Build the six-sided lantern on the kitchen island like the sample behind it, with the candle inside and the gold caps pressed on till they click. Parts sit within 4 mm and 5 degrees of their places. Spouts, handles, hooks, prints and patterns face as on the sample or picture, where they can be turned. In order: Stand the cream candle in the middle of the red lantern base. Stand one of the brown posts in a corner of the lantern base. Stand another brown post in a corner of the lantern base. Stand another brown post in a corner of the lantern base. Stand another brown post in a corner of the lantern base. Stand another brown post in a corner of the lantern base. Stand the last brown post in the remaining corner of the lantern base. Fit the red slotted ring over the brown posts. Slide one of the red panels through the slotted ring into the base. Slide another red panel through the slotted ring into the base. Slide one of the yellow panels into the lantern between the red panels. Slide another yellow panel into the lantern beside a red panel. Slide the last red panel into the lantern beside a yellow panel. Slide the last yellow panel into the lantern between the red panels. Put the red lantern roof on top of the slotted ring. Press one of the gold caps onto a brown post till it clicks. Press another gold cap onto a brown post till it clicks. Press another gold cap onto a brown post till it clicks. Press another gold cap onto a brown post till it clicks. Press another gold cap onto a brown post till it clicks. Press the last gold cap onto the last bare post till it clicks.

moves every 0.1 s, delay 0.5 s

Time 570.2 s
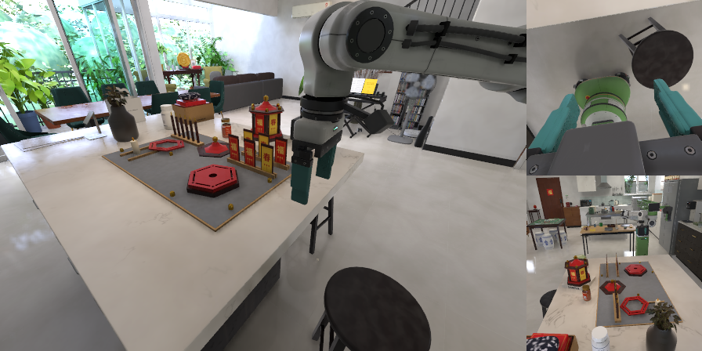C530 R523557335500600500558500581094e607511320 E446529

hold
E510505
E534517
E568533
E599548
E620558
E624560
E611554
E582540
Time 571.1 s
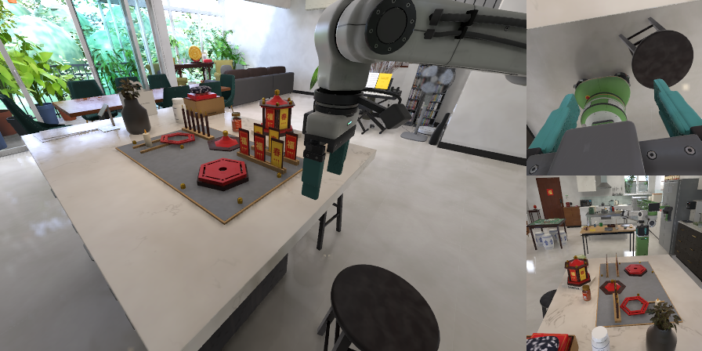C535 R542555330500600500572500570094e621509300 E456534

hold
hold
hold
hold
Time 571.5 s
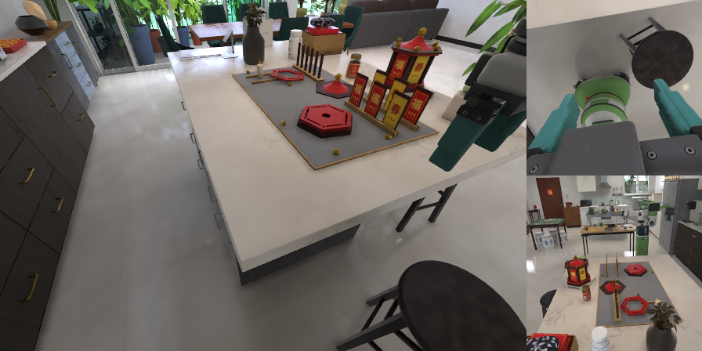C549 R587550299500600500597500526094e641504233 E485548

hold
hold
hold
R500499500
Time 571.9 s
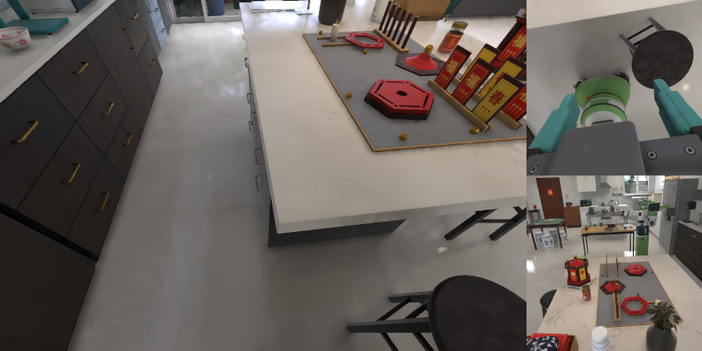C552 R594549289500600500599500515094e641502219 E491551

R500494500e500494500
R500486500e500486500
R500479500e500480500
R500474500e499477500
R500475500e499478500
R500478499e500480500
R500479500e500479500
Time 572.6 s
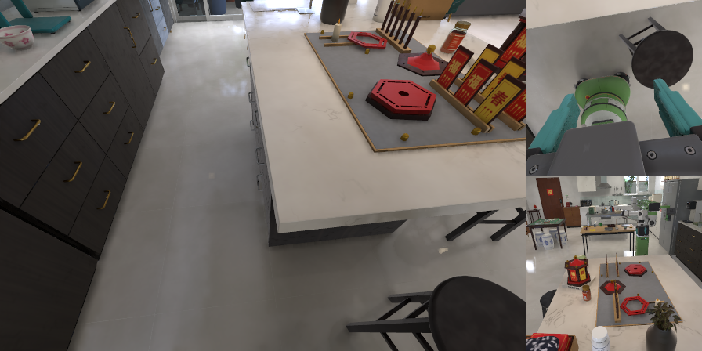C552 R594548289500600500599500515094e641502218 E491552

R500479500e500479500
R500480500e500480500
R500480500e500481500
R500482500e500482500
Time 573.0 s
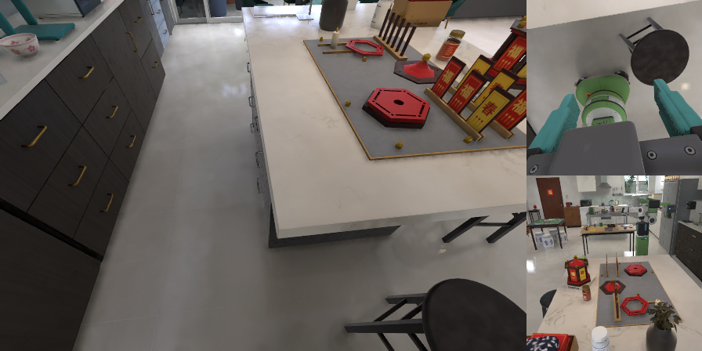C552 R594547289500600500599500515094e641503218 E491552

R500482500e500482500
R500484500e501483500
R500488500e502485500
hold
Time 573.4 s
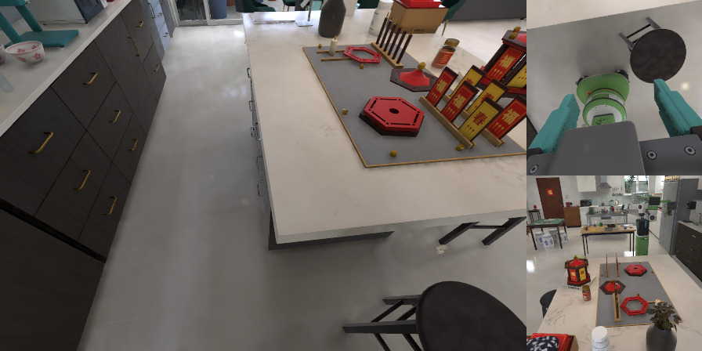C552 R594546289500600500599500515094e640502218 E491552

hold
hold
hold
hold
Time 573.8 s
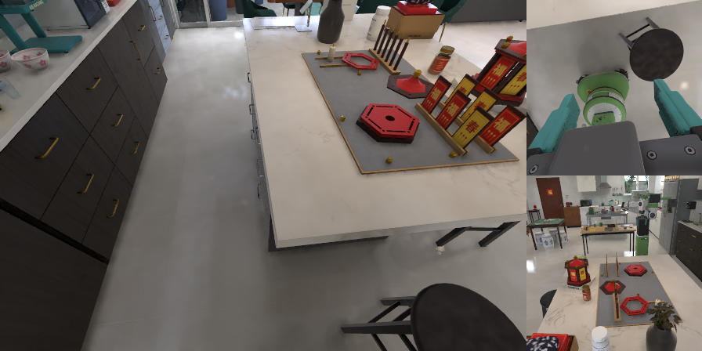C552 R594548289500600500599500515094e641502218 E491552

hold
B501502499
B504506496
B507512493
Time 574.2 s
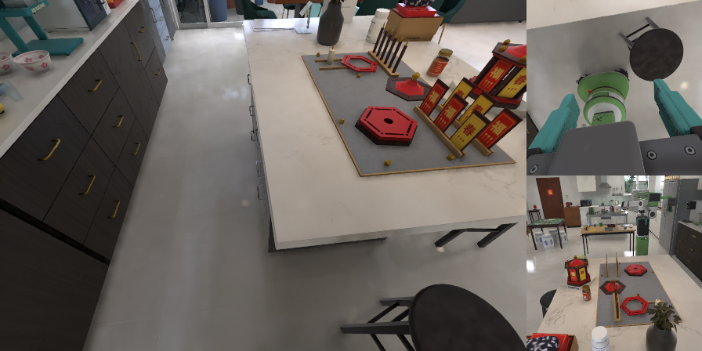C552 R594549289500600500599500515094e641503218 E491552

R499500500 B510517491
B513521488
B516526484
B519531481
B522536479
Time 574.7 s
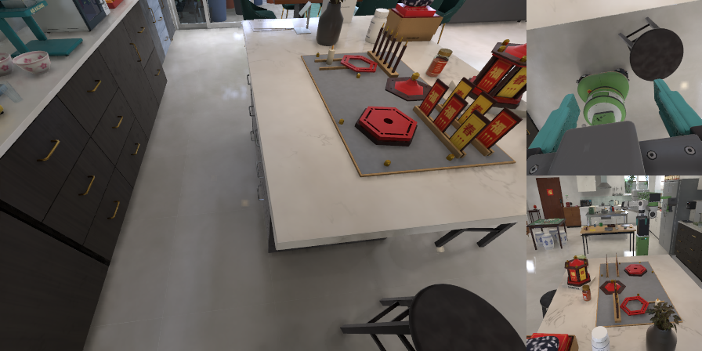C552 R594549289500600500599500515094e640503218 E491552

B524540477
B527543475
B529547472
B531550470
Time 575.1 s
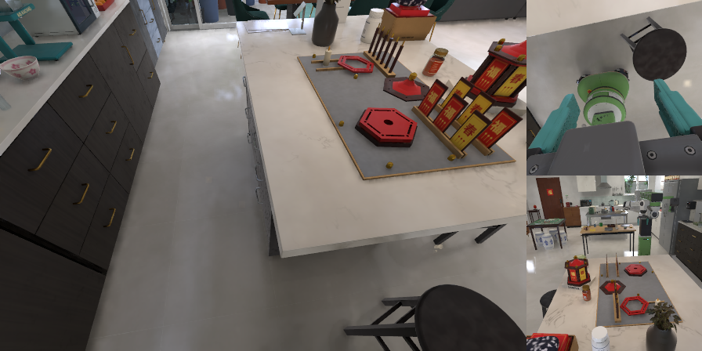C552 R594549289500600500599500515094e639503219 E491552

B533553469
B535555467
B536557466
B537559465
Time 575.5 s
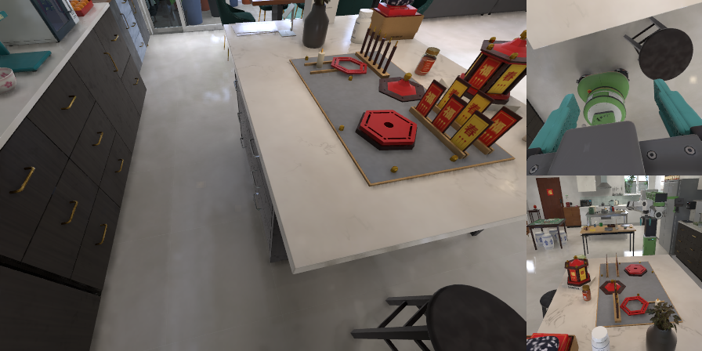C552 R594549289500600500599500515094e639503219 E491552

B538561464
B538561464
B538561464
B539561464
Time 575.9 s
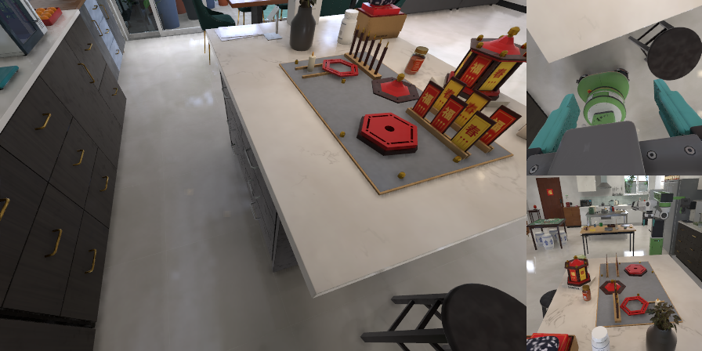C552 R594549289500600500599500515094e639503219 E491552

B539561464
B538560464
B536558465
B535556467
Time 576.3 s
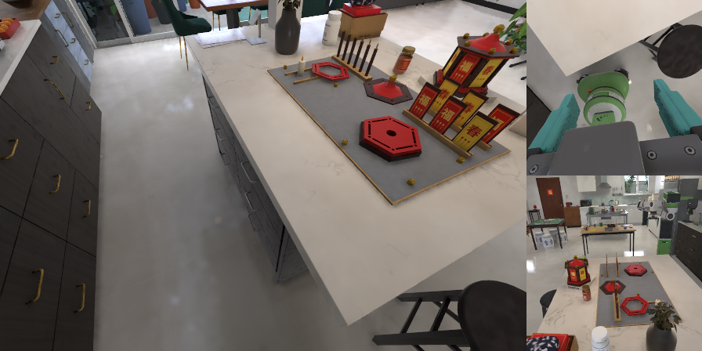C552 R594549289500600500599500515094e639503219 E491552

B534554468
B533552469
B530549471
B528546473
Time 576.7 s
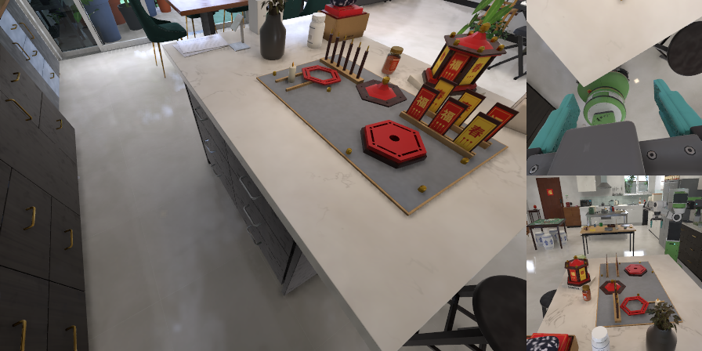C552 R594549289500600500599500515094e641503218 E491552

B526542475
B524538478
B521534481
B517529483
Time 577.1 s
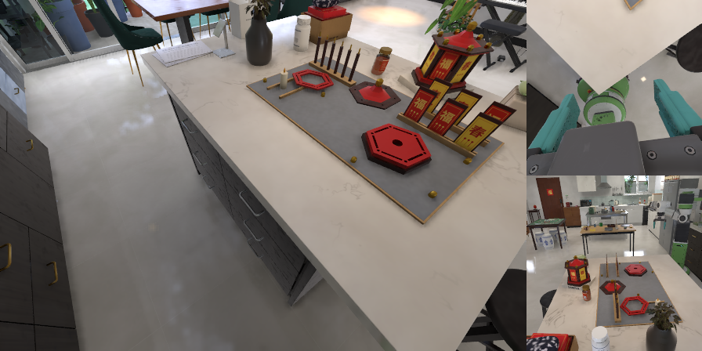C552 R594549289500600500599500515094e639503219 E491552

B514524485
B512520488
B509515491
B506509495
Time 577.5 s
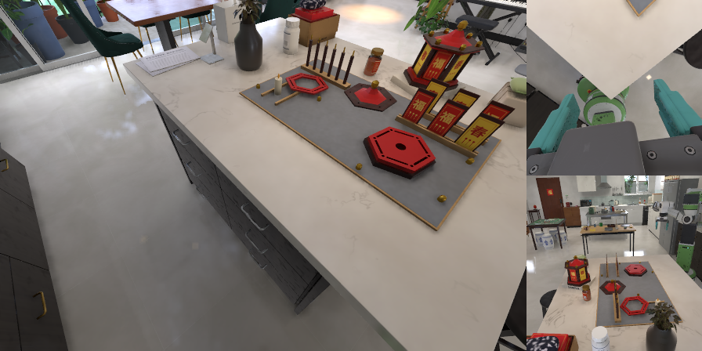C552 R594549289500600500599500515094e641503218 E491552

B503504498
B502503498
B505508495
B511514491
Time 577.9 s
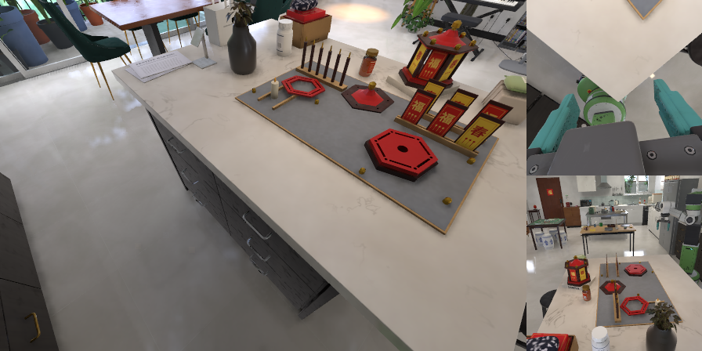C552 R594549289500600500599500515094e641503218 E491552

B516520487
B521525483
B525531479
B529536476
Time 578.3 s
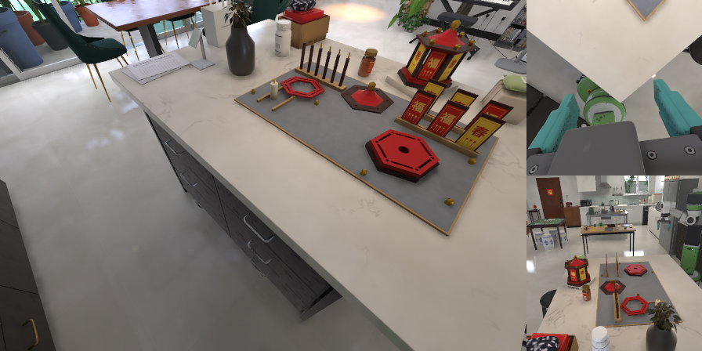C552 R594549289500600500599500515094e641503219 E491552

B532540473
B535543470
B538547468
B541549467
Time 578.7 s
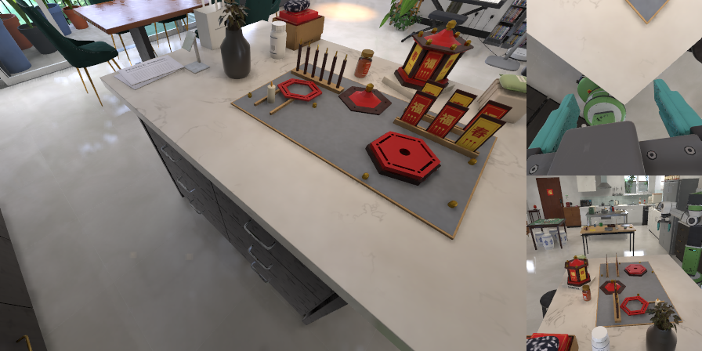C552 R594549289500600500599500515094e639503219 E491552

B542551466
B543552465
B543552464
B542551465
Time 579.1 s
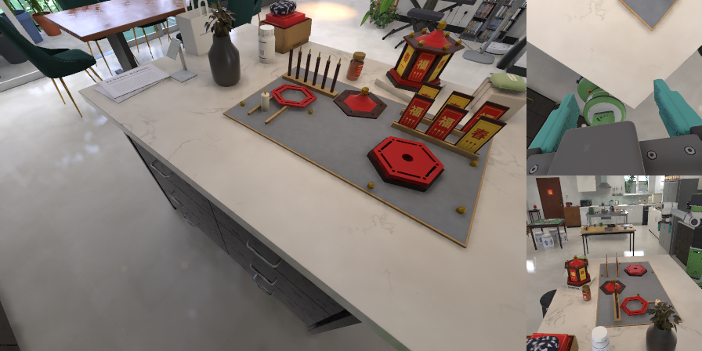C552 R594549289500600500599500515094e639503219 E491552

B541550466
B540548467
B537545469
B534542472
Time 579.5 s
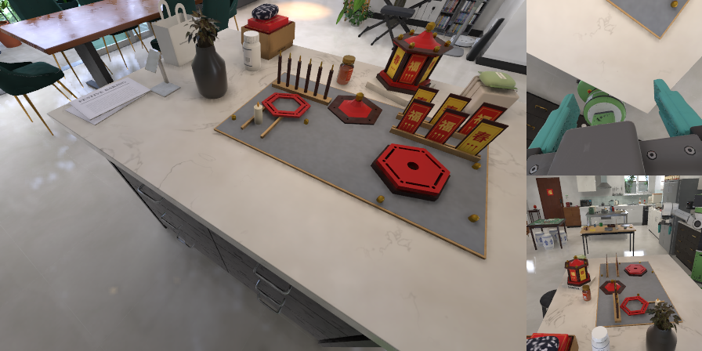C552 R594549289500600500599500515094e641503218 E491552

B531538475
B527534477
B523529481
B518523485
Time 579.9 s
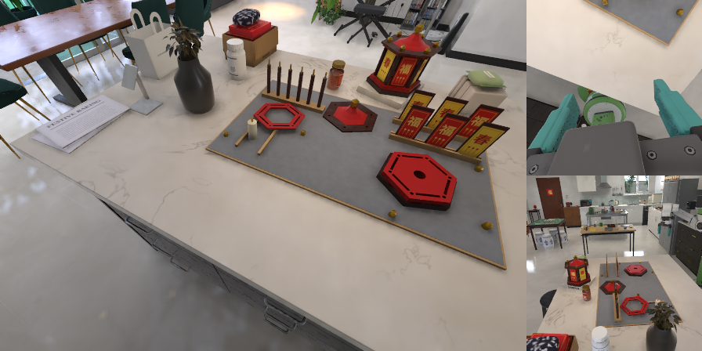C552 R594549289500600500599500515094e639503219 E491552

B513517489
B508510492
B504505496
B502504498
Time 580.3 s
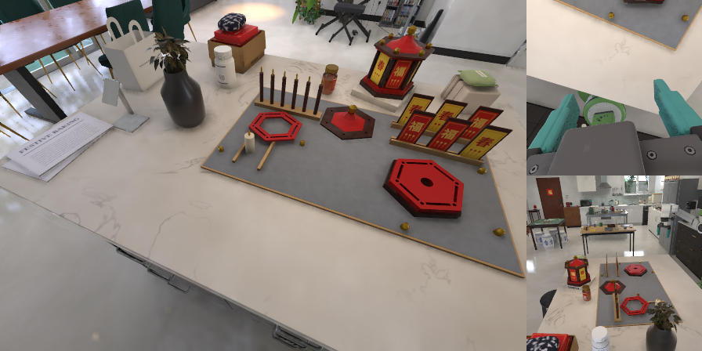C552 R594549289500600500599500515094e640503219 E491552

B503510495
B505518490
B508526486
B510533482
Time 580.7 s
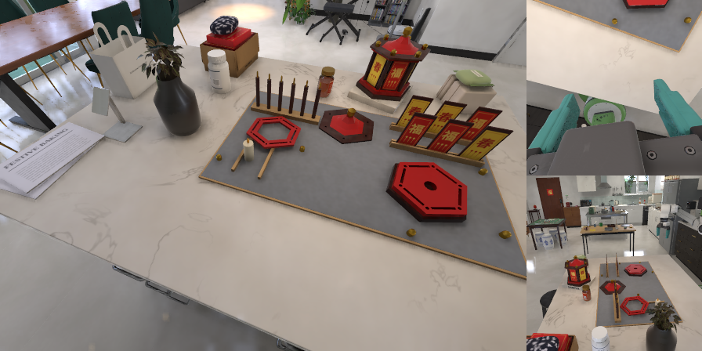C552 R594549289500600500599500515094e641503218 E491552

B513539478
B515545475
B516551472
B518556470
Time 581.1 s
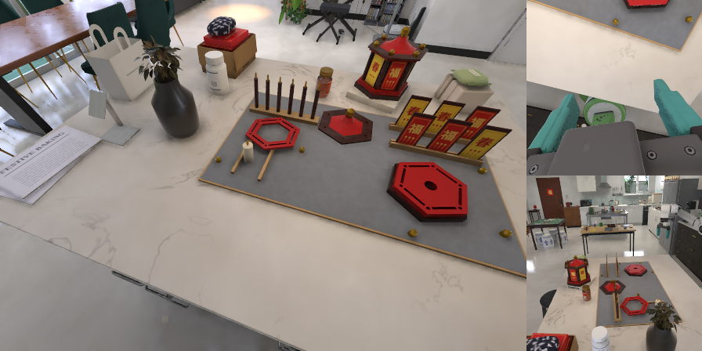C552 R594549289500600500599500515094e640503218 E491552

B520560468
B521562465
B521564464
B522566464
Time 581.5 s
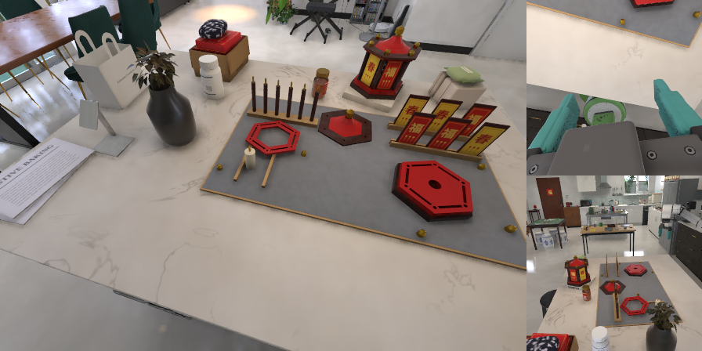C552 R594549289500600500599500515094e639503218 E491552

B522566464
B522566464
B521564465
B520561466
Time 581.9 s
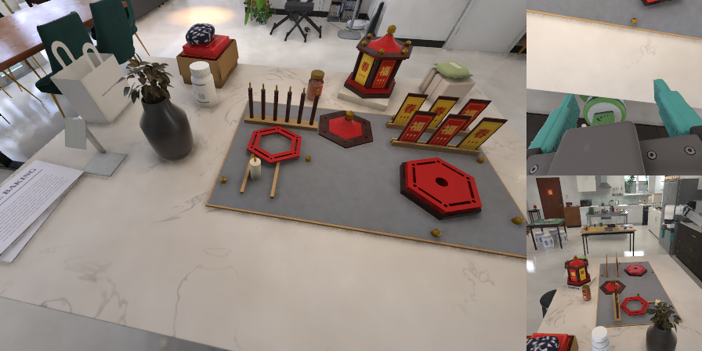C552 R594549289500600500599500515094e638503218 E491552

B519557468
B518553470
B516549473
B514543477
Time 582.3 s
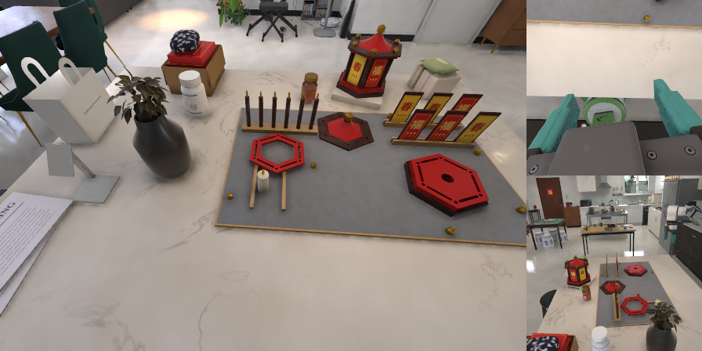C552 R594549289500600500599500515094e638503218 E491552

B511536480
B509529484
B507522488
B504515492
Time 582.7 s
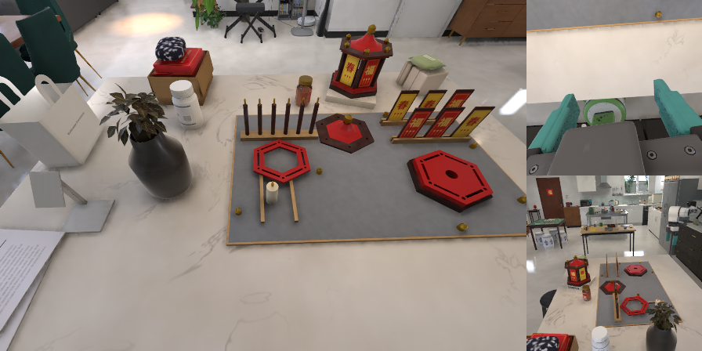C552 R594549289500600500599500515094e641503218 E491552

hold
hold
hold
hold
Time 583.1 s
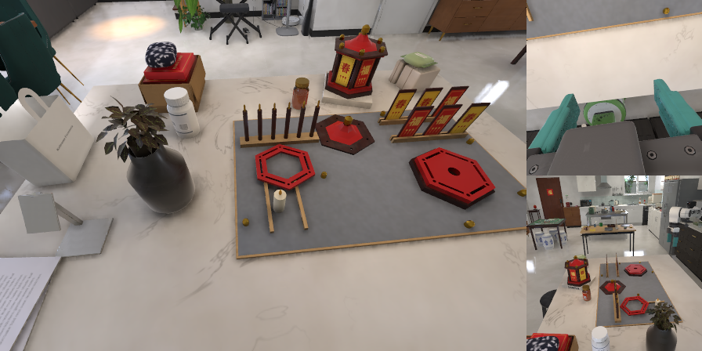C552 R594549289500600500599500515094e640503218 E491552

R500495500500500500460
R500491500500500500460
R500490500500500500460
R500492500
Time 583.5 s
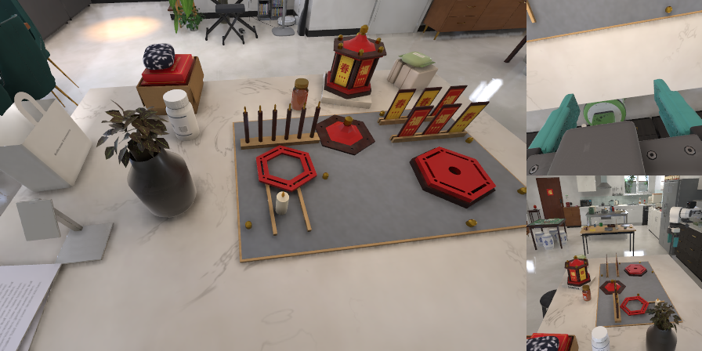C552 R594549289500600500599500515094e641503218 E491552

hold
R500498499500500500463
R500500499
hold
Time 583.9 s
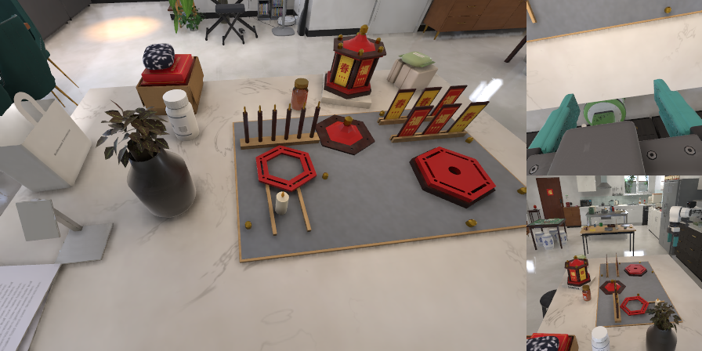C552 R594547289500600500599500515094e640501218 E491552

hold
hold
hold
hold
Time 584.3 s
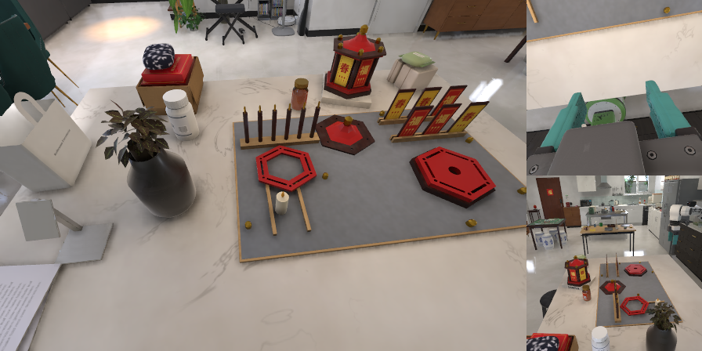C552 R594545289500600500599500515066e640501218 E491552

B503500499
B510499498
B519497496
B526496494
R500500501 B528495494
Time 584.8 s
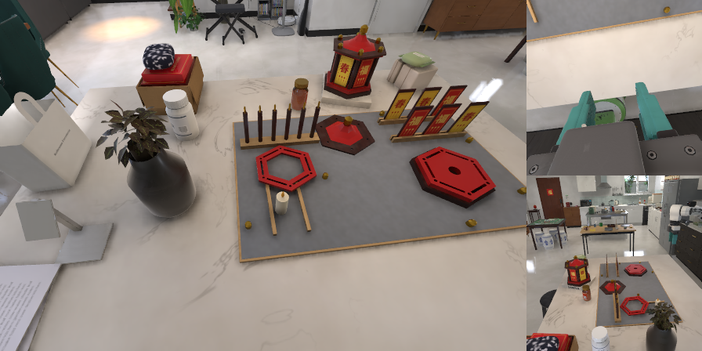C552 R594545289500600500599500515052e640501218 E491552

B527496495
B521497495
B512498497
hold
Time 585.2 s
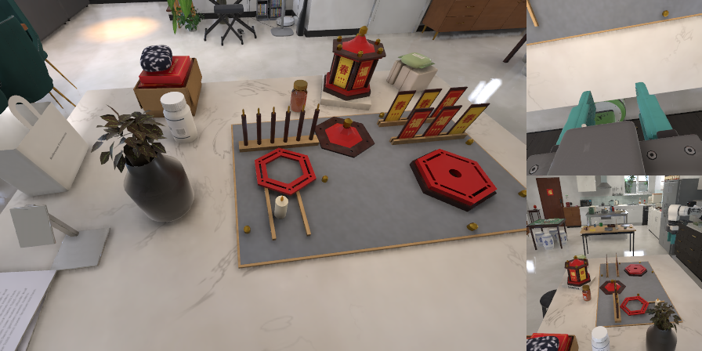C552 R594545289500600500599500515052e641501220 E491552

hold
hold
hold
R491507505
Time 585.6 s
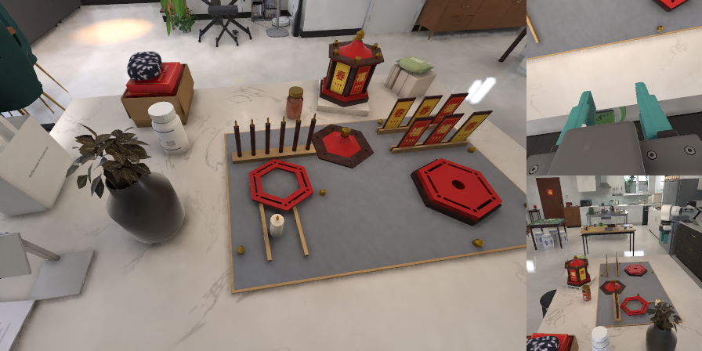C552 R594545289500600500599500515052e640501218 E491552

R482515510
R471524516
R465528518
R461531518
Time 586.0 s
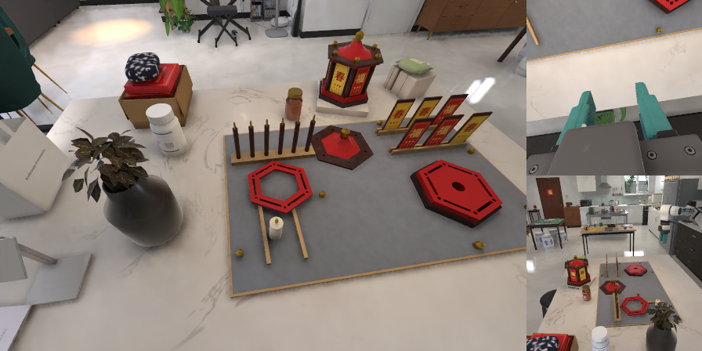C552 R594545289500600500599500515052e640501218 E491552

R460531517
R460531516e487507542
R459531515
R458531513
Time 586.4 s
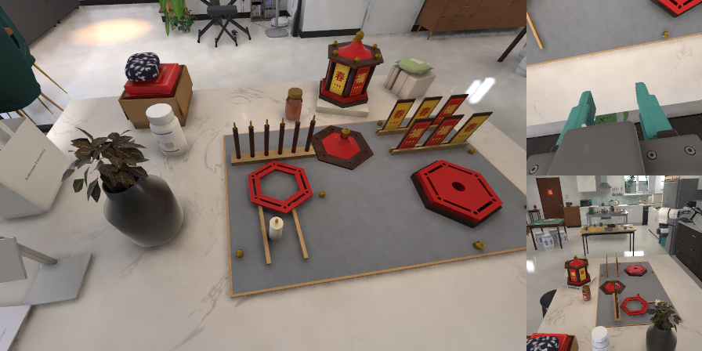C552 R585553294500600500599500515052e639503230 E491552

R457531512
R458530510
R457530508
R457530505e473516538
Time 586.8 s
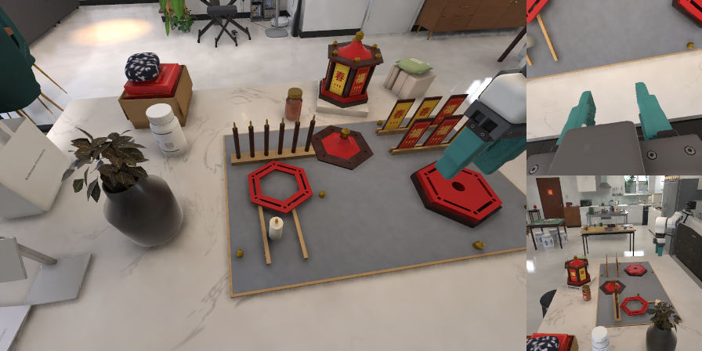C552 R569566301500600500599500515052e634506249 E491552

R456530504e470517537
R456529502e468518535
R456530501e466521533
R456530499e466522530
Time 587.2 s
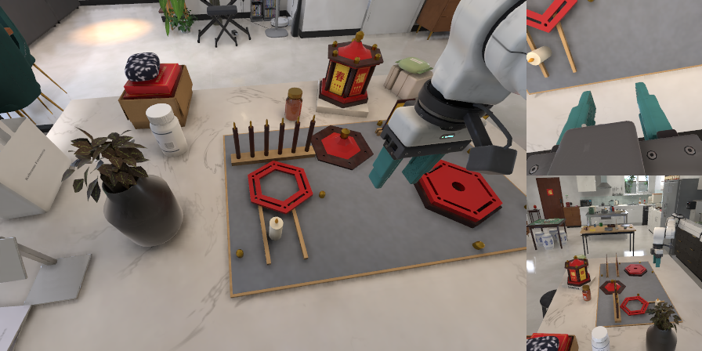C552 R551579306500600500599500515052e624514266 E491552

R456529497e463521528
R458527496
R462525496
R471519496
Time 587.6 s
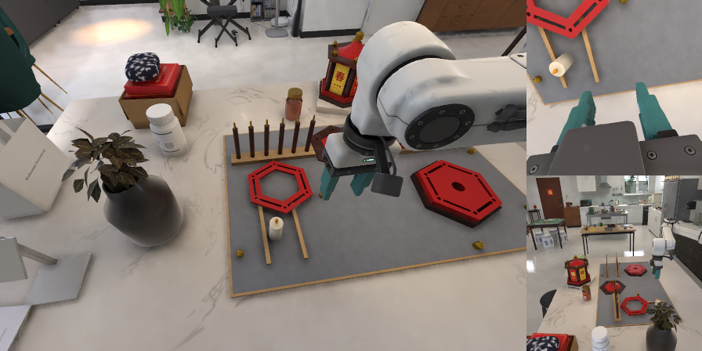C552 R532592307500600500599500515052e611521282 E491552

R481512497
R491505499
hold
R500499500
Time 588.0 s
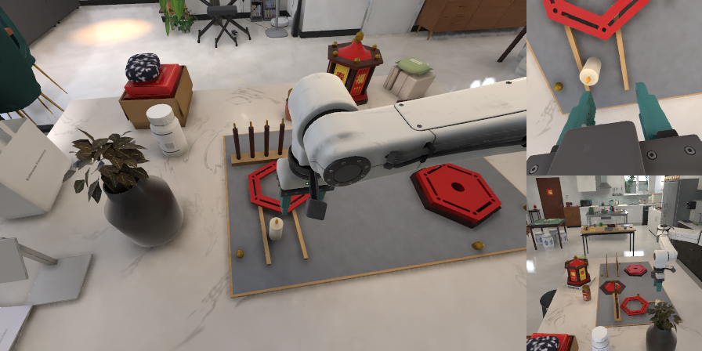C552 R514605306500600500599500515052e596531292 E491552

hold
hold
R500500500
R500501500
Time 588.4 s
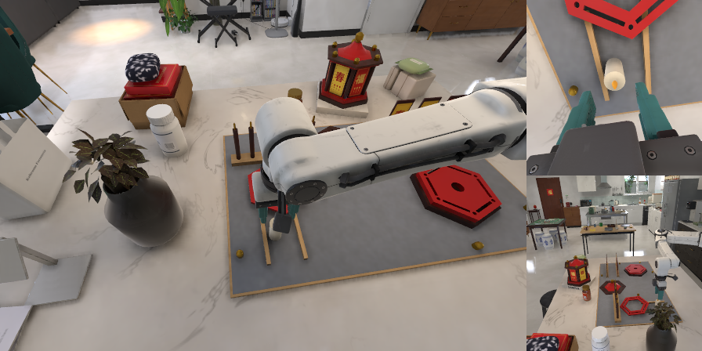C552 R507609305500600500599500515052e591534294 E491552

R501509500
R502518500500501500500
R502526500e498514500
R501527500e498514500
R500524500
R500517500
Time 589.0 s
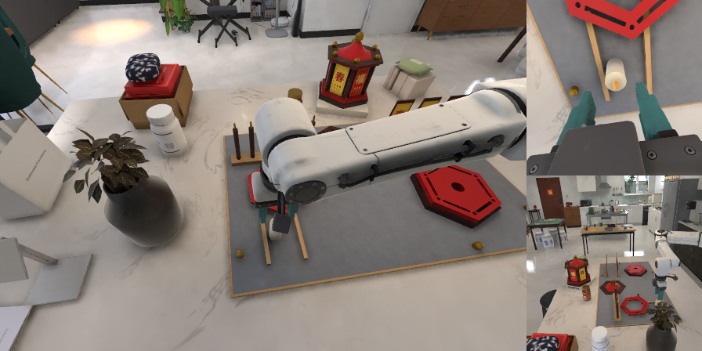C552 R507611305500600500599500515052e591535294 E491552

R500509500
R500503500
hold
hold
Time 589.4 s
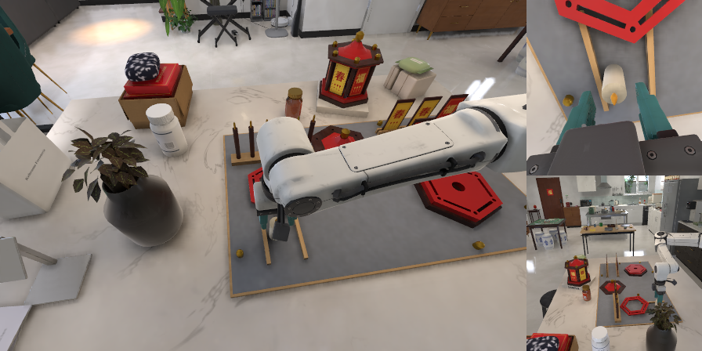C552 R508620306500600500599500514052e590540294 E491552

hold
R500499499500500500460
R500499500500500500460
R500499500500500500460
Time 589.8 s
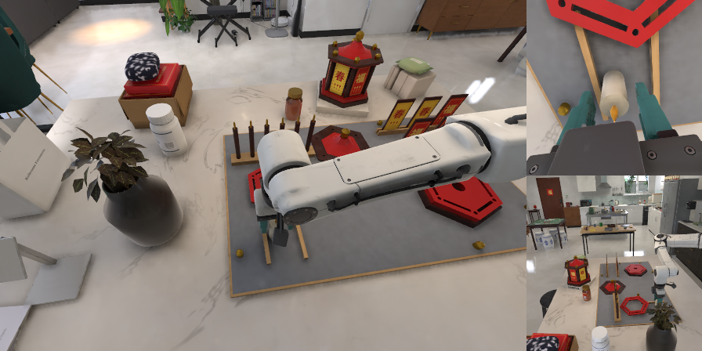C552 R508623306500600500599500514052e590542294 E491552

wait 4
R500500500500500500460
R500500500500500500461
hold
hold
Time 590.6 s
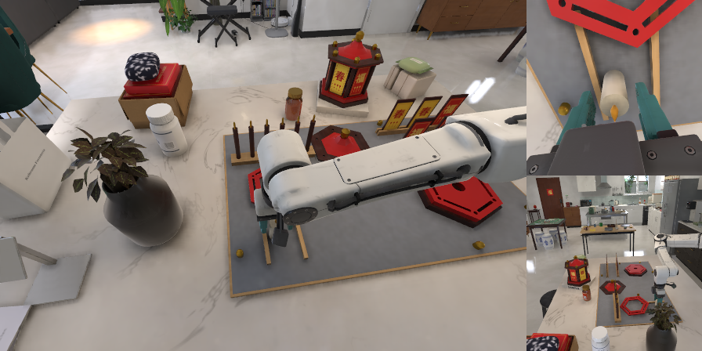C552 R508623306500600500599500514048e590542294 E491552

hold
R503494500
R508483502
R521477505
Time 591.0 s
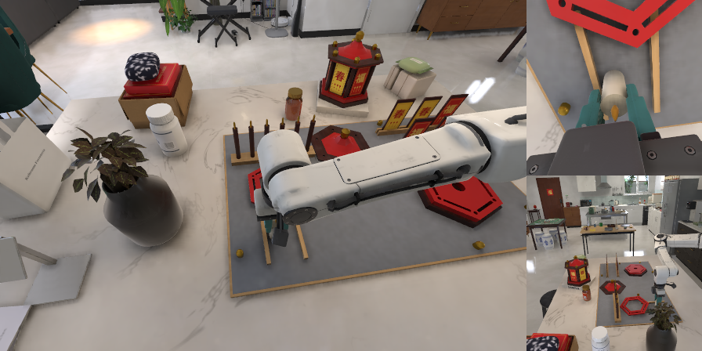C552 R508623306500600500599500514030e590542294 E491552

R539481510e533481484
R551487513e541482477
R556490514e541482474
R556491513
R555492513
R555492514
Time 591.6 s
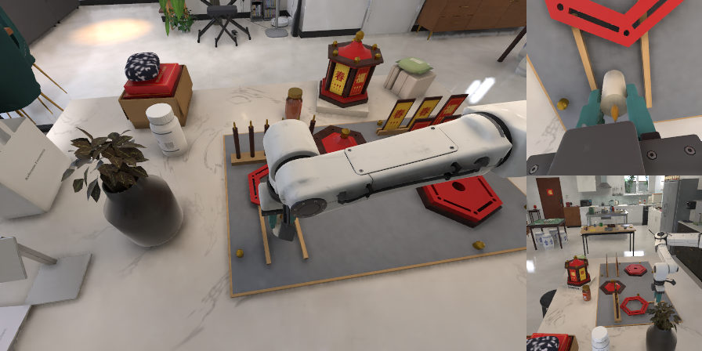C552 R514616307500600500599500514030e598536290 E491552

R555495514e527488472
R556496514e526488471
R556498514e522492473
R556499514e519495475
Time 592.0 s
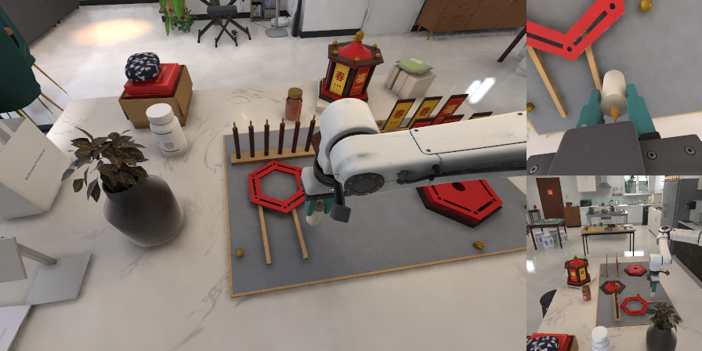C552 R537612313500600500599500514030e615530278 E491552

R555499514e517496476
R555499514e514498479
R556499514e511497482
R556499514e509499485
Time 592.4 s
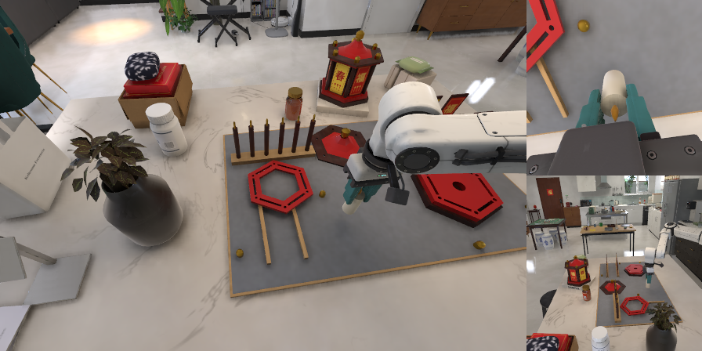C552 R560610319500600500599500514030e626526266 E491552

R555498514e507500488
R555497514e506500489
R555497514e504500492
R555496514e502501496
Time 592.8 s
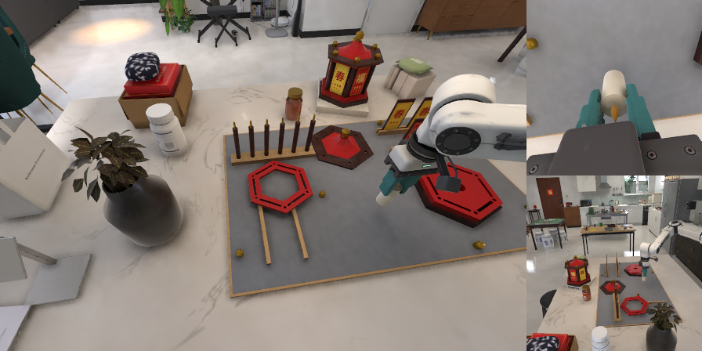C552 R583610325500600500599500514030e632525257 E491552

R555495514e501504498
R554496513e499504502
R552498513
R541503510
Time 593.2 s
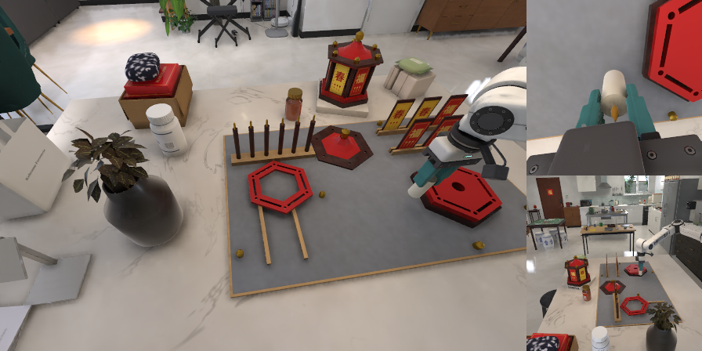C552 R607610331500600500599500514030e635525253 E491552

R525510506
R511511503
R503506501
hold
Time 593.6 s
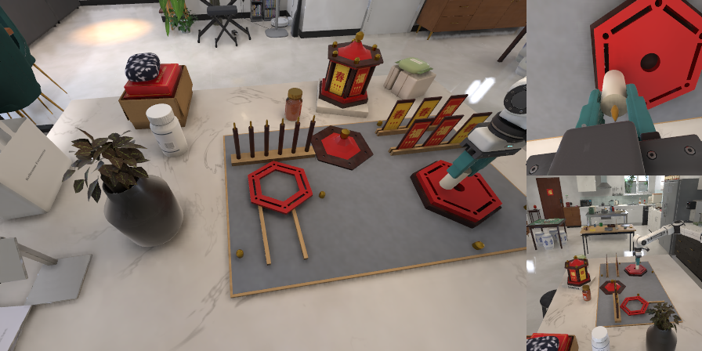C552 R630608336499600500599501514030e634527254 E491552

hold
hold
R500505500
R500510499499500499500
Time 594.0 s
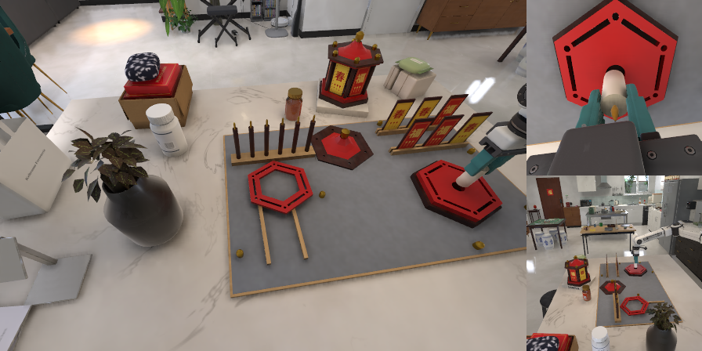C552 R639612339500600500599500514030e633531256 E491552

R500513499
R500512500
R500512500e498504503
R500510500
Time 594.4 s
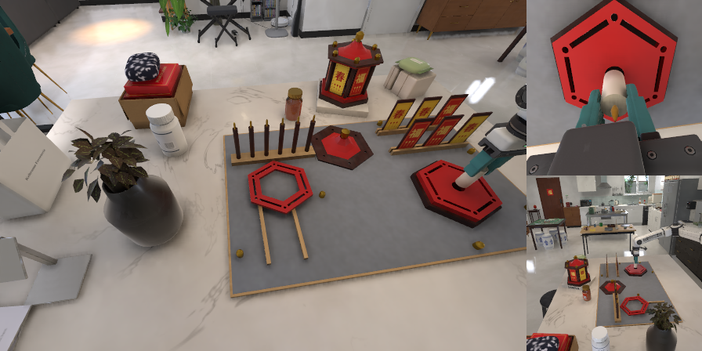C552 R639612339500600500599500514030e633532256 E491552

R500505500
hold
hold
R500501500500500500514
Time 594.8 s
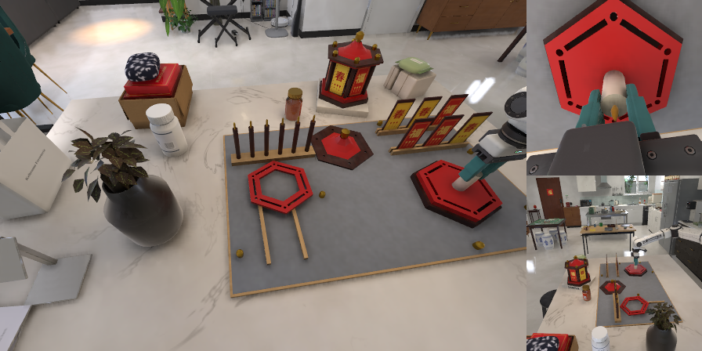C552 R639618339501600499599499514030e632535257 E491552

R500500500
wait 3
R500499500
hold
R500497500
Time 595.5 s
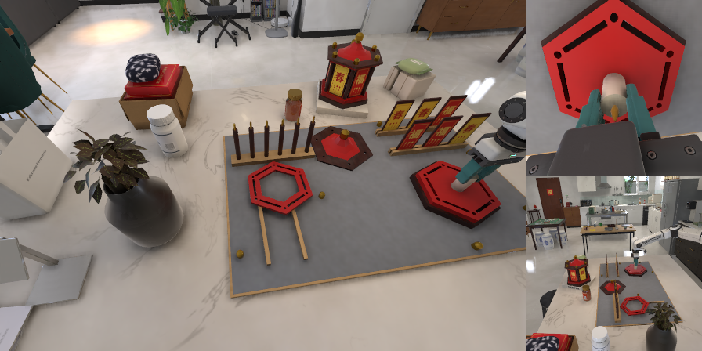C552 R639620339501600499599499514033e632535257 E491552

R500486500
R499473500500500500488
R495461501
R487456504e500473498
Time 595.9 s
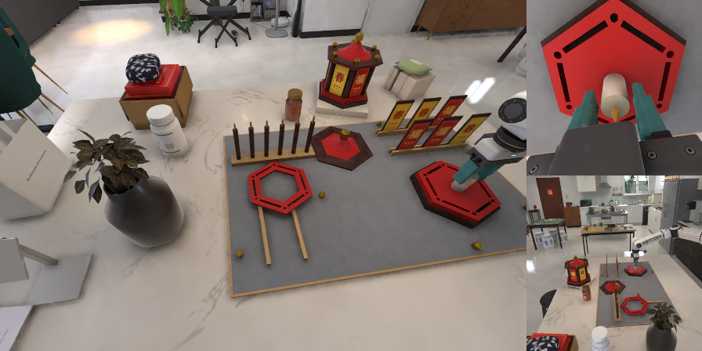C552 R639620339501600499599499514044e632535257 E491552

R476456509e495470505
R465460514500500500500
R456469517
R452476519
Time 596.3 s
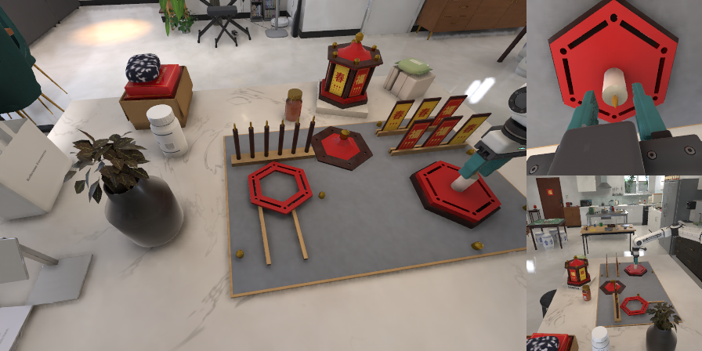C552 R639610339501600499599499514044e633530256 E491552

R448486520e482490523
R447493521e480495525
R446498520e479500525
R446500520e476501527
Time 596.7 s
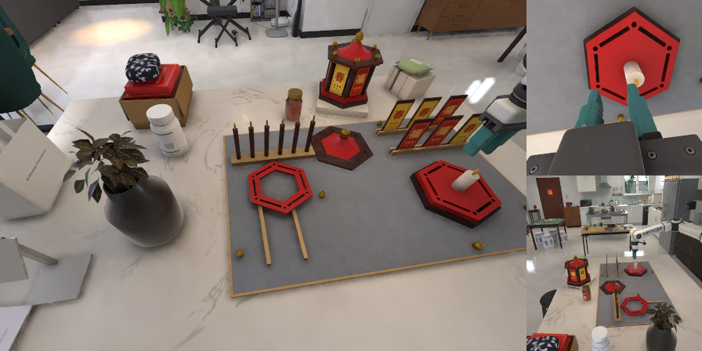C552 R625593344501600500599499514032e630520260 E491552

R446500521e473500527
R446500521e471502527
R447500521501500501500e470504527
R446500521e467503526
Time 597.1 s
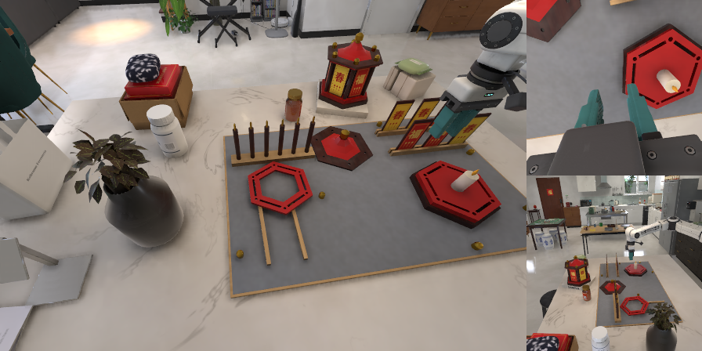C552 R600590354501600499599499514032e622518270 E491552

R447500521e464504526
R446500520e461504525
R447501520e458505524
R447503521
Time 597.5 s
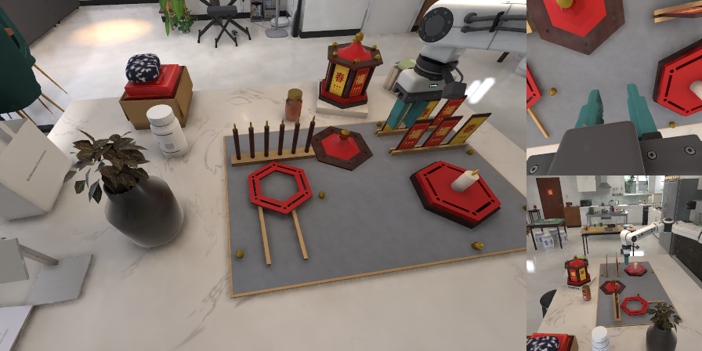C552 R581590362501600500599499514032e610519282 E491552

R449505520
R453507518
R464507514
R476506509
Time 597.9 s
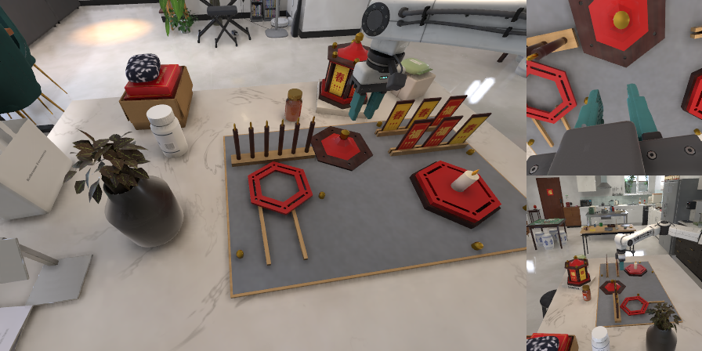C552 R558590370500600500599500514032e593520293 E491552

R489502504
hold
R500500500
hold
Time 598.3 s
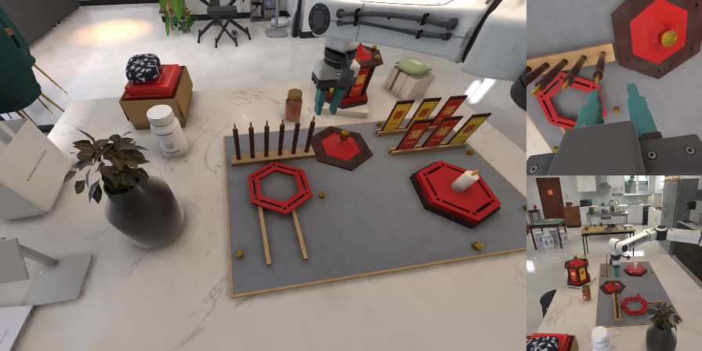C552 R539593378500600500599500514032e574526300 E491552

hold
R501510500e500502499
R502522500500499500500
R502530499
R501531500500500500468
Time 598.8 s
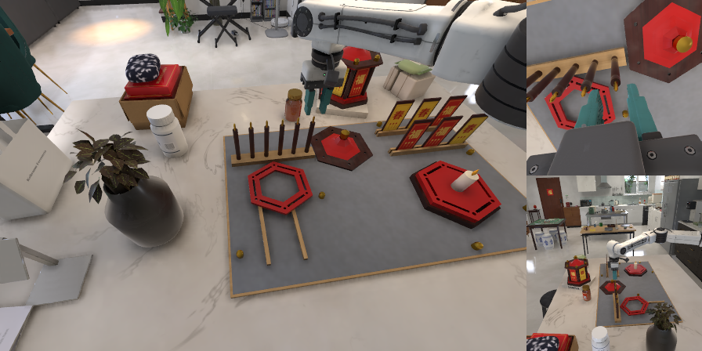C552 R536594379500600500599500514032e571527301 E491552

R500527500
R499521500
R500511500
hold
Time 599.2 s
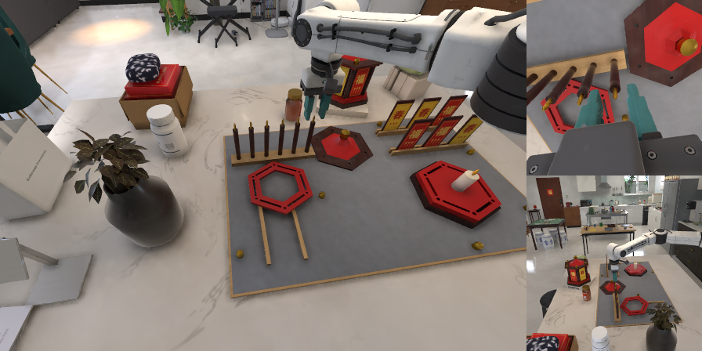C552 R537601379500600500599500515032e571530301 E491552

hold
hold
hold
hold
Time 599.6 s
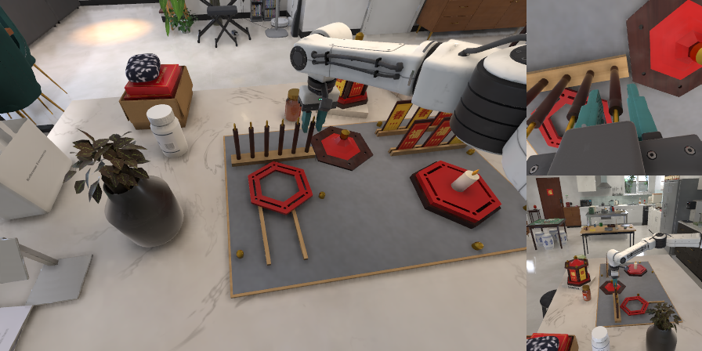C552 R536610379500600500599500515027e569536301 E491552

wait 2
R502487498e507490498
R508475495e516481497
R523475486
R538484477
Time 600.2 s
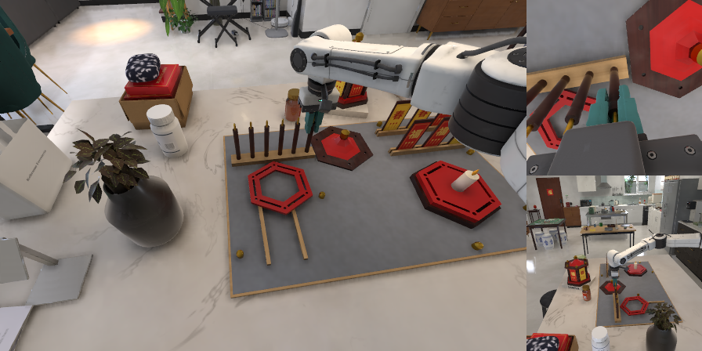C552 R537610379500600500599500515014e569536301 E491552

R547490472e557485479
R549492471e555486474
R550494470e551488472
R550495470e547488470
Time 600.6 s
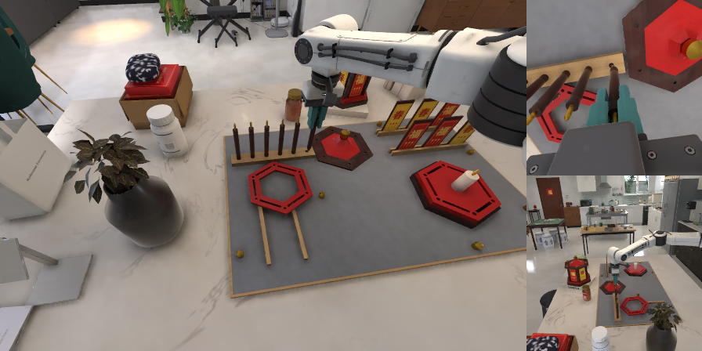C552 R541603377500600500599499515014e577530299 E491552

R550495471
R549495471
R549494471
R549494471e533491466
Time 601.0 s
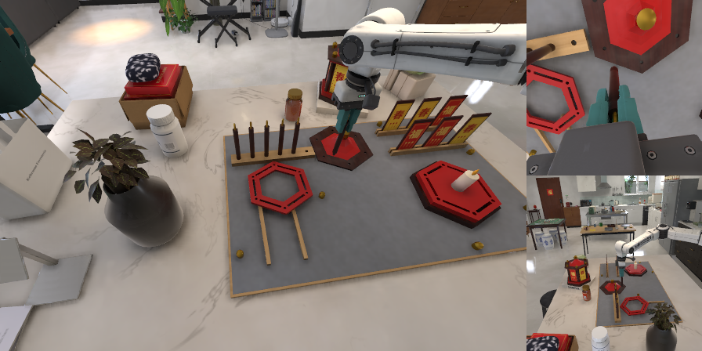C552 R561600365500600501599500515014e600524289 E491552

R550495471e531490463
R550495471e528492464
R550495471500500500500e526494463
R550496472e523496464
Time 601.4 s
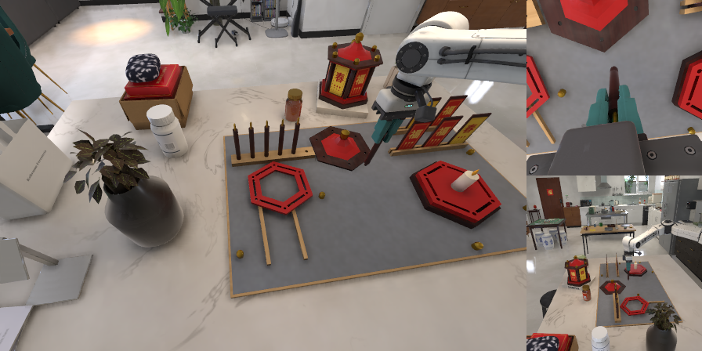C552 R582598352500600500599500515014e617521276 E491552

R551497473e520497465
R552497475e516496469
R553499480e513500473
R555500486e510504479
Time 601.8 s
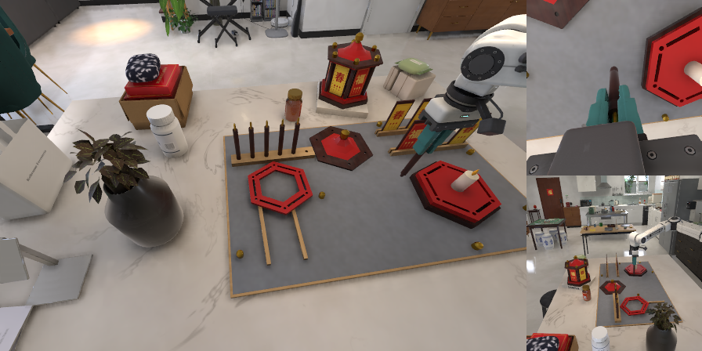C552 R603596340500600501599500515014e629518261 E491552

R557501491e506505488
R557501495
R554502498
R549504500
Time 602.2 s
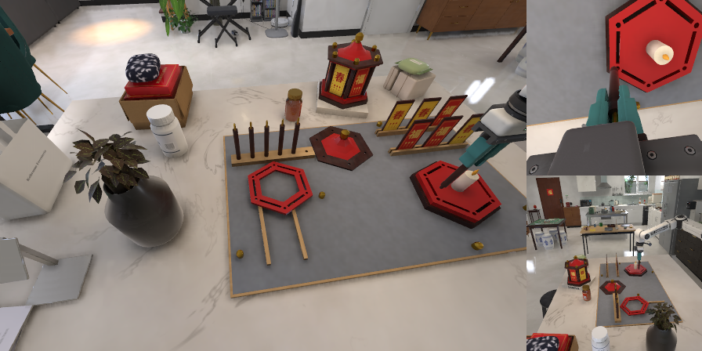C552 R624595330500600501599500515014e637517247 E491552

R534510500
R518514500e499509504
R506510500e499502503
Re500501501
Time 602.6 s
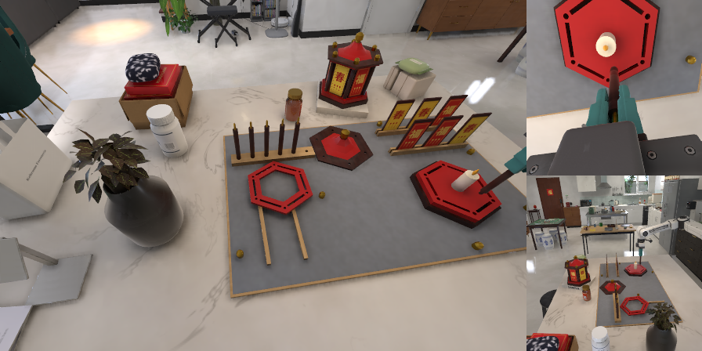C552 R648595328500600500599500515014e639520243 E491552

hold
hold
hold
R499504500
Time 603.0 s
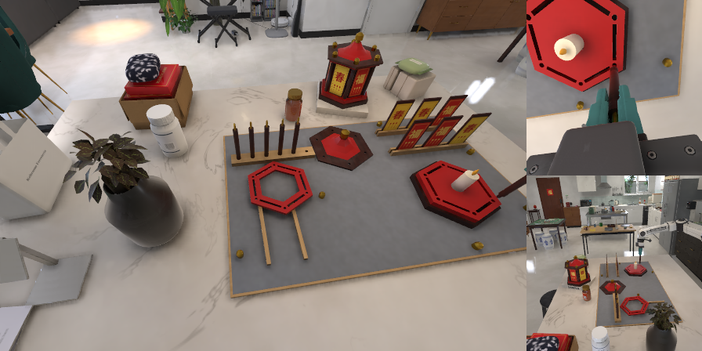C552 R658600328500600500599500515014e638524245 E491552

R499510500
R499513499
R500513499
R500512500
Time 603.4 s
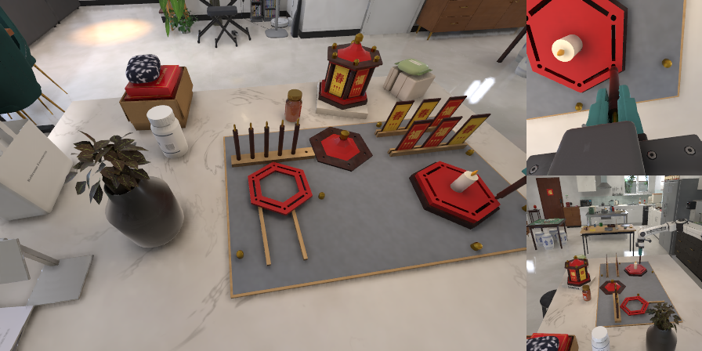C552 R658601328500600500599500515014e638525245 E491552

R500512500
R499510500
hold
hold
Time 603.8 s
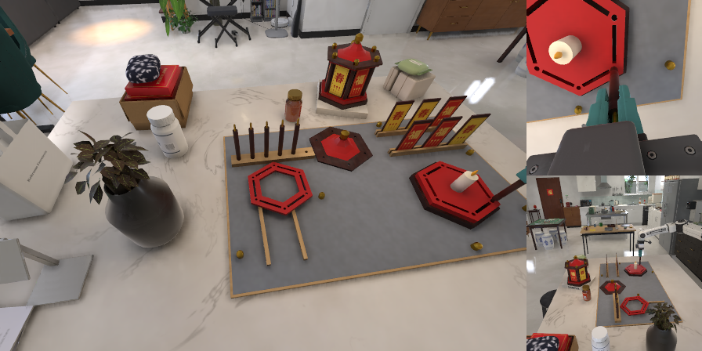C552 R657606328500600500599500515014e638528245 E491552

R500503500500500500516
R500500500
hold
hold
hold
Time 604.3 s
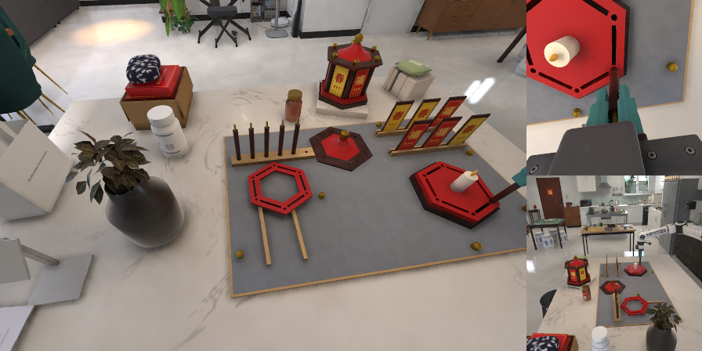C552 R657607328500600500599500515014e638529246 E491552

hold
R500499500
R500497500
R500486500
R500474500500500500503
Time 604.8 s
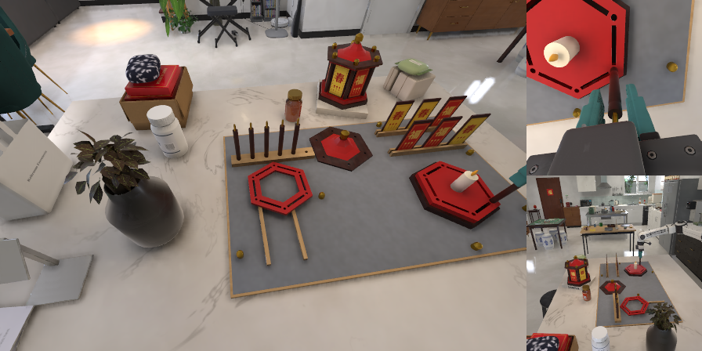C552 R657607328500600500599500515030e638529246 E491552

R500462500
R497458501
R481464506
R464476513501500500500e495484505
R453488518e492486510
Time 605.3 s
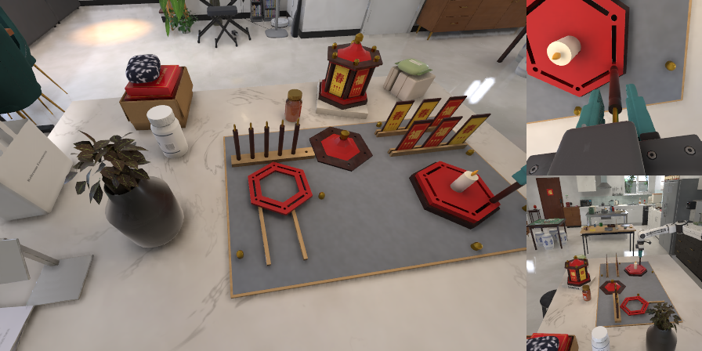C552 R657602328500600500599500515030e638527245 E491552

R449495519501500501500
R447498520501500501500
R446500520
R446501520501500500500e488497522
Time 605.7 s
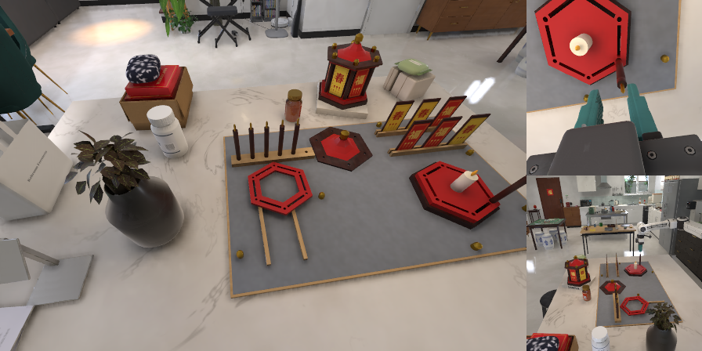C552 R650587331501600501599499515033e638518245 E491552

R447500520e486496523
R448499520e484496524
R448500520501500501500e483499525
R447500520e481500526
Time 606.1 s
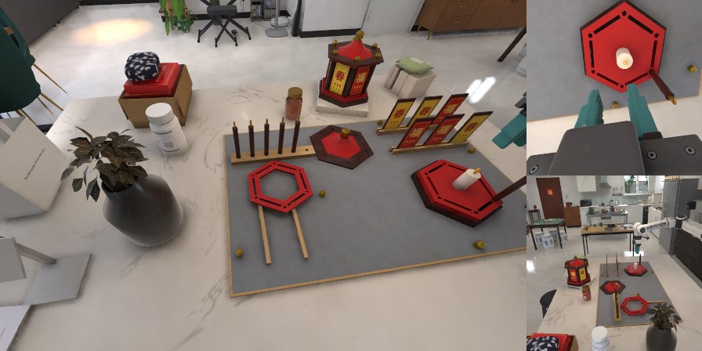C552 R628584339500600502599500515033e634515252 E491552

R447500519501500500500e480501525
R447500520502500500500e478501526
R447500520e475503528
R447500520e472502528
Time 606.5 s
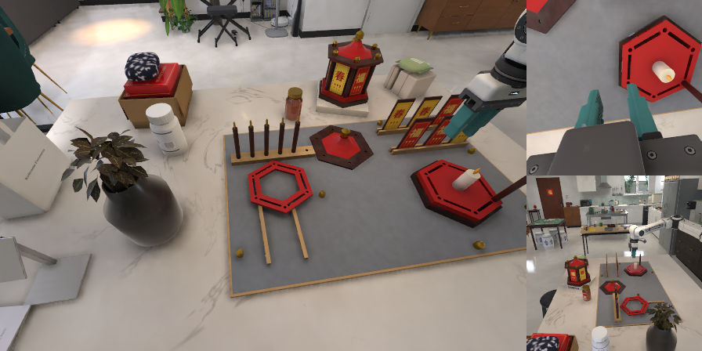C552 R603585348500600504599500514033e627514263 E491552

R447499520501499501500e470503528
R448499519e468502527
R448500519501500500500e466502525
R447501520e463504524
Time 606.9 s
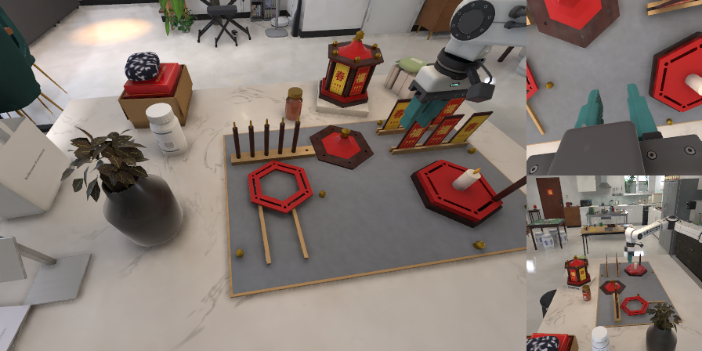C552 R584585356500600505599499514033e618514274 E491552

R447502520502500500500e461506524
R448504520e459507522
R449506519
R452511518501500501500
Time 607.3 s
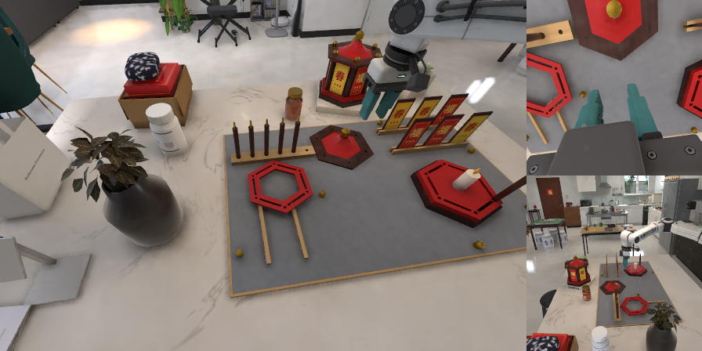C552 R562585364499600506599500515033e604515286 E491552

R456514516
R467513512502500500500
R478509508
R490505504
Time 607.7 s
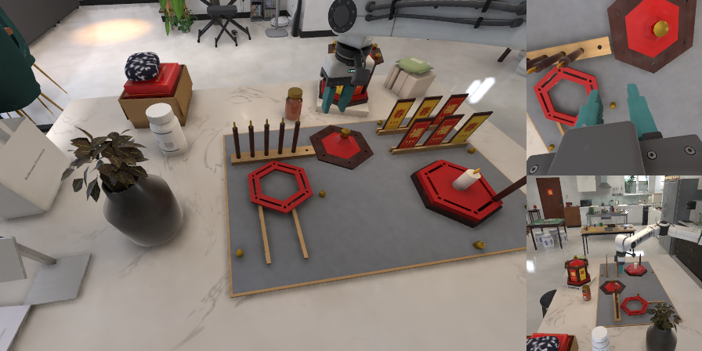C552 R537587373499600507599500515033e586518296 E491552

hold
hold
hold
hold
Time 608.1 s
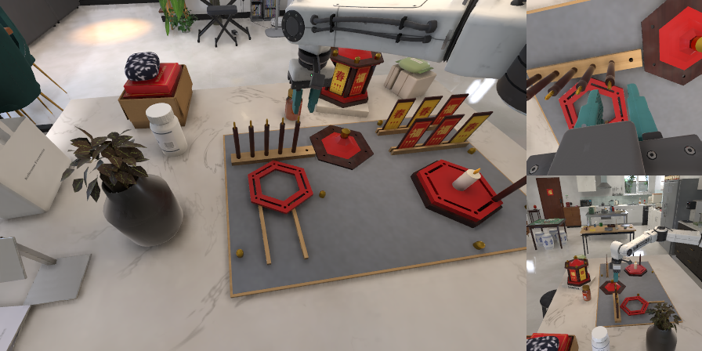C552 R525592377499600509599499515033e573524300 E491552

hold
R501499500
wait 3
R501510499e500501500
R502521499
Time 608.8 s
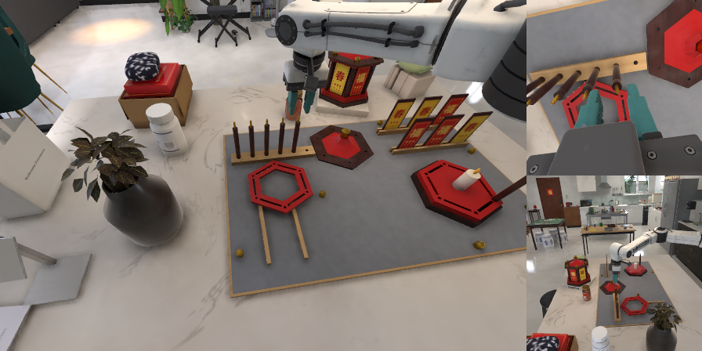C552 R525592378499600509599500515033e572525300 E491552

R501530499
R500532499499501501467
R500529499
R501521500500500500500
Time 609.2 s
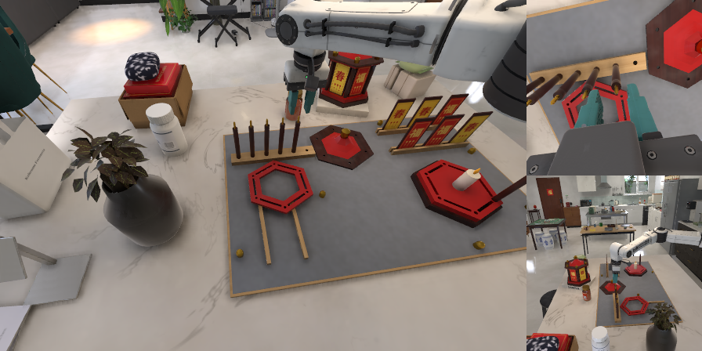C552 R525593378499600509599500515033e572525300 E491552

R500510500
hold
hold
hold
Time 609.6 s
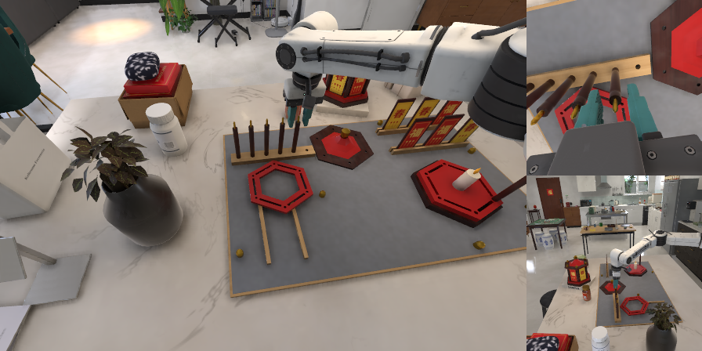C552 R525606378498600508599501514033e571532301 E491552

hold
R502488499e503490500
R507477498e510483497
R523476495e523482494
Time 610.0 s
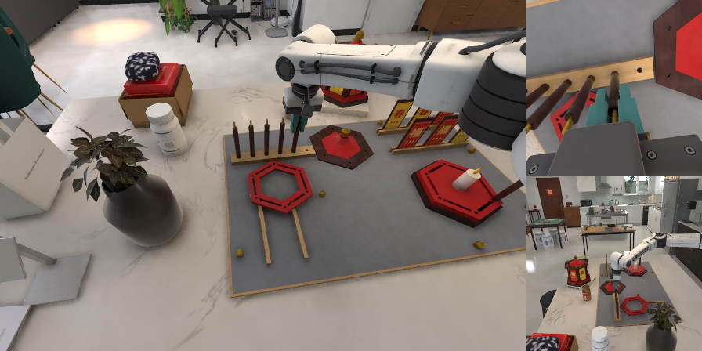C552 R525609378499600509599500515014e571534301 E491552

R539483492
R549489490
R552491489
R553495488e541491481
R553496488
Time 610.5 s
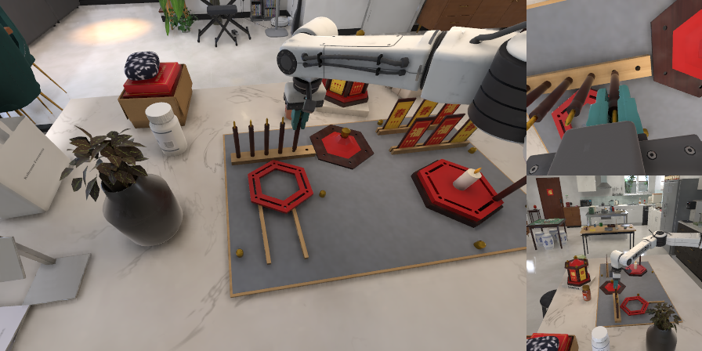C552 R527603377499600509599500515014e575528300 E491552

R552496488
R553497488
R553496488e531495478
R552497488e527494480
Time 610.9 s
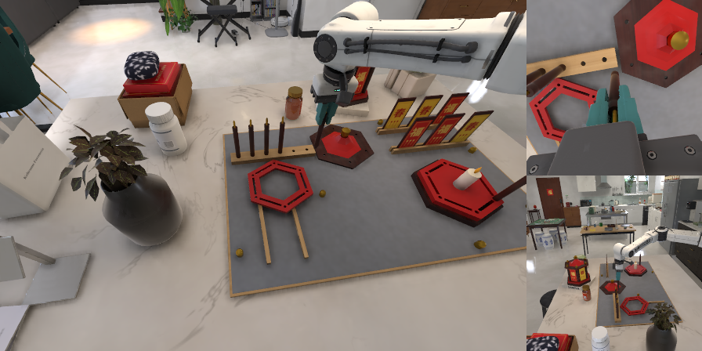C552 R550598372498600509599500515014e593525293 E491552

R553497489e526496478
R553498488e524500480
R553498488e522499479
R552498488e520500480
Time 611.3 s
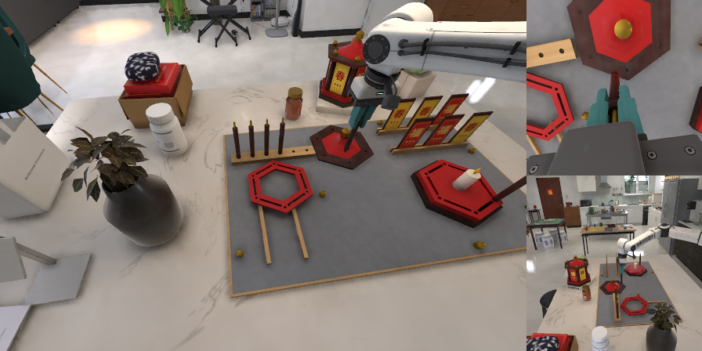C552 R572597367498600509599500515014e607523284 E491552

R553497488e518499481
R553498488e516501483
R553498489e514502483
R553498489e512503485
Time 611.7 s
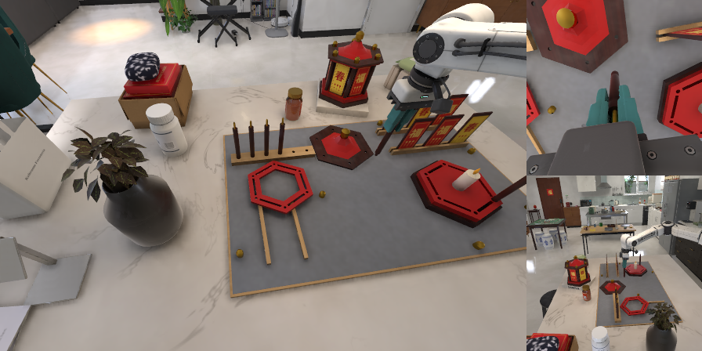C552 R592596363498600509599500515014e618523276 E491552

R552498488e510502488
R552498488e508502489
R553497488
R553498488
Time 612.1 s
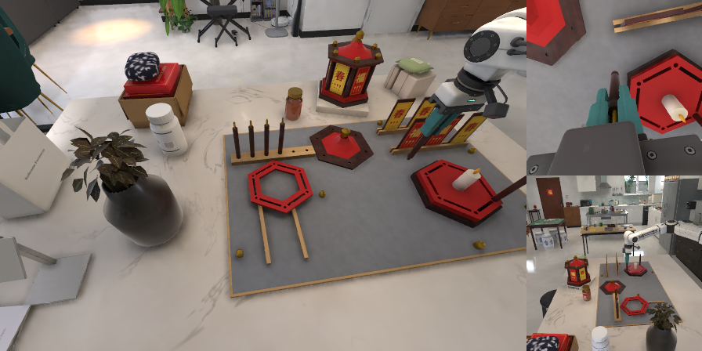C552 R614596358498600509599500515014e625523268 E491552

R549501489
R543503490
R529508494
R515512497e498507505
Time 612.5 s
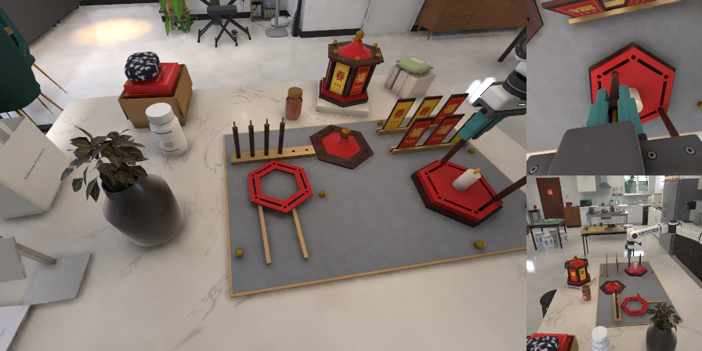C552 R639594353498600509599500515014e628524263 E491552

R505509499e499503503
Re500500500
R500500500
R500499500
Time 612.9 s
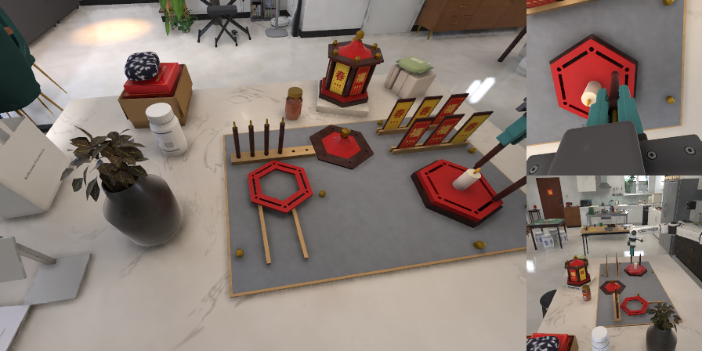C552 R656595349498600509599501514014e628528263 E491552

hold
hold
hold
R499500500
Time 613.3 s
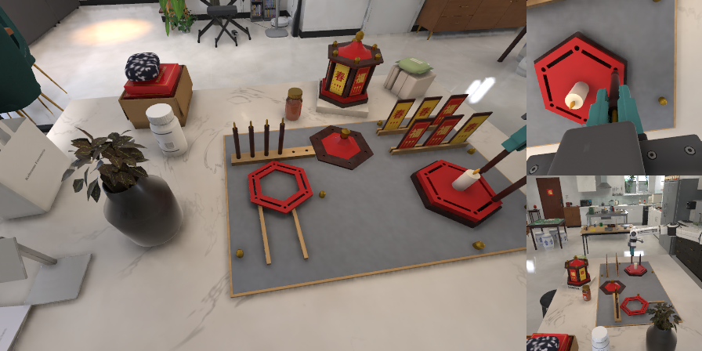C552 R658599349499600509599500515014e628529264 E491552

hold
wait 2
R501505500
R501510500
R500513501
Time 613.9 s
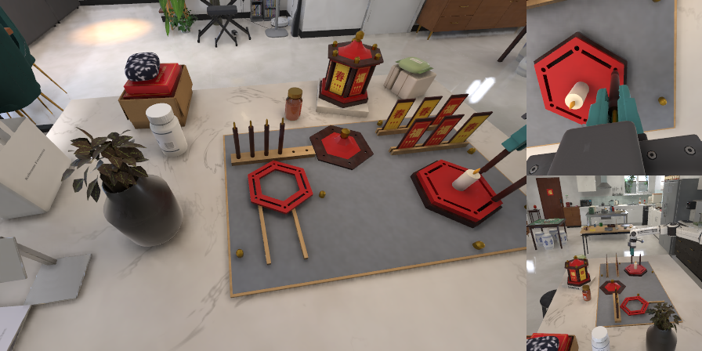C552 R658599349499600509599500515014e628530264 E491552

R500512501500500499500
R500511500
R500512499
R500510499
hold
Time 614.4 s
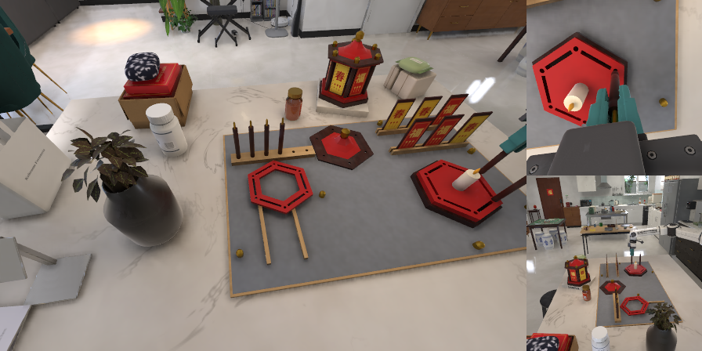C552 R658602349498600508599500515014e628532265 E491552

hold
R500503500500500500516
R500500500
hold
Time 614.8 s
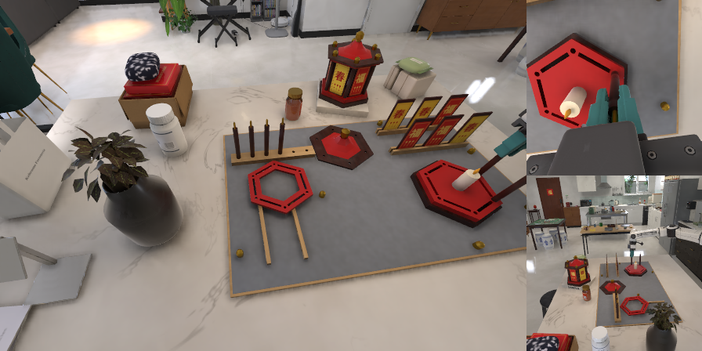C552 R658605349499600509599499515014e627534265 E491552

hold
hold
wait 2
R500497499
R500486499
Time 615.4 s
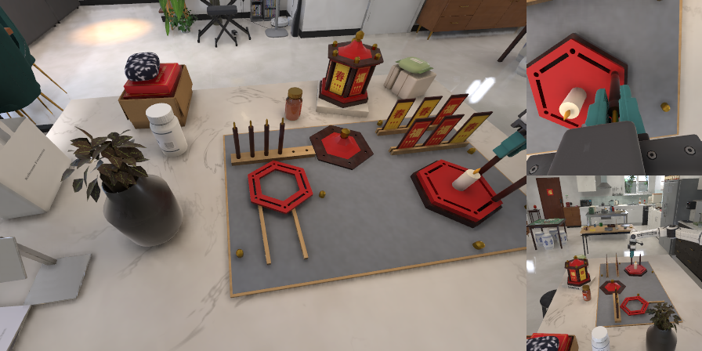C552 R658605349499600509599500515025e627534265 E491552

R500472500
R500460500500500500503e501476499
R496456500e500470498
R479465503
R458478508499500500500
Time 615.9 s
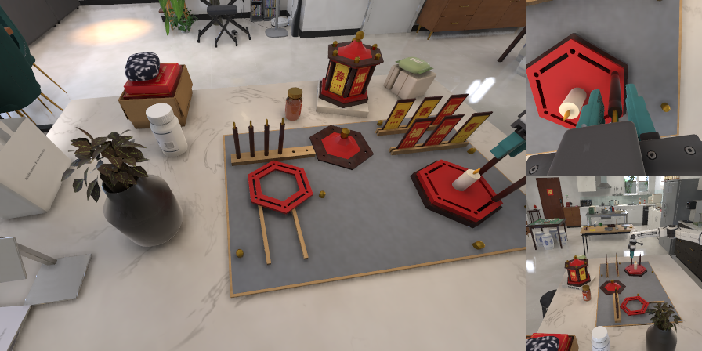C552 R658604349499600509599500515030e628532264 E491552

R446490510
R444496510499500500500e496490504
R444500510e493490509
R442500511499500500500
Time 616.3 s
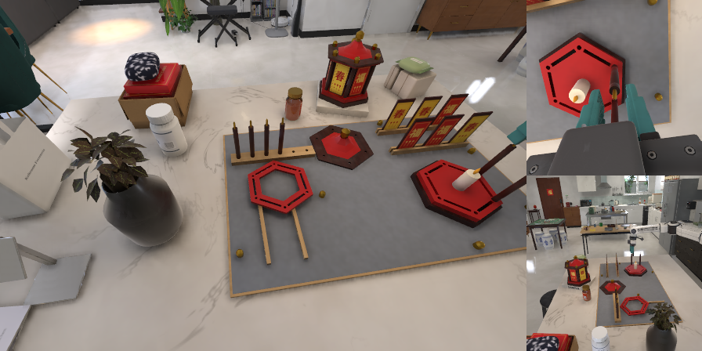C552 R655587350500600509599499514033e628522263 E491552

R442500510
R443499510499500501500
R443499511e483494520
R443500511499500500500
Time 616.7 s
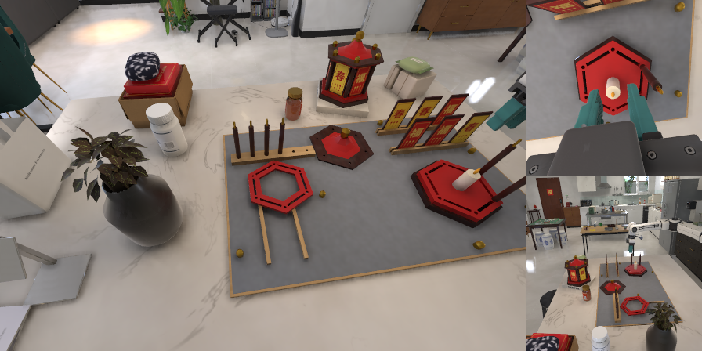C552 R635584353500600508599499514033e627517264 E491552

R443500510499500500500
R443500510
R443500511499500500500e474498523
R443499510e471497525
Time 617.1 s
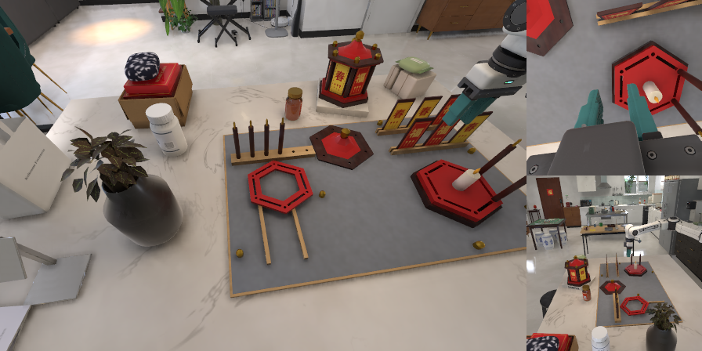C552 R611584358500600506599500514033e621516270 E491552

R443499510499500500500e470499523
R443500510e468501523
R443500511499500500500e465502522
R443500510e463504522
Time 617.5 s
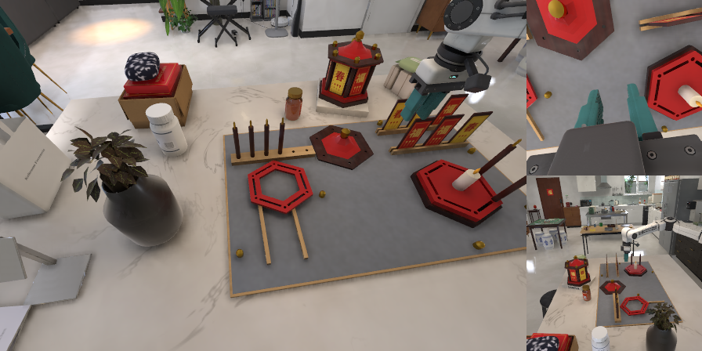C552 R587585362500600505599500514033e612515279 E491552

R443500510499500500500e460505521
R443501510e457505520
R443504511499500500500e454507517
R445508510e453511516
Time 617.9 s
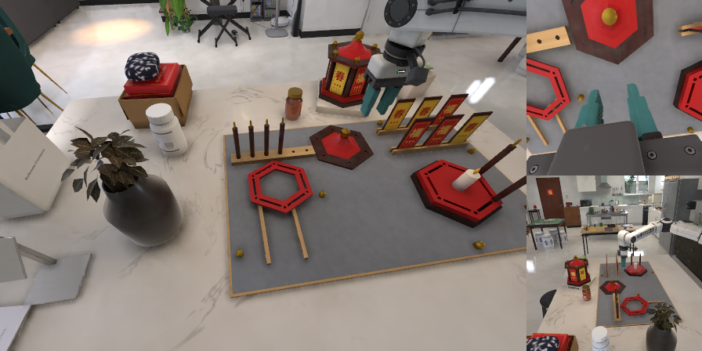C552 R563585367500600503599499514033e598515289 E491552

R447512510e452512513
R452514509499500500500
R464513507
R476510504
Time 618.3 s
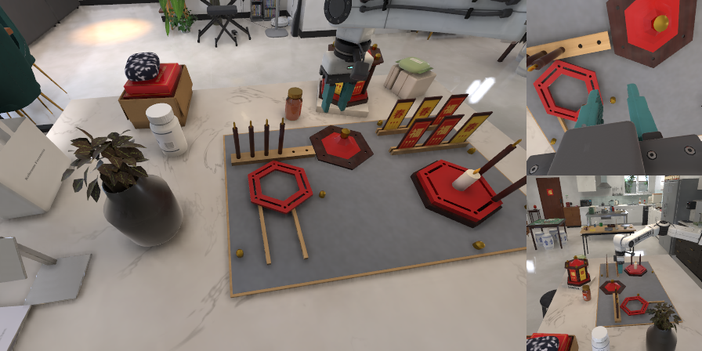C552 R539585371500600502599499514033e580517297 E491552

R489505502
hold
hold
hold
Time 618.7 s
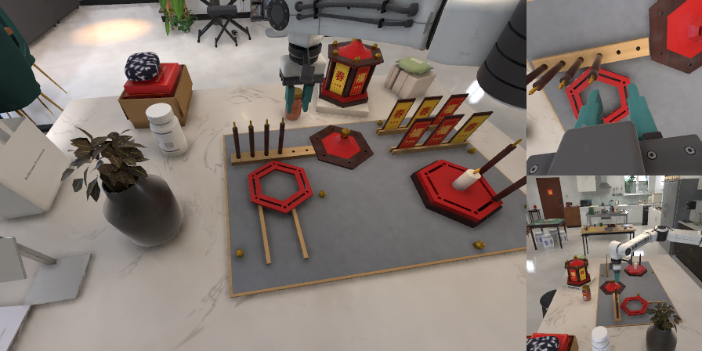C552 R518590375500600500599500514033e561523302 E491552

R500499500
hold
R500498500
hold
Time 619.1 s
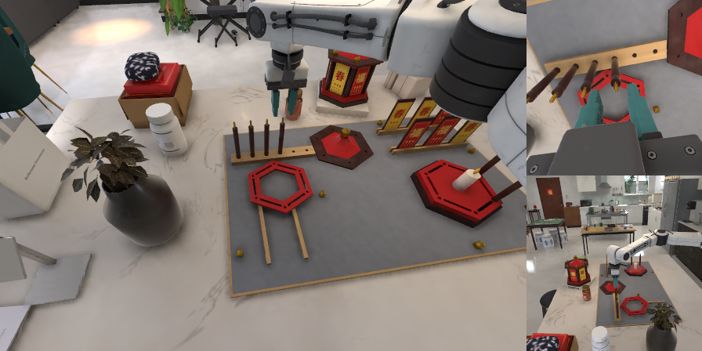C552 R513592376500600500599500514033e558525302 E491552

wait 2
R501511499
R502523499500499500500
R502531499
R501532499500500500467e499516500
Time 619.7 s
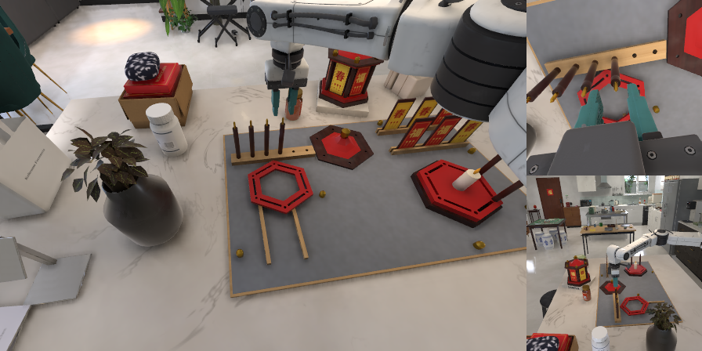C552 R513592376500600500599500514033e558524302 E491552

R500528500e497512499
R500521500
R500511500
hold
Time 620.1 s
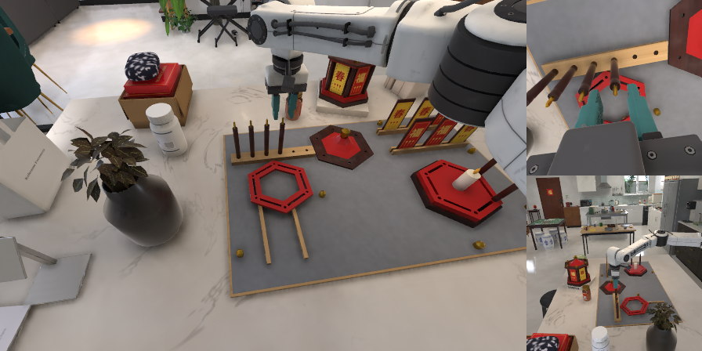C552 R514598376500600500599500515033e558529302 E491552

hold
hold
R502488499
R507478497
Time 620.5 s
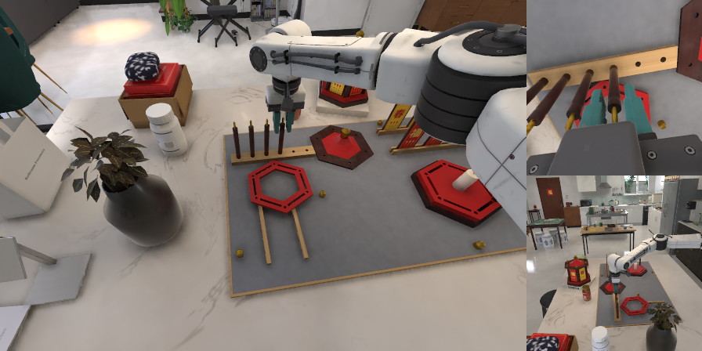C552 R514609376500600500599500515015e557534303 E491552

R522476490
R537484482e551482492
R547491478e558482487
R549495477e556485483
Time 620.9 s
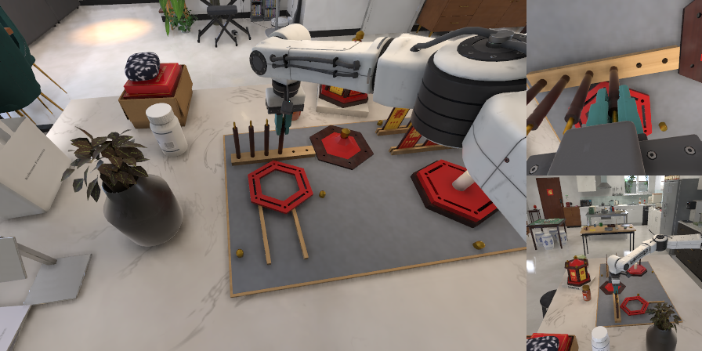C552 R514609375500600500599500515014e557533302 E491552

R550497477e553491481
R550498476e549491479
R549498476e546490476
R549497477e543490474
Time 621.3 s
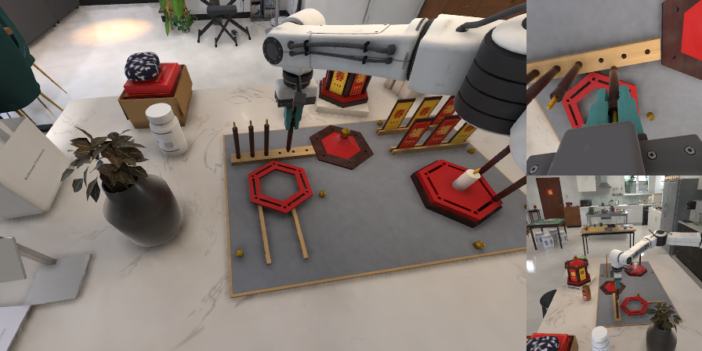C552 R525601371501600501599499515014e576526300 E491552

R550497477e541493473
R550497477e538493472
R549498477e536494470
R549498477e534494468
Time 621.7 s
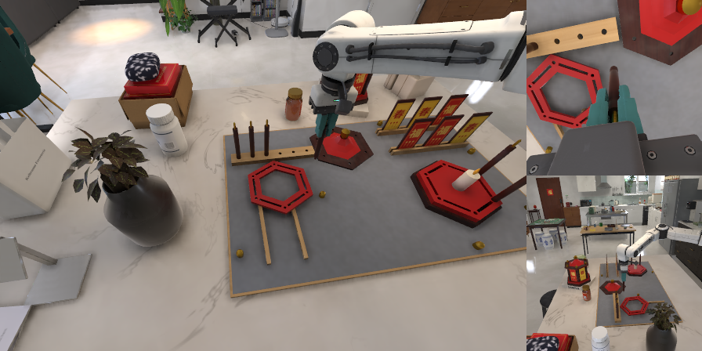C552 R546600361500600501599500515014e597521291 E491552

R549498477e531494468
R550497477e528493468
R550497477e527495466
R549498477e524496467
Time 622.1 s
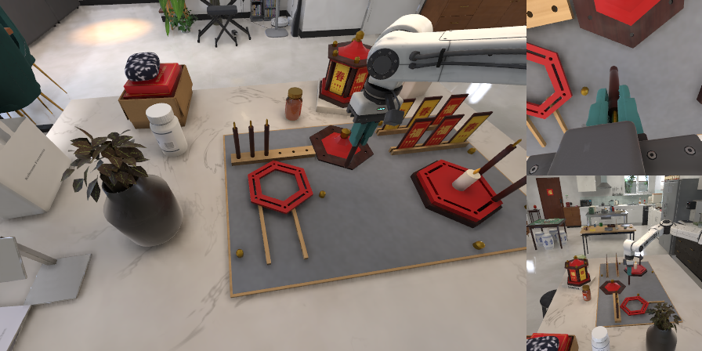C552 R566599351500600501599500515014e613518279 E491552

R549499477e522498467
R549499477e520497466
R550498477e518498467
R549497477e515496469
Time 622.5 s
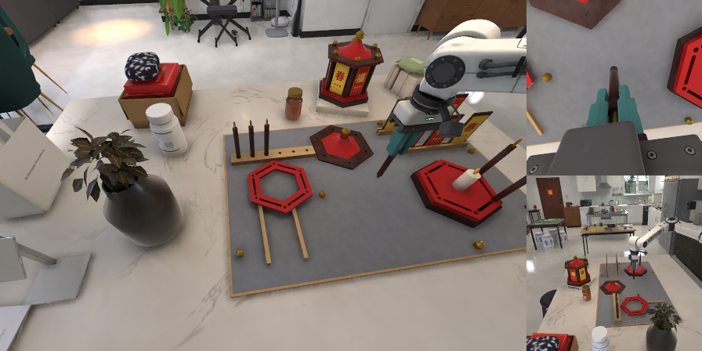C552 R587598342500600500599500515014e626516265 E491552

R549496477e513496470
R549495477e512498469
R547496479e510500473
R541499481e508502477
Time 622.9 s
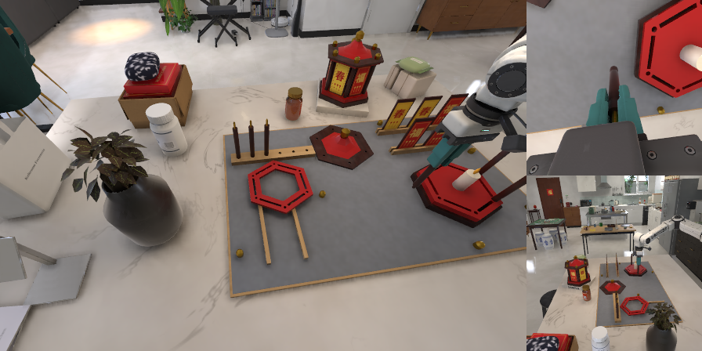C552 R608597332500600500599500515014e634515251 E491552

R528506487e505504486
R515511493e503507493
R505509498e501504499
hold
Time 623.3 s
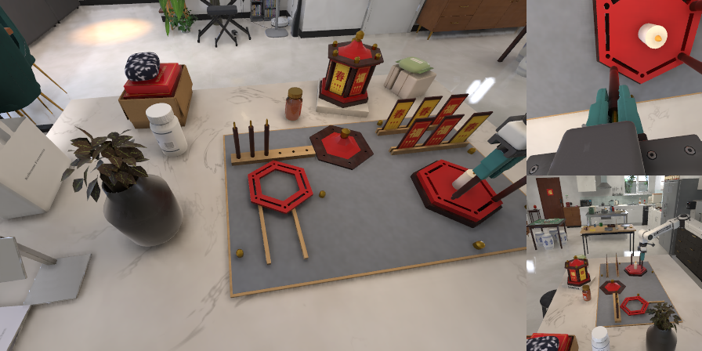C552 R629596322500600500599500515014e639514239 E491552

hold
hold
hold
R499505499501500500500
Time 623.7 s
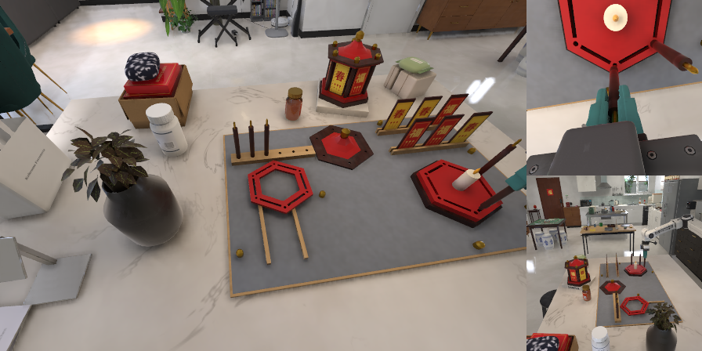C552 R639599318500600500599500515014e641516235 E491552

R499510498
R499513498
R499512499
R499512500
R500513500
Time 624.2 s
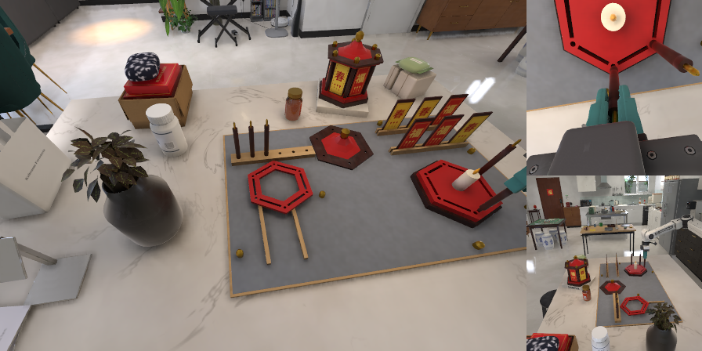C552 R639600318500600501599500515014e641517235 E491552

R500511500
hold
hold
R500510499
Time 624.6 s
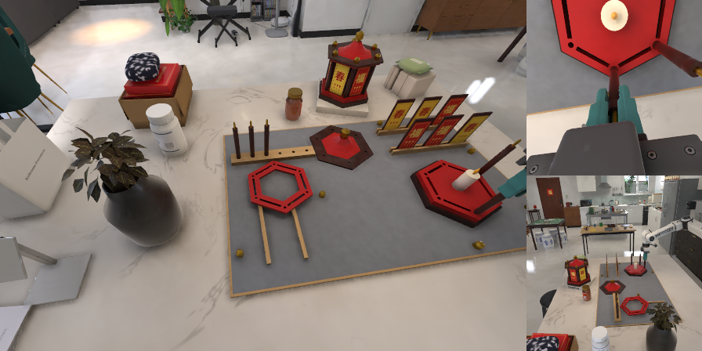C552 R639605317501600501599499515014e642520235 E491552

R500512499
R500513499
R499513499500500500500
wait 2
R500506499500500500516
R500501499e500498499
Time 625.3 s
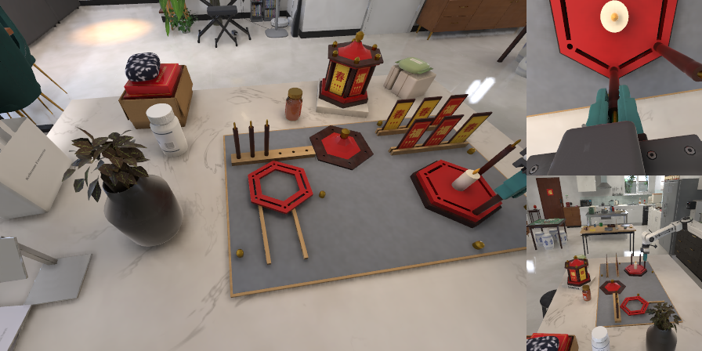C552 R639606318500600502599500515014e642521235 E491552

R500500500e499496501
R500500500500500500500
hold
R500499500
hold
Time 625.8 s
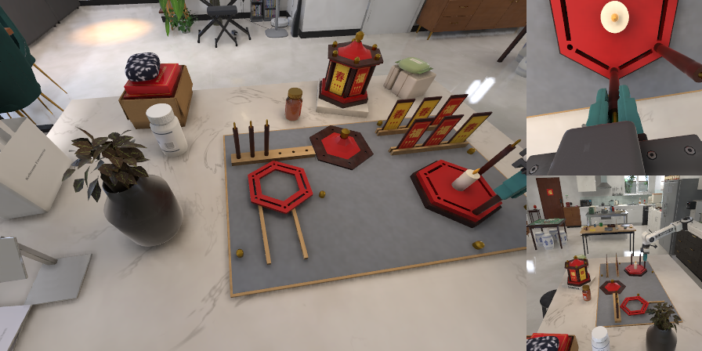C552 R639606318500600502599500515014e642521234 E491552

R500497500
R500487500
R500475499
R500464499500500500503
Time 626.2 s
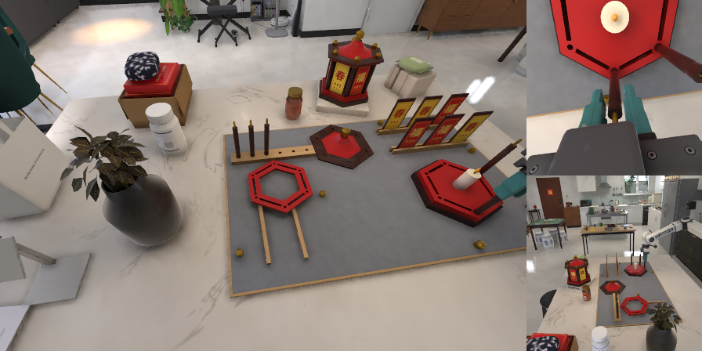C552 R639605318500600502599500515030e641520235 E491552

R498459501e496474497
R484464506
R469474513
R457486518501500501500
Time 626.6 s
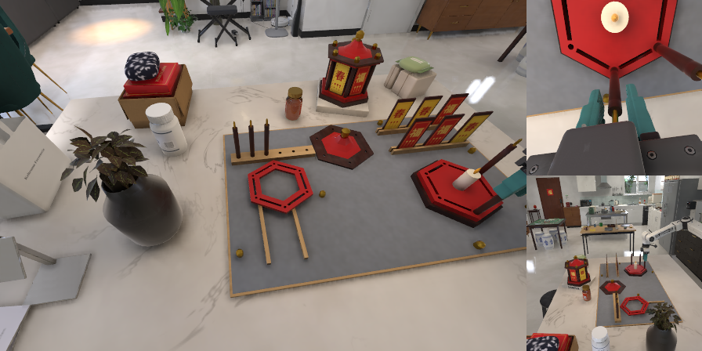C552 R639602318500600502599500515030e641517234 E491552

R451493521e491495523
R450498521e489496527
R449500521e487497530
R450500521501500500500e486498530
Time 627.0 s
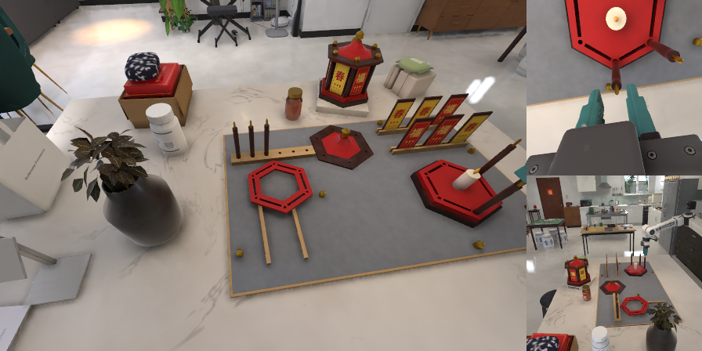C552 R634587319500600502599500515033e639508235 E491552

R449500521e484499531
R449500521e483501531
R449500521e481501531
R450500521501500501500e479502532
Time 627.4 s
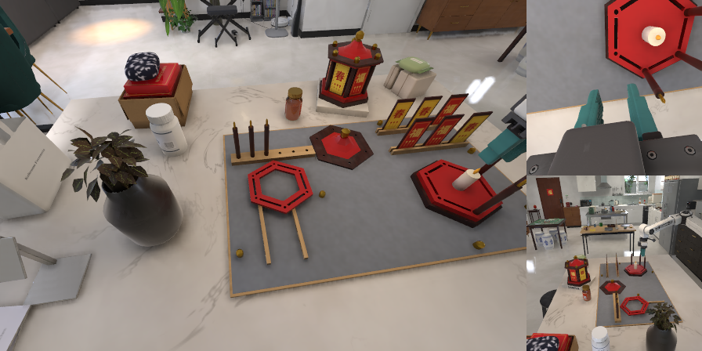C552 R614584328500600503599500515033e635507246 E491552

R450500520e477503532
R449500520501500500500e474502532
R449499521e472502531
R450499521501500500500e470504531
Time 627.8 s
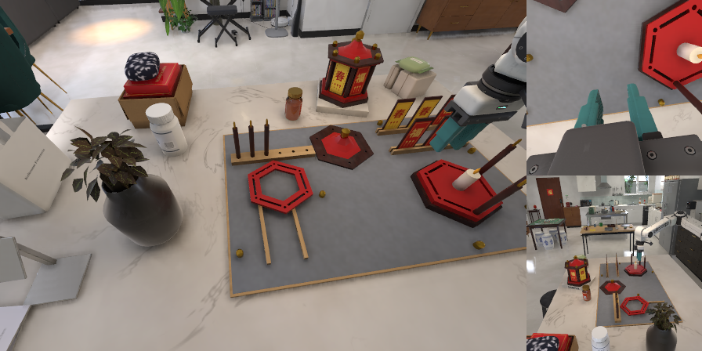C552 R590584338500600504599500515033e627506260 E491552

R450499521e468505530
R450500521501500500500e466504528
R449500521502500501500e464504527
R449499521
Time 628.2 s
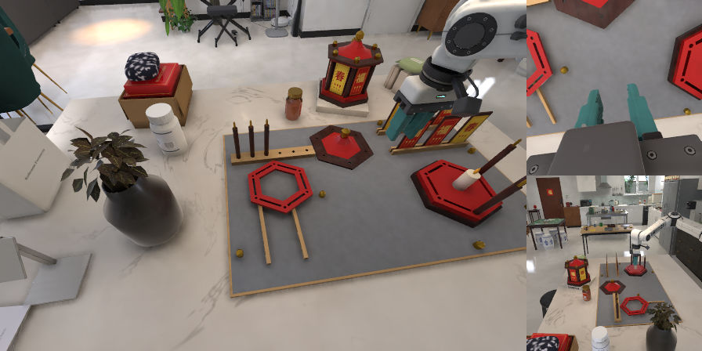C552 R572584345499600505599500515033e616507273 E491552

R449499521
R450500521501500500500
R450501521e454509521
R450505521501500500500e452510518
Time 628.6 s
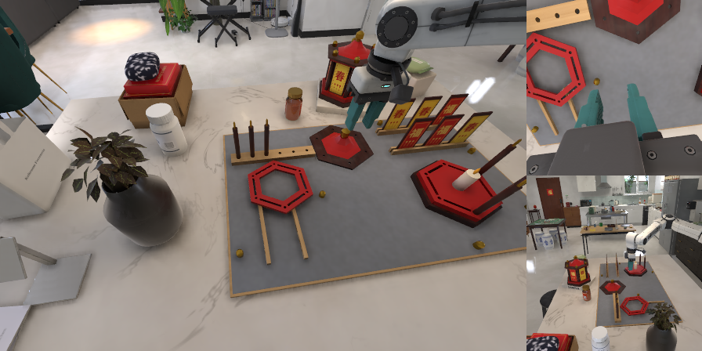C552 R551584354499600506599500515033e602509286 E491552

R451508520e450512516
R454511519501500500500e452516512
R459513517502500500500e454516510
R469513513e465514505
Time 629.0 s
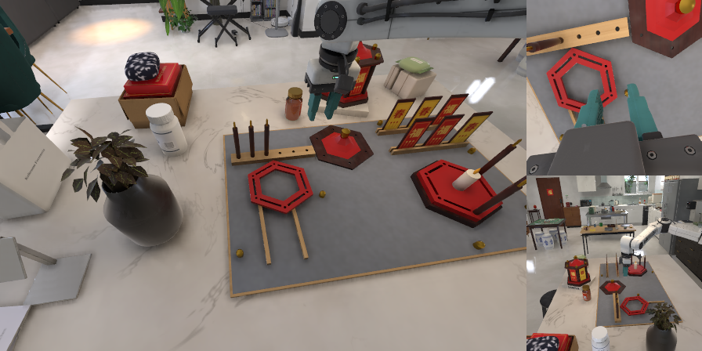C552 R530584363499600507599500515033e584513296 E491552

R480509508e476509503
R491504504
hold
R500500500
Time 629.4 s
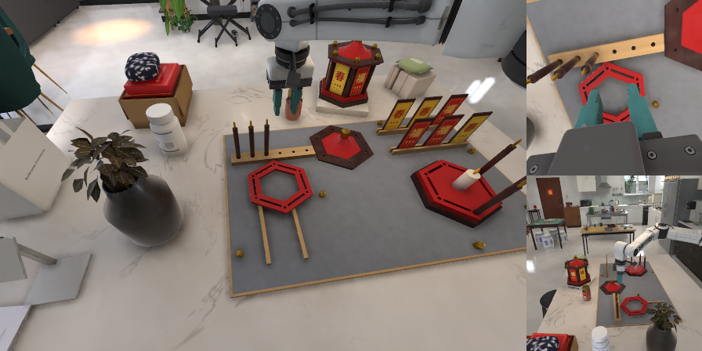C552 R509588371499600508599500515033e563520301 E491552

hold
hold
R501510500
R501522500
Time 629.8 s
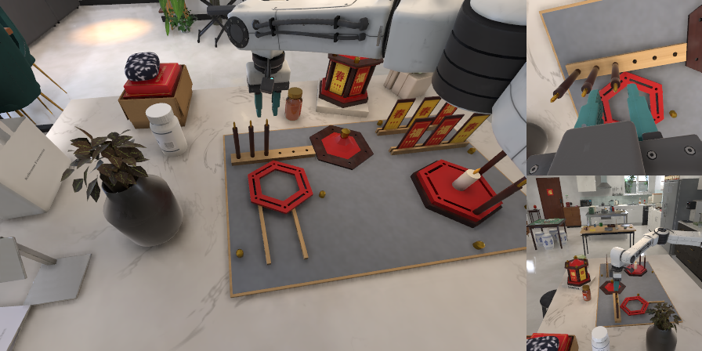C552 R502592374499600509599500515033e556522302 E491552

R501532500
R500533500500500500467
R500528500e498515500
R500521500e498508499
R501511500
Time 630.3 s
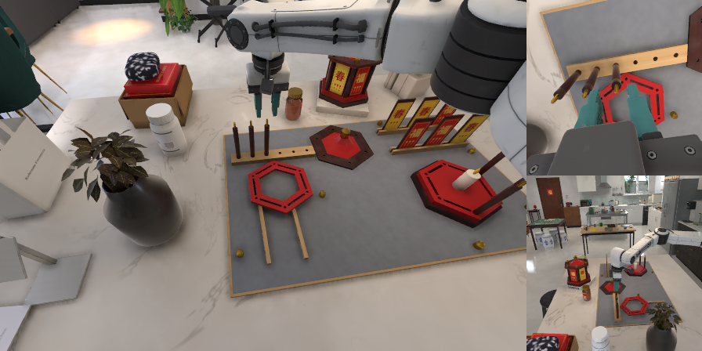C552 R502595374499600509599500515033e556525302 E491552

hold
hold
R500499499
hold
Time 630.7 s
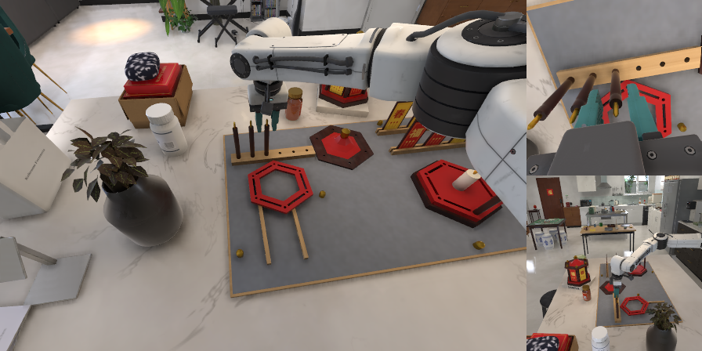C552 R502607375499600509599500515033e555531303 E491552

hold
hold
hold
R502487500
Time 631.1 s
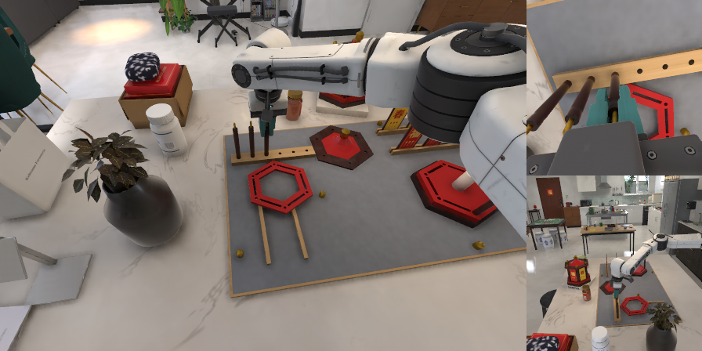C552 R502609374499600509599500515014e555532303 E491552

R508477499
R524477497
R541487495e540485495
R552493495
R554497494
R554499494e543495489
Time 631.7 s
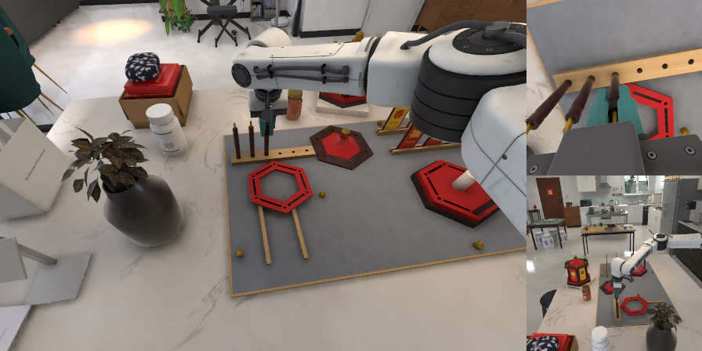C552 R503606374499600509599500515014e557529302 E491552

R554499494e541495487
R555499494e539494485
R555499494e536495485
R555499494e534497484
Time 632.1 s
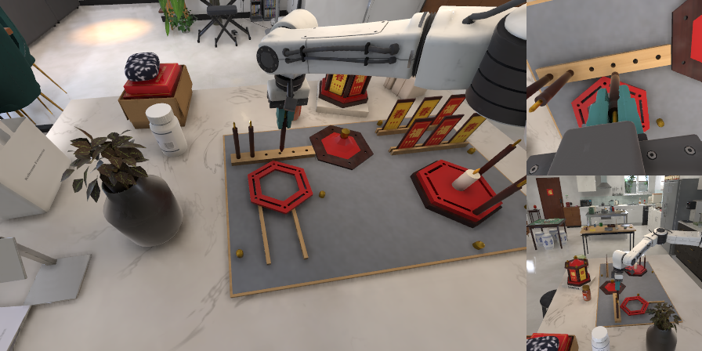C552 R520601373499600509599500515014e575525300 E491552

R554498494e534498481
R554499494e531498481
R554499494e528499482
R554499494e526501482
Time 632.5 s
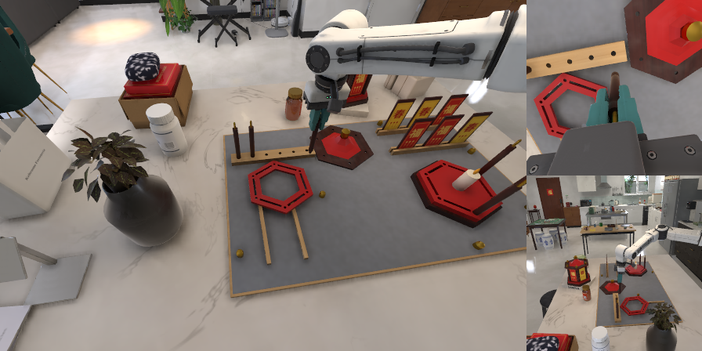C552 R543601370499600509599500515014e592522294 E491552

R555499494e524500482
R555499494e522500482
R555498494e520502484
R554498494e517502486
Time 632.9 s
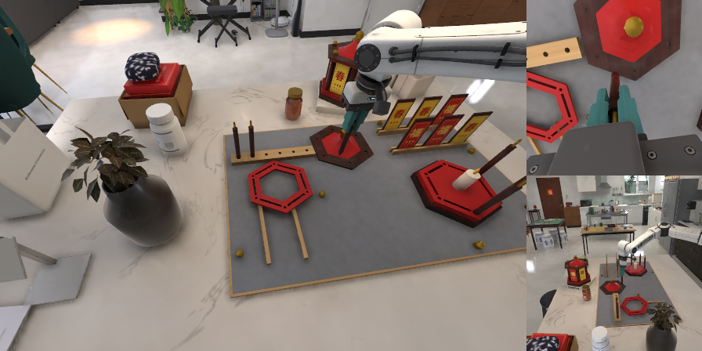C552 R566600368499600509599500515014e605522286 E491552

R554497495e515501485
R554496494e513501488
R554494494e511501489
R554493494e509503492
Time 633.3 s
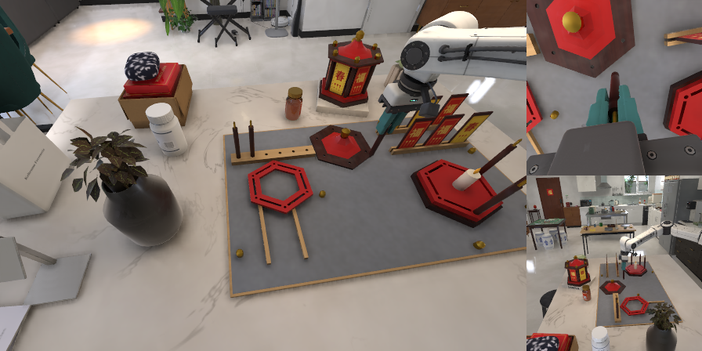C552 R589599366499600509599500515014e614522279 E491552

R554493494e507504493
R551494495e504506496
R546497495e501507501
R531504497e499508502
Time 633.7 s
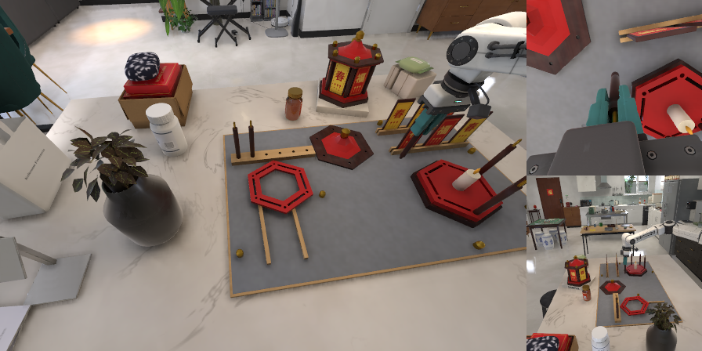C552 R612599363499600509599500515014e620523273 E491552

R516510498e499508502
R505508499
R501504500
R500500500
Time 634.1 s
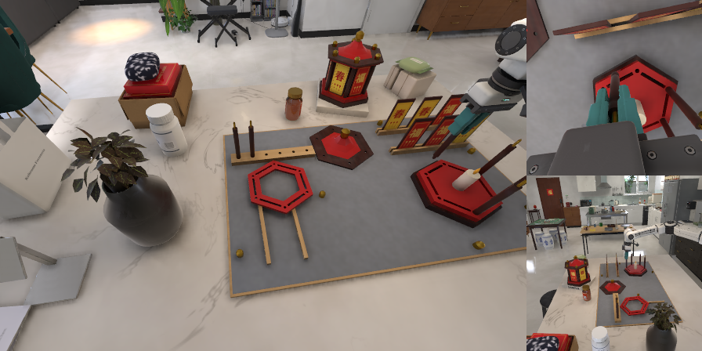C552 R636596361498600509599500515014e622525272 E491552

hold
hold
R500505500
R500510500501500500500
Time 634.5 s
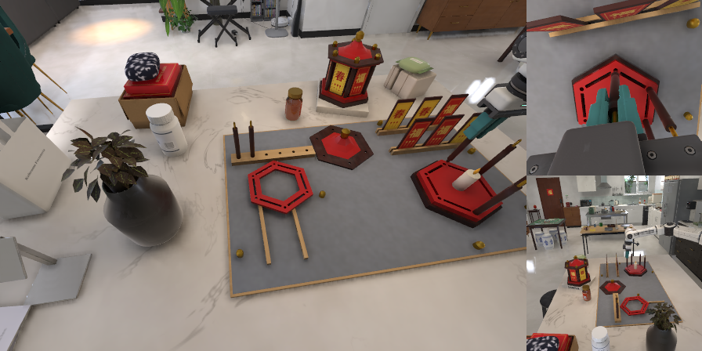C552 R640599360499600509599500515014e621527272 E491552

R500514500
R500513500
R500513500
R500514500
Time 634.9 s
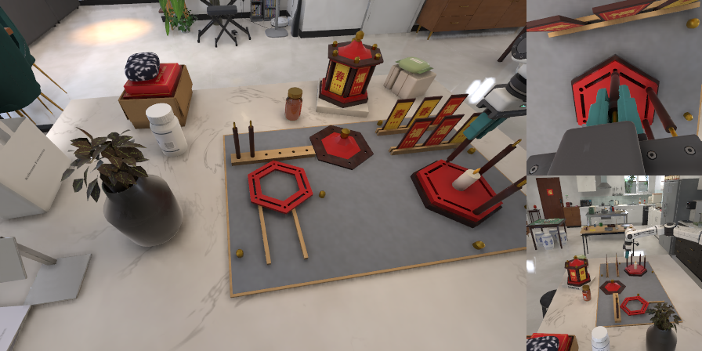C552 R640601360499600509599500515014e621528272 E491552

R499512500
hold
hold
R500504500500500500516
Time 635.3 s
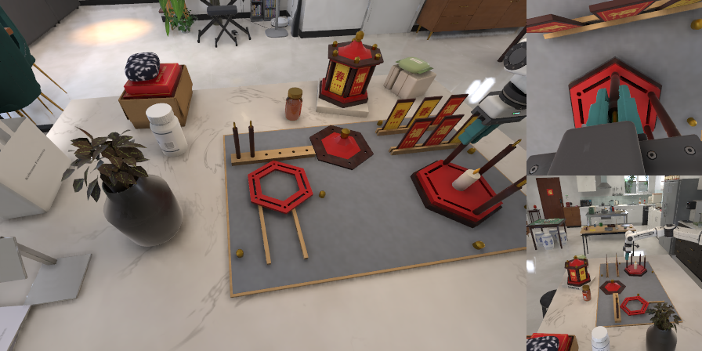C552 R640605361499599510599500515014e622531272 E491552

R500500500
R500499500
hold
hold
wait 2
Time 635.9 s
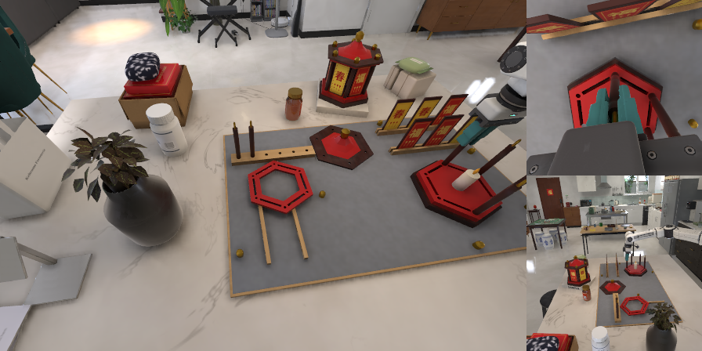C552 R640605361499600510599500515014e621532272 E491552

R500497500
R500487500
R500475499500500500503e502484498
R500463499e501475498
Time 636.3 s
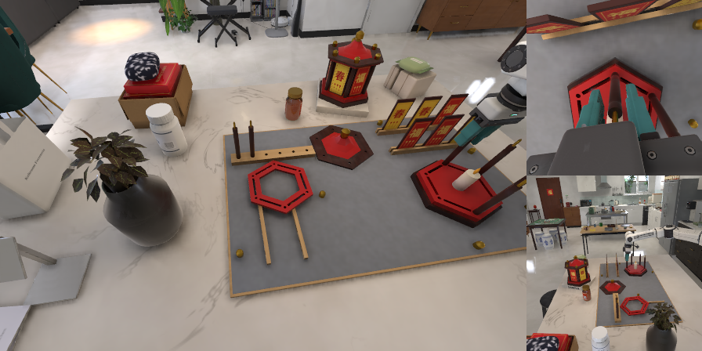C552 R640605361499600510599500515030e621532272 E491552

R497459500
R482464501
R465475503
R452487504e498485499
R446494505e495487503
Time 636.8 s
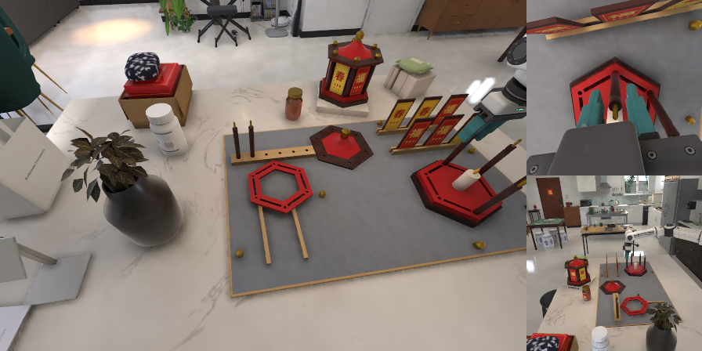C552 R640596361499599510599499515030e622526271 E491552

R444499504e493490506
R444499505e490491508
R445500504e488494512
R445500505e487497512
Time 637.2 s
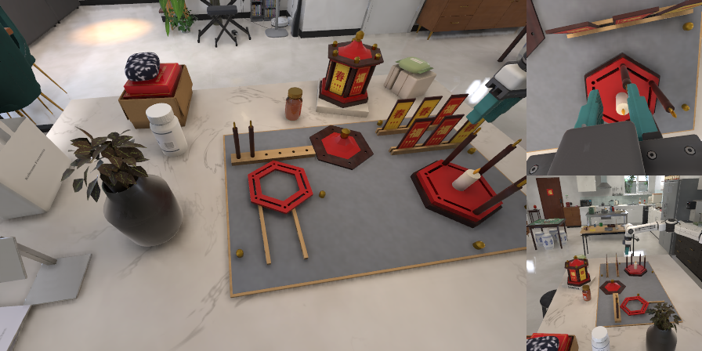C552 R628585362499599510599499515033e622517270 E491552

R445499505e485497514
R445500505500500501500e482496516
R445500504e480496517
R445500504e478496517
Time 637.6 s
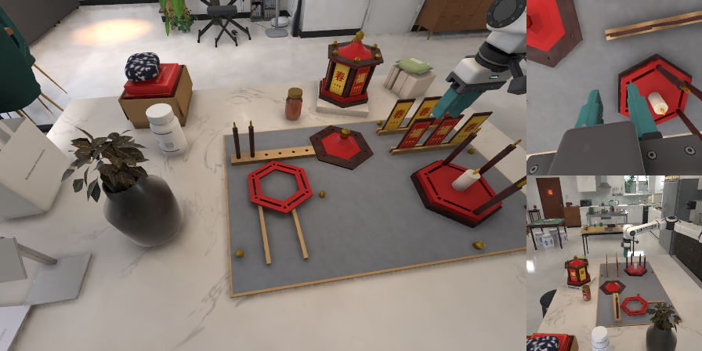C552 R604584364499600510599499515033e618513274 E491552

R445499504
R445499505
R445500505
R445500505e468500520
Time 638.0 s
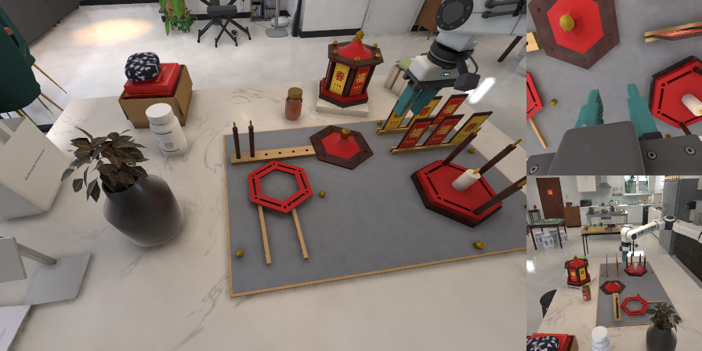C552 R581584366499600510599500515033e611512280 E491552

R445500505e466500519
R445499505500500500500e464501518
R445499504e463503517
R445499504e461504516
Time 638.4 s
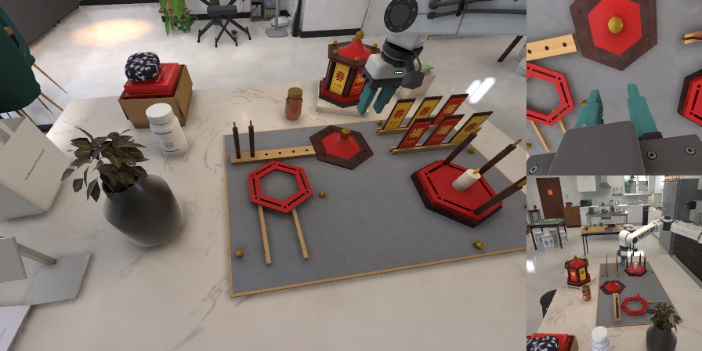C552 R561584367499600510599500515033e600512287 E491552

R445501504e459504514
R445502504
R446504505500500500500
R447508505
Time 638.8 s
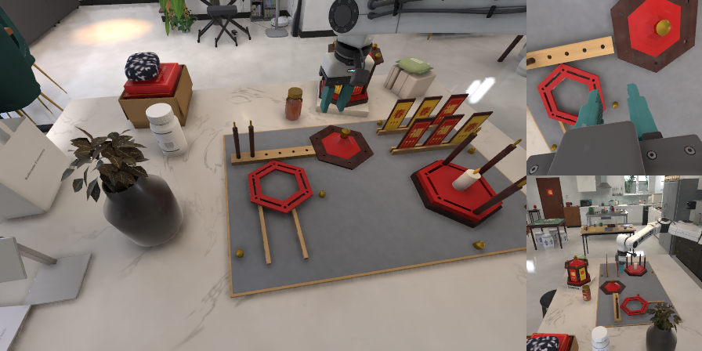C552 R538584370499600509599500515033e585513295 E491552

R449512504e453513506
R454513504e454511503
R466512503
R478509502
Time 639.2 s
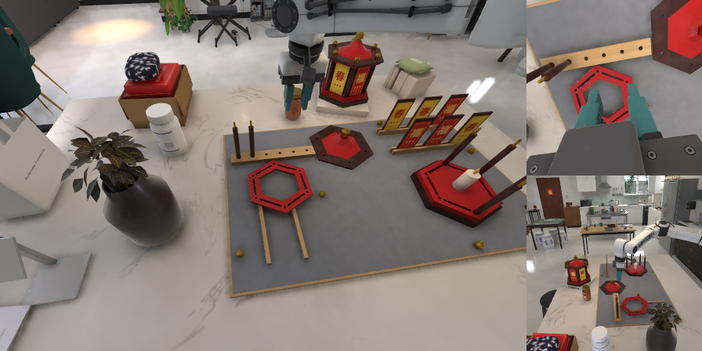C552 R515585371499600509599500514033e567516300 E491552

R490504501
hold
hold
hold
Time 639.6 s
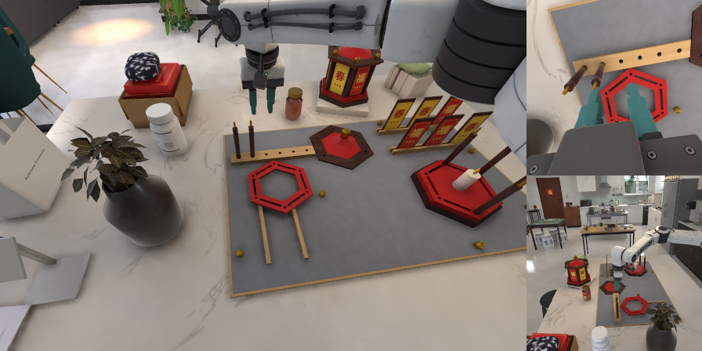C552 R495590373499600509599500514033e548521302 E491552

R501511498
R502523497
R502532498
R501532499500500500467
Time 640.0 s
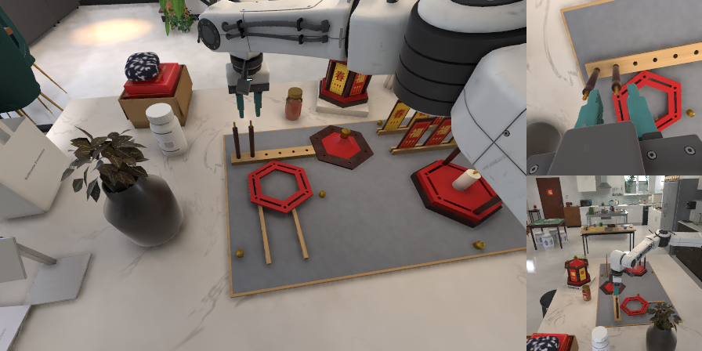C552 R491592374499600509599500514033e546523302 E491552

R500528499e496514501
R500521500
R500511500
hold
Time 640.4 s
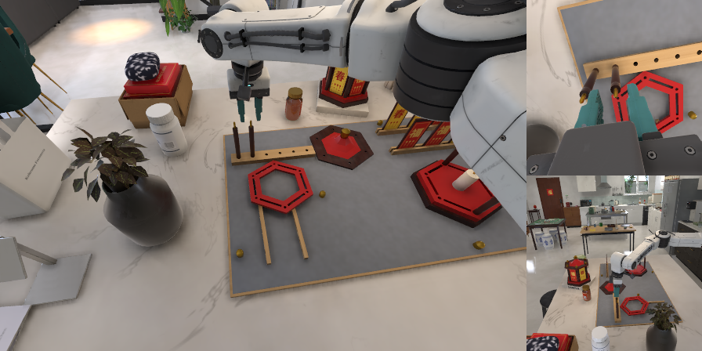C552 R491600373499600509599500514033e547527302 E491552

hold
hold
hold
hold
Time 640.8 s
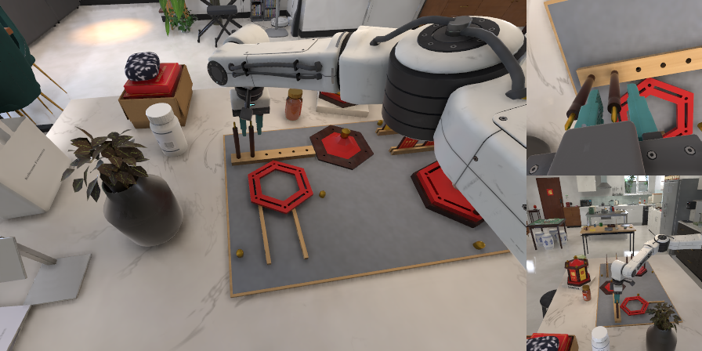C552 R491609373499600509599500515027e545532302 E491552

hold
R502488499
R507477497
R522474493
R537481487e547477498
R548487484e555478495
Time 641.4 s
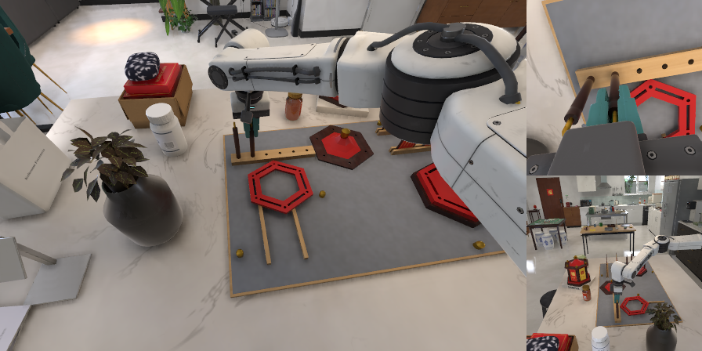C552 R491609373499600509599500515014e545532302 E491552

R551491482e556482491
R551494482e553486488
R551496482e550487485
R551497482e547491484
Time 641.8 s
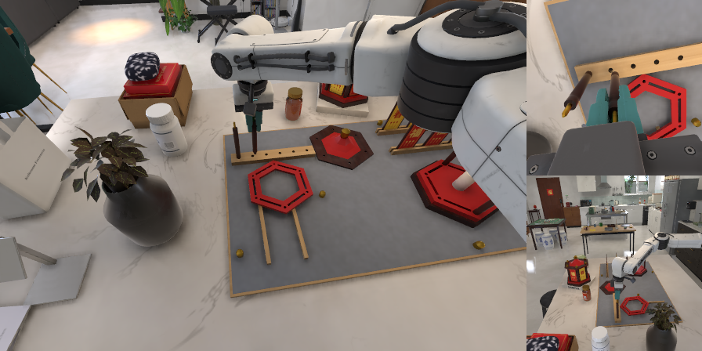C552 R497601371499600510599500515014e558524302 E491552

R552498482e546492481
R552499482e543491479
R552499482e541492477
R551498483e539493475
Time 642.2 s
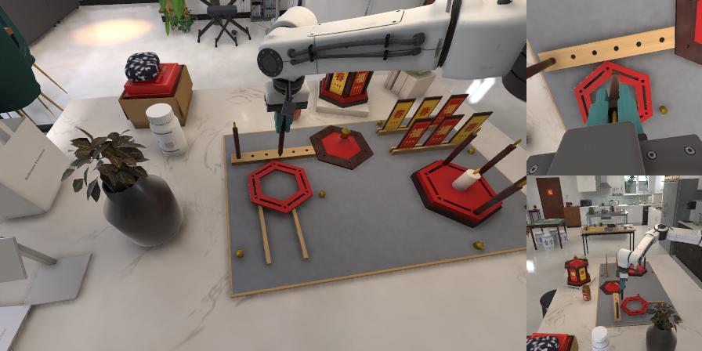C552 R518597364499600510599500515014e580517297 E491552

R551498483e536493474
R551498483e534492472
R552498482e533494471
R552498482e531494470
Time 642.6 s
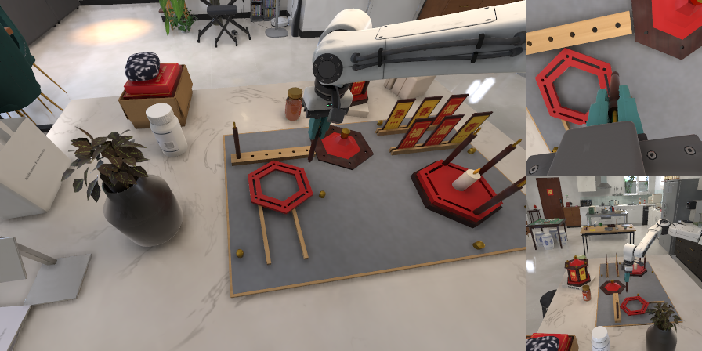C552 R540597356499600509599500515014e599514289 E491552

R551498482e528495470
R551498482e526496469
R551498482e524497469
R552497483e522497469
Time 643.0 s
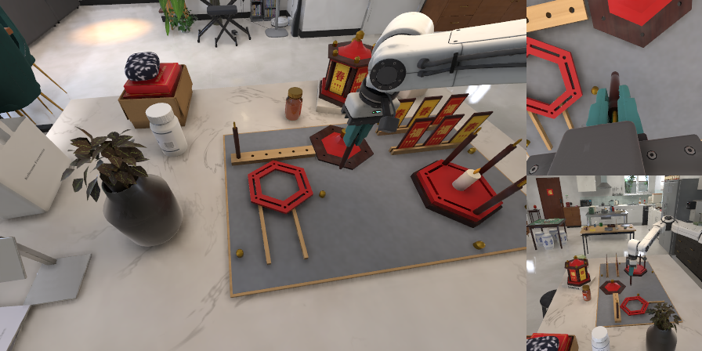C552 R561596349499600509599500515014e614511277 E491552

R552498483e520497469
R552498482e518498469
R551498482e516499470
R548499484e514502473
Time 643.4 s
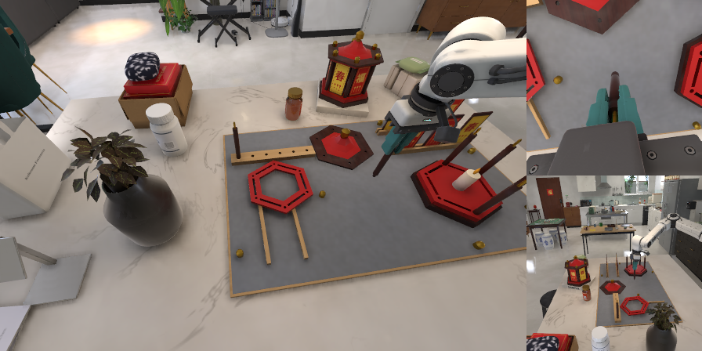C552 R586596341499600509599500515014e625509263 E491552

R543502486e511503478
R529509490e507505487
R515512494
R505509498
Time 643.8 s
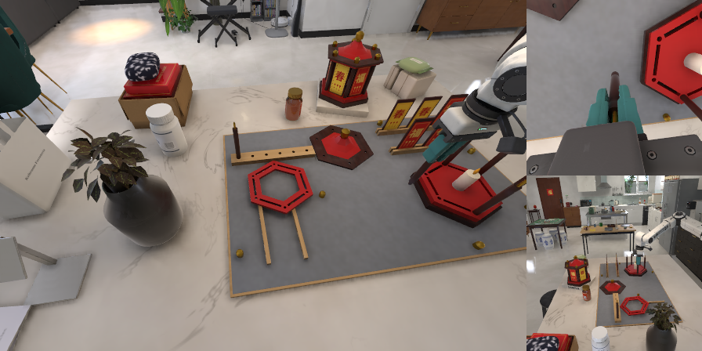C552 R605595334499600509599500515014e633509250 E491552

hold
hold
R499500500
hold
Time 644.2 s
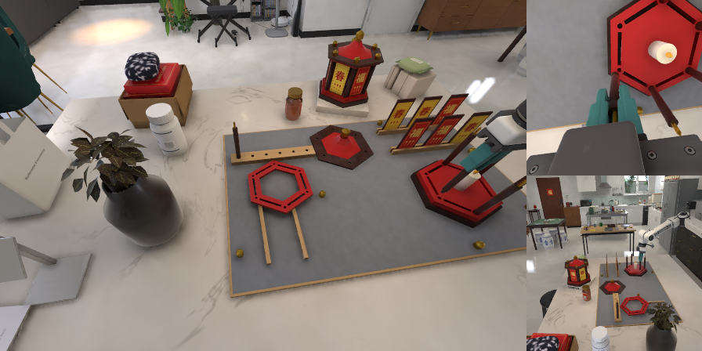C552 R620598329499600509599500515014e637511244 E491552

hold
R499505501
R499511501
R499515501
R500515500
R500515500
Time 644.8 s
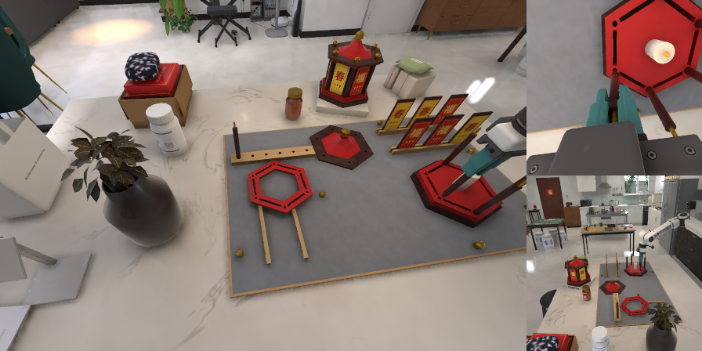C552 R621599329499600509599500515014e637511244 E491552

R499515500
R499511500
hold
hold
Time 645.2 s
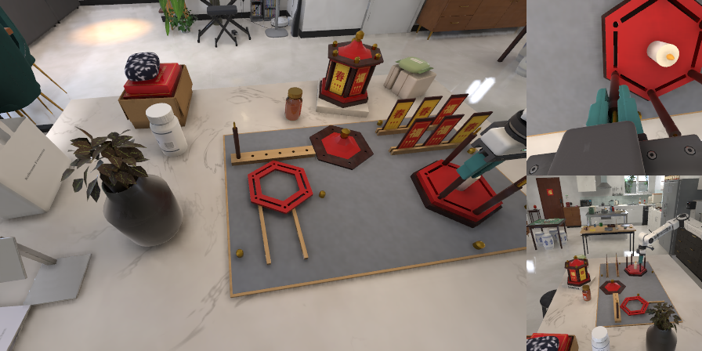C552 R620603329499600509599500515014e637515245 E491552

R499505499500500500516
R500501499
R500500500e499497501
R500499500
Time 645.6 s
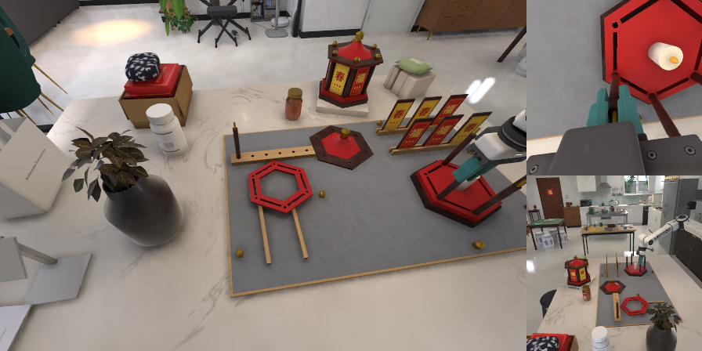C552 R620605330499600509599500515014e637516246 E491552

hold
hold
hold
R500498500
R500486500
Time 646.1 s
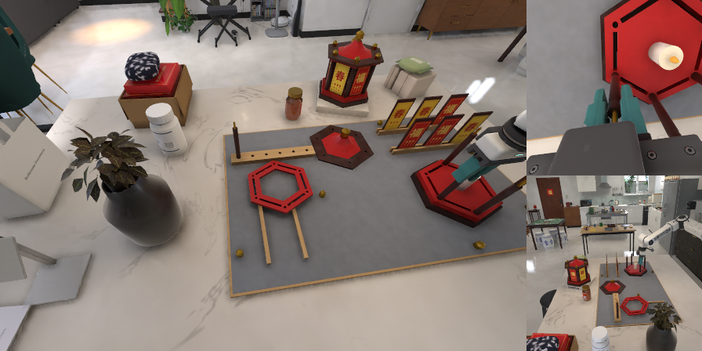C552 R620605330499600509599500515028e637515245 E491552

R500473500500500500503
R500460500e497476494
R496457500e495473495
R479464506e492478504
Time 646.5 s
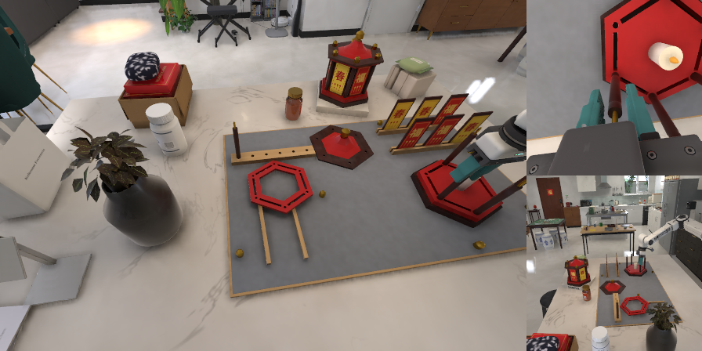C552 R620605330499600509599500515030e637515245 E491552

R460478512501500501500e489486515
R448490516e486491523
R445496516
R444498517501500500500
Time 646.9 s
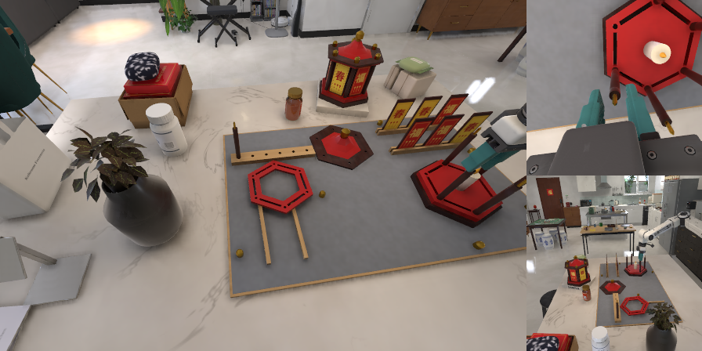C552 R620590330499600510599499515031e636506243 E491552

R444500517e481499531
R444500516501500500500e478498532
R444500517501500500500e476499532
R444500517e474501532
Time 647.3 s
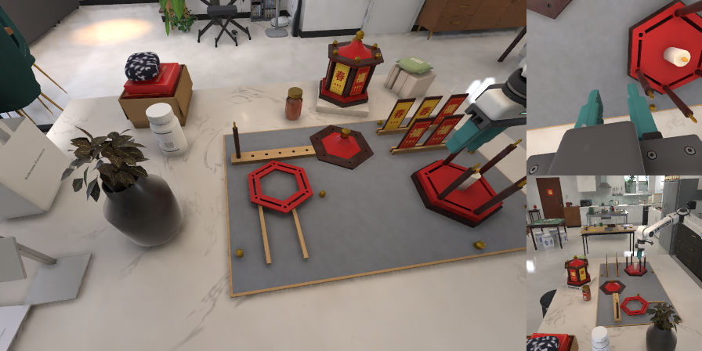C552 R598584337499599511599500515033e630502252 E491552

R445500517501500501500e473503531
R445500516e471505531
R444500516501500500500e468505530
R444499517502500500500e465505530
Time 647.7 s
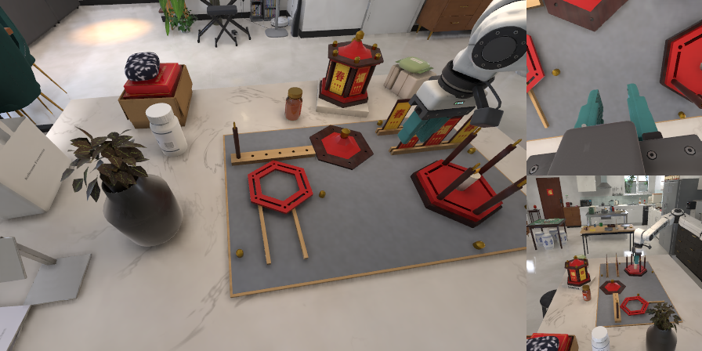C552 R577584343499599512599499515033e621502265 E491552

R444499517e463505528
R445499516e461506527
R444500516501500500500e459508525
R445500516e457509523
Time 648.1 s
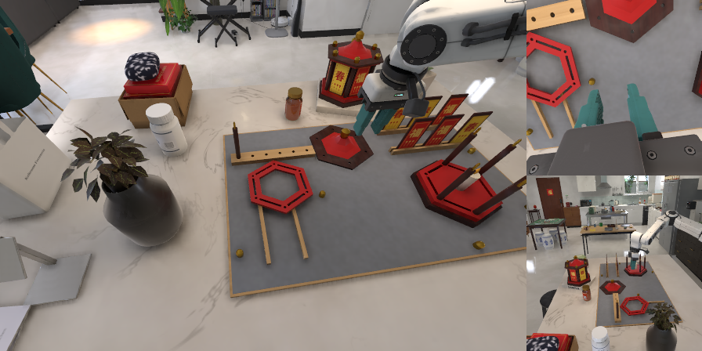C552 R554584350498599513599500515033e609503279 E491552

R445500517501500501500e454508521
R444500517502500501500e453509518
R444501516e450511516
R445504516e447514514
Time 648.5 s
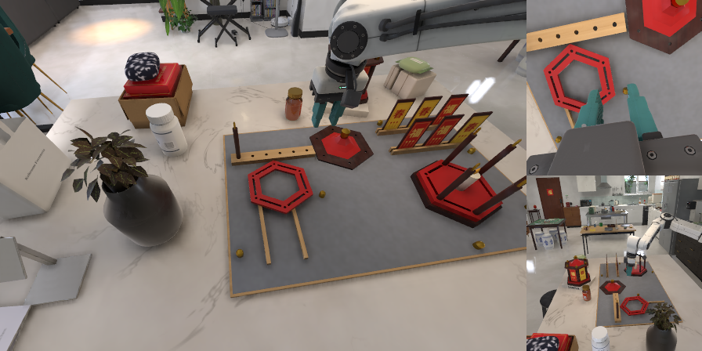C552 R530585357498599514599500514033e592506290 E491552

R446507516501500500500e445516511
R448511515e446520507
R453514514502500500500e450521503
R465513511e460518501
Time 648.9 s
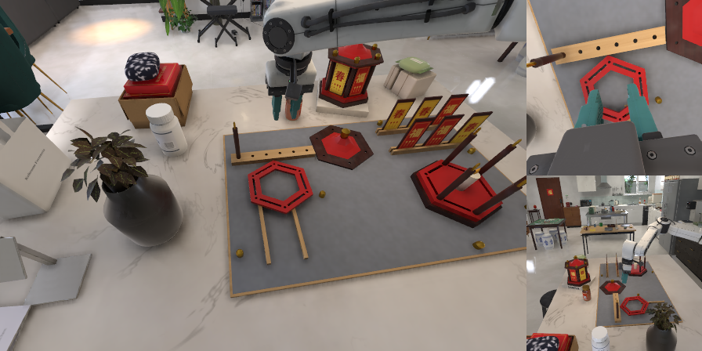C552 R507585364498599516599500514033e572510298 E491552

R477510508e472511498
R489505504e485505499
Re496503500
hold
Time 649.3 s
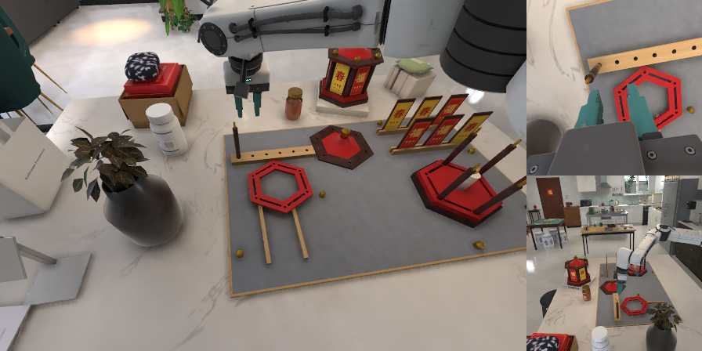C552 R485589370498599517599500514033e549518302 E491552

hold
hold
R501510499
R501522499500499501500
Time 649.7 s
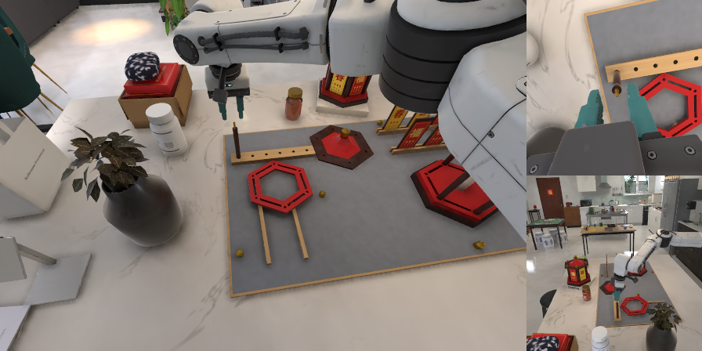C552 R479592372498598518599499514033e541521301 E491552

R501531499
R501532500501500500467e498516501
R500528500e496513500
R500521500500500500500e497510500
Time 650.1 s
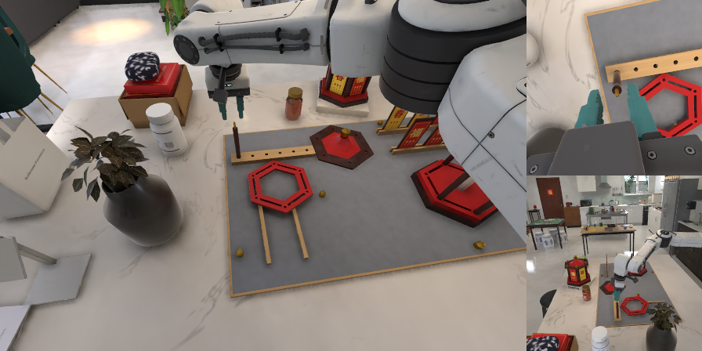C552 R479593372498598518599500514033e541522302 E491552

R500511500
hold
hold
hold
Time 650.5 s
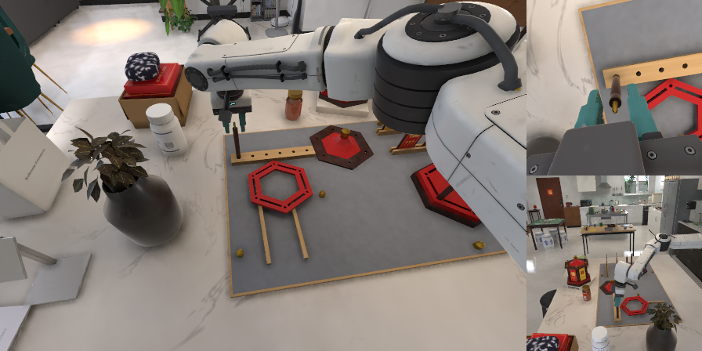C552 R479606372497598518599500515033e541530302 E491552

hold
R503487499
R509476498
R526475496
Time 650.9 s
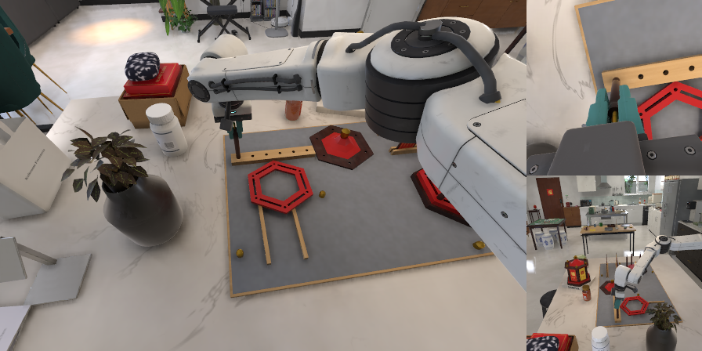C552 R479609372497598518599500515014e540531302 E491552

R542483494e547480500
R553489493e554481498
R555493491e554483494
R556495491e553487491
R556496492e549489489
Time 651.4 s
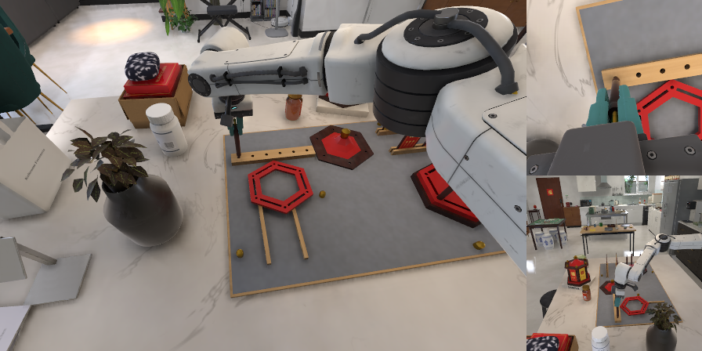C552 R482603371497598518599500515014e547526302 E491552

R556496492e547489486
R556496492e545490484
R556497491e543491482
R556497492e540492481
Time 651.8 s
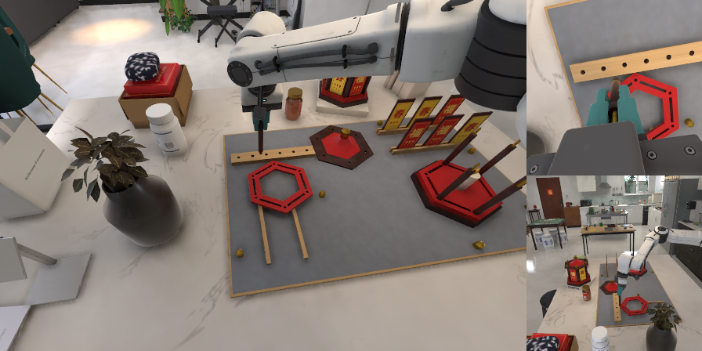C552 R507599368497598518599500515014e569519300 E491552

R556498492e539494479
R556498492e537496478
R556499491e535496477
R555498492e533495475
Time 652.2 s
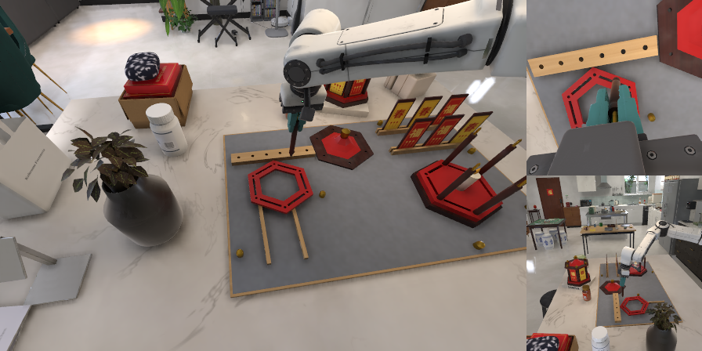C552 R527597365497598518599500515014e589515294 E491552

R556498492e530497476
R556498492e528499476
R556498492e526499476
R556498492e524499476
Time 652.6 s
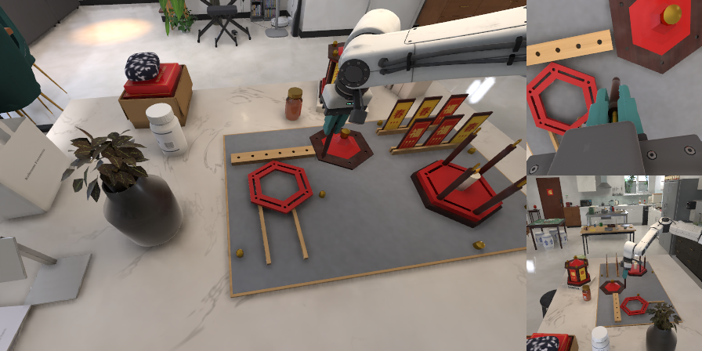C552 R551596362497598518599500515014e604512285 E491552

R556498492e522500476
R556498492e520502477
R555498491e518502478
R555498492e516503480
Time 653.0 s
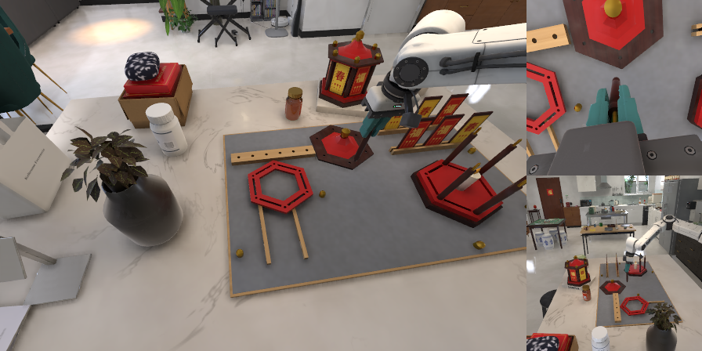C552 R577596358497598518599500515014e616512274 E491552

R553500492e514505482
R548503493e511507486
R532509495
R516512498
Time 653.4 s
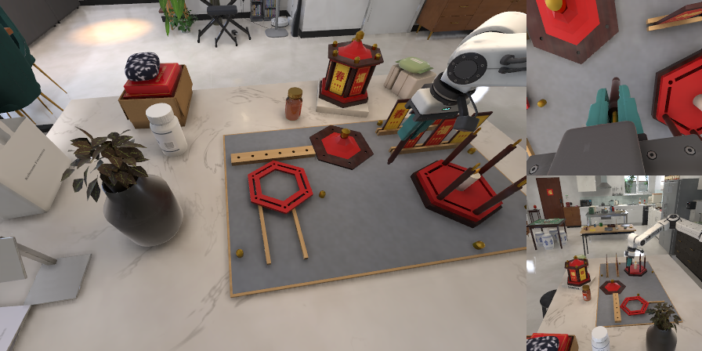C552 R598595355497598518599500515014e625512265 E491552

R506509499
hold
hold
hold
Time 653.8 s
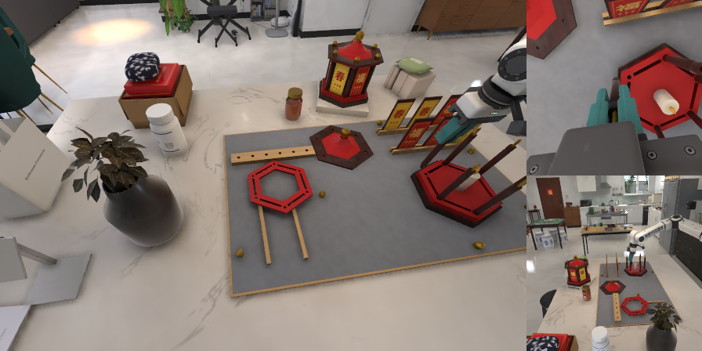C552 R620597352497598518599501515014e630515259 E491552

R499505500
R499511500
R500515500
R500514500
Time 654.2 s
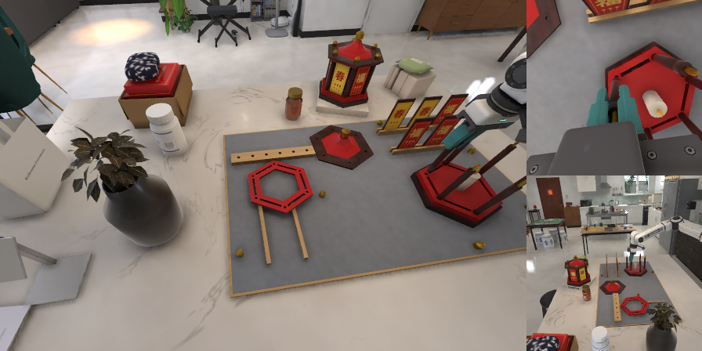C552 R621599351497598518599500515014e630517259 E491552

R500514499
R499515500
R499511500e499504502
R499511500500500500500
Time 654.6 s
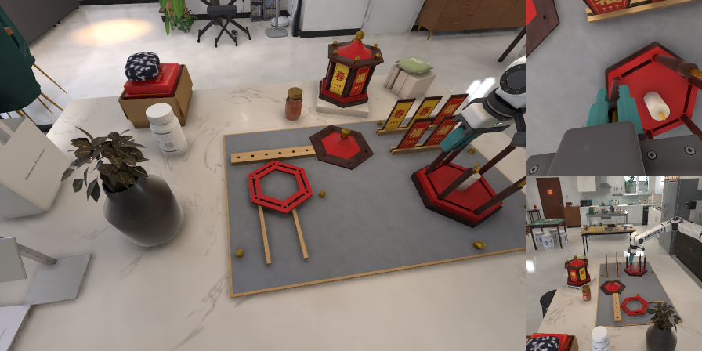C552 R621603352497598518599500515014e630519259 E491552

hold
hold
R499506500500500500516
R499501500
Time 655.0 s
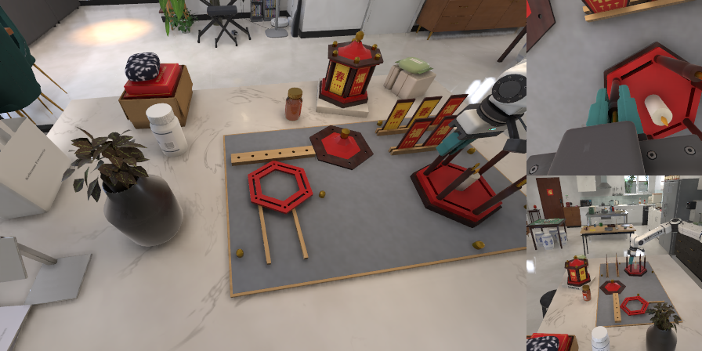C552 R621605352497598518599500515014e630521260 E491552

R500500500
hold
hold
hold
hold
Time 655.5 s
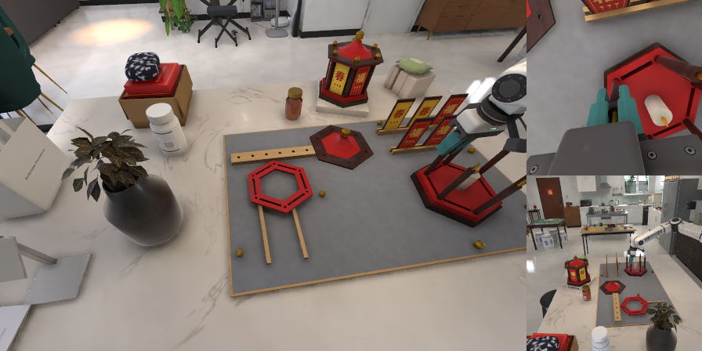C552 R621605352498598518599500515014e630520260 E491552

R500497500
R500487500
R499475500500500500524
R496464499e499478495
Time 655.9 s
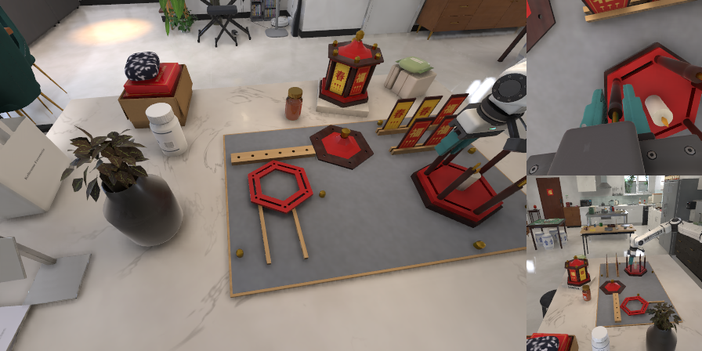C552 R621605352498598518599500515030e630520260 E491552

R491460498e497473497
R476462498499500500500e493473501
R461470497497500500500e490477505
R451476496497500500500e487478509
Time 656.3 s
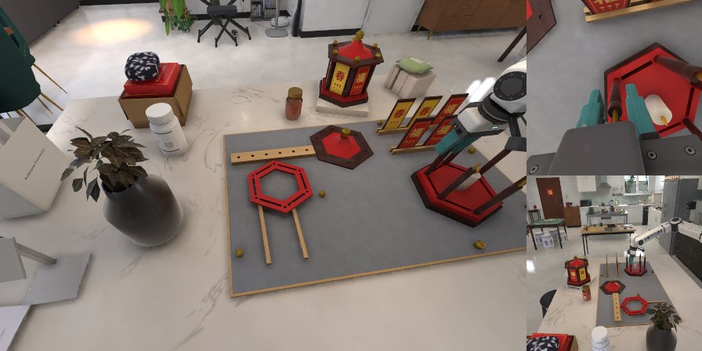C552 R621602352498598518599500515030e630518259 E491552

R450479496497500499500e485479511
R447483496497500500500e487491514
R446488496497500500500e489500515
R446497495497500500500
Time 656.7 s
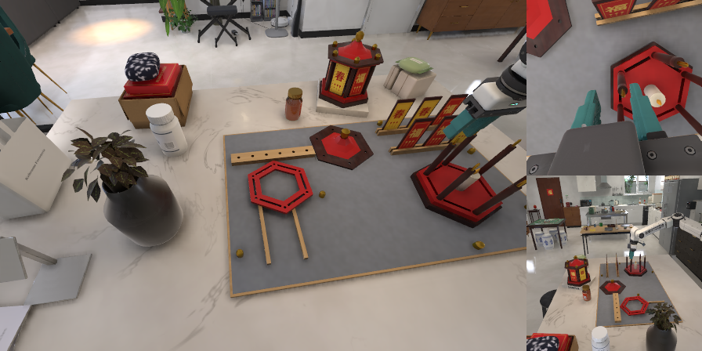C552 R614586351498598517599500515048e628507259 E491552

R446505495497500500500
R447513496496500500500
R449519496497500500500e479507525
R450524496497500500500e477507525
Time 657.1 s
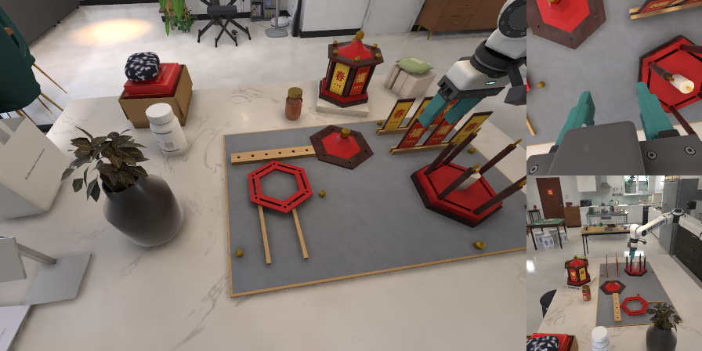C552 R590578349499599512599500515054e623502264 E491552

R452525496497500500500
R452527496497501499500
R453527496497501499500
R452527496498500500500e471516524
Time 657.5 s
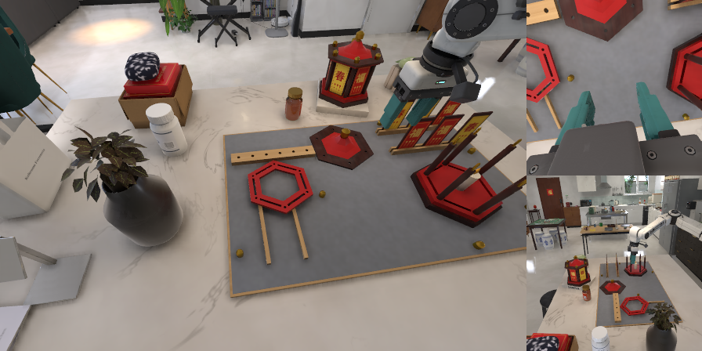C552 R570581348499600508599500515054e615504273 E491552

R453527497498500500500e469516523
R452527496497500500500e467518522
R452527496497500500500e465520521
R452526496498500500500e464521519
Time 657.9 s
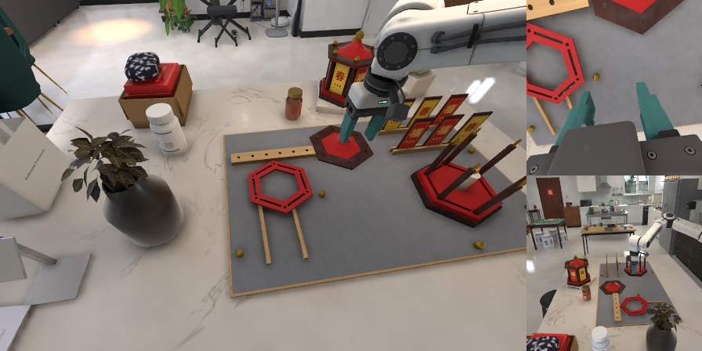C552 R550592346500600504599499514054e604510284 E491552

R452526496498500500500e462521517
R452527496497500500500e460523515
R453527496497500500500e458523513
R455525496498500499500e457522511
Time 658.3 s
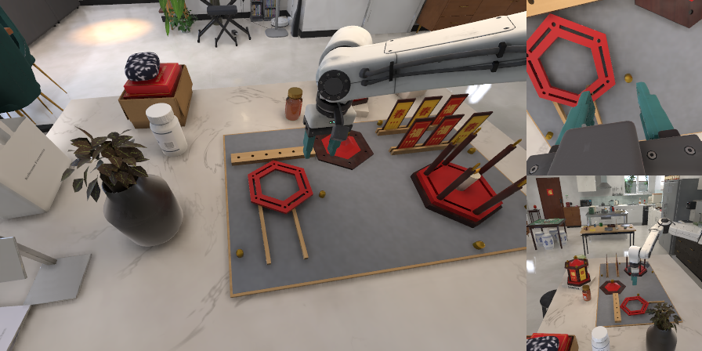C552 R530604345500600500599500514054e590517294 E491552

R459523497498500499500e460519507
R468517497
R479512498499500500500
R490505499
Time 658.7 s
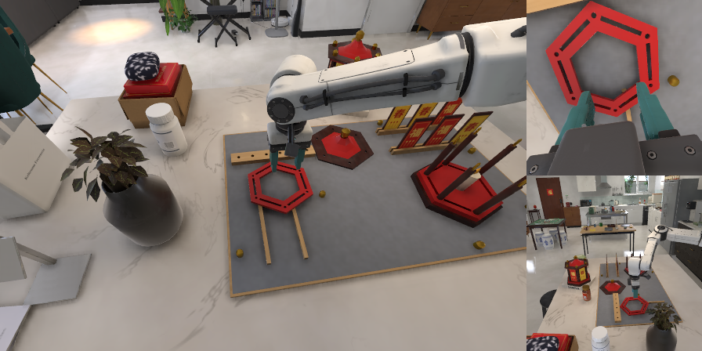C552 R510615343501600495599500514054e573527300 E491552

hold
hold
hold
R502508499500500501500
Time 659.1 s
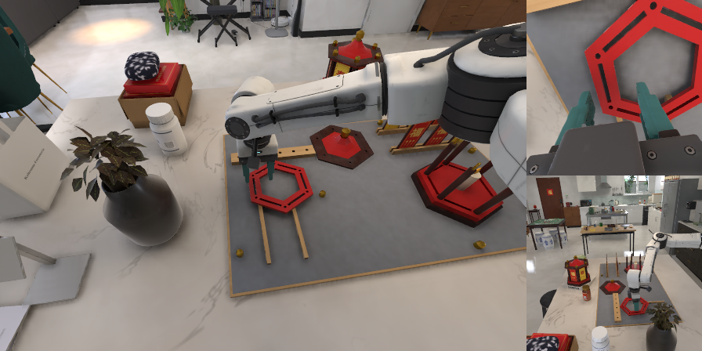C552 R494624342502600493599499514054e559533302 E491552

R503516498
R503519498500500501500
R501516500
R501510500
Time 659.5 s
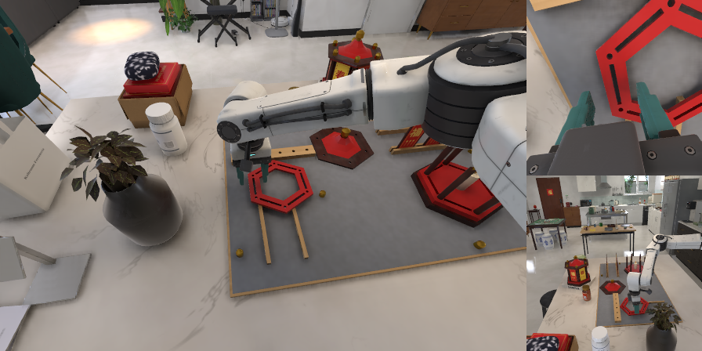C552 R493625342502600492599499514054e559534302 E491552

hold
hold
R500499500501500500460
R500500500500500500460
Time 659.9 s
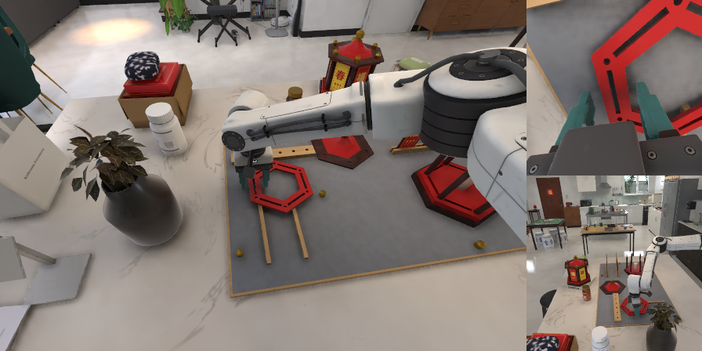C552 R494631341501600492599501514054e559539302 E491552

R500500500500500500460
hold
R500499499500500500460
R500499499500500500460
R500499500500500500466
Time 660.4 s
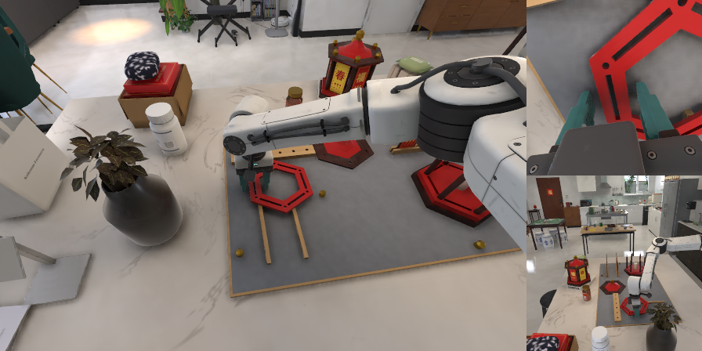C552 R494632341501600493599500514054e559539302 E491552

hold
R500498500
R501489499e503490500
R504478500e505483501
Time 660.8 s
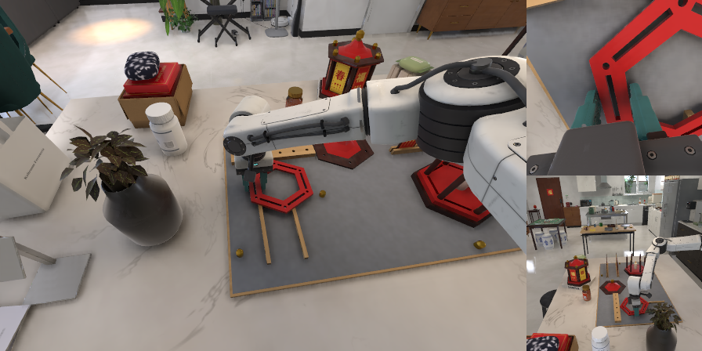C552 R494632341501600493599500514033e559539302 E491552

R514471500e517477499
R527471499500501500500
R539471499501502500500
R546473499501502500500
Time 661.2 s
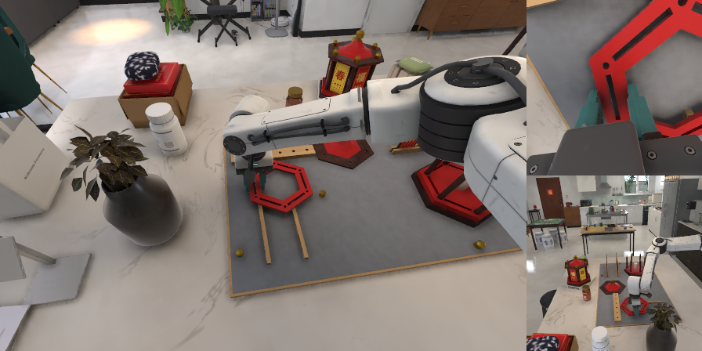C552 R494630341500600493599501514033e560538302 E491552

R550475499500502500500e542477488
R550476499500502500500e539476486
R550475499501502499500
R550476499501502499500
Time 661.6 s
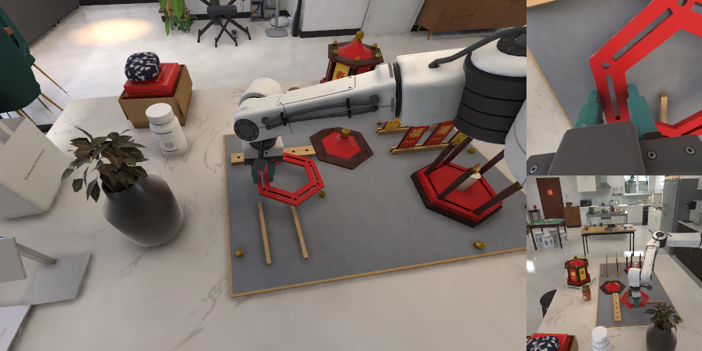C552 R504620341500600494599501512033e571529301 E491552

R550475499
R550476499500502500500e533480478
R550475499501502500500e531478476
R550475499501503500500e530482475
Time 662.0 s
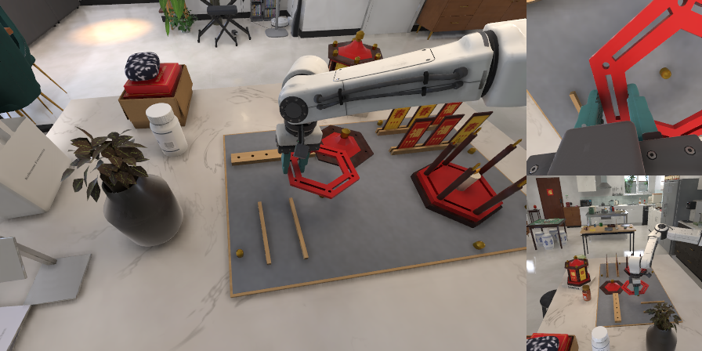C552 R525609341500600495600500510033e589520295 E491552

R550476499e528486475
R550476499500502500500e525485475
R551477499501502499500e523487475
R552479499501502499500e521488475
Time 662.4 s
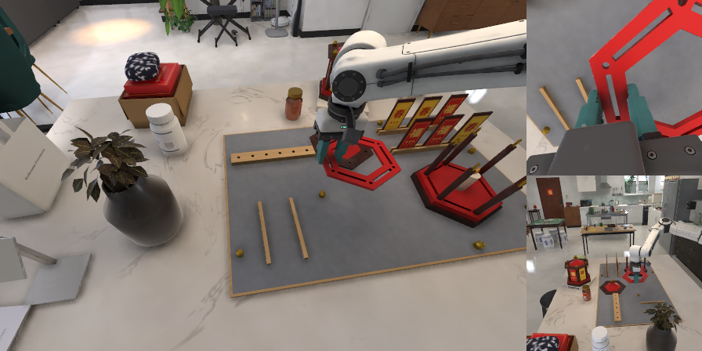C552 R546599340500600496600501507033e603512285 E491552

R553484499501502500500e520492476
R553488500501502500500e519495476
R554494499501503500500e517500479
R555498499e516504481
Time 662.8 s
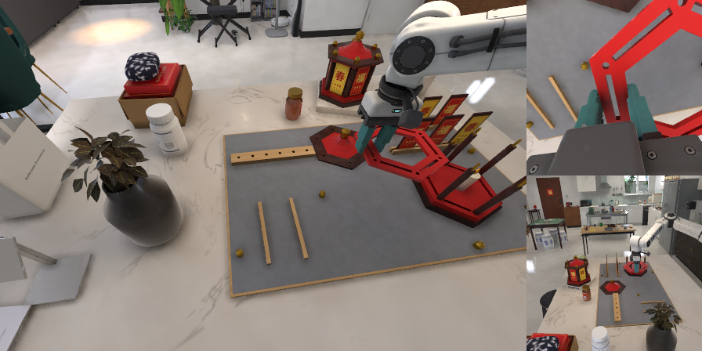C552 R567589340500600497600500504033e615506274 E491552

R556500499501502499500e515505482
R555501499501502499500e513506484
R552503499501502500500e511507487
R547505499501502500500e509508490
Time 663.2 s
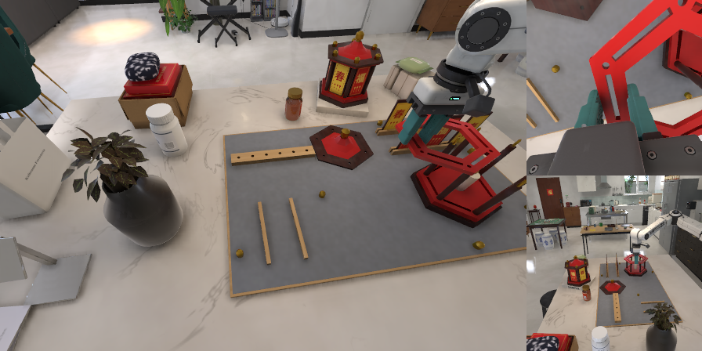C552 R592584340499600499600501500033e623504264 E491552

R532509499
R517513500
R506509500
hold
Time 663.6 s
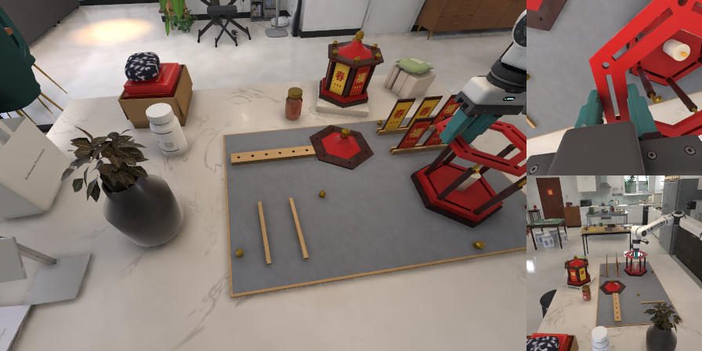C552 R612585339499600500600501498033e629506257 E491552

hold
hold
R500504501500501499500
R500508501
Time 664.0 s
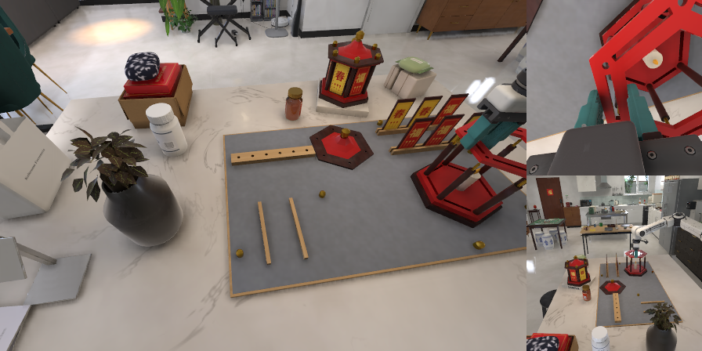C552 R621589339499600500600501497033e631510256 E491552

R500510500
R500509500
R500509500
R500510500
R500510499
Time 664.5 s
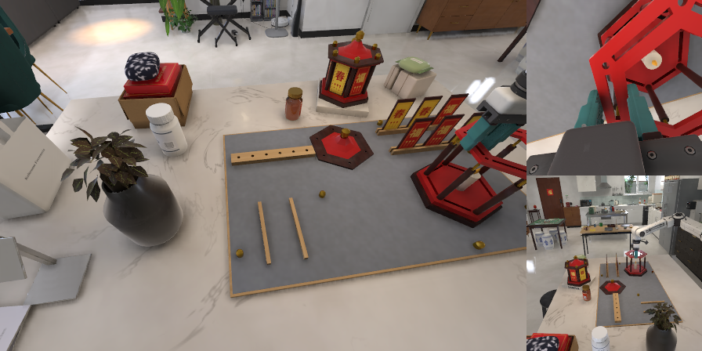C552 R621590339500600500600500496033e631511256 E491552

R500508500
R500504500
hold
hold
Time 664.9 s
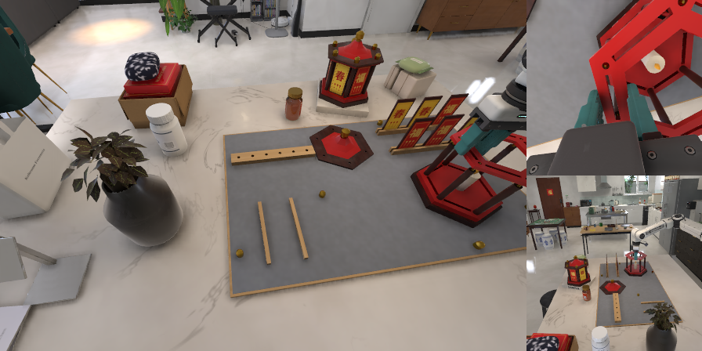C552 R621595340500600500600500496033e631514257 E491552

R500501500500500500517
R500500500
hold
hold
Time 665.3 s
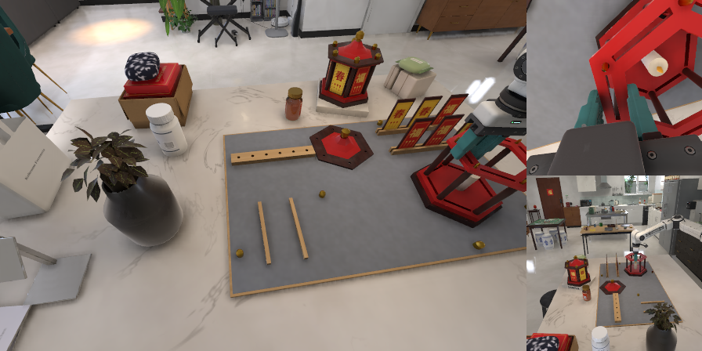C552 R621597340500600500600500496033e631515257 E491552

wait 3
R500497500
R499489500e498491501
R498481501500501500472
R489481504500505500500
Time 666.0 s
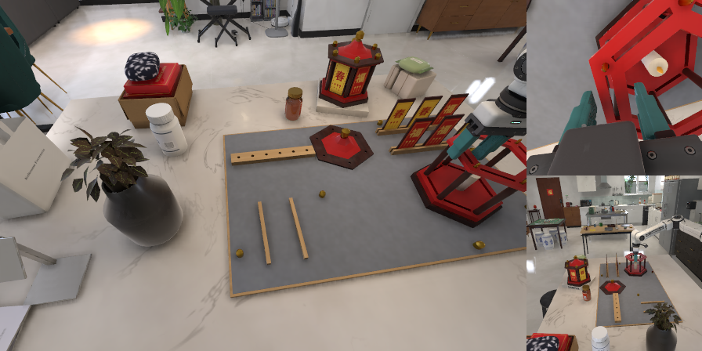C552 R621597340500600500600500496050e631515257 E491552

R478486508500510500500
R468488511500514500500
R464488513500516500500e485488517
R465488512500515500500
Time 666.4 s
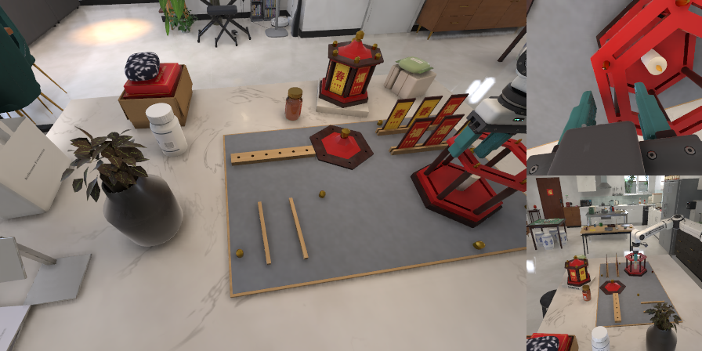C552 R621593340500600500600500495050e630512257 E491552

R469489511500513500500
R477493508500510500500
R485495506500507500500
R493497502
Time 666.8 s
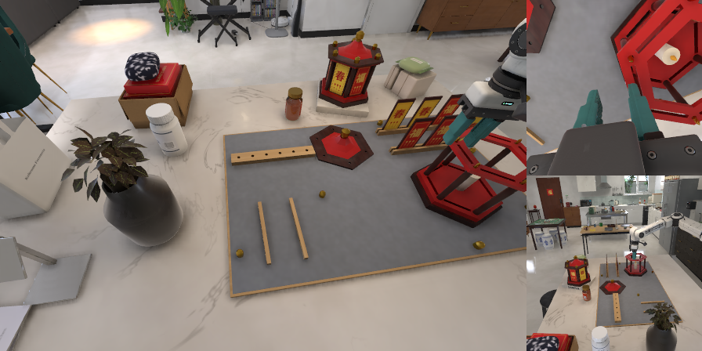C552 R609588344500600500597500477026e626508262 E491552

R497498501
hold
hold
hold
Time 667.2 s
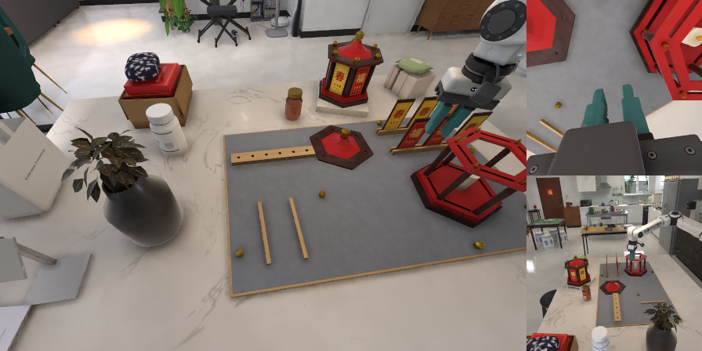C552 R599585348501600500593499463022e622506267 E491552

hold
hold
R501500499
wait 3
B500499500
B500494500
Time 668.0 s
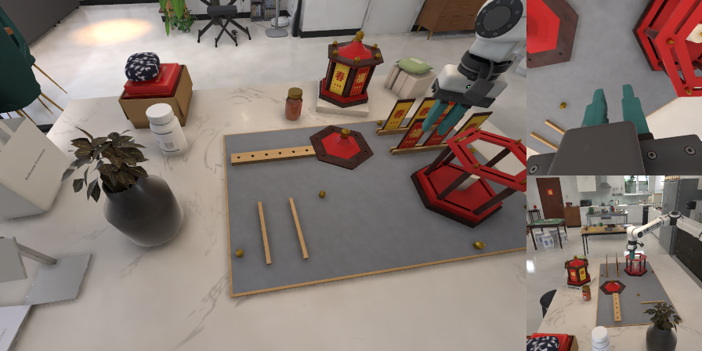C552 R599584348501600500593500462022e621506267 E491552

R500500500 B500487500
B500481500
B500475501
B500469501
B500463501
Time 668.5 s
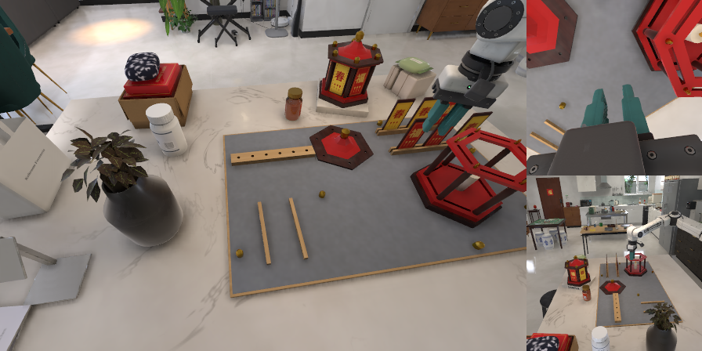C552 R599584348501600500593500462022e621506267 E491552

B501458501
B501454501
B500451501
B500447501
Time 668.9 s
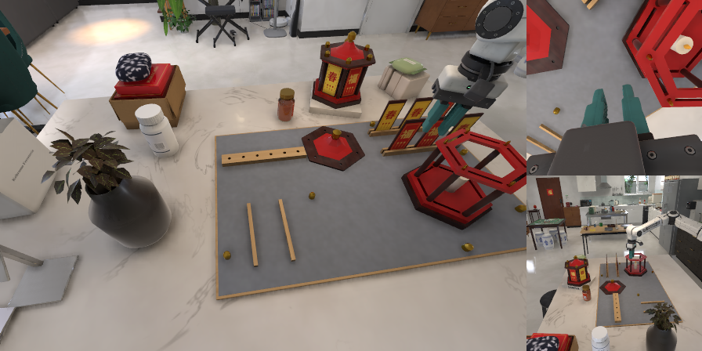C552 R599584348501600500593500462022e621506267 E491552

B500445501
B500443501
B501442501
B501442501
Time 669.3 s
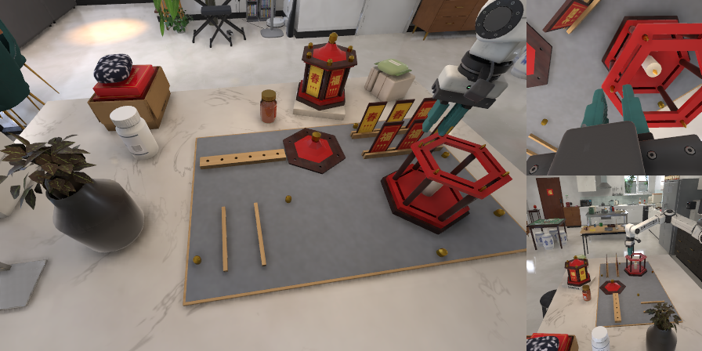C552 R599584348501600500593500462022e621506267 E491552

B500443501
B500444502
B501446502
B501450501
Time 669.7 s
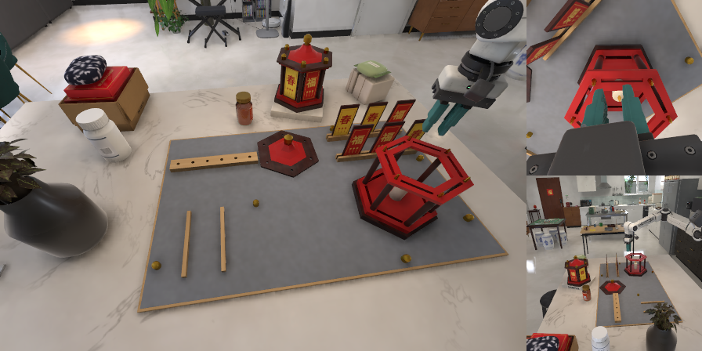C552 R599584348501600500593500462022e621506267 E491552

B500453500
B500457501
B500462501
B500467501
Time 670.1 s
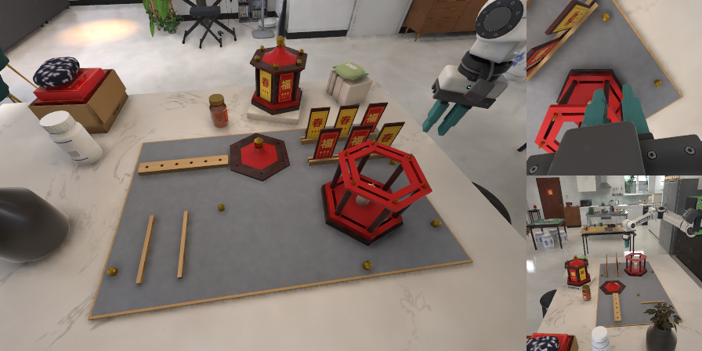C552 R599584348500600500593500462022e618506267 E491552

B500473500
B500479500
B500486500
B500492501
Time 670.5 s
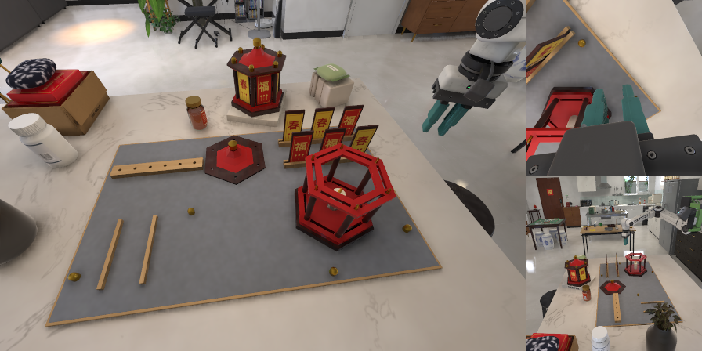C552 R599584348500600500593500462022e621506267 E491552

hold
hold
hold
hold
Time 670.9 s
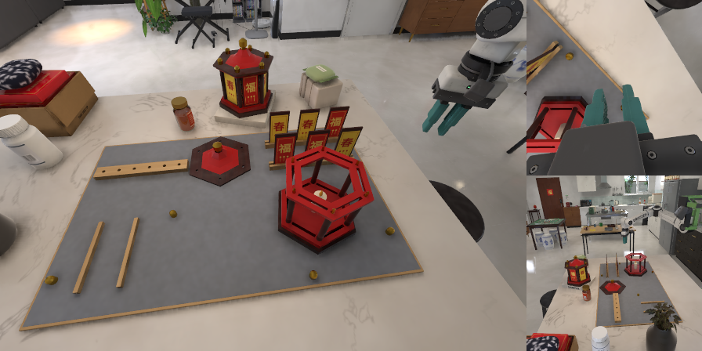C552 R599584348500600500593500462022e621506267 E491552

R491501503500504500500
R481503507500509500500
R471505511500514500500
R466506513500517500500
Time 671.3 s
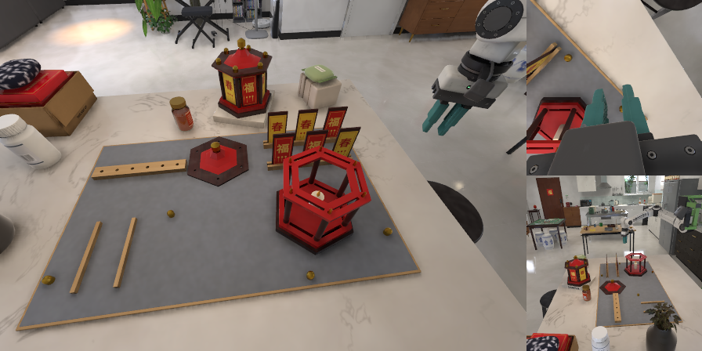C552 R599584348500600500593500462022e621506267 E491552

R462506514500518500500e478501522
R462507515500518500500e476501522
R462506515500518500500e475501521
R462506514500519500500
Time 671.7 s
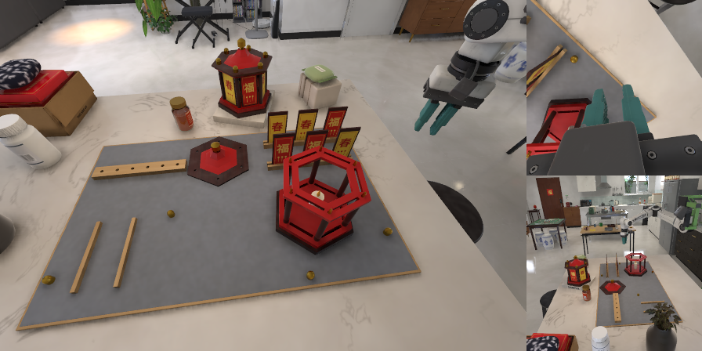C552 R592586350501600500588500452022e618507271 E491552

R462506514501519500500
R462507515501518500500
R462507515500518501500
R462506514500518501500e470505518
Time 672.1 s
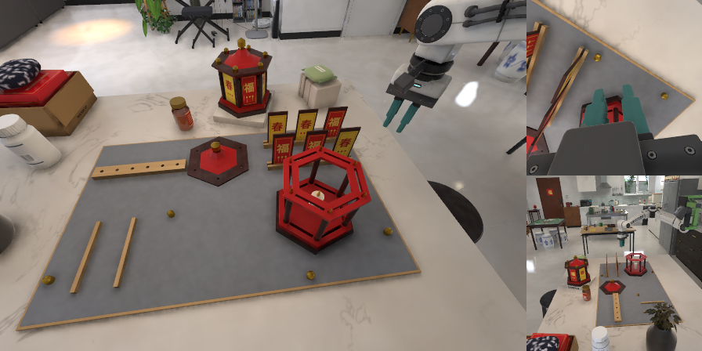C552 R574589357501600500569499428022e608507280 E491552

R462506514500519500500
R462506514501518500500
R464507514500517500500
R468505513500516500500
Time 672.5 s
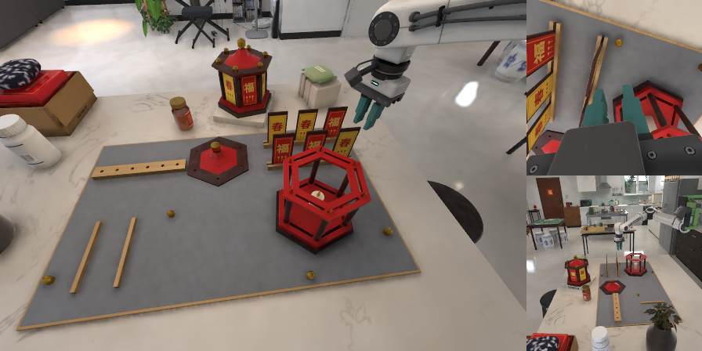C552 R560591363500600500551500414022e597511289 E491552

R475504509500512500500
R484502505501508500500
R492501503501504500500
R497500501e495498502
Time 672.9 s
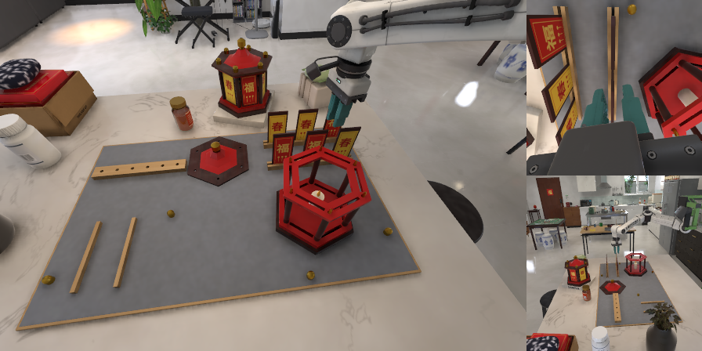C552 R544594369500600500526500404022e584514296 E491552

hold
R501499500500500500500
R500499500
hold
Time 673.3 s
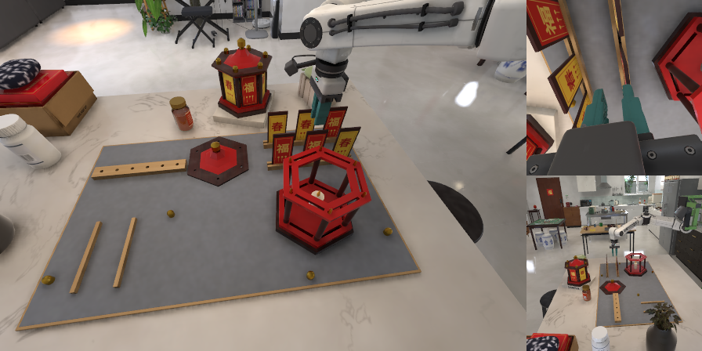C552 R537595372500600500513500401022e577516298 E491552

hold
R502502493
R504506487
R504509486
R503511490500500500478
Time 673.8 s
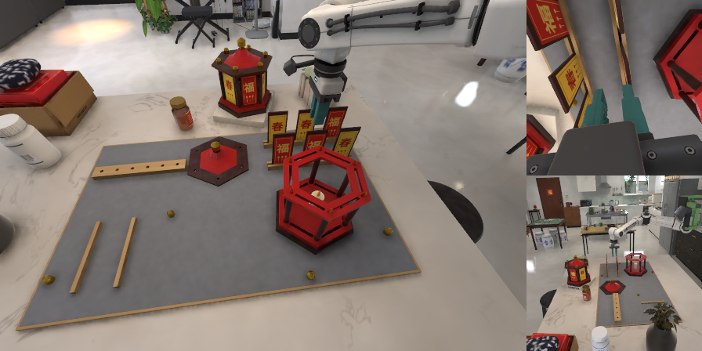C552 R537595372500600500513500401022e576515298 E491552

R501511494
R501510498
R500506500
hold
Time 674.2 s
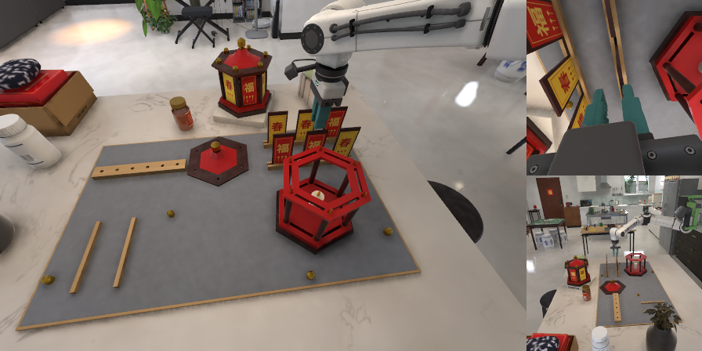C552 R538598368500600500513500401022e580515297 E491552

hold
hold
R500487499
R500474498500498500500e501483497
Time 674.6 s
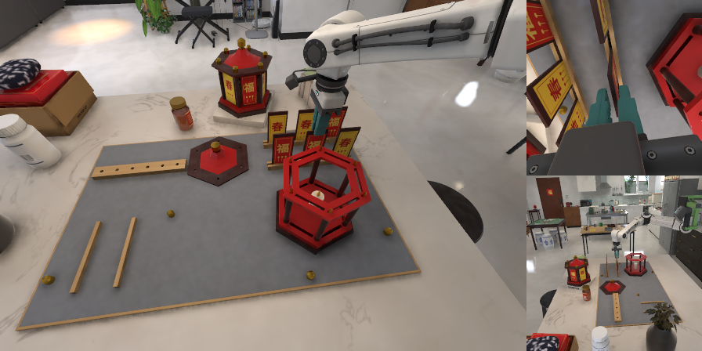C552 R538602367500600500513500401005e581516297 E491552

R498463495500492500500e502475494
R495460491500486500500
R494460489500482500500
R495463488499481500500
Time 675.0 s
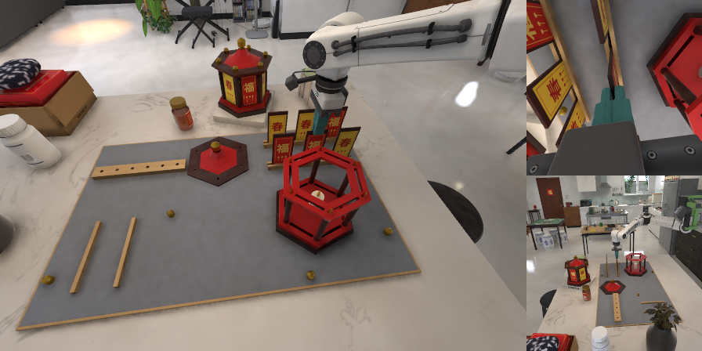C552 R538600366500600500513500401004e581516297 E491552

R494465488499481500500
R494466488500481500500
R494466488500481500500e508492494
R493467487500481500500e509499496
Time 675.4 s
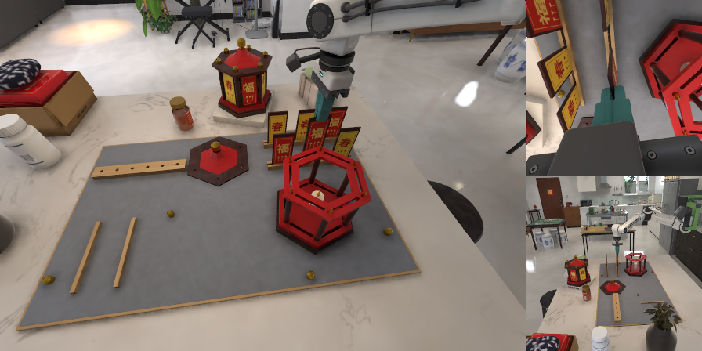C552 R536582363500600500533500406004e583506294 E491552

R493469486500481500500e509501497
R493471485500481500500e507497496
R491475482499481500500e506502498
R489479479499481500500e506503498
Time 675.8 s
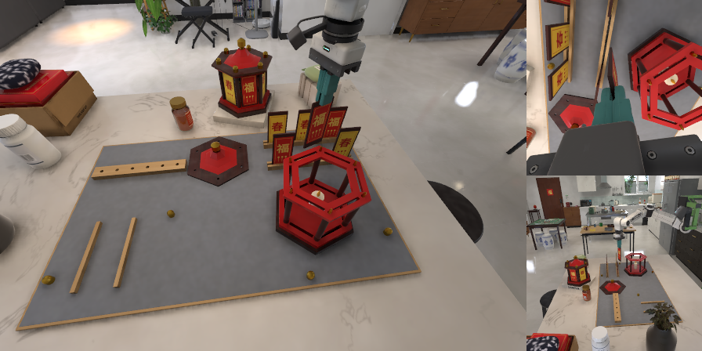C552 R533568358500600500558500419004e586500291 E491552

R487485475500481500500e507500497
R485490472500481500500e506496496
R484496468500481500500e506496496
R483499466499481500500
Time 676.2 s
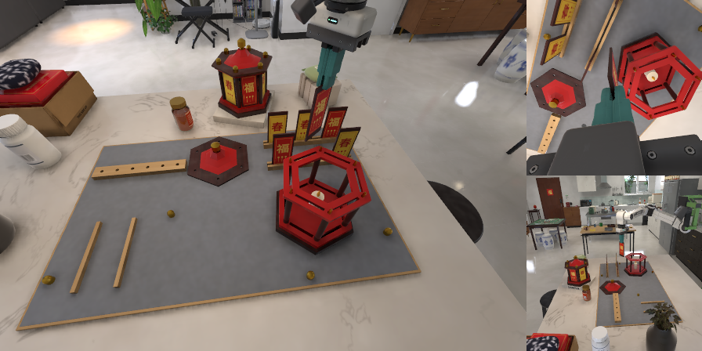C552 R531558352500600500576500435004e590500289 E491552

R482500465499481500500
R482502466500481500500
R484506468500482500500
R486510472500484500500
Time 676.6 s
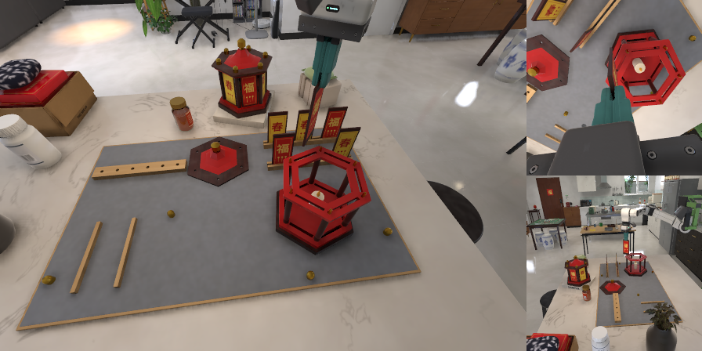C552 R525554341500600501591500459004e593499288 E491552

R490515482499490500500e500505502
R495517492499495500500
R499512498
hold
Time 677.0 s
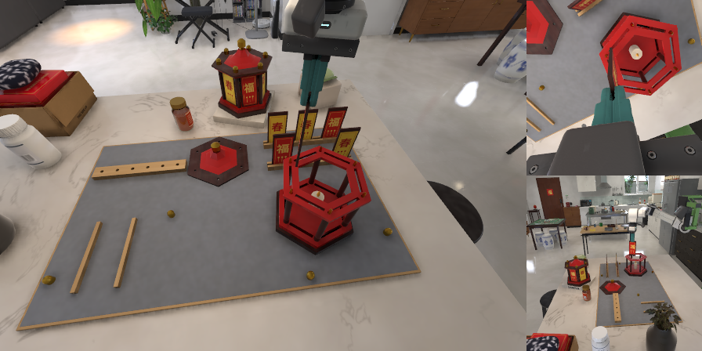C552 R517555327500600501599500485004e594500287 E491552

hold
hold
R501501501500501500500
R502503503
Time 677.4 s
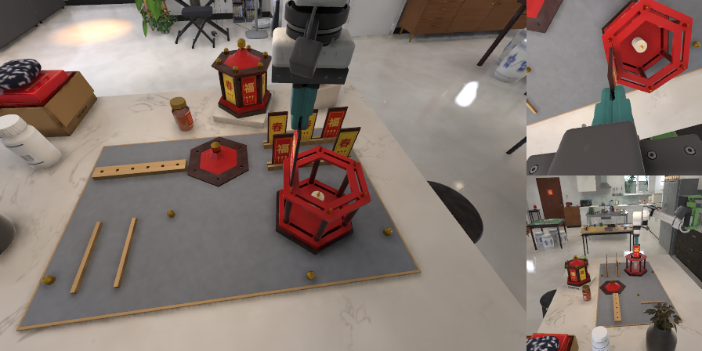C552 R515561322500600500600500495004e594502288 E491552

R501506502
R500506501
R500503500
hold
hold
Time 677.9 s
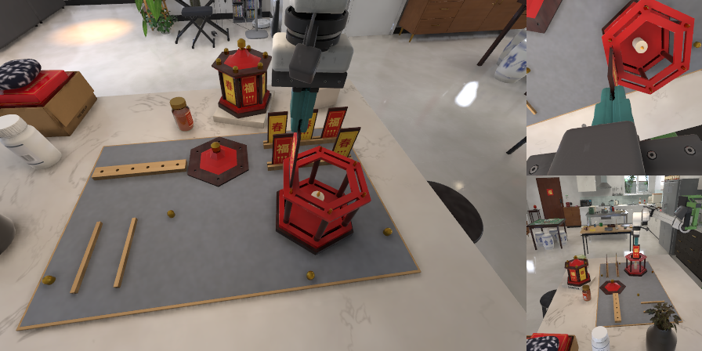C552 R515562322500600500600500494004e594503288 E491552

R500511499
R500523499
R500535499e501517504
R500541500e500520505
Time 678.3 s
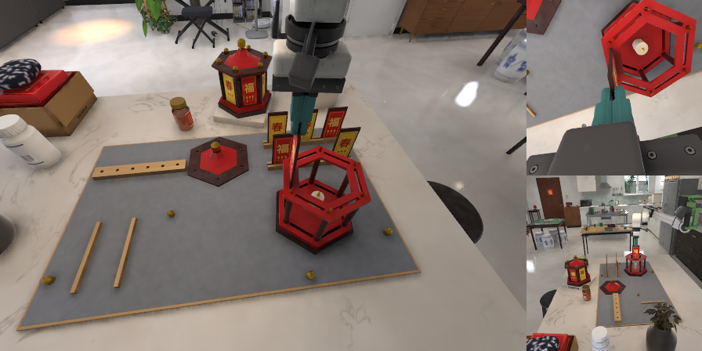C552 R515563323500600500600500494004e594504288 E491552

R500545499e499524506
R500543499e500524505
R500535499500500500500
R500526500
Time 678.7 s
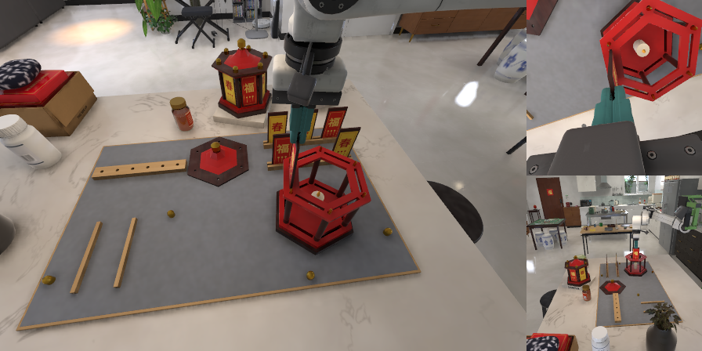C552 R515572322500600500600500494004e594508290 E491552

R500518500
R500513500
R500507499
hold
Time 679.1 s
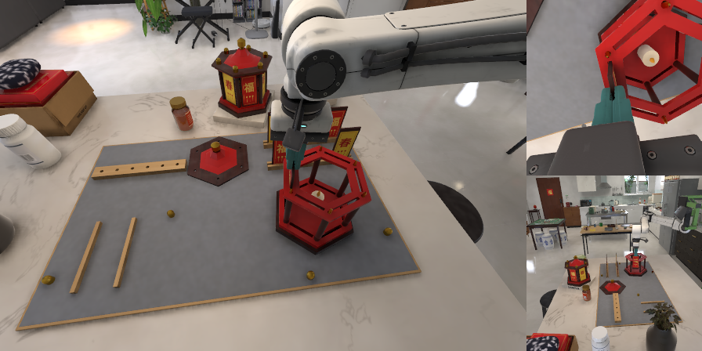C552 R515589322501600500600499494004e594517292 E491552

hold
hold
hold
hold
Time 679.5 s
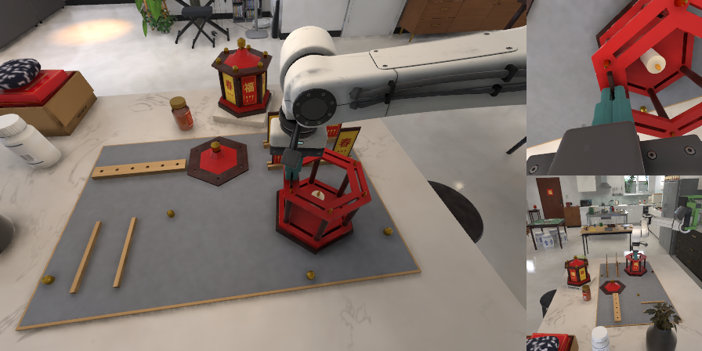C552 R515595322501600500600499494004e594522292 E491552

R500500500500500500510
hold
hold
R500499500
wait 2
R500493500
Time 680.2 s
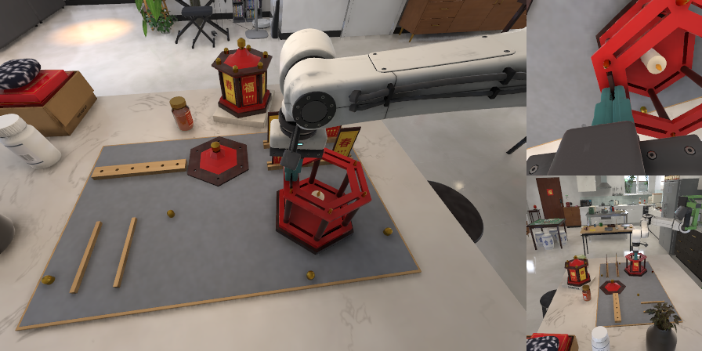C552 R515595322501600500600499494008e594522292 E491552

R500481502500498500500
R500477505500493500508
R500483510500487500500e497489500
R500491513500482500500
R500495515500480500500
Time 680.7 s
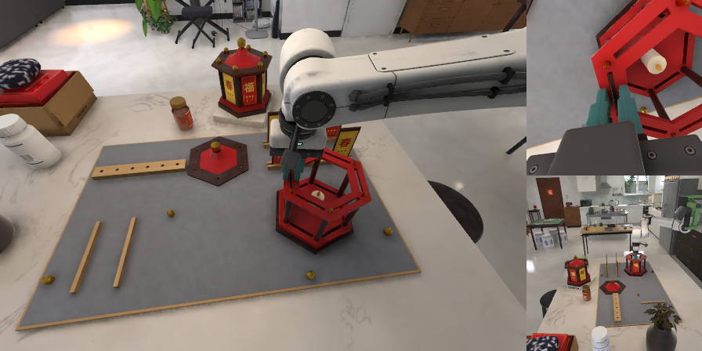C552 R515593322500600500600499495014e594521292 E491552

R500498515500480500500
R500499515500481500500
R500499515500481500500
R499499515500481500500
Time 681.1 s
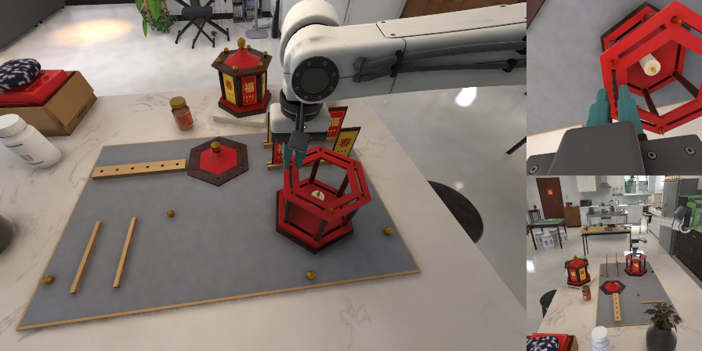C552 R515587326501600500599499511014e593517292 E491552

R500500515500481500500e494502503
R500500514500481500500e494502503
R500499514500481500500e493500503
R499499515500480500500
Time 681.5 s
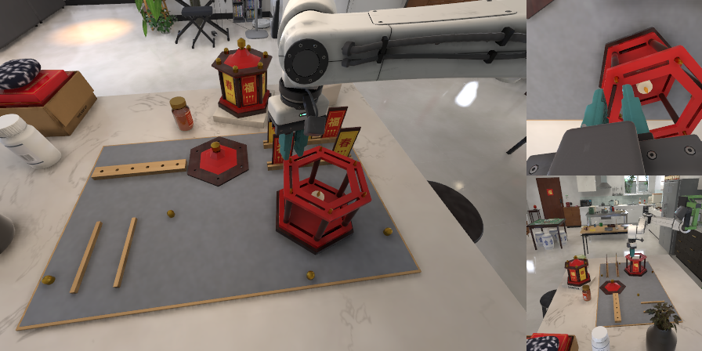C552 R515587332500600499592500539022e591519294 E491552

R500500516500480501500
R500502515500481501500
R500503514501481500500
R500504513501481500500
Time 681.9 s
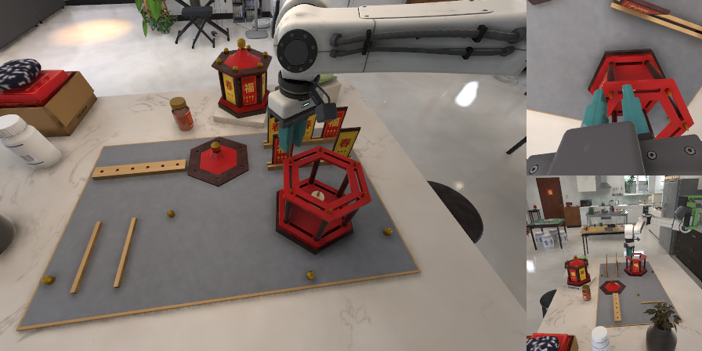C552 R515587339501600499576500565022e588520295 E491552

R500505513500481500500e494503502
R500505514500481500500
R499506513501480500500
R500507513501481500500
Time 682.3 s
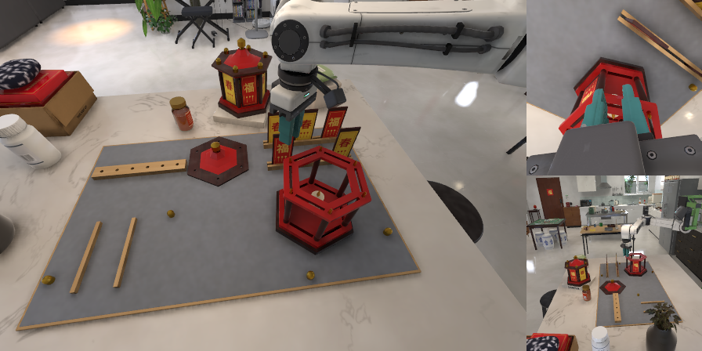C552 R515587345500600499557501582022e585522296 E491552

R500507512500481500500
R500508512500481500500
R500508512500481500500
R500508512501482500500e491503503
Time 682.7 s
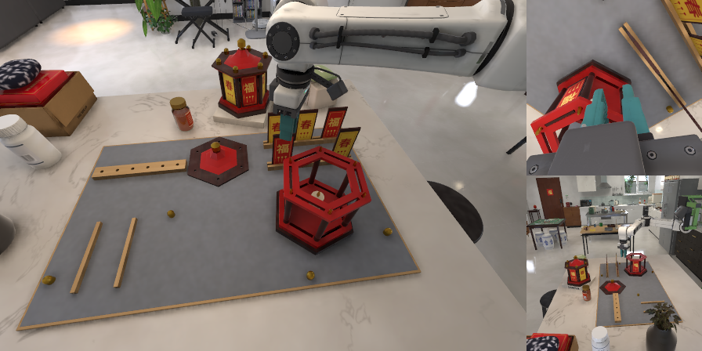C552 R515590351500600500532500595022e582525298 E491552

R500507509501485500500
R500504506500489500500
R500502504500493500500
hold
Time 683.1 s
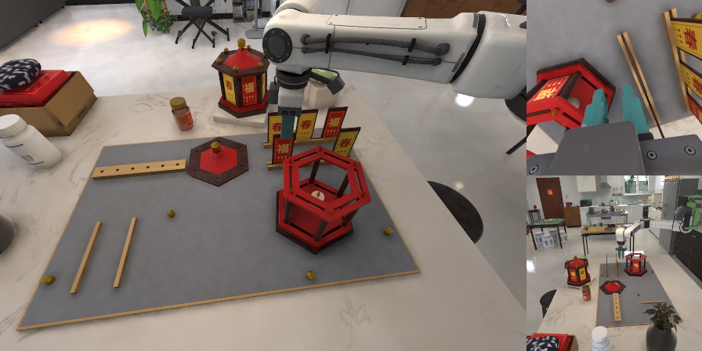C552 R515593356500600499505501600022e579528299 E491552

hold
hold
R500503506
R500506512
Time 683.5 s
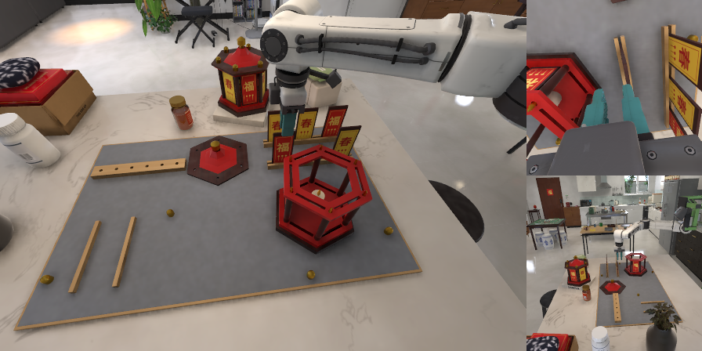C552 R515594359500600500488501599022e576528300 E491552

R499509511501501501500
R499511507501501501478
R500511504
R500510502
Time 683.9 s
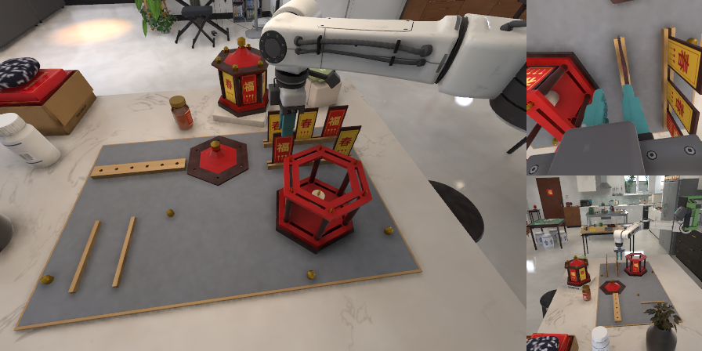C552 R515595360500600500487500599022e576529300 E491552

R500505500
hold
hold
hold
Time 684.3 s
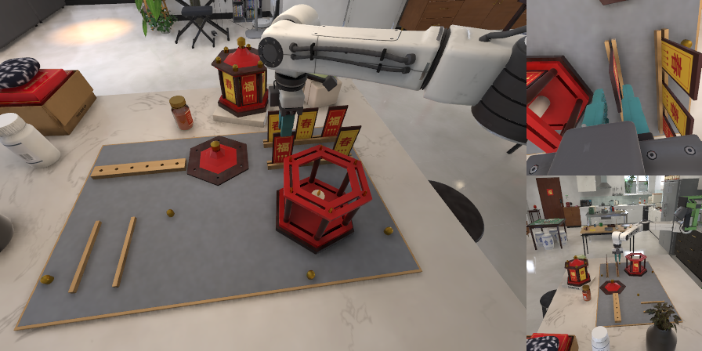C552 R514600364499600500488500599020e573532300 E491552

R501487500
R503474499500501500500
R511463496500506500500e513476496
R519459492499511500500e519472494
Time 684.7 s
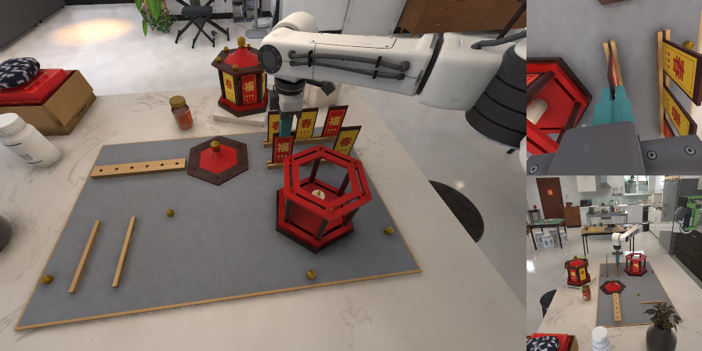C552 R514601364499600501488499599004e573533300 E491552

R527455490499514500500e525472491
R530456489499516500500e527473488
R531457489500517500500
R532457488500517500500
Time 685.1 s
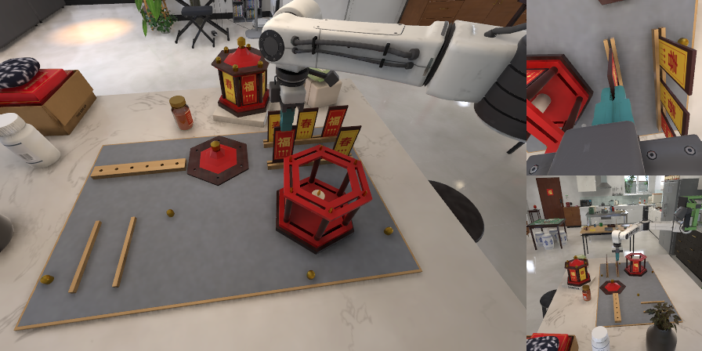C552 R516592363499600501491499600004e575528300 E491552

R532457487499517500500
R532460485499517500500e524474482
R528469476499518499500e527475478
R523479466500518499500e531480475
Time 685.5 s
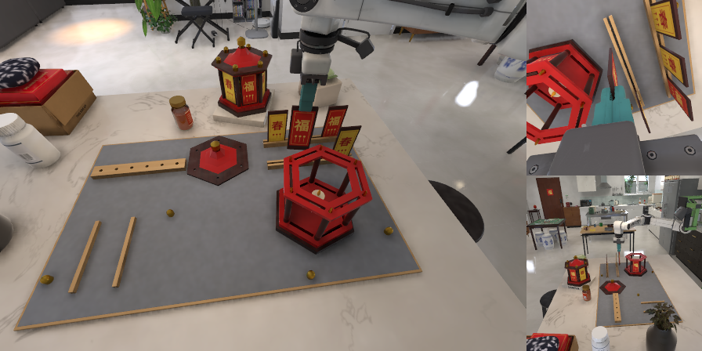C552 R528573359499600501514499599004e587516295 E491552

R512491460500516500500e529486476
R502500460499513500500e521490481
R497509474499508500500
R498514489
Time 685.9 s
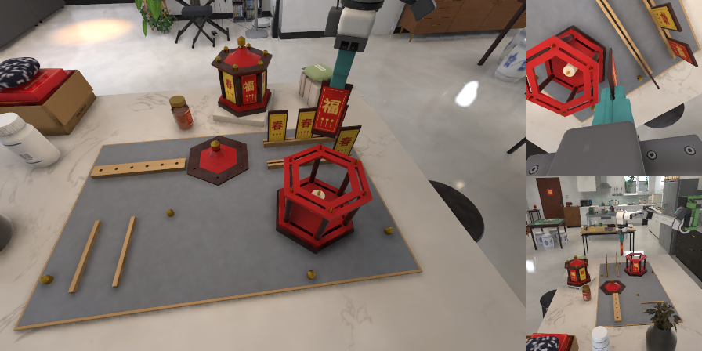C552 R542557350500600501541500591004e598506287 E491552

R499511498
R499504499
hold
R500500500
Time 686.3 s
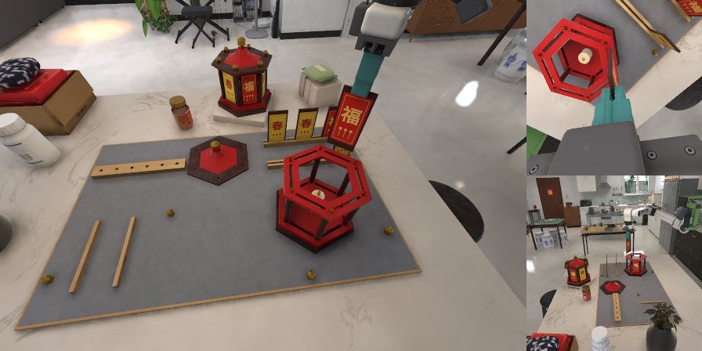C552 R544557337500600501555499583004e607501279 E491552

hold
R500501500
R501504500501499500500
R501506500
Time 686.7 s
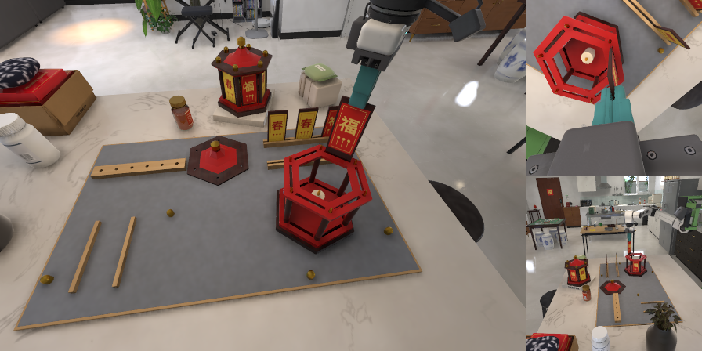C552 R543560336500600500555500583004e608503279 E491552

R501506500
R500505500
hold
hold
hold
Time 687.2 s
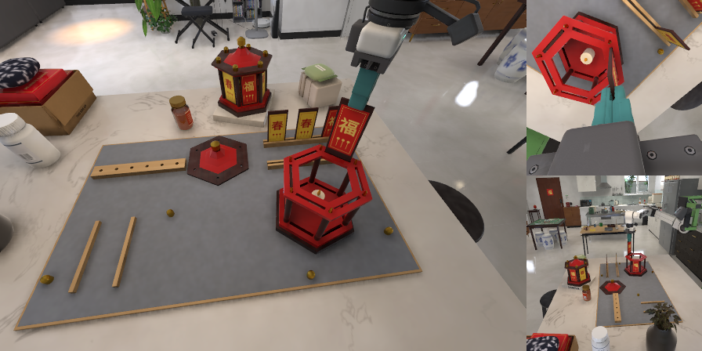C552 R544561337500600501555499584004e608504279 E491552

R499510500
R499522500e500508503
R500535500
R501541499
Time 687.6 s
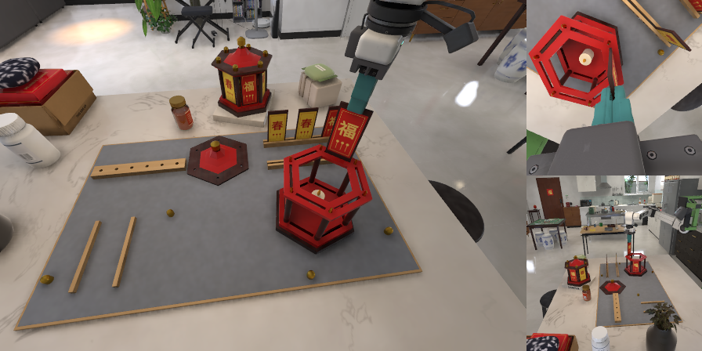C552 R544562337500600501555499584004e608505279 E491552

R500544499
R499542499e501521504
R500534500e499517504
R500525500
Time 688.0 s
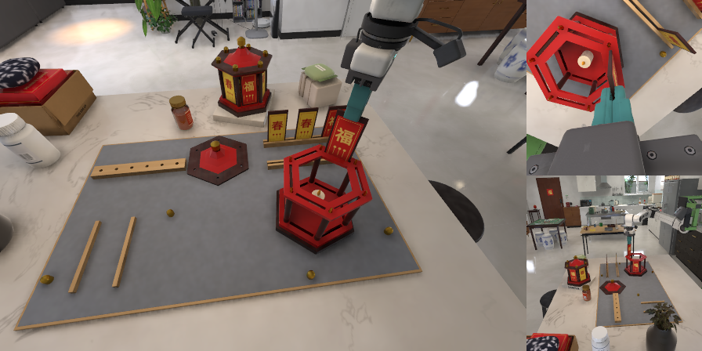C552 R543571337500600501555499584004e609509280 E491552

R500518500
R500513500
R500507499
hold
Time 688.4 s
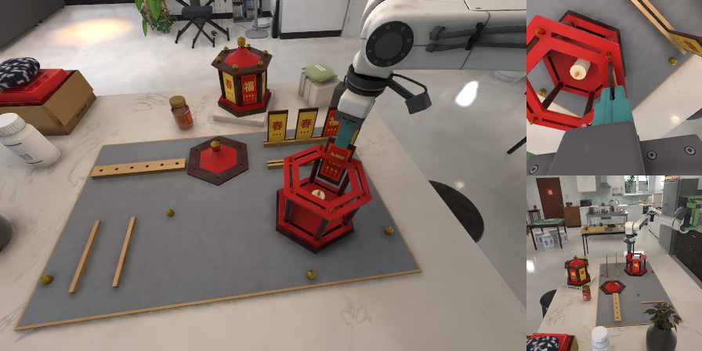C552 R544588337500600501555499584004e610518282 E491552

hold
hold
R500500500500500499510
hold
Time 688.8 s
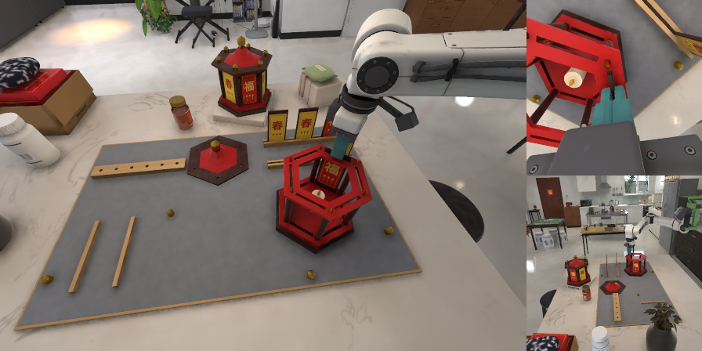C552 R543594337500600501555499584004e610522282 E491552

R500499500500500500500
R500499500
hold
hold
R501494501500499500500
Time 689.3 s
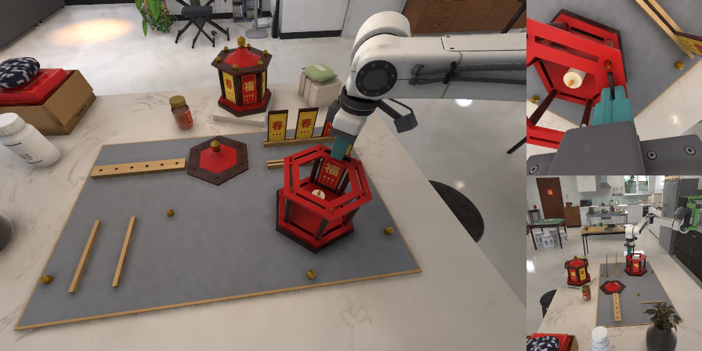C552 R543594337501600501554499584004e609522283 E491552

R502483502500498500500
R506480508500494500508
R511488517500488500500
R514499523499484500500e495501504
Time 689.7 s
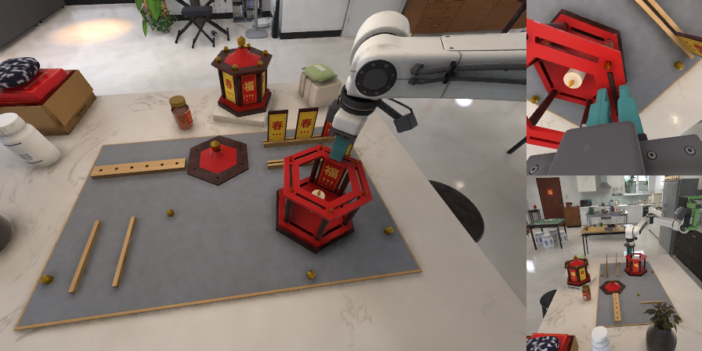C552 R543594337500600501555499584014e609522283 E491552

R516505525500482500500e495505505
R516508525500482499500e494506505
R517509525500482499500
R516508526500482500500
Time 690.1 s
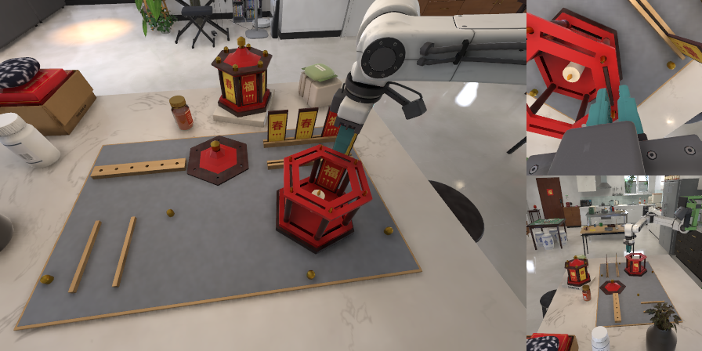C552 R546588340500600501547499588014e609519282 E491552

R516506526500482500500
R516506525500482500500
R515504523500483500500
R513503519501486500500
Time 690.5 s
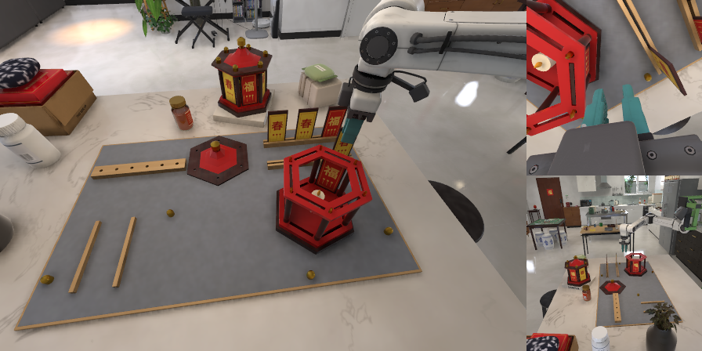C552 R553591351501600500522500598022e607522285 E491552

R508502513501490500500
R504501508500494499500
hold
hold
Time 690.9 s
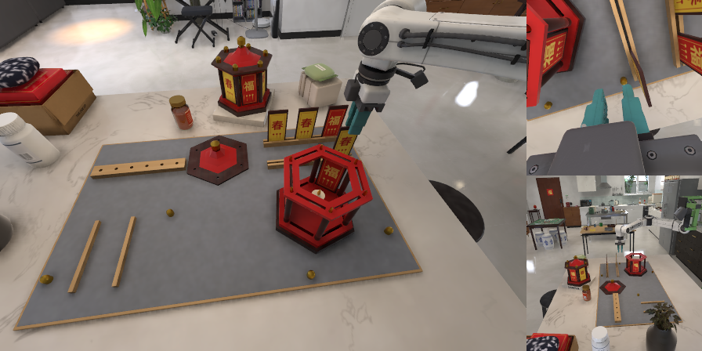C552 R559593361500600500497500600022e603526288 E491552

hold
R500503505501501501500e497498502
R500507511e492504505
R499510511e492507506
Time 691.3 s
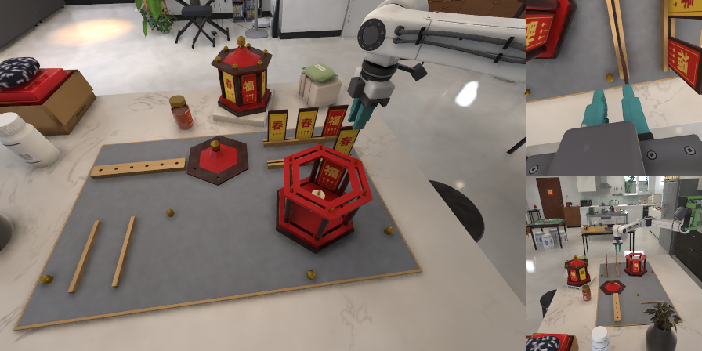C552 R562594365501600500487500599022e600527289 E491552

R499512507500500501478e493507504
R500511503e497507502
R500510501
R500506500
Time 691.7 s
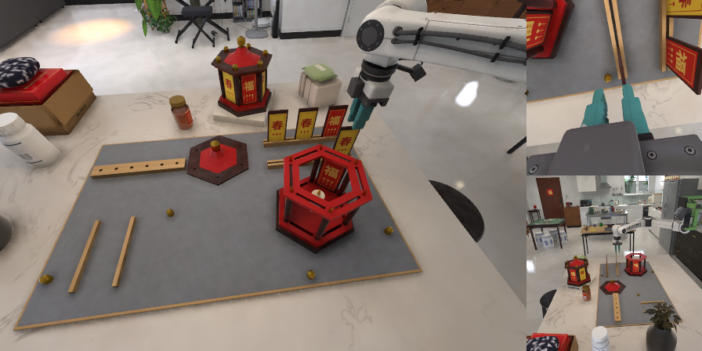C552 R562595368500600500487500599022e599528290 E491552

hold
hold
hold
hold
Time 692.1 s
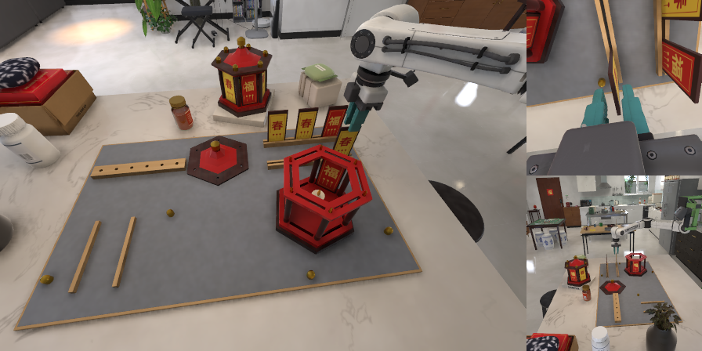C552 R561600370499600500488500599022e597531291 E491552

hold
hold
hold
R499488499
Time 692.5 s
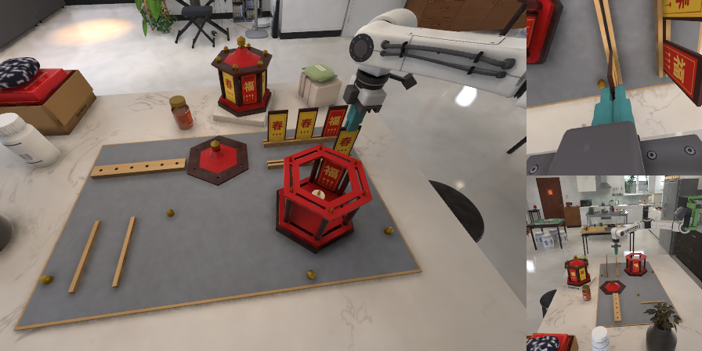C552 R561601370499600500487499599004e597531291 E491552

R498475498
R493463494500498500500
R487459488500496500500e504475497
R481457483500494500500e505471494
R479457480500493500500e503471495
R478457479499493500500
R477457479499493500500
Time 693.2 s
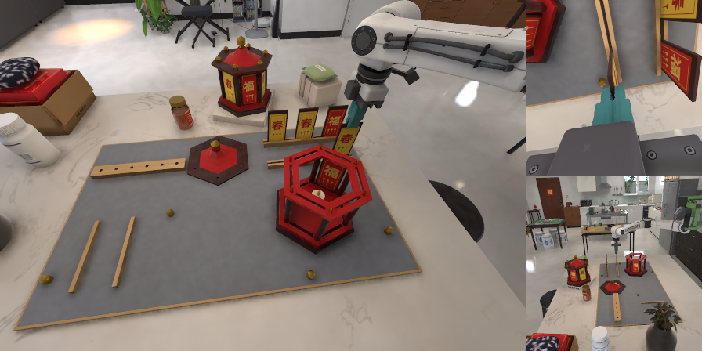C552 R561594369499600501487499599004e598527291 E491552

R476458479500493500500
R476458479500493500500e496475496
R476458479500493500500e494474496
R474462477499492500500e492476497
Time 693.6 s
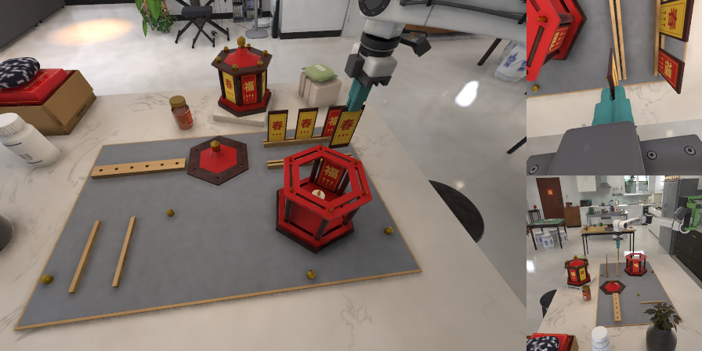C552 R553577362500600501478499598004e600515288 E491552

R469476473499492500500e492484499
R466491470500493500500e493491501
R469509473500494500500e495500503
R476520478500495500500
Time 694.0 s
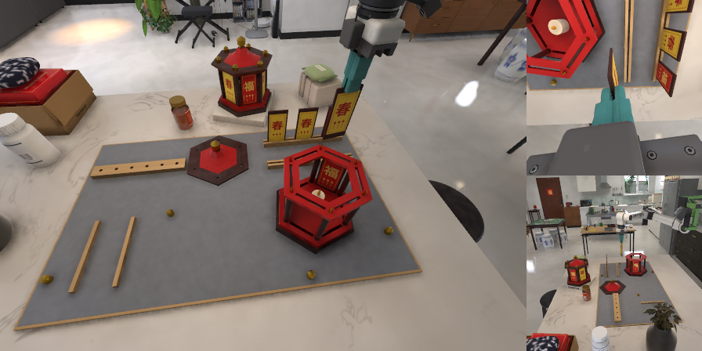C552 R543559353500600501469499595004e598505287 E491552

R486523487499497500500
R494519495
R499511500
R500504500
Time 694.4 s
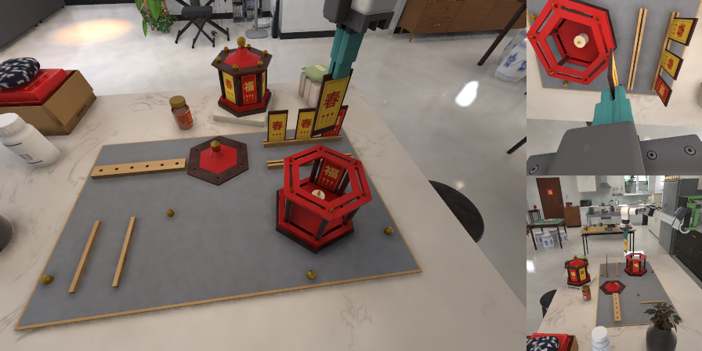C552 R530551342500600501459499591004e596501286 E491552

hold
hold
hold
R500501500500499500500
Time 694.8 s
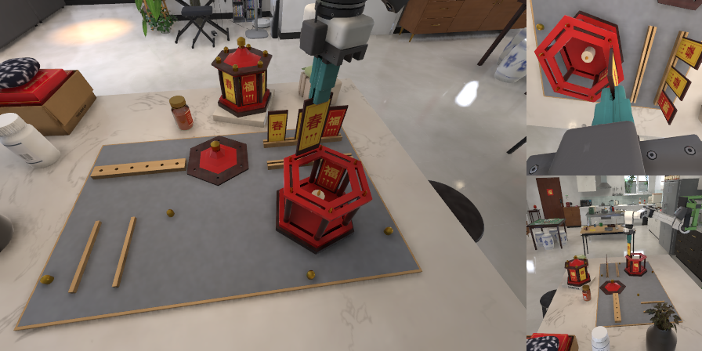C552 R525560337500600500455500590004e595505288 E491552

R500504500
R500505500500499500500
R500505500
hold
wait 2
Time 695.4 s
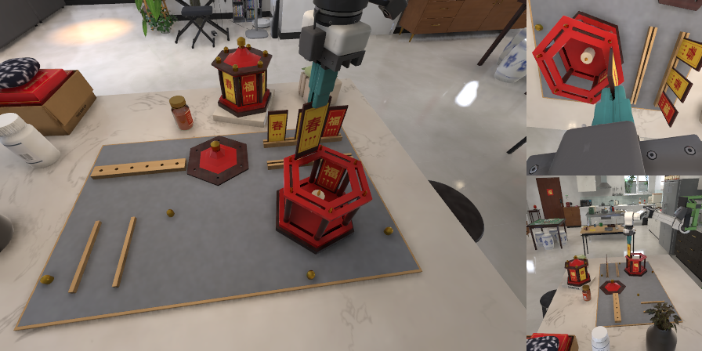C552 R525561338500600500455500589004e596505288 E491552

R500511499
R500523499e502510502
R500535500e502515503
R500541500e503520503
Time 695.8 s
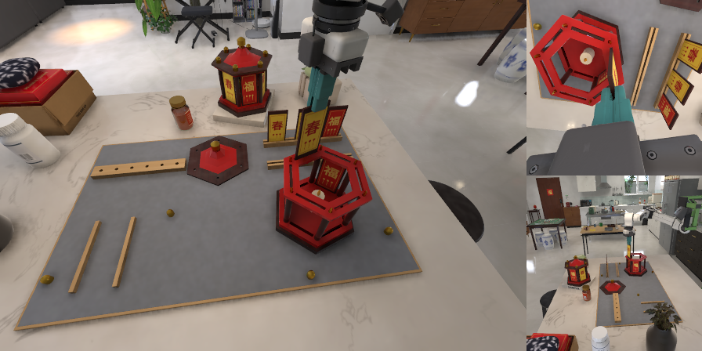C552 R525562338500600500454500589004e596506288 E491552

R500545499e502524504
R500542499
R499534500
R500526500
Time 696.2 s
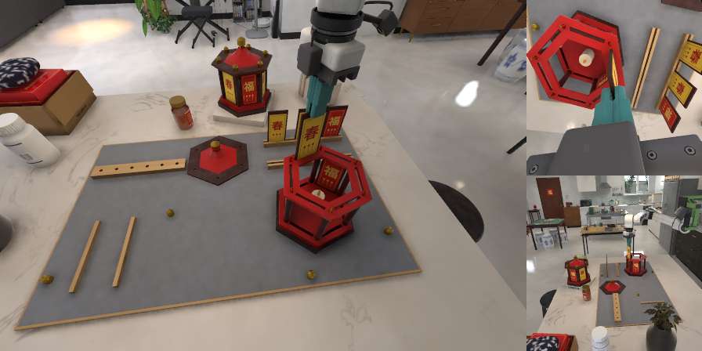C552 R525569337500600500454500589004e596510289 E491552

R500518500
R500513499
R500507500
hold
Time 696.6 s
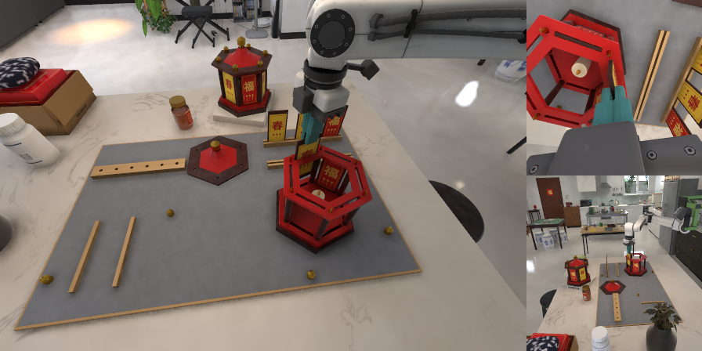C552 R525586337500600500454500589004e597520291 E491552

hold
hold
R500500499500500500510
hold
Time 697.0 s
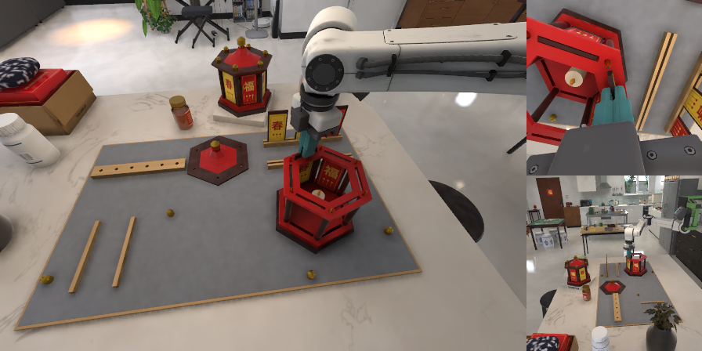C552 R525594337500600500454500589004e597524291 E491552

hold
R500499500
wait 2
R500493501500501500500
R501482504e499486499
R504478516502503501508
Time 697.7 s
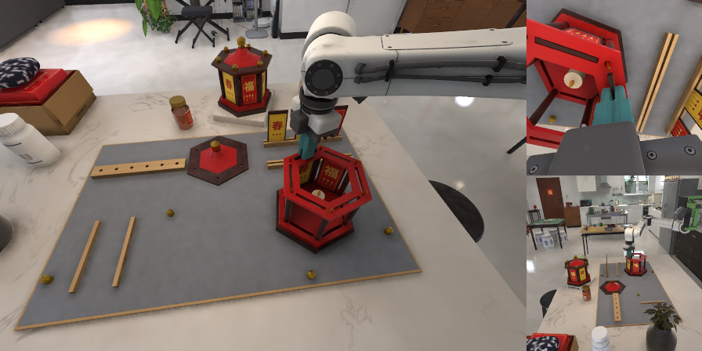C552 R525594337500600500454500589011e597524291 E491552

R507485535504507501500
R510496549505510501500
R511503555506511501500e485507508
R512506556507511502500e483509509
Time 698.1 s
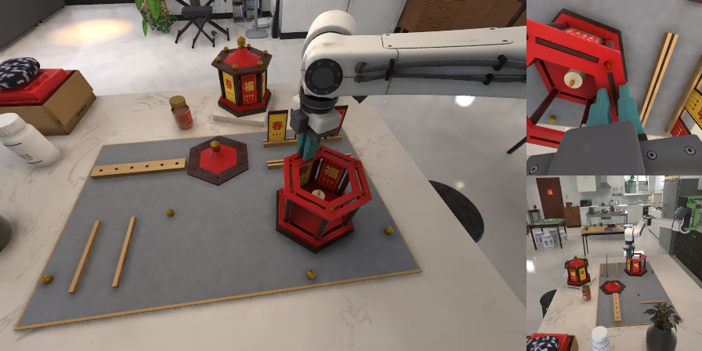C552 R525592338500600500455500589014e597522291 E491552

R512508556507511502500e479510510
R511512554506511502500e475514511
R509512551506510502500e473514510
R508512542506508501500
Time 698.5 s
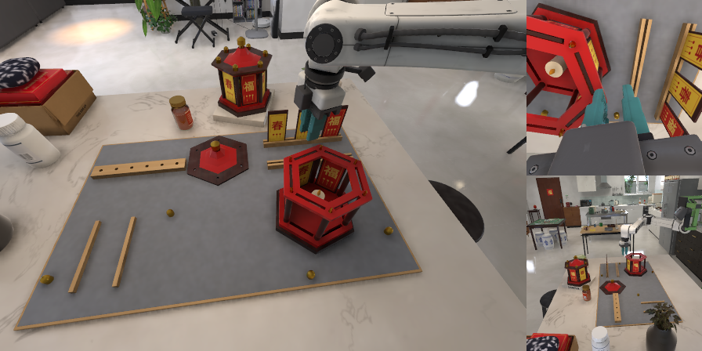C552 R528587353499600506465494593022e592522293 E491552

R507510530505506501500
R504506518503504501500
R501503508
hold
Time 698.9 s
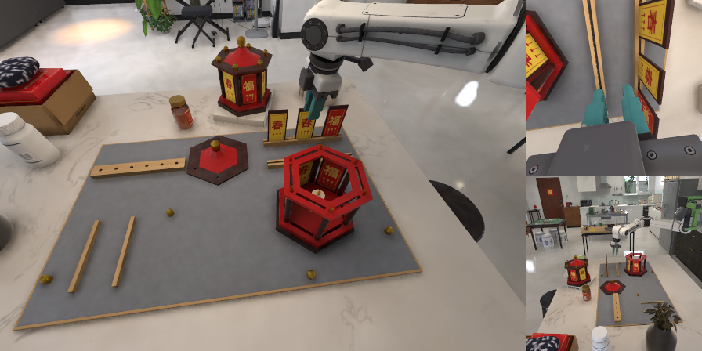C552 R533591376497599514480486597022e582526298 E491552

hold
hold
R500503505
R500506510e482502504
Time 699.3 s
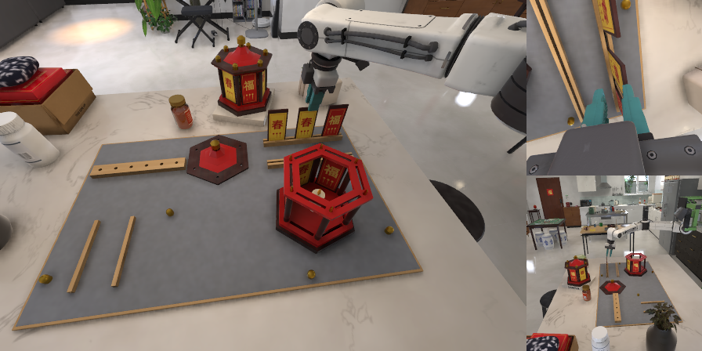C552 R535594387497598519488481597022e576530300 E491552

R499509511499500499500
R499510508499500499478
R500513503
R500509501
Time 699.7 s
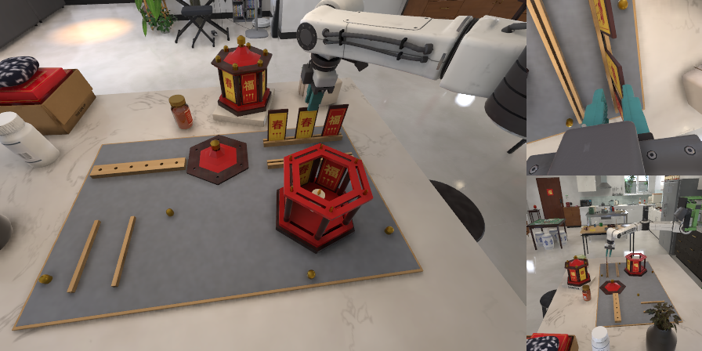C552 R535595388497598519488480597022e575530300 E491552

R500505500
hold
hold
hold
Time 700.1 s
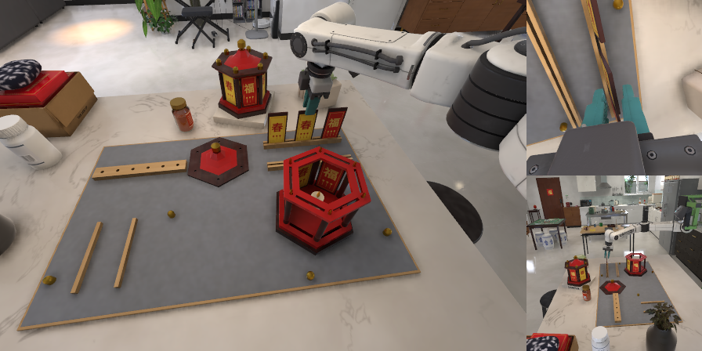C552 R535602392498598518488482598020e568535301 E491552

hold
R500487499
R499473496501501501500
R498462485500504501500
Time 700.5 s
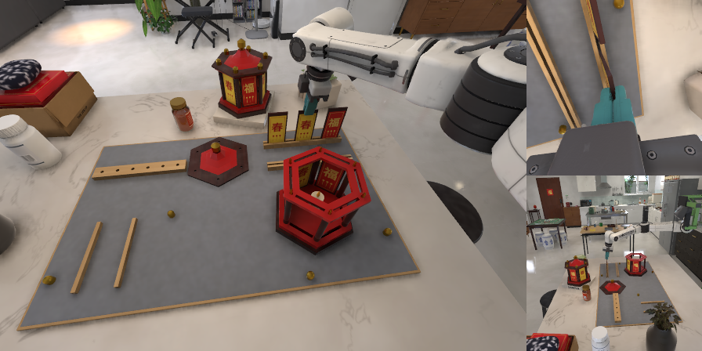C552 R535603391498598518488482598005e567536301 E491552

R497459472499507501500e534472492
R496459462498509501500e536468489
R495461457497511502500e533468487
R494462455496511502500
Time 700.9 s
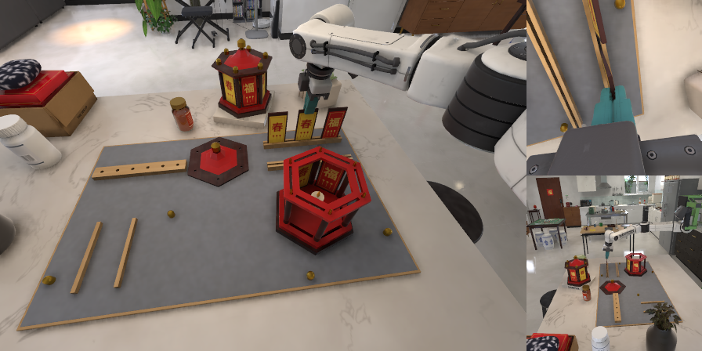C552 R534596390498598517489483598004e569533301 E491552

R495462454496511501500
R495462454496511501500
R494462455496511501500e517471485
R494462455496511501500e514469485
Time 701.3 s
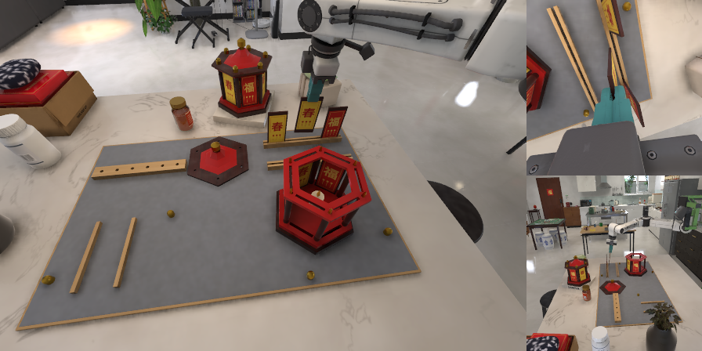C552 R533581377498599516500484599004e583520297 E491552

R494462454496511501500e512471485
R495464453496511501500
R494467452496511500500e512487488
R494474449496512500500
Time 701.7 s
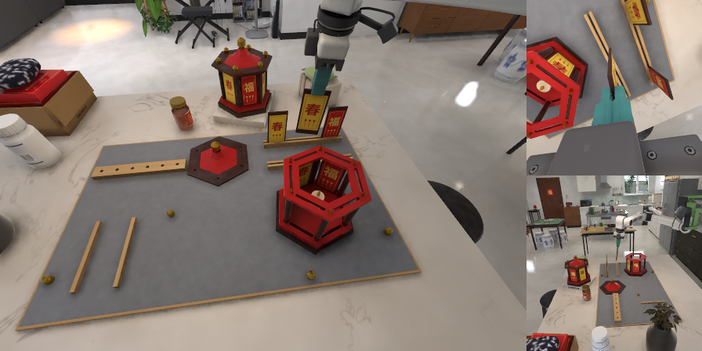C552 R530565358499599512516488598004e592509291 E491552

R493485446496512500500
R493500444496512500500
R493513445496511500500e513509495
R494522451496510500500e512516499
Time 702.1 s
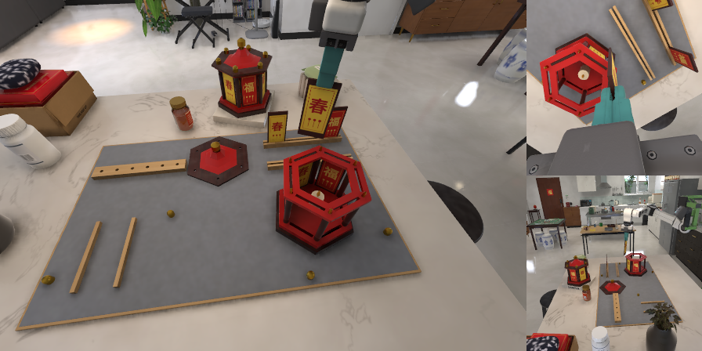C552 R527549337499600507533493594004e598500285 E491552

R495527459497509500500
R497526473498506500500
R499521488
R500512497
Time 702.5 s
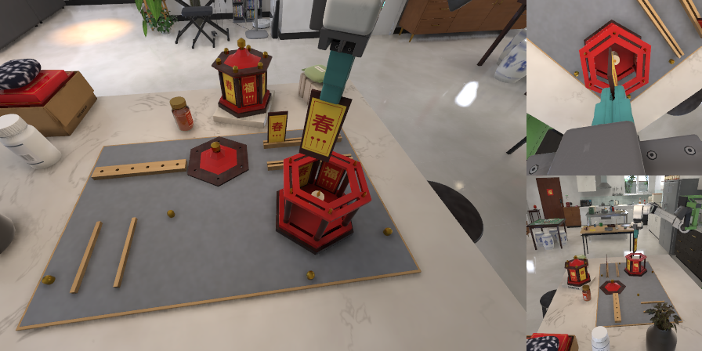C552 R525551315500600503548497588004e603498281 E491552

hold
hold
R500500500
hold
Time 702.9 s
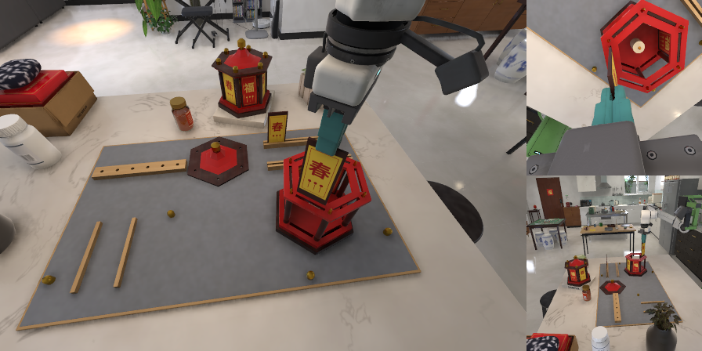C552 R524560306501600501554499584004e606503281 E491552

R500501500
R500502501
R500504502500501500500
R500505501
hold
R500501499
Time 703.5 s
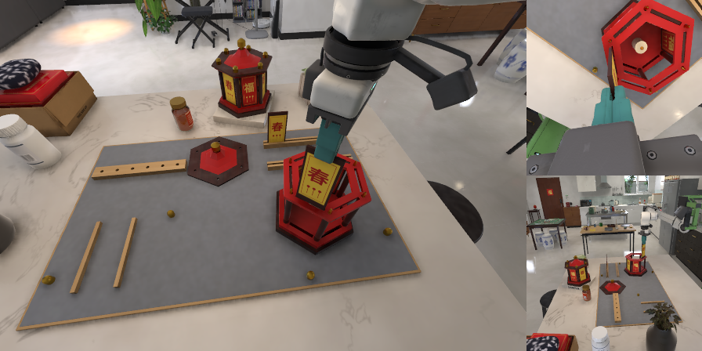C552 R523561305501600501554499584004e606504281 E491552

hold
R500500500
hold
R500501500
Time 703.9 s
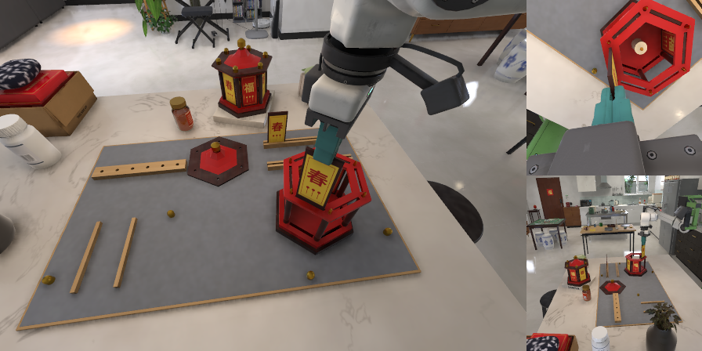C552 R523563306501600501555499584004e606505282 E491552

R500511500
R500522500
R500534500e499517505
R500541500e498521506
R500544499e498523506
R500542499500499500500e498526506
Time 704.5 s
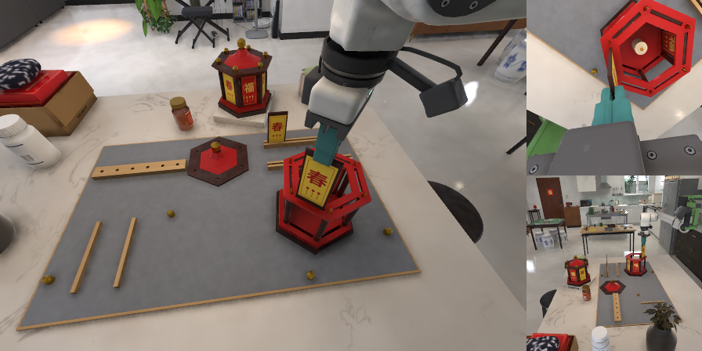C552 R523565306501600501555499584004e606506282 E491552

R500535500e500522504
R500526500
R500518500501500500500
R500513500
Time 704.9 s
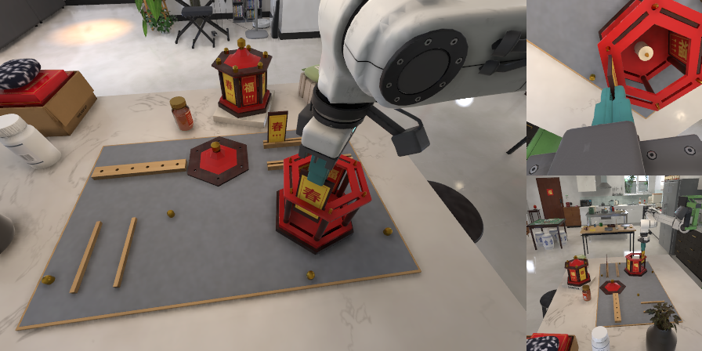C552 R523581306501600500555499584004e606514284 E491552

R500507500
hold
hold
R501500499500500500510
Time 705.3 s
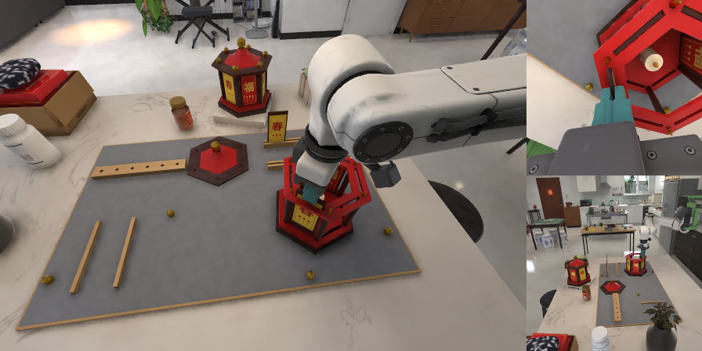C552 R523594306501600501554499584004e606522286 E491552

hold
hold
R500499500
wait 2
R500498500
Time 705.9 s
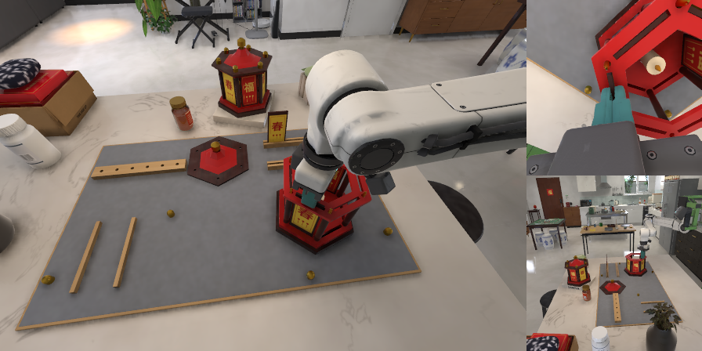C552 R524595306501600501554499584004e606523286 E491552

R500488502
R502479506500499500508
R509479521502495500500
R516485537503491500500
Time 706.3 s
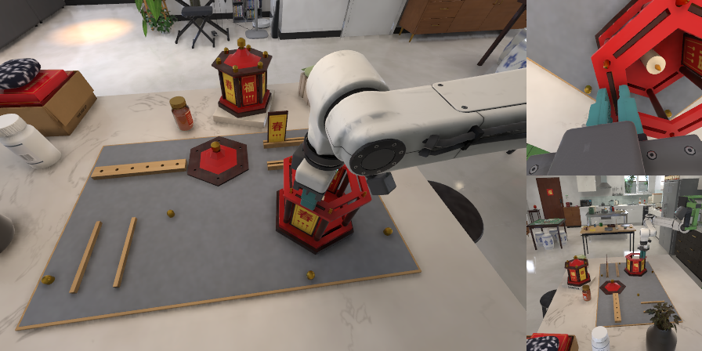C552 R524595306501600501554499584014e606523286 E491552

R520492546503489500500e505497496
R520496549504489500500e503500498
R521498550504489500500e500501500
R521499550504488500500e499503501
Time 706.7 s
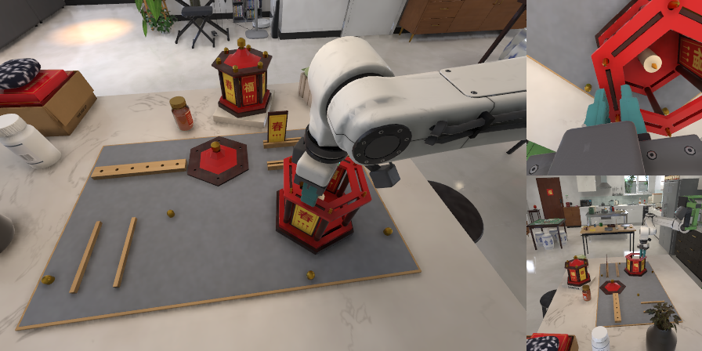C552 R524589308501600501553498585022e607520285 E491552

R521499549505488499500e498504502
R521499549505488499500e496506504
R521501550504488499500e493507506
R521502550504488499500e489505508
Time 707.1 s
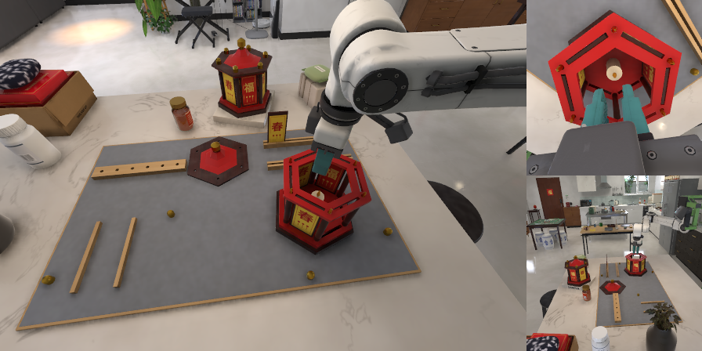C552 R532587327500600506539494592022e608520284 E491552

R520505549505489499500
R520506549505489499500
R520510549505488498500
R519513548505488498500e480511512
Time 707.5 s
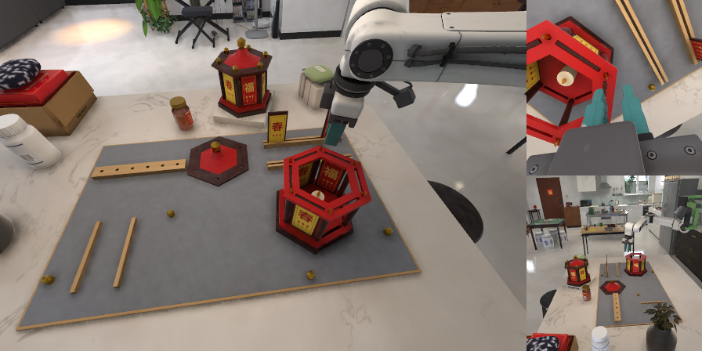C552 R541586348499599512523489597022e606522285 E491552

R518515545505489498500
R517514541505490498500
R512512531503493499500
R508508520502495499500
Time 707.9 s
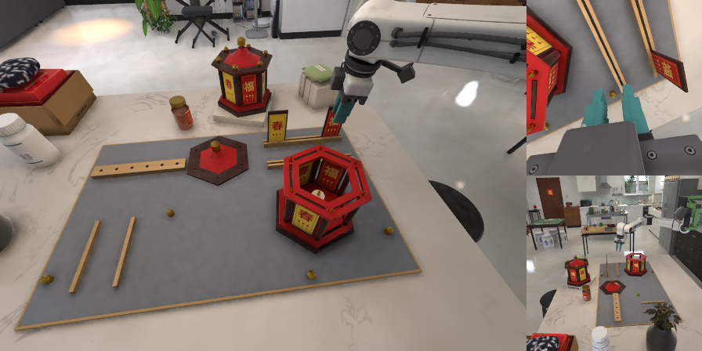C552 R551588371498598517504483598022e600526290 E491552

R503503510
hold
R500499500501500500500
hold
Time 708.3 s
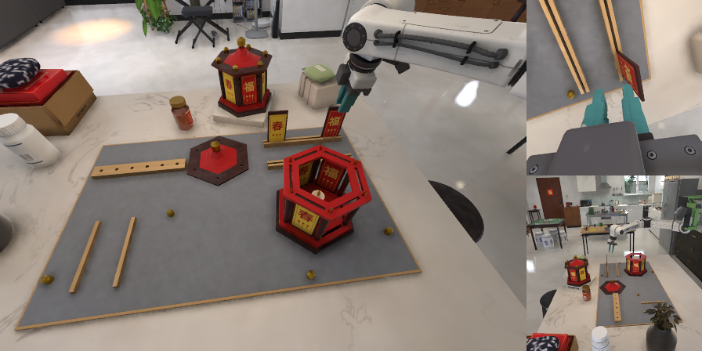C552 R558594387498598522491478597022e590531295 E491552

R500500500
R499502503
R498505508500501501500
R498508511
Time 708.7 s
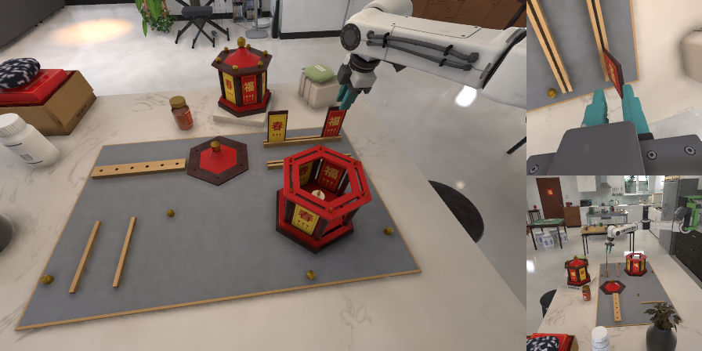C552 R559595390497597523487477596022e588532295 E491552

R498511509
R500511505501500500478
R500511502
R500508501
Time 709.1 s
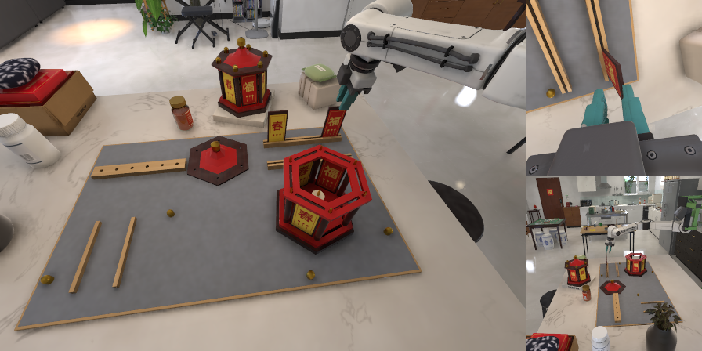C552 R559596391497597523488476596022e586533296 E491552

hold
hold
hold
hold
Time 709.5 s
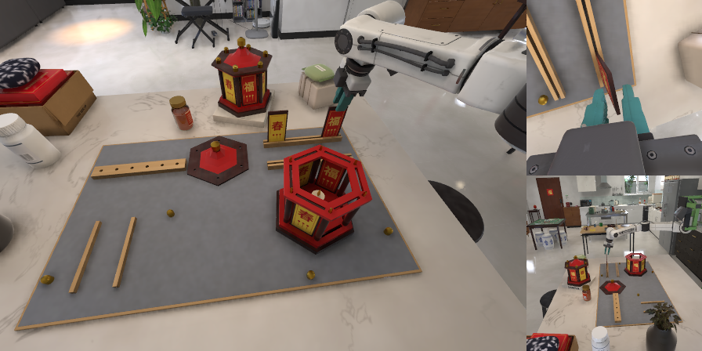C552 R558601395497597524488476596020e582536298 E491552

R500487499e505488499
R499473496
R497462484500499499500
R495461471498497499500
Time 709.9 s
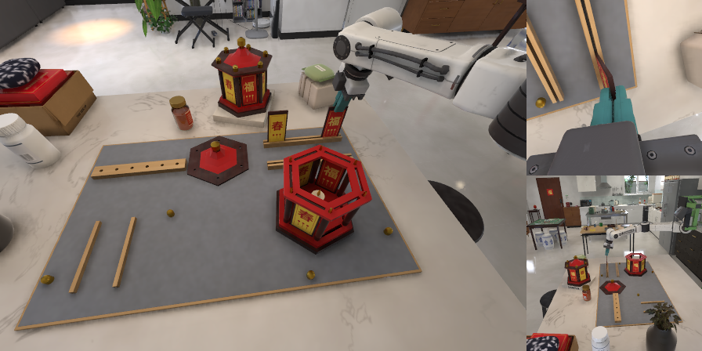C552 R558602395497597524488476596006e582537298 E491552

R494462460497495499500
R492463455496495499500e533472481
R491464453496494499500e528470482
R491465453496494499500
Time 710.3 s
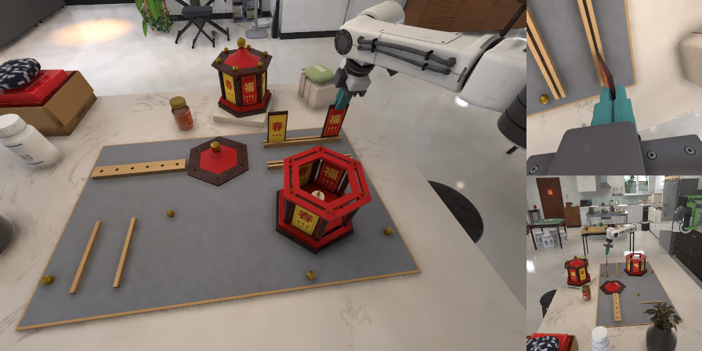C552 R558596393497597523488477596004e586531296 E491552

R492465453496495499500
R492465453495495498500
R492464453495494498500e514473483
R491465453495494499500e513473482
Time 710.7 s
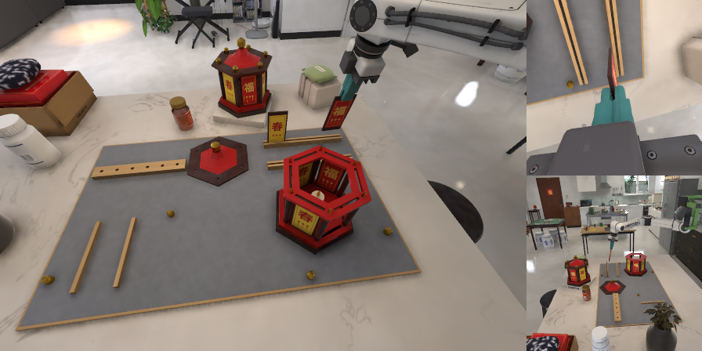C552 R555580377498598520481480596004e600520289 E491552

R491466452496495499500e512475482
R491469450496495499500e511478482
R491476447495494499500e511480481
R490485445495494499500e511484482
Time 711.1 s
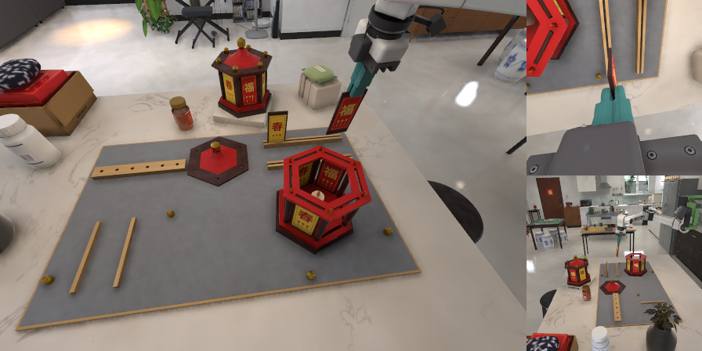C552 R551566358498599514473486595004e607510282 E491552

R489496444495494499500e512490483
R490505443495494499500e512495485
R491514447496495500500e511500488
R492519455496496500500
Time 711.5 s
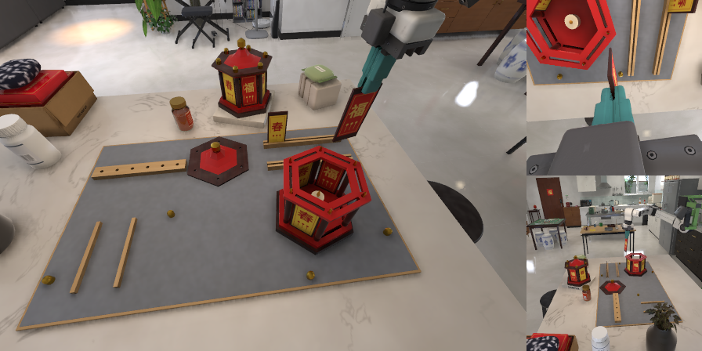C552 R547553338499600509466491594004e613500274 E491552

R495521472
R497520488
R499512496499499500500
hold
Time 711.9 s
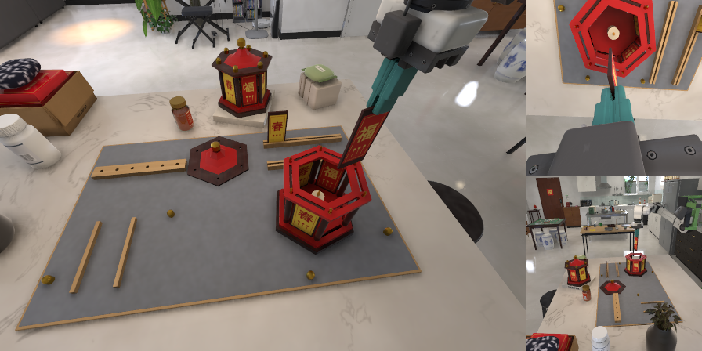C552 R543552315500600504458497591004e617497268 E491552

hold
hold
R501502501501500500500
R502503501
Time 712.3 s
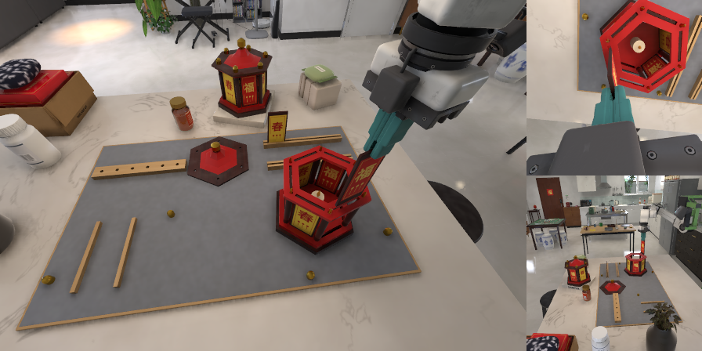C552 R541561305500600501455500590004e619501268 E491552

R502504500
R501505499
hold
R500501500
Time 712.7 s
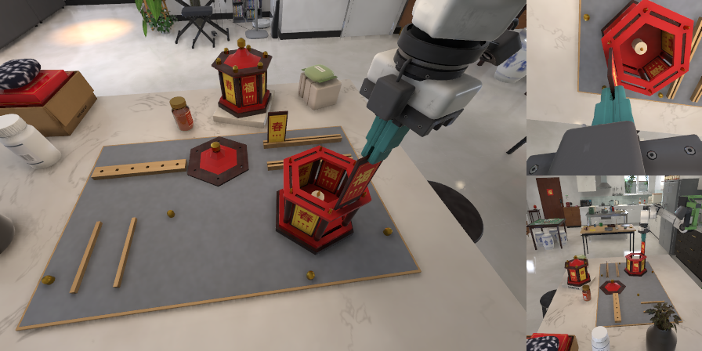C552 R541561305500600501455499589004e619501268 E491552

hold
hold
hold
R500511500
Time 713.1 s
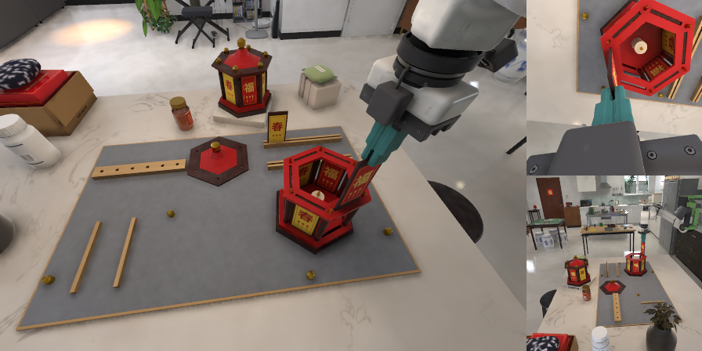C552 R542563305500600501455499589004e620503268 E491552

R500523500500500501500e502511502
R500535500e503518504
R500541500e502522506
R499544499
R499542499
R500534499
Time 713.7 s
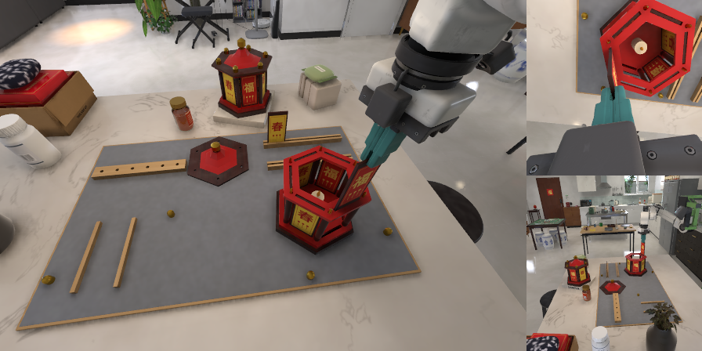C552 R542568305499600501455499589004e620505268 E491552

R500526499
R500518500
R500513500
R500507500
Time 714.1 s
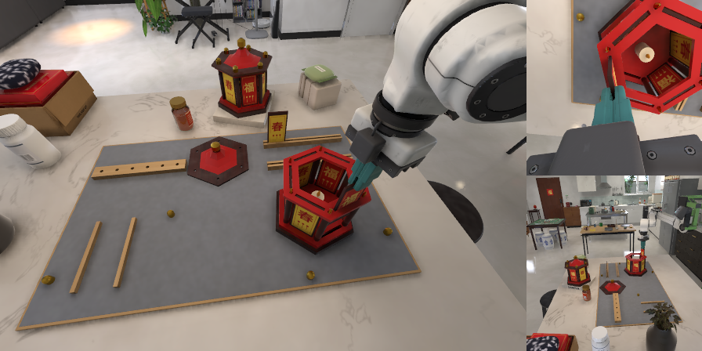C552 R542583305499600501455499589004e621515271 E491552

hold
hold
hold
R500499500500500500510
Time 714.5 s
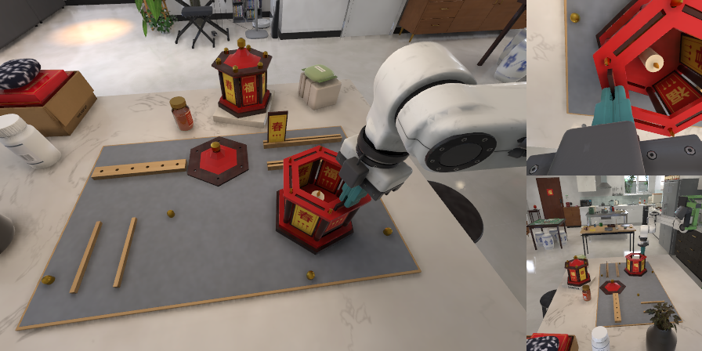C552 R542594305499600501455499589004e621522272 E491552

hold
hold
hold
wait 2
R500493501
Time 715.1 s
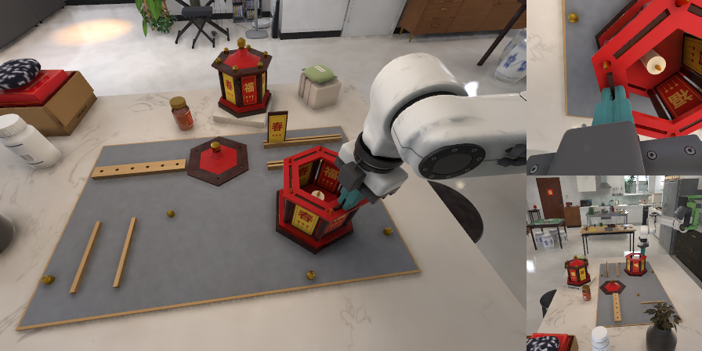C552 R542595305499600501455499589004e621522272 E491552

R499482503500501500500e499485499
R495477515501502500508
R487482532503504501500
R482490546503506501500
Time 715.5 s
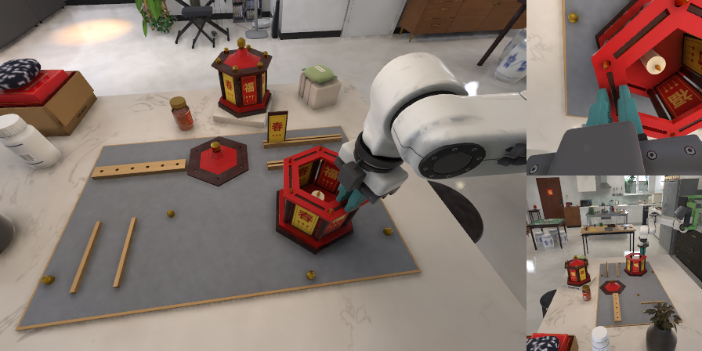C552 R542595305499600501455499589014e621522272 E491552

R481495551503506500500e473500525
R480497553504506500500e471502525
R480499553505506501500e469503524
R480500553505507501500e468505523
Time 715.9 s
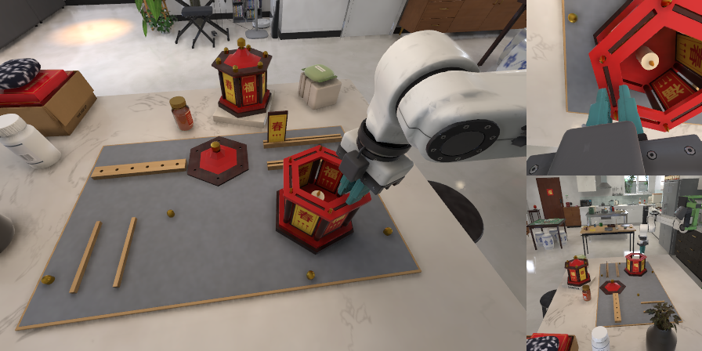C552 R540588309499600502457497590014e618517275 E491552

R480500554505507501500e468506521
R480501554504506501500e466508520
R480504553504506501500e462509520
R480508553505507501500e460512519
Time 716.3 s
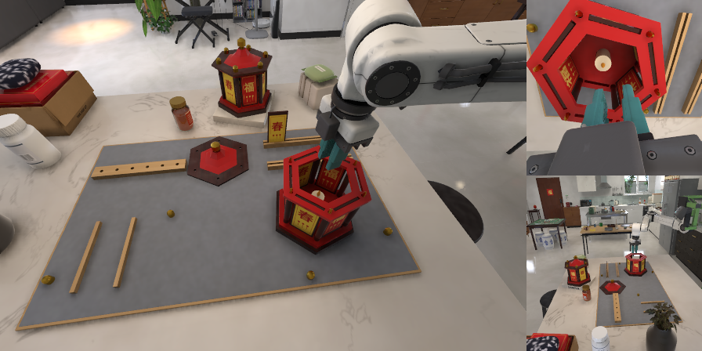C552 R531586333498600508466492594022e606518285 E491552

R481511553505507501500e458513517
R482514550505506501500
R483516547505506502500
R486515539504505501500
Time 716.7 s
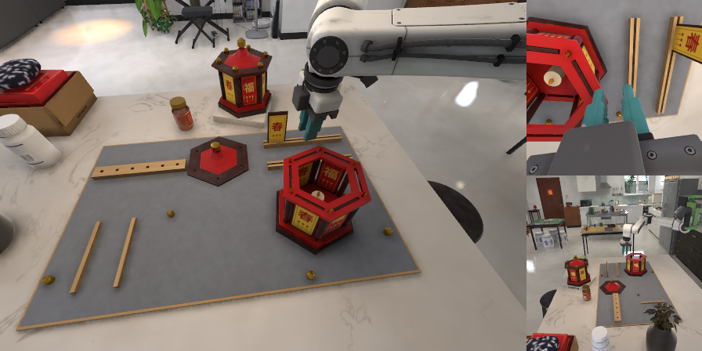C552 R524587353498599512474488596022e591521294 E491552

R490511529503503501500
R493506517502502500500
R498503507502501500500
hold
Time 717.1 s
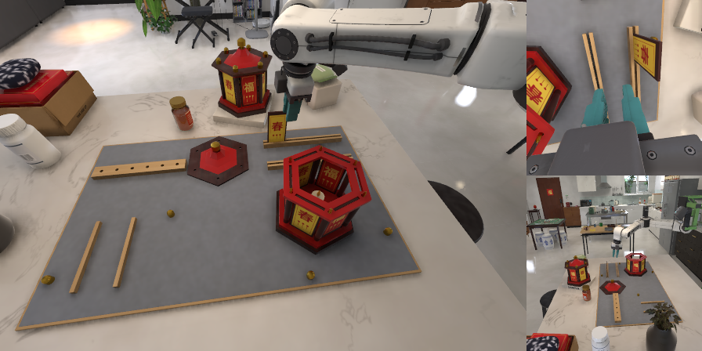C552 R515591374497598518483482597022e573528300 E491552

hold
hold
R499503506499500500500
R499507510498501500500
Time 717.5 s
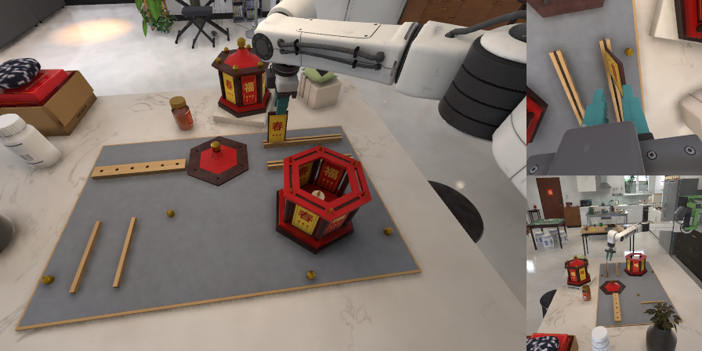C552 R511595385497598521488478597022e563531302 E491552

R498510510
R499511507499500500478
R500510503
R500510501
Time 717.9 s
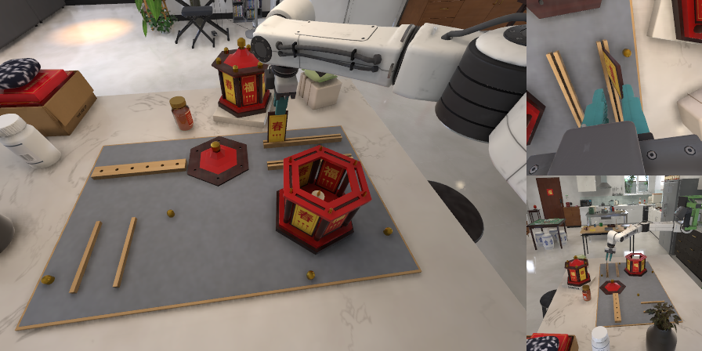C552 R512596385497598522488478597022e562532302 E491552

R500506500e499500500
hold
hold
hold
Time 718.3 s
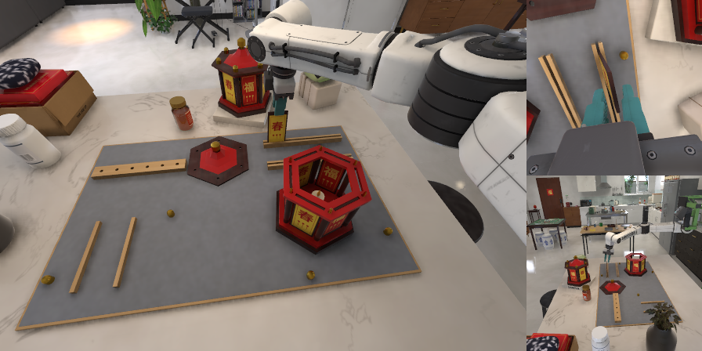C552 R511601389497598519488480597022e555535302 E491552

hold
R501486500
R502472497501498500500
R508463489500493499500
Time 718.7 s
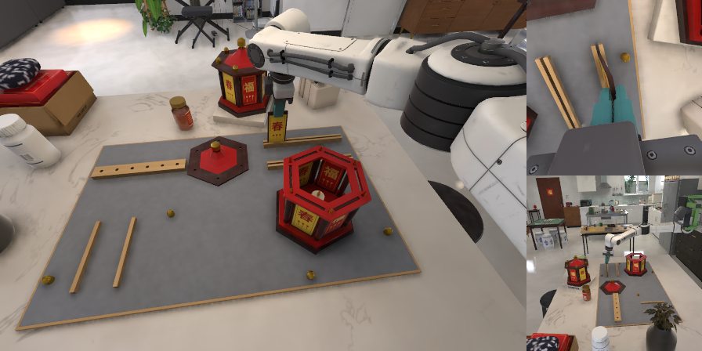C552 R511602388497598519488481597005e554535303 E491552

R513462479500487497500
R517465472498483496500e541474493
R518467469497481496500e539475491
R518469468497480497500e536475490
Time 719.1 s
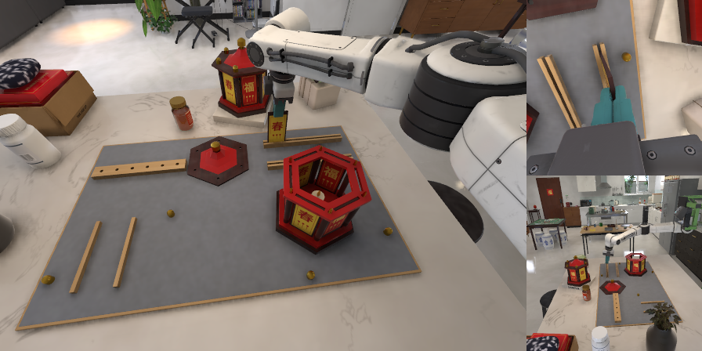C552 R511599388497598518487481597005e556533302 E491552

R518469468497480497500
R519469468497480497500
R519468468497480497500
R519469468497480497500
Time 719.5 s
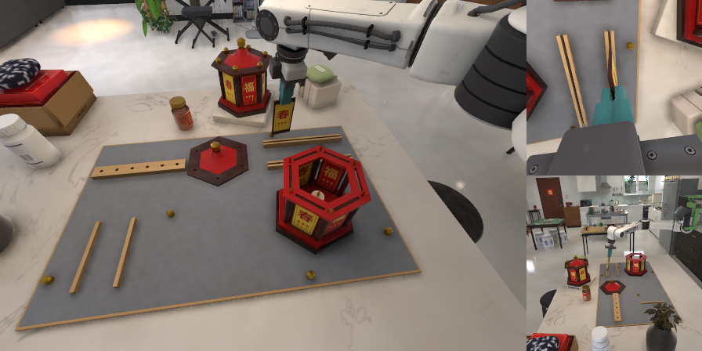C552 R517584379498598517468483593004e572523300 E491552

R518469468497480497500e524478485
R518470468496480497500
R518470468496480498500
R519472467497480498500
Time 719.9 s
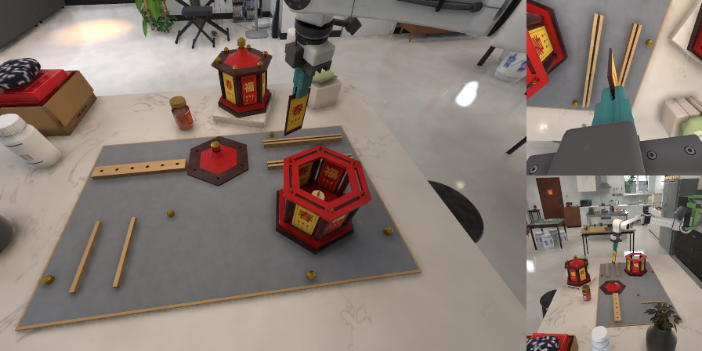C552 R524571366498599514443488581004e586514295 E491552

R520475466497481498500e524486481
R521482464497481498500e526489479
R522491462497480499500e528495478
R524500460496480499500e530503477
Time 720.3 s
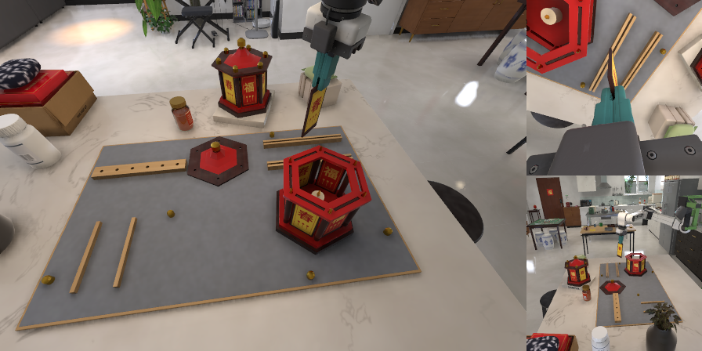C552 R532559354499600509422493562004e596506288 E491552

R523507461496480499500e529507477
R521514464497481499500
R518518468497484499500
R512520479498490499500
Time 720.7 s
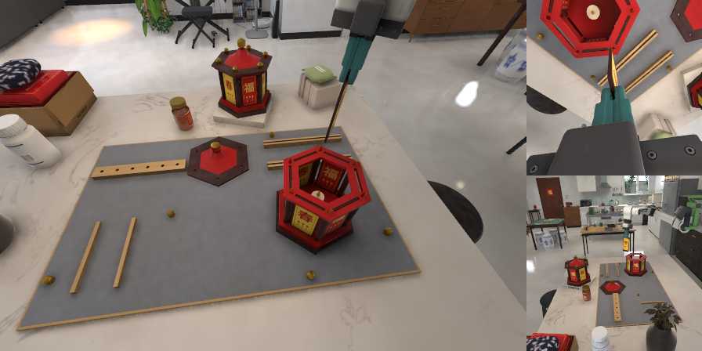C552 R540551339499600506408497539004e607503279 E491552

R505519491
R501512498
R500504500
hold
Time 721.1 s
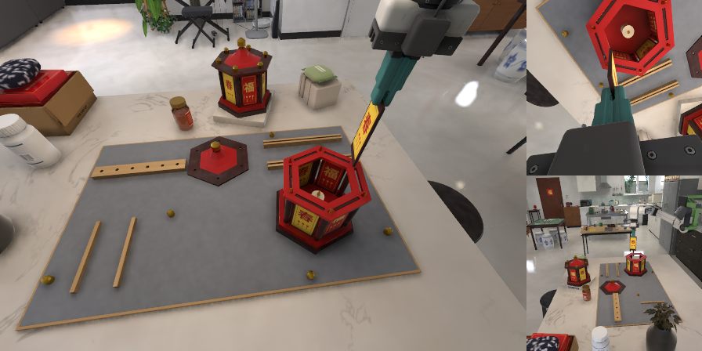C552 R549554324500600502401500512004e619507271 E491552

hold
R501502500500499501500
R501504500499499502500
R501506500e502503499
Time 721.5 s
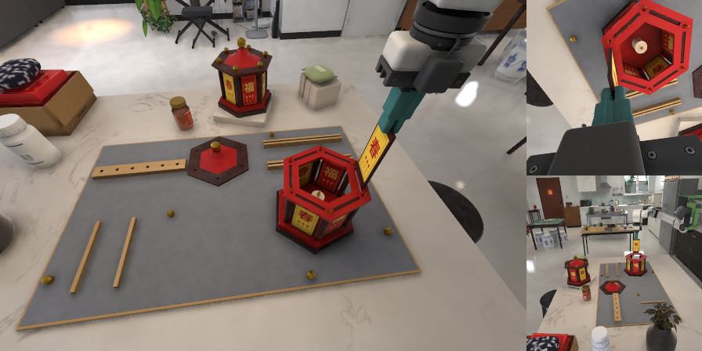C552 R552560320500600500400500506004e621510270 E491552

R500506500e501500499
Re501500499
hold
hold
R500511500
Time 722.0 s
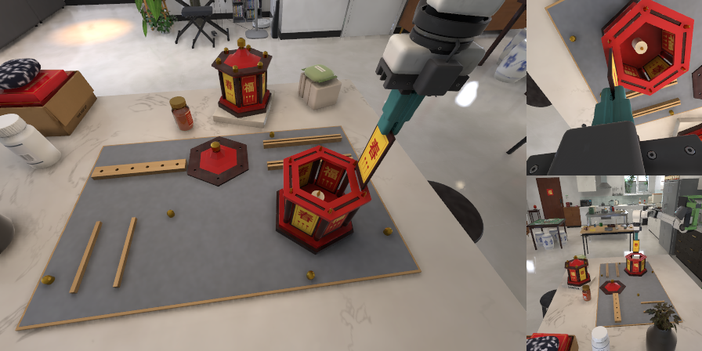C552 R552562320499600499400499505004e621512269 E491552

R500523500
R500535500
R500541500e502521502
R500544500
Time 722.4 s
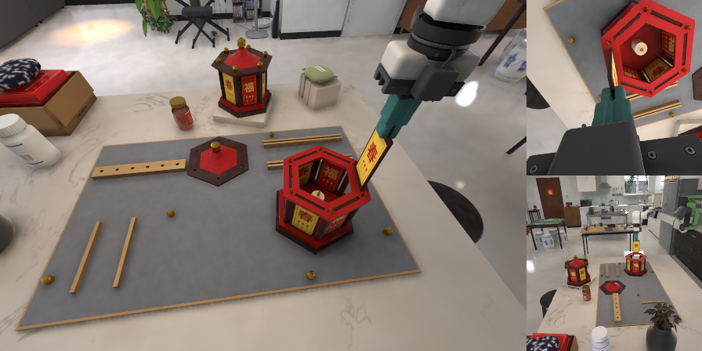C552 R552563320499600499400499505004e621512269 E491552

R500542500501500500500
R500535499
R500526499
R500518500
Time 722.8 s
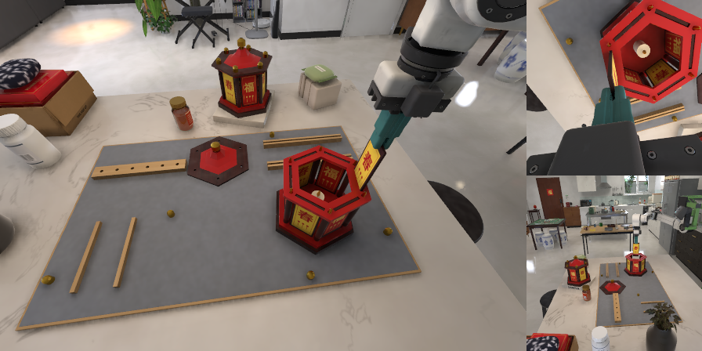C552 R552574320499600499400499505004e622520270 E491552

R500513500
R500507500
hold
hold
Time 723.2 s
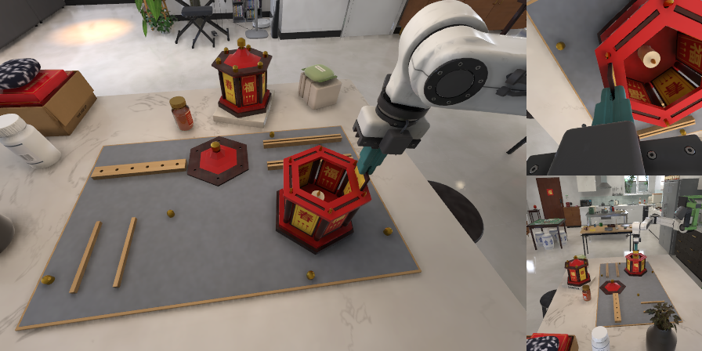C552 R552591320499600500400499505004e623529271 E491552

hold
R500499500500500500510
hold
hold
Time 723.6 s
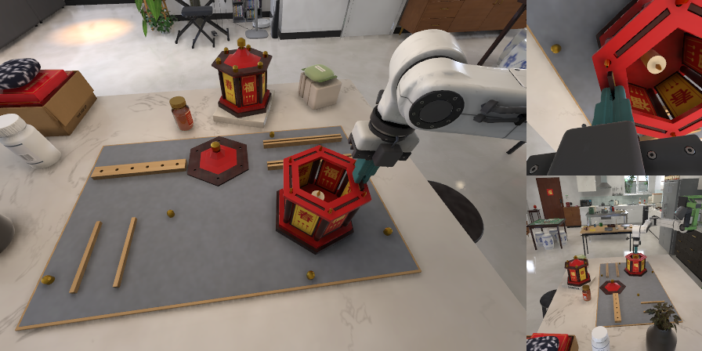C552 R552595320499600500400499505004e623531271 E491552

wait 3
R500495500
R500486500
R497480507501500499538e495484505
R493481518
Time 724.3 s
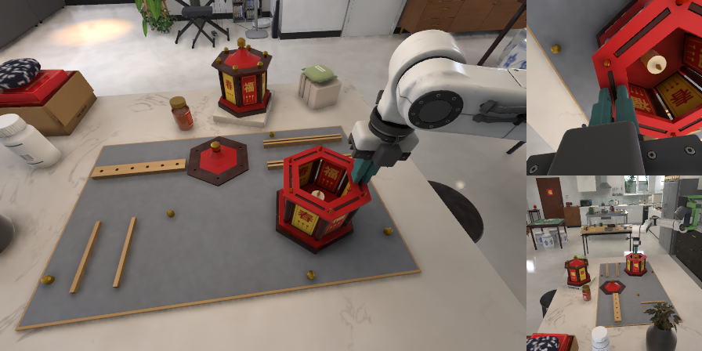C552 R552595320499600499400499505014e623531271 E491552

R490484527501500500500
R490485531501500500500
R491486527
R493490520501499500500
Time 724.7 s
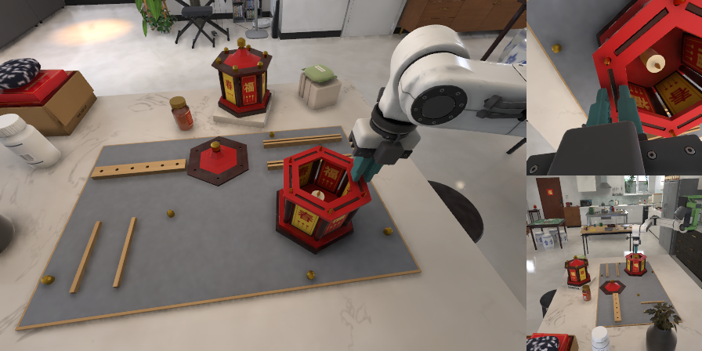C552 R552591321499600500400499505014e622528271 E491552

R496494511
R498497504501500500500
R500499501
hold
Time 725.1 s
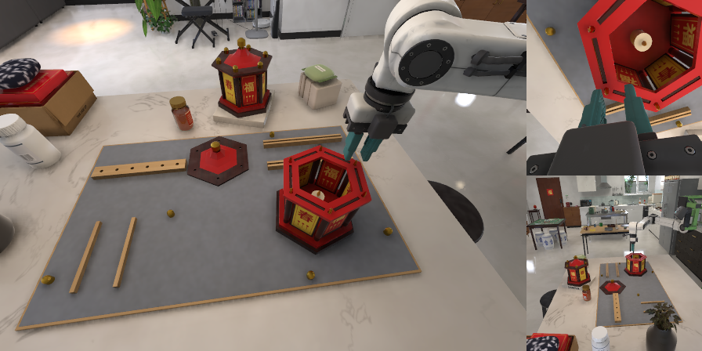C552 R547584333500600501400500505040e615525278 E491552

hold
hold
B500505500
B500514500
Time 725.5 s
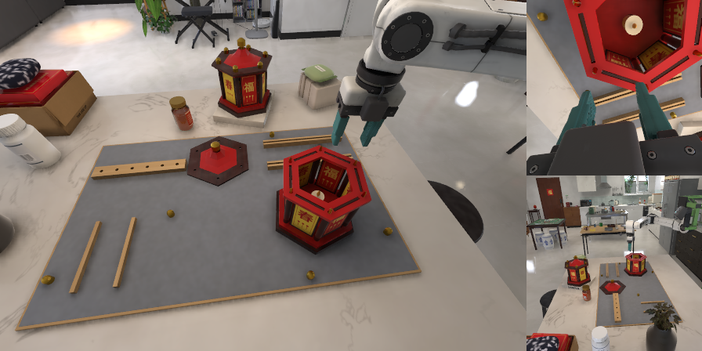C552 R546582336499600502400499505052e613524280 E491552

B500524499
B500534499
B500542498
B499548498
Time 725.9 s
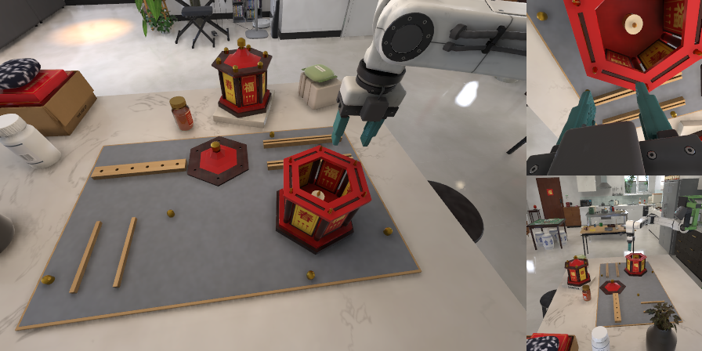C552 R546582336499600502400499505052e613524280 E491552

B499553499
B500556499
B500558498
B499558498
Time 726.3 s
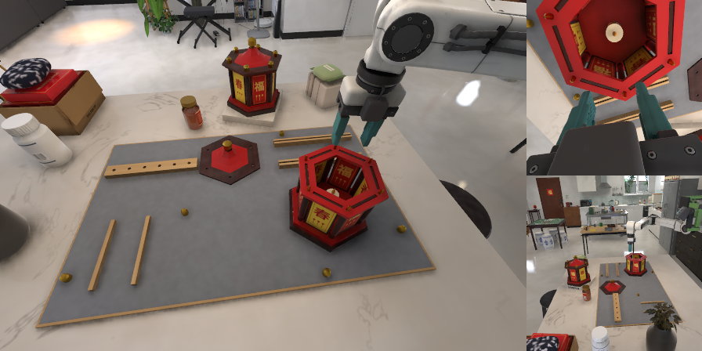C552 R546582336499600502400499505052e613524280 E491552

B499556498
B500553499
B500547499
B500540499
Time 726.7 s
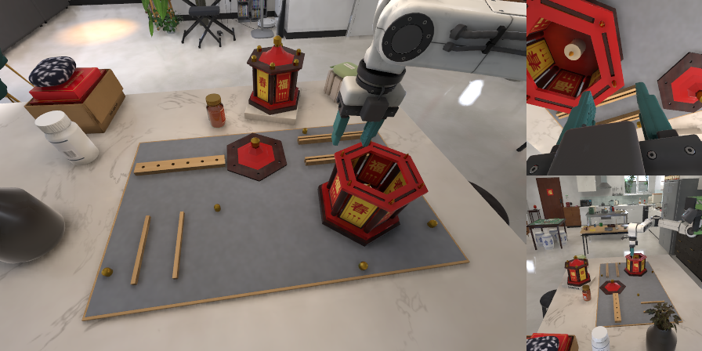C552 R546582336499600502400499505052e613524280 E491552

B500532499
B500522499
B500512500
hold
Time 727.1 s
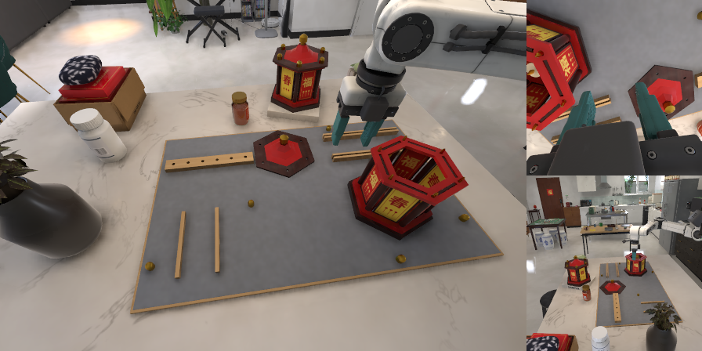C552 R547582336500600502400500505052e614524280 E491552

hold
hold
hold
R496506511
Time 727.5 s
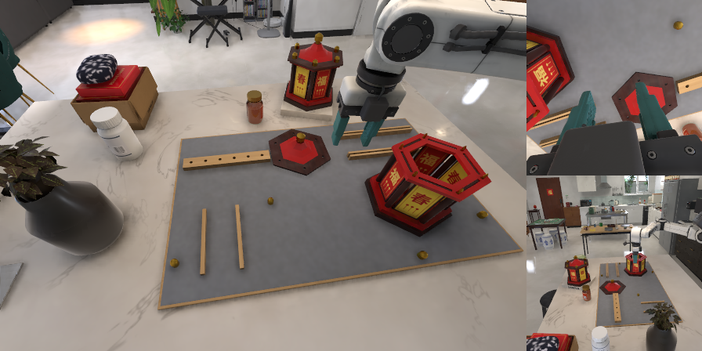C552 R546582336500600502400500505052e613524280 E491552

R492514523501500500500
R487522535502500500500
R485526542502499500500e470515522
R484528545502499500500
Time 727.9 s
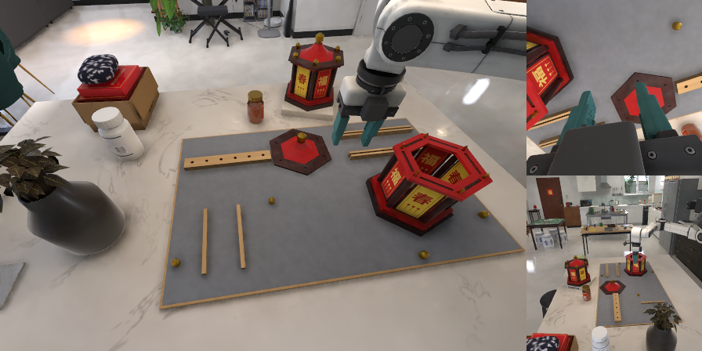C552 R546582336500600502400499505052e613524280 E491552

R484528546503499499500
R484529546
R484528547503500500500e455514520
R485527545503500500500
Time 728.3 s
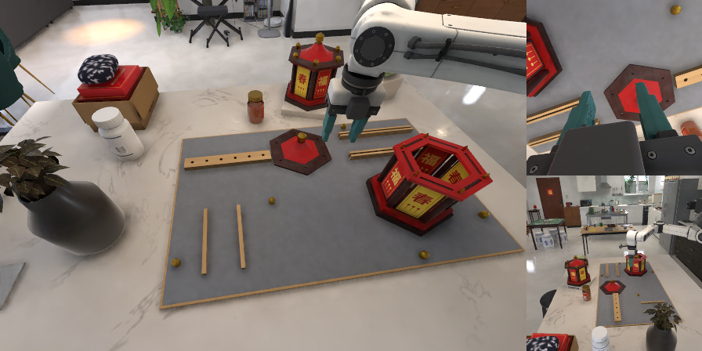C552 R542591349499600503400499504052e604530287 E491552

R486524541503500500500
R488519531
R492512521502499500500
R497505511
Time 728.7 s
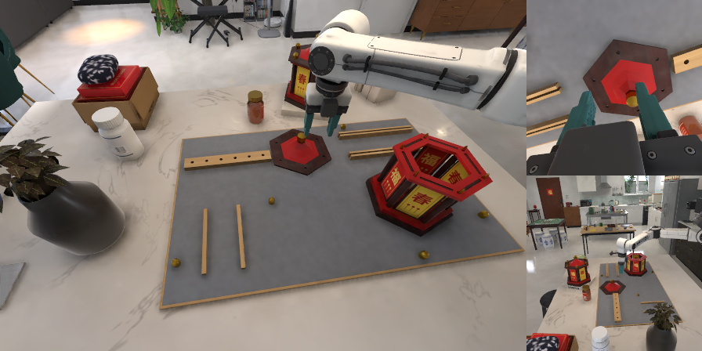C552 R535603368500600506400500504052e587537296 E491552

R499501504
hold
hold
hold
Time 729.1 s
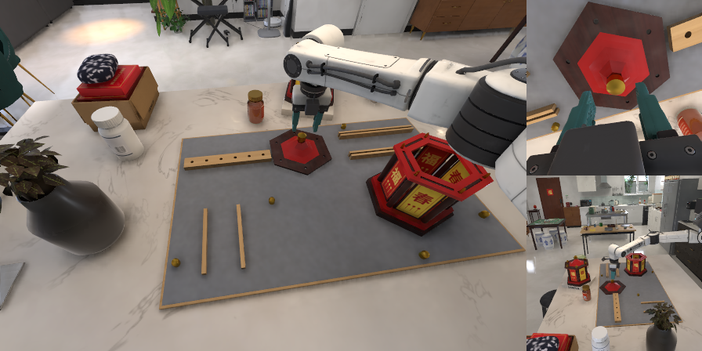C552 R530611382500600508400500503052e569542300 E491552

R501506500501501500500
R502514500
R502519500
R501519500500500499500
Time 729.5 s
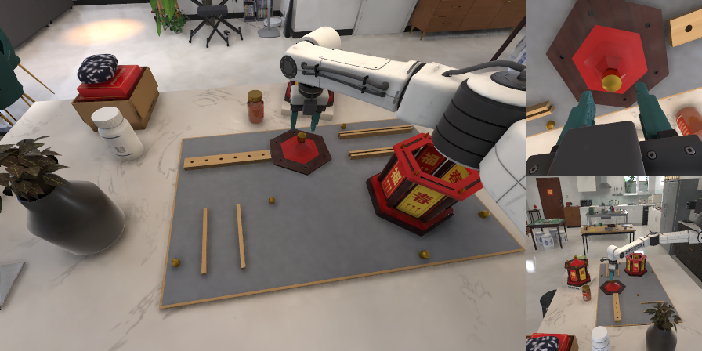C552 R530611383500600509400500503052e568542301 E491552

R500516500
R500513500
R500507500
hold
hold
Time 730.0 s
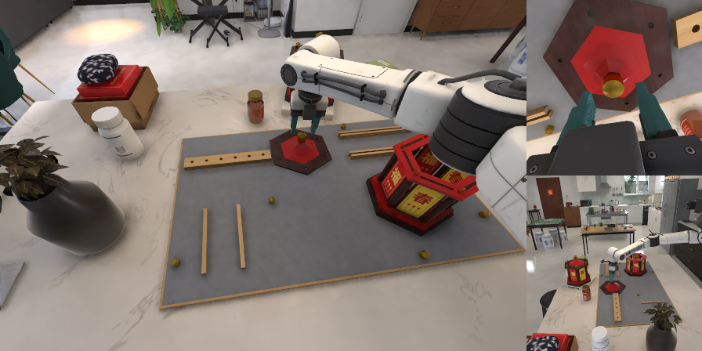C552 R531617383500600509400500504052e567546300 E491552

R501500499500500500460
R501500499500500500460
R500500500500500500460
Re498495501
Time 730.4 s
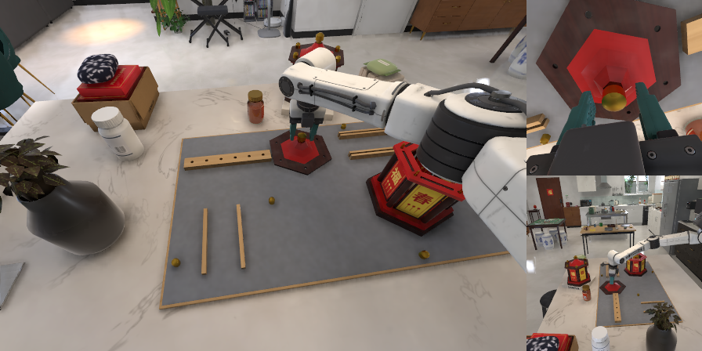C552 R531621383501600509400501503052e566548300 E491552

R500499500500500500460
R501498500500500500465
R500500499
hold
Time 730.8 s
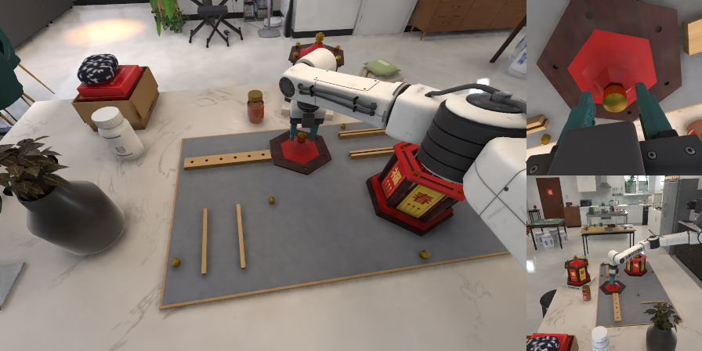C552 R531622383501600509400501503044e566548300 E491552

R500498499
R501488499
R503475498500501500500
R509462494
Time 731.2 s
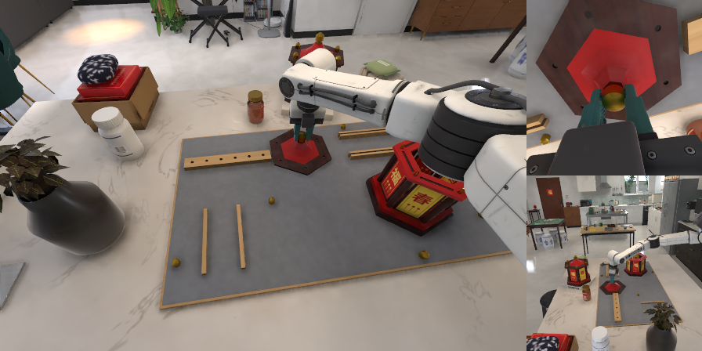C552 R531622383501600509400501503027e566547300 E491552

R516455489500502500500
R522450485500502501500
R524449483500502501500e539472490
R524449483500503500500e535469489
R525449483e530469489
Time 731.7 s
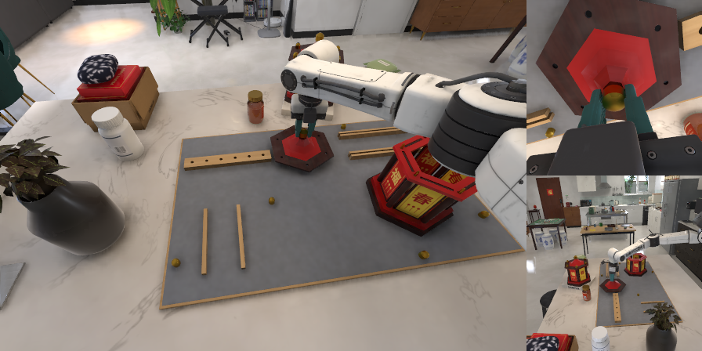C552 R533613381501600509400501504027e571543300 E491552

R528453480499503500500e532473484
R532455478500503500500e535474480
R537465473500503500500e539481476
R542473471500503500500e542485471
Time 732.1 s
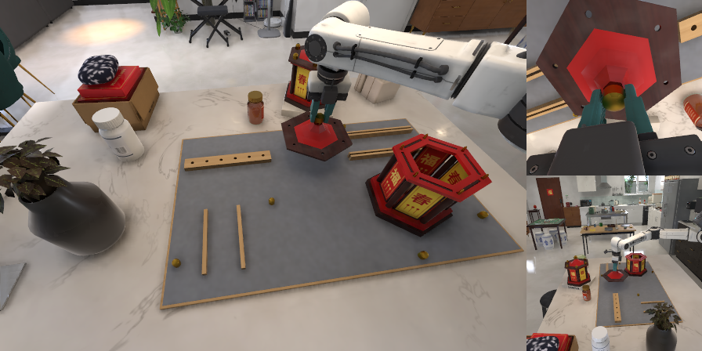C552 R542594375501599510400500508027e587532296 E491552

R546485468499503500500e542491468
R548493467499502500500e542496464
R548498466499502500500e540498462
R548499466500503500500e537499461
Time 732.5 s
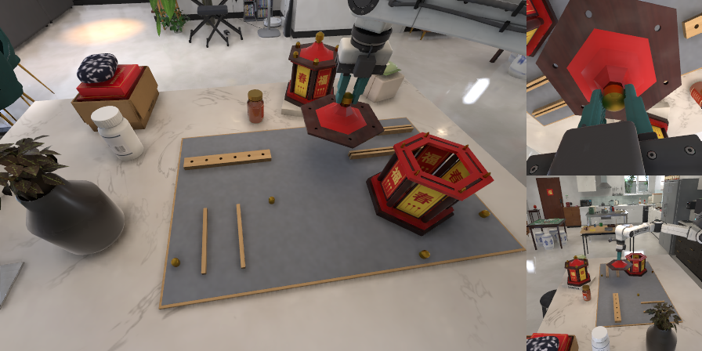C552 R555575366502599510401500511027e602521288 E491552

R548500467500503500500e534502460
R548501467e531504459
R546502468499502500500e527502459
R541503471499502500500e522503463
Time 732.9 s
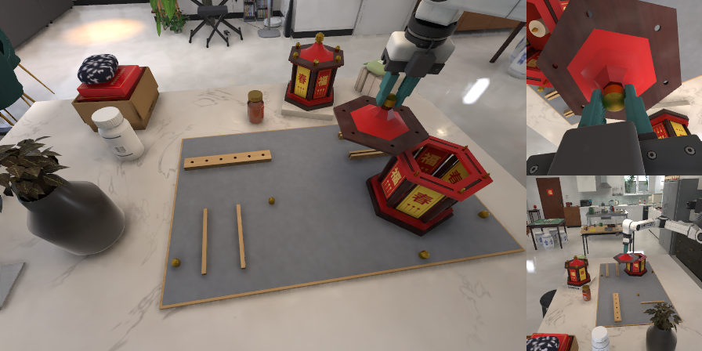C552 R575571352502600509401500515027e619519274 E491552

R528509480500502500500e514504475
R515513490
R505510496
hold
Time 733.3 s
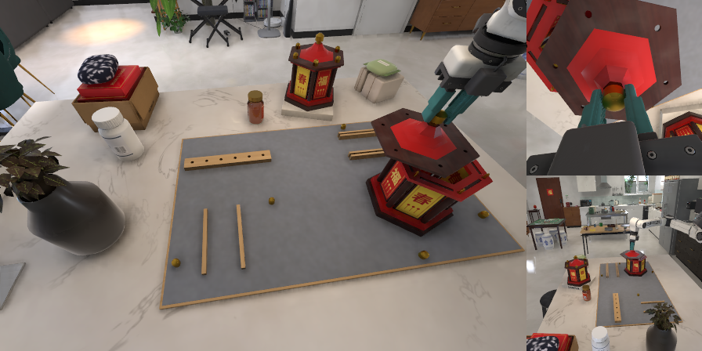C552 R597572337502600509402500519027e632520257 E491552

hold
hold
hold
hold
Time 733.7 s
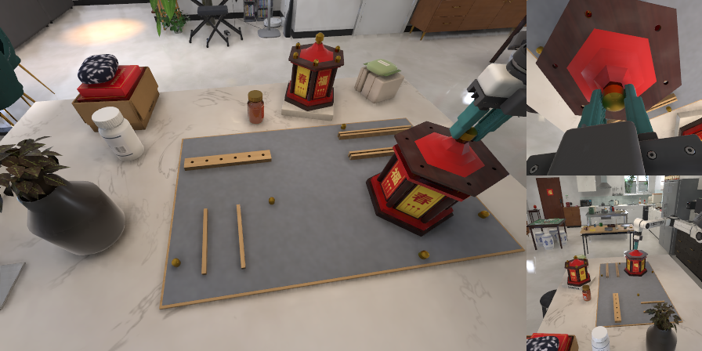C552 R603576333502600509402500520027e636522249 E491552

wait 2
R500502501
R500506502
R500508501
R500508500
R500508499
R500508499
hold
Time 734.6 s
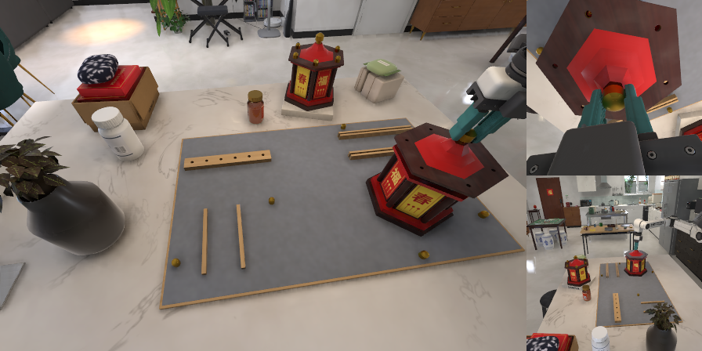C552 R602577334502600509402500520027e636523250 E491552

hold
R499500500500500500517
R500499500
hold
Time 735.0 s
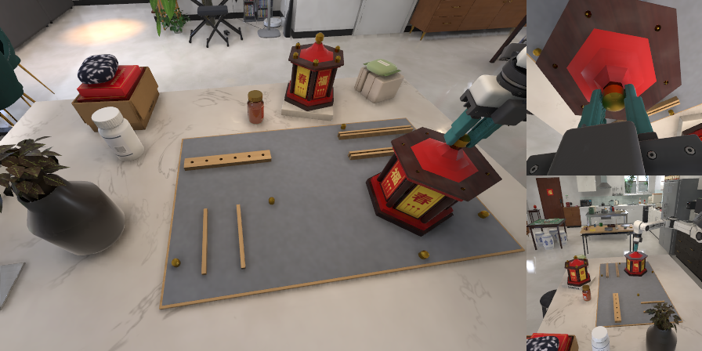C552 R603582334502600509402500520027e636526249 E491552

R500499500
hold
hold
hold
R500497500
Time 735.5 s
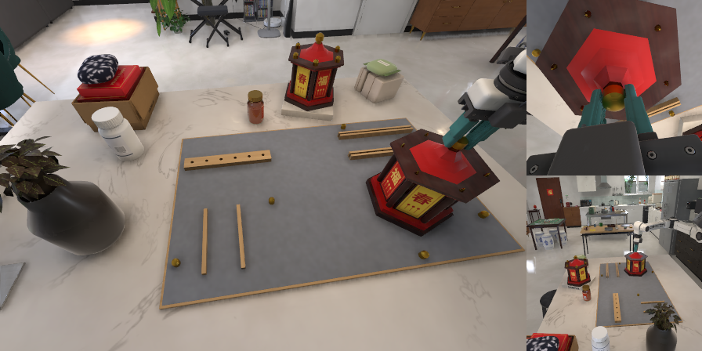C552 R602582334502600510402500520034e636526249 E491552

R500486500
R503475499500501500490
R518475495499505501500e503484490
R536482490499510501500
R549489486499513501500
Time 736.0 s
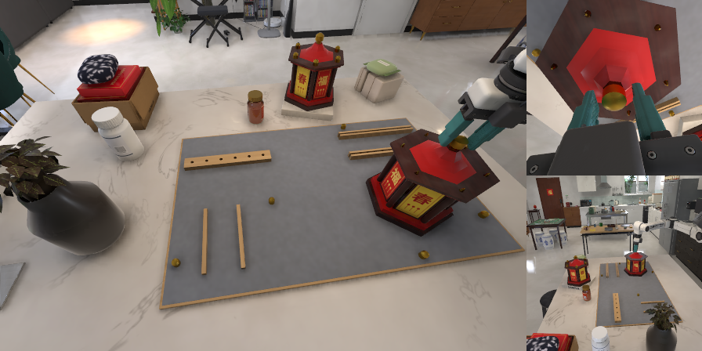C552 R602581334502600509402500520044e636525249 E491552

R554496484499513501500
R555500483498513502500e508500478
R555502483498514502500e507500478
R553509484499516501500e506505482
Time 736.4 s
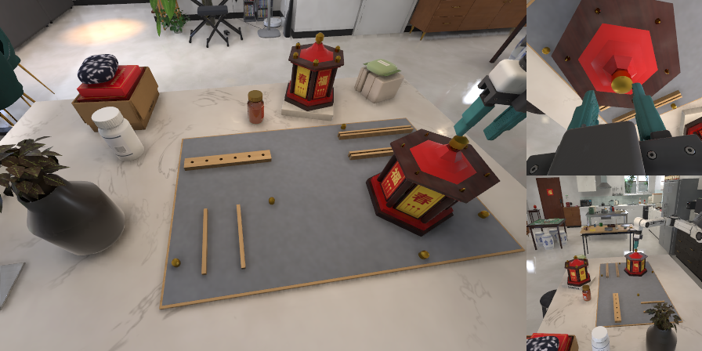C552 R610572332502600509404500527044e638520246 E491552

R549521486499517501500e505512486
R536536490498517501500e503518493
R523547493498517500500e502524497
R510555497498516500500
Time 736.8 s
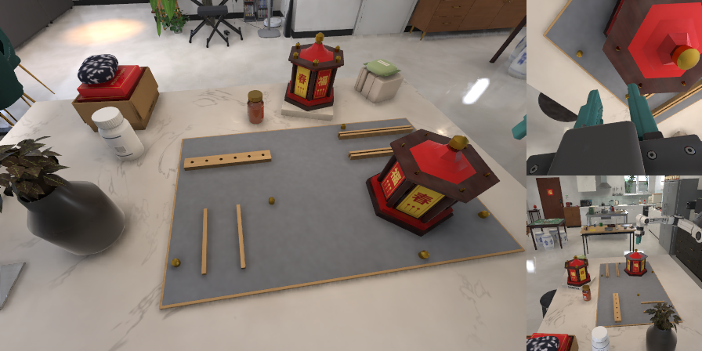C552 R633572325501600506411498545034e641521236 E491552

R503557499499514500500
R500558499499514500500e498530504
R499557499499514500500e497527505
R500554499499513500500
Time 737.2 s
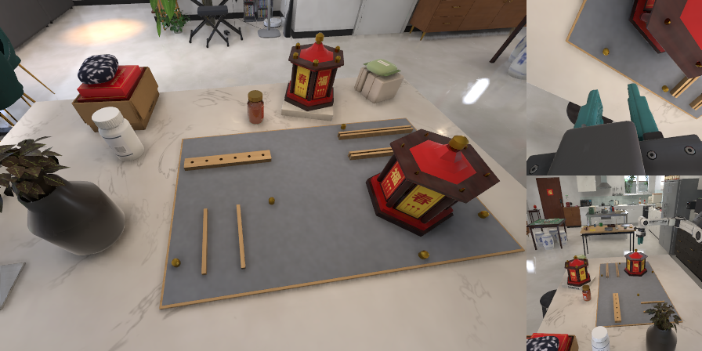C552 R648585320500600504425498566034e643528232 E491552

R500550500499512500500
R499539500499509500500
R499526500500506500500
R500512499500503500500
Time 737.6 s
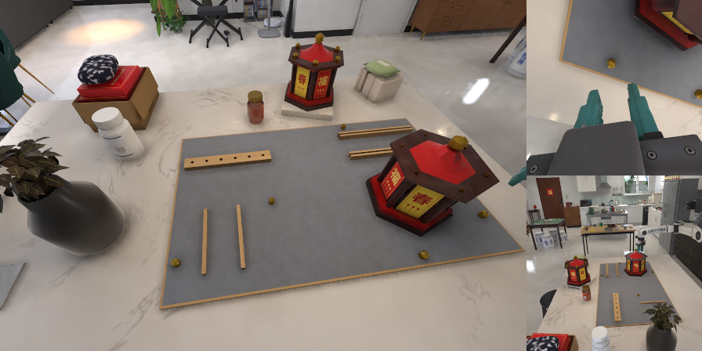C552 R649609320500600501440499580034e642540234 E491552

R500504499
hold
hold
R501507499
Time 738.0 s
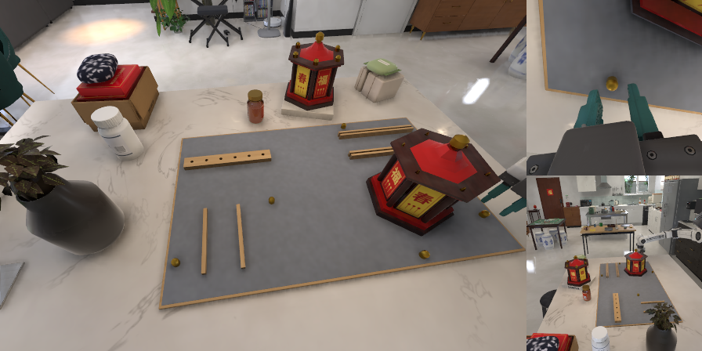C552 R649626320500600500452500588034e640550236 E491552

R502514499500500500466
R501516499
R500513499
R500508499
hold
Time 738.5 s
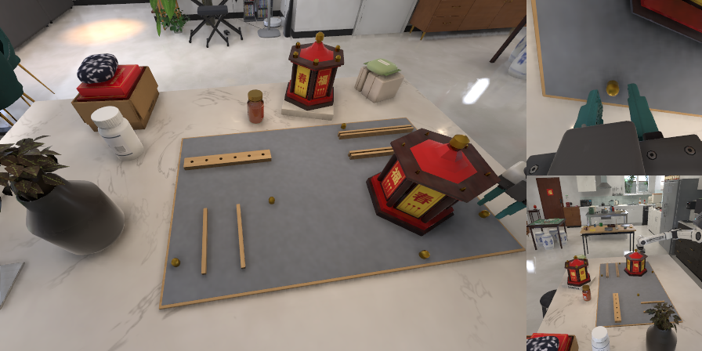C552 R649628320500600500453500588034e639552236 E491552

hold
hold
hold
hold
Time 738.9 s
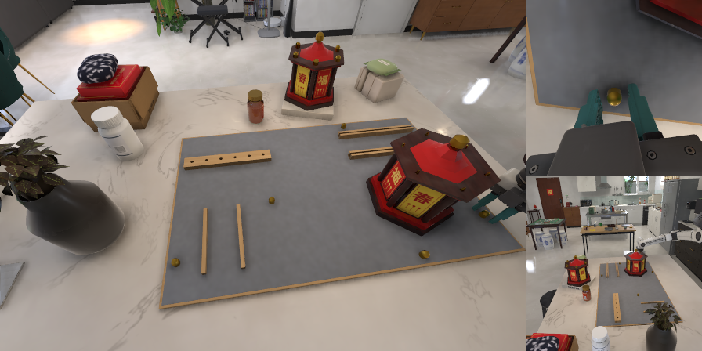C552 R650634319500600500453500588027e638555236 E491552

R500488500501501500500e503490498
R500475500501502500500
R501461500500506500500
R500454500499511500500
R500448500500514500500
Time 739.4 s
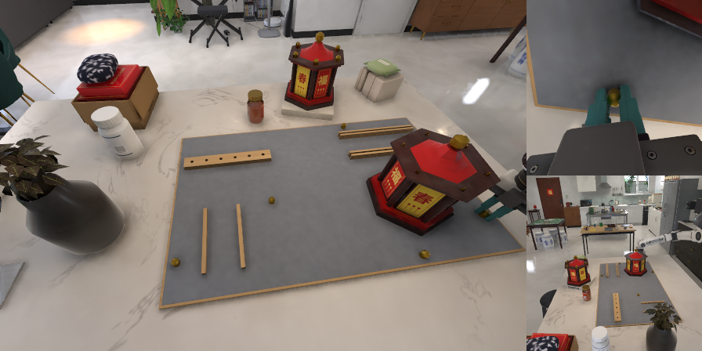C552 R650634319500600500453500588016e638555236 E491552

R499448499500515500500e505473496
R496449500500516501500e504472498
R492450501500516500500e503471500
R483456501499517500500
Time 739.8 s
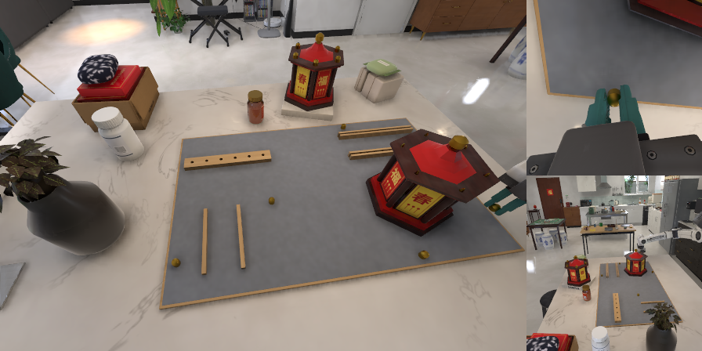C552 R650620319500600500461500592016e640547235 E491552

R473462501499518500500
R462473503500517501500
R455482503500516501500e498489507
R453492503500515501500
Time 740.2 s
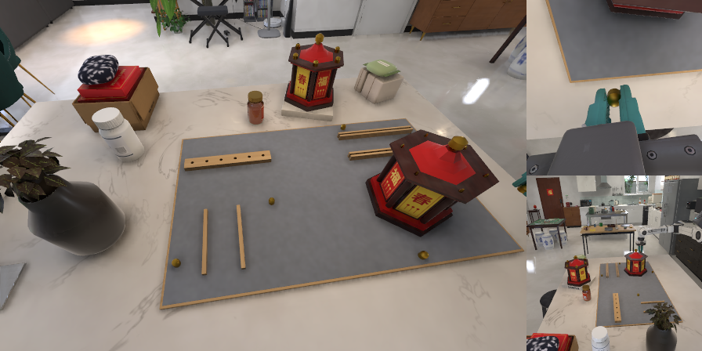C552 R647596320501600501485499599016e642536233 E491552

R457498503500513500500
R471506502500508500500
R485510501500504500500
R494509500
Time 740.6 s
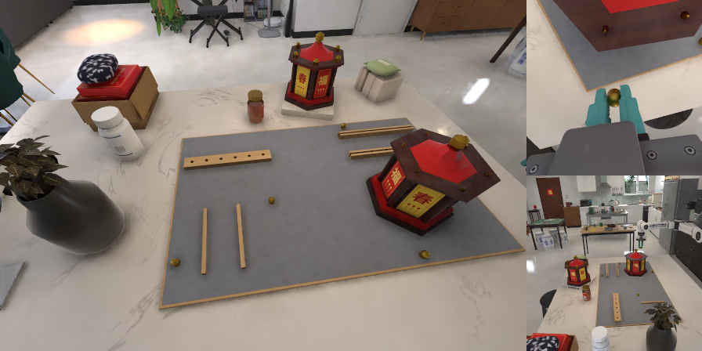C552 R634586320500600500507500600016e642530235 E491552

hold
hold
hold
R501503500
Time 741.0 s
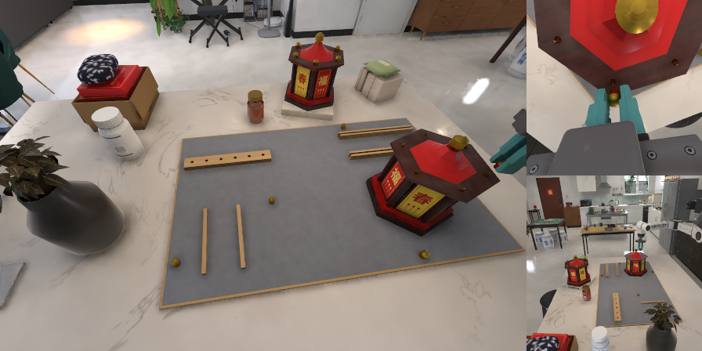C552 R621588321501600500520500598016e641531238 E491552

R501507500500500501500
R500510500
R500510500
R500510500
R500509500e500501500
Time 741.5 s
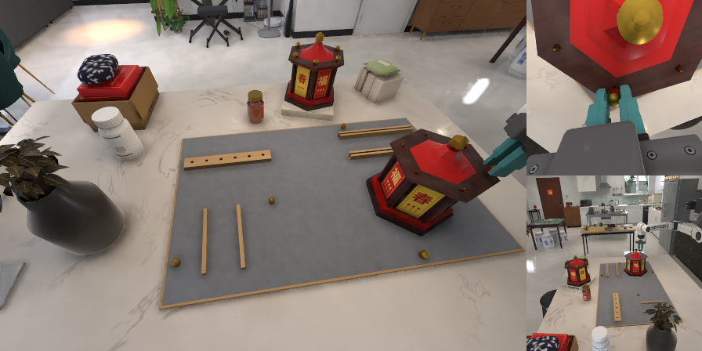C552 R620589321500600500520500598016e641532238 E491552

R500510499e500500500
Re500502500
R499509499499500500500
hold
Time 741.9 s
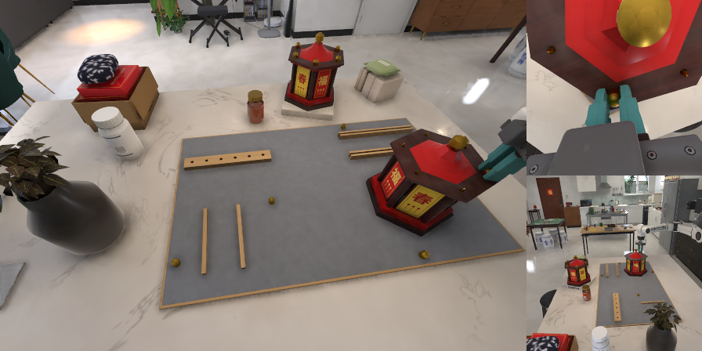C552 R621592322500600501520499598016e641534238 E491552

hold
R500504500500500500510
R500500500
hold
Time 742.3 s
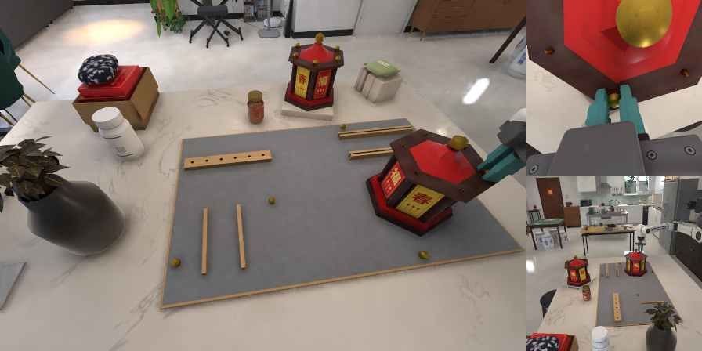C552 R621593322500600501521499598016e641533238 E491552

hold
R500499500
hold
hold
R500498500
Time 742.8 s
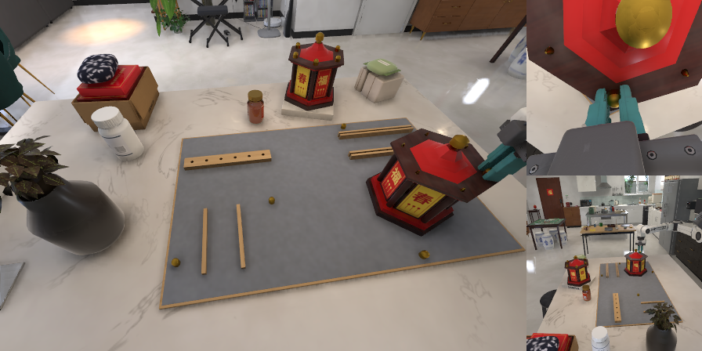C552 R621593322500600500521500598018e641533238 E491552

R499488499
R495477498500500500508
R483471493500499500500
R469470488
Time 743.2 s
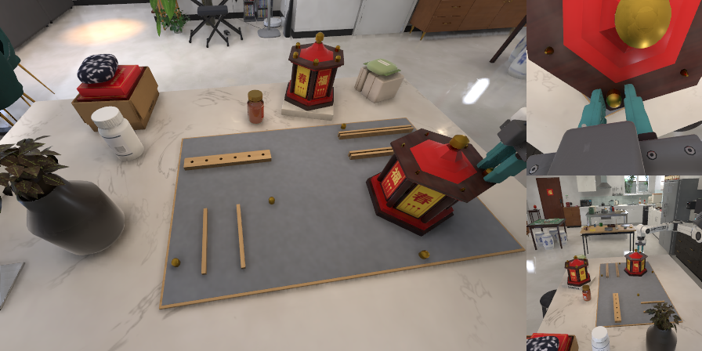C552 R621592322500600500521500598026e641533238 E491552

R459473484500498500500e500482498
R454477484
R451482486500498501500
R449486490499498501500
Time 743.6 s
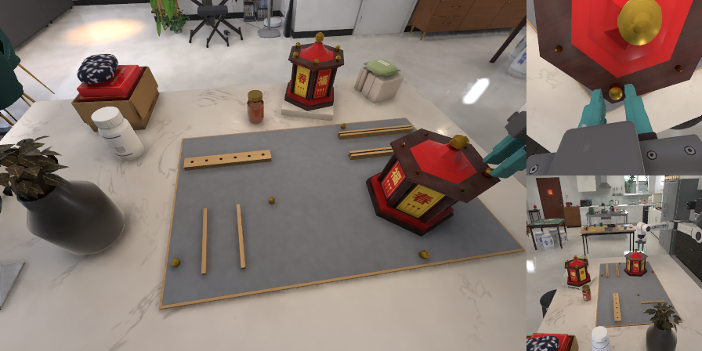C552 R618585320500600500520500598026e641529237 E491552

R448494496499498500500e490492525
R448503502500498500500e486495532
R449514506500498501500e484503535
R452522508500498501500e483510535
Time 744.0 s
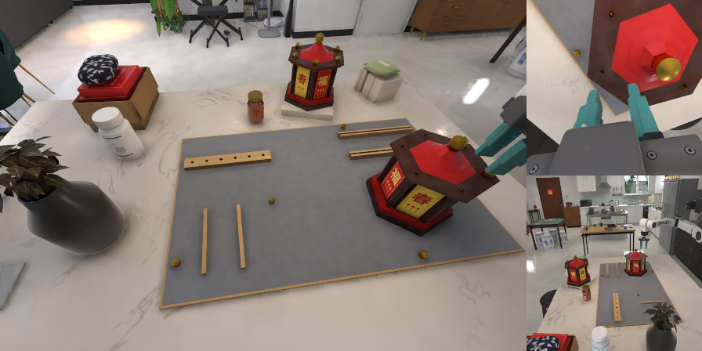C552 R599575314500600501518499598034e641523239 E491552

R454528509500498501500
R456529510500498500500
R457530510500498500500
R457531510500498500500
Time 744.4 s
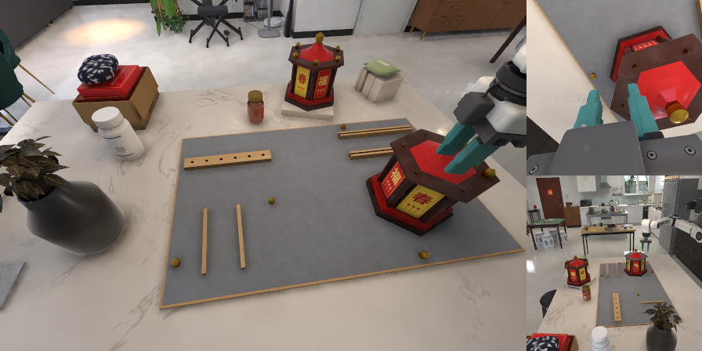C552 R578576314500600500515500599034e636521251 E491552

R457532509500497500500
R457531509e473518529
R458531509500498501500e470517528
R458531510
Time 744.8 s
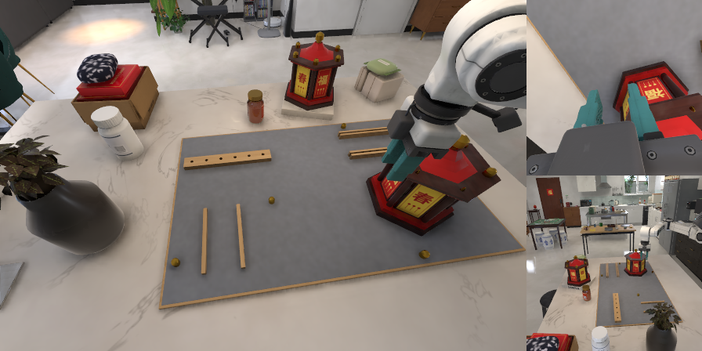C552 R557589319500600500512500599034e627528266 E491552

R457532510501498500500
R457531509501498500500
R457530509500498500500
R458530510500498500500e463518518
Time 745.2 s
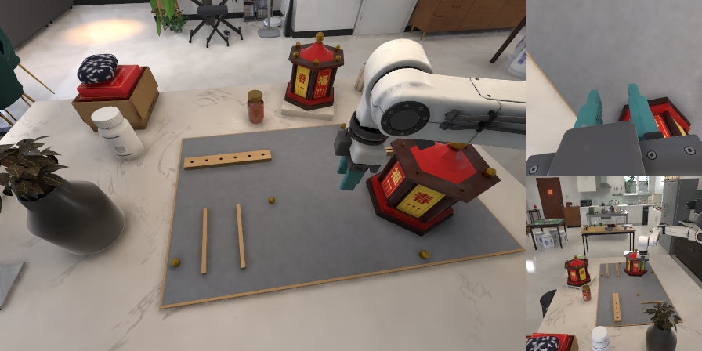C552 R541601322500600500509500600034e615536279 E491552

R460529509501498500500e462516516
R464527508501498500500e466515512
R472520507e472512509
R481513504500499501500
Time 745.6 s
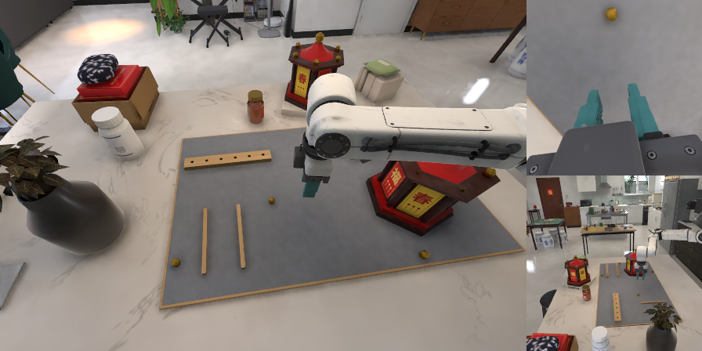C552 R523614326500600499506501600034e599545289 E491552

R491506502
hold
hold
hold
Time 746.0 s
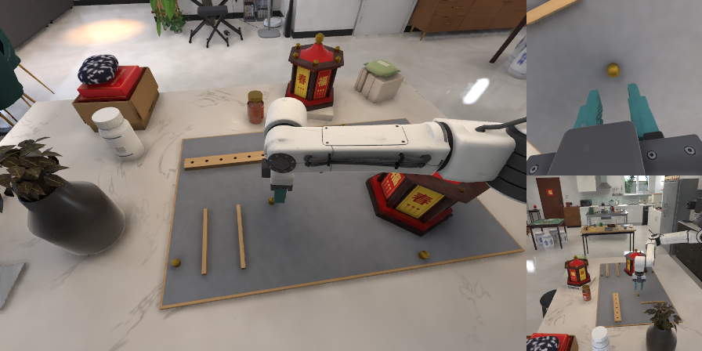C552 R508626330501600500504500600034e585552294 E491552

hold
R501507499
R501514498500500499466
R501516498
R500513500
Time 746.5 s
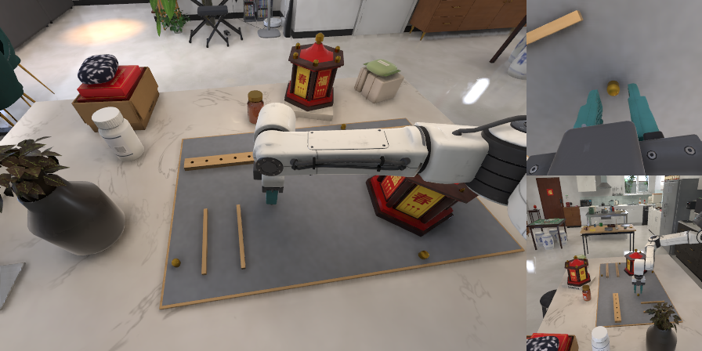C552 R506628331500600500503500600034e583553295 E491552

R500508500
hold
hold
hold
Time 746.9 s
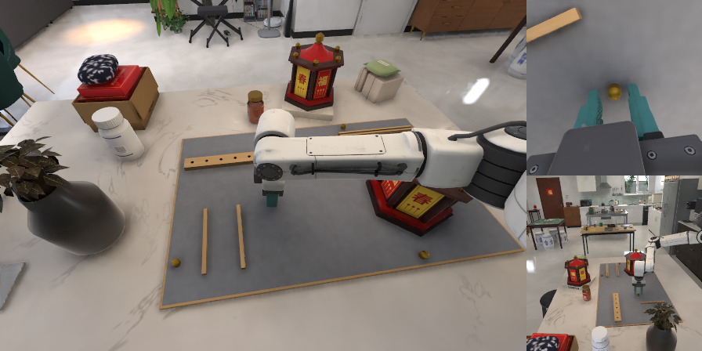C552 R506633330500600500503500600030e582556294 E491552

R503488500
R507475499e510484501
R519466498501499500500e521478498
R531464497500497500500e532478492
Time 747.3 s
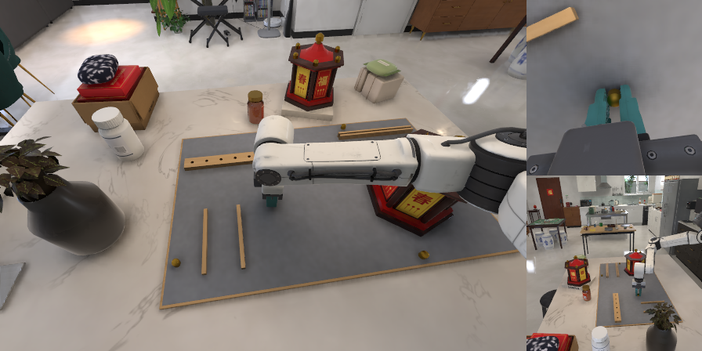C552 R506634330500600500503500600017e581557294 E491552

R540465496499497500500e538479487
R542466496499497500500e538476485
R542466496500497500500
R542466495500497500500
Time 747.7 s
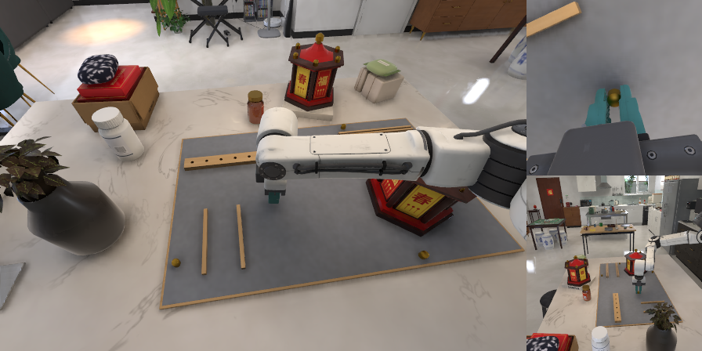C552 R509626330500600501502499600016e586552294 E491552

R542466495500497500500
R542466496499497499500
R543467496499497499500
R544468496500497500500e529477475
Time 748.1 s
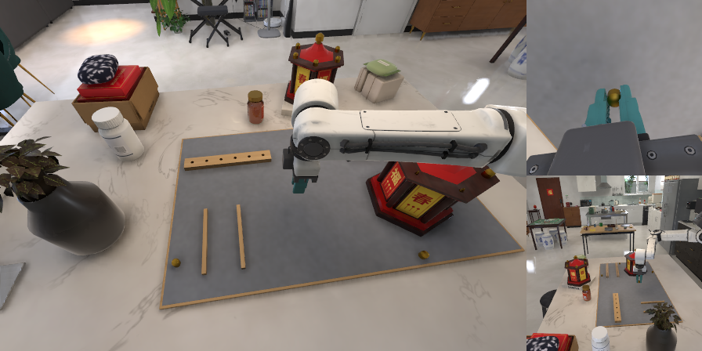C552 R526611328500600501498499600016e602542288 E491552

R545471495500497500500
R548476495500497500500
R550485495500497500500
R552491495500497500500e523493468
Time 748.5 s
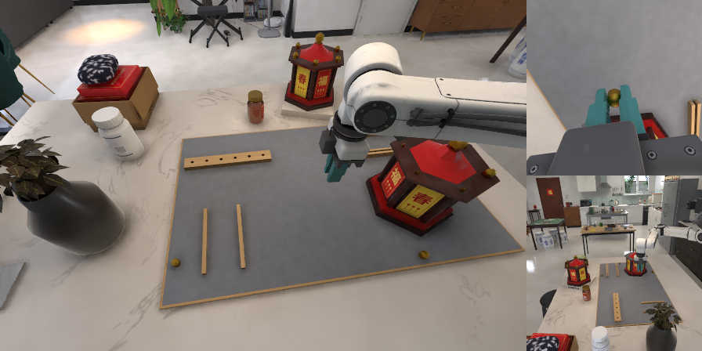C552 R544597326500600500494500600016e615534278 E491552

R550494495
R545495496500498499500
R530503497
R515510498
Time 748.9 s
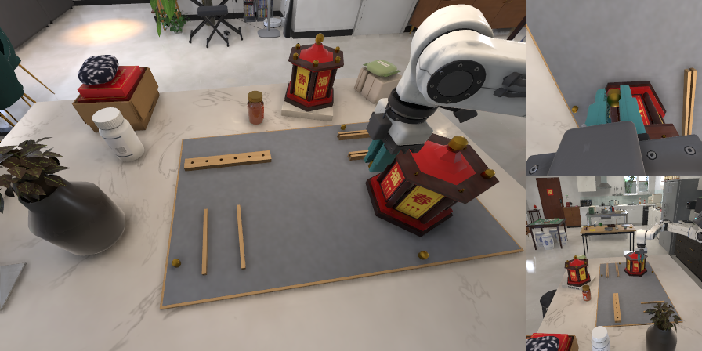C552 R564588324500600501489499599016e627528265 E491552

R505509499
R502503500500500500500
hold
R500500500
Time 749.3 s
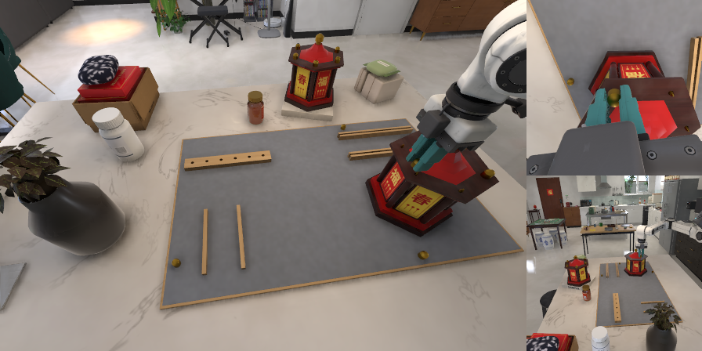C552 R582587323500600501486499599016e634527254 E491552

hold
R500502500
R500506501
R500509501
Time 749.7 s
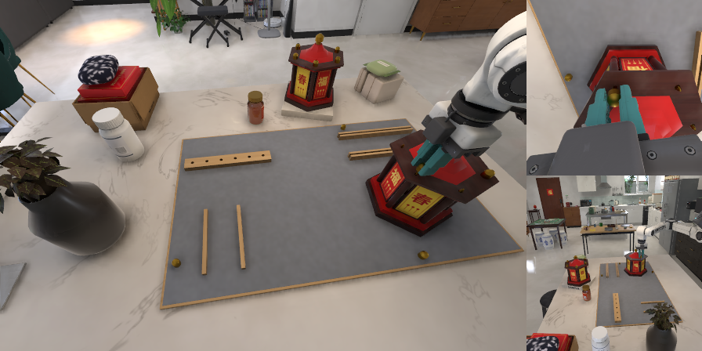C552 R584589322500600500486500599016e635529253 E491552

R499510500
R499510500
R500510500
R500510499
R500510499499500501500e500502500
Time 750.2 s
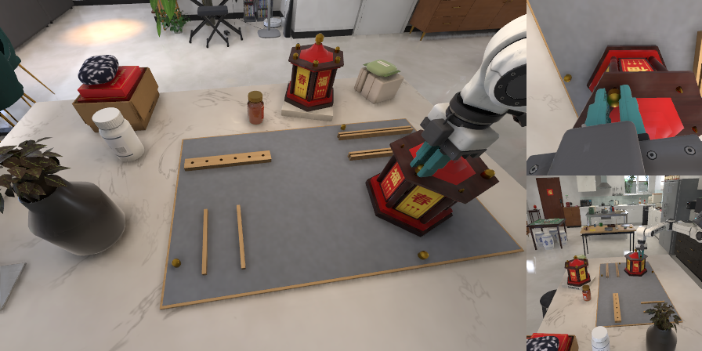C552 R584591323500600500486500599016e635530253 E491552

hold
R500508499499500500500
hold
R499507499499500500510
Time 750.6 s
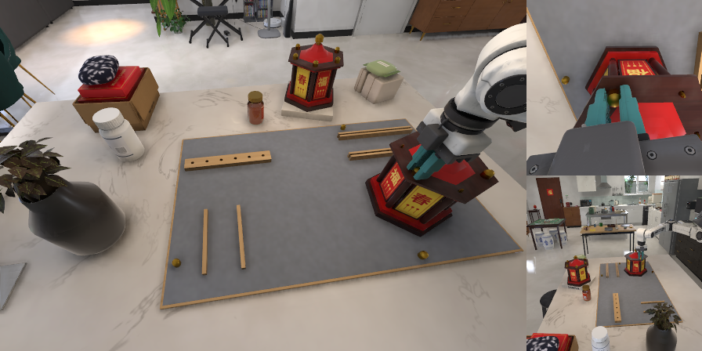C552 R583594323500600501486499599017e635532254 E491552

R500504499
R500501500500500500500
R500500500
hold
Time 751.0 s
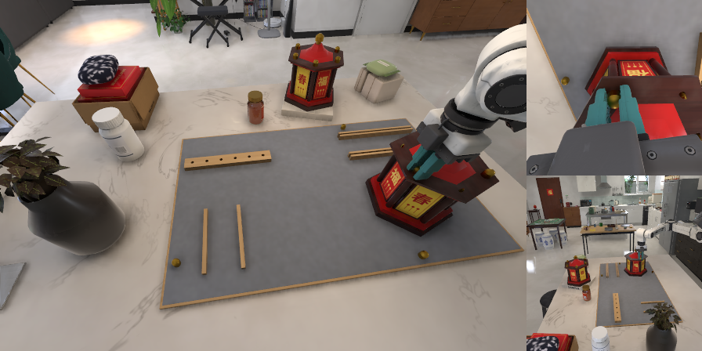C552 R584593323500600501486499599016e635531254 E491552

hold
hold
hold
R500499500
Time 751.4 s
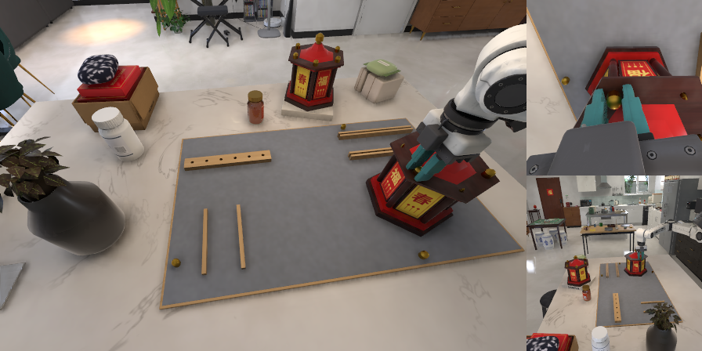C552 R584593323500600500486500599026e635531254 E491552

R500494499
R500488499
R500487499
R500489500
R500493500
hold
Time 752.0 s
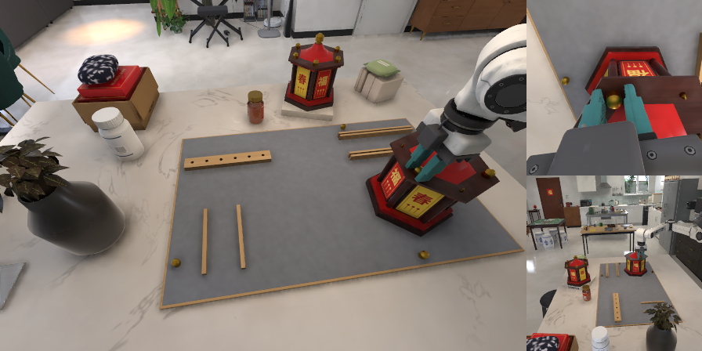C552 R584593323500600500486500599026e635530253 E491552

hold
R500500500499500500474
hold
hold
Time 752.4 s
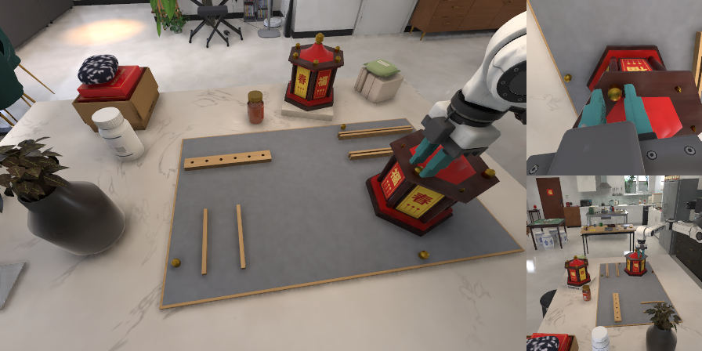C552 R584588323500600500486500599026e635528253 E491552

hold
hold
hold
R500501499
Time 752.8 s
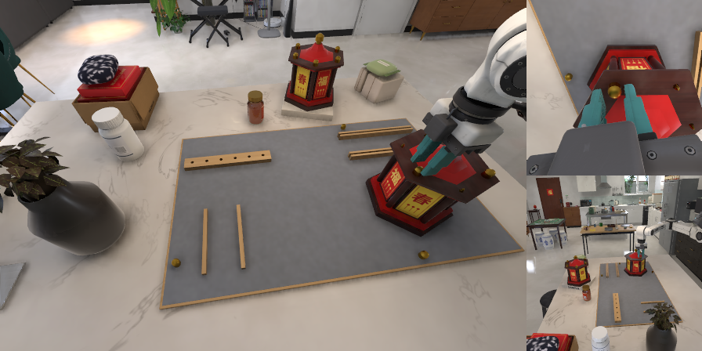C552 R584588323500600500486500599026e634528254 E491552

R500505499
R500510500
R500512500
R499517499
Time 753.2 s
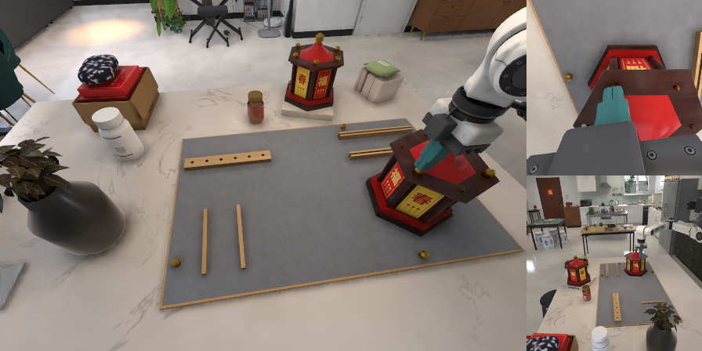C552 R584588323500600500486500599000e634528254 E491552

R499517499
hold
hold
R499506499
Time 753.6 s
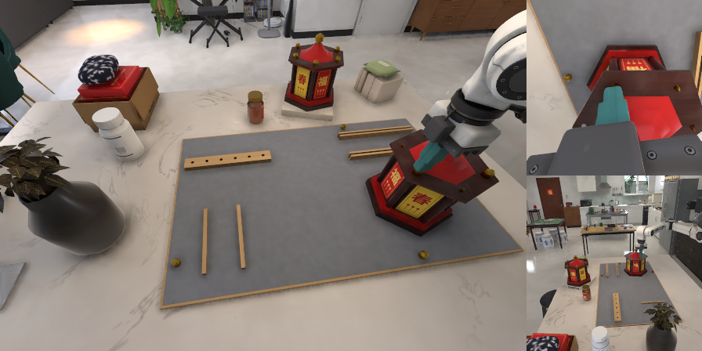C552 R584589323500600500486500599000e634529254 E491552

R496495499500500500534e500495500
R483489496501501500500e496490506
R467485492501502500500e492488513
R455492488500503500500e490494517
R450499487500504500500e485497523
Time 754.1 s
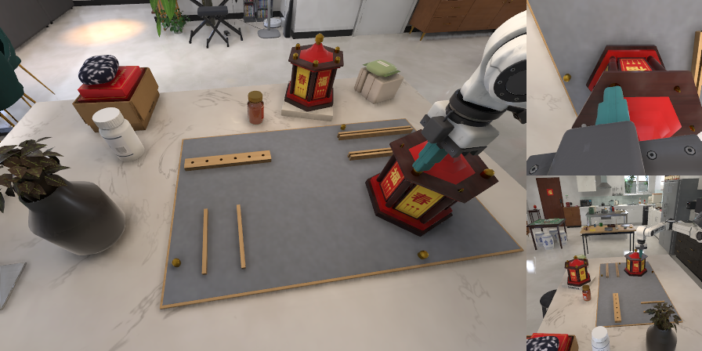C552 R584589323500600500486500599000e634529254 E491552

R448504486500504500500e482500526
R448503486500503500500
R448503486500503501500
R447504486499504501500
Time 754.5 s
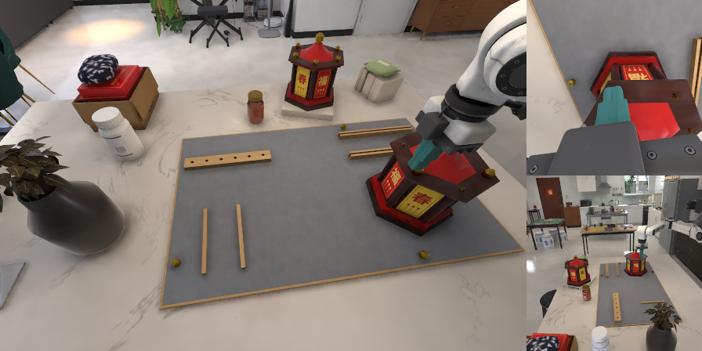C552 R574585321501600501488499599007e632526258 E491552

R448507486499504501500
R449511486500504500500e468504531
R450515486500503500500e466507530
R450518487500503500500e464511529
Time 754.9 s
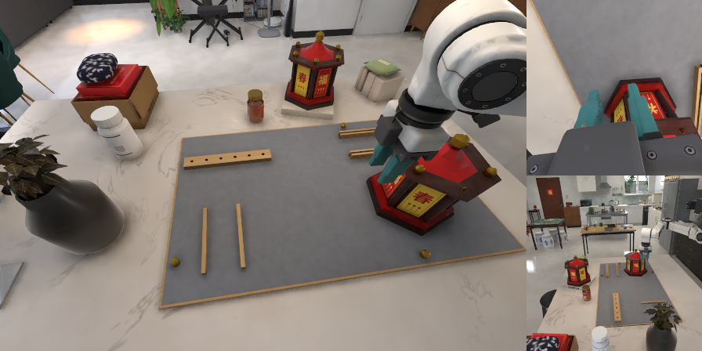C552 R553585315501600501493499600034e623525270 E491552

R452522487500504501500
R452522487500504501500
R452522487500503500500
R452522488500503500500e456515520
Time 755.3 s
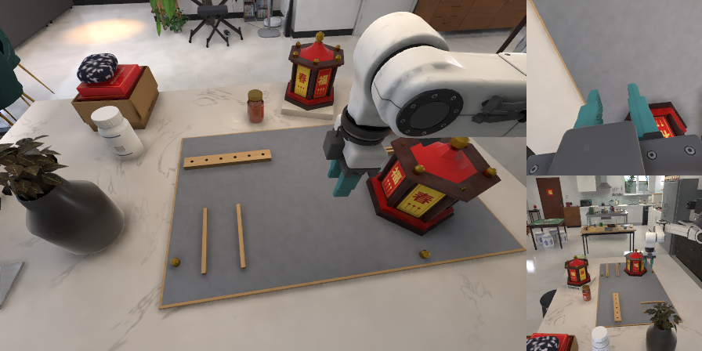C552 R531590309501600500499500600034e610528283 E491552

R453522487500504500500e456515517
R453522487500504501500e454516514
R452522487500503501500e454519511
R452521488500503500500e452516509
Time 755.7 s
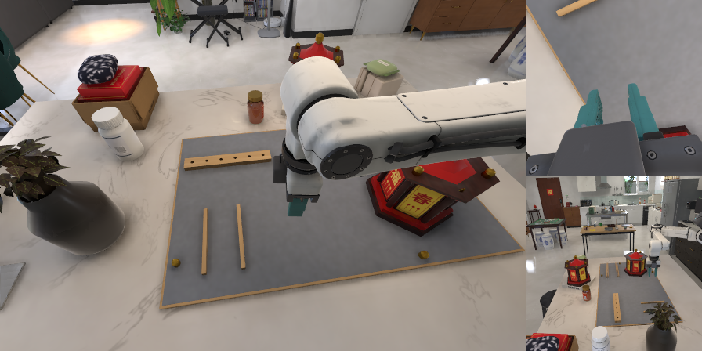C552 R508600303501600500504500600034e593535293 E491552

R452522487500504500500
R452522487501504501500
R453522487501504501500
R453522487500503500500e452515496
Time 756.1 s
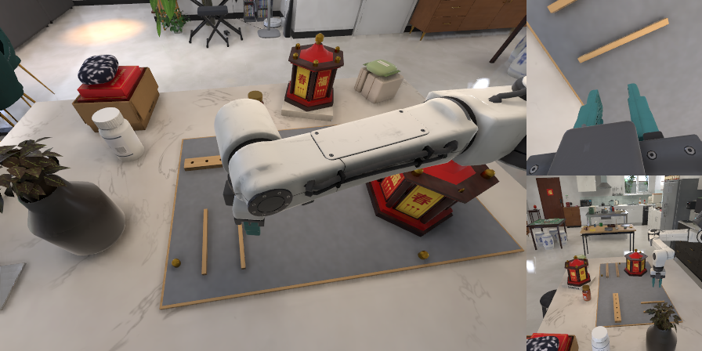C552 R490608298500600500509500600034e573542300 E491552

R455521488500503500500e454512494
R459518489500503501500e459510493
R469514491500503501500
R479509494
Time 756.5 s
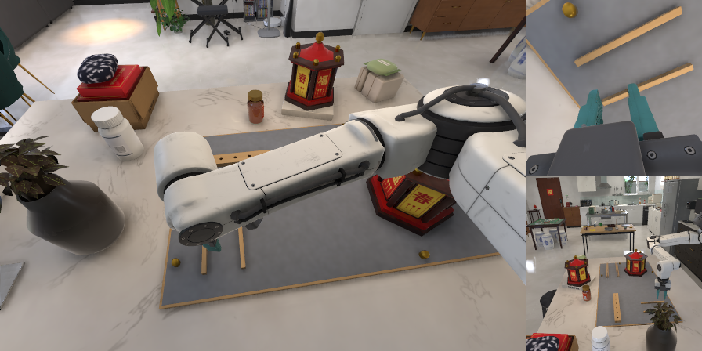C552 R470617293500600500515500599034e553549301 E491552

R490504498
R497501500
hold
hold
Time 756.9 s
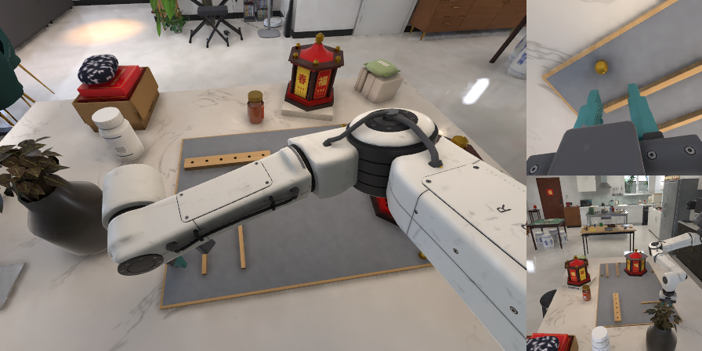C552 R452626288500600500519500598034e535554298 E491552

R501506500
R501513500501500500466
R501516500
R500513500
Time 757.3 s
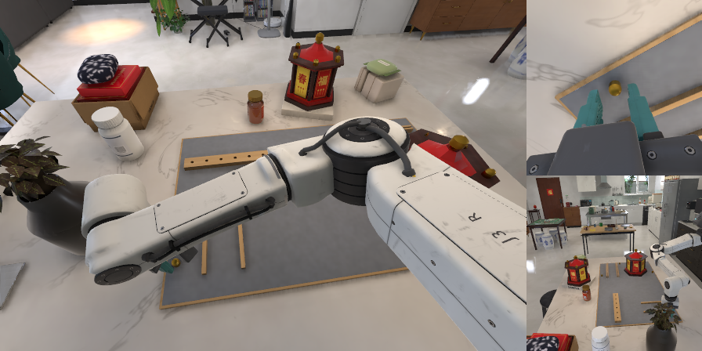C552 R448628287500600500520500598034e533555297 E491552

R500507500
hold
hold
hold
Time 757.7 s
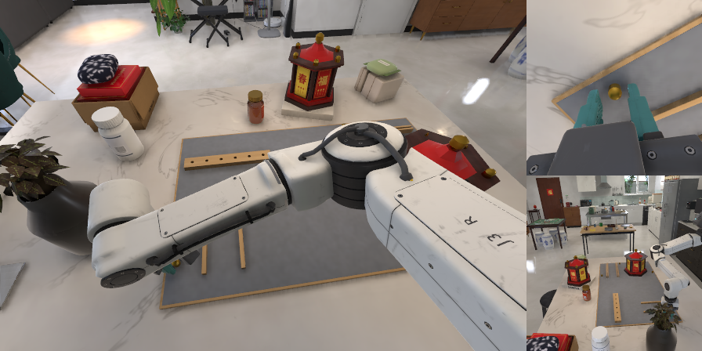C552 R449632287500600500520500598034e533558296 E491552

hold
hold
R504488502
R510478504
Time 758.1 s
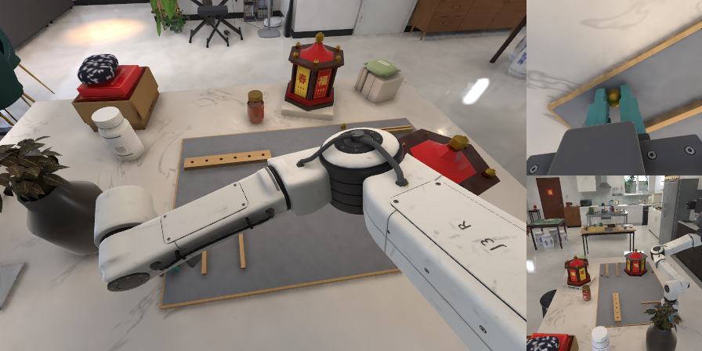C552 R449634287500600501520499598016e533559296 E491552

R525476510e527485509
R540482516e541487509
R549486520e550489507
R550488521e551490504
R550488520e550487502
R550487520
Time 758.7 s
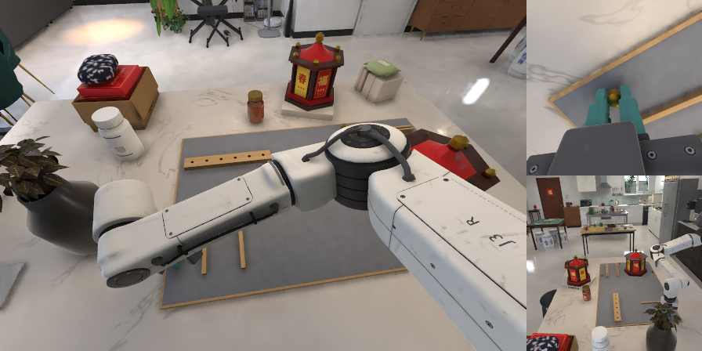C552 R451628289500600501520499598016e538555298 E491552

R550486520
R549485521
R549484521e545483491
R549483520
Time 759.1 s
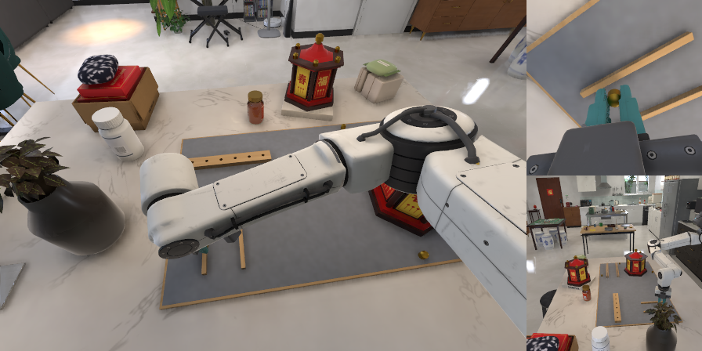C552 R474622298500600501520499598016e559550300 E491552

R549483519
R548483520
R548483520e537485483
R548483520e537482481
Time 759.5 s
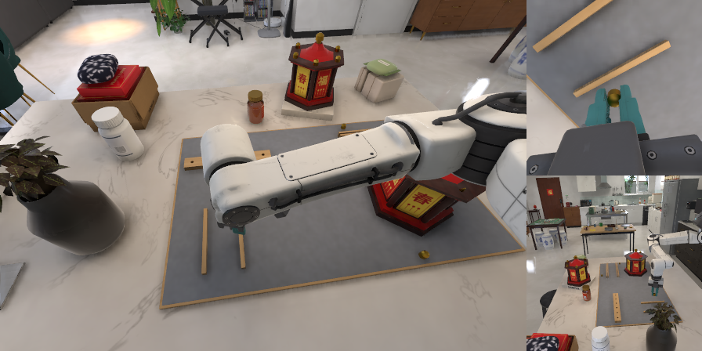C552 R492616305500600501520499598016e580545297 E491552

R549483520e534483480
R549483520e532484479
R548482520
R548483519
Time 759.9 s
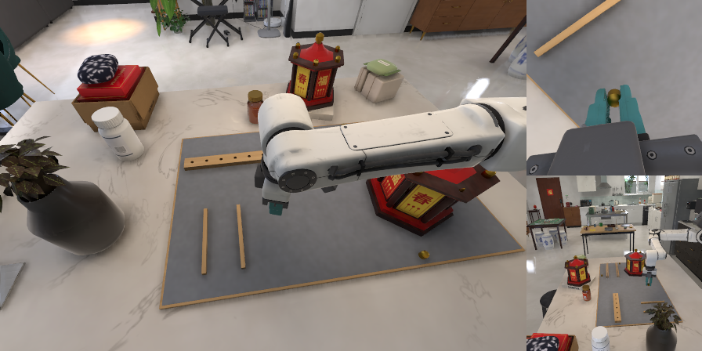C552 R515609315500600500520500598016e597539291 E491552

R548482519
R549483520
R549482520e518488482
R549483520e514487484
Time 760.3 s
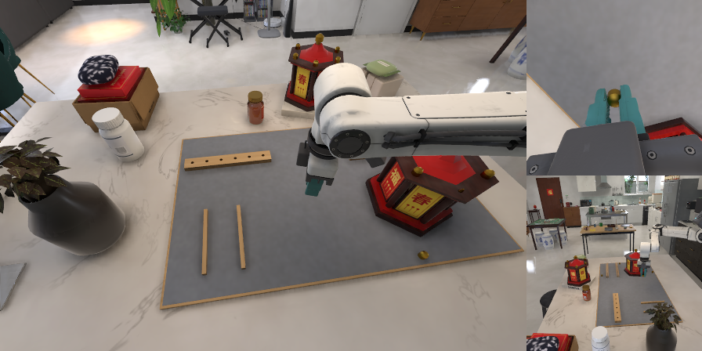C552 R533603322500600500520500598016e611532282 E491552

R548483520e512488486
R547484519e510493488
R546483519e508492490
R542489517e506496492
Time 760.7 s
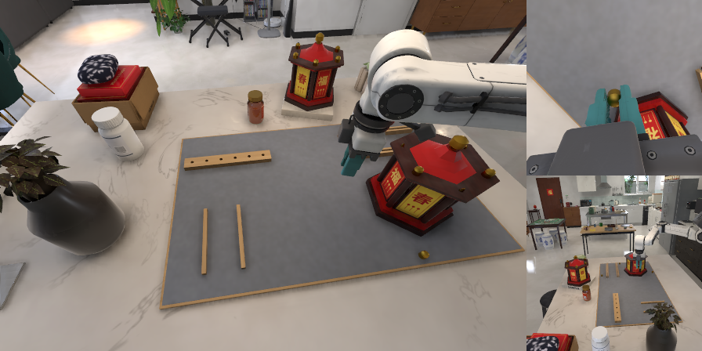C552 R556595332500600500520500598016e620529274 E491552

R530498512e503499496
R516506506
R506507502
R502503501
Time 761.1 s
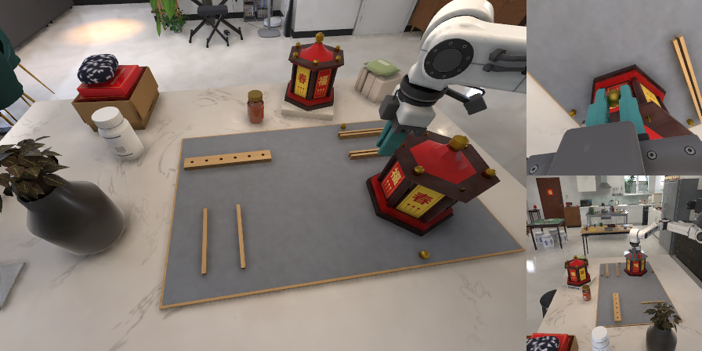C552 R576588340500600500520500598016e624525269 E491552

hold
hold
hold
R499503501
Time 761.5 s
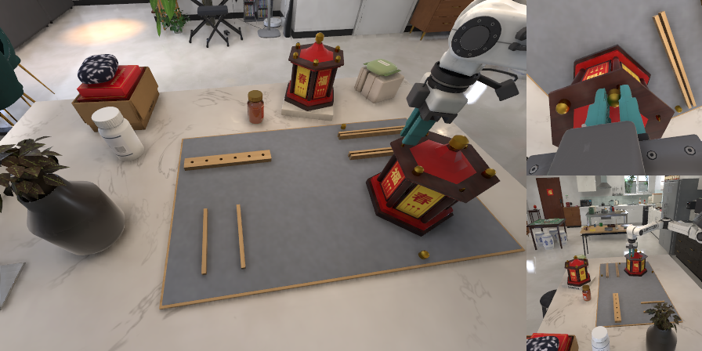C552 R584588343500600500520500598016e625525267 E491552

R498507502
R499510501
R500510500
R500510499
R500509500
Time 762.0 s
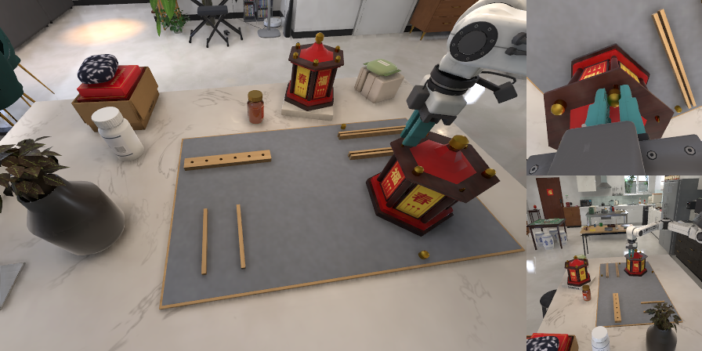C552 R585589344500600500520500598016e625525268 E491552

R500509499
hold
R500508499499501500500
hold
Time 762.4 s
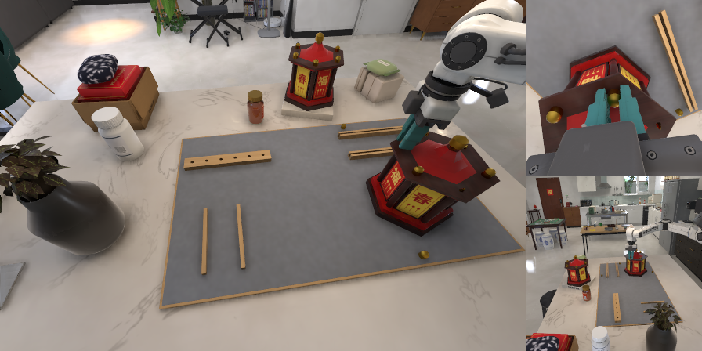C552 R584592344500600501520499598016e625527268 E491552

hold
R499504499500500500510
R499501499
R500500500
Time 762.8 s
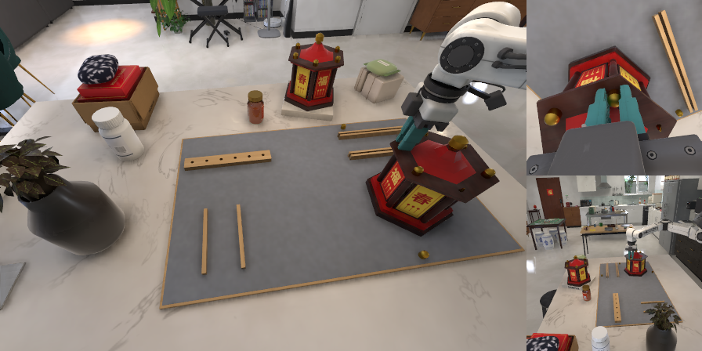C552 R584593344500600501520499598016e625528268 E491552

hold
R500499500
hold
hold
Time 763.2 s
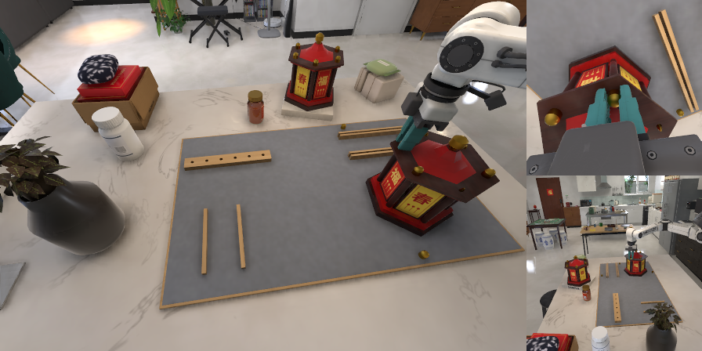C552 R584593344500600501521499598016e625528268 E491552

R500497499
R500486499500501500500
R500472498500502500508e501482497
R501458494500504500500e502473494
R502450490500508500500e504469489
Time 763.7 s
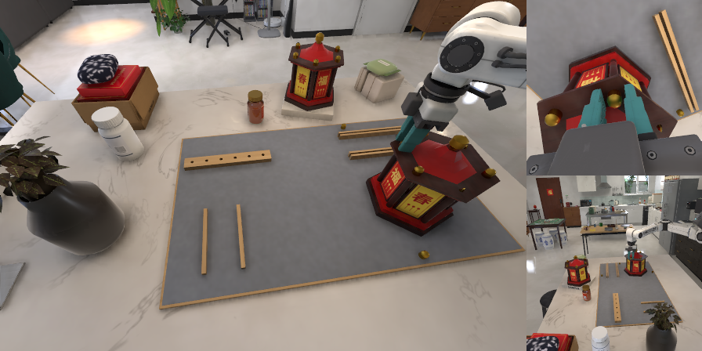C552 R584593344500600500521500598026e625528268 E491552

R503445487500511500500e504468487
R503444485500512500500e503467486
R504444484499512500500e501467486
R504444484499512500500e499467486
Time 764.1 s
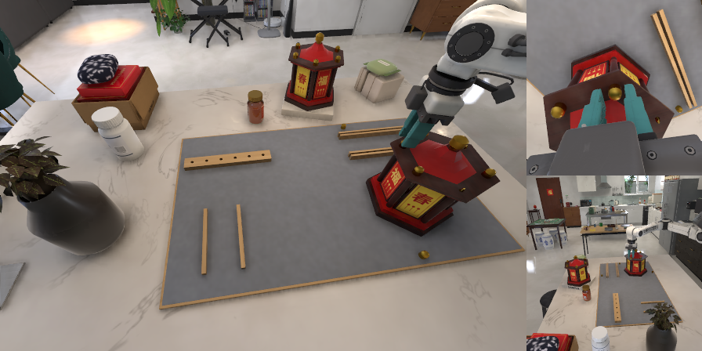C552 R584582343500600501523499597030e625521267 E491552

R504444484500512501500e498467485
R504445482500513501500e498468483
R506450474499514500500e500469476
R507457465499514500500e504472468
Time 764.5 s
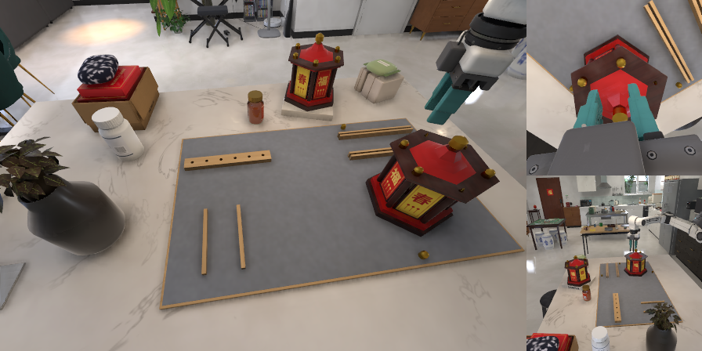C552 R586562338501600501537499593034e627508261 E491552

R510470455500514500500e510478458
R512483448500513500500e514485451
R513496445499513500500
R513508446499514501500e520512453
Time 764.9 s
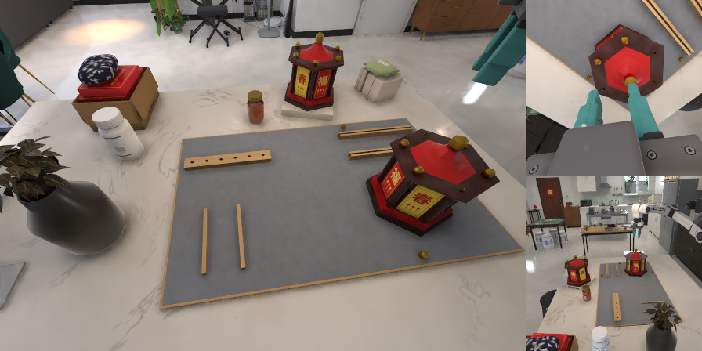C552 R587539330500600501554499584034e626494253 E491552

R511524453499515501500e521523459
R509539464499515500500e517524466
R505550478499514500500e512521478
R502556490500513500500e510523490
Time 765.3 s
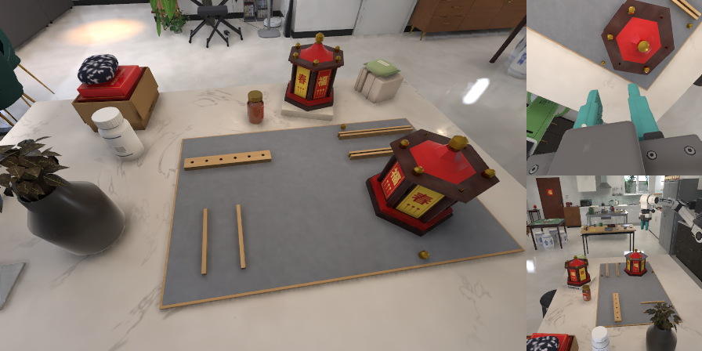C552 R592528311500600501569499572034e631487234 E491552

R500558498500512500500e510525498
R500558500500511500500e509527502
R500558500500511500500e508527503
R500558499500512500500e507529504
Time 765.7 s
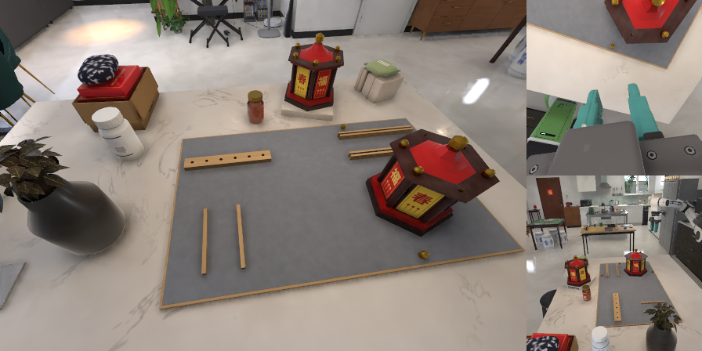C552 R596539294501600501583499556034e638496219 E491552

R500558499500512500500e506531505
R500557500500511500500e506534505
R500557500501511500500e504536505
R499557500501512500500e504538503
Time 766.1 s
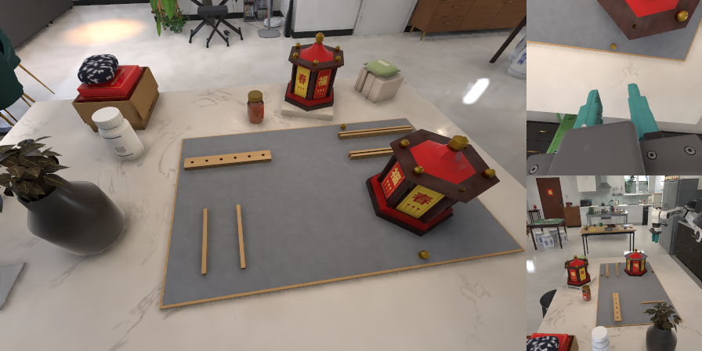C552 R596564293500600500592500540034e642507220 E491552

R500557500500512500500
R500557500500512500500
R500556500500511500500
R500550500501510500500e497535501
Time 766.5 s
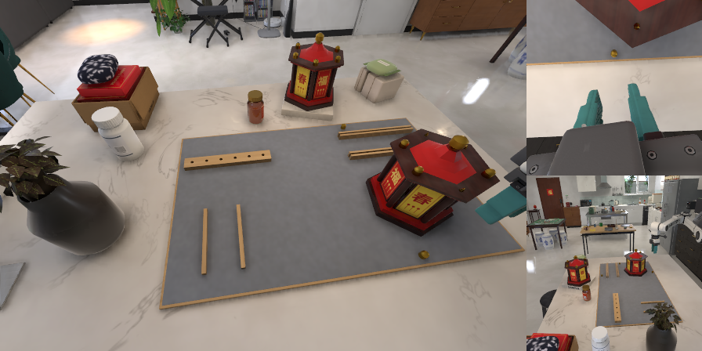C552 R596588292500600500597500524034e644521222 E491552

R500539500501508500500
R501526499500505499500
R500512499500503500500
R500504500500501500500
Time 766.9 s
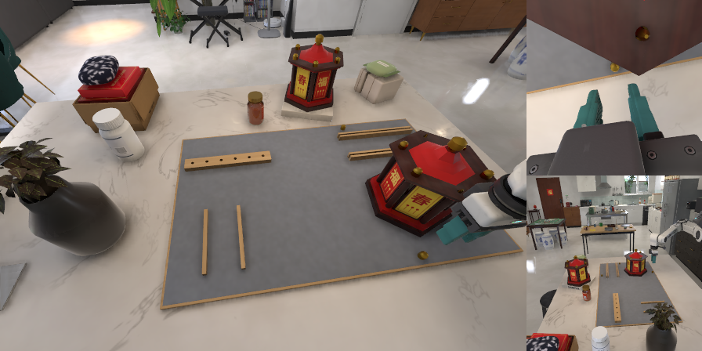C552 R596614292500600499600500507034e644539224 E491552

hold
hold
hold
R501506499
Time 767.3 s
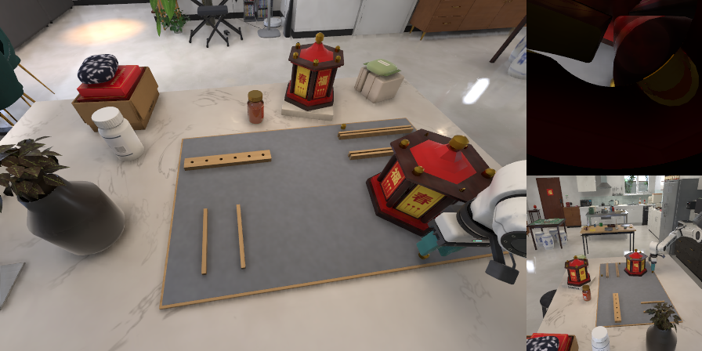C552 R596627292500600500600500497034e643547224 E491552

R502512499500500500466
R502515499
R501513500
R500508500
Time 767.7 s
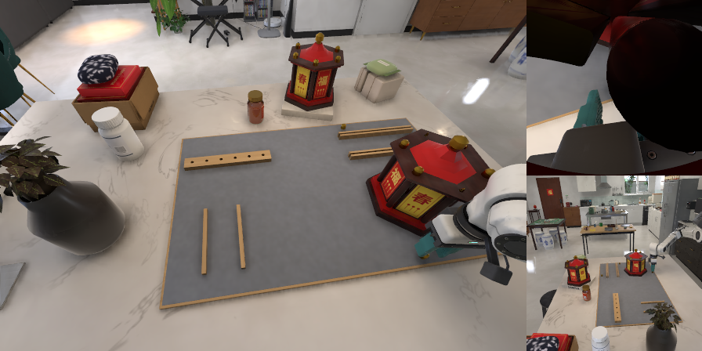C552 R596628292500600500600500497034e643547224 E491552

hold
hold
hold
R500488500
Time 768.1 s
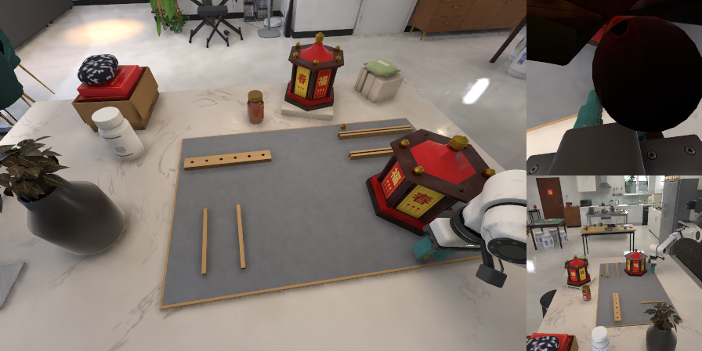C552 R597633292500600500600500496026e642550224 E491552

R500475500
R500461500
R500453499e505468498
R499448500e505462498
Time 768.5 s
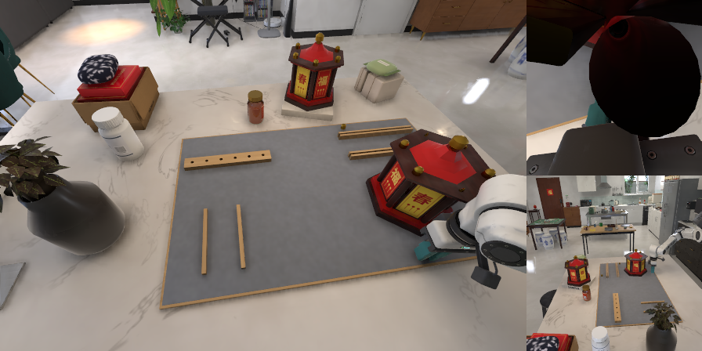C552 R597634292500600500600500497016e642551224 E491552

R500447500e503461499
R500447503500499500500
R502448507
R504453518
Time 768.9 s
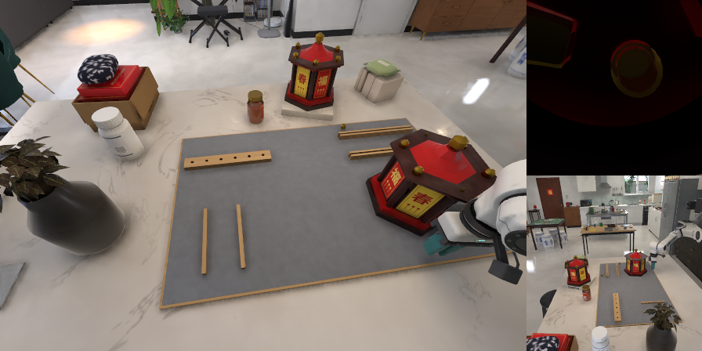C552 R597619292500600500600500496016e644542223 E491552

R507461529
R509474537
R510487538e493492528
R508501528
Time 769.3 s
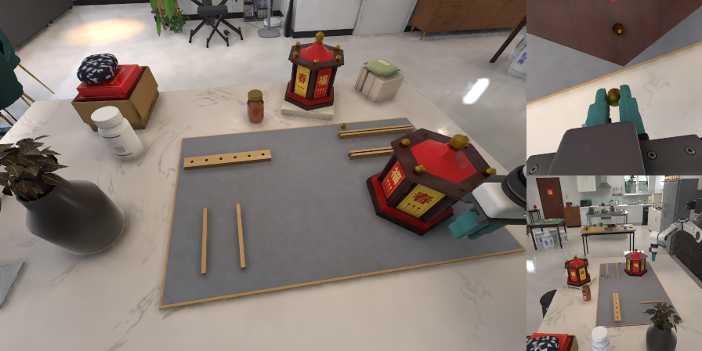C552 R597597293500600501600500497016e645526223 E491552

R505510515
R502510505
hold
hold
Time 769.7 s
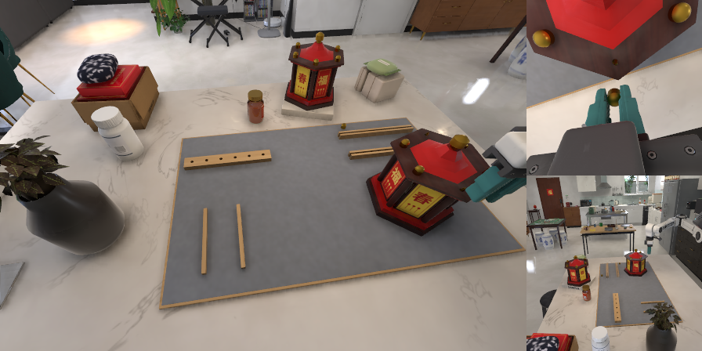C552 R600585307500600500600500497016e642520232 E491552

hold
R499503500
R499507500
R499510500
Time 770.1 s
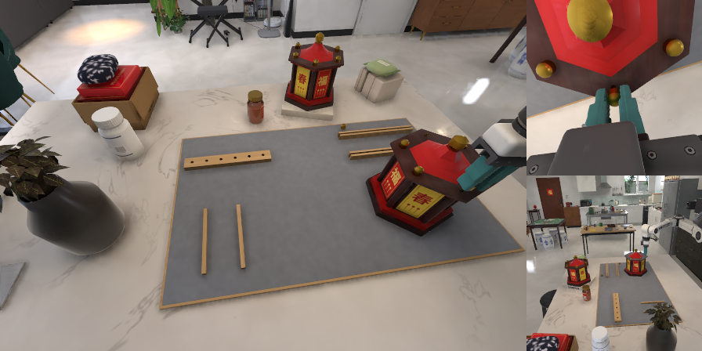C552 R602588311500600500600500497016e642522235 E491552

R500511500
R500510500
R500509499
R500510499
hold
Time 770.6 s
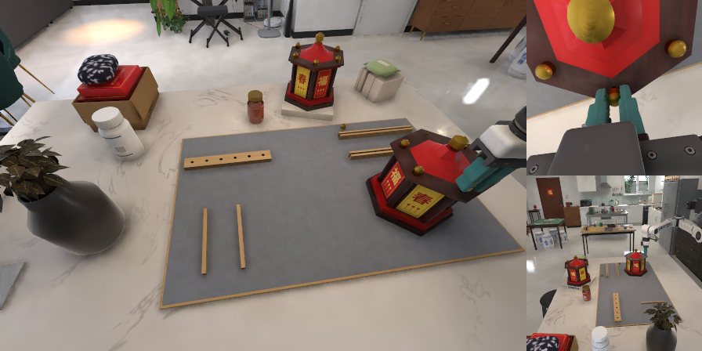C552 R601590311500600500600500497016e642523236 E491552

hold
hold
R500504499500500500510
R500500499
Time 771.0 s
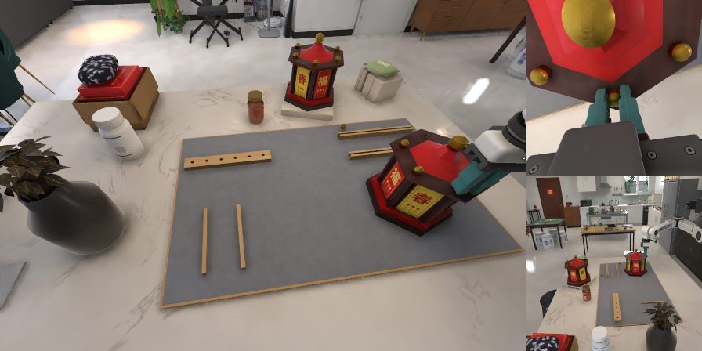C552 R602593312501600501600499497016e642525236 E491552

hold
R500500500
hold
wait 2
R500498500
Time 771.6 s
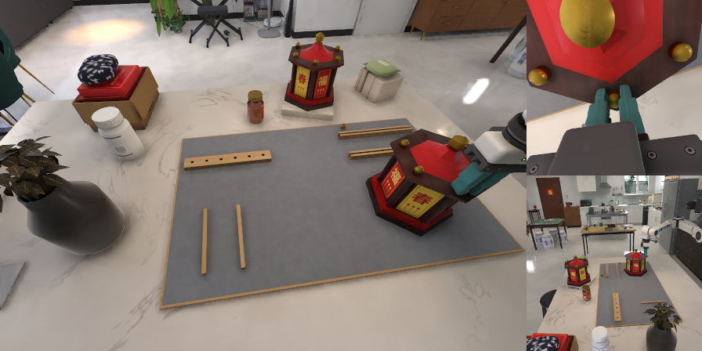C552 R602592311501600501600499497021e642525235 E491552

R500494500
R500489499
R500488499499500500500
R500490499e499492501
Re499493501
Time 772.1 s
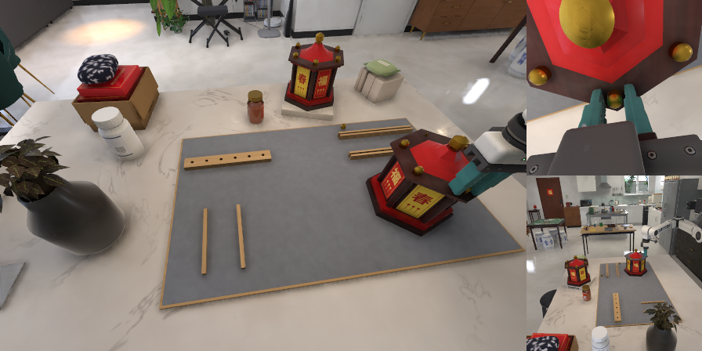C552 R602592312501600501600499497026e642525235 E491552

hold
hold
R500499500500500500474
hold
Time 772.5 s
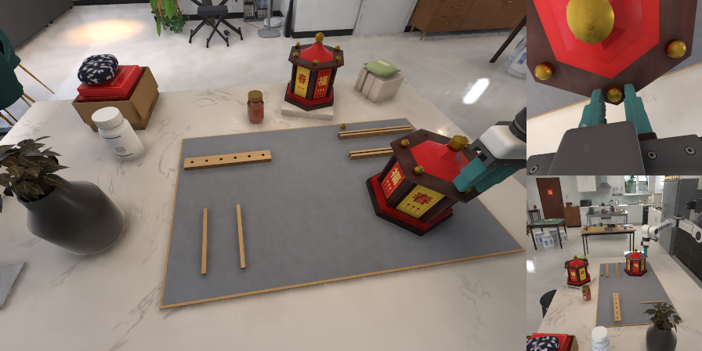C552 R602589311501600500600499497026e641522235 E491552

hold
hold
hold
hold
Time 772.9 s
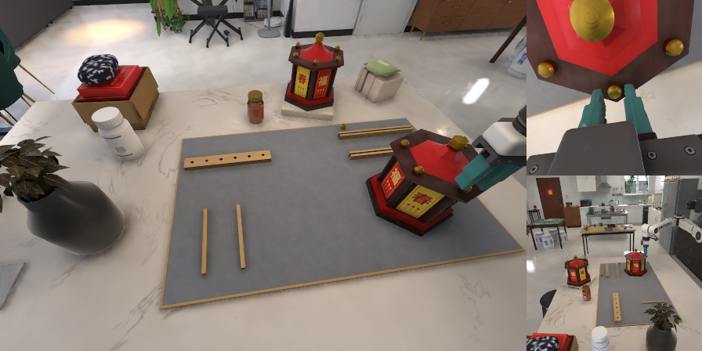C552 R601588311500600500600500497026e641521235 E491552

hold
hold
R500501500
R500505500
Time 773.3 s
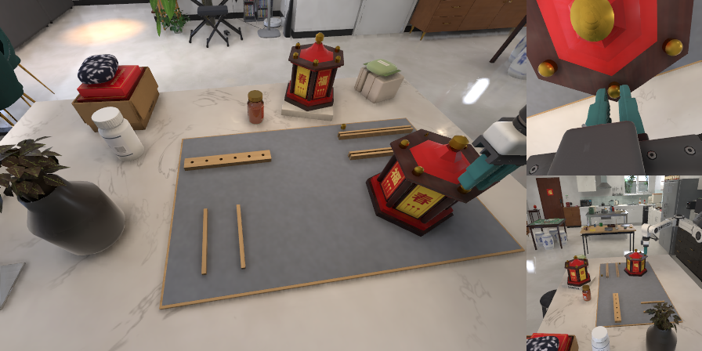C552 R602588311501600500600499497006e641521235 E491552

R500510500
R500512500
R500516499
R499516499
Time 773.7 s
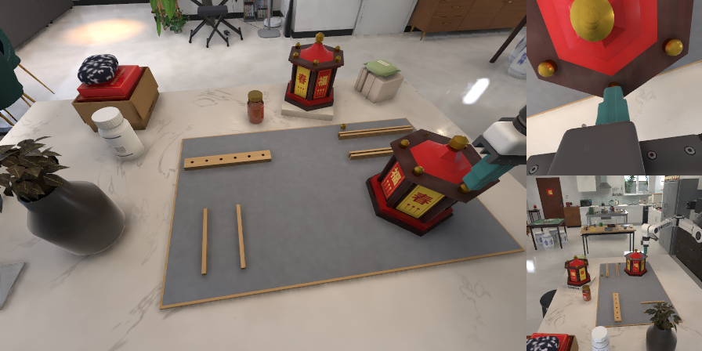C552 R602588311501600500600499497000e641521235 E491552

R499516498
hold
hold
R500507499
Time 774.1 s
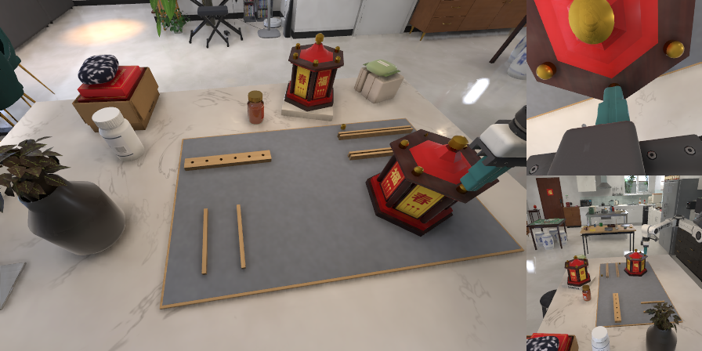C552 R602589312501600501600499497000e642522236 E491552

R499498499500500500534
R492487501501498500500
R485476501500495500500
R479472502499493500500e494479511
R477474502499493500500
R480480501500494500500
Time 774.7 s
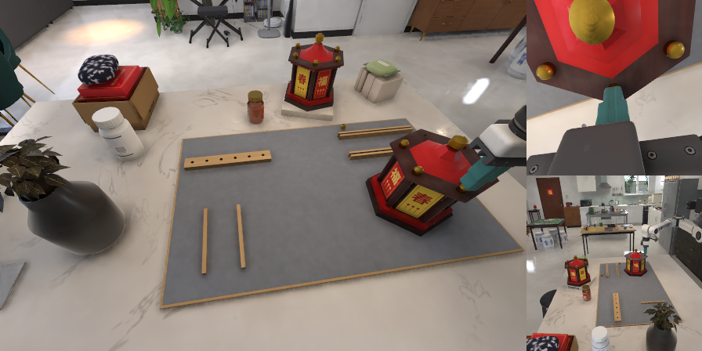C552 R602589312501600500600499497000e641522236 E491552

R486487501500496501500
R493494500500498501500
R498498500
hold
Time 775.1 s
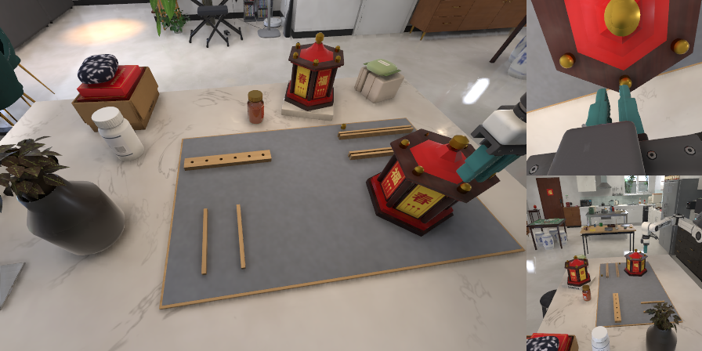C552 R595580312501600500600499505024e639515239 E491552

hold
hold
hold
B499498501
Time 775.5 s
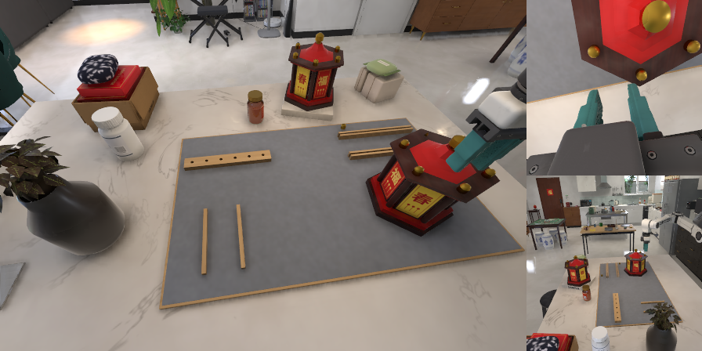C552 R590575313500600500600500510034e638514241 E491552

B498495502
B498492502
B497490503
B496487504
B495485505
B495483506
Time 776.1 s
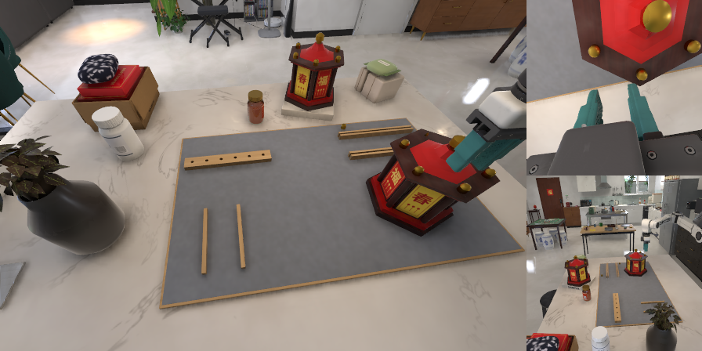C552 R590575313500600500600500510034e638514241 E491552

B494480507
B493477507
B492475508
B492473509
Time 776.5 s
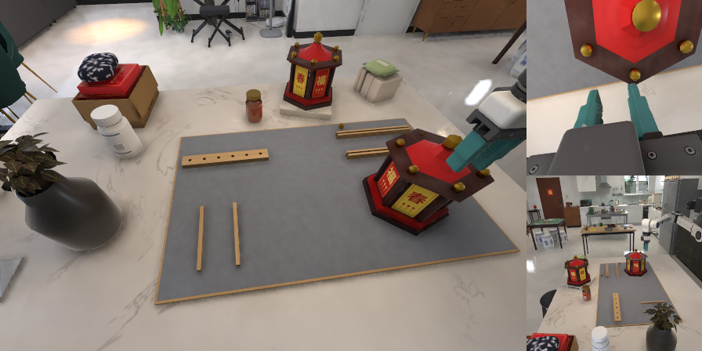C552 R590575313500600500600500510034e638514241 E491552

B491471509
B491469510
B490467511
B489465511
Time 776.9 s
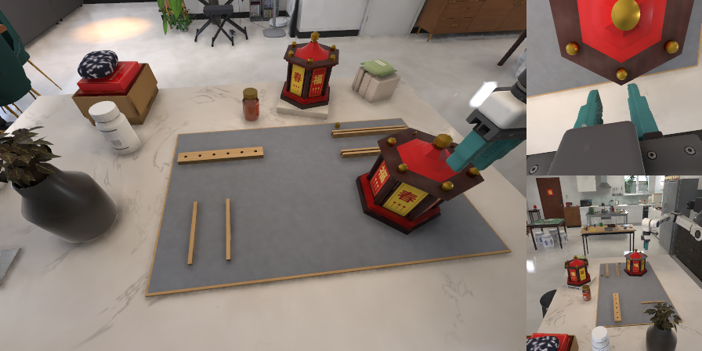C552 R590575313500600500600500510034e638514241 E491552

B489463512
B488461513
B488459513
B487458513
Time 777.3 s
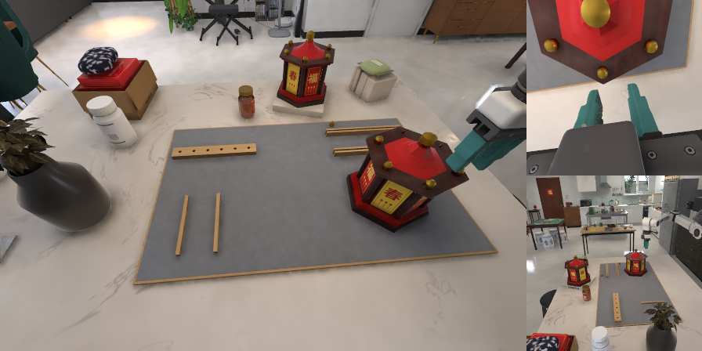C552 R590575313500600500600500510034e639514241 E491552

B487457514
B487455515
B486454515
B486453515
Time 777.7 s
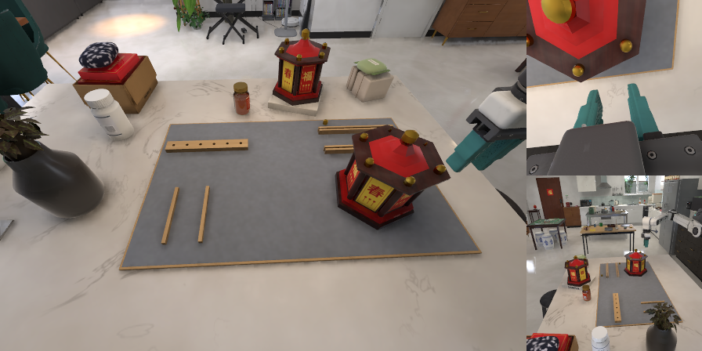C552 R590575313500600500600500510034e638514241 E491552

B486452516
B485451516
B485450516
B485449516
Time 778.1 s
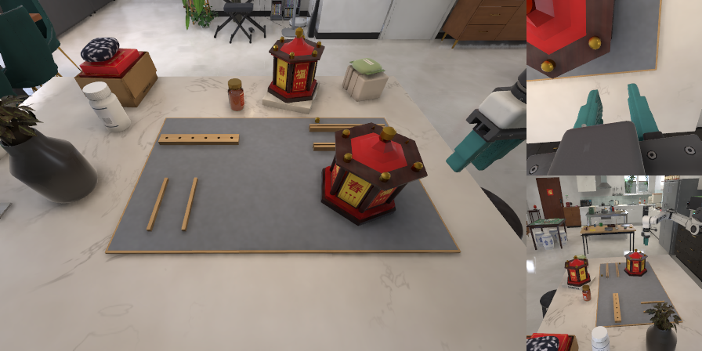C552 R590575313500600500600500510034e638514241 E491552

B485449517
B485449517
B485449517
B485449516
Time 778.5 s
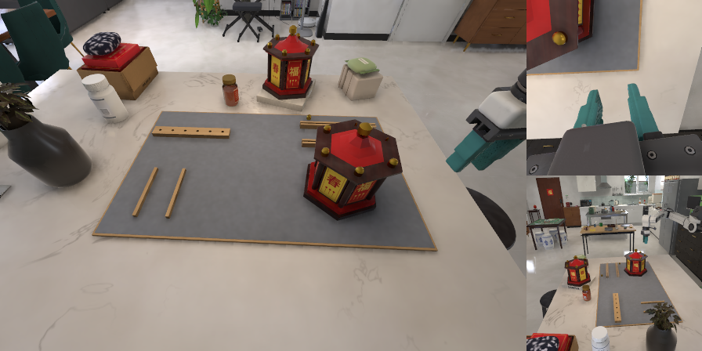C552 R590575313500600500600500510034e638514241 E491552

B484448516
B484448517
B485449517
B486450516
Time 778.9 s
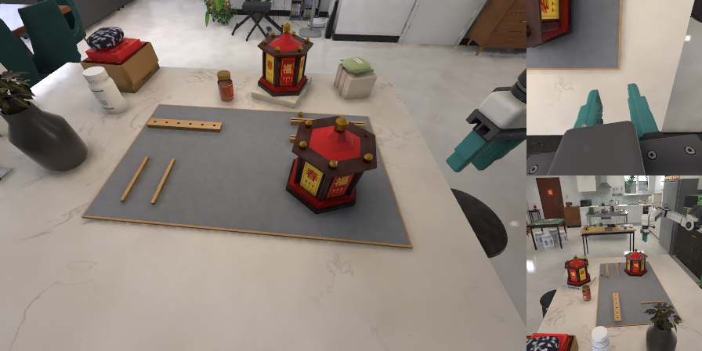C552 R590575313500600500600500510034e636514241 E491552

B485450516
B485451516
B486452516
B486453515
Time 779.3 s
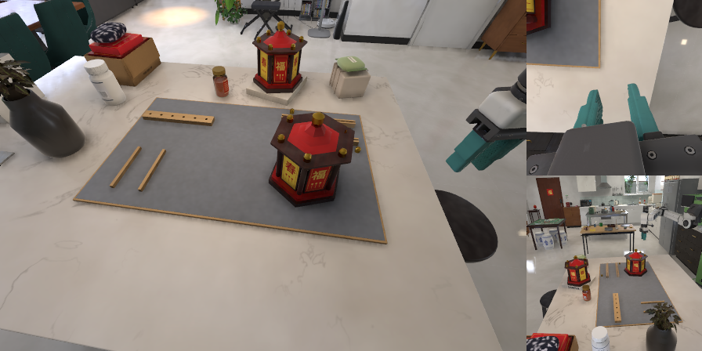C552 R590575313500600500600500510034e638514241 E491552

B486454515
B486455515
B487456514
B488457514
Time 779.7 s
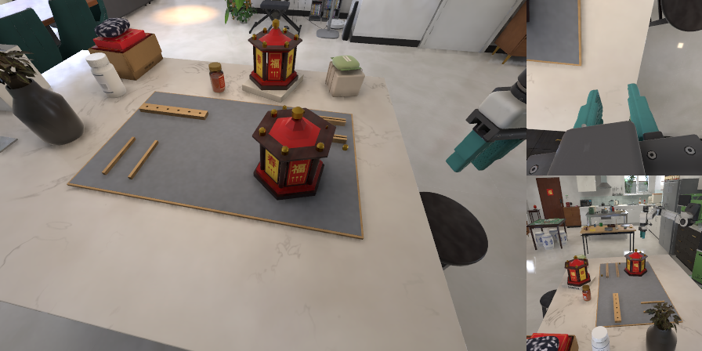C552 R590575313500600500600500510034e637514241 E491552

B488459513
B488461513
B488463512
B489464511
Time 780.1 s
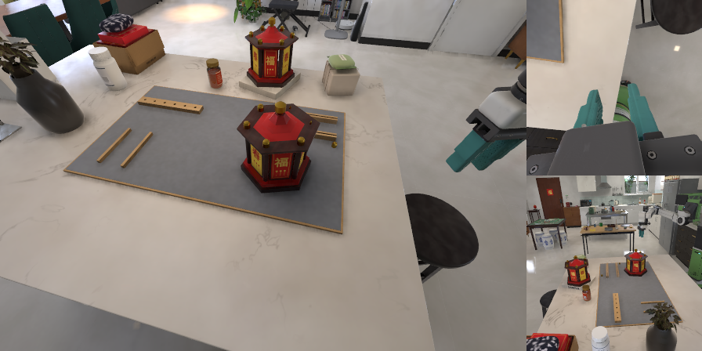C552 R590575313500600500600500510034e637514241 E491552

B490466511
B491469511
B491471510
B491473509
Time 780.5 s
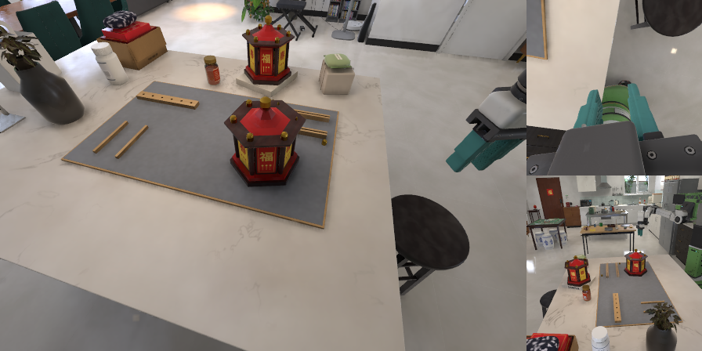C552 R590575313500600500600500510034e637514241 E491552

B492475508
B493477507
B494479506
B495482506
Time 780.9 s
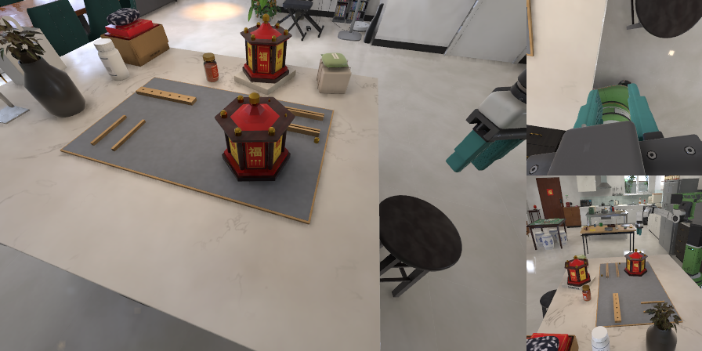C552 R590575313500600500600500510034e639514241 E491552

B495484505
B496487504
B497490504
B497492503
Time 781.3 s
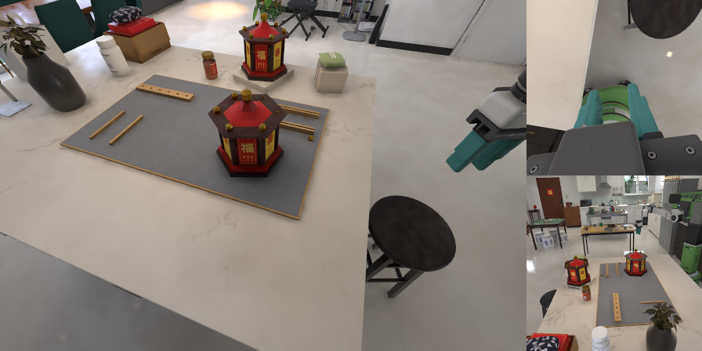C552 R590575313500600500600500510034e638514241 E491552

B498494502
hold
B501496501
B503488504
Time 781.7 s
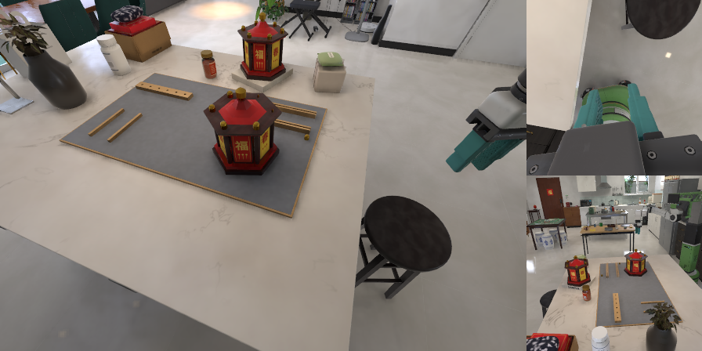C552 R590575313500600500600500510034e638514241 E491552

B506476508
B509464512
B512454516
B514448519
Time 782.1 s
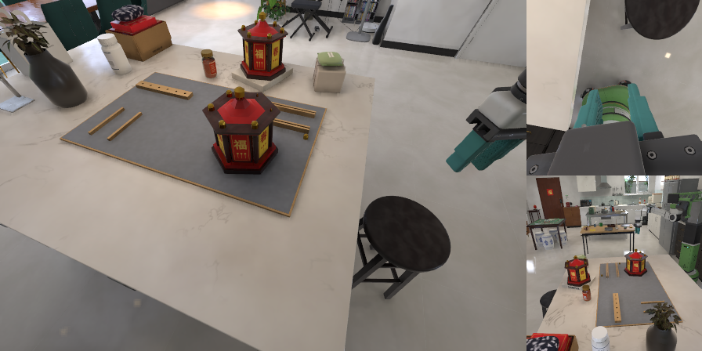C552 R590575313500600500600500510034e638514241 E491552

B515444520
B515443520
B514446519
B512452516
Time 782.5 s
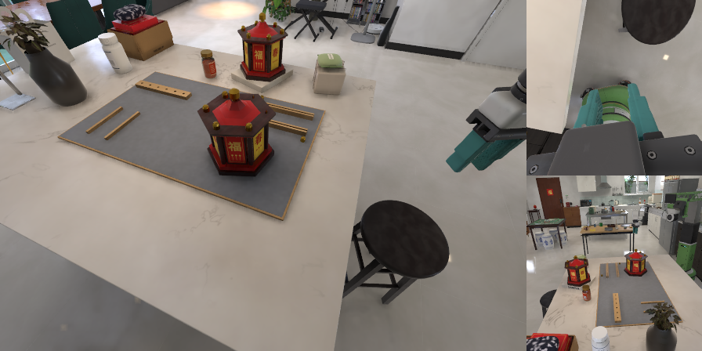C552 R590575313500600500600500510034e639514241 E491552

B510461513
B508471510
B504484506
B502494503
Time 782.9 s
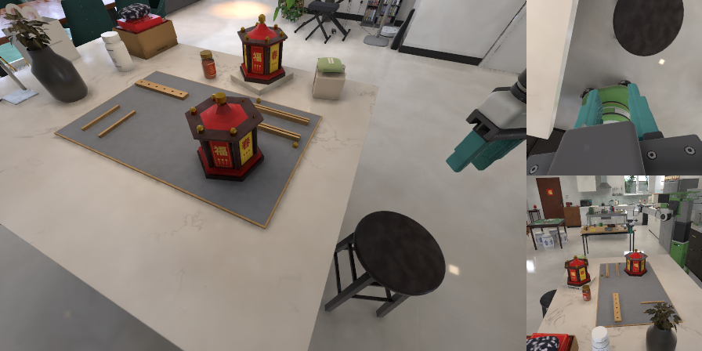C552 R590575313500600500600500510034e638514241 E491552

B505497502
B511495504
B517491506
B522488508
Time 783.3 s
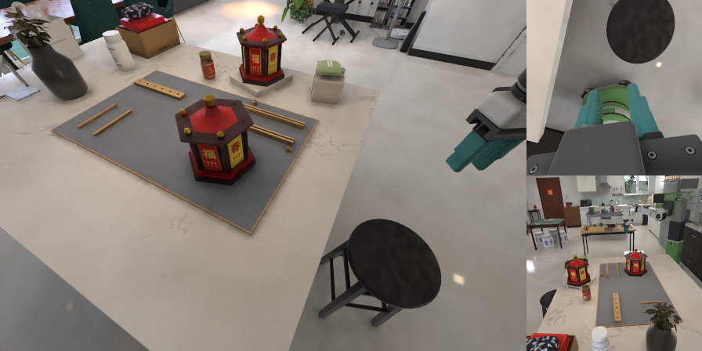C552 R590575313500600500600500510034e638514241 E491552

B527485510
B531483512
B534482513
B537481514
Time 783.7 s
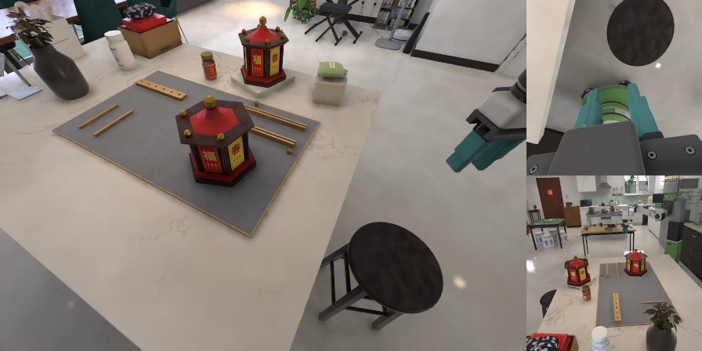C552 R590575313500600500600500510034e639514241 E491552

B538480514
B538479514
B538480514
B536481514
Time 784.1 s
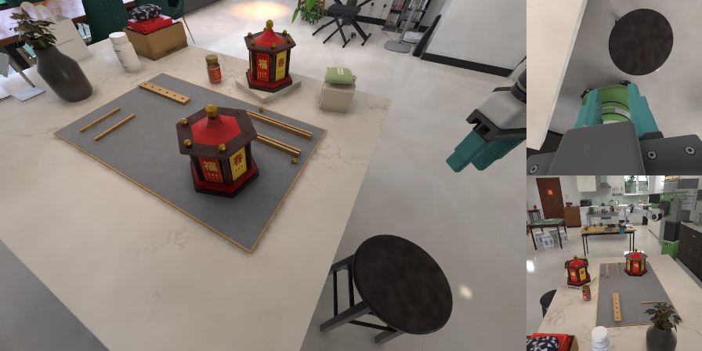C552 R590575313500600500600500510034e638514239 E491552

B533482513
B529484511
B525487509
B520490508
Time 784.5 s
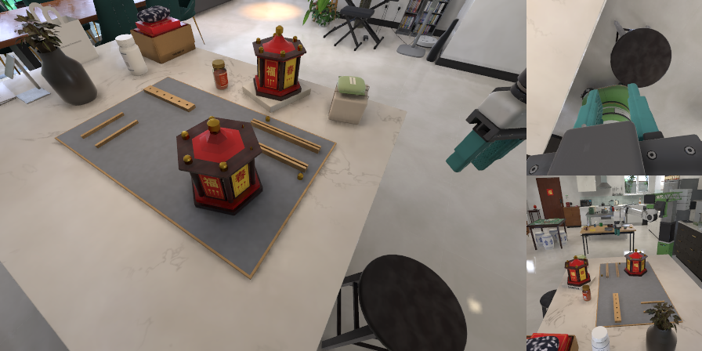C552 R590575313500600500600500510034e638514241 E491552

B514492506
B508495503
hold
hold
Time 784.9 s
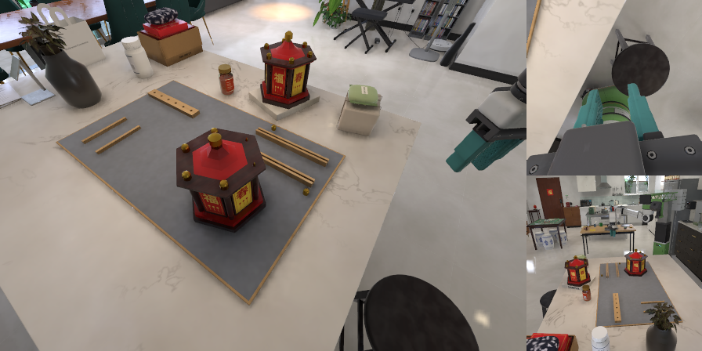C552 R590575313500600500600500510034e638514241 E491552

hold
hold
hold
R490508503500499500500
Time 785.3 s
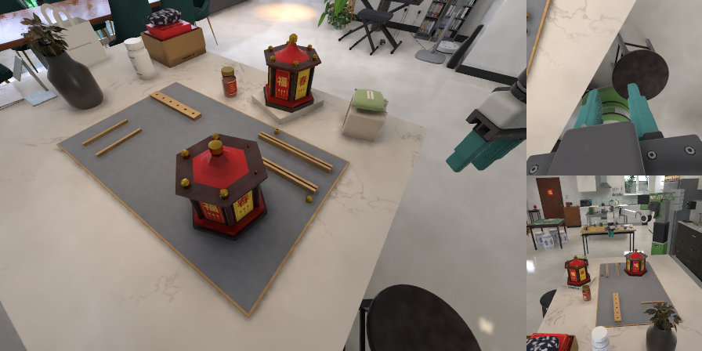C552 R590575313500600500600500510034e638514241 E491552

R480518507
R469528510500498500500
R463533512500497500500
R460536513500497500500
R459536513500497500500e481519536
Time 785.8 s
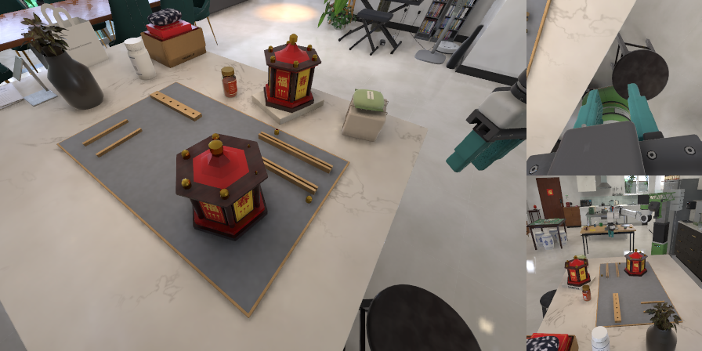C552 R590575313500600500600500510034e638514242 E491552

R460536513500497500500
R460536513501497500500
R460536513501497500500
R459536513500497500500
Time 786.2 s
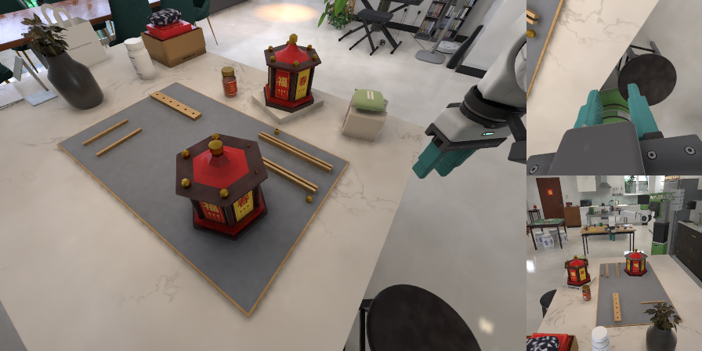C552 R576588317500600500599500513034e633523255 E491552

R459536514500497500500
R460536513500497501500e469523527
R462534512501497501500
R465531512501498500500
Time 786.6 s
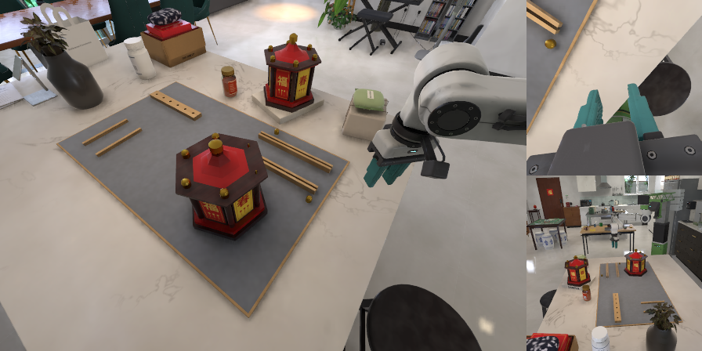C552 R560603323500600500599500517034e623532270 E491552

R473524509500498500500
R482516506
R491507503
hold
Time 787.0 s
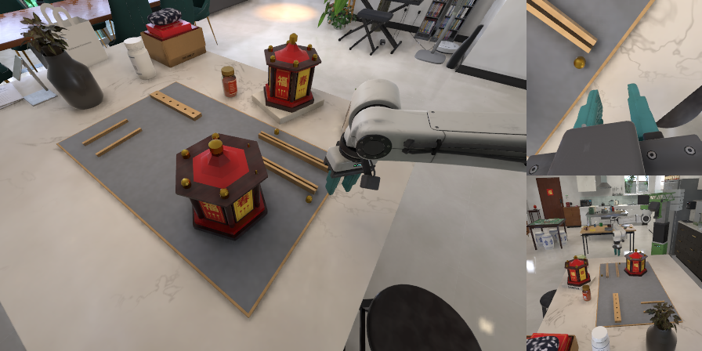C552 R541620329500600500598500522034e610542282 E491552

hold
hold
R501506499501500500500
R501513498501500500466
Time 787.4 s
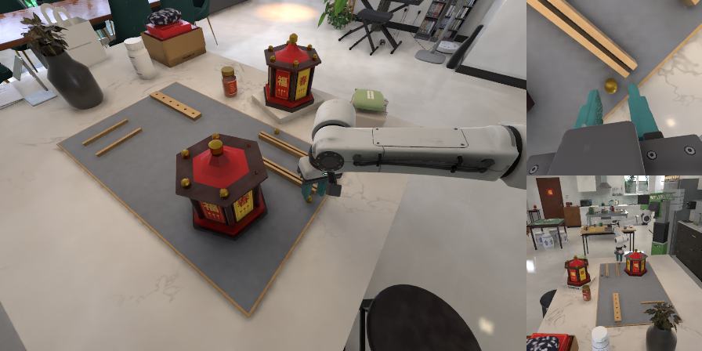C552 R533627332500600499597500524034e602548286 E491552

R501516498
R501514499e498505500
R501515499
hold
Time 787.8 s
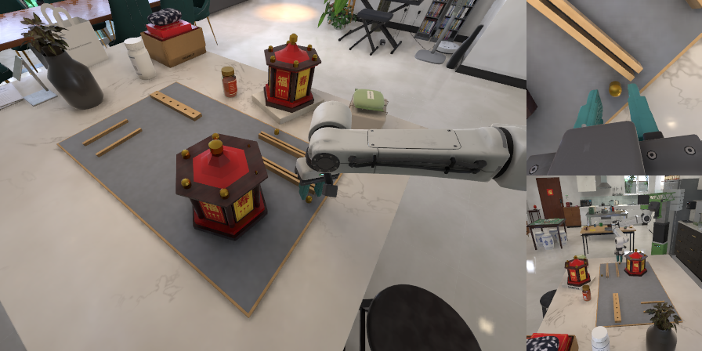C552 R532628332500600500597500524034e602549286 E491552

hold
R491515496
hold
hold
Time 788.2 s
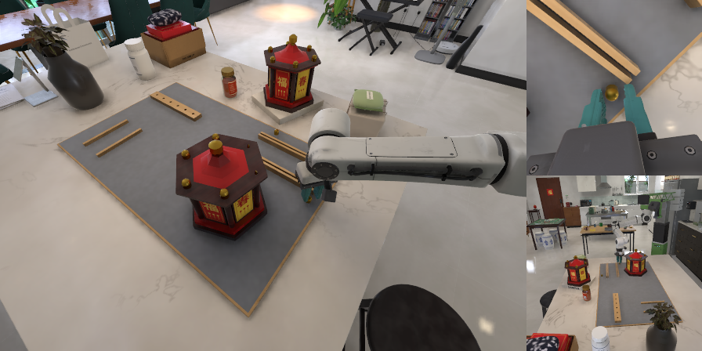C552 R534631332502600503597497523017e602549286 E491552

R487508495497498504534
R486501495
R488495495
R496492497
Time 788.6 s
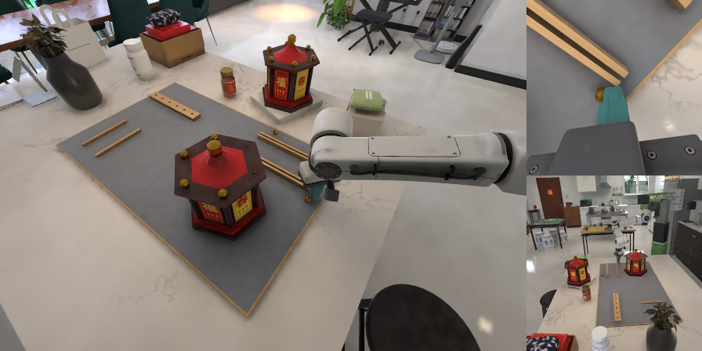C552 R536630333504600503597496522000e603549286 E491552

R500492499
hold
hold
hold
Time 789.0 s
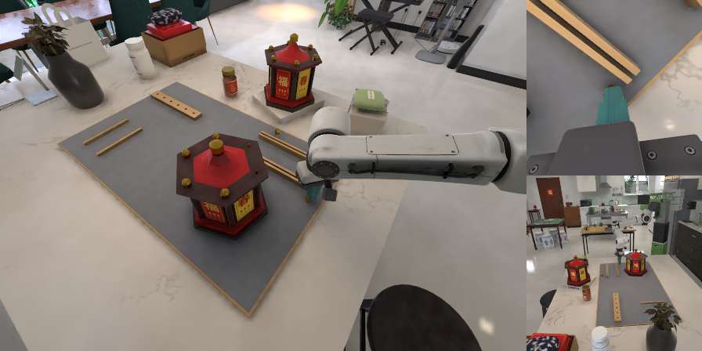C552 R533629331502600501597498523001e602548286 E491552

hold
hold
hold
R500507501
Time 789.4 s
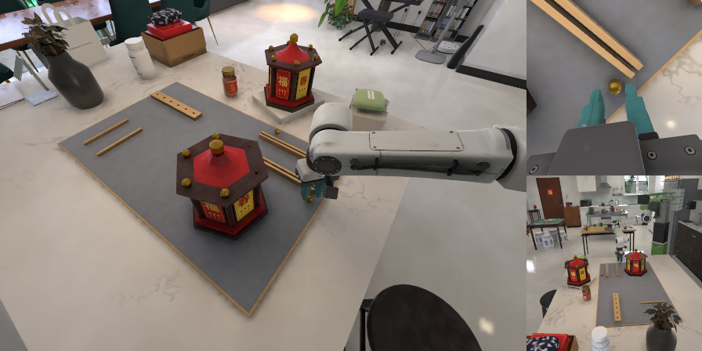C552 R533627331500600500597500524034e603548286 E491552

R500514501500500500466
R499517500
R500515500
R500516500
Re498505500
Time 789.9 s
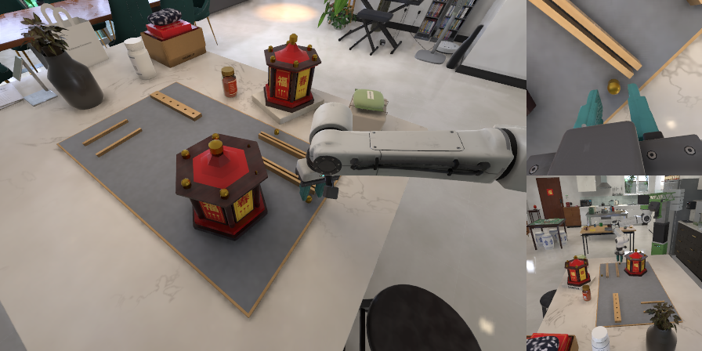C552 R533628331500600500597500524034e603548286 E491552

R494516498497498503500
R490516497
R487516496
hold
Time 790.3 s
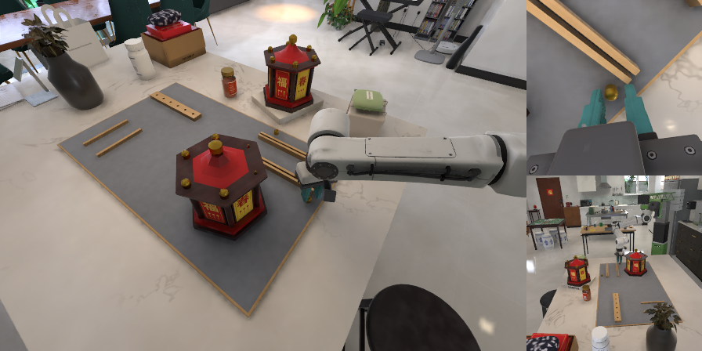C552 R534631332503600502597497523018e602550286 E491552

hold
R484509496498497505534
R484502496
R487496496
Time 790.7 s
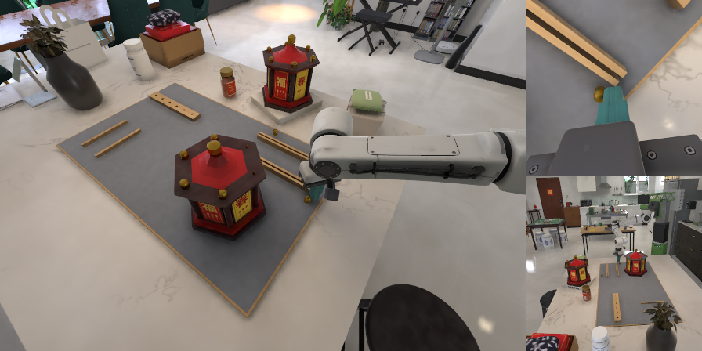C552 R536630333504600502597496522000e602549286 E491552

R495491497
R499493499
hold
hold
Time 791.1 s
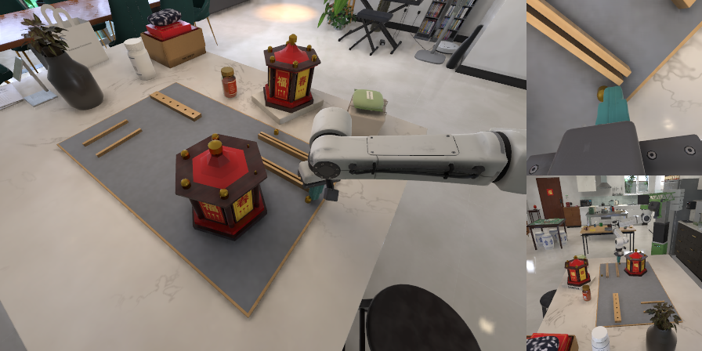C552 R534630332502600502597497523000e602549286 E491552

hold
hold
hold
R499506500500501500500
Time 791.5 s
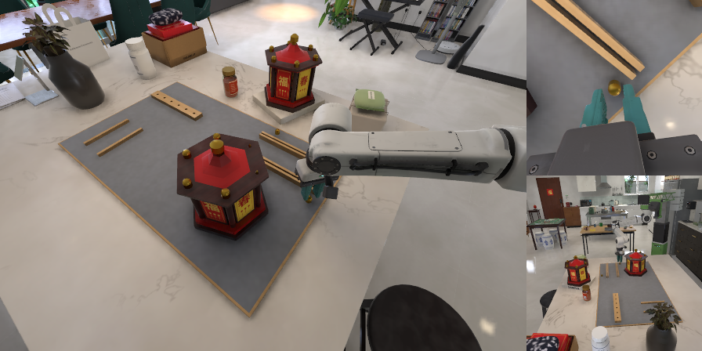C552 R532628331500600500597500524033e603548286 E491552

R499513500499501500466
R499516499
R500515499
R499516499
hold
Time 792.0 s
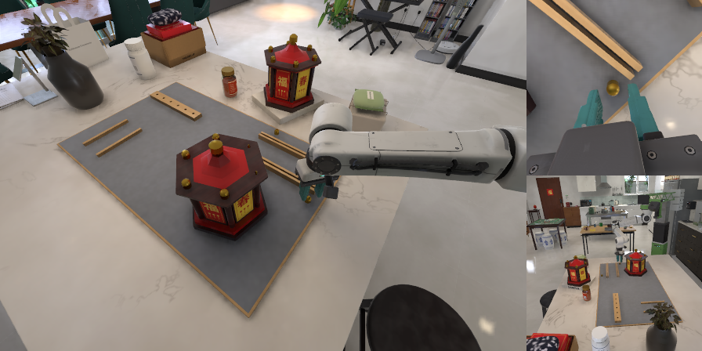C552 R532628331500600500597500524034e603549286 E491552

hold
hold
hold
hold
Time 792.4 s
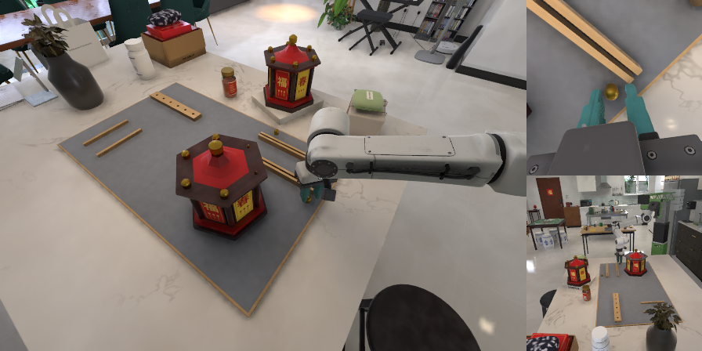C552 R533631332502600501597498523020e602550286 E491552

R485508495498498505534
R484501495e497500502
R488495496
R497491499
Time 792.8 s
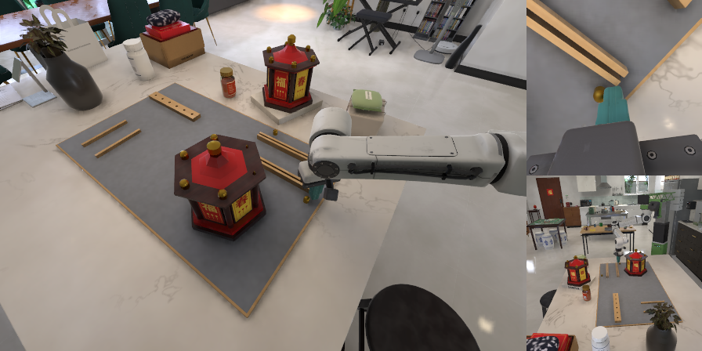C552 R535630333504600502598495522000e602550286 E491552

R500491500
hold
hold
hold
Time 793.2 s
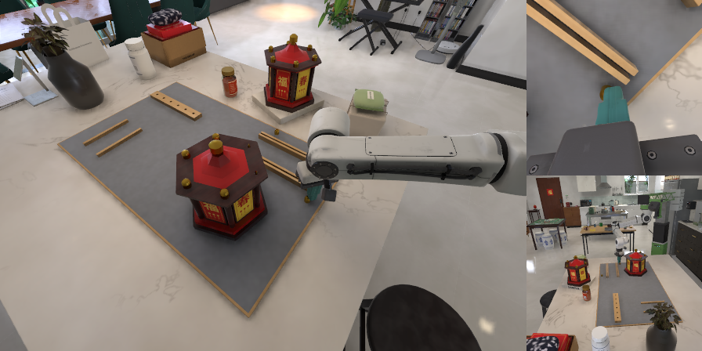C552 R532630331502600501597498523000e602549287 E491552

hold
hold
R499507500
R499514500499499500466
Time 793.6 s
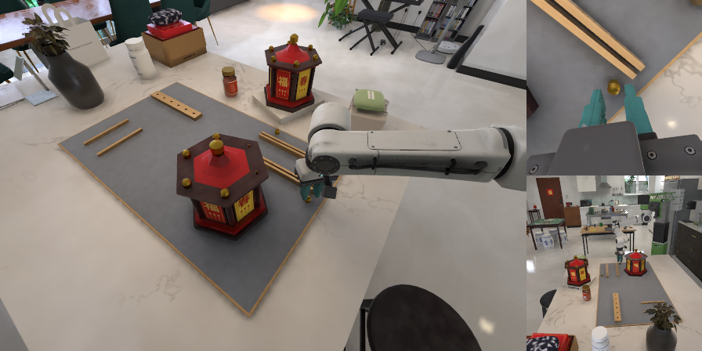C552 R532628331500600500597500523034e602548286 E491552

R499517499
R499515500
R499516500
R498516499
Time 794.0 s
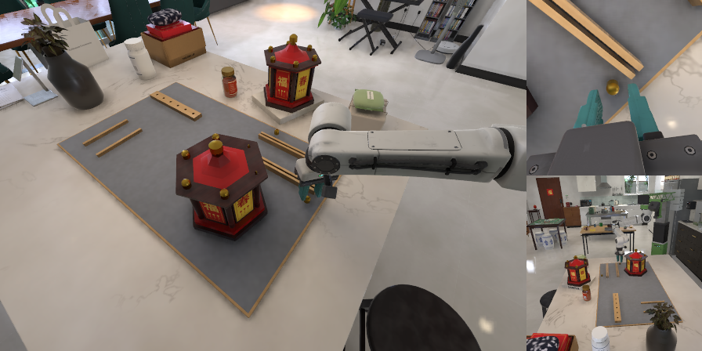C552 R532629331500600500597500523034e602548286 E491552

hold
R492516497498499504500
hold
hold
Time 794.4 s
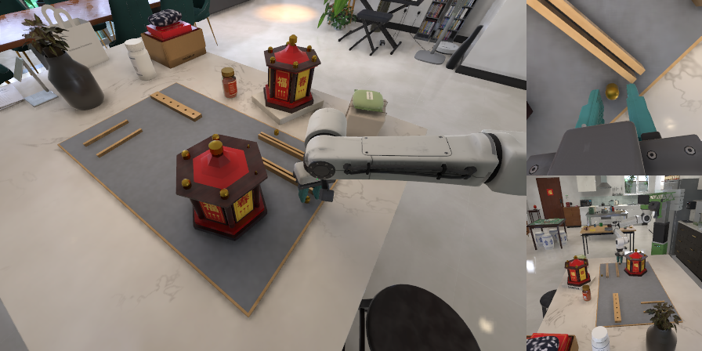C552 R533631332503600501597497523023e601550287 E491552

hold
hold
R484508495497497506534
R483501495
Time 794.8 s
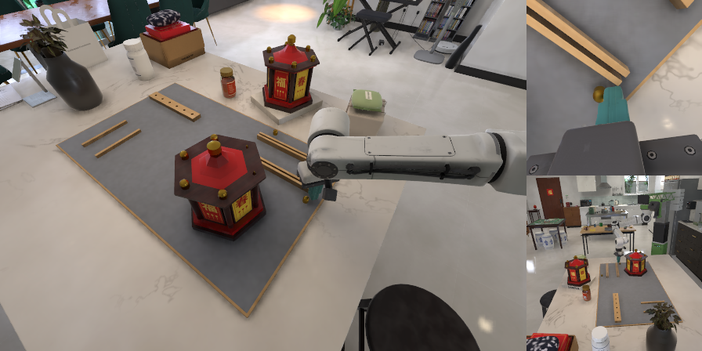C552 R535631333505600502597495522000e602549287 E491552

R489495497498498504500e500496501
R497491499
R500491500
hold
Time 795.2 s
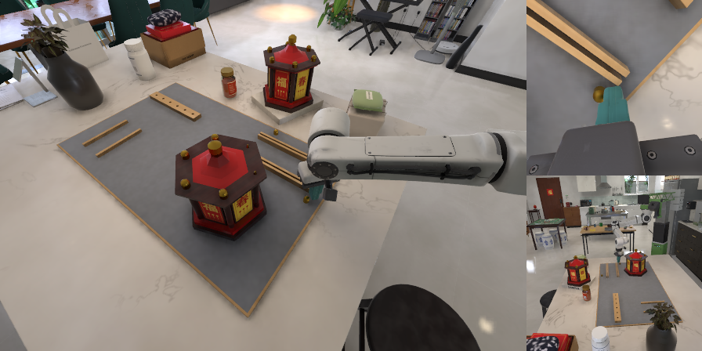C552 R534631332504600502597496523000e601549286 E491552

hold
hold
hold
hold
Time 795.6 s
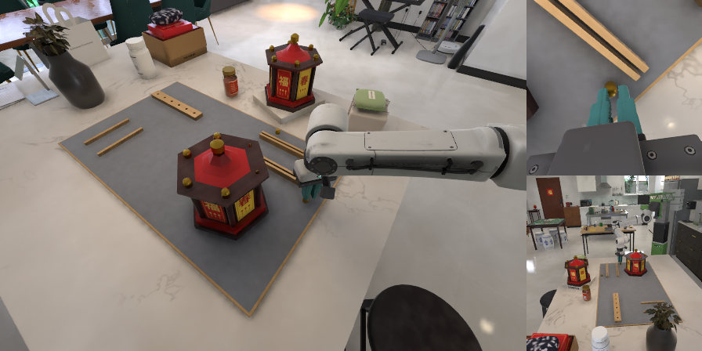C552 R531628331501600500597499524021e602547287 E491552

hold
R500497500500503500500
R499494500500507500500
R497496499500510500500
R495501499500510500500
R496504499500509500500
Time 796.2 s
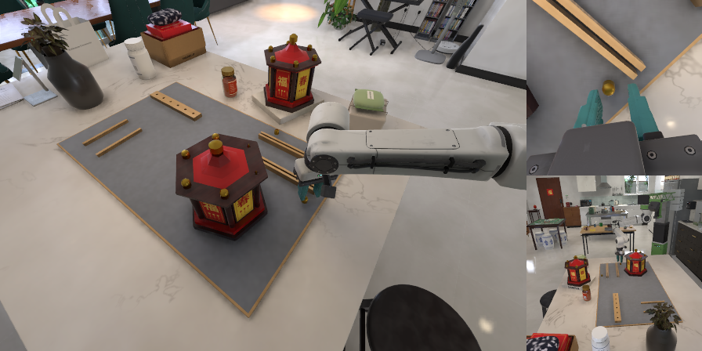C552 R531628331500600500597500524034e602547287 E491552

R497505499500506500500
R499503500500503500500
hold
hold
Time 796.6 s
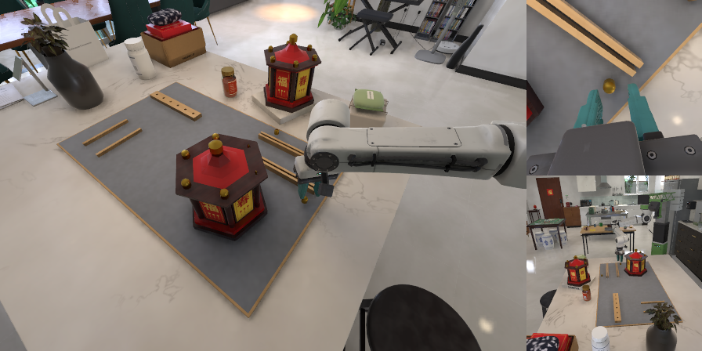C552 R531626331500600500599500514034e601548287 E491552

hold
R500507499
R499514499501500500466
R499516499
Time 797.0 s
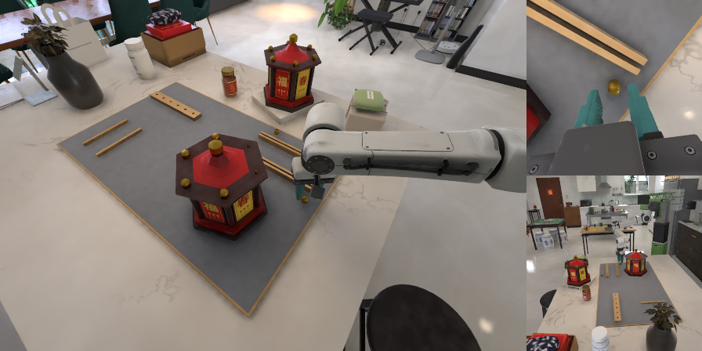C552 R530628331500600500600500507034e601549287 E491552

R500513500
R501508500
hold
hold
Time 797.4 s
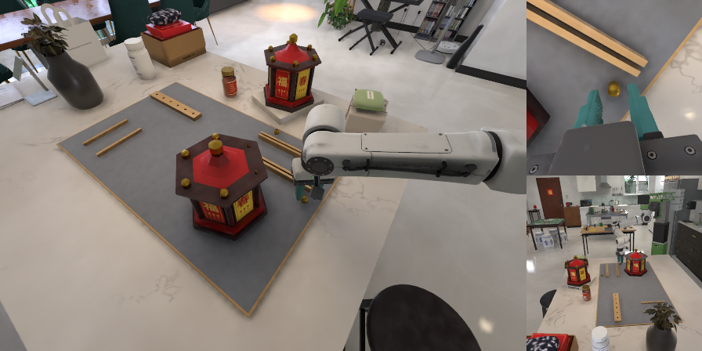C552 R529631331500600500600500507034e600551287 E491552

hold
hold
hold
hold
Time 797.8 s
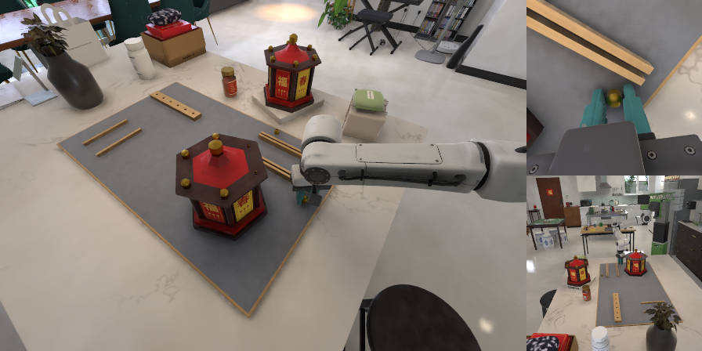C552 R530634331500600500600500507017e600554286 E491552

R499486500500499500500e502488502
R497471499500497500500
R494456498500492500500
R490449497499487500500
R487444497499483500500e496464508
R485444496500482500500e495463507
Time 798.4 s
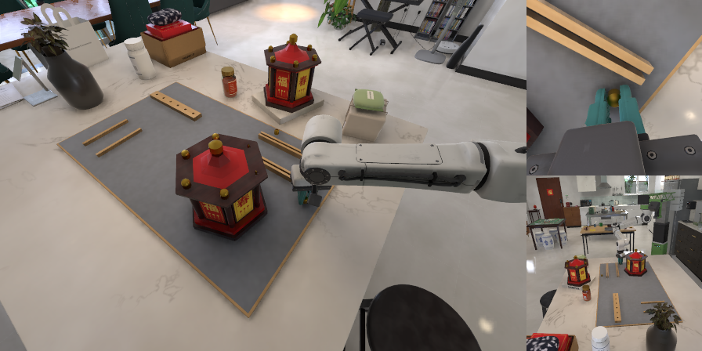C552 R529632331500600501600500507016e600552287 E491552

R481446495500481500500e490466508
R476450494500480500500
R467458492499480500500
R459466490499481500500
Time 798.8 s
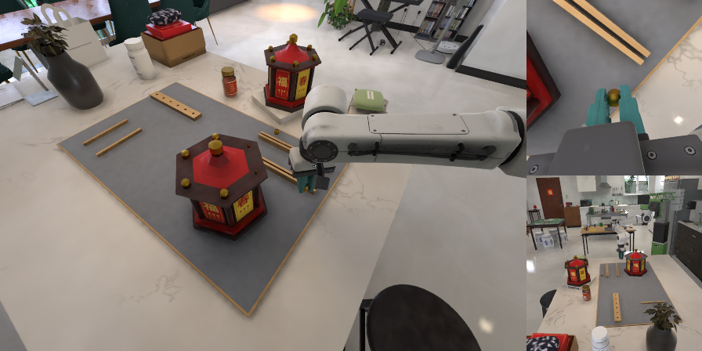C552 R526612330500600500597500524016e600540289 E491552

R453479489500482500500e462487516
R453490489500484500500e463492514
R466502491500489500500
R481510495500495500500
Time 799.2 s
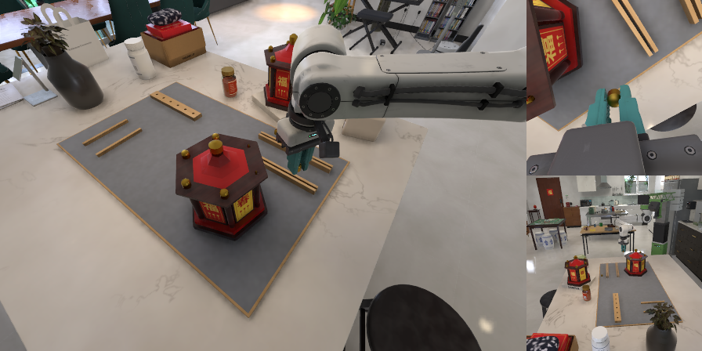C552 R516591327500600500587500550016e594527293 E491552

R493509498500498500500
hold
hold
hold
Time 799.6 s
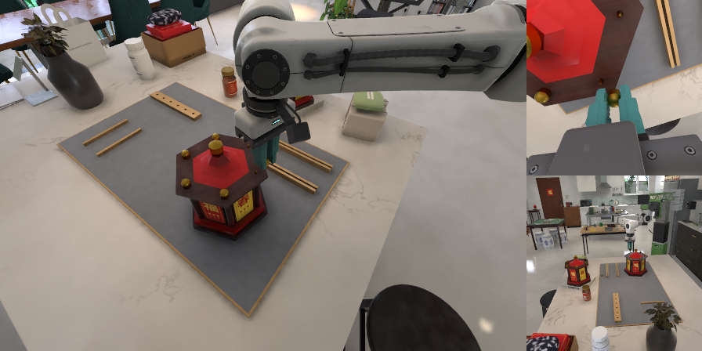C552 R498586323500600500573500568016e580524298 E491552

hold
R501504500
R501508501500500501500
R500511501
R500511500
R500510499
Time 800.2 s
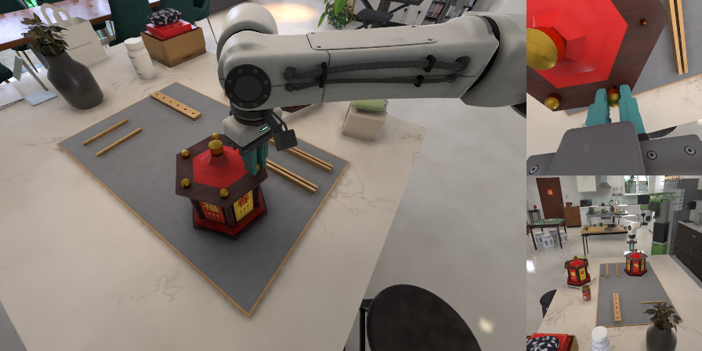C552 R496589323500600500572500569016e578526299 E491552

R500510499
R500511499
hold
R501509499
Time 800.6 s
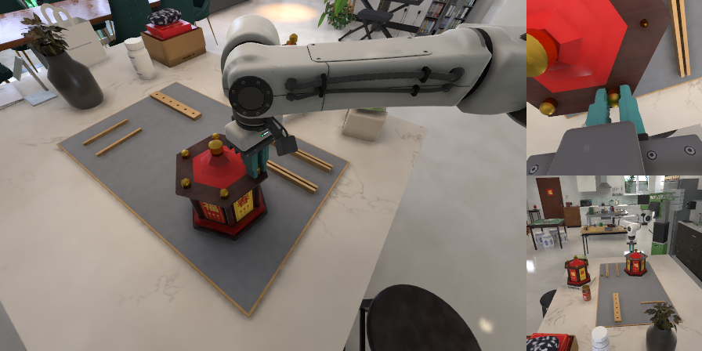C552 R496592323499600500572500569016e579529299 E491552

hold
hold
R501504499500500500510
R500501500
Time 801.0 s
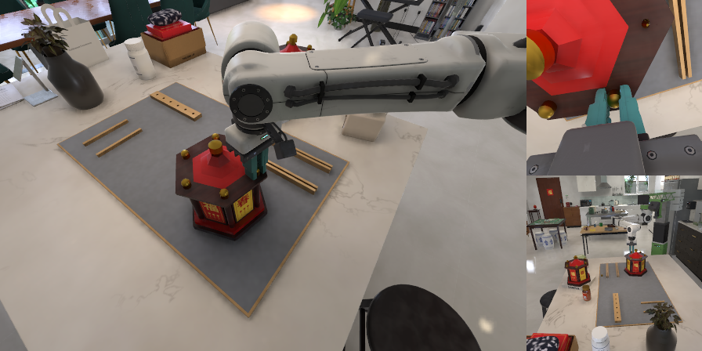C552 R496593323499600501572500569016e579529299 E491552

R500500500
hold
hold
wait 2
R500497500
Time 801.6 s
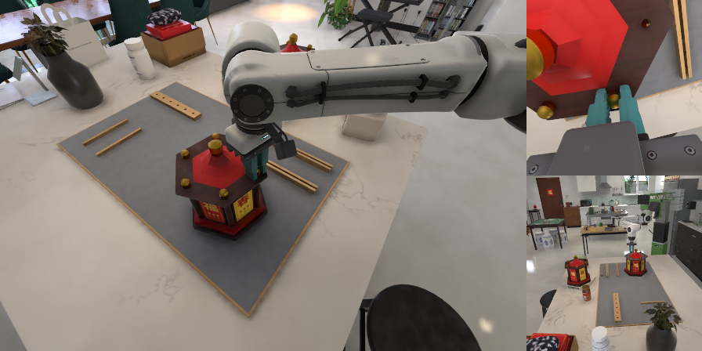C552 R496593323499600501572500569019e579529299 E491552

R501487501501499500500e502488499
R502476504501497500508
R504475509502491500500
R506482516504485500500
R507488519505481500500
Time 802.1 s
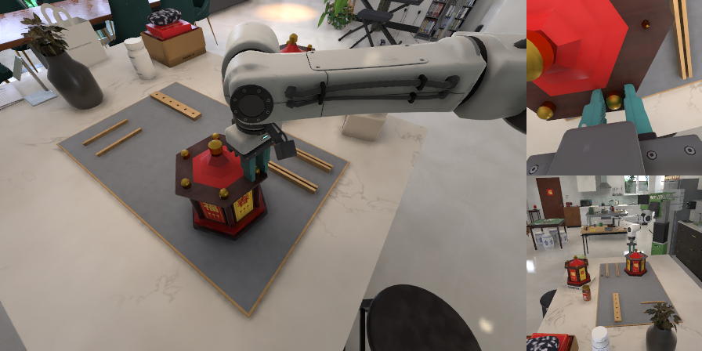C552 R496593323499600500572500569026e579529299 E491552

R508491520505481499500
R508493520505481498500
R507494520505482498500e502495499
R507496520505482498500e502495499
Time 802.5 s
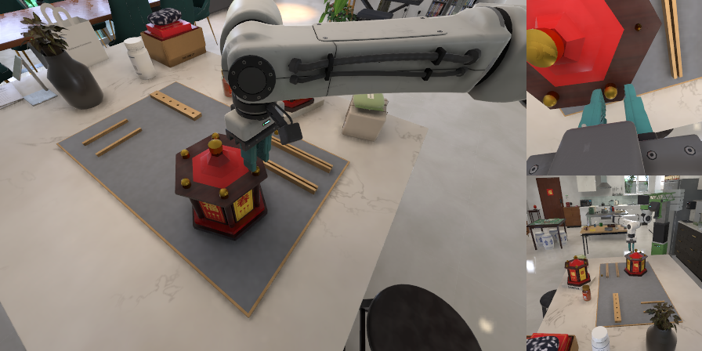C552 R497585326499600503565499576026e580523298 E491552

R507498519505484498500e502496499
R506500515504488499500
R504499510503491499500
R502499505
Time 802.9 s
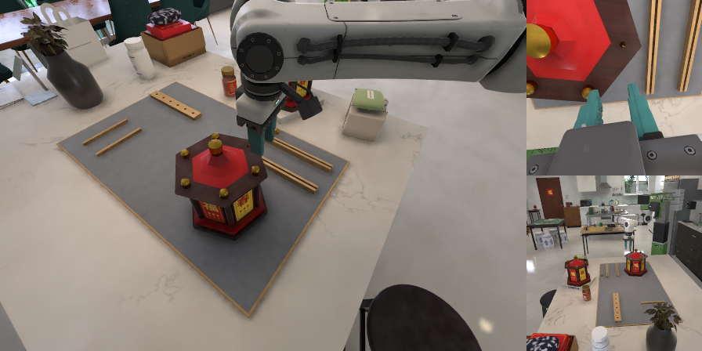C552 R500581334499600510542492590034e582522298 E491552

hold
R500500500
hold
hold
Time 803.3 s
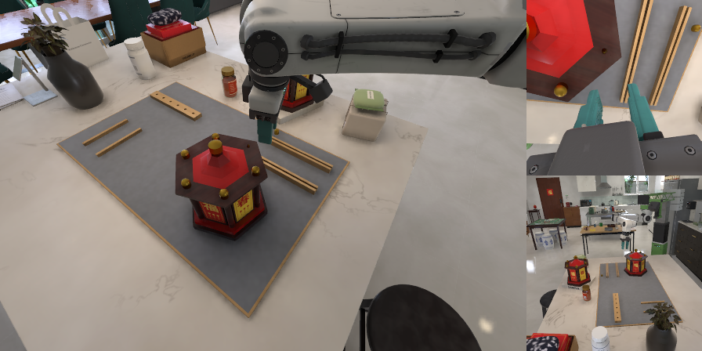C552 R503581341498599515522485596034e583521297 E491552

B502502500
B509509501
B516516503
B519519503
B516516502
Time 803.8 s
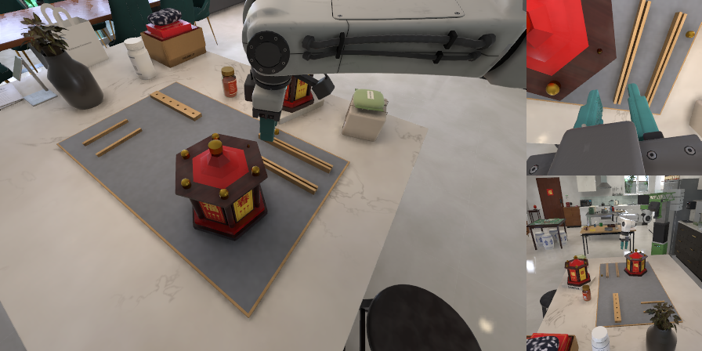C552 R503581342498599516520485597034e583521297 E491552

B508509501
hold
hold
hold
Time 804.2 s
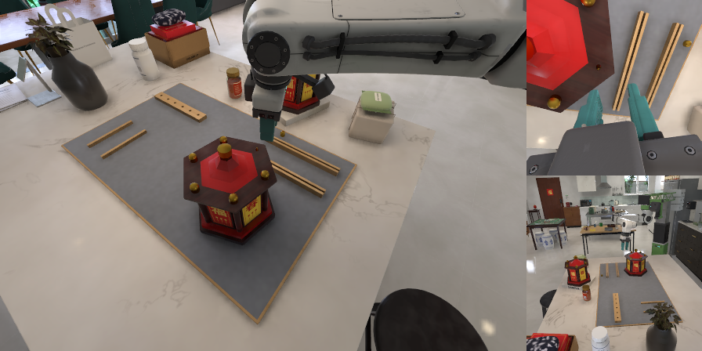C552 R503581342498599516520485597034e583521297 E491552

hold
hold
hold
R502500506501496499500
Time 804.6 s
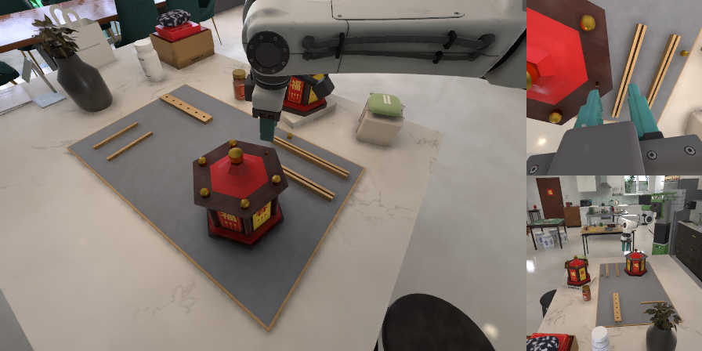C552 R503581342498599516520485597034e582521297 E491552

R505499513502491499500
R508499521504487498500
R510499525505484497500
R510500527505482496500
R510500527505482496500
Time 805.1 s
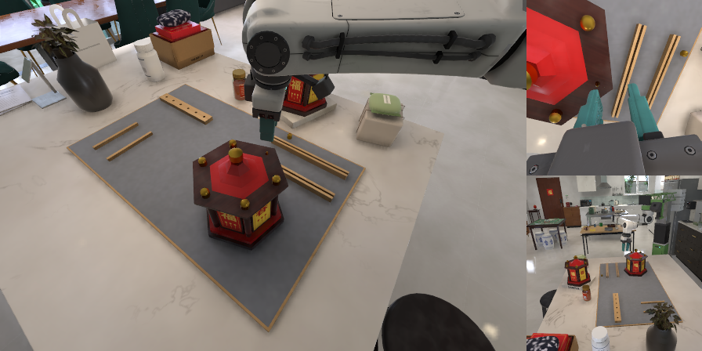C552 R503581342498599516519484597034e582522297 E491552

R509503525505483496500e500500500
R509506524505483495500
R508511522505482495500
R507515520506482495500
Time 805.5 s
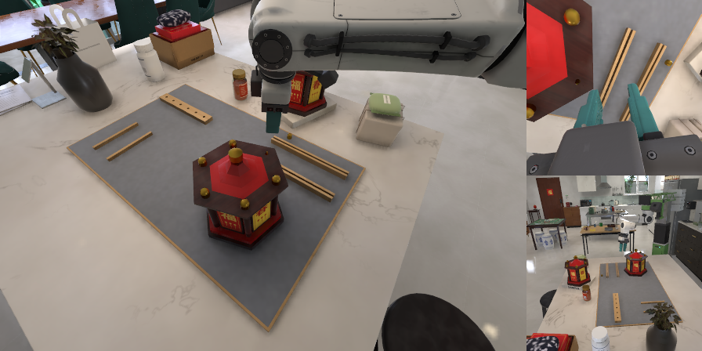C552 R507580353498598522496478597034e583522297 E491552

R507517518506483495500
R507518518505483495500
R506520518505483494500e498508501
R506520518505483494500e499507502
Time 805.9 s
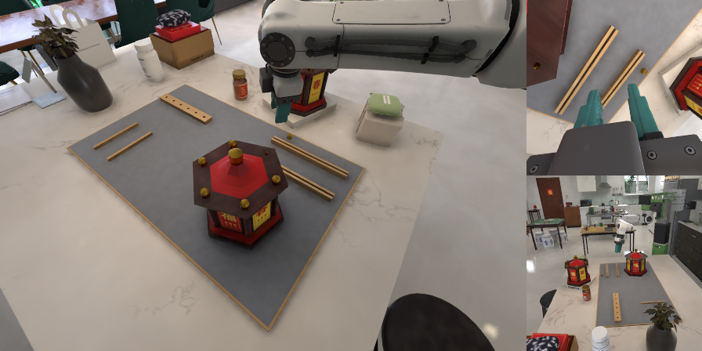C552 R511583363498596528470473591034e582524298 E491552

R506519517506483494500e499508502
R506520517506484494500
R506522517505484493500
R506521517505484493500
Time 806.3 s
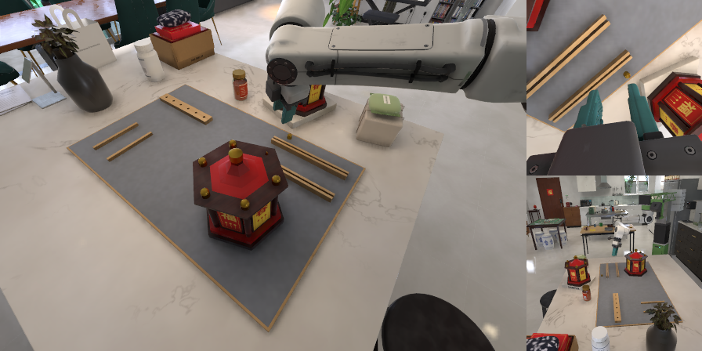C552 R513590370498594534449470580034e582528298 E491552

R507520518505484492500
R507520517506484492500
R506520517506484492500
R506521517505484492500
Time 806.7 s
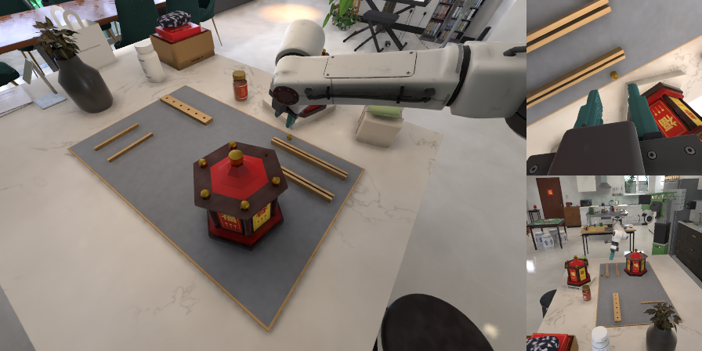C552 R516600377497592540428470563034e581533298 E491552

R506521518505484492500
R506520517505484491500
R506520517506485491500
R506520517506485491500
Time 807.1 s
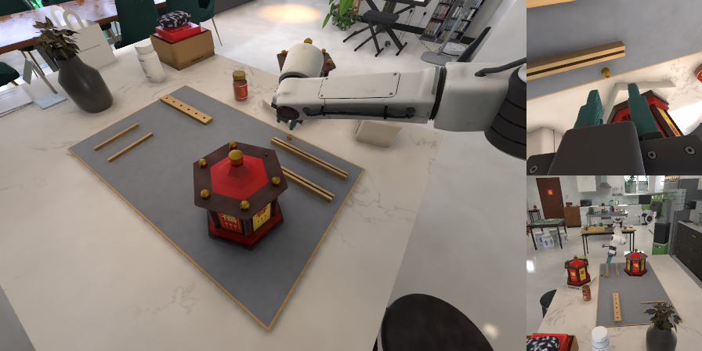C552 R518609385497589546413476542034e579538299 E491552

R507519516505486491500
R505517515505487492500
R504513511504490493500
R503509507502493495500
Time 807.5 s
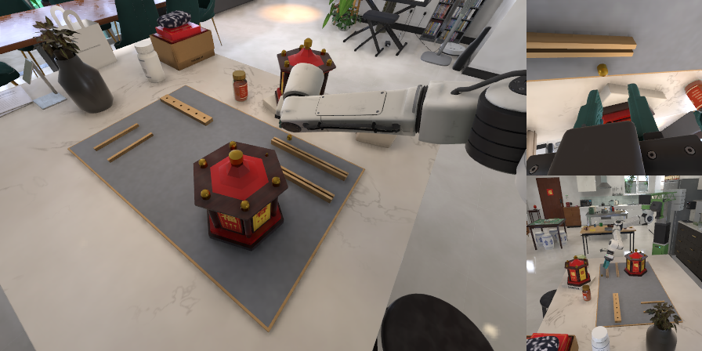C552 R521618392497586551403485519034e575543299 E491552

R501503504
hold
hold
hold
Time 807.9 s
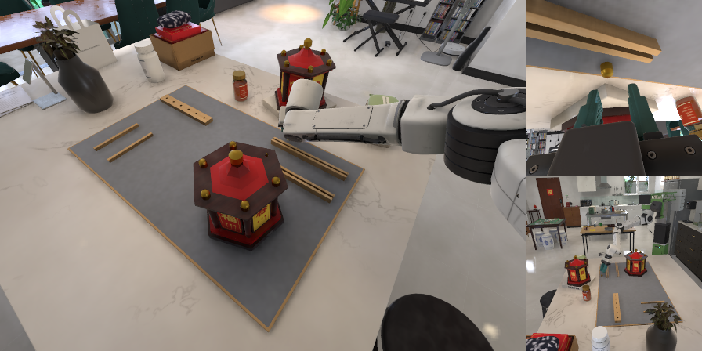C552 R523626399497582557400497499034e571548299 E491552

R501507498501500500500
R501514497501500500466
R500517497
R499513499
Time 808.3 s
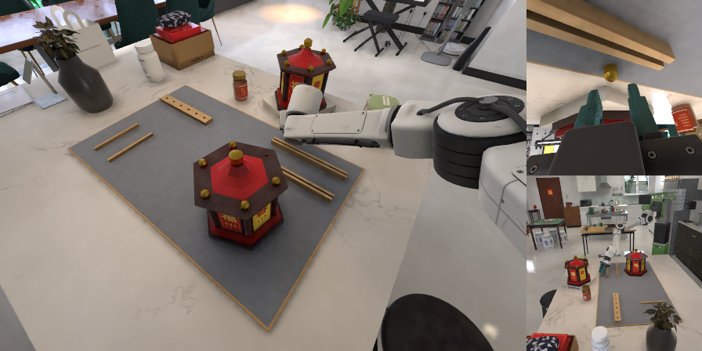C552 R524627400497582558400500494034e569549299 E491552

R500507499
hold
R500500500
hold
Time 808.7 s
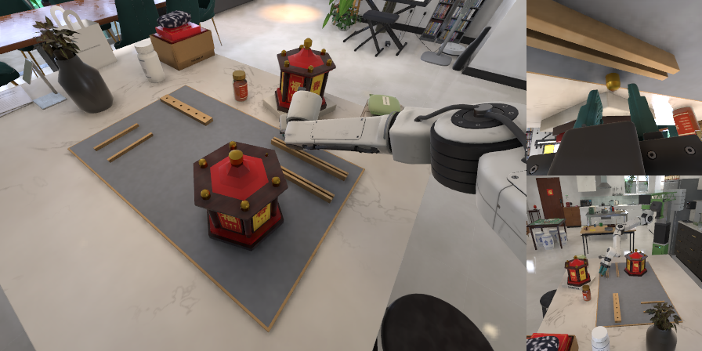C552 R524632400497581558400500494034e569552299 E491552

hold
R499488498500499500500
R498476494499497500500
R495467485498492499500
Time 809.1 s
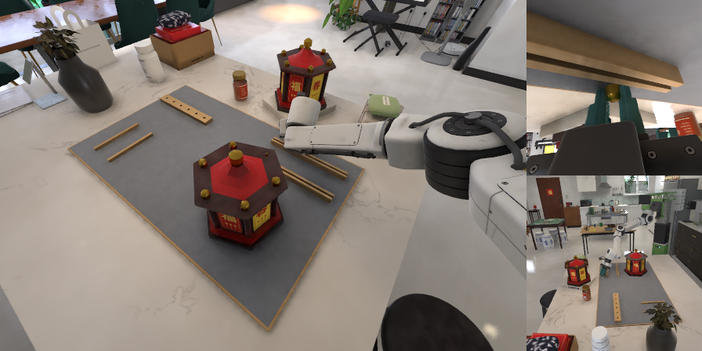C552 R524634400497581558400500494016e568553298 E491552

R491465476497487499500
R489465470496484499500e528462497
R488466467496483499500e524462497
R487468466496482499500e522464495
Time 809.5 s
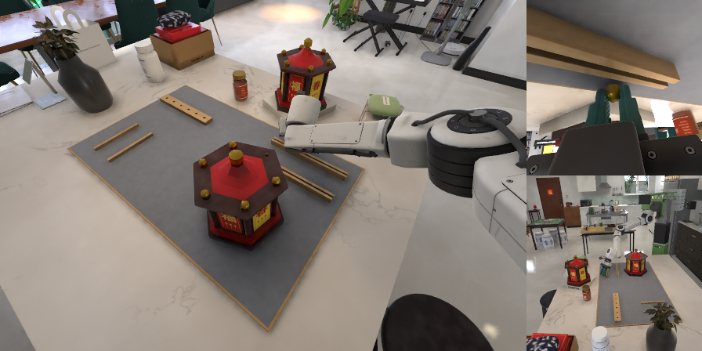C552 R523629399496581558400500492016e571550299 E491552

R487468467497481499500
R488467467498481500500
R487467467498482501500
R487468467498482501500
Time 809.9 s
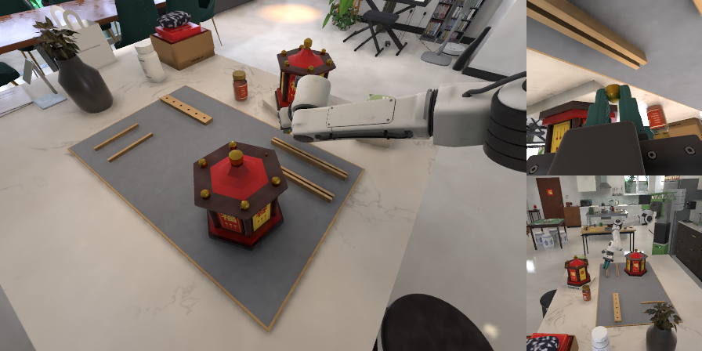C552 R519615387486584553404501472016e582536298 E491552

R486469466499481501500
R486470465500481501500e513470488
R486474463501482502500e512474488
R484481460502482502500
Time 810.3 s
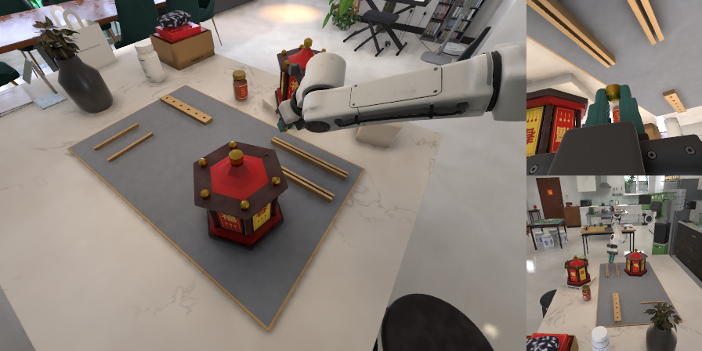C552 R514601374473585545415501448016e591522294 E491552

R484489457502482503500
R484492457502483503500
R486494460502485503500
R490503473501490502500
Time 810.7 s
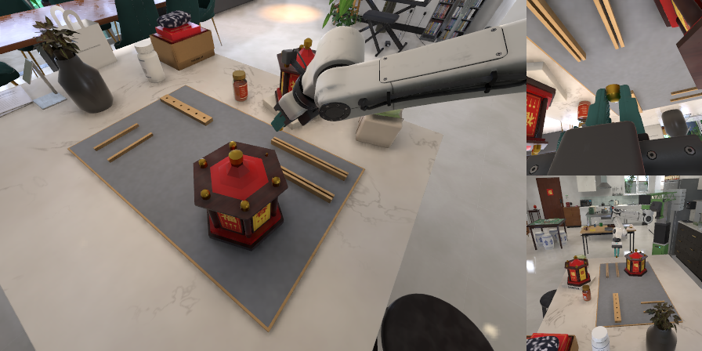C552 R508590359461585536432500427016e596511289 E491552

R495510487501495501500
R498509496500498501500
hold
hold
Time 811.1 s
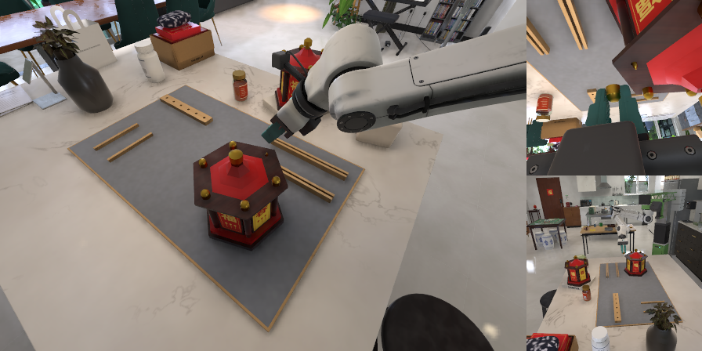C552 R501586340449582528453501412016e602508285 E491552

hold
R501504500500500499500
R501508501
R500510501
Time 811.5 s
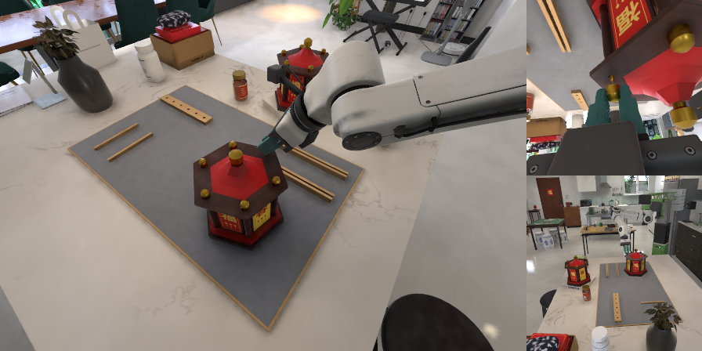C552 R500588338448581526455500411016e603511285 E491552

R500509501
R499509500
R500510500
R500511500
R501510500
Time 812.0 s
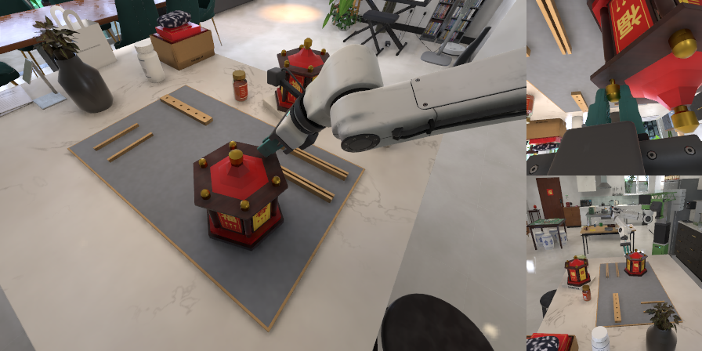C552 R501591338448582526455500411016e603513286 E491552

hold
hold
R501505500499500499510
R501501500500500499500
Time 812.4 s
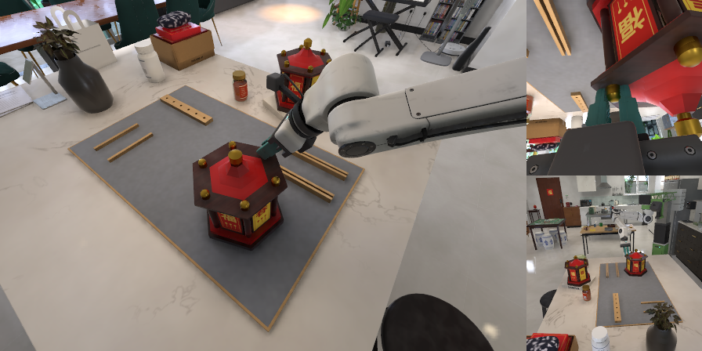C552 R500592339447581527455501410016e603516286 E491552

hold
R500500500
R500500500500500500500
R500500500
hold
R500498500
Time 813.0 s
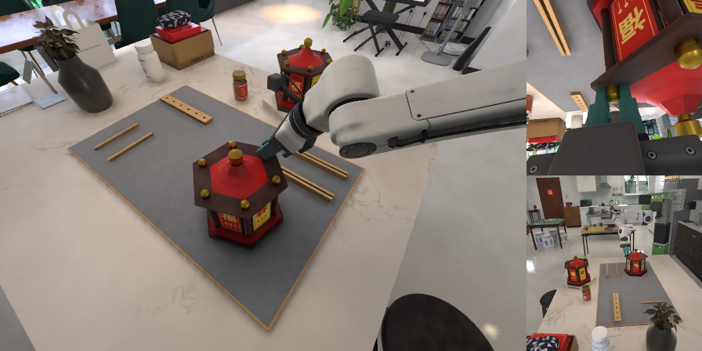C552 R500592339447581527455501410021e603516286 E491552

R500488499
R502477496499500498540
R508469487497500494540
R513466477495500490540e502462487
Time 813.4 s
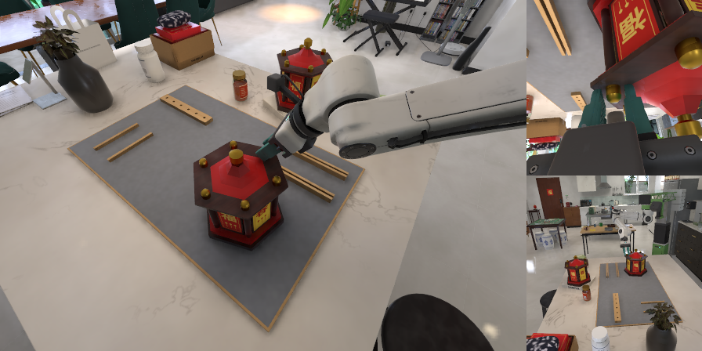C552 R500592339447581527455501410026e603516286 E491552

R518465469493500487540e507478487
R520467464492500485540e510491489
R522468462491500484534e509497492
R523469461491500484500e508502495
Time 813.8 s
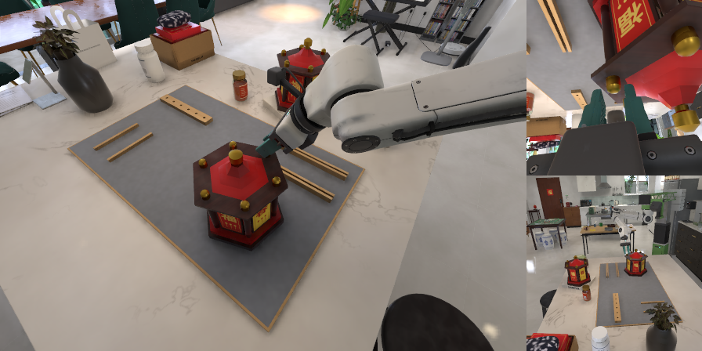C552 R501586338449582527455501411026e603506284 E491552

R524471460491500484500e506506498
R524475459491500484500e504507500
R524485459492500485500e502505500
R524495461493500486500e502507501
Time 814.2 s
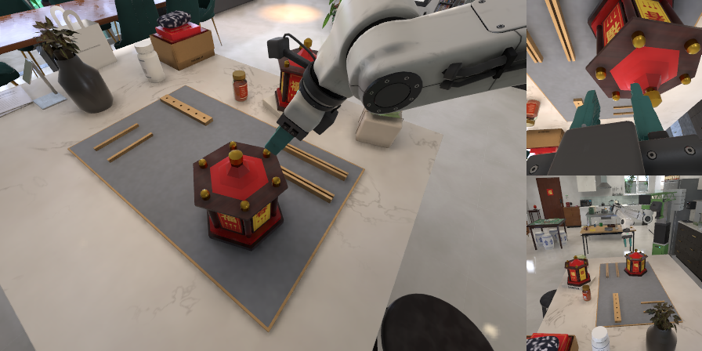C552 R509572325466592518455501411049e606500279 E491552

R519499469494500489500e503504500
R512500479496500493500
R506500489
hold
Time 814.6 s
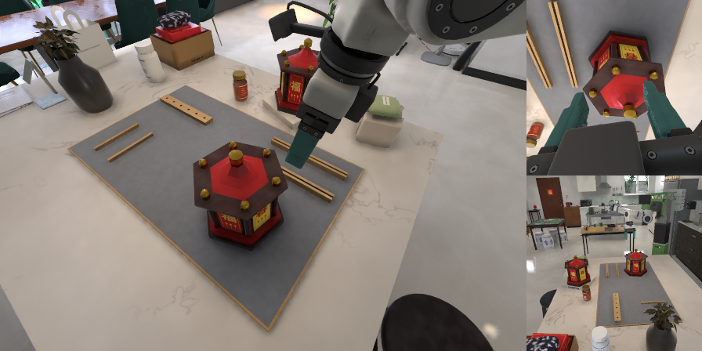C552 R518561308487599507455500411070e609502278 E491552

hold
hold
hold
hold
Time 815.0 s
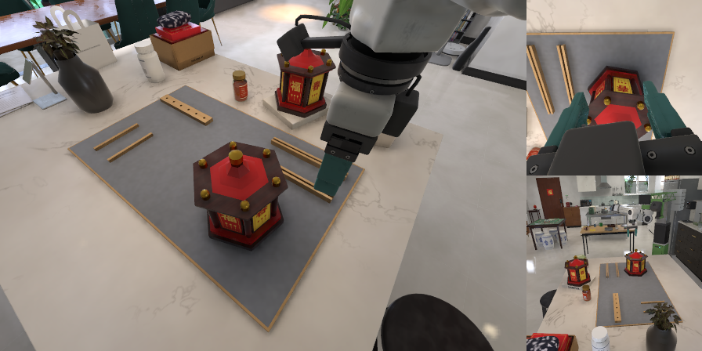C552 R525561297500600501455501410070e609502278 E491552

hold
hold
hold
hold
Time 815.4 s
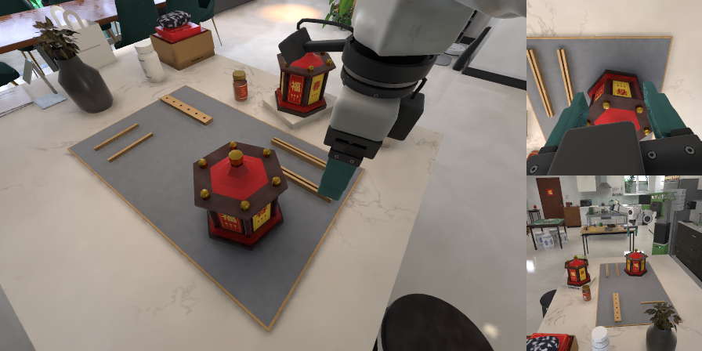C552 R526561296500600500455500410070e609502278 E491552

hold
hold
R500500499
hold
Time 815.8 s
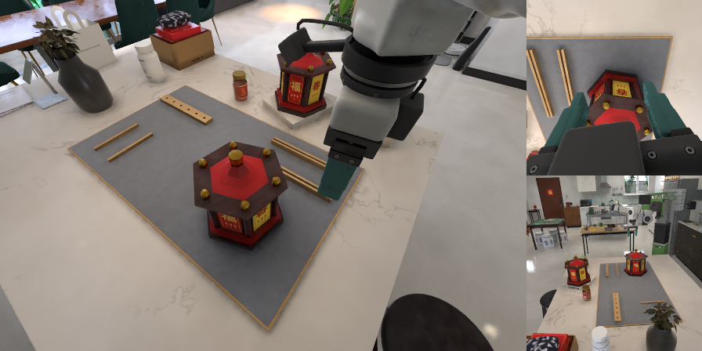C552 R526561296500600500455500410070e609502278 E491552

done
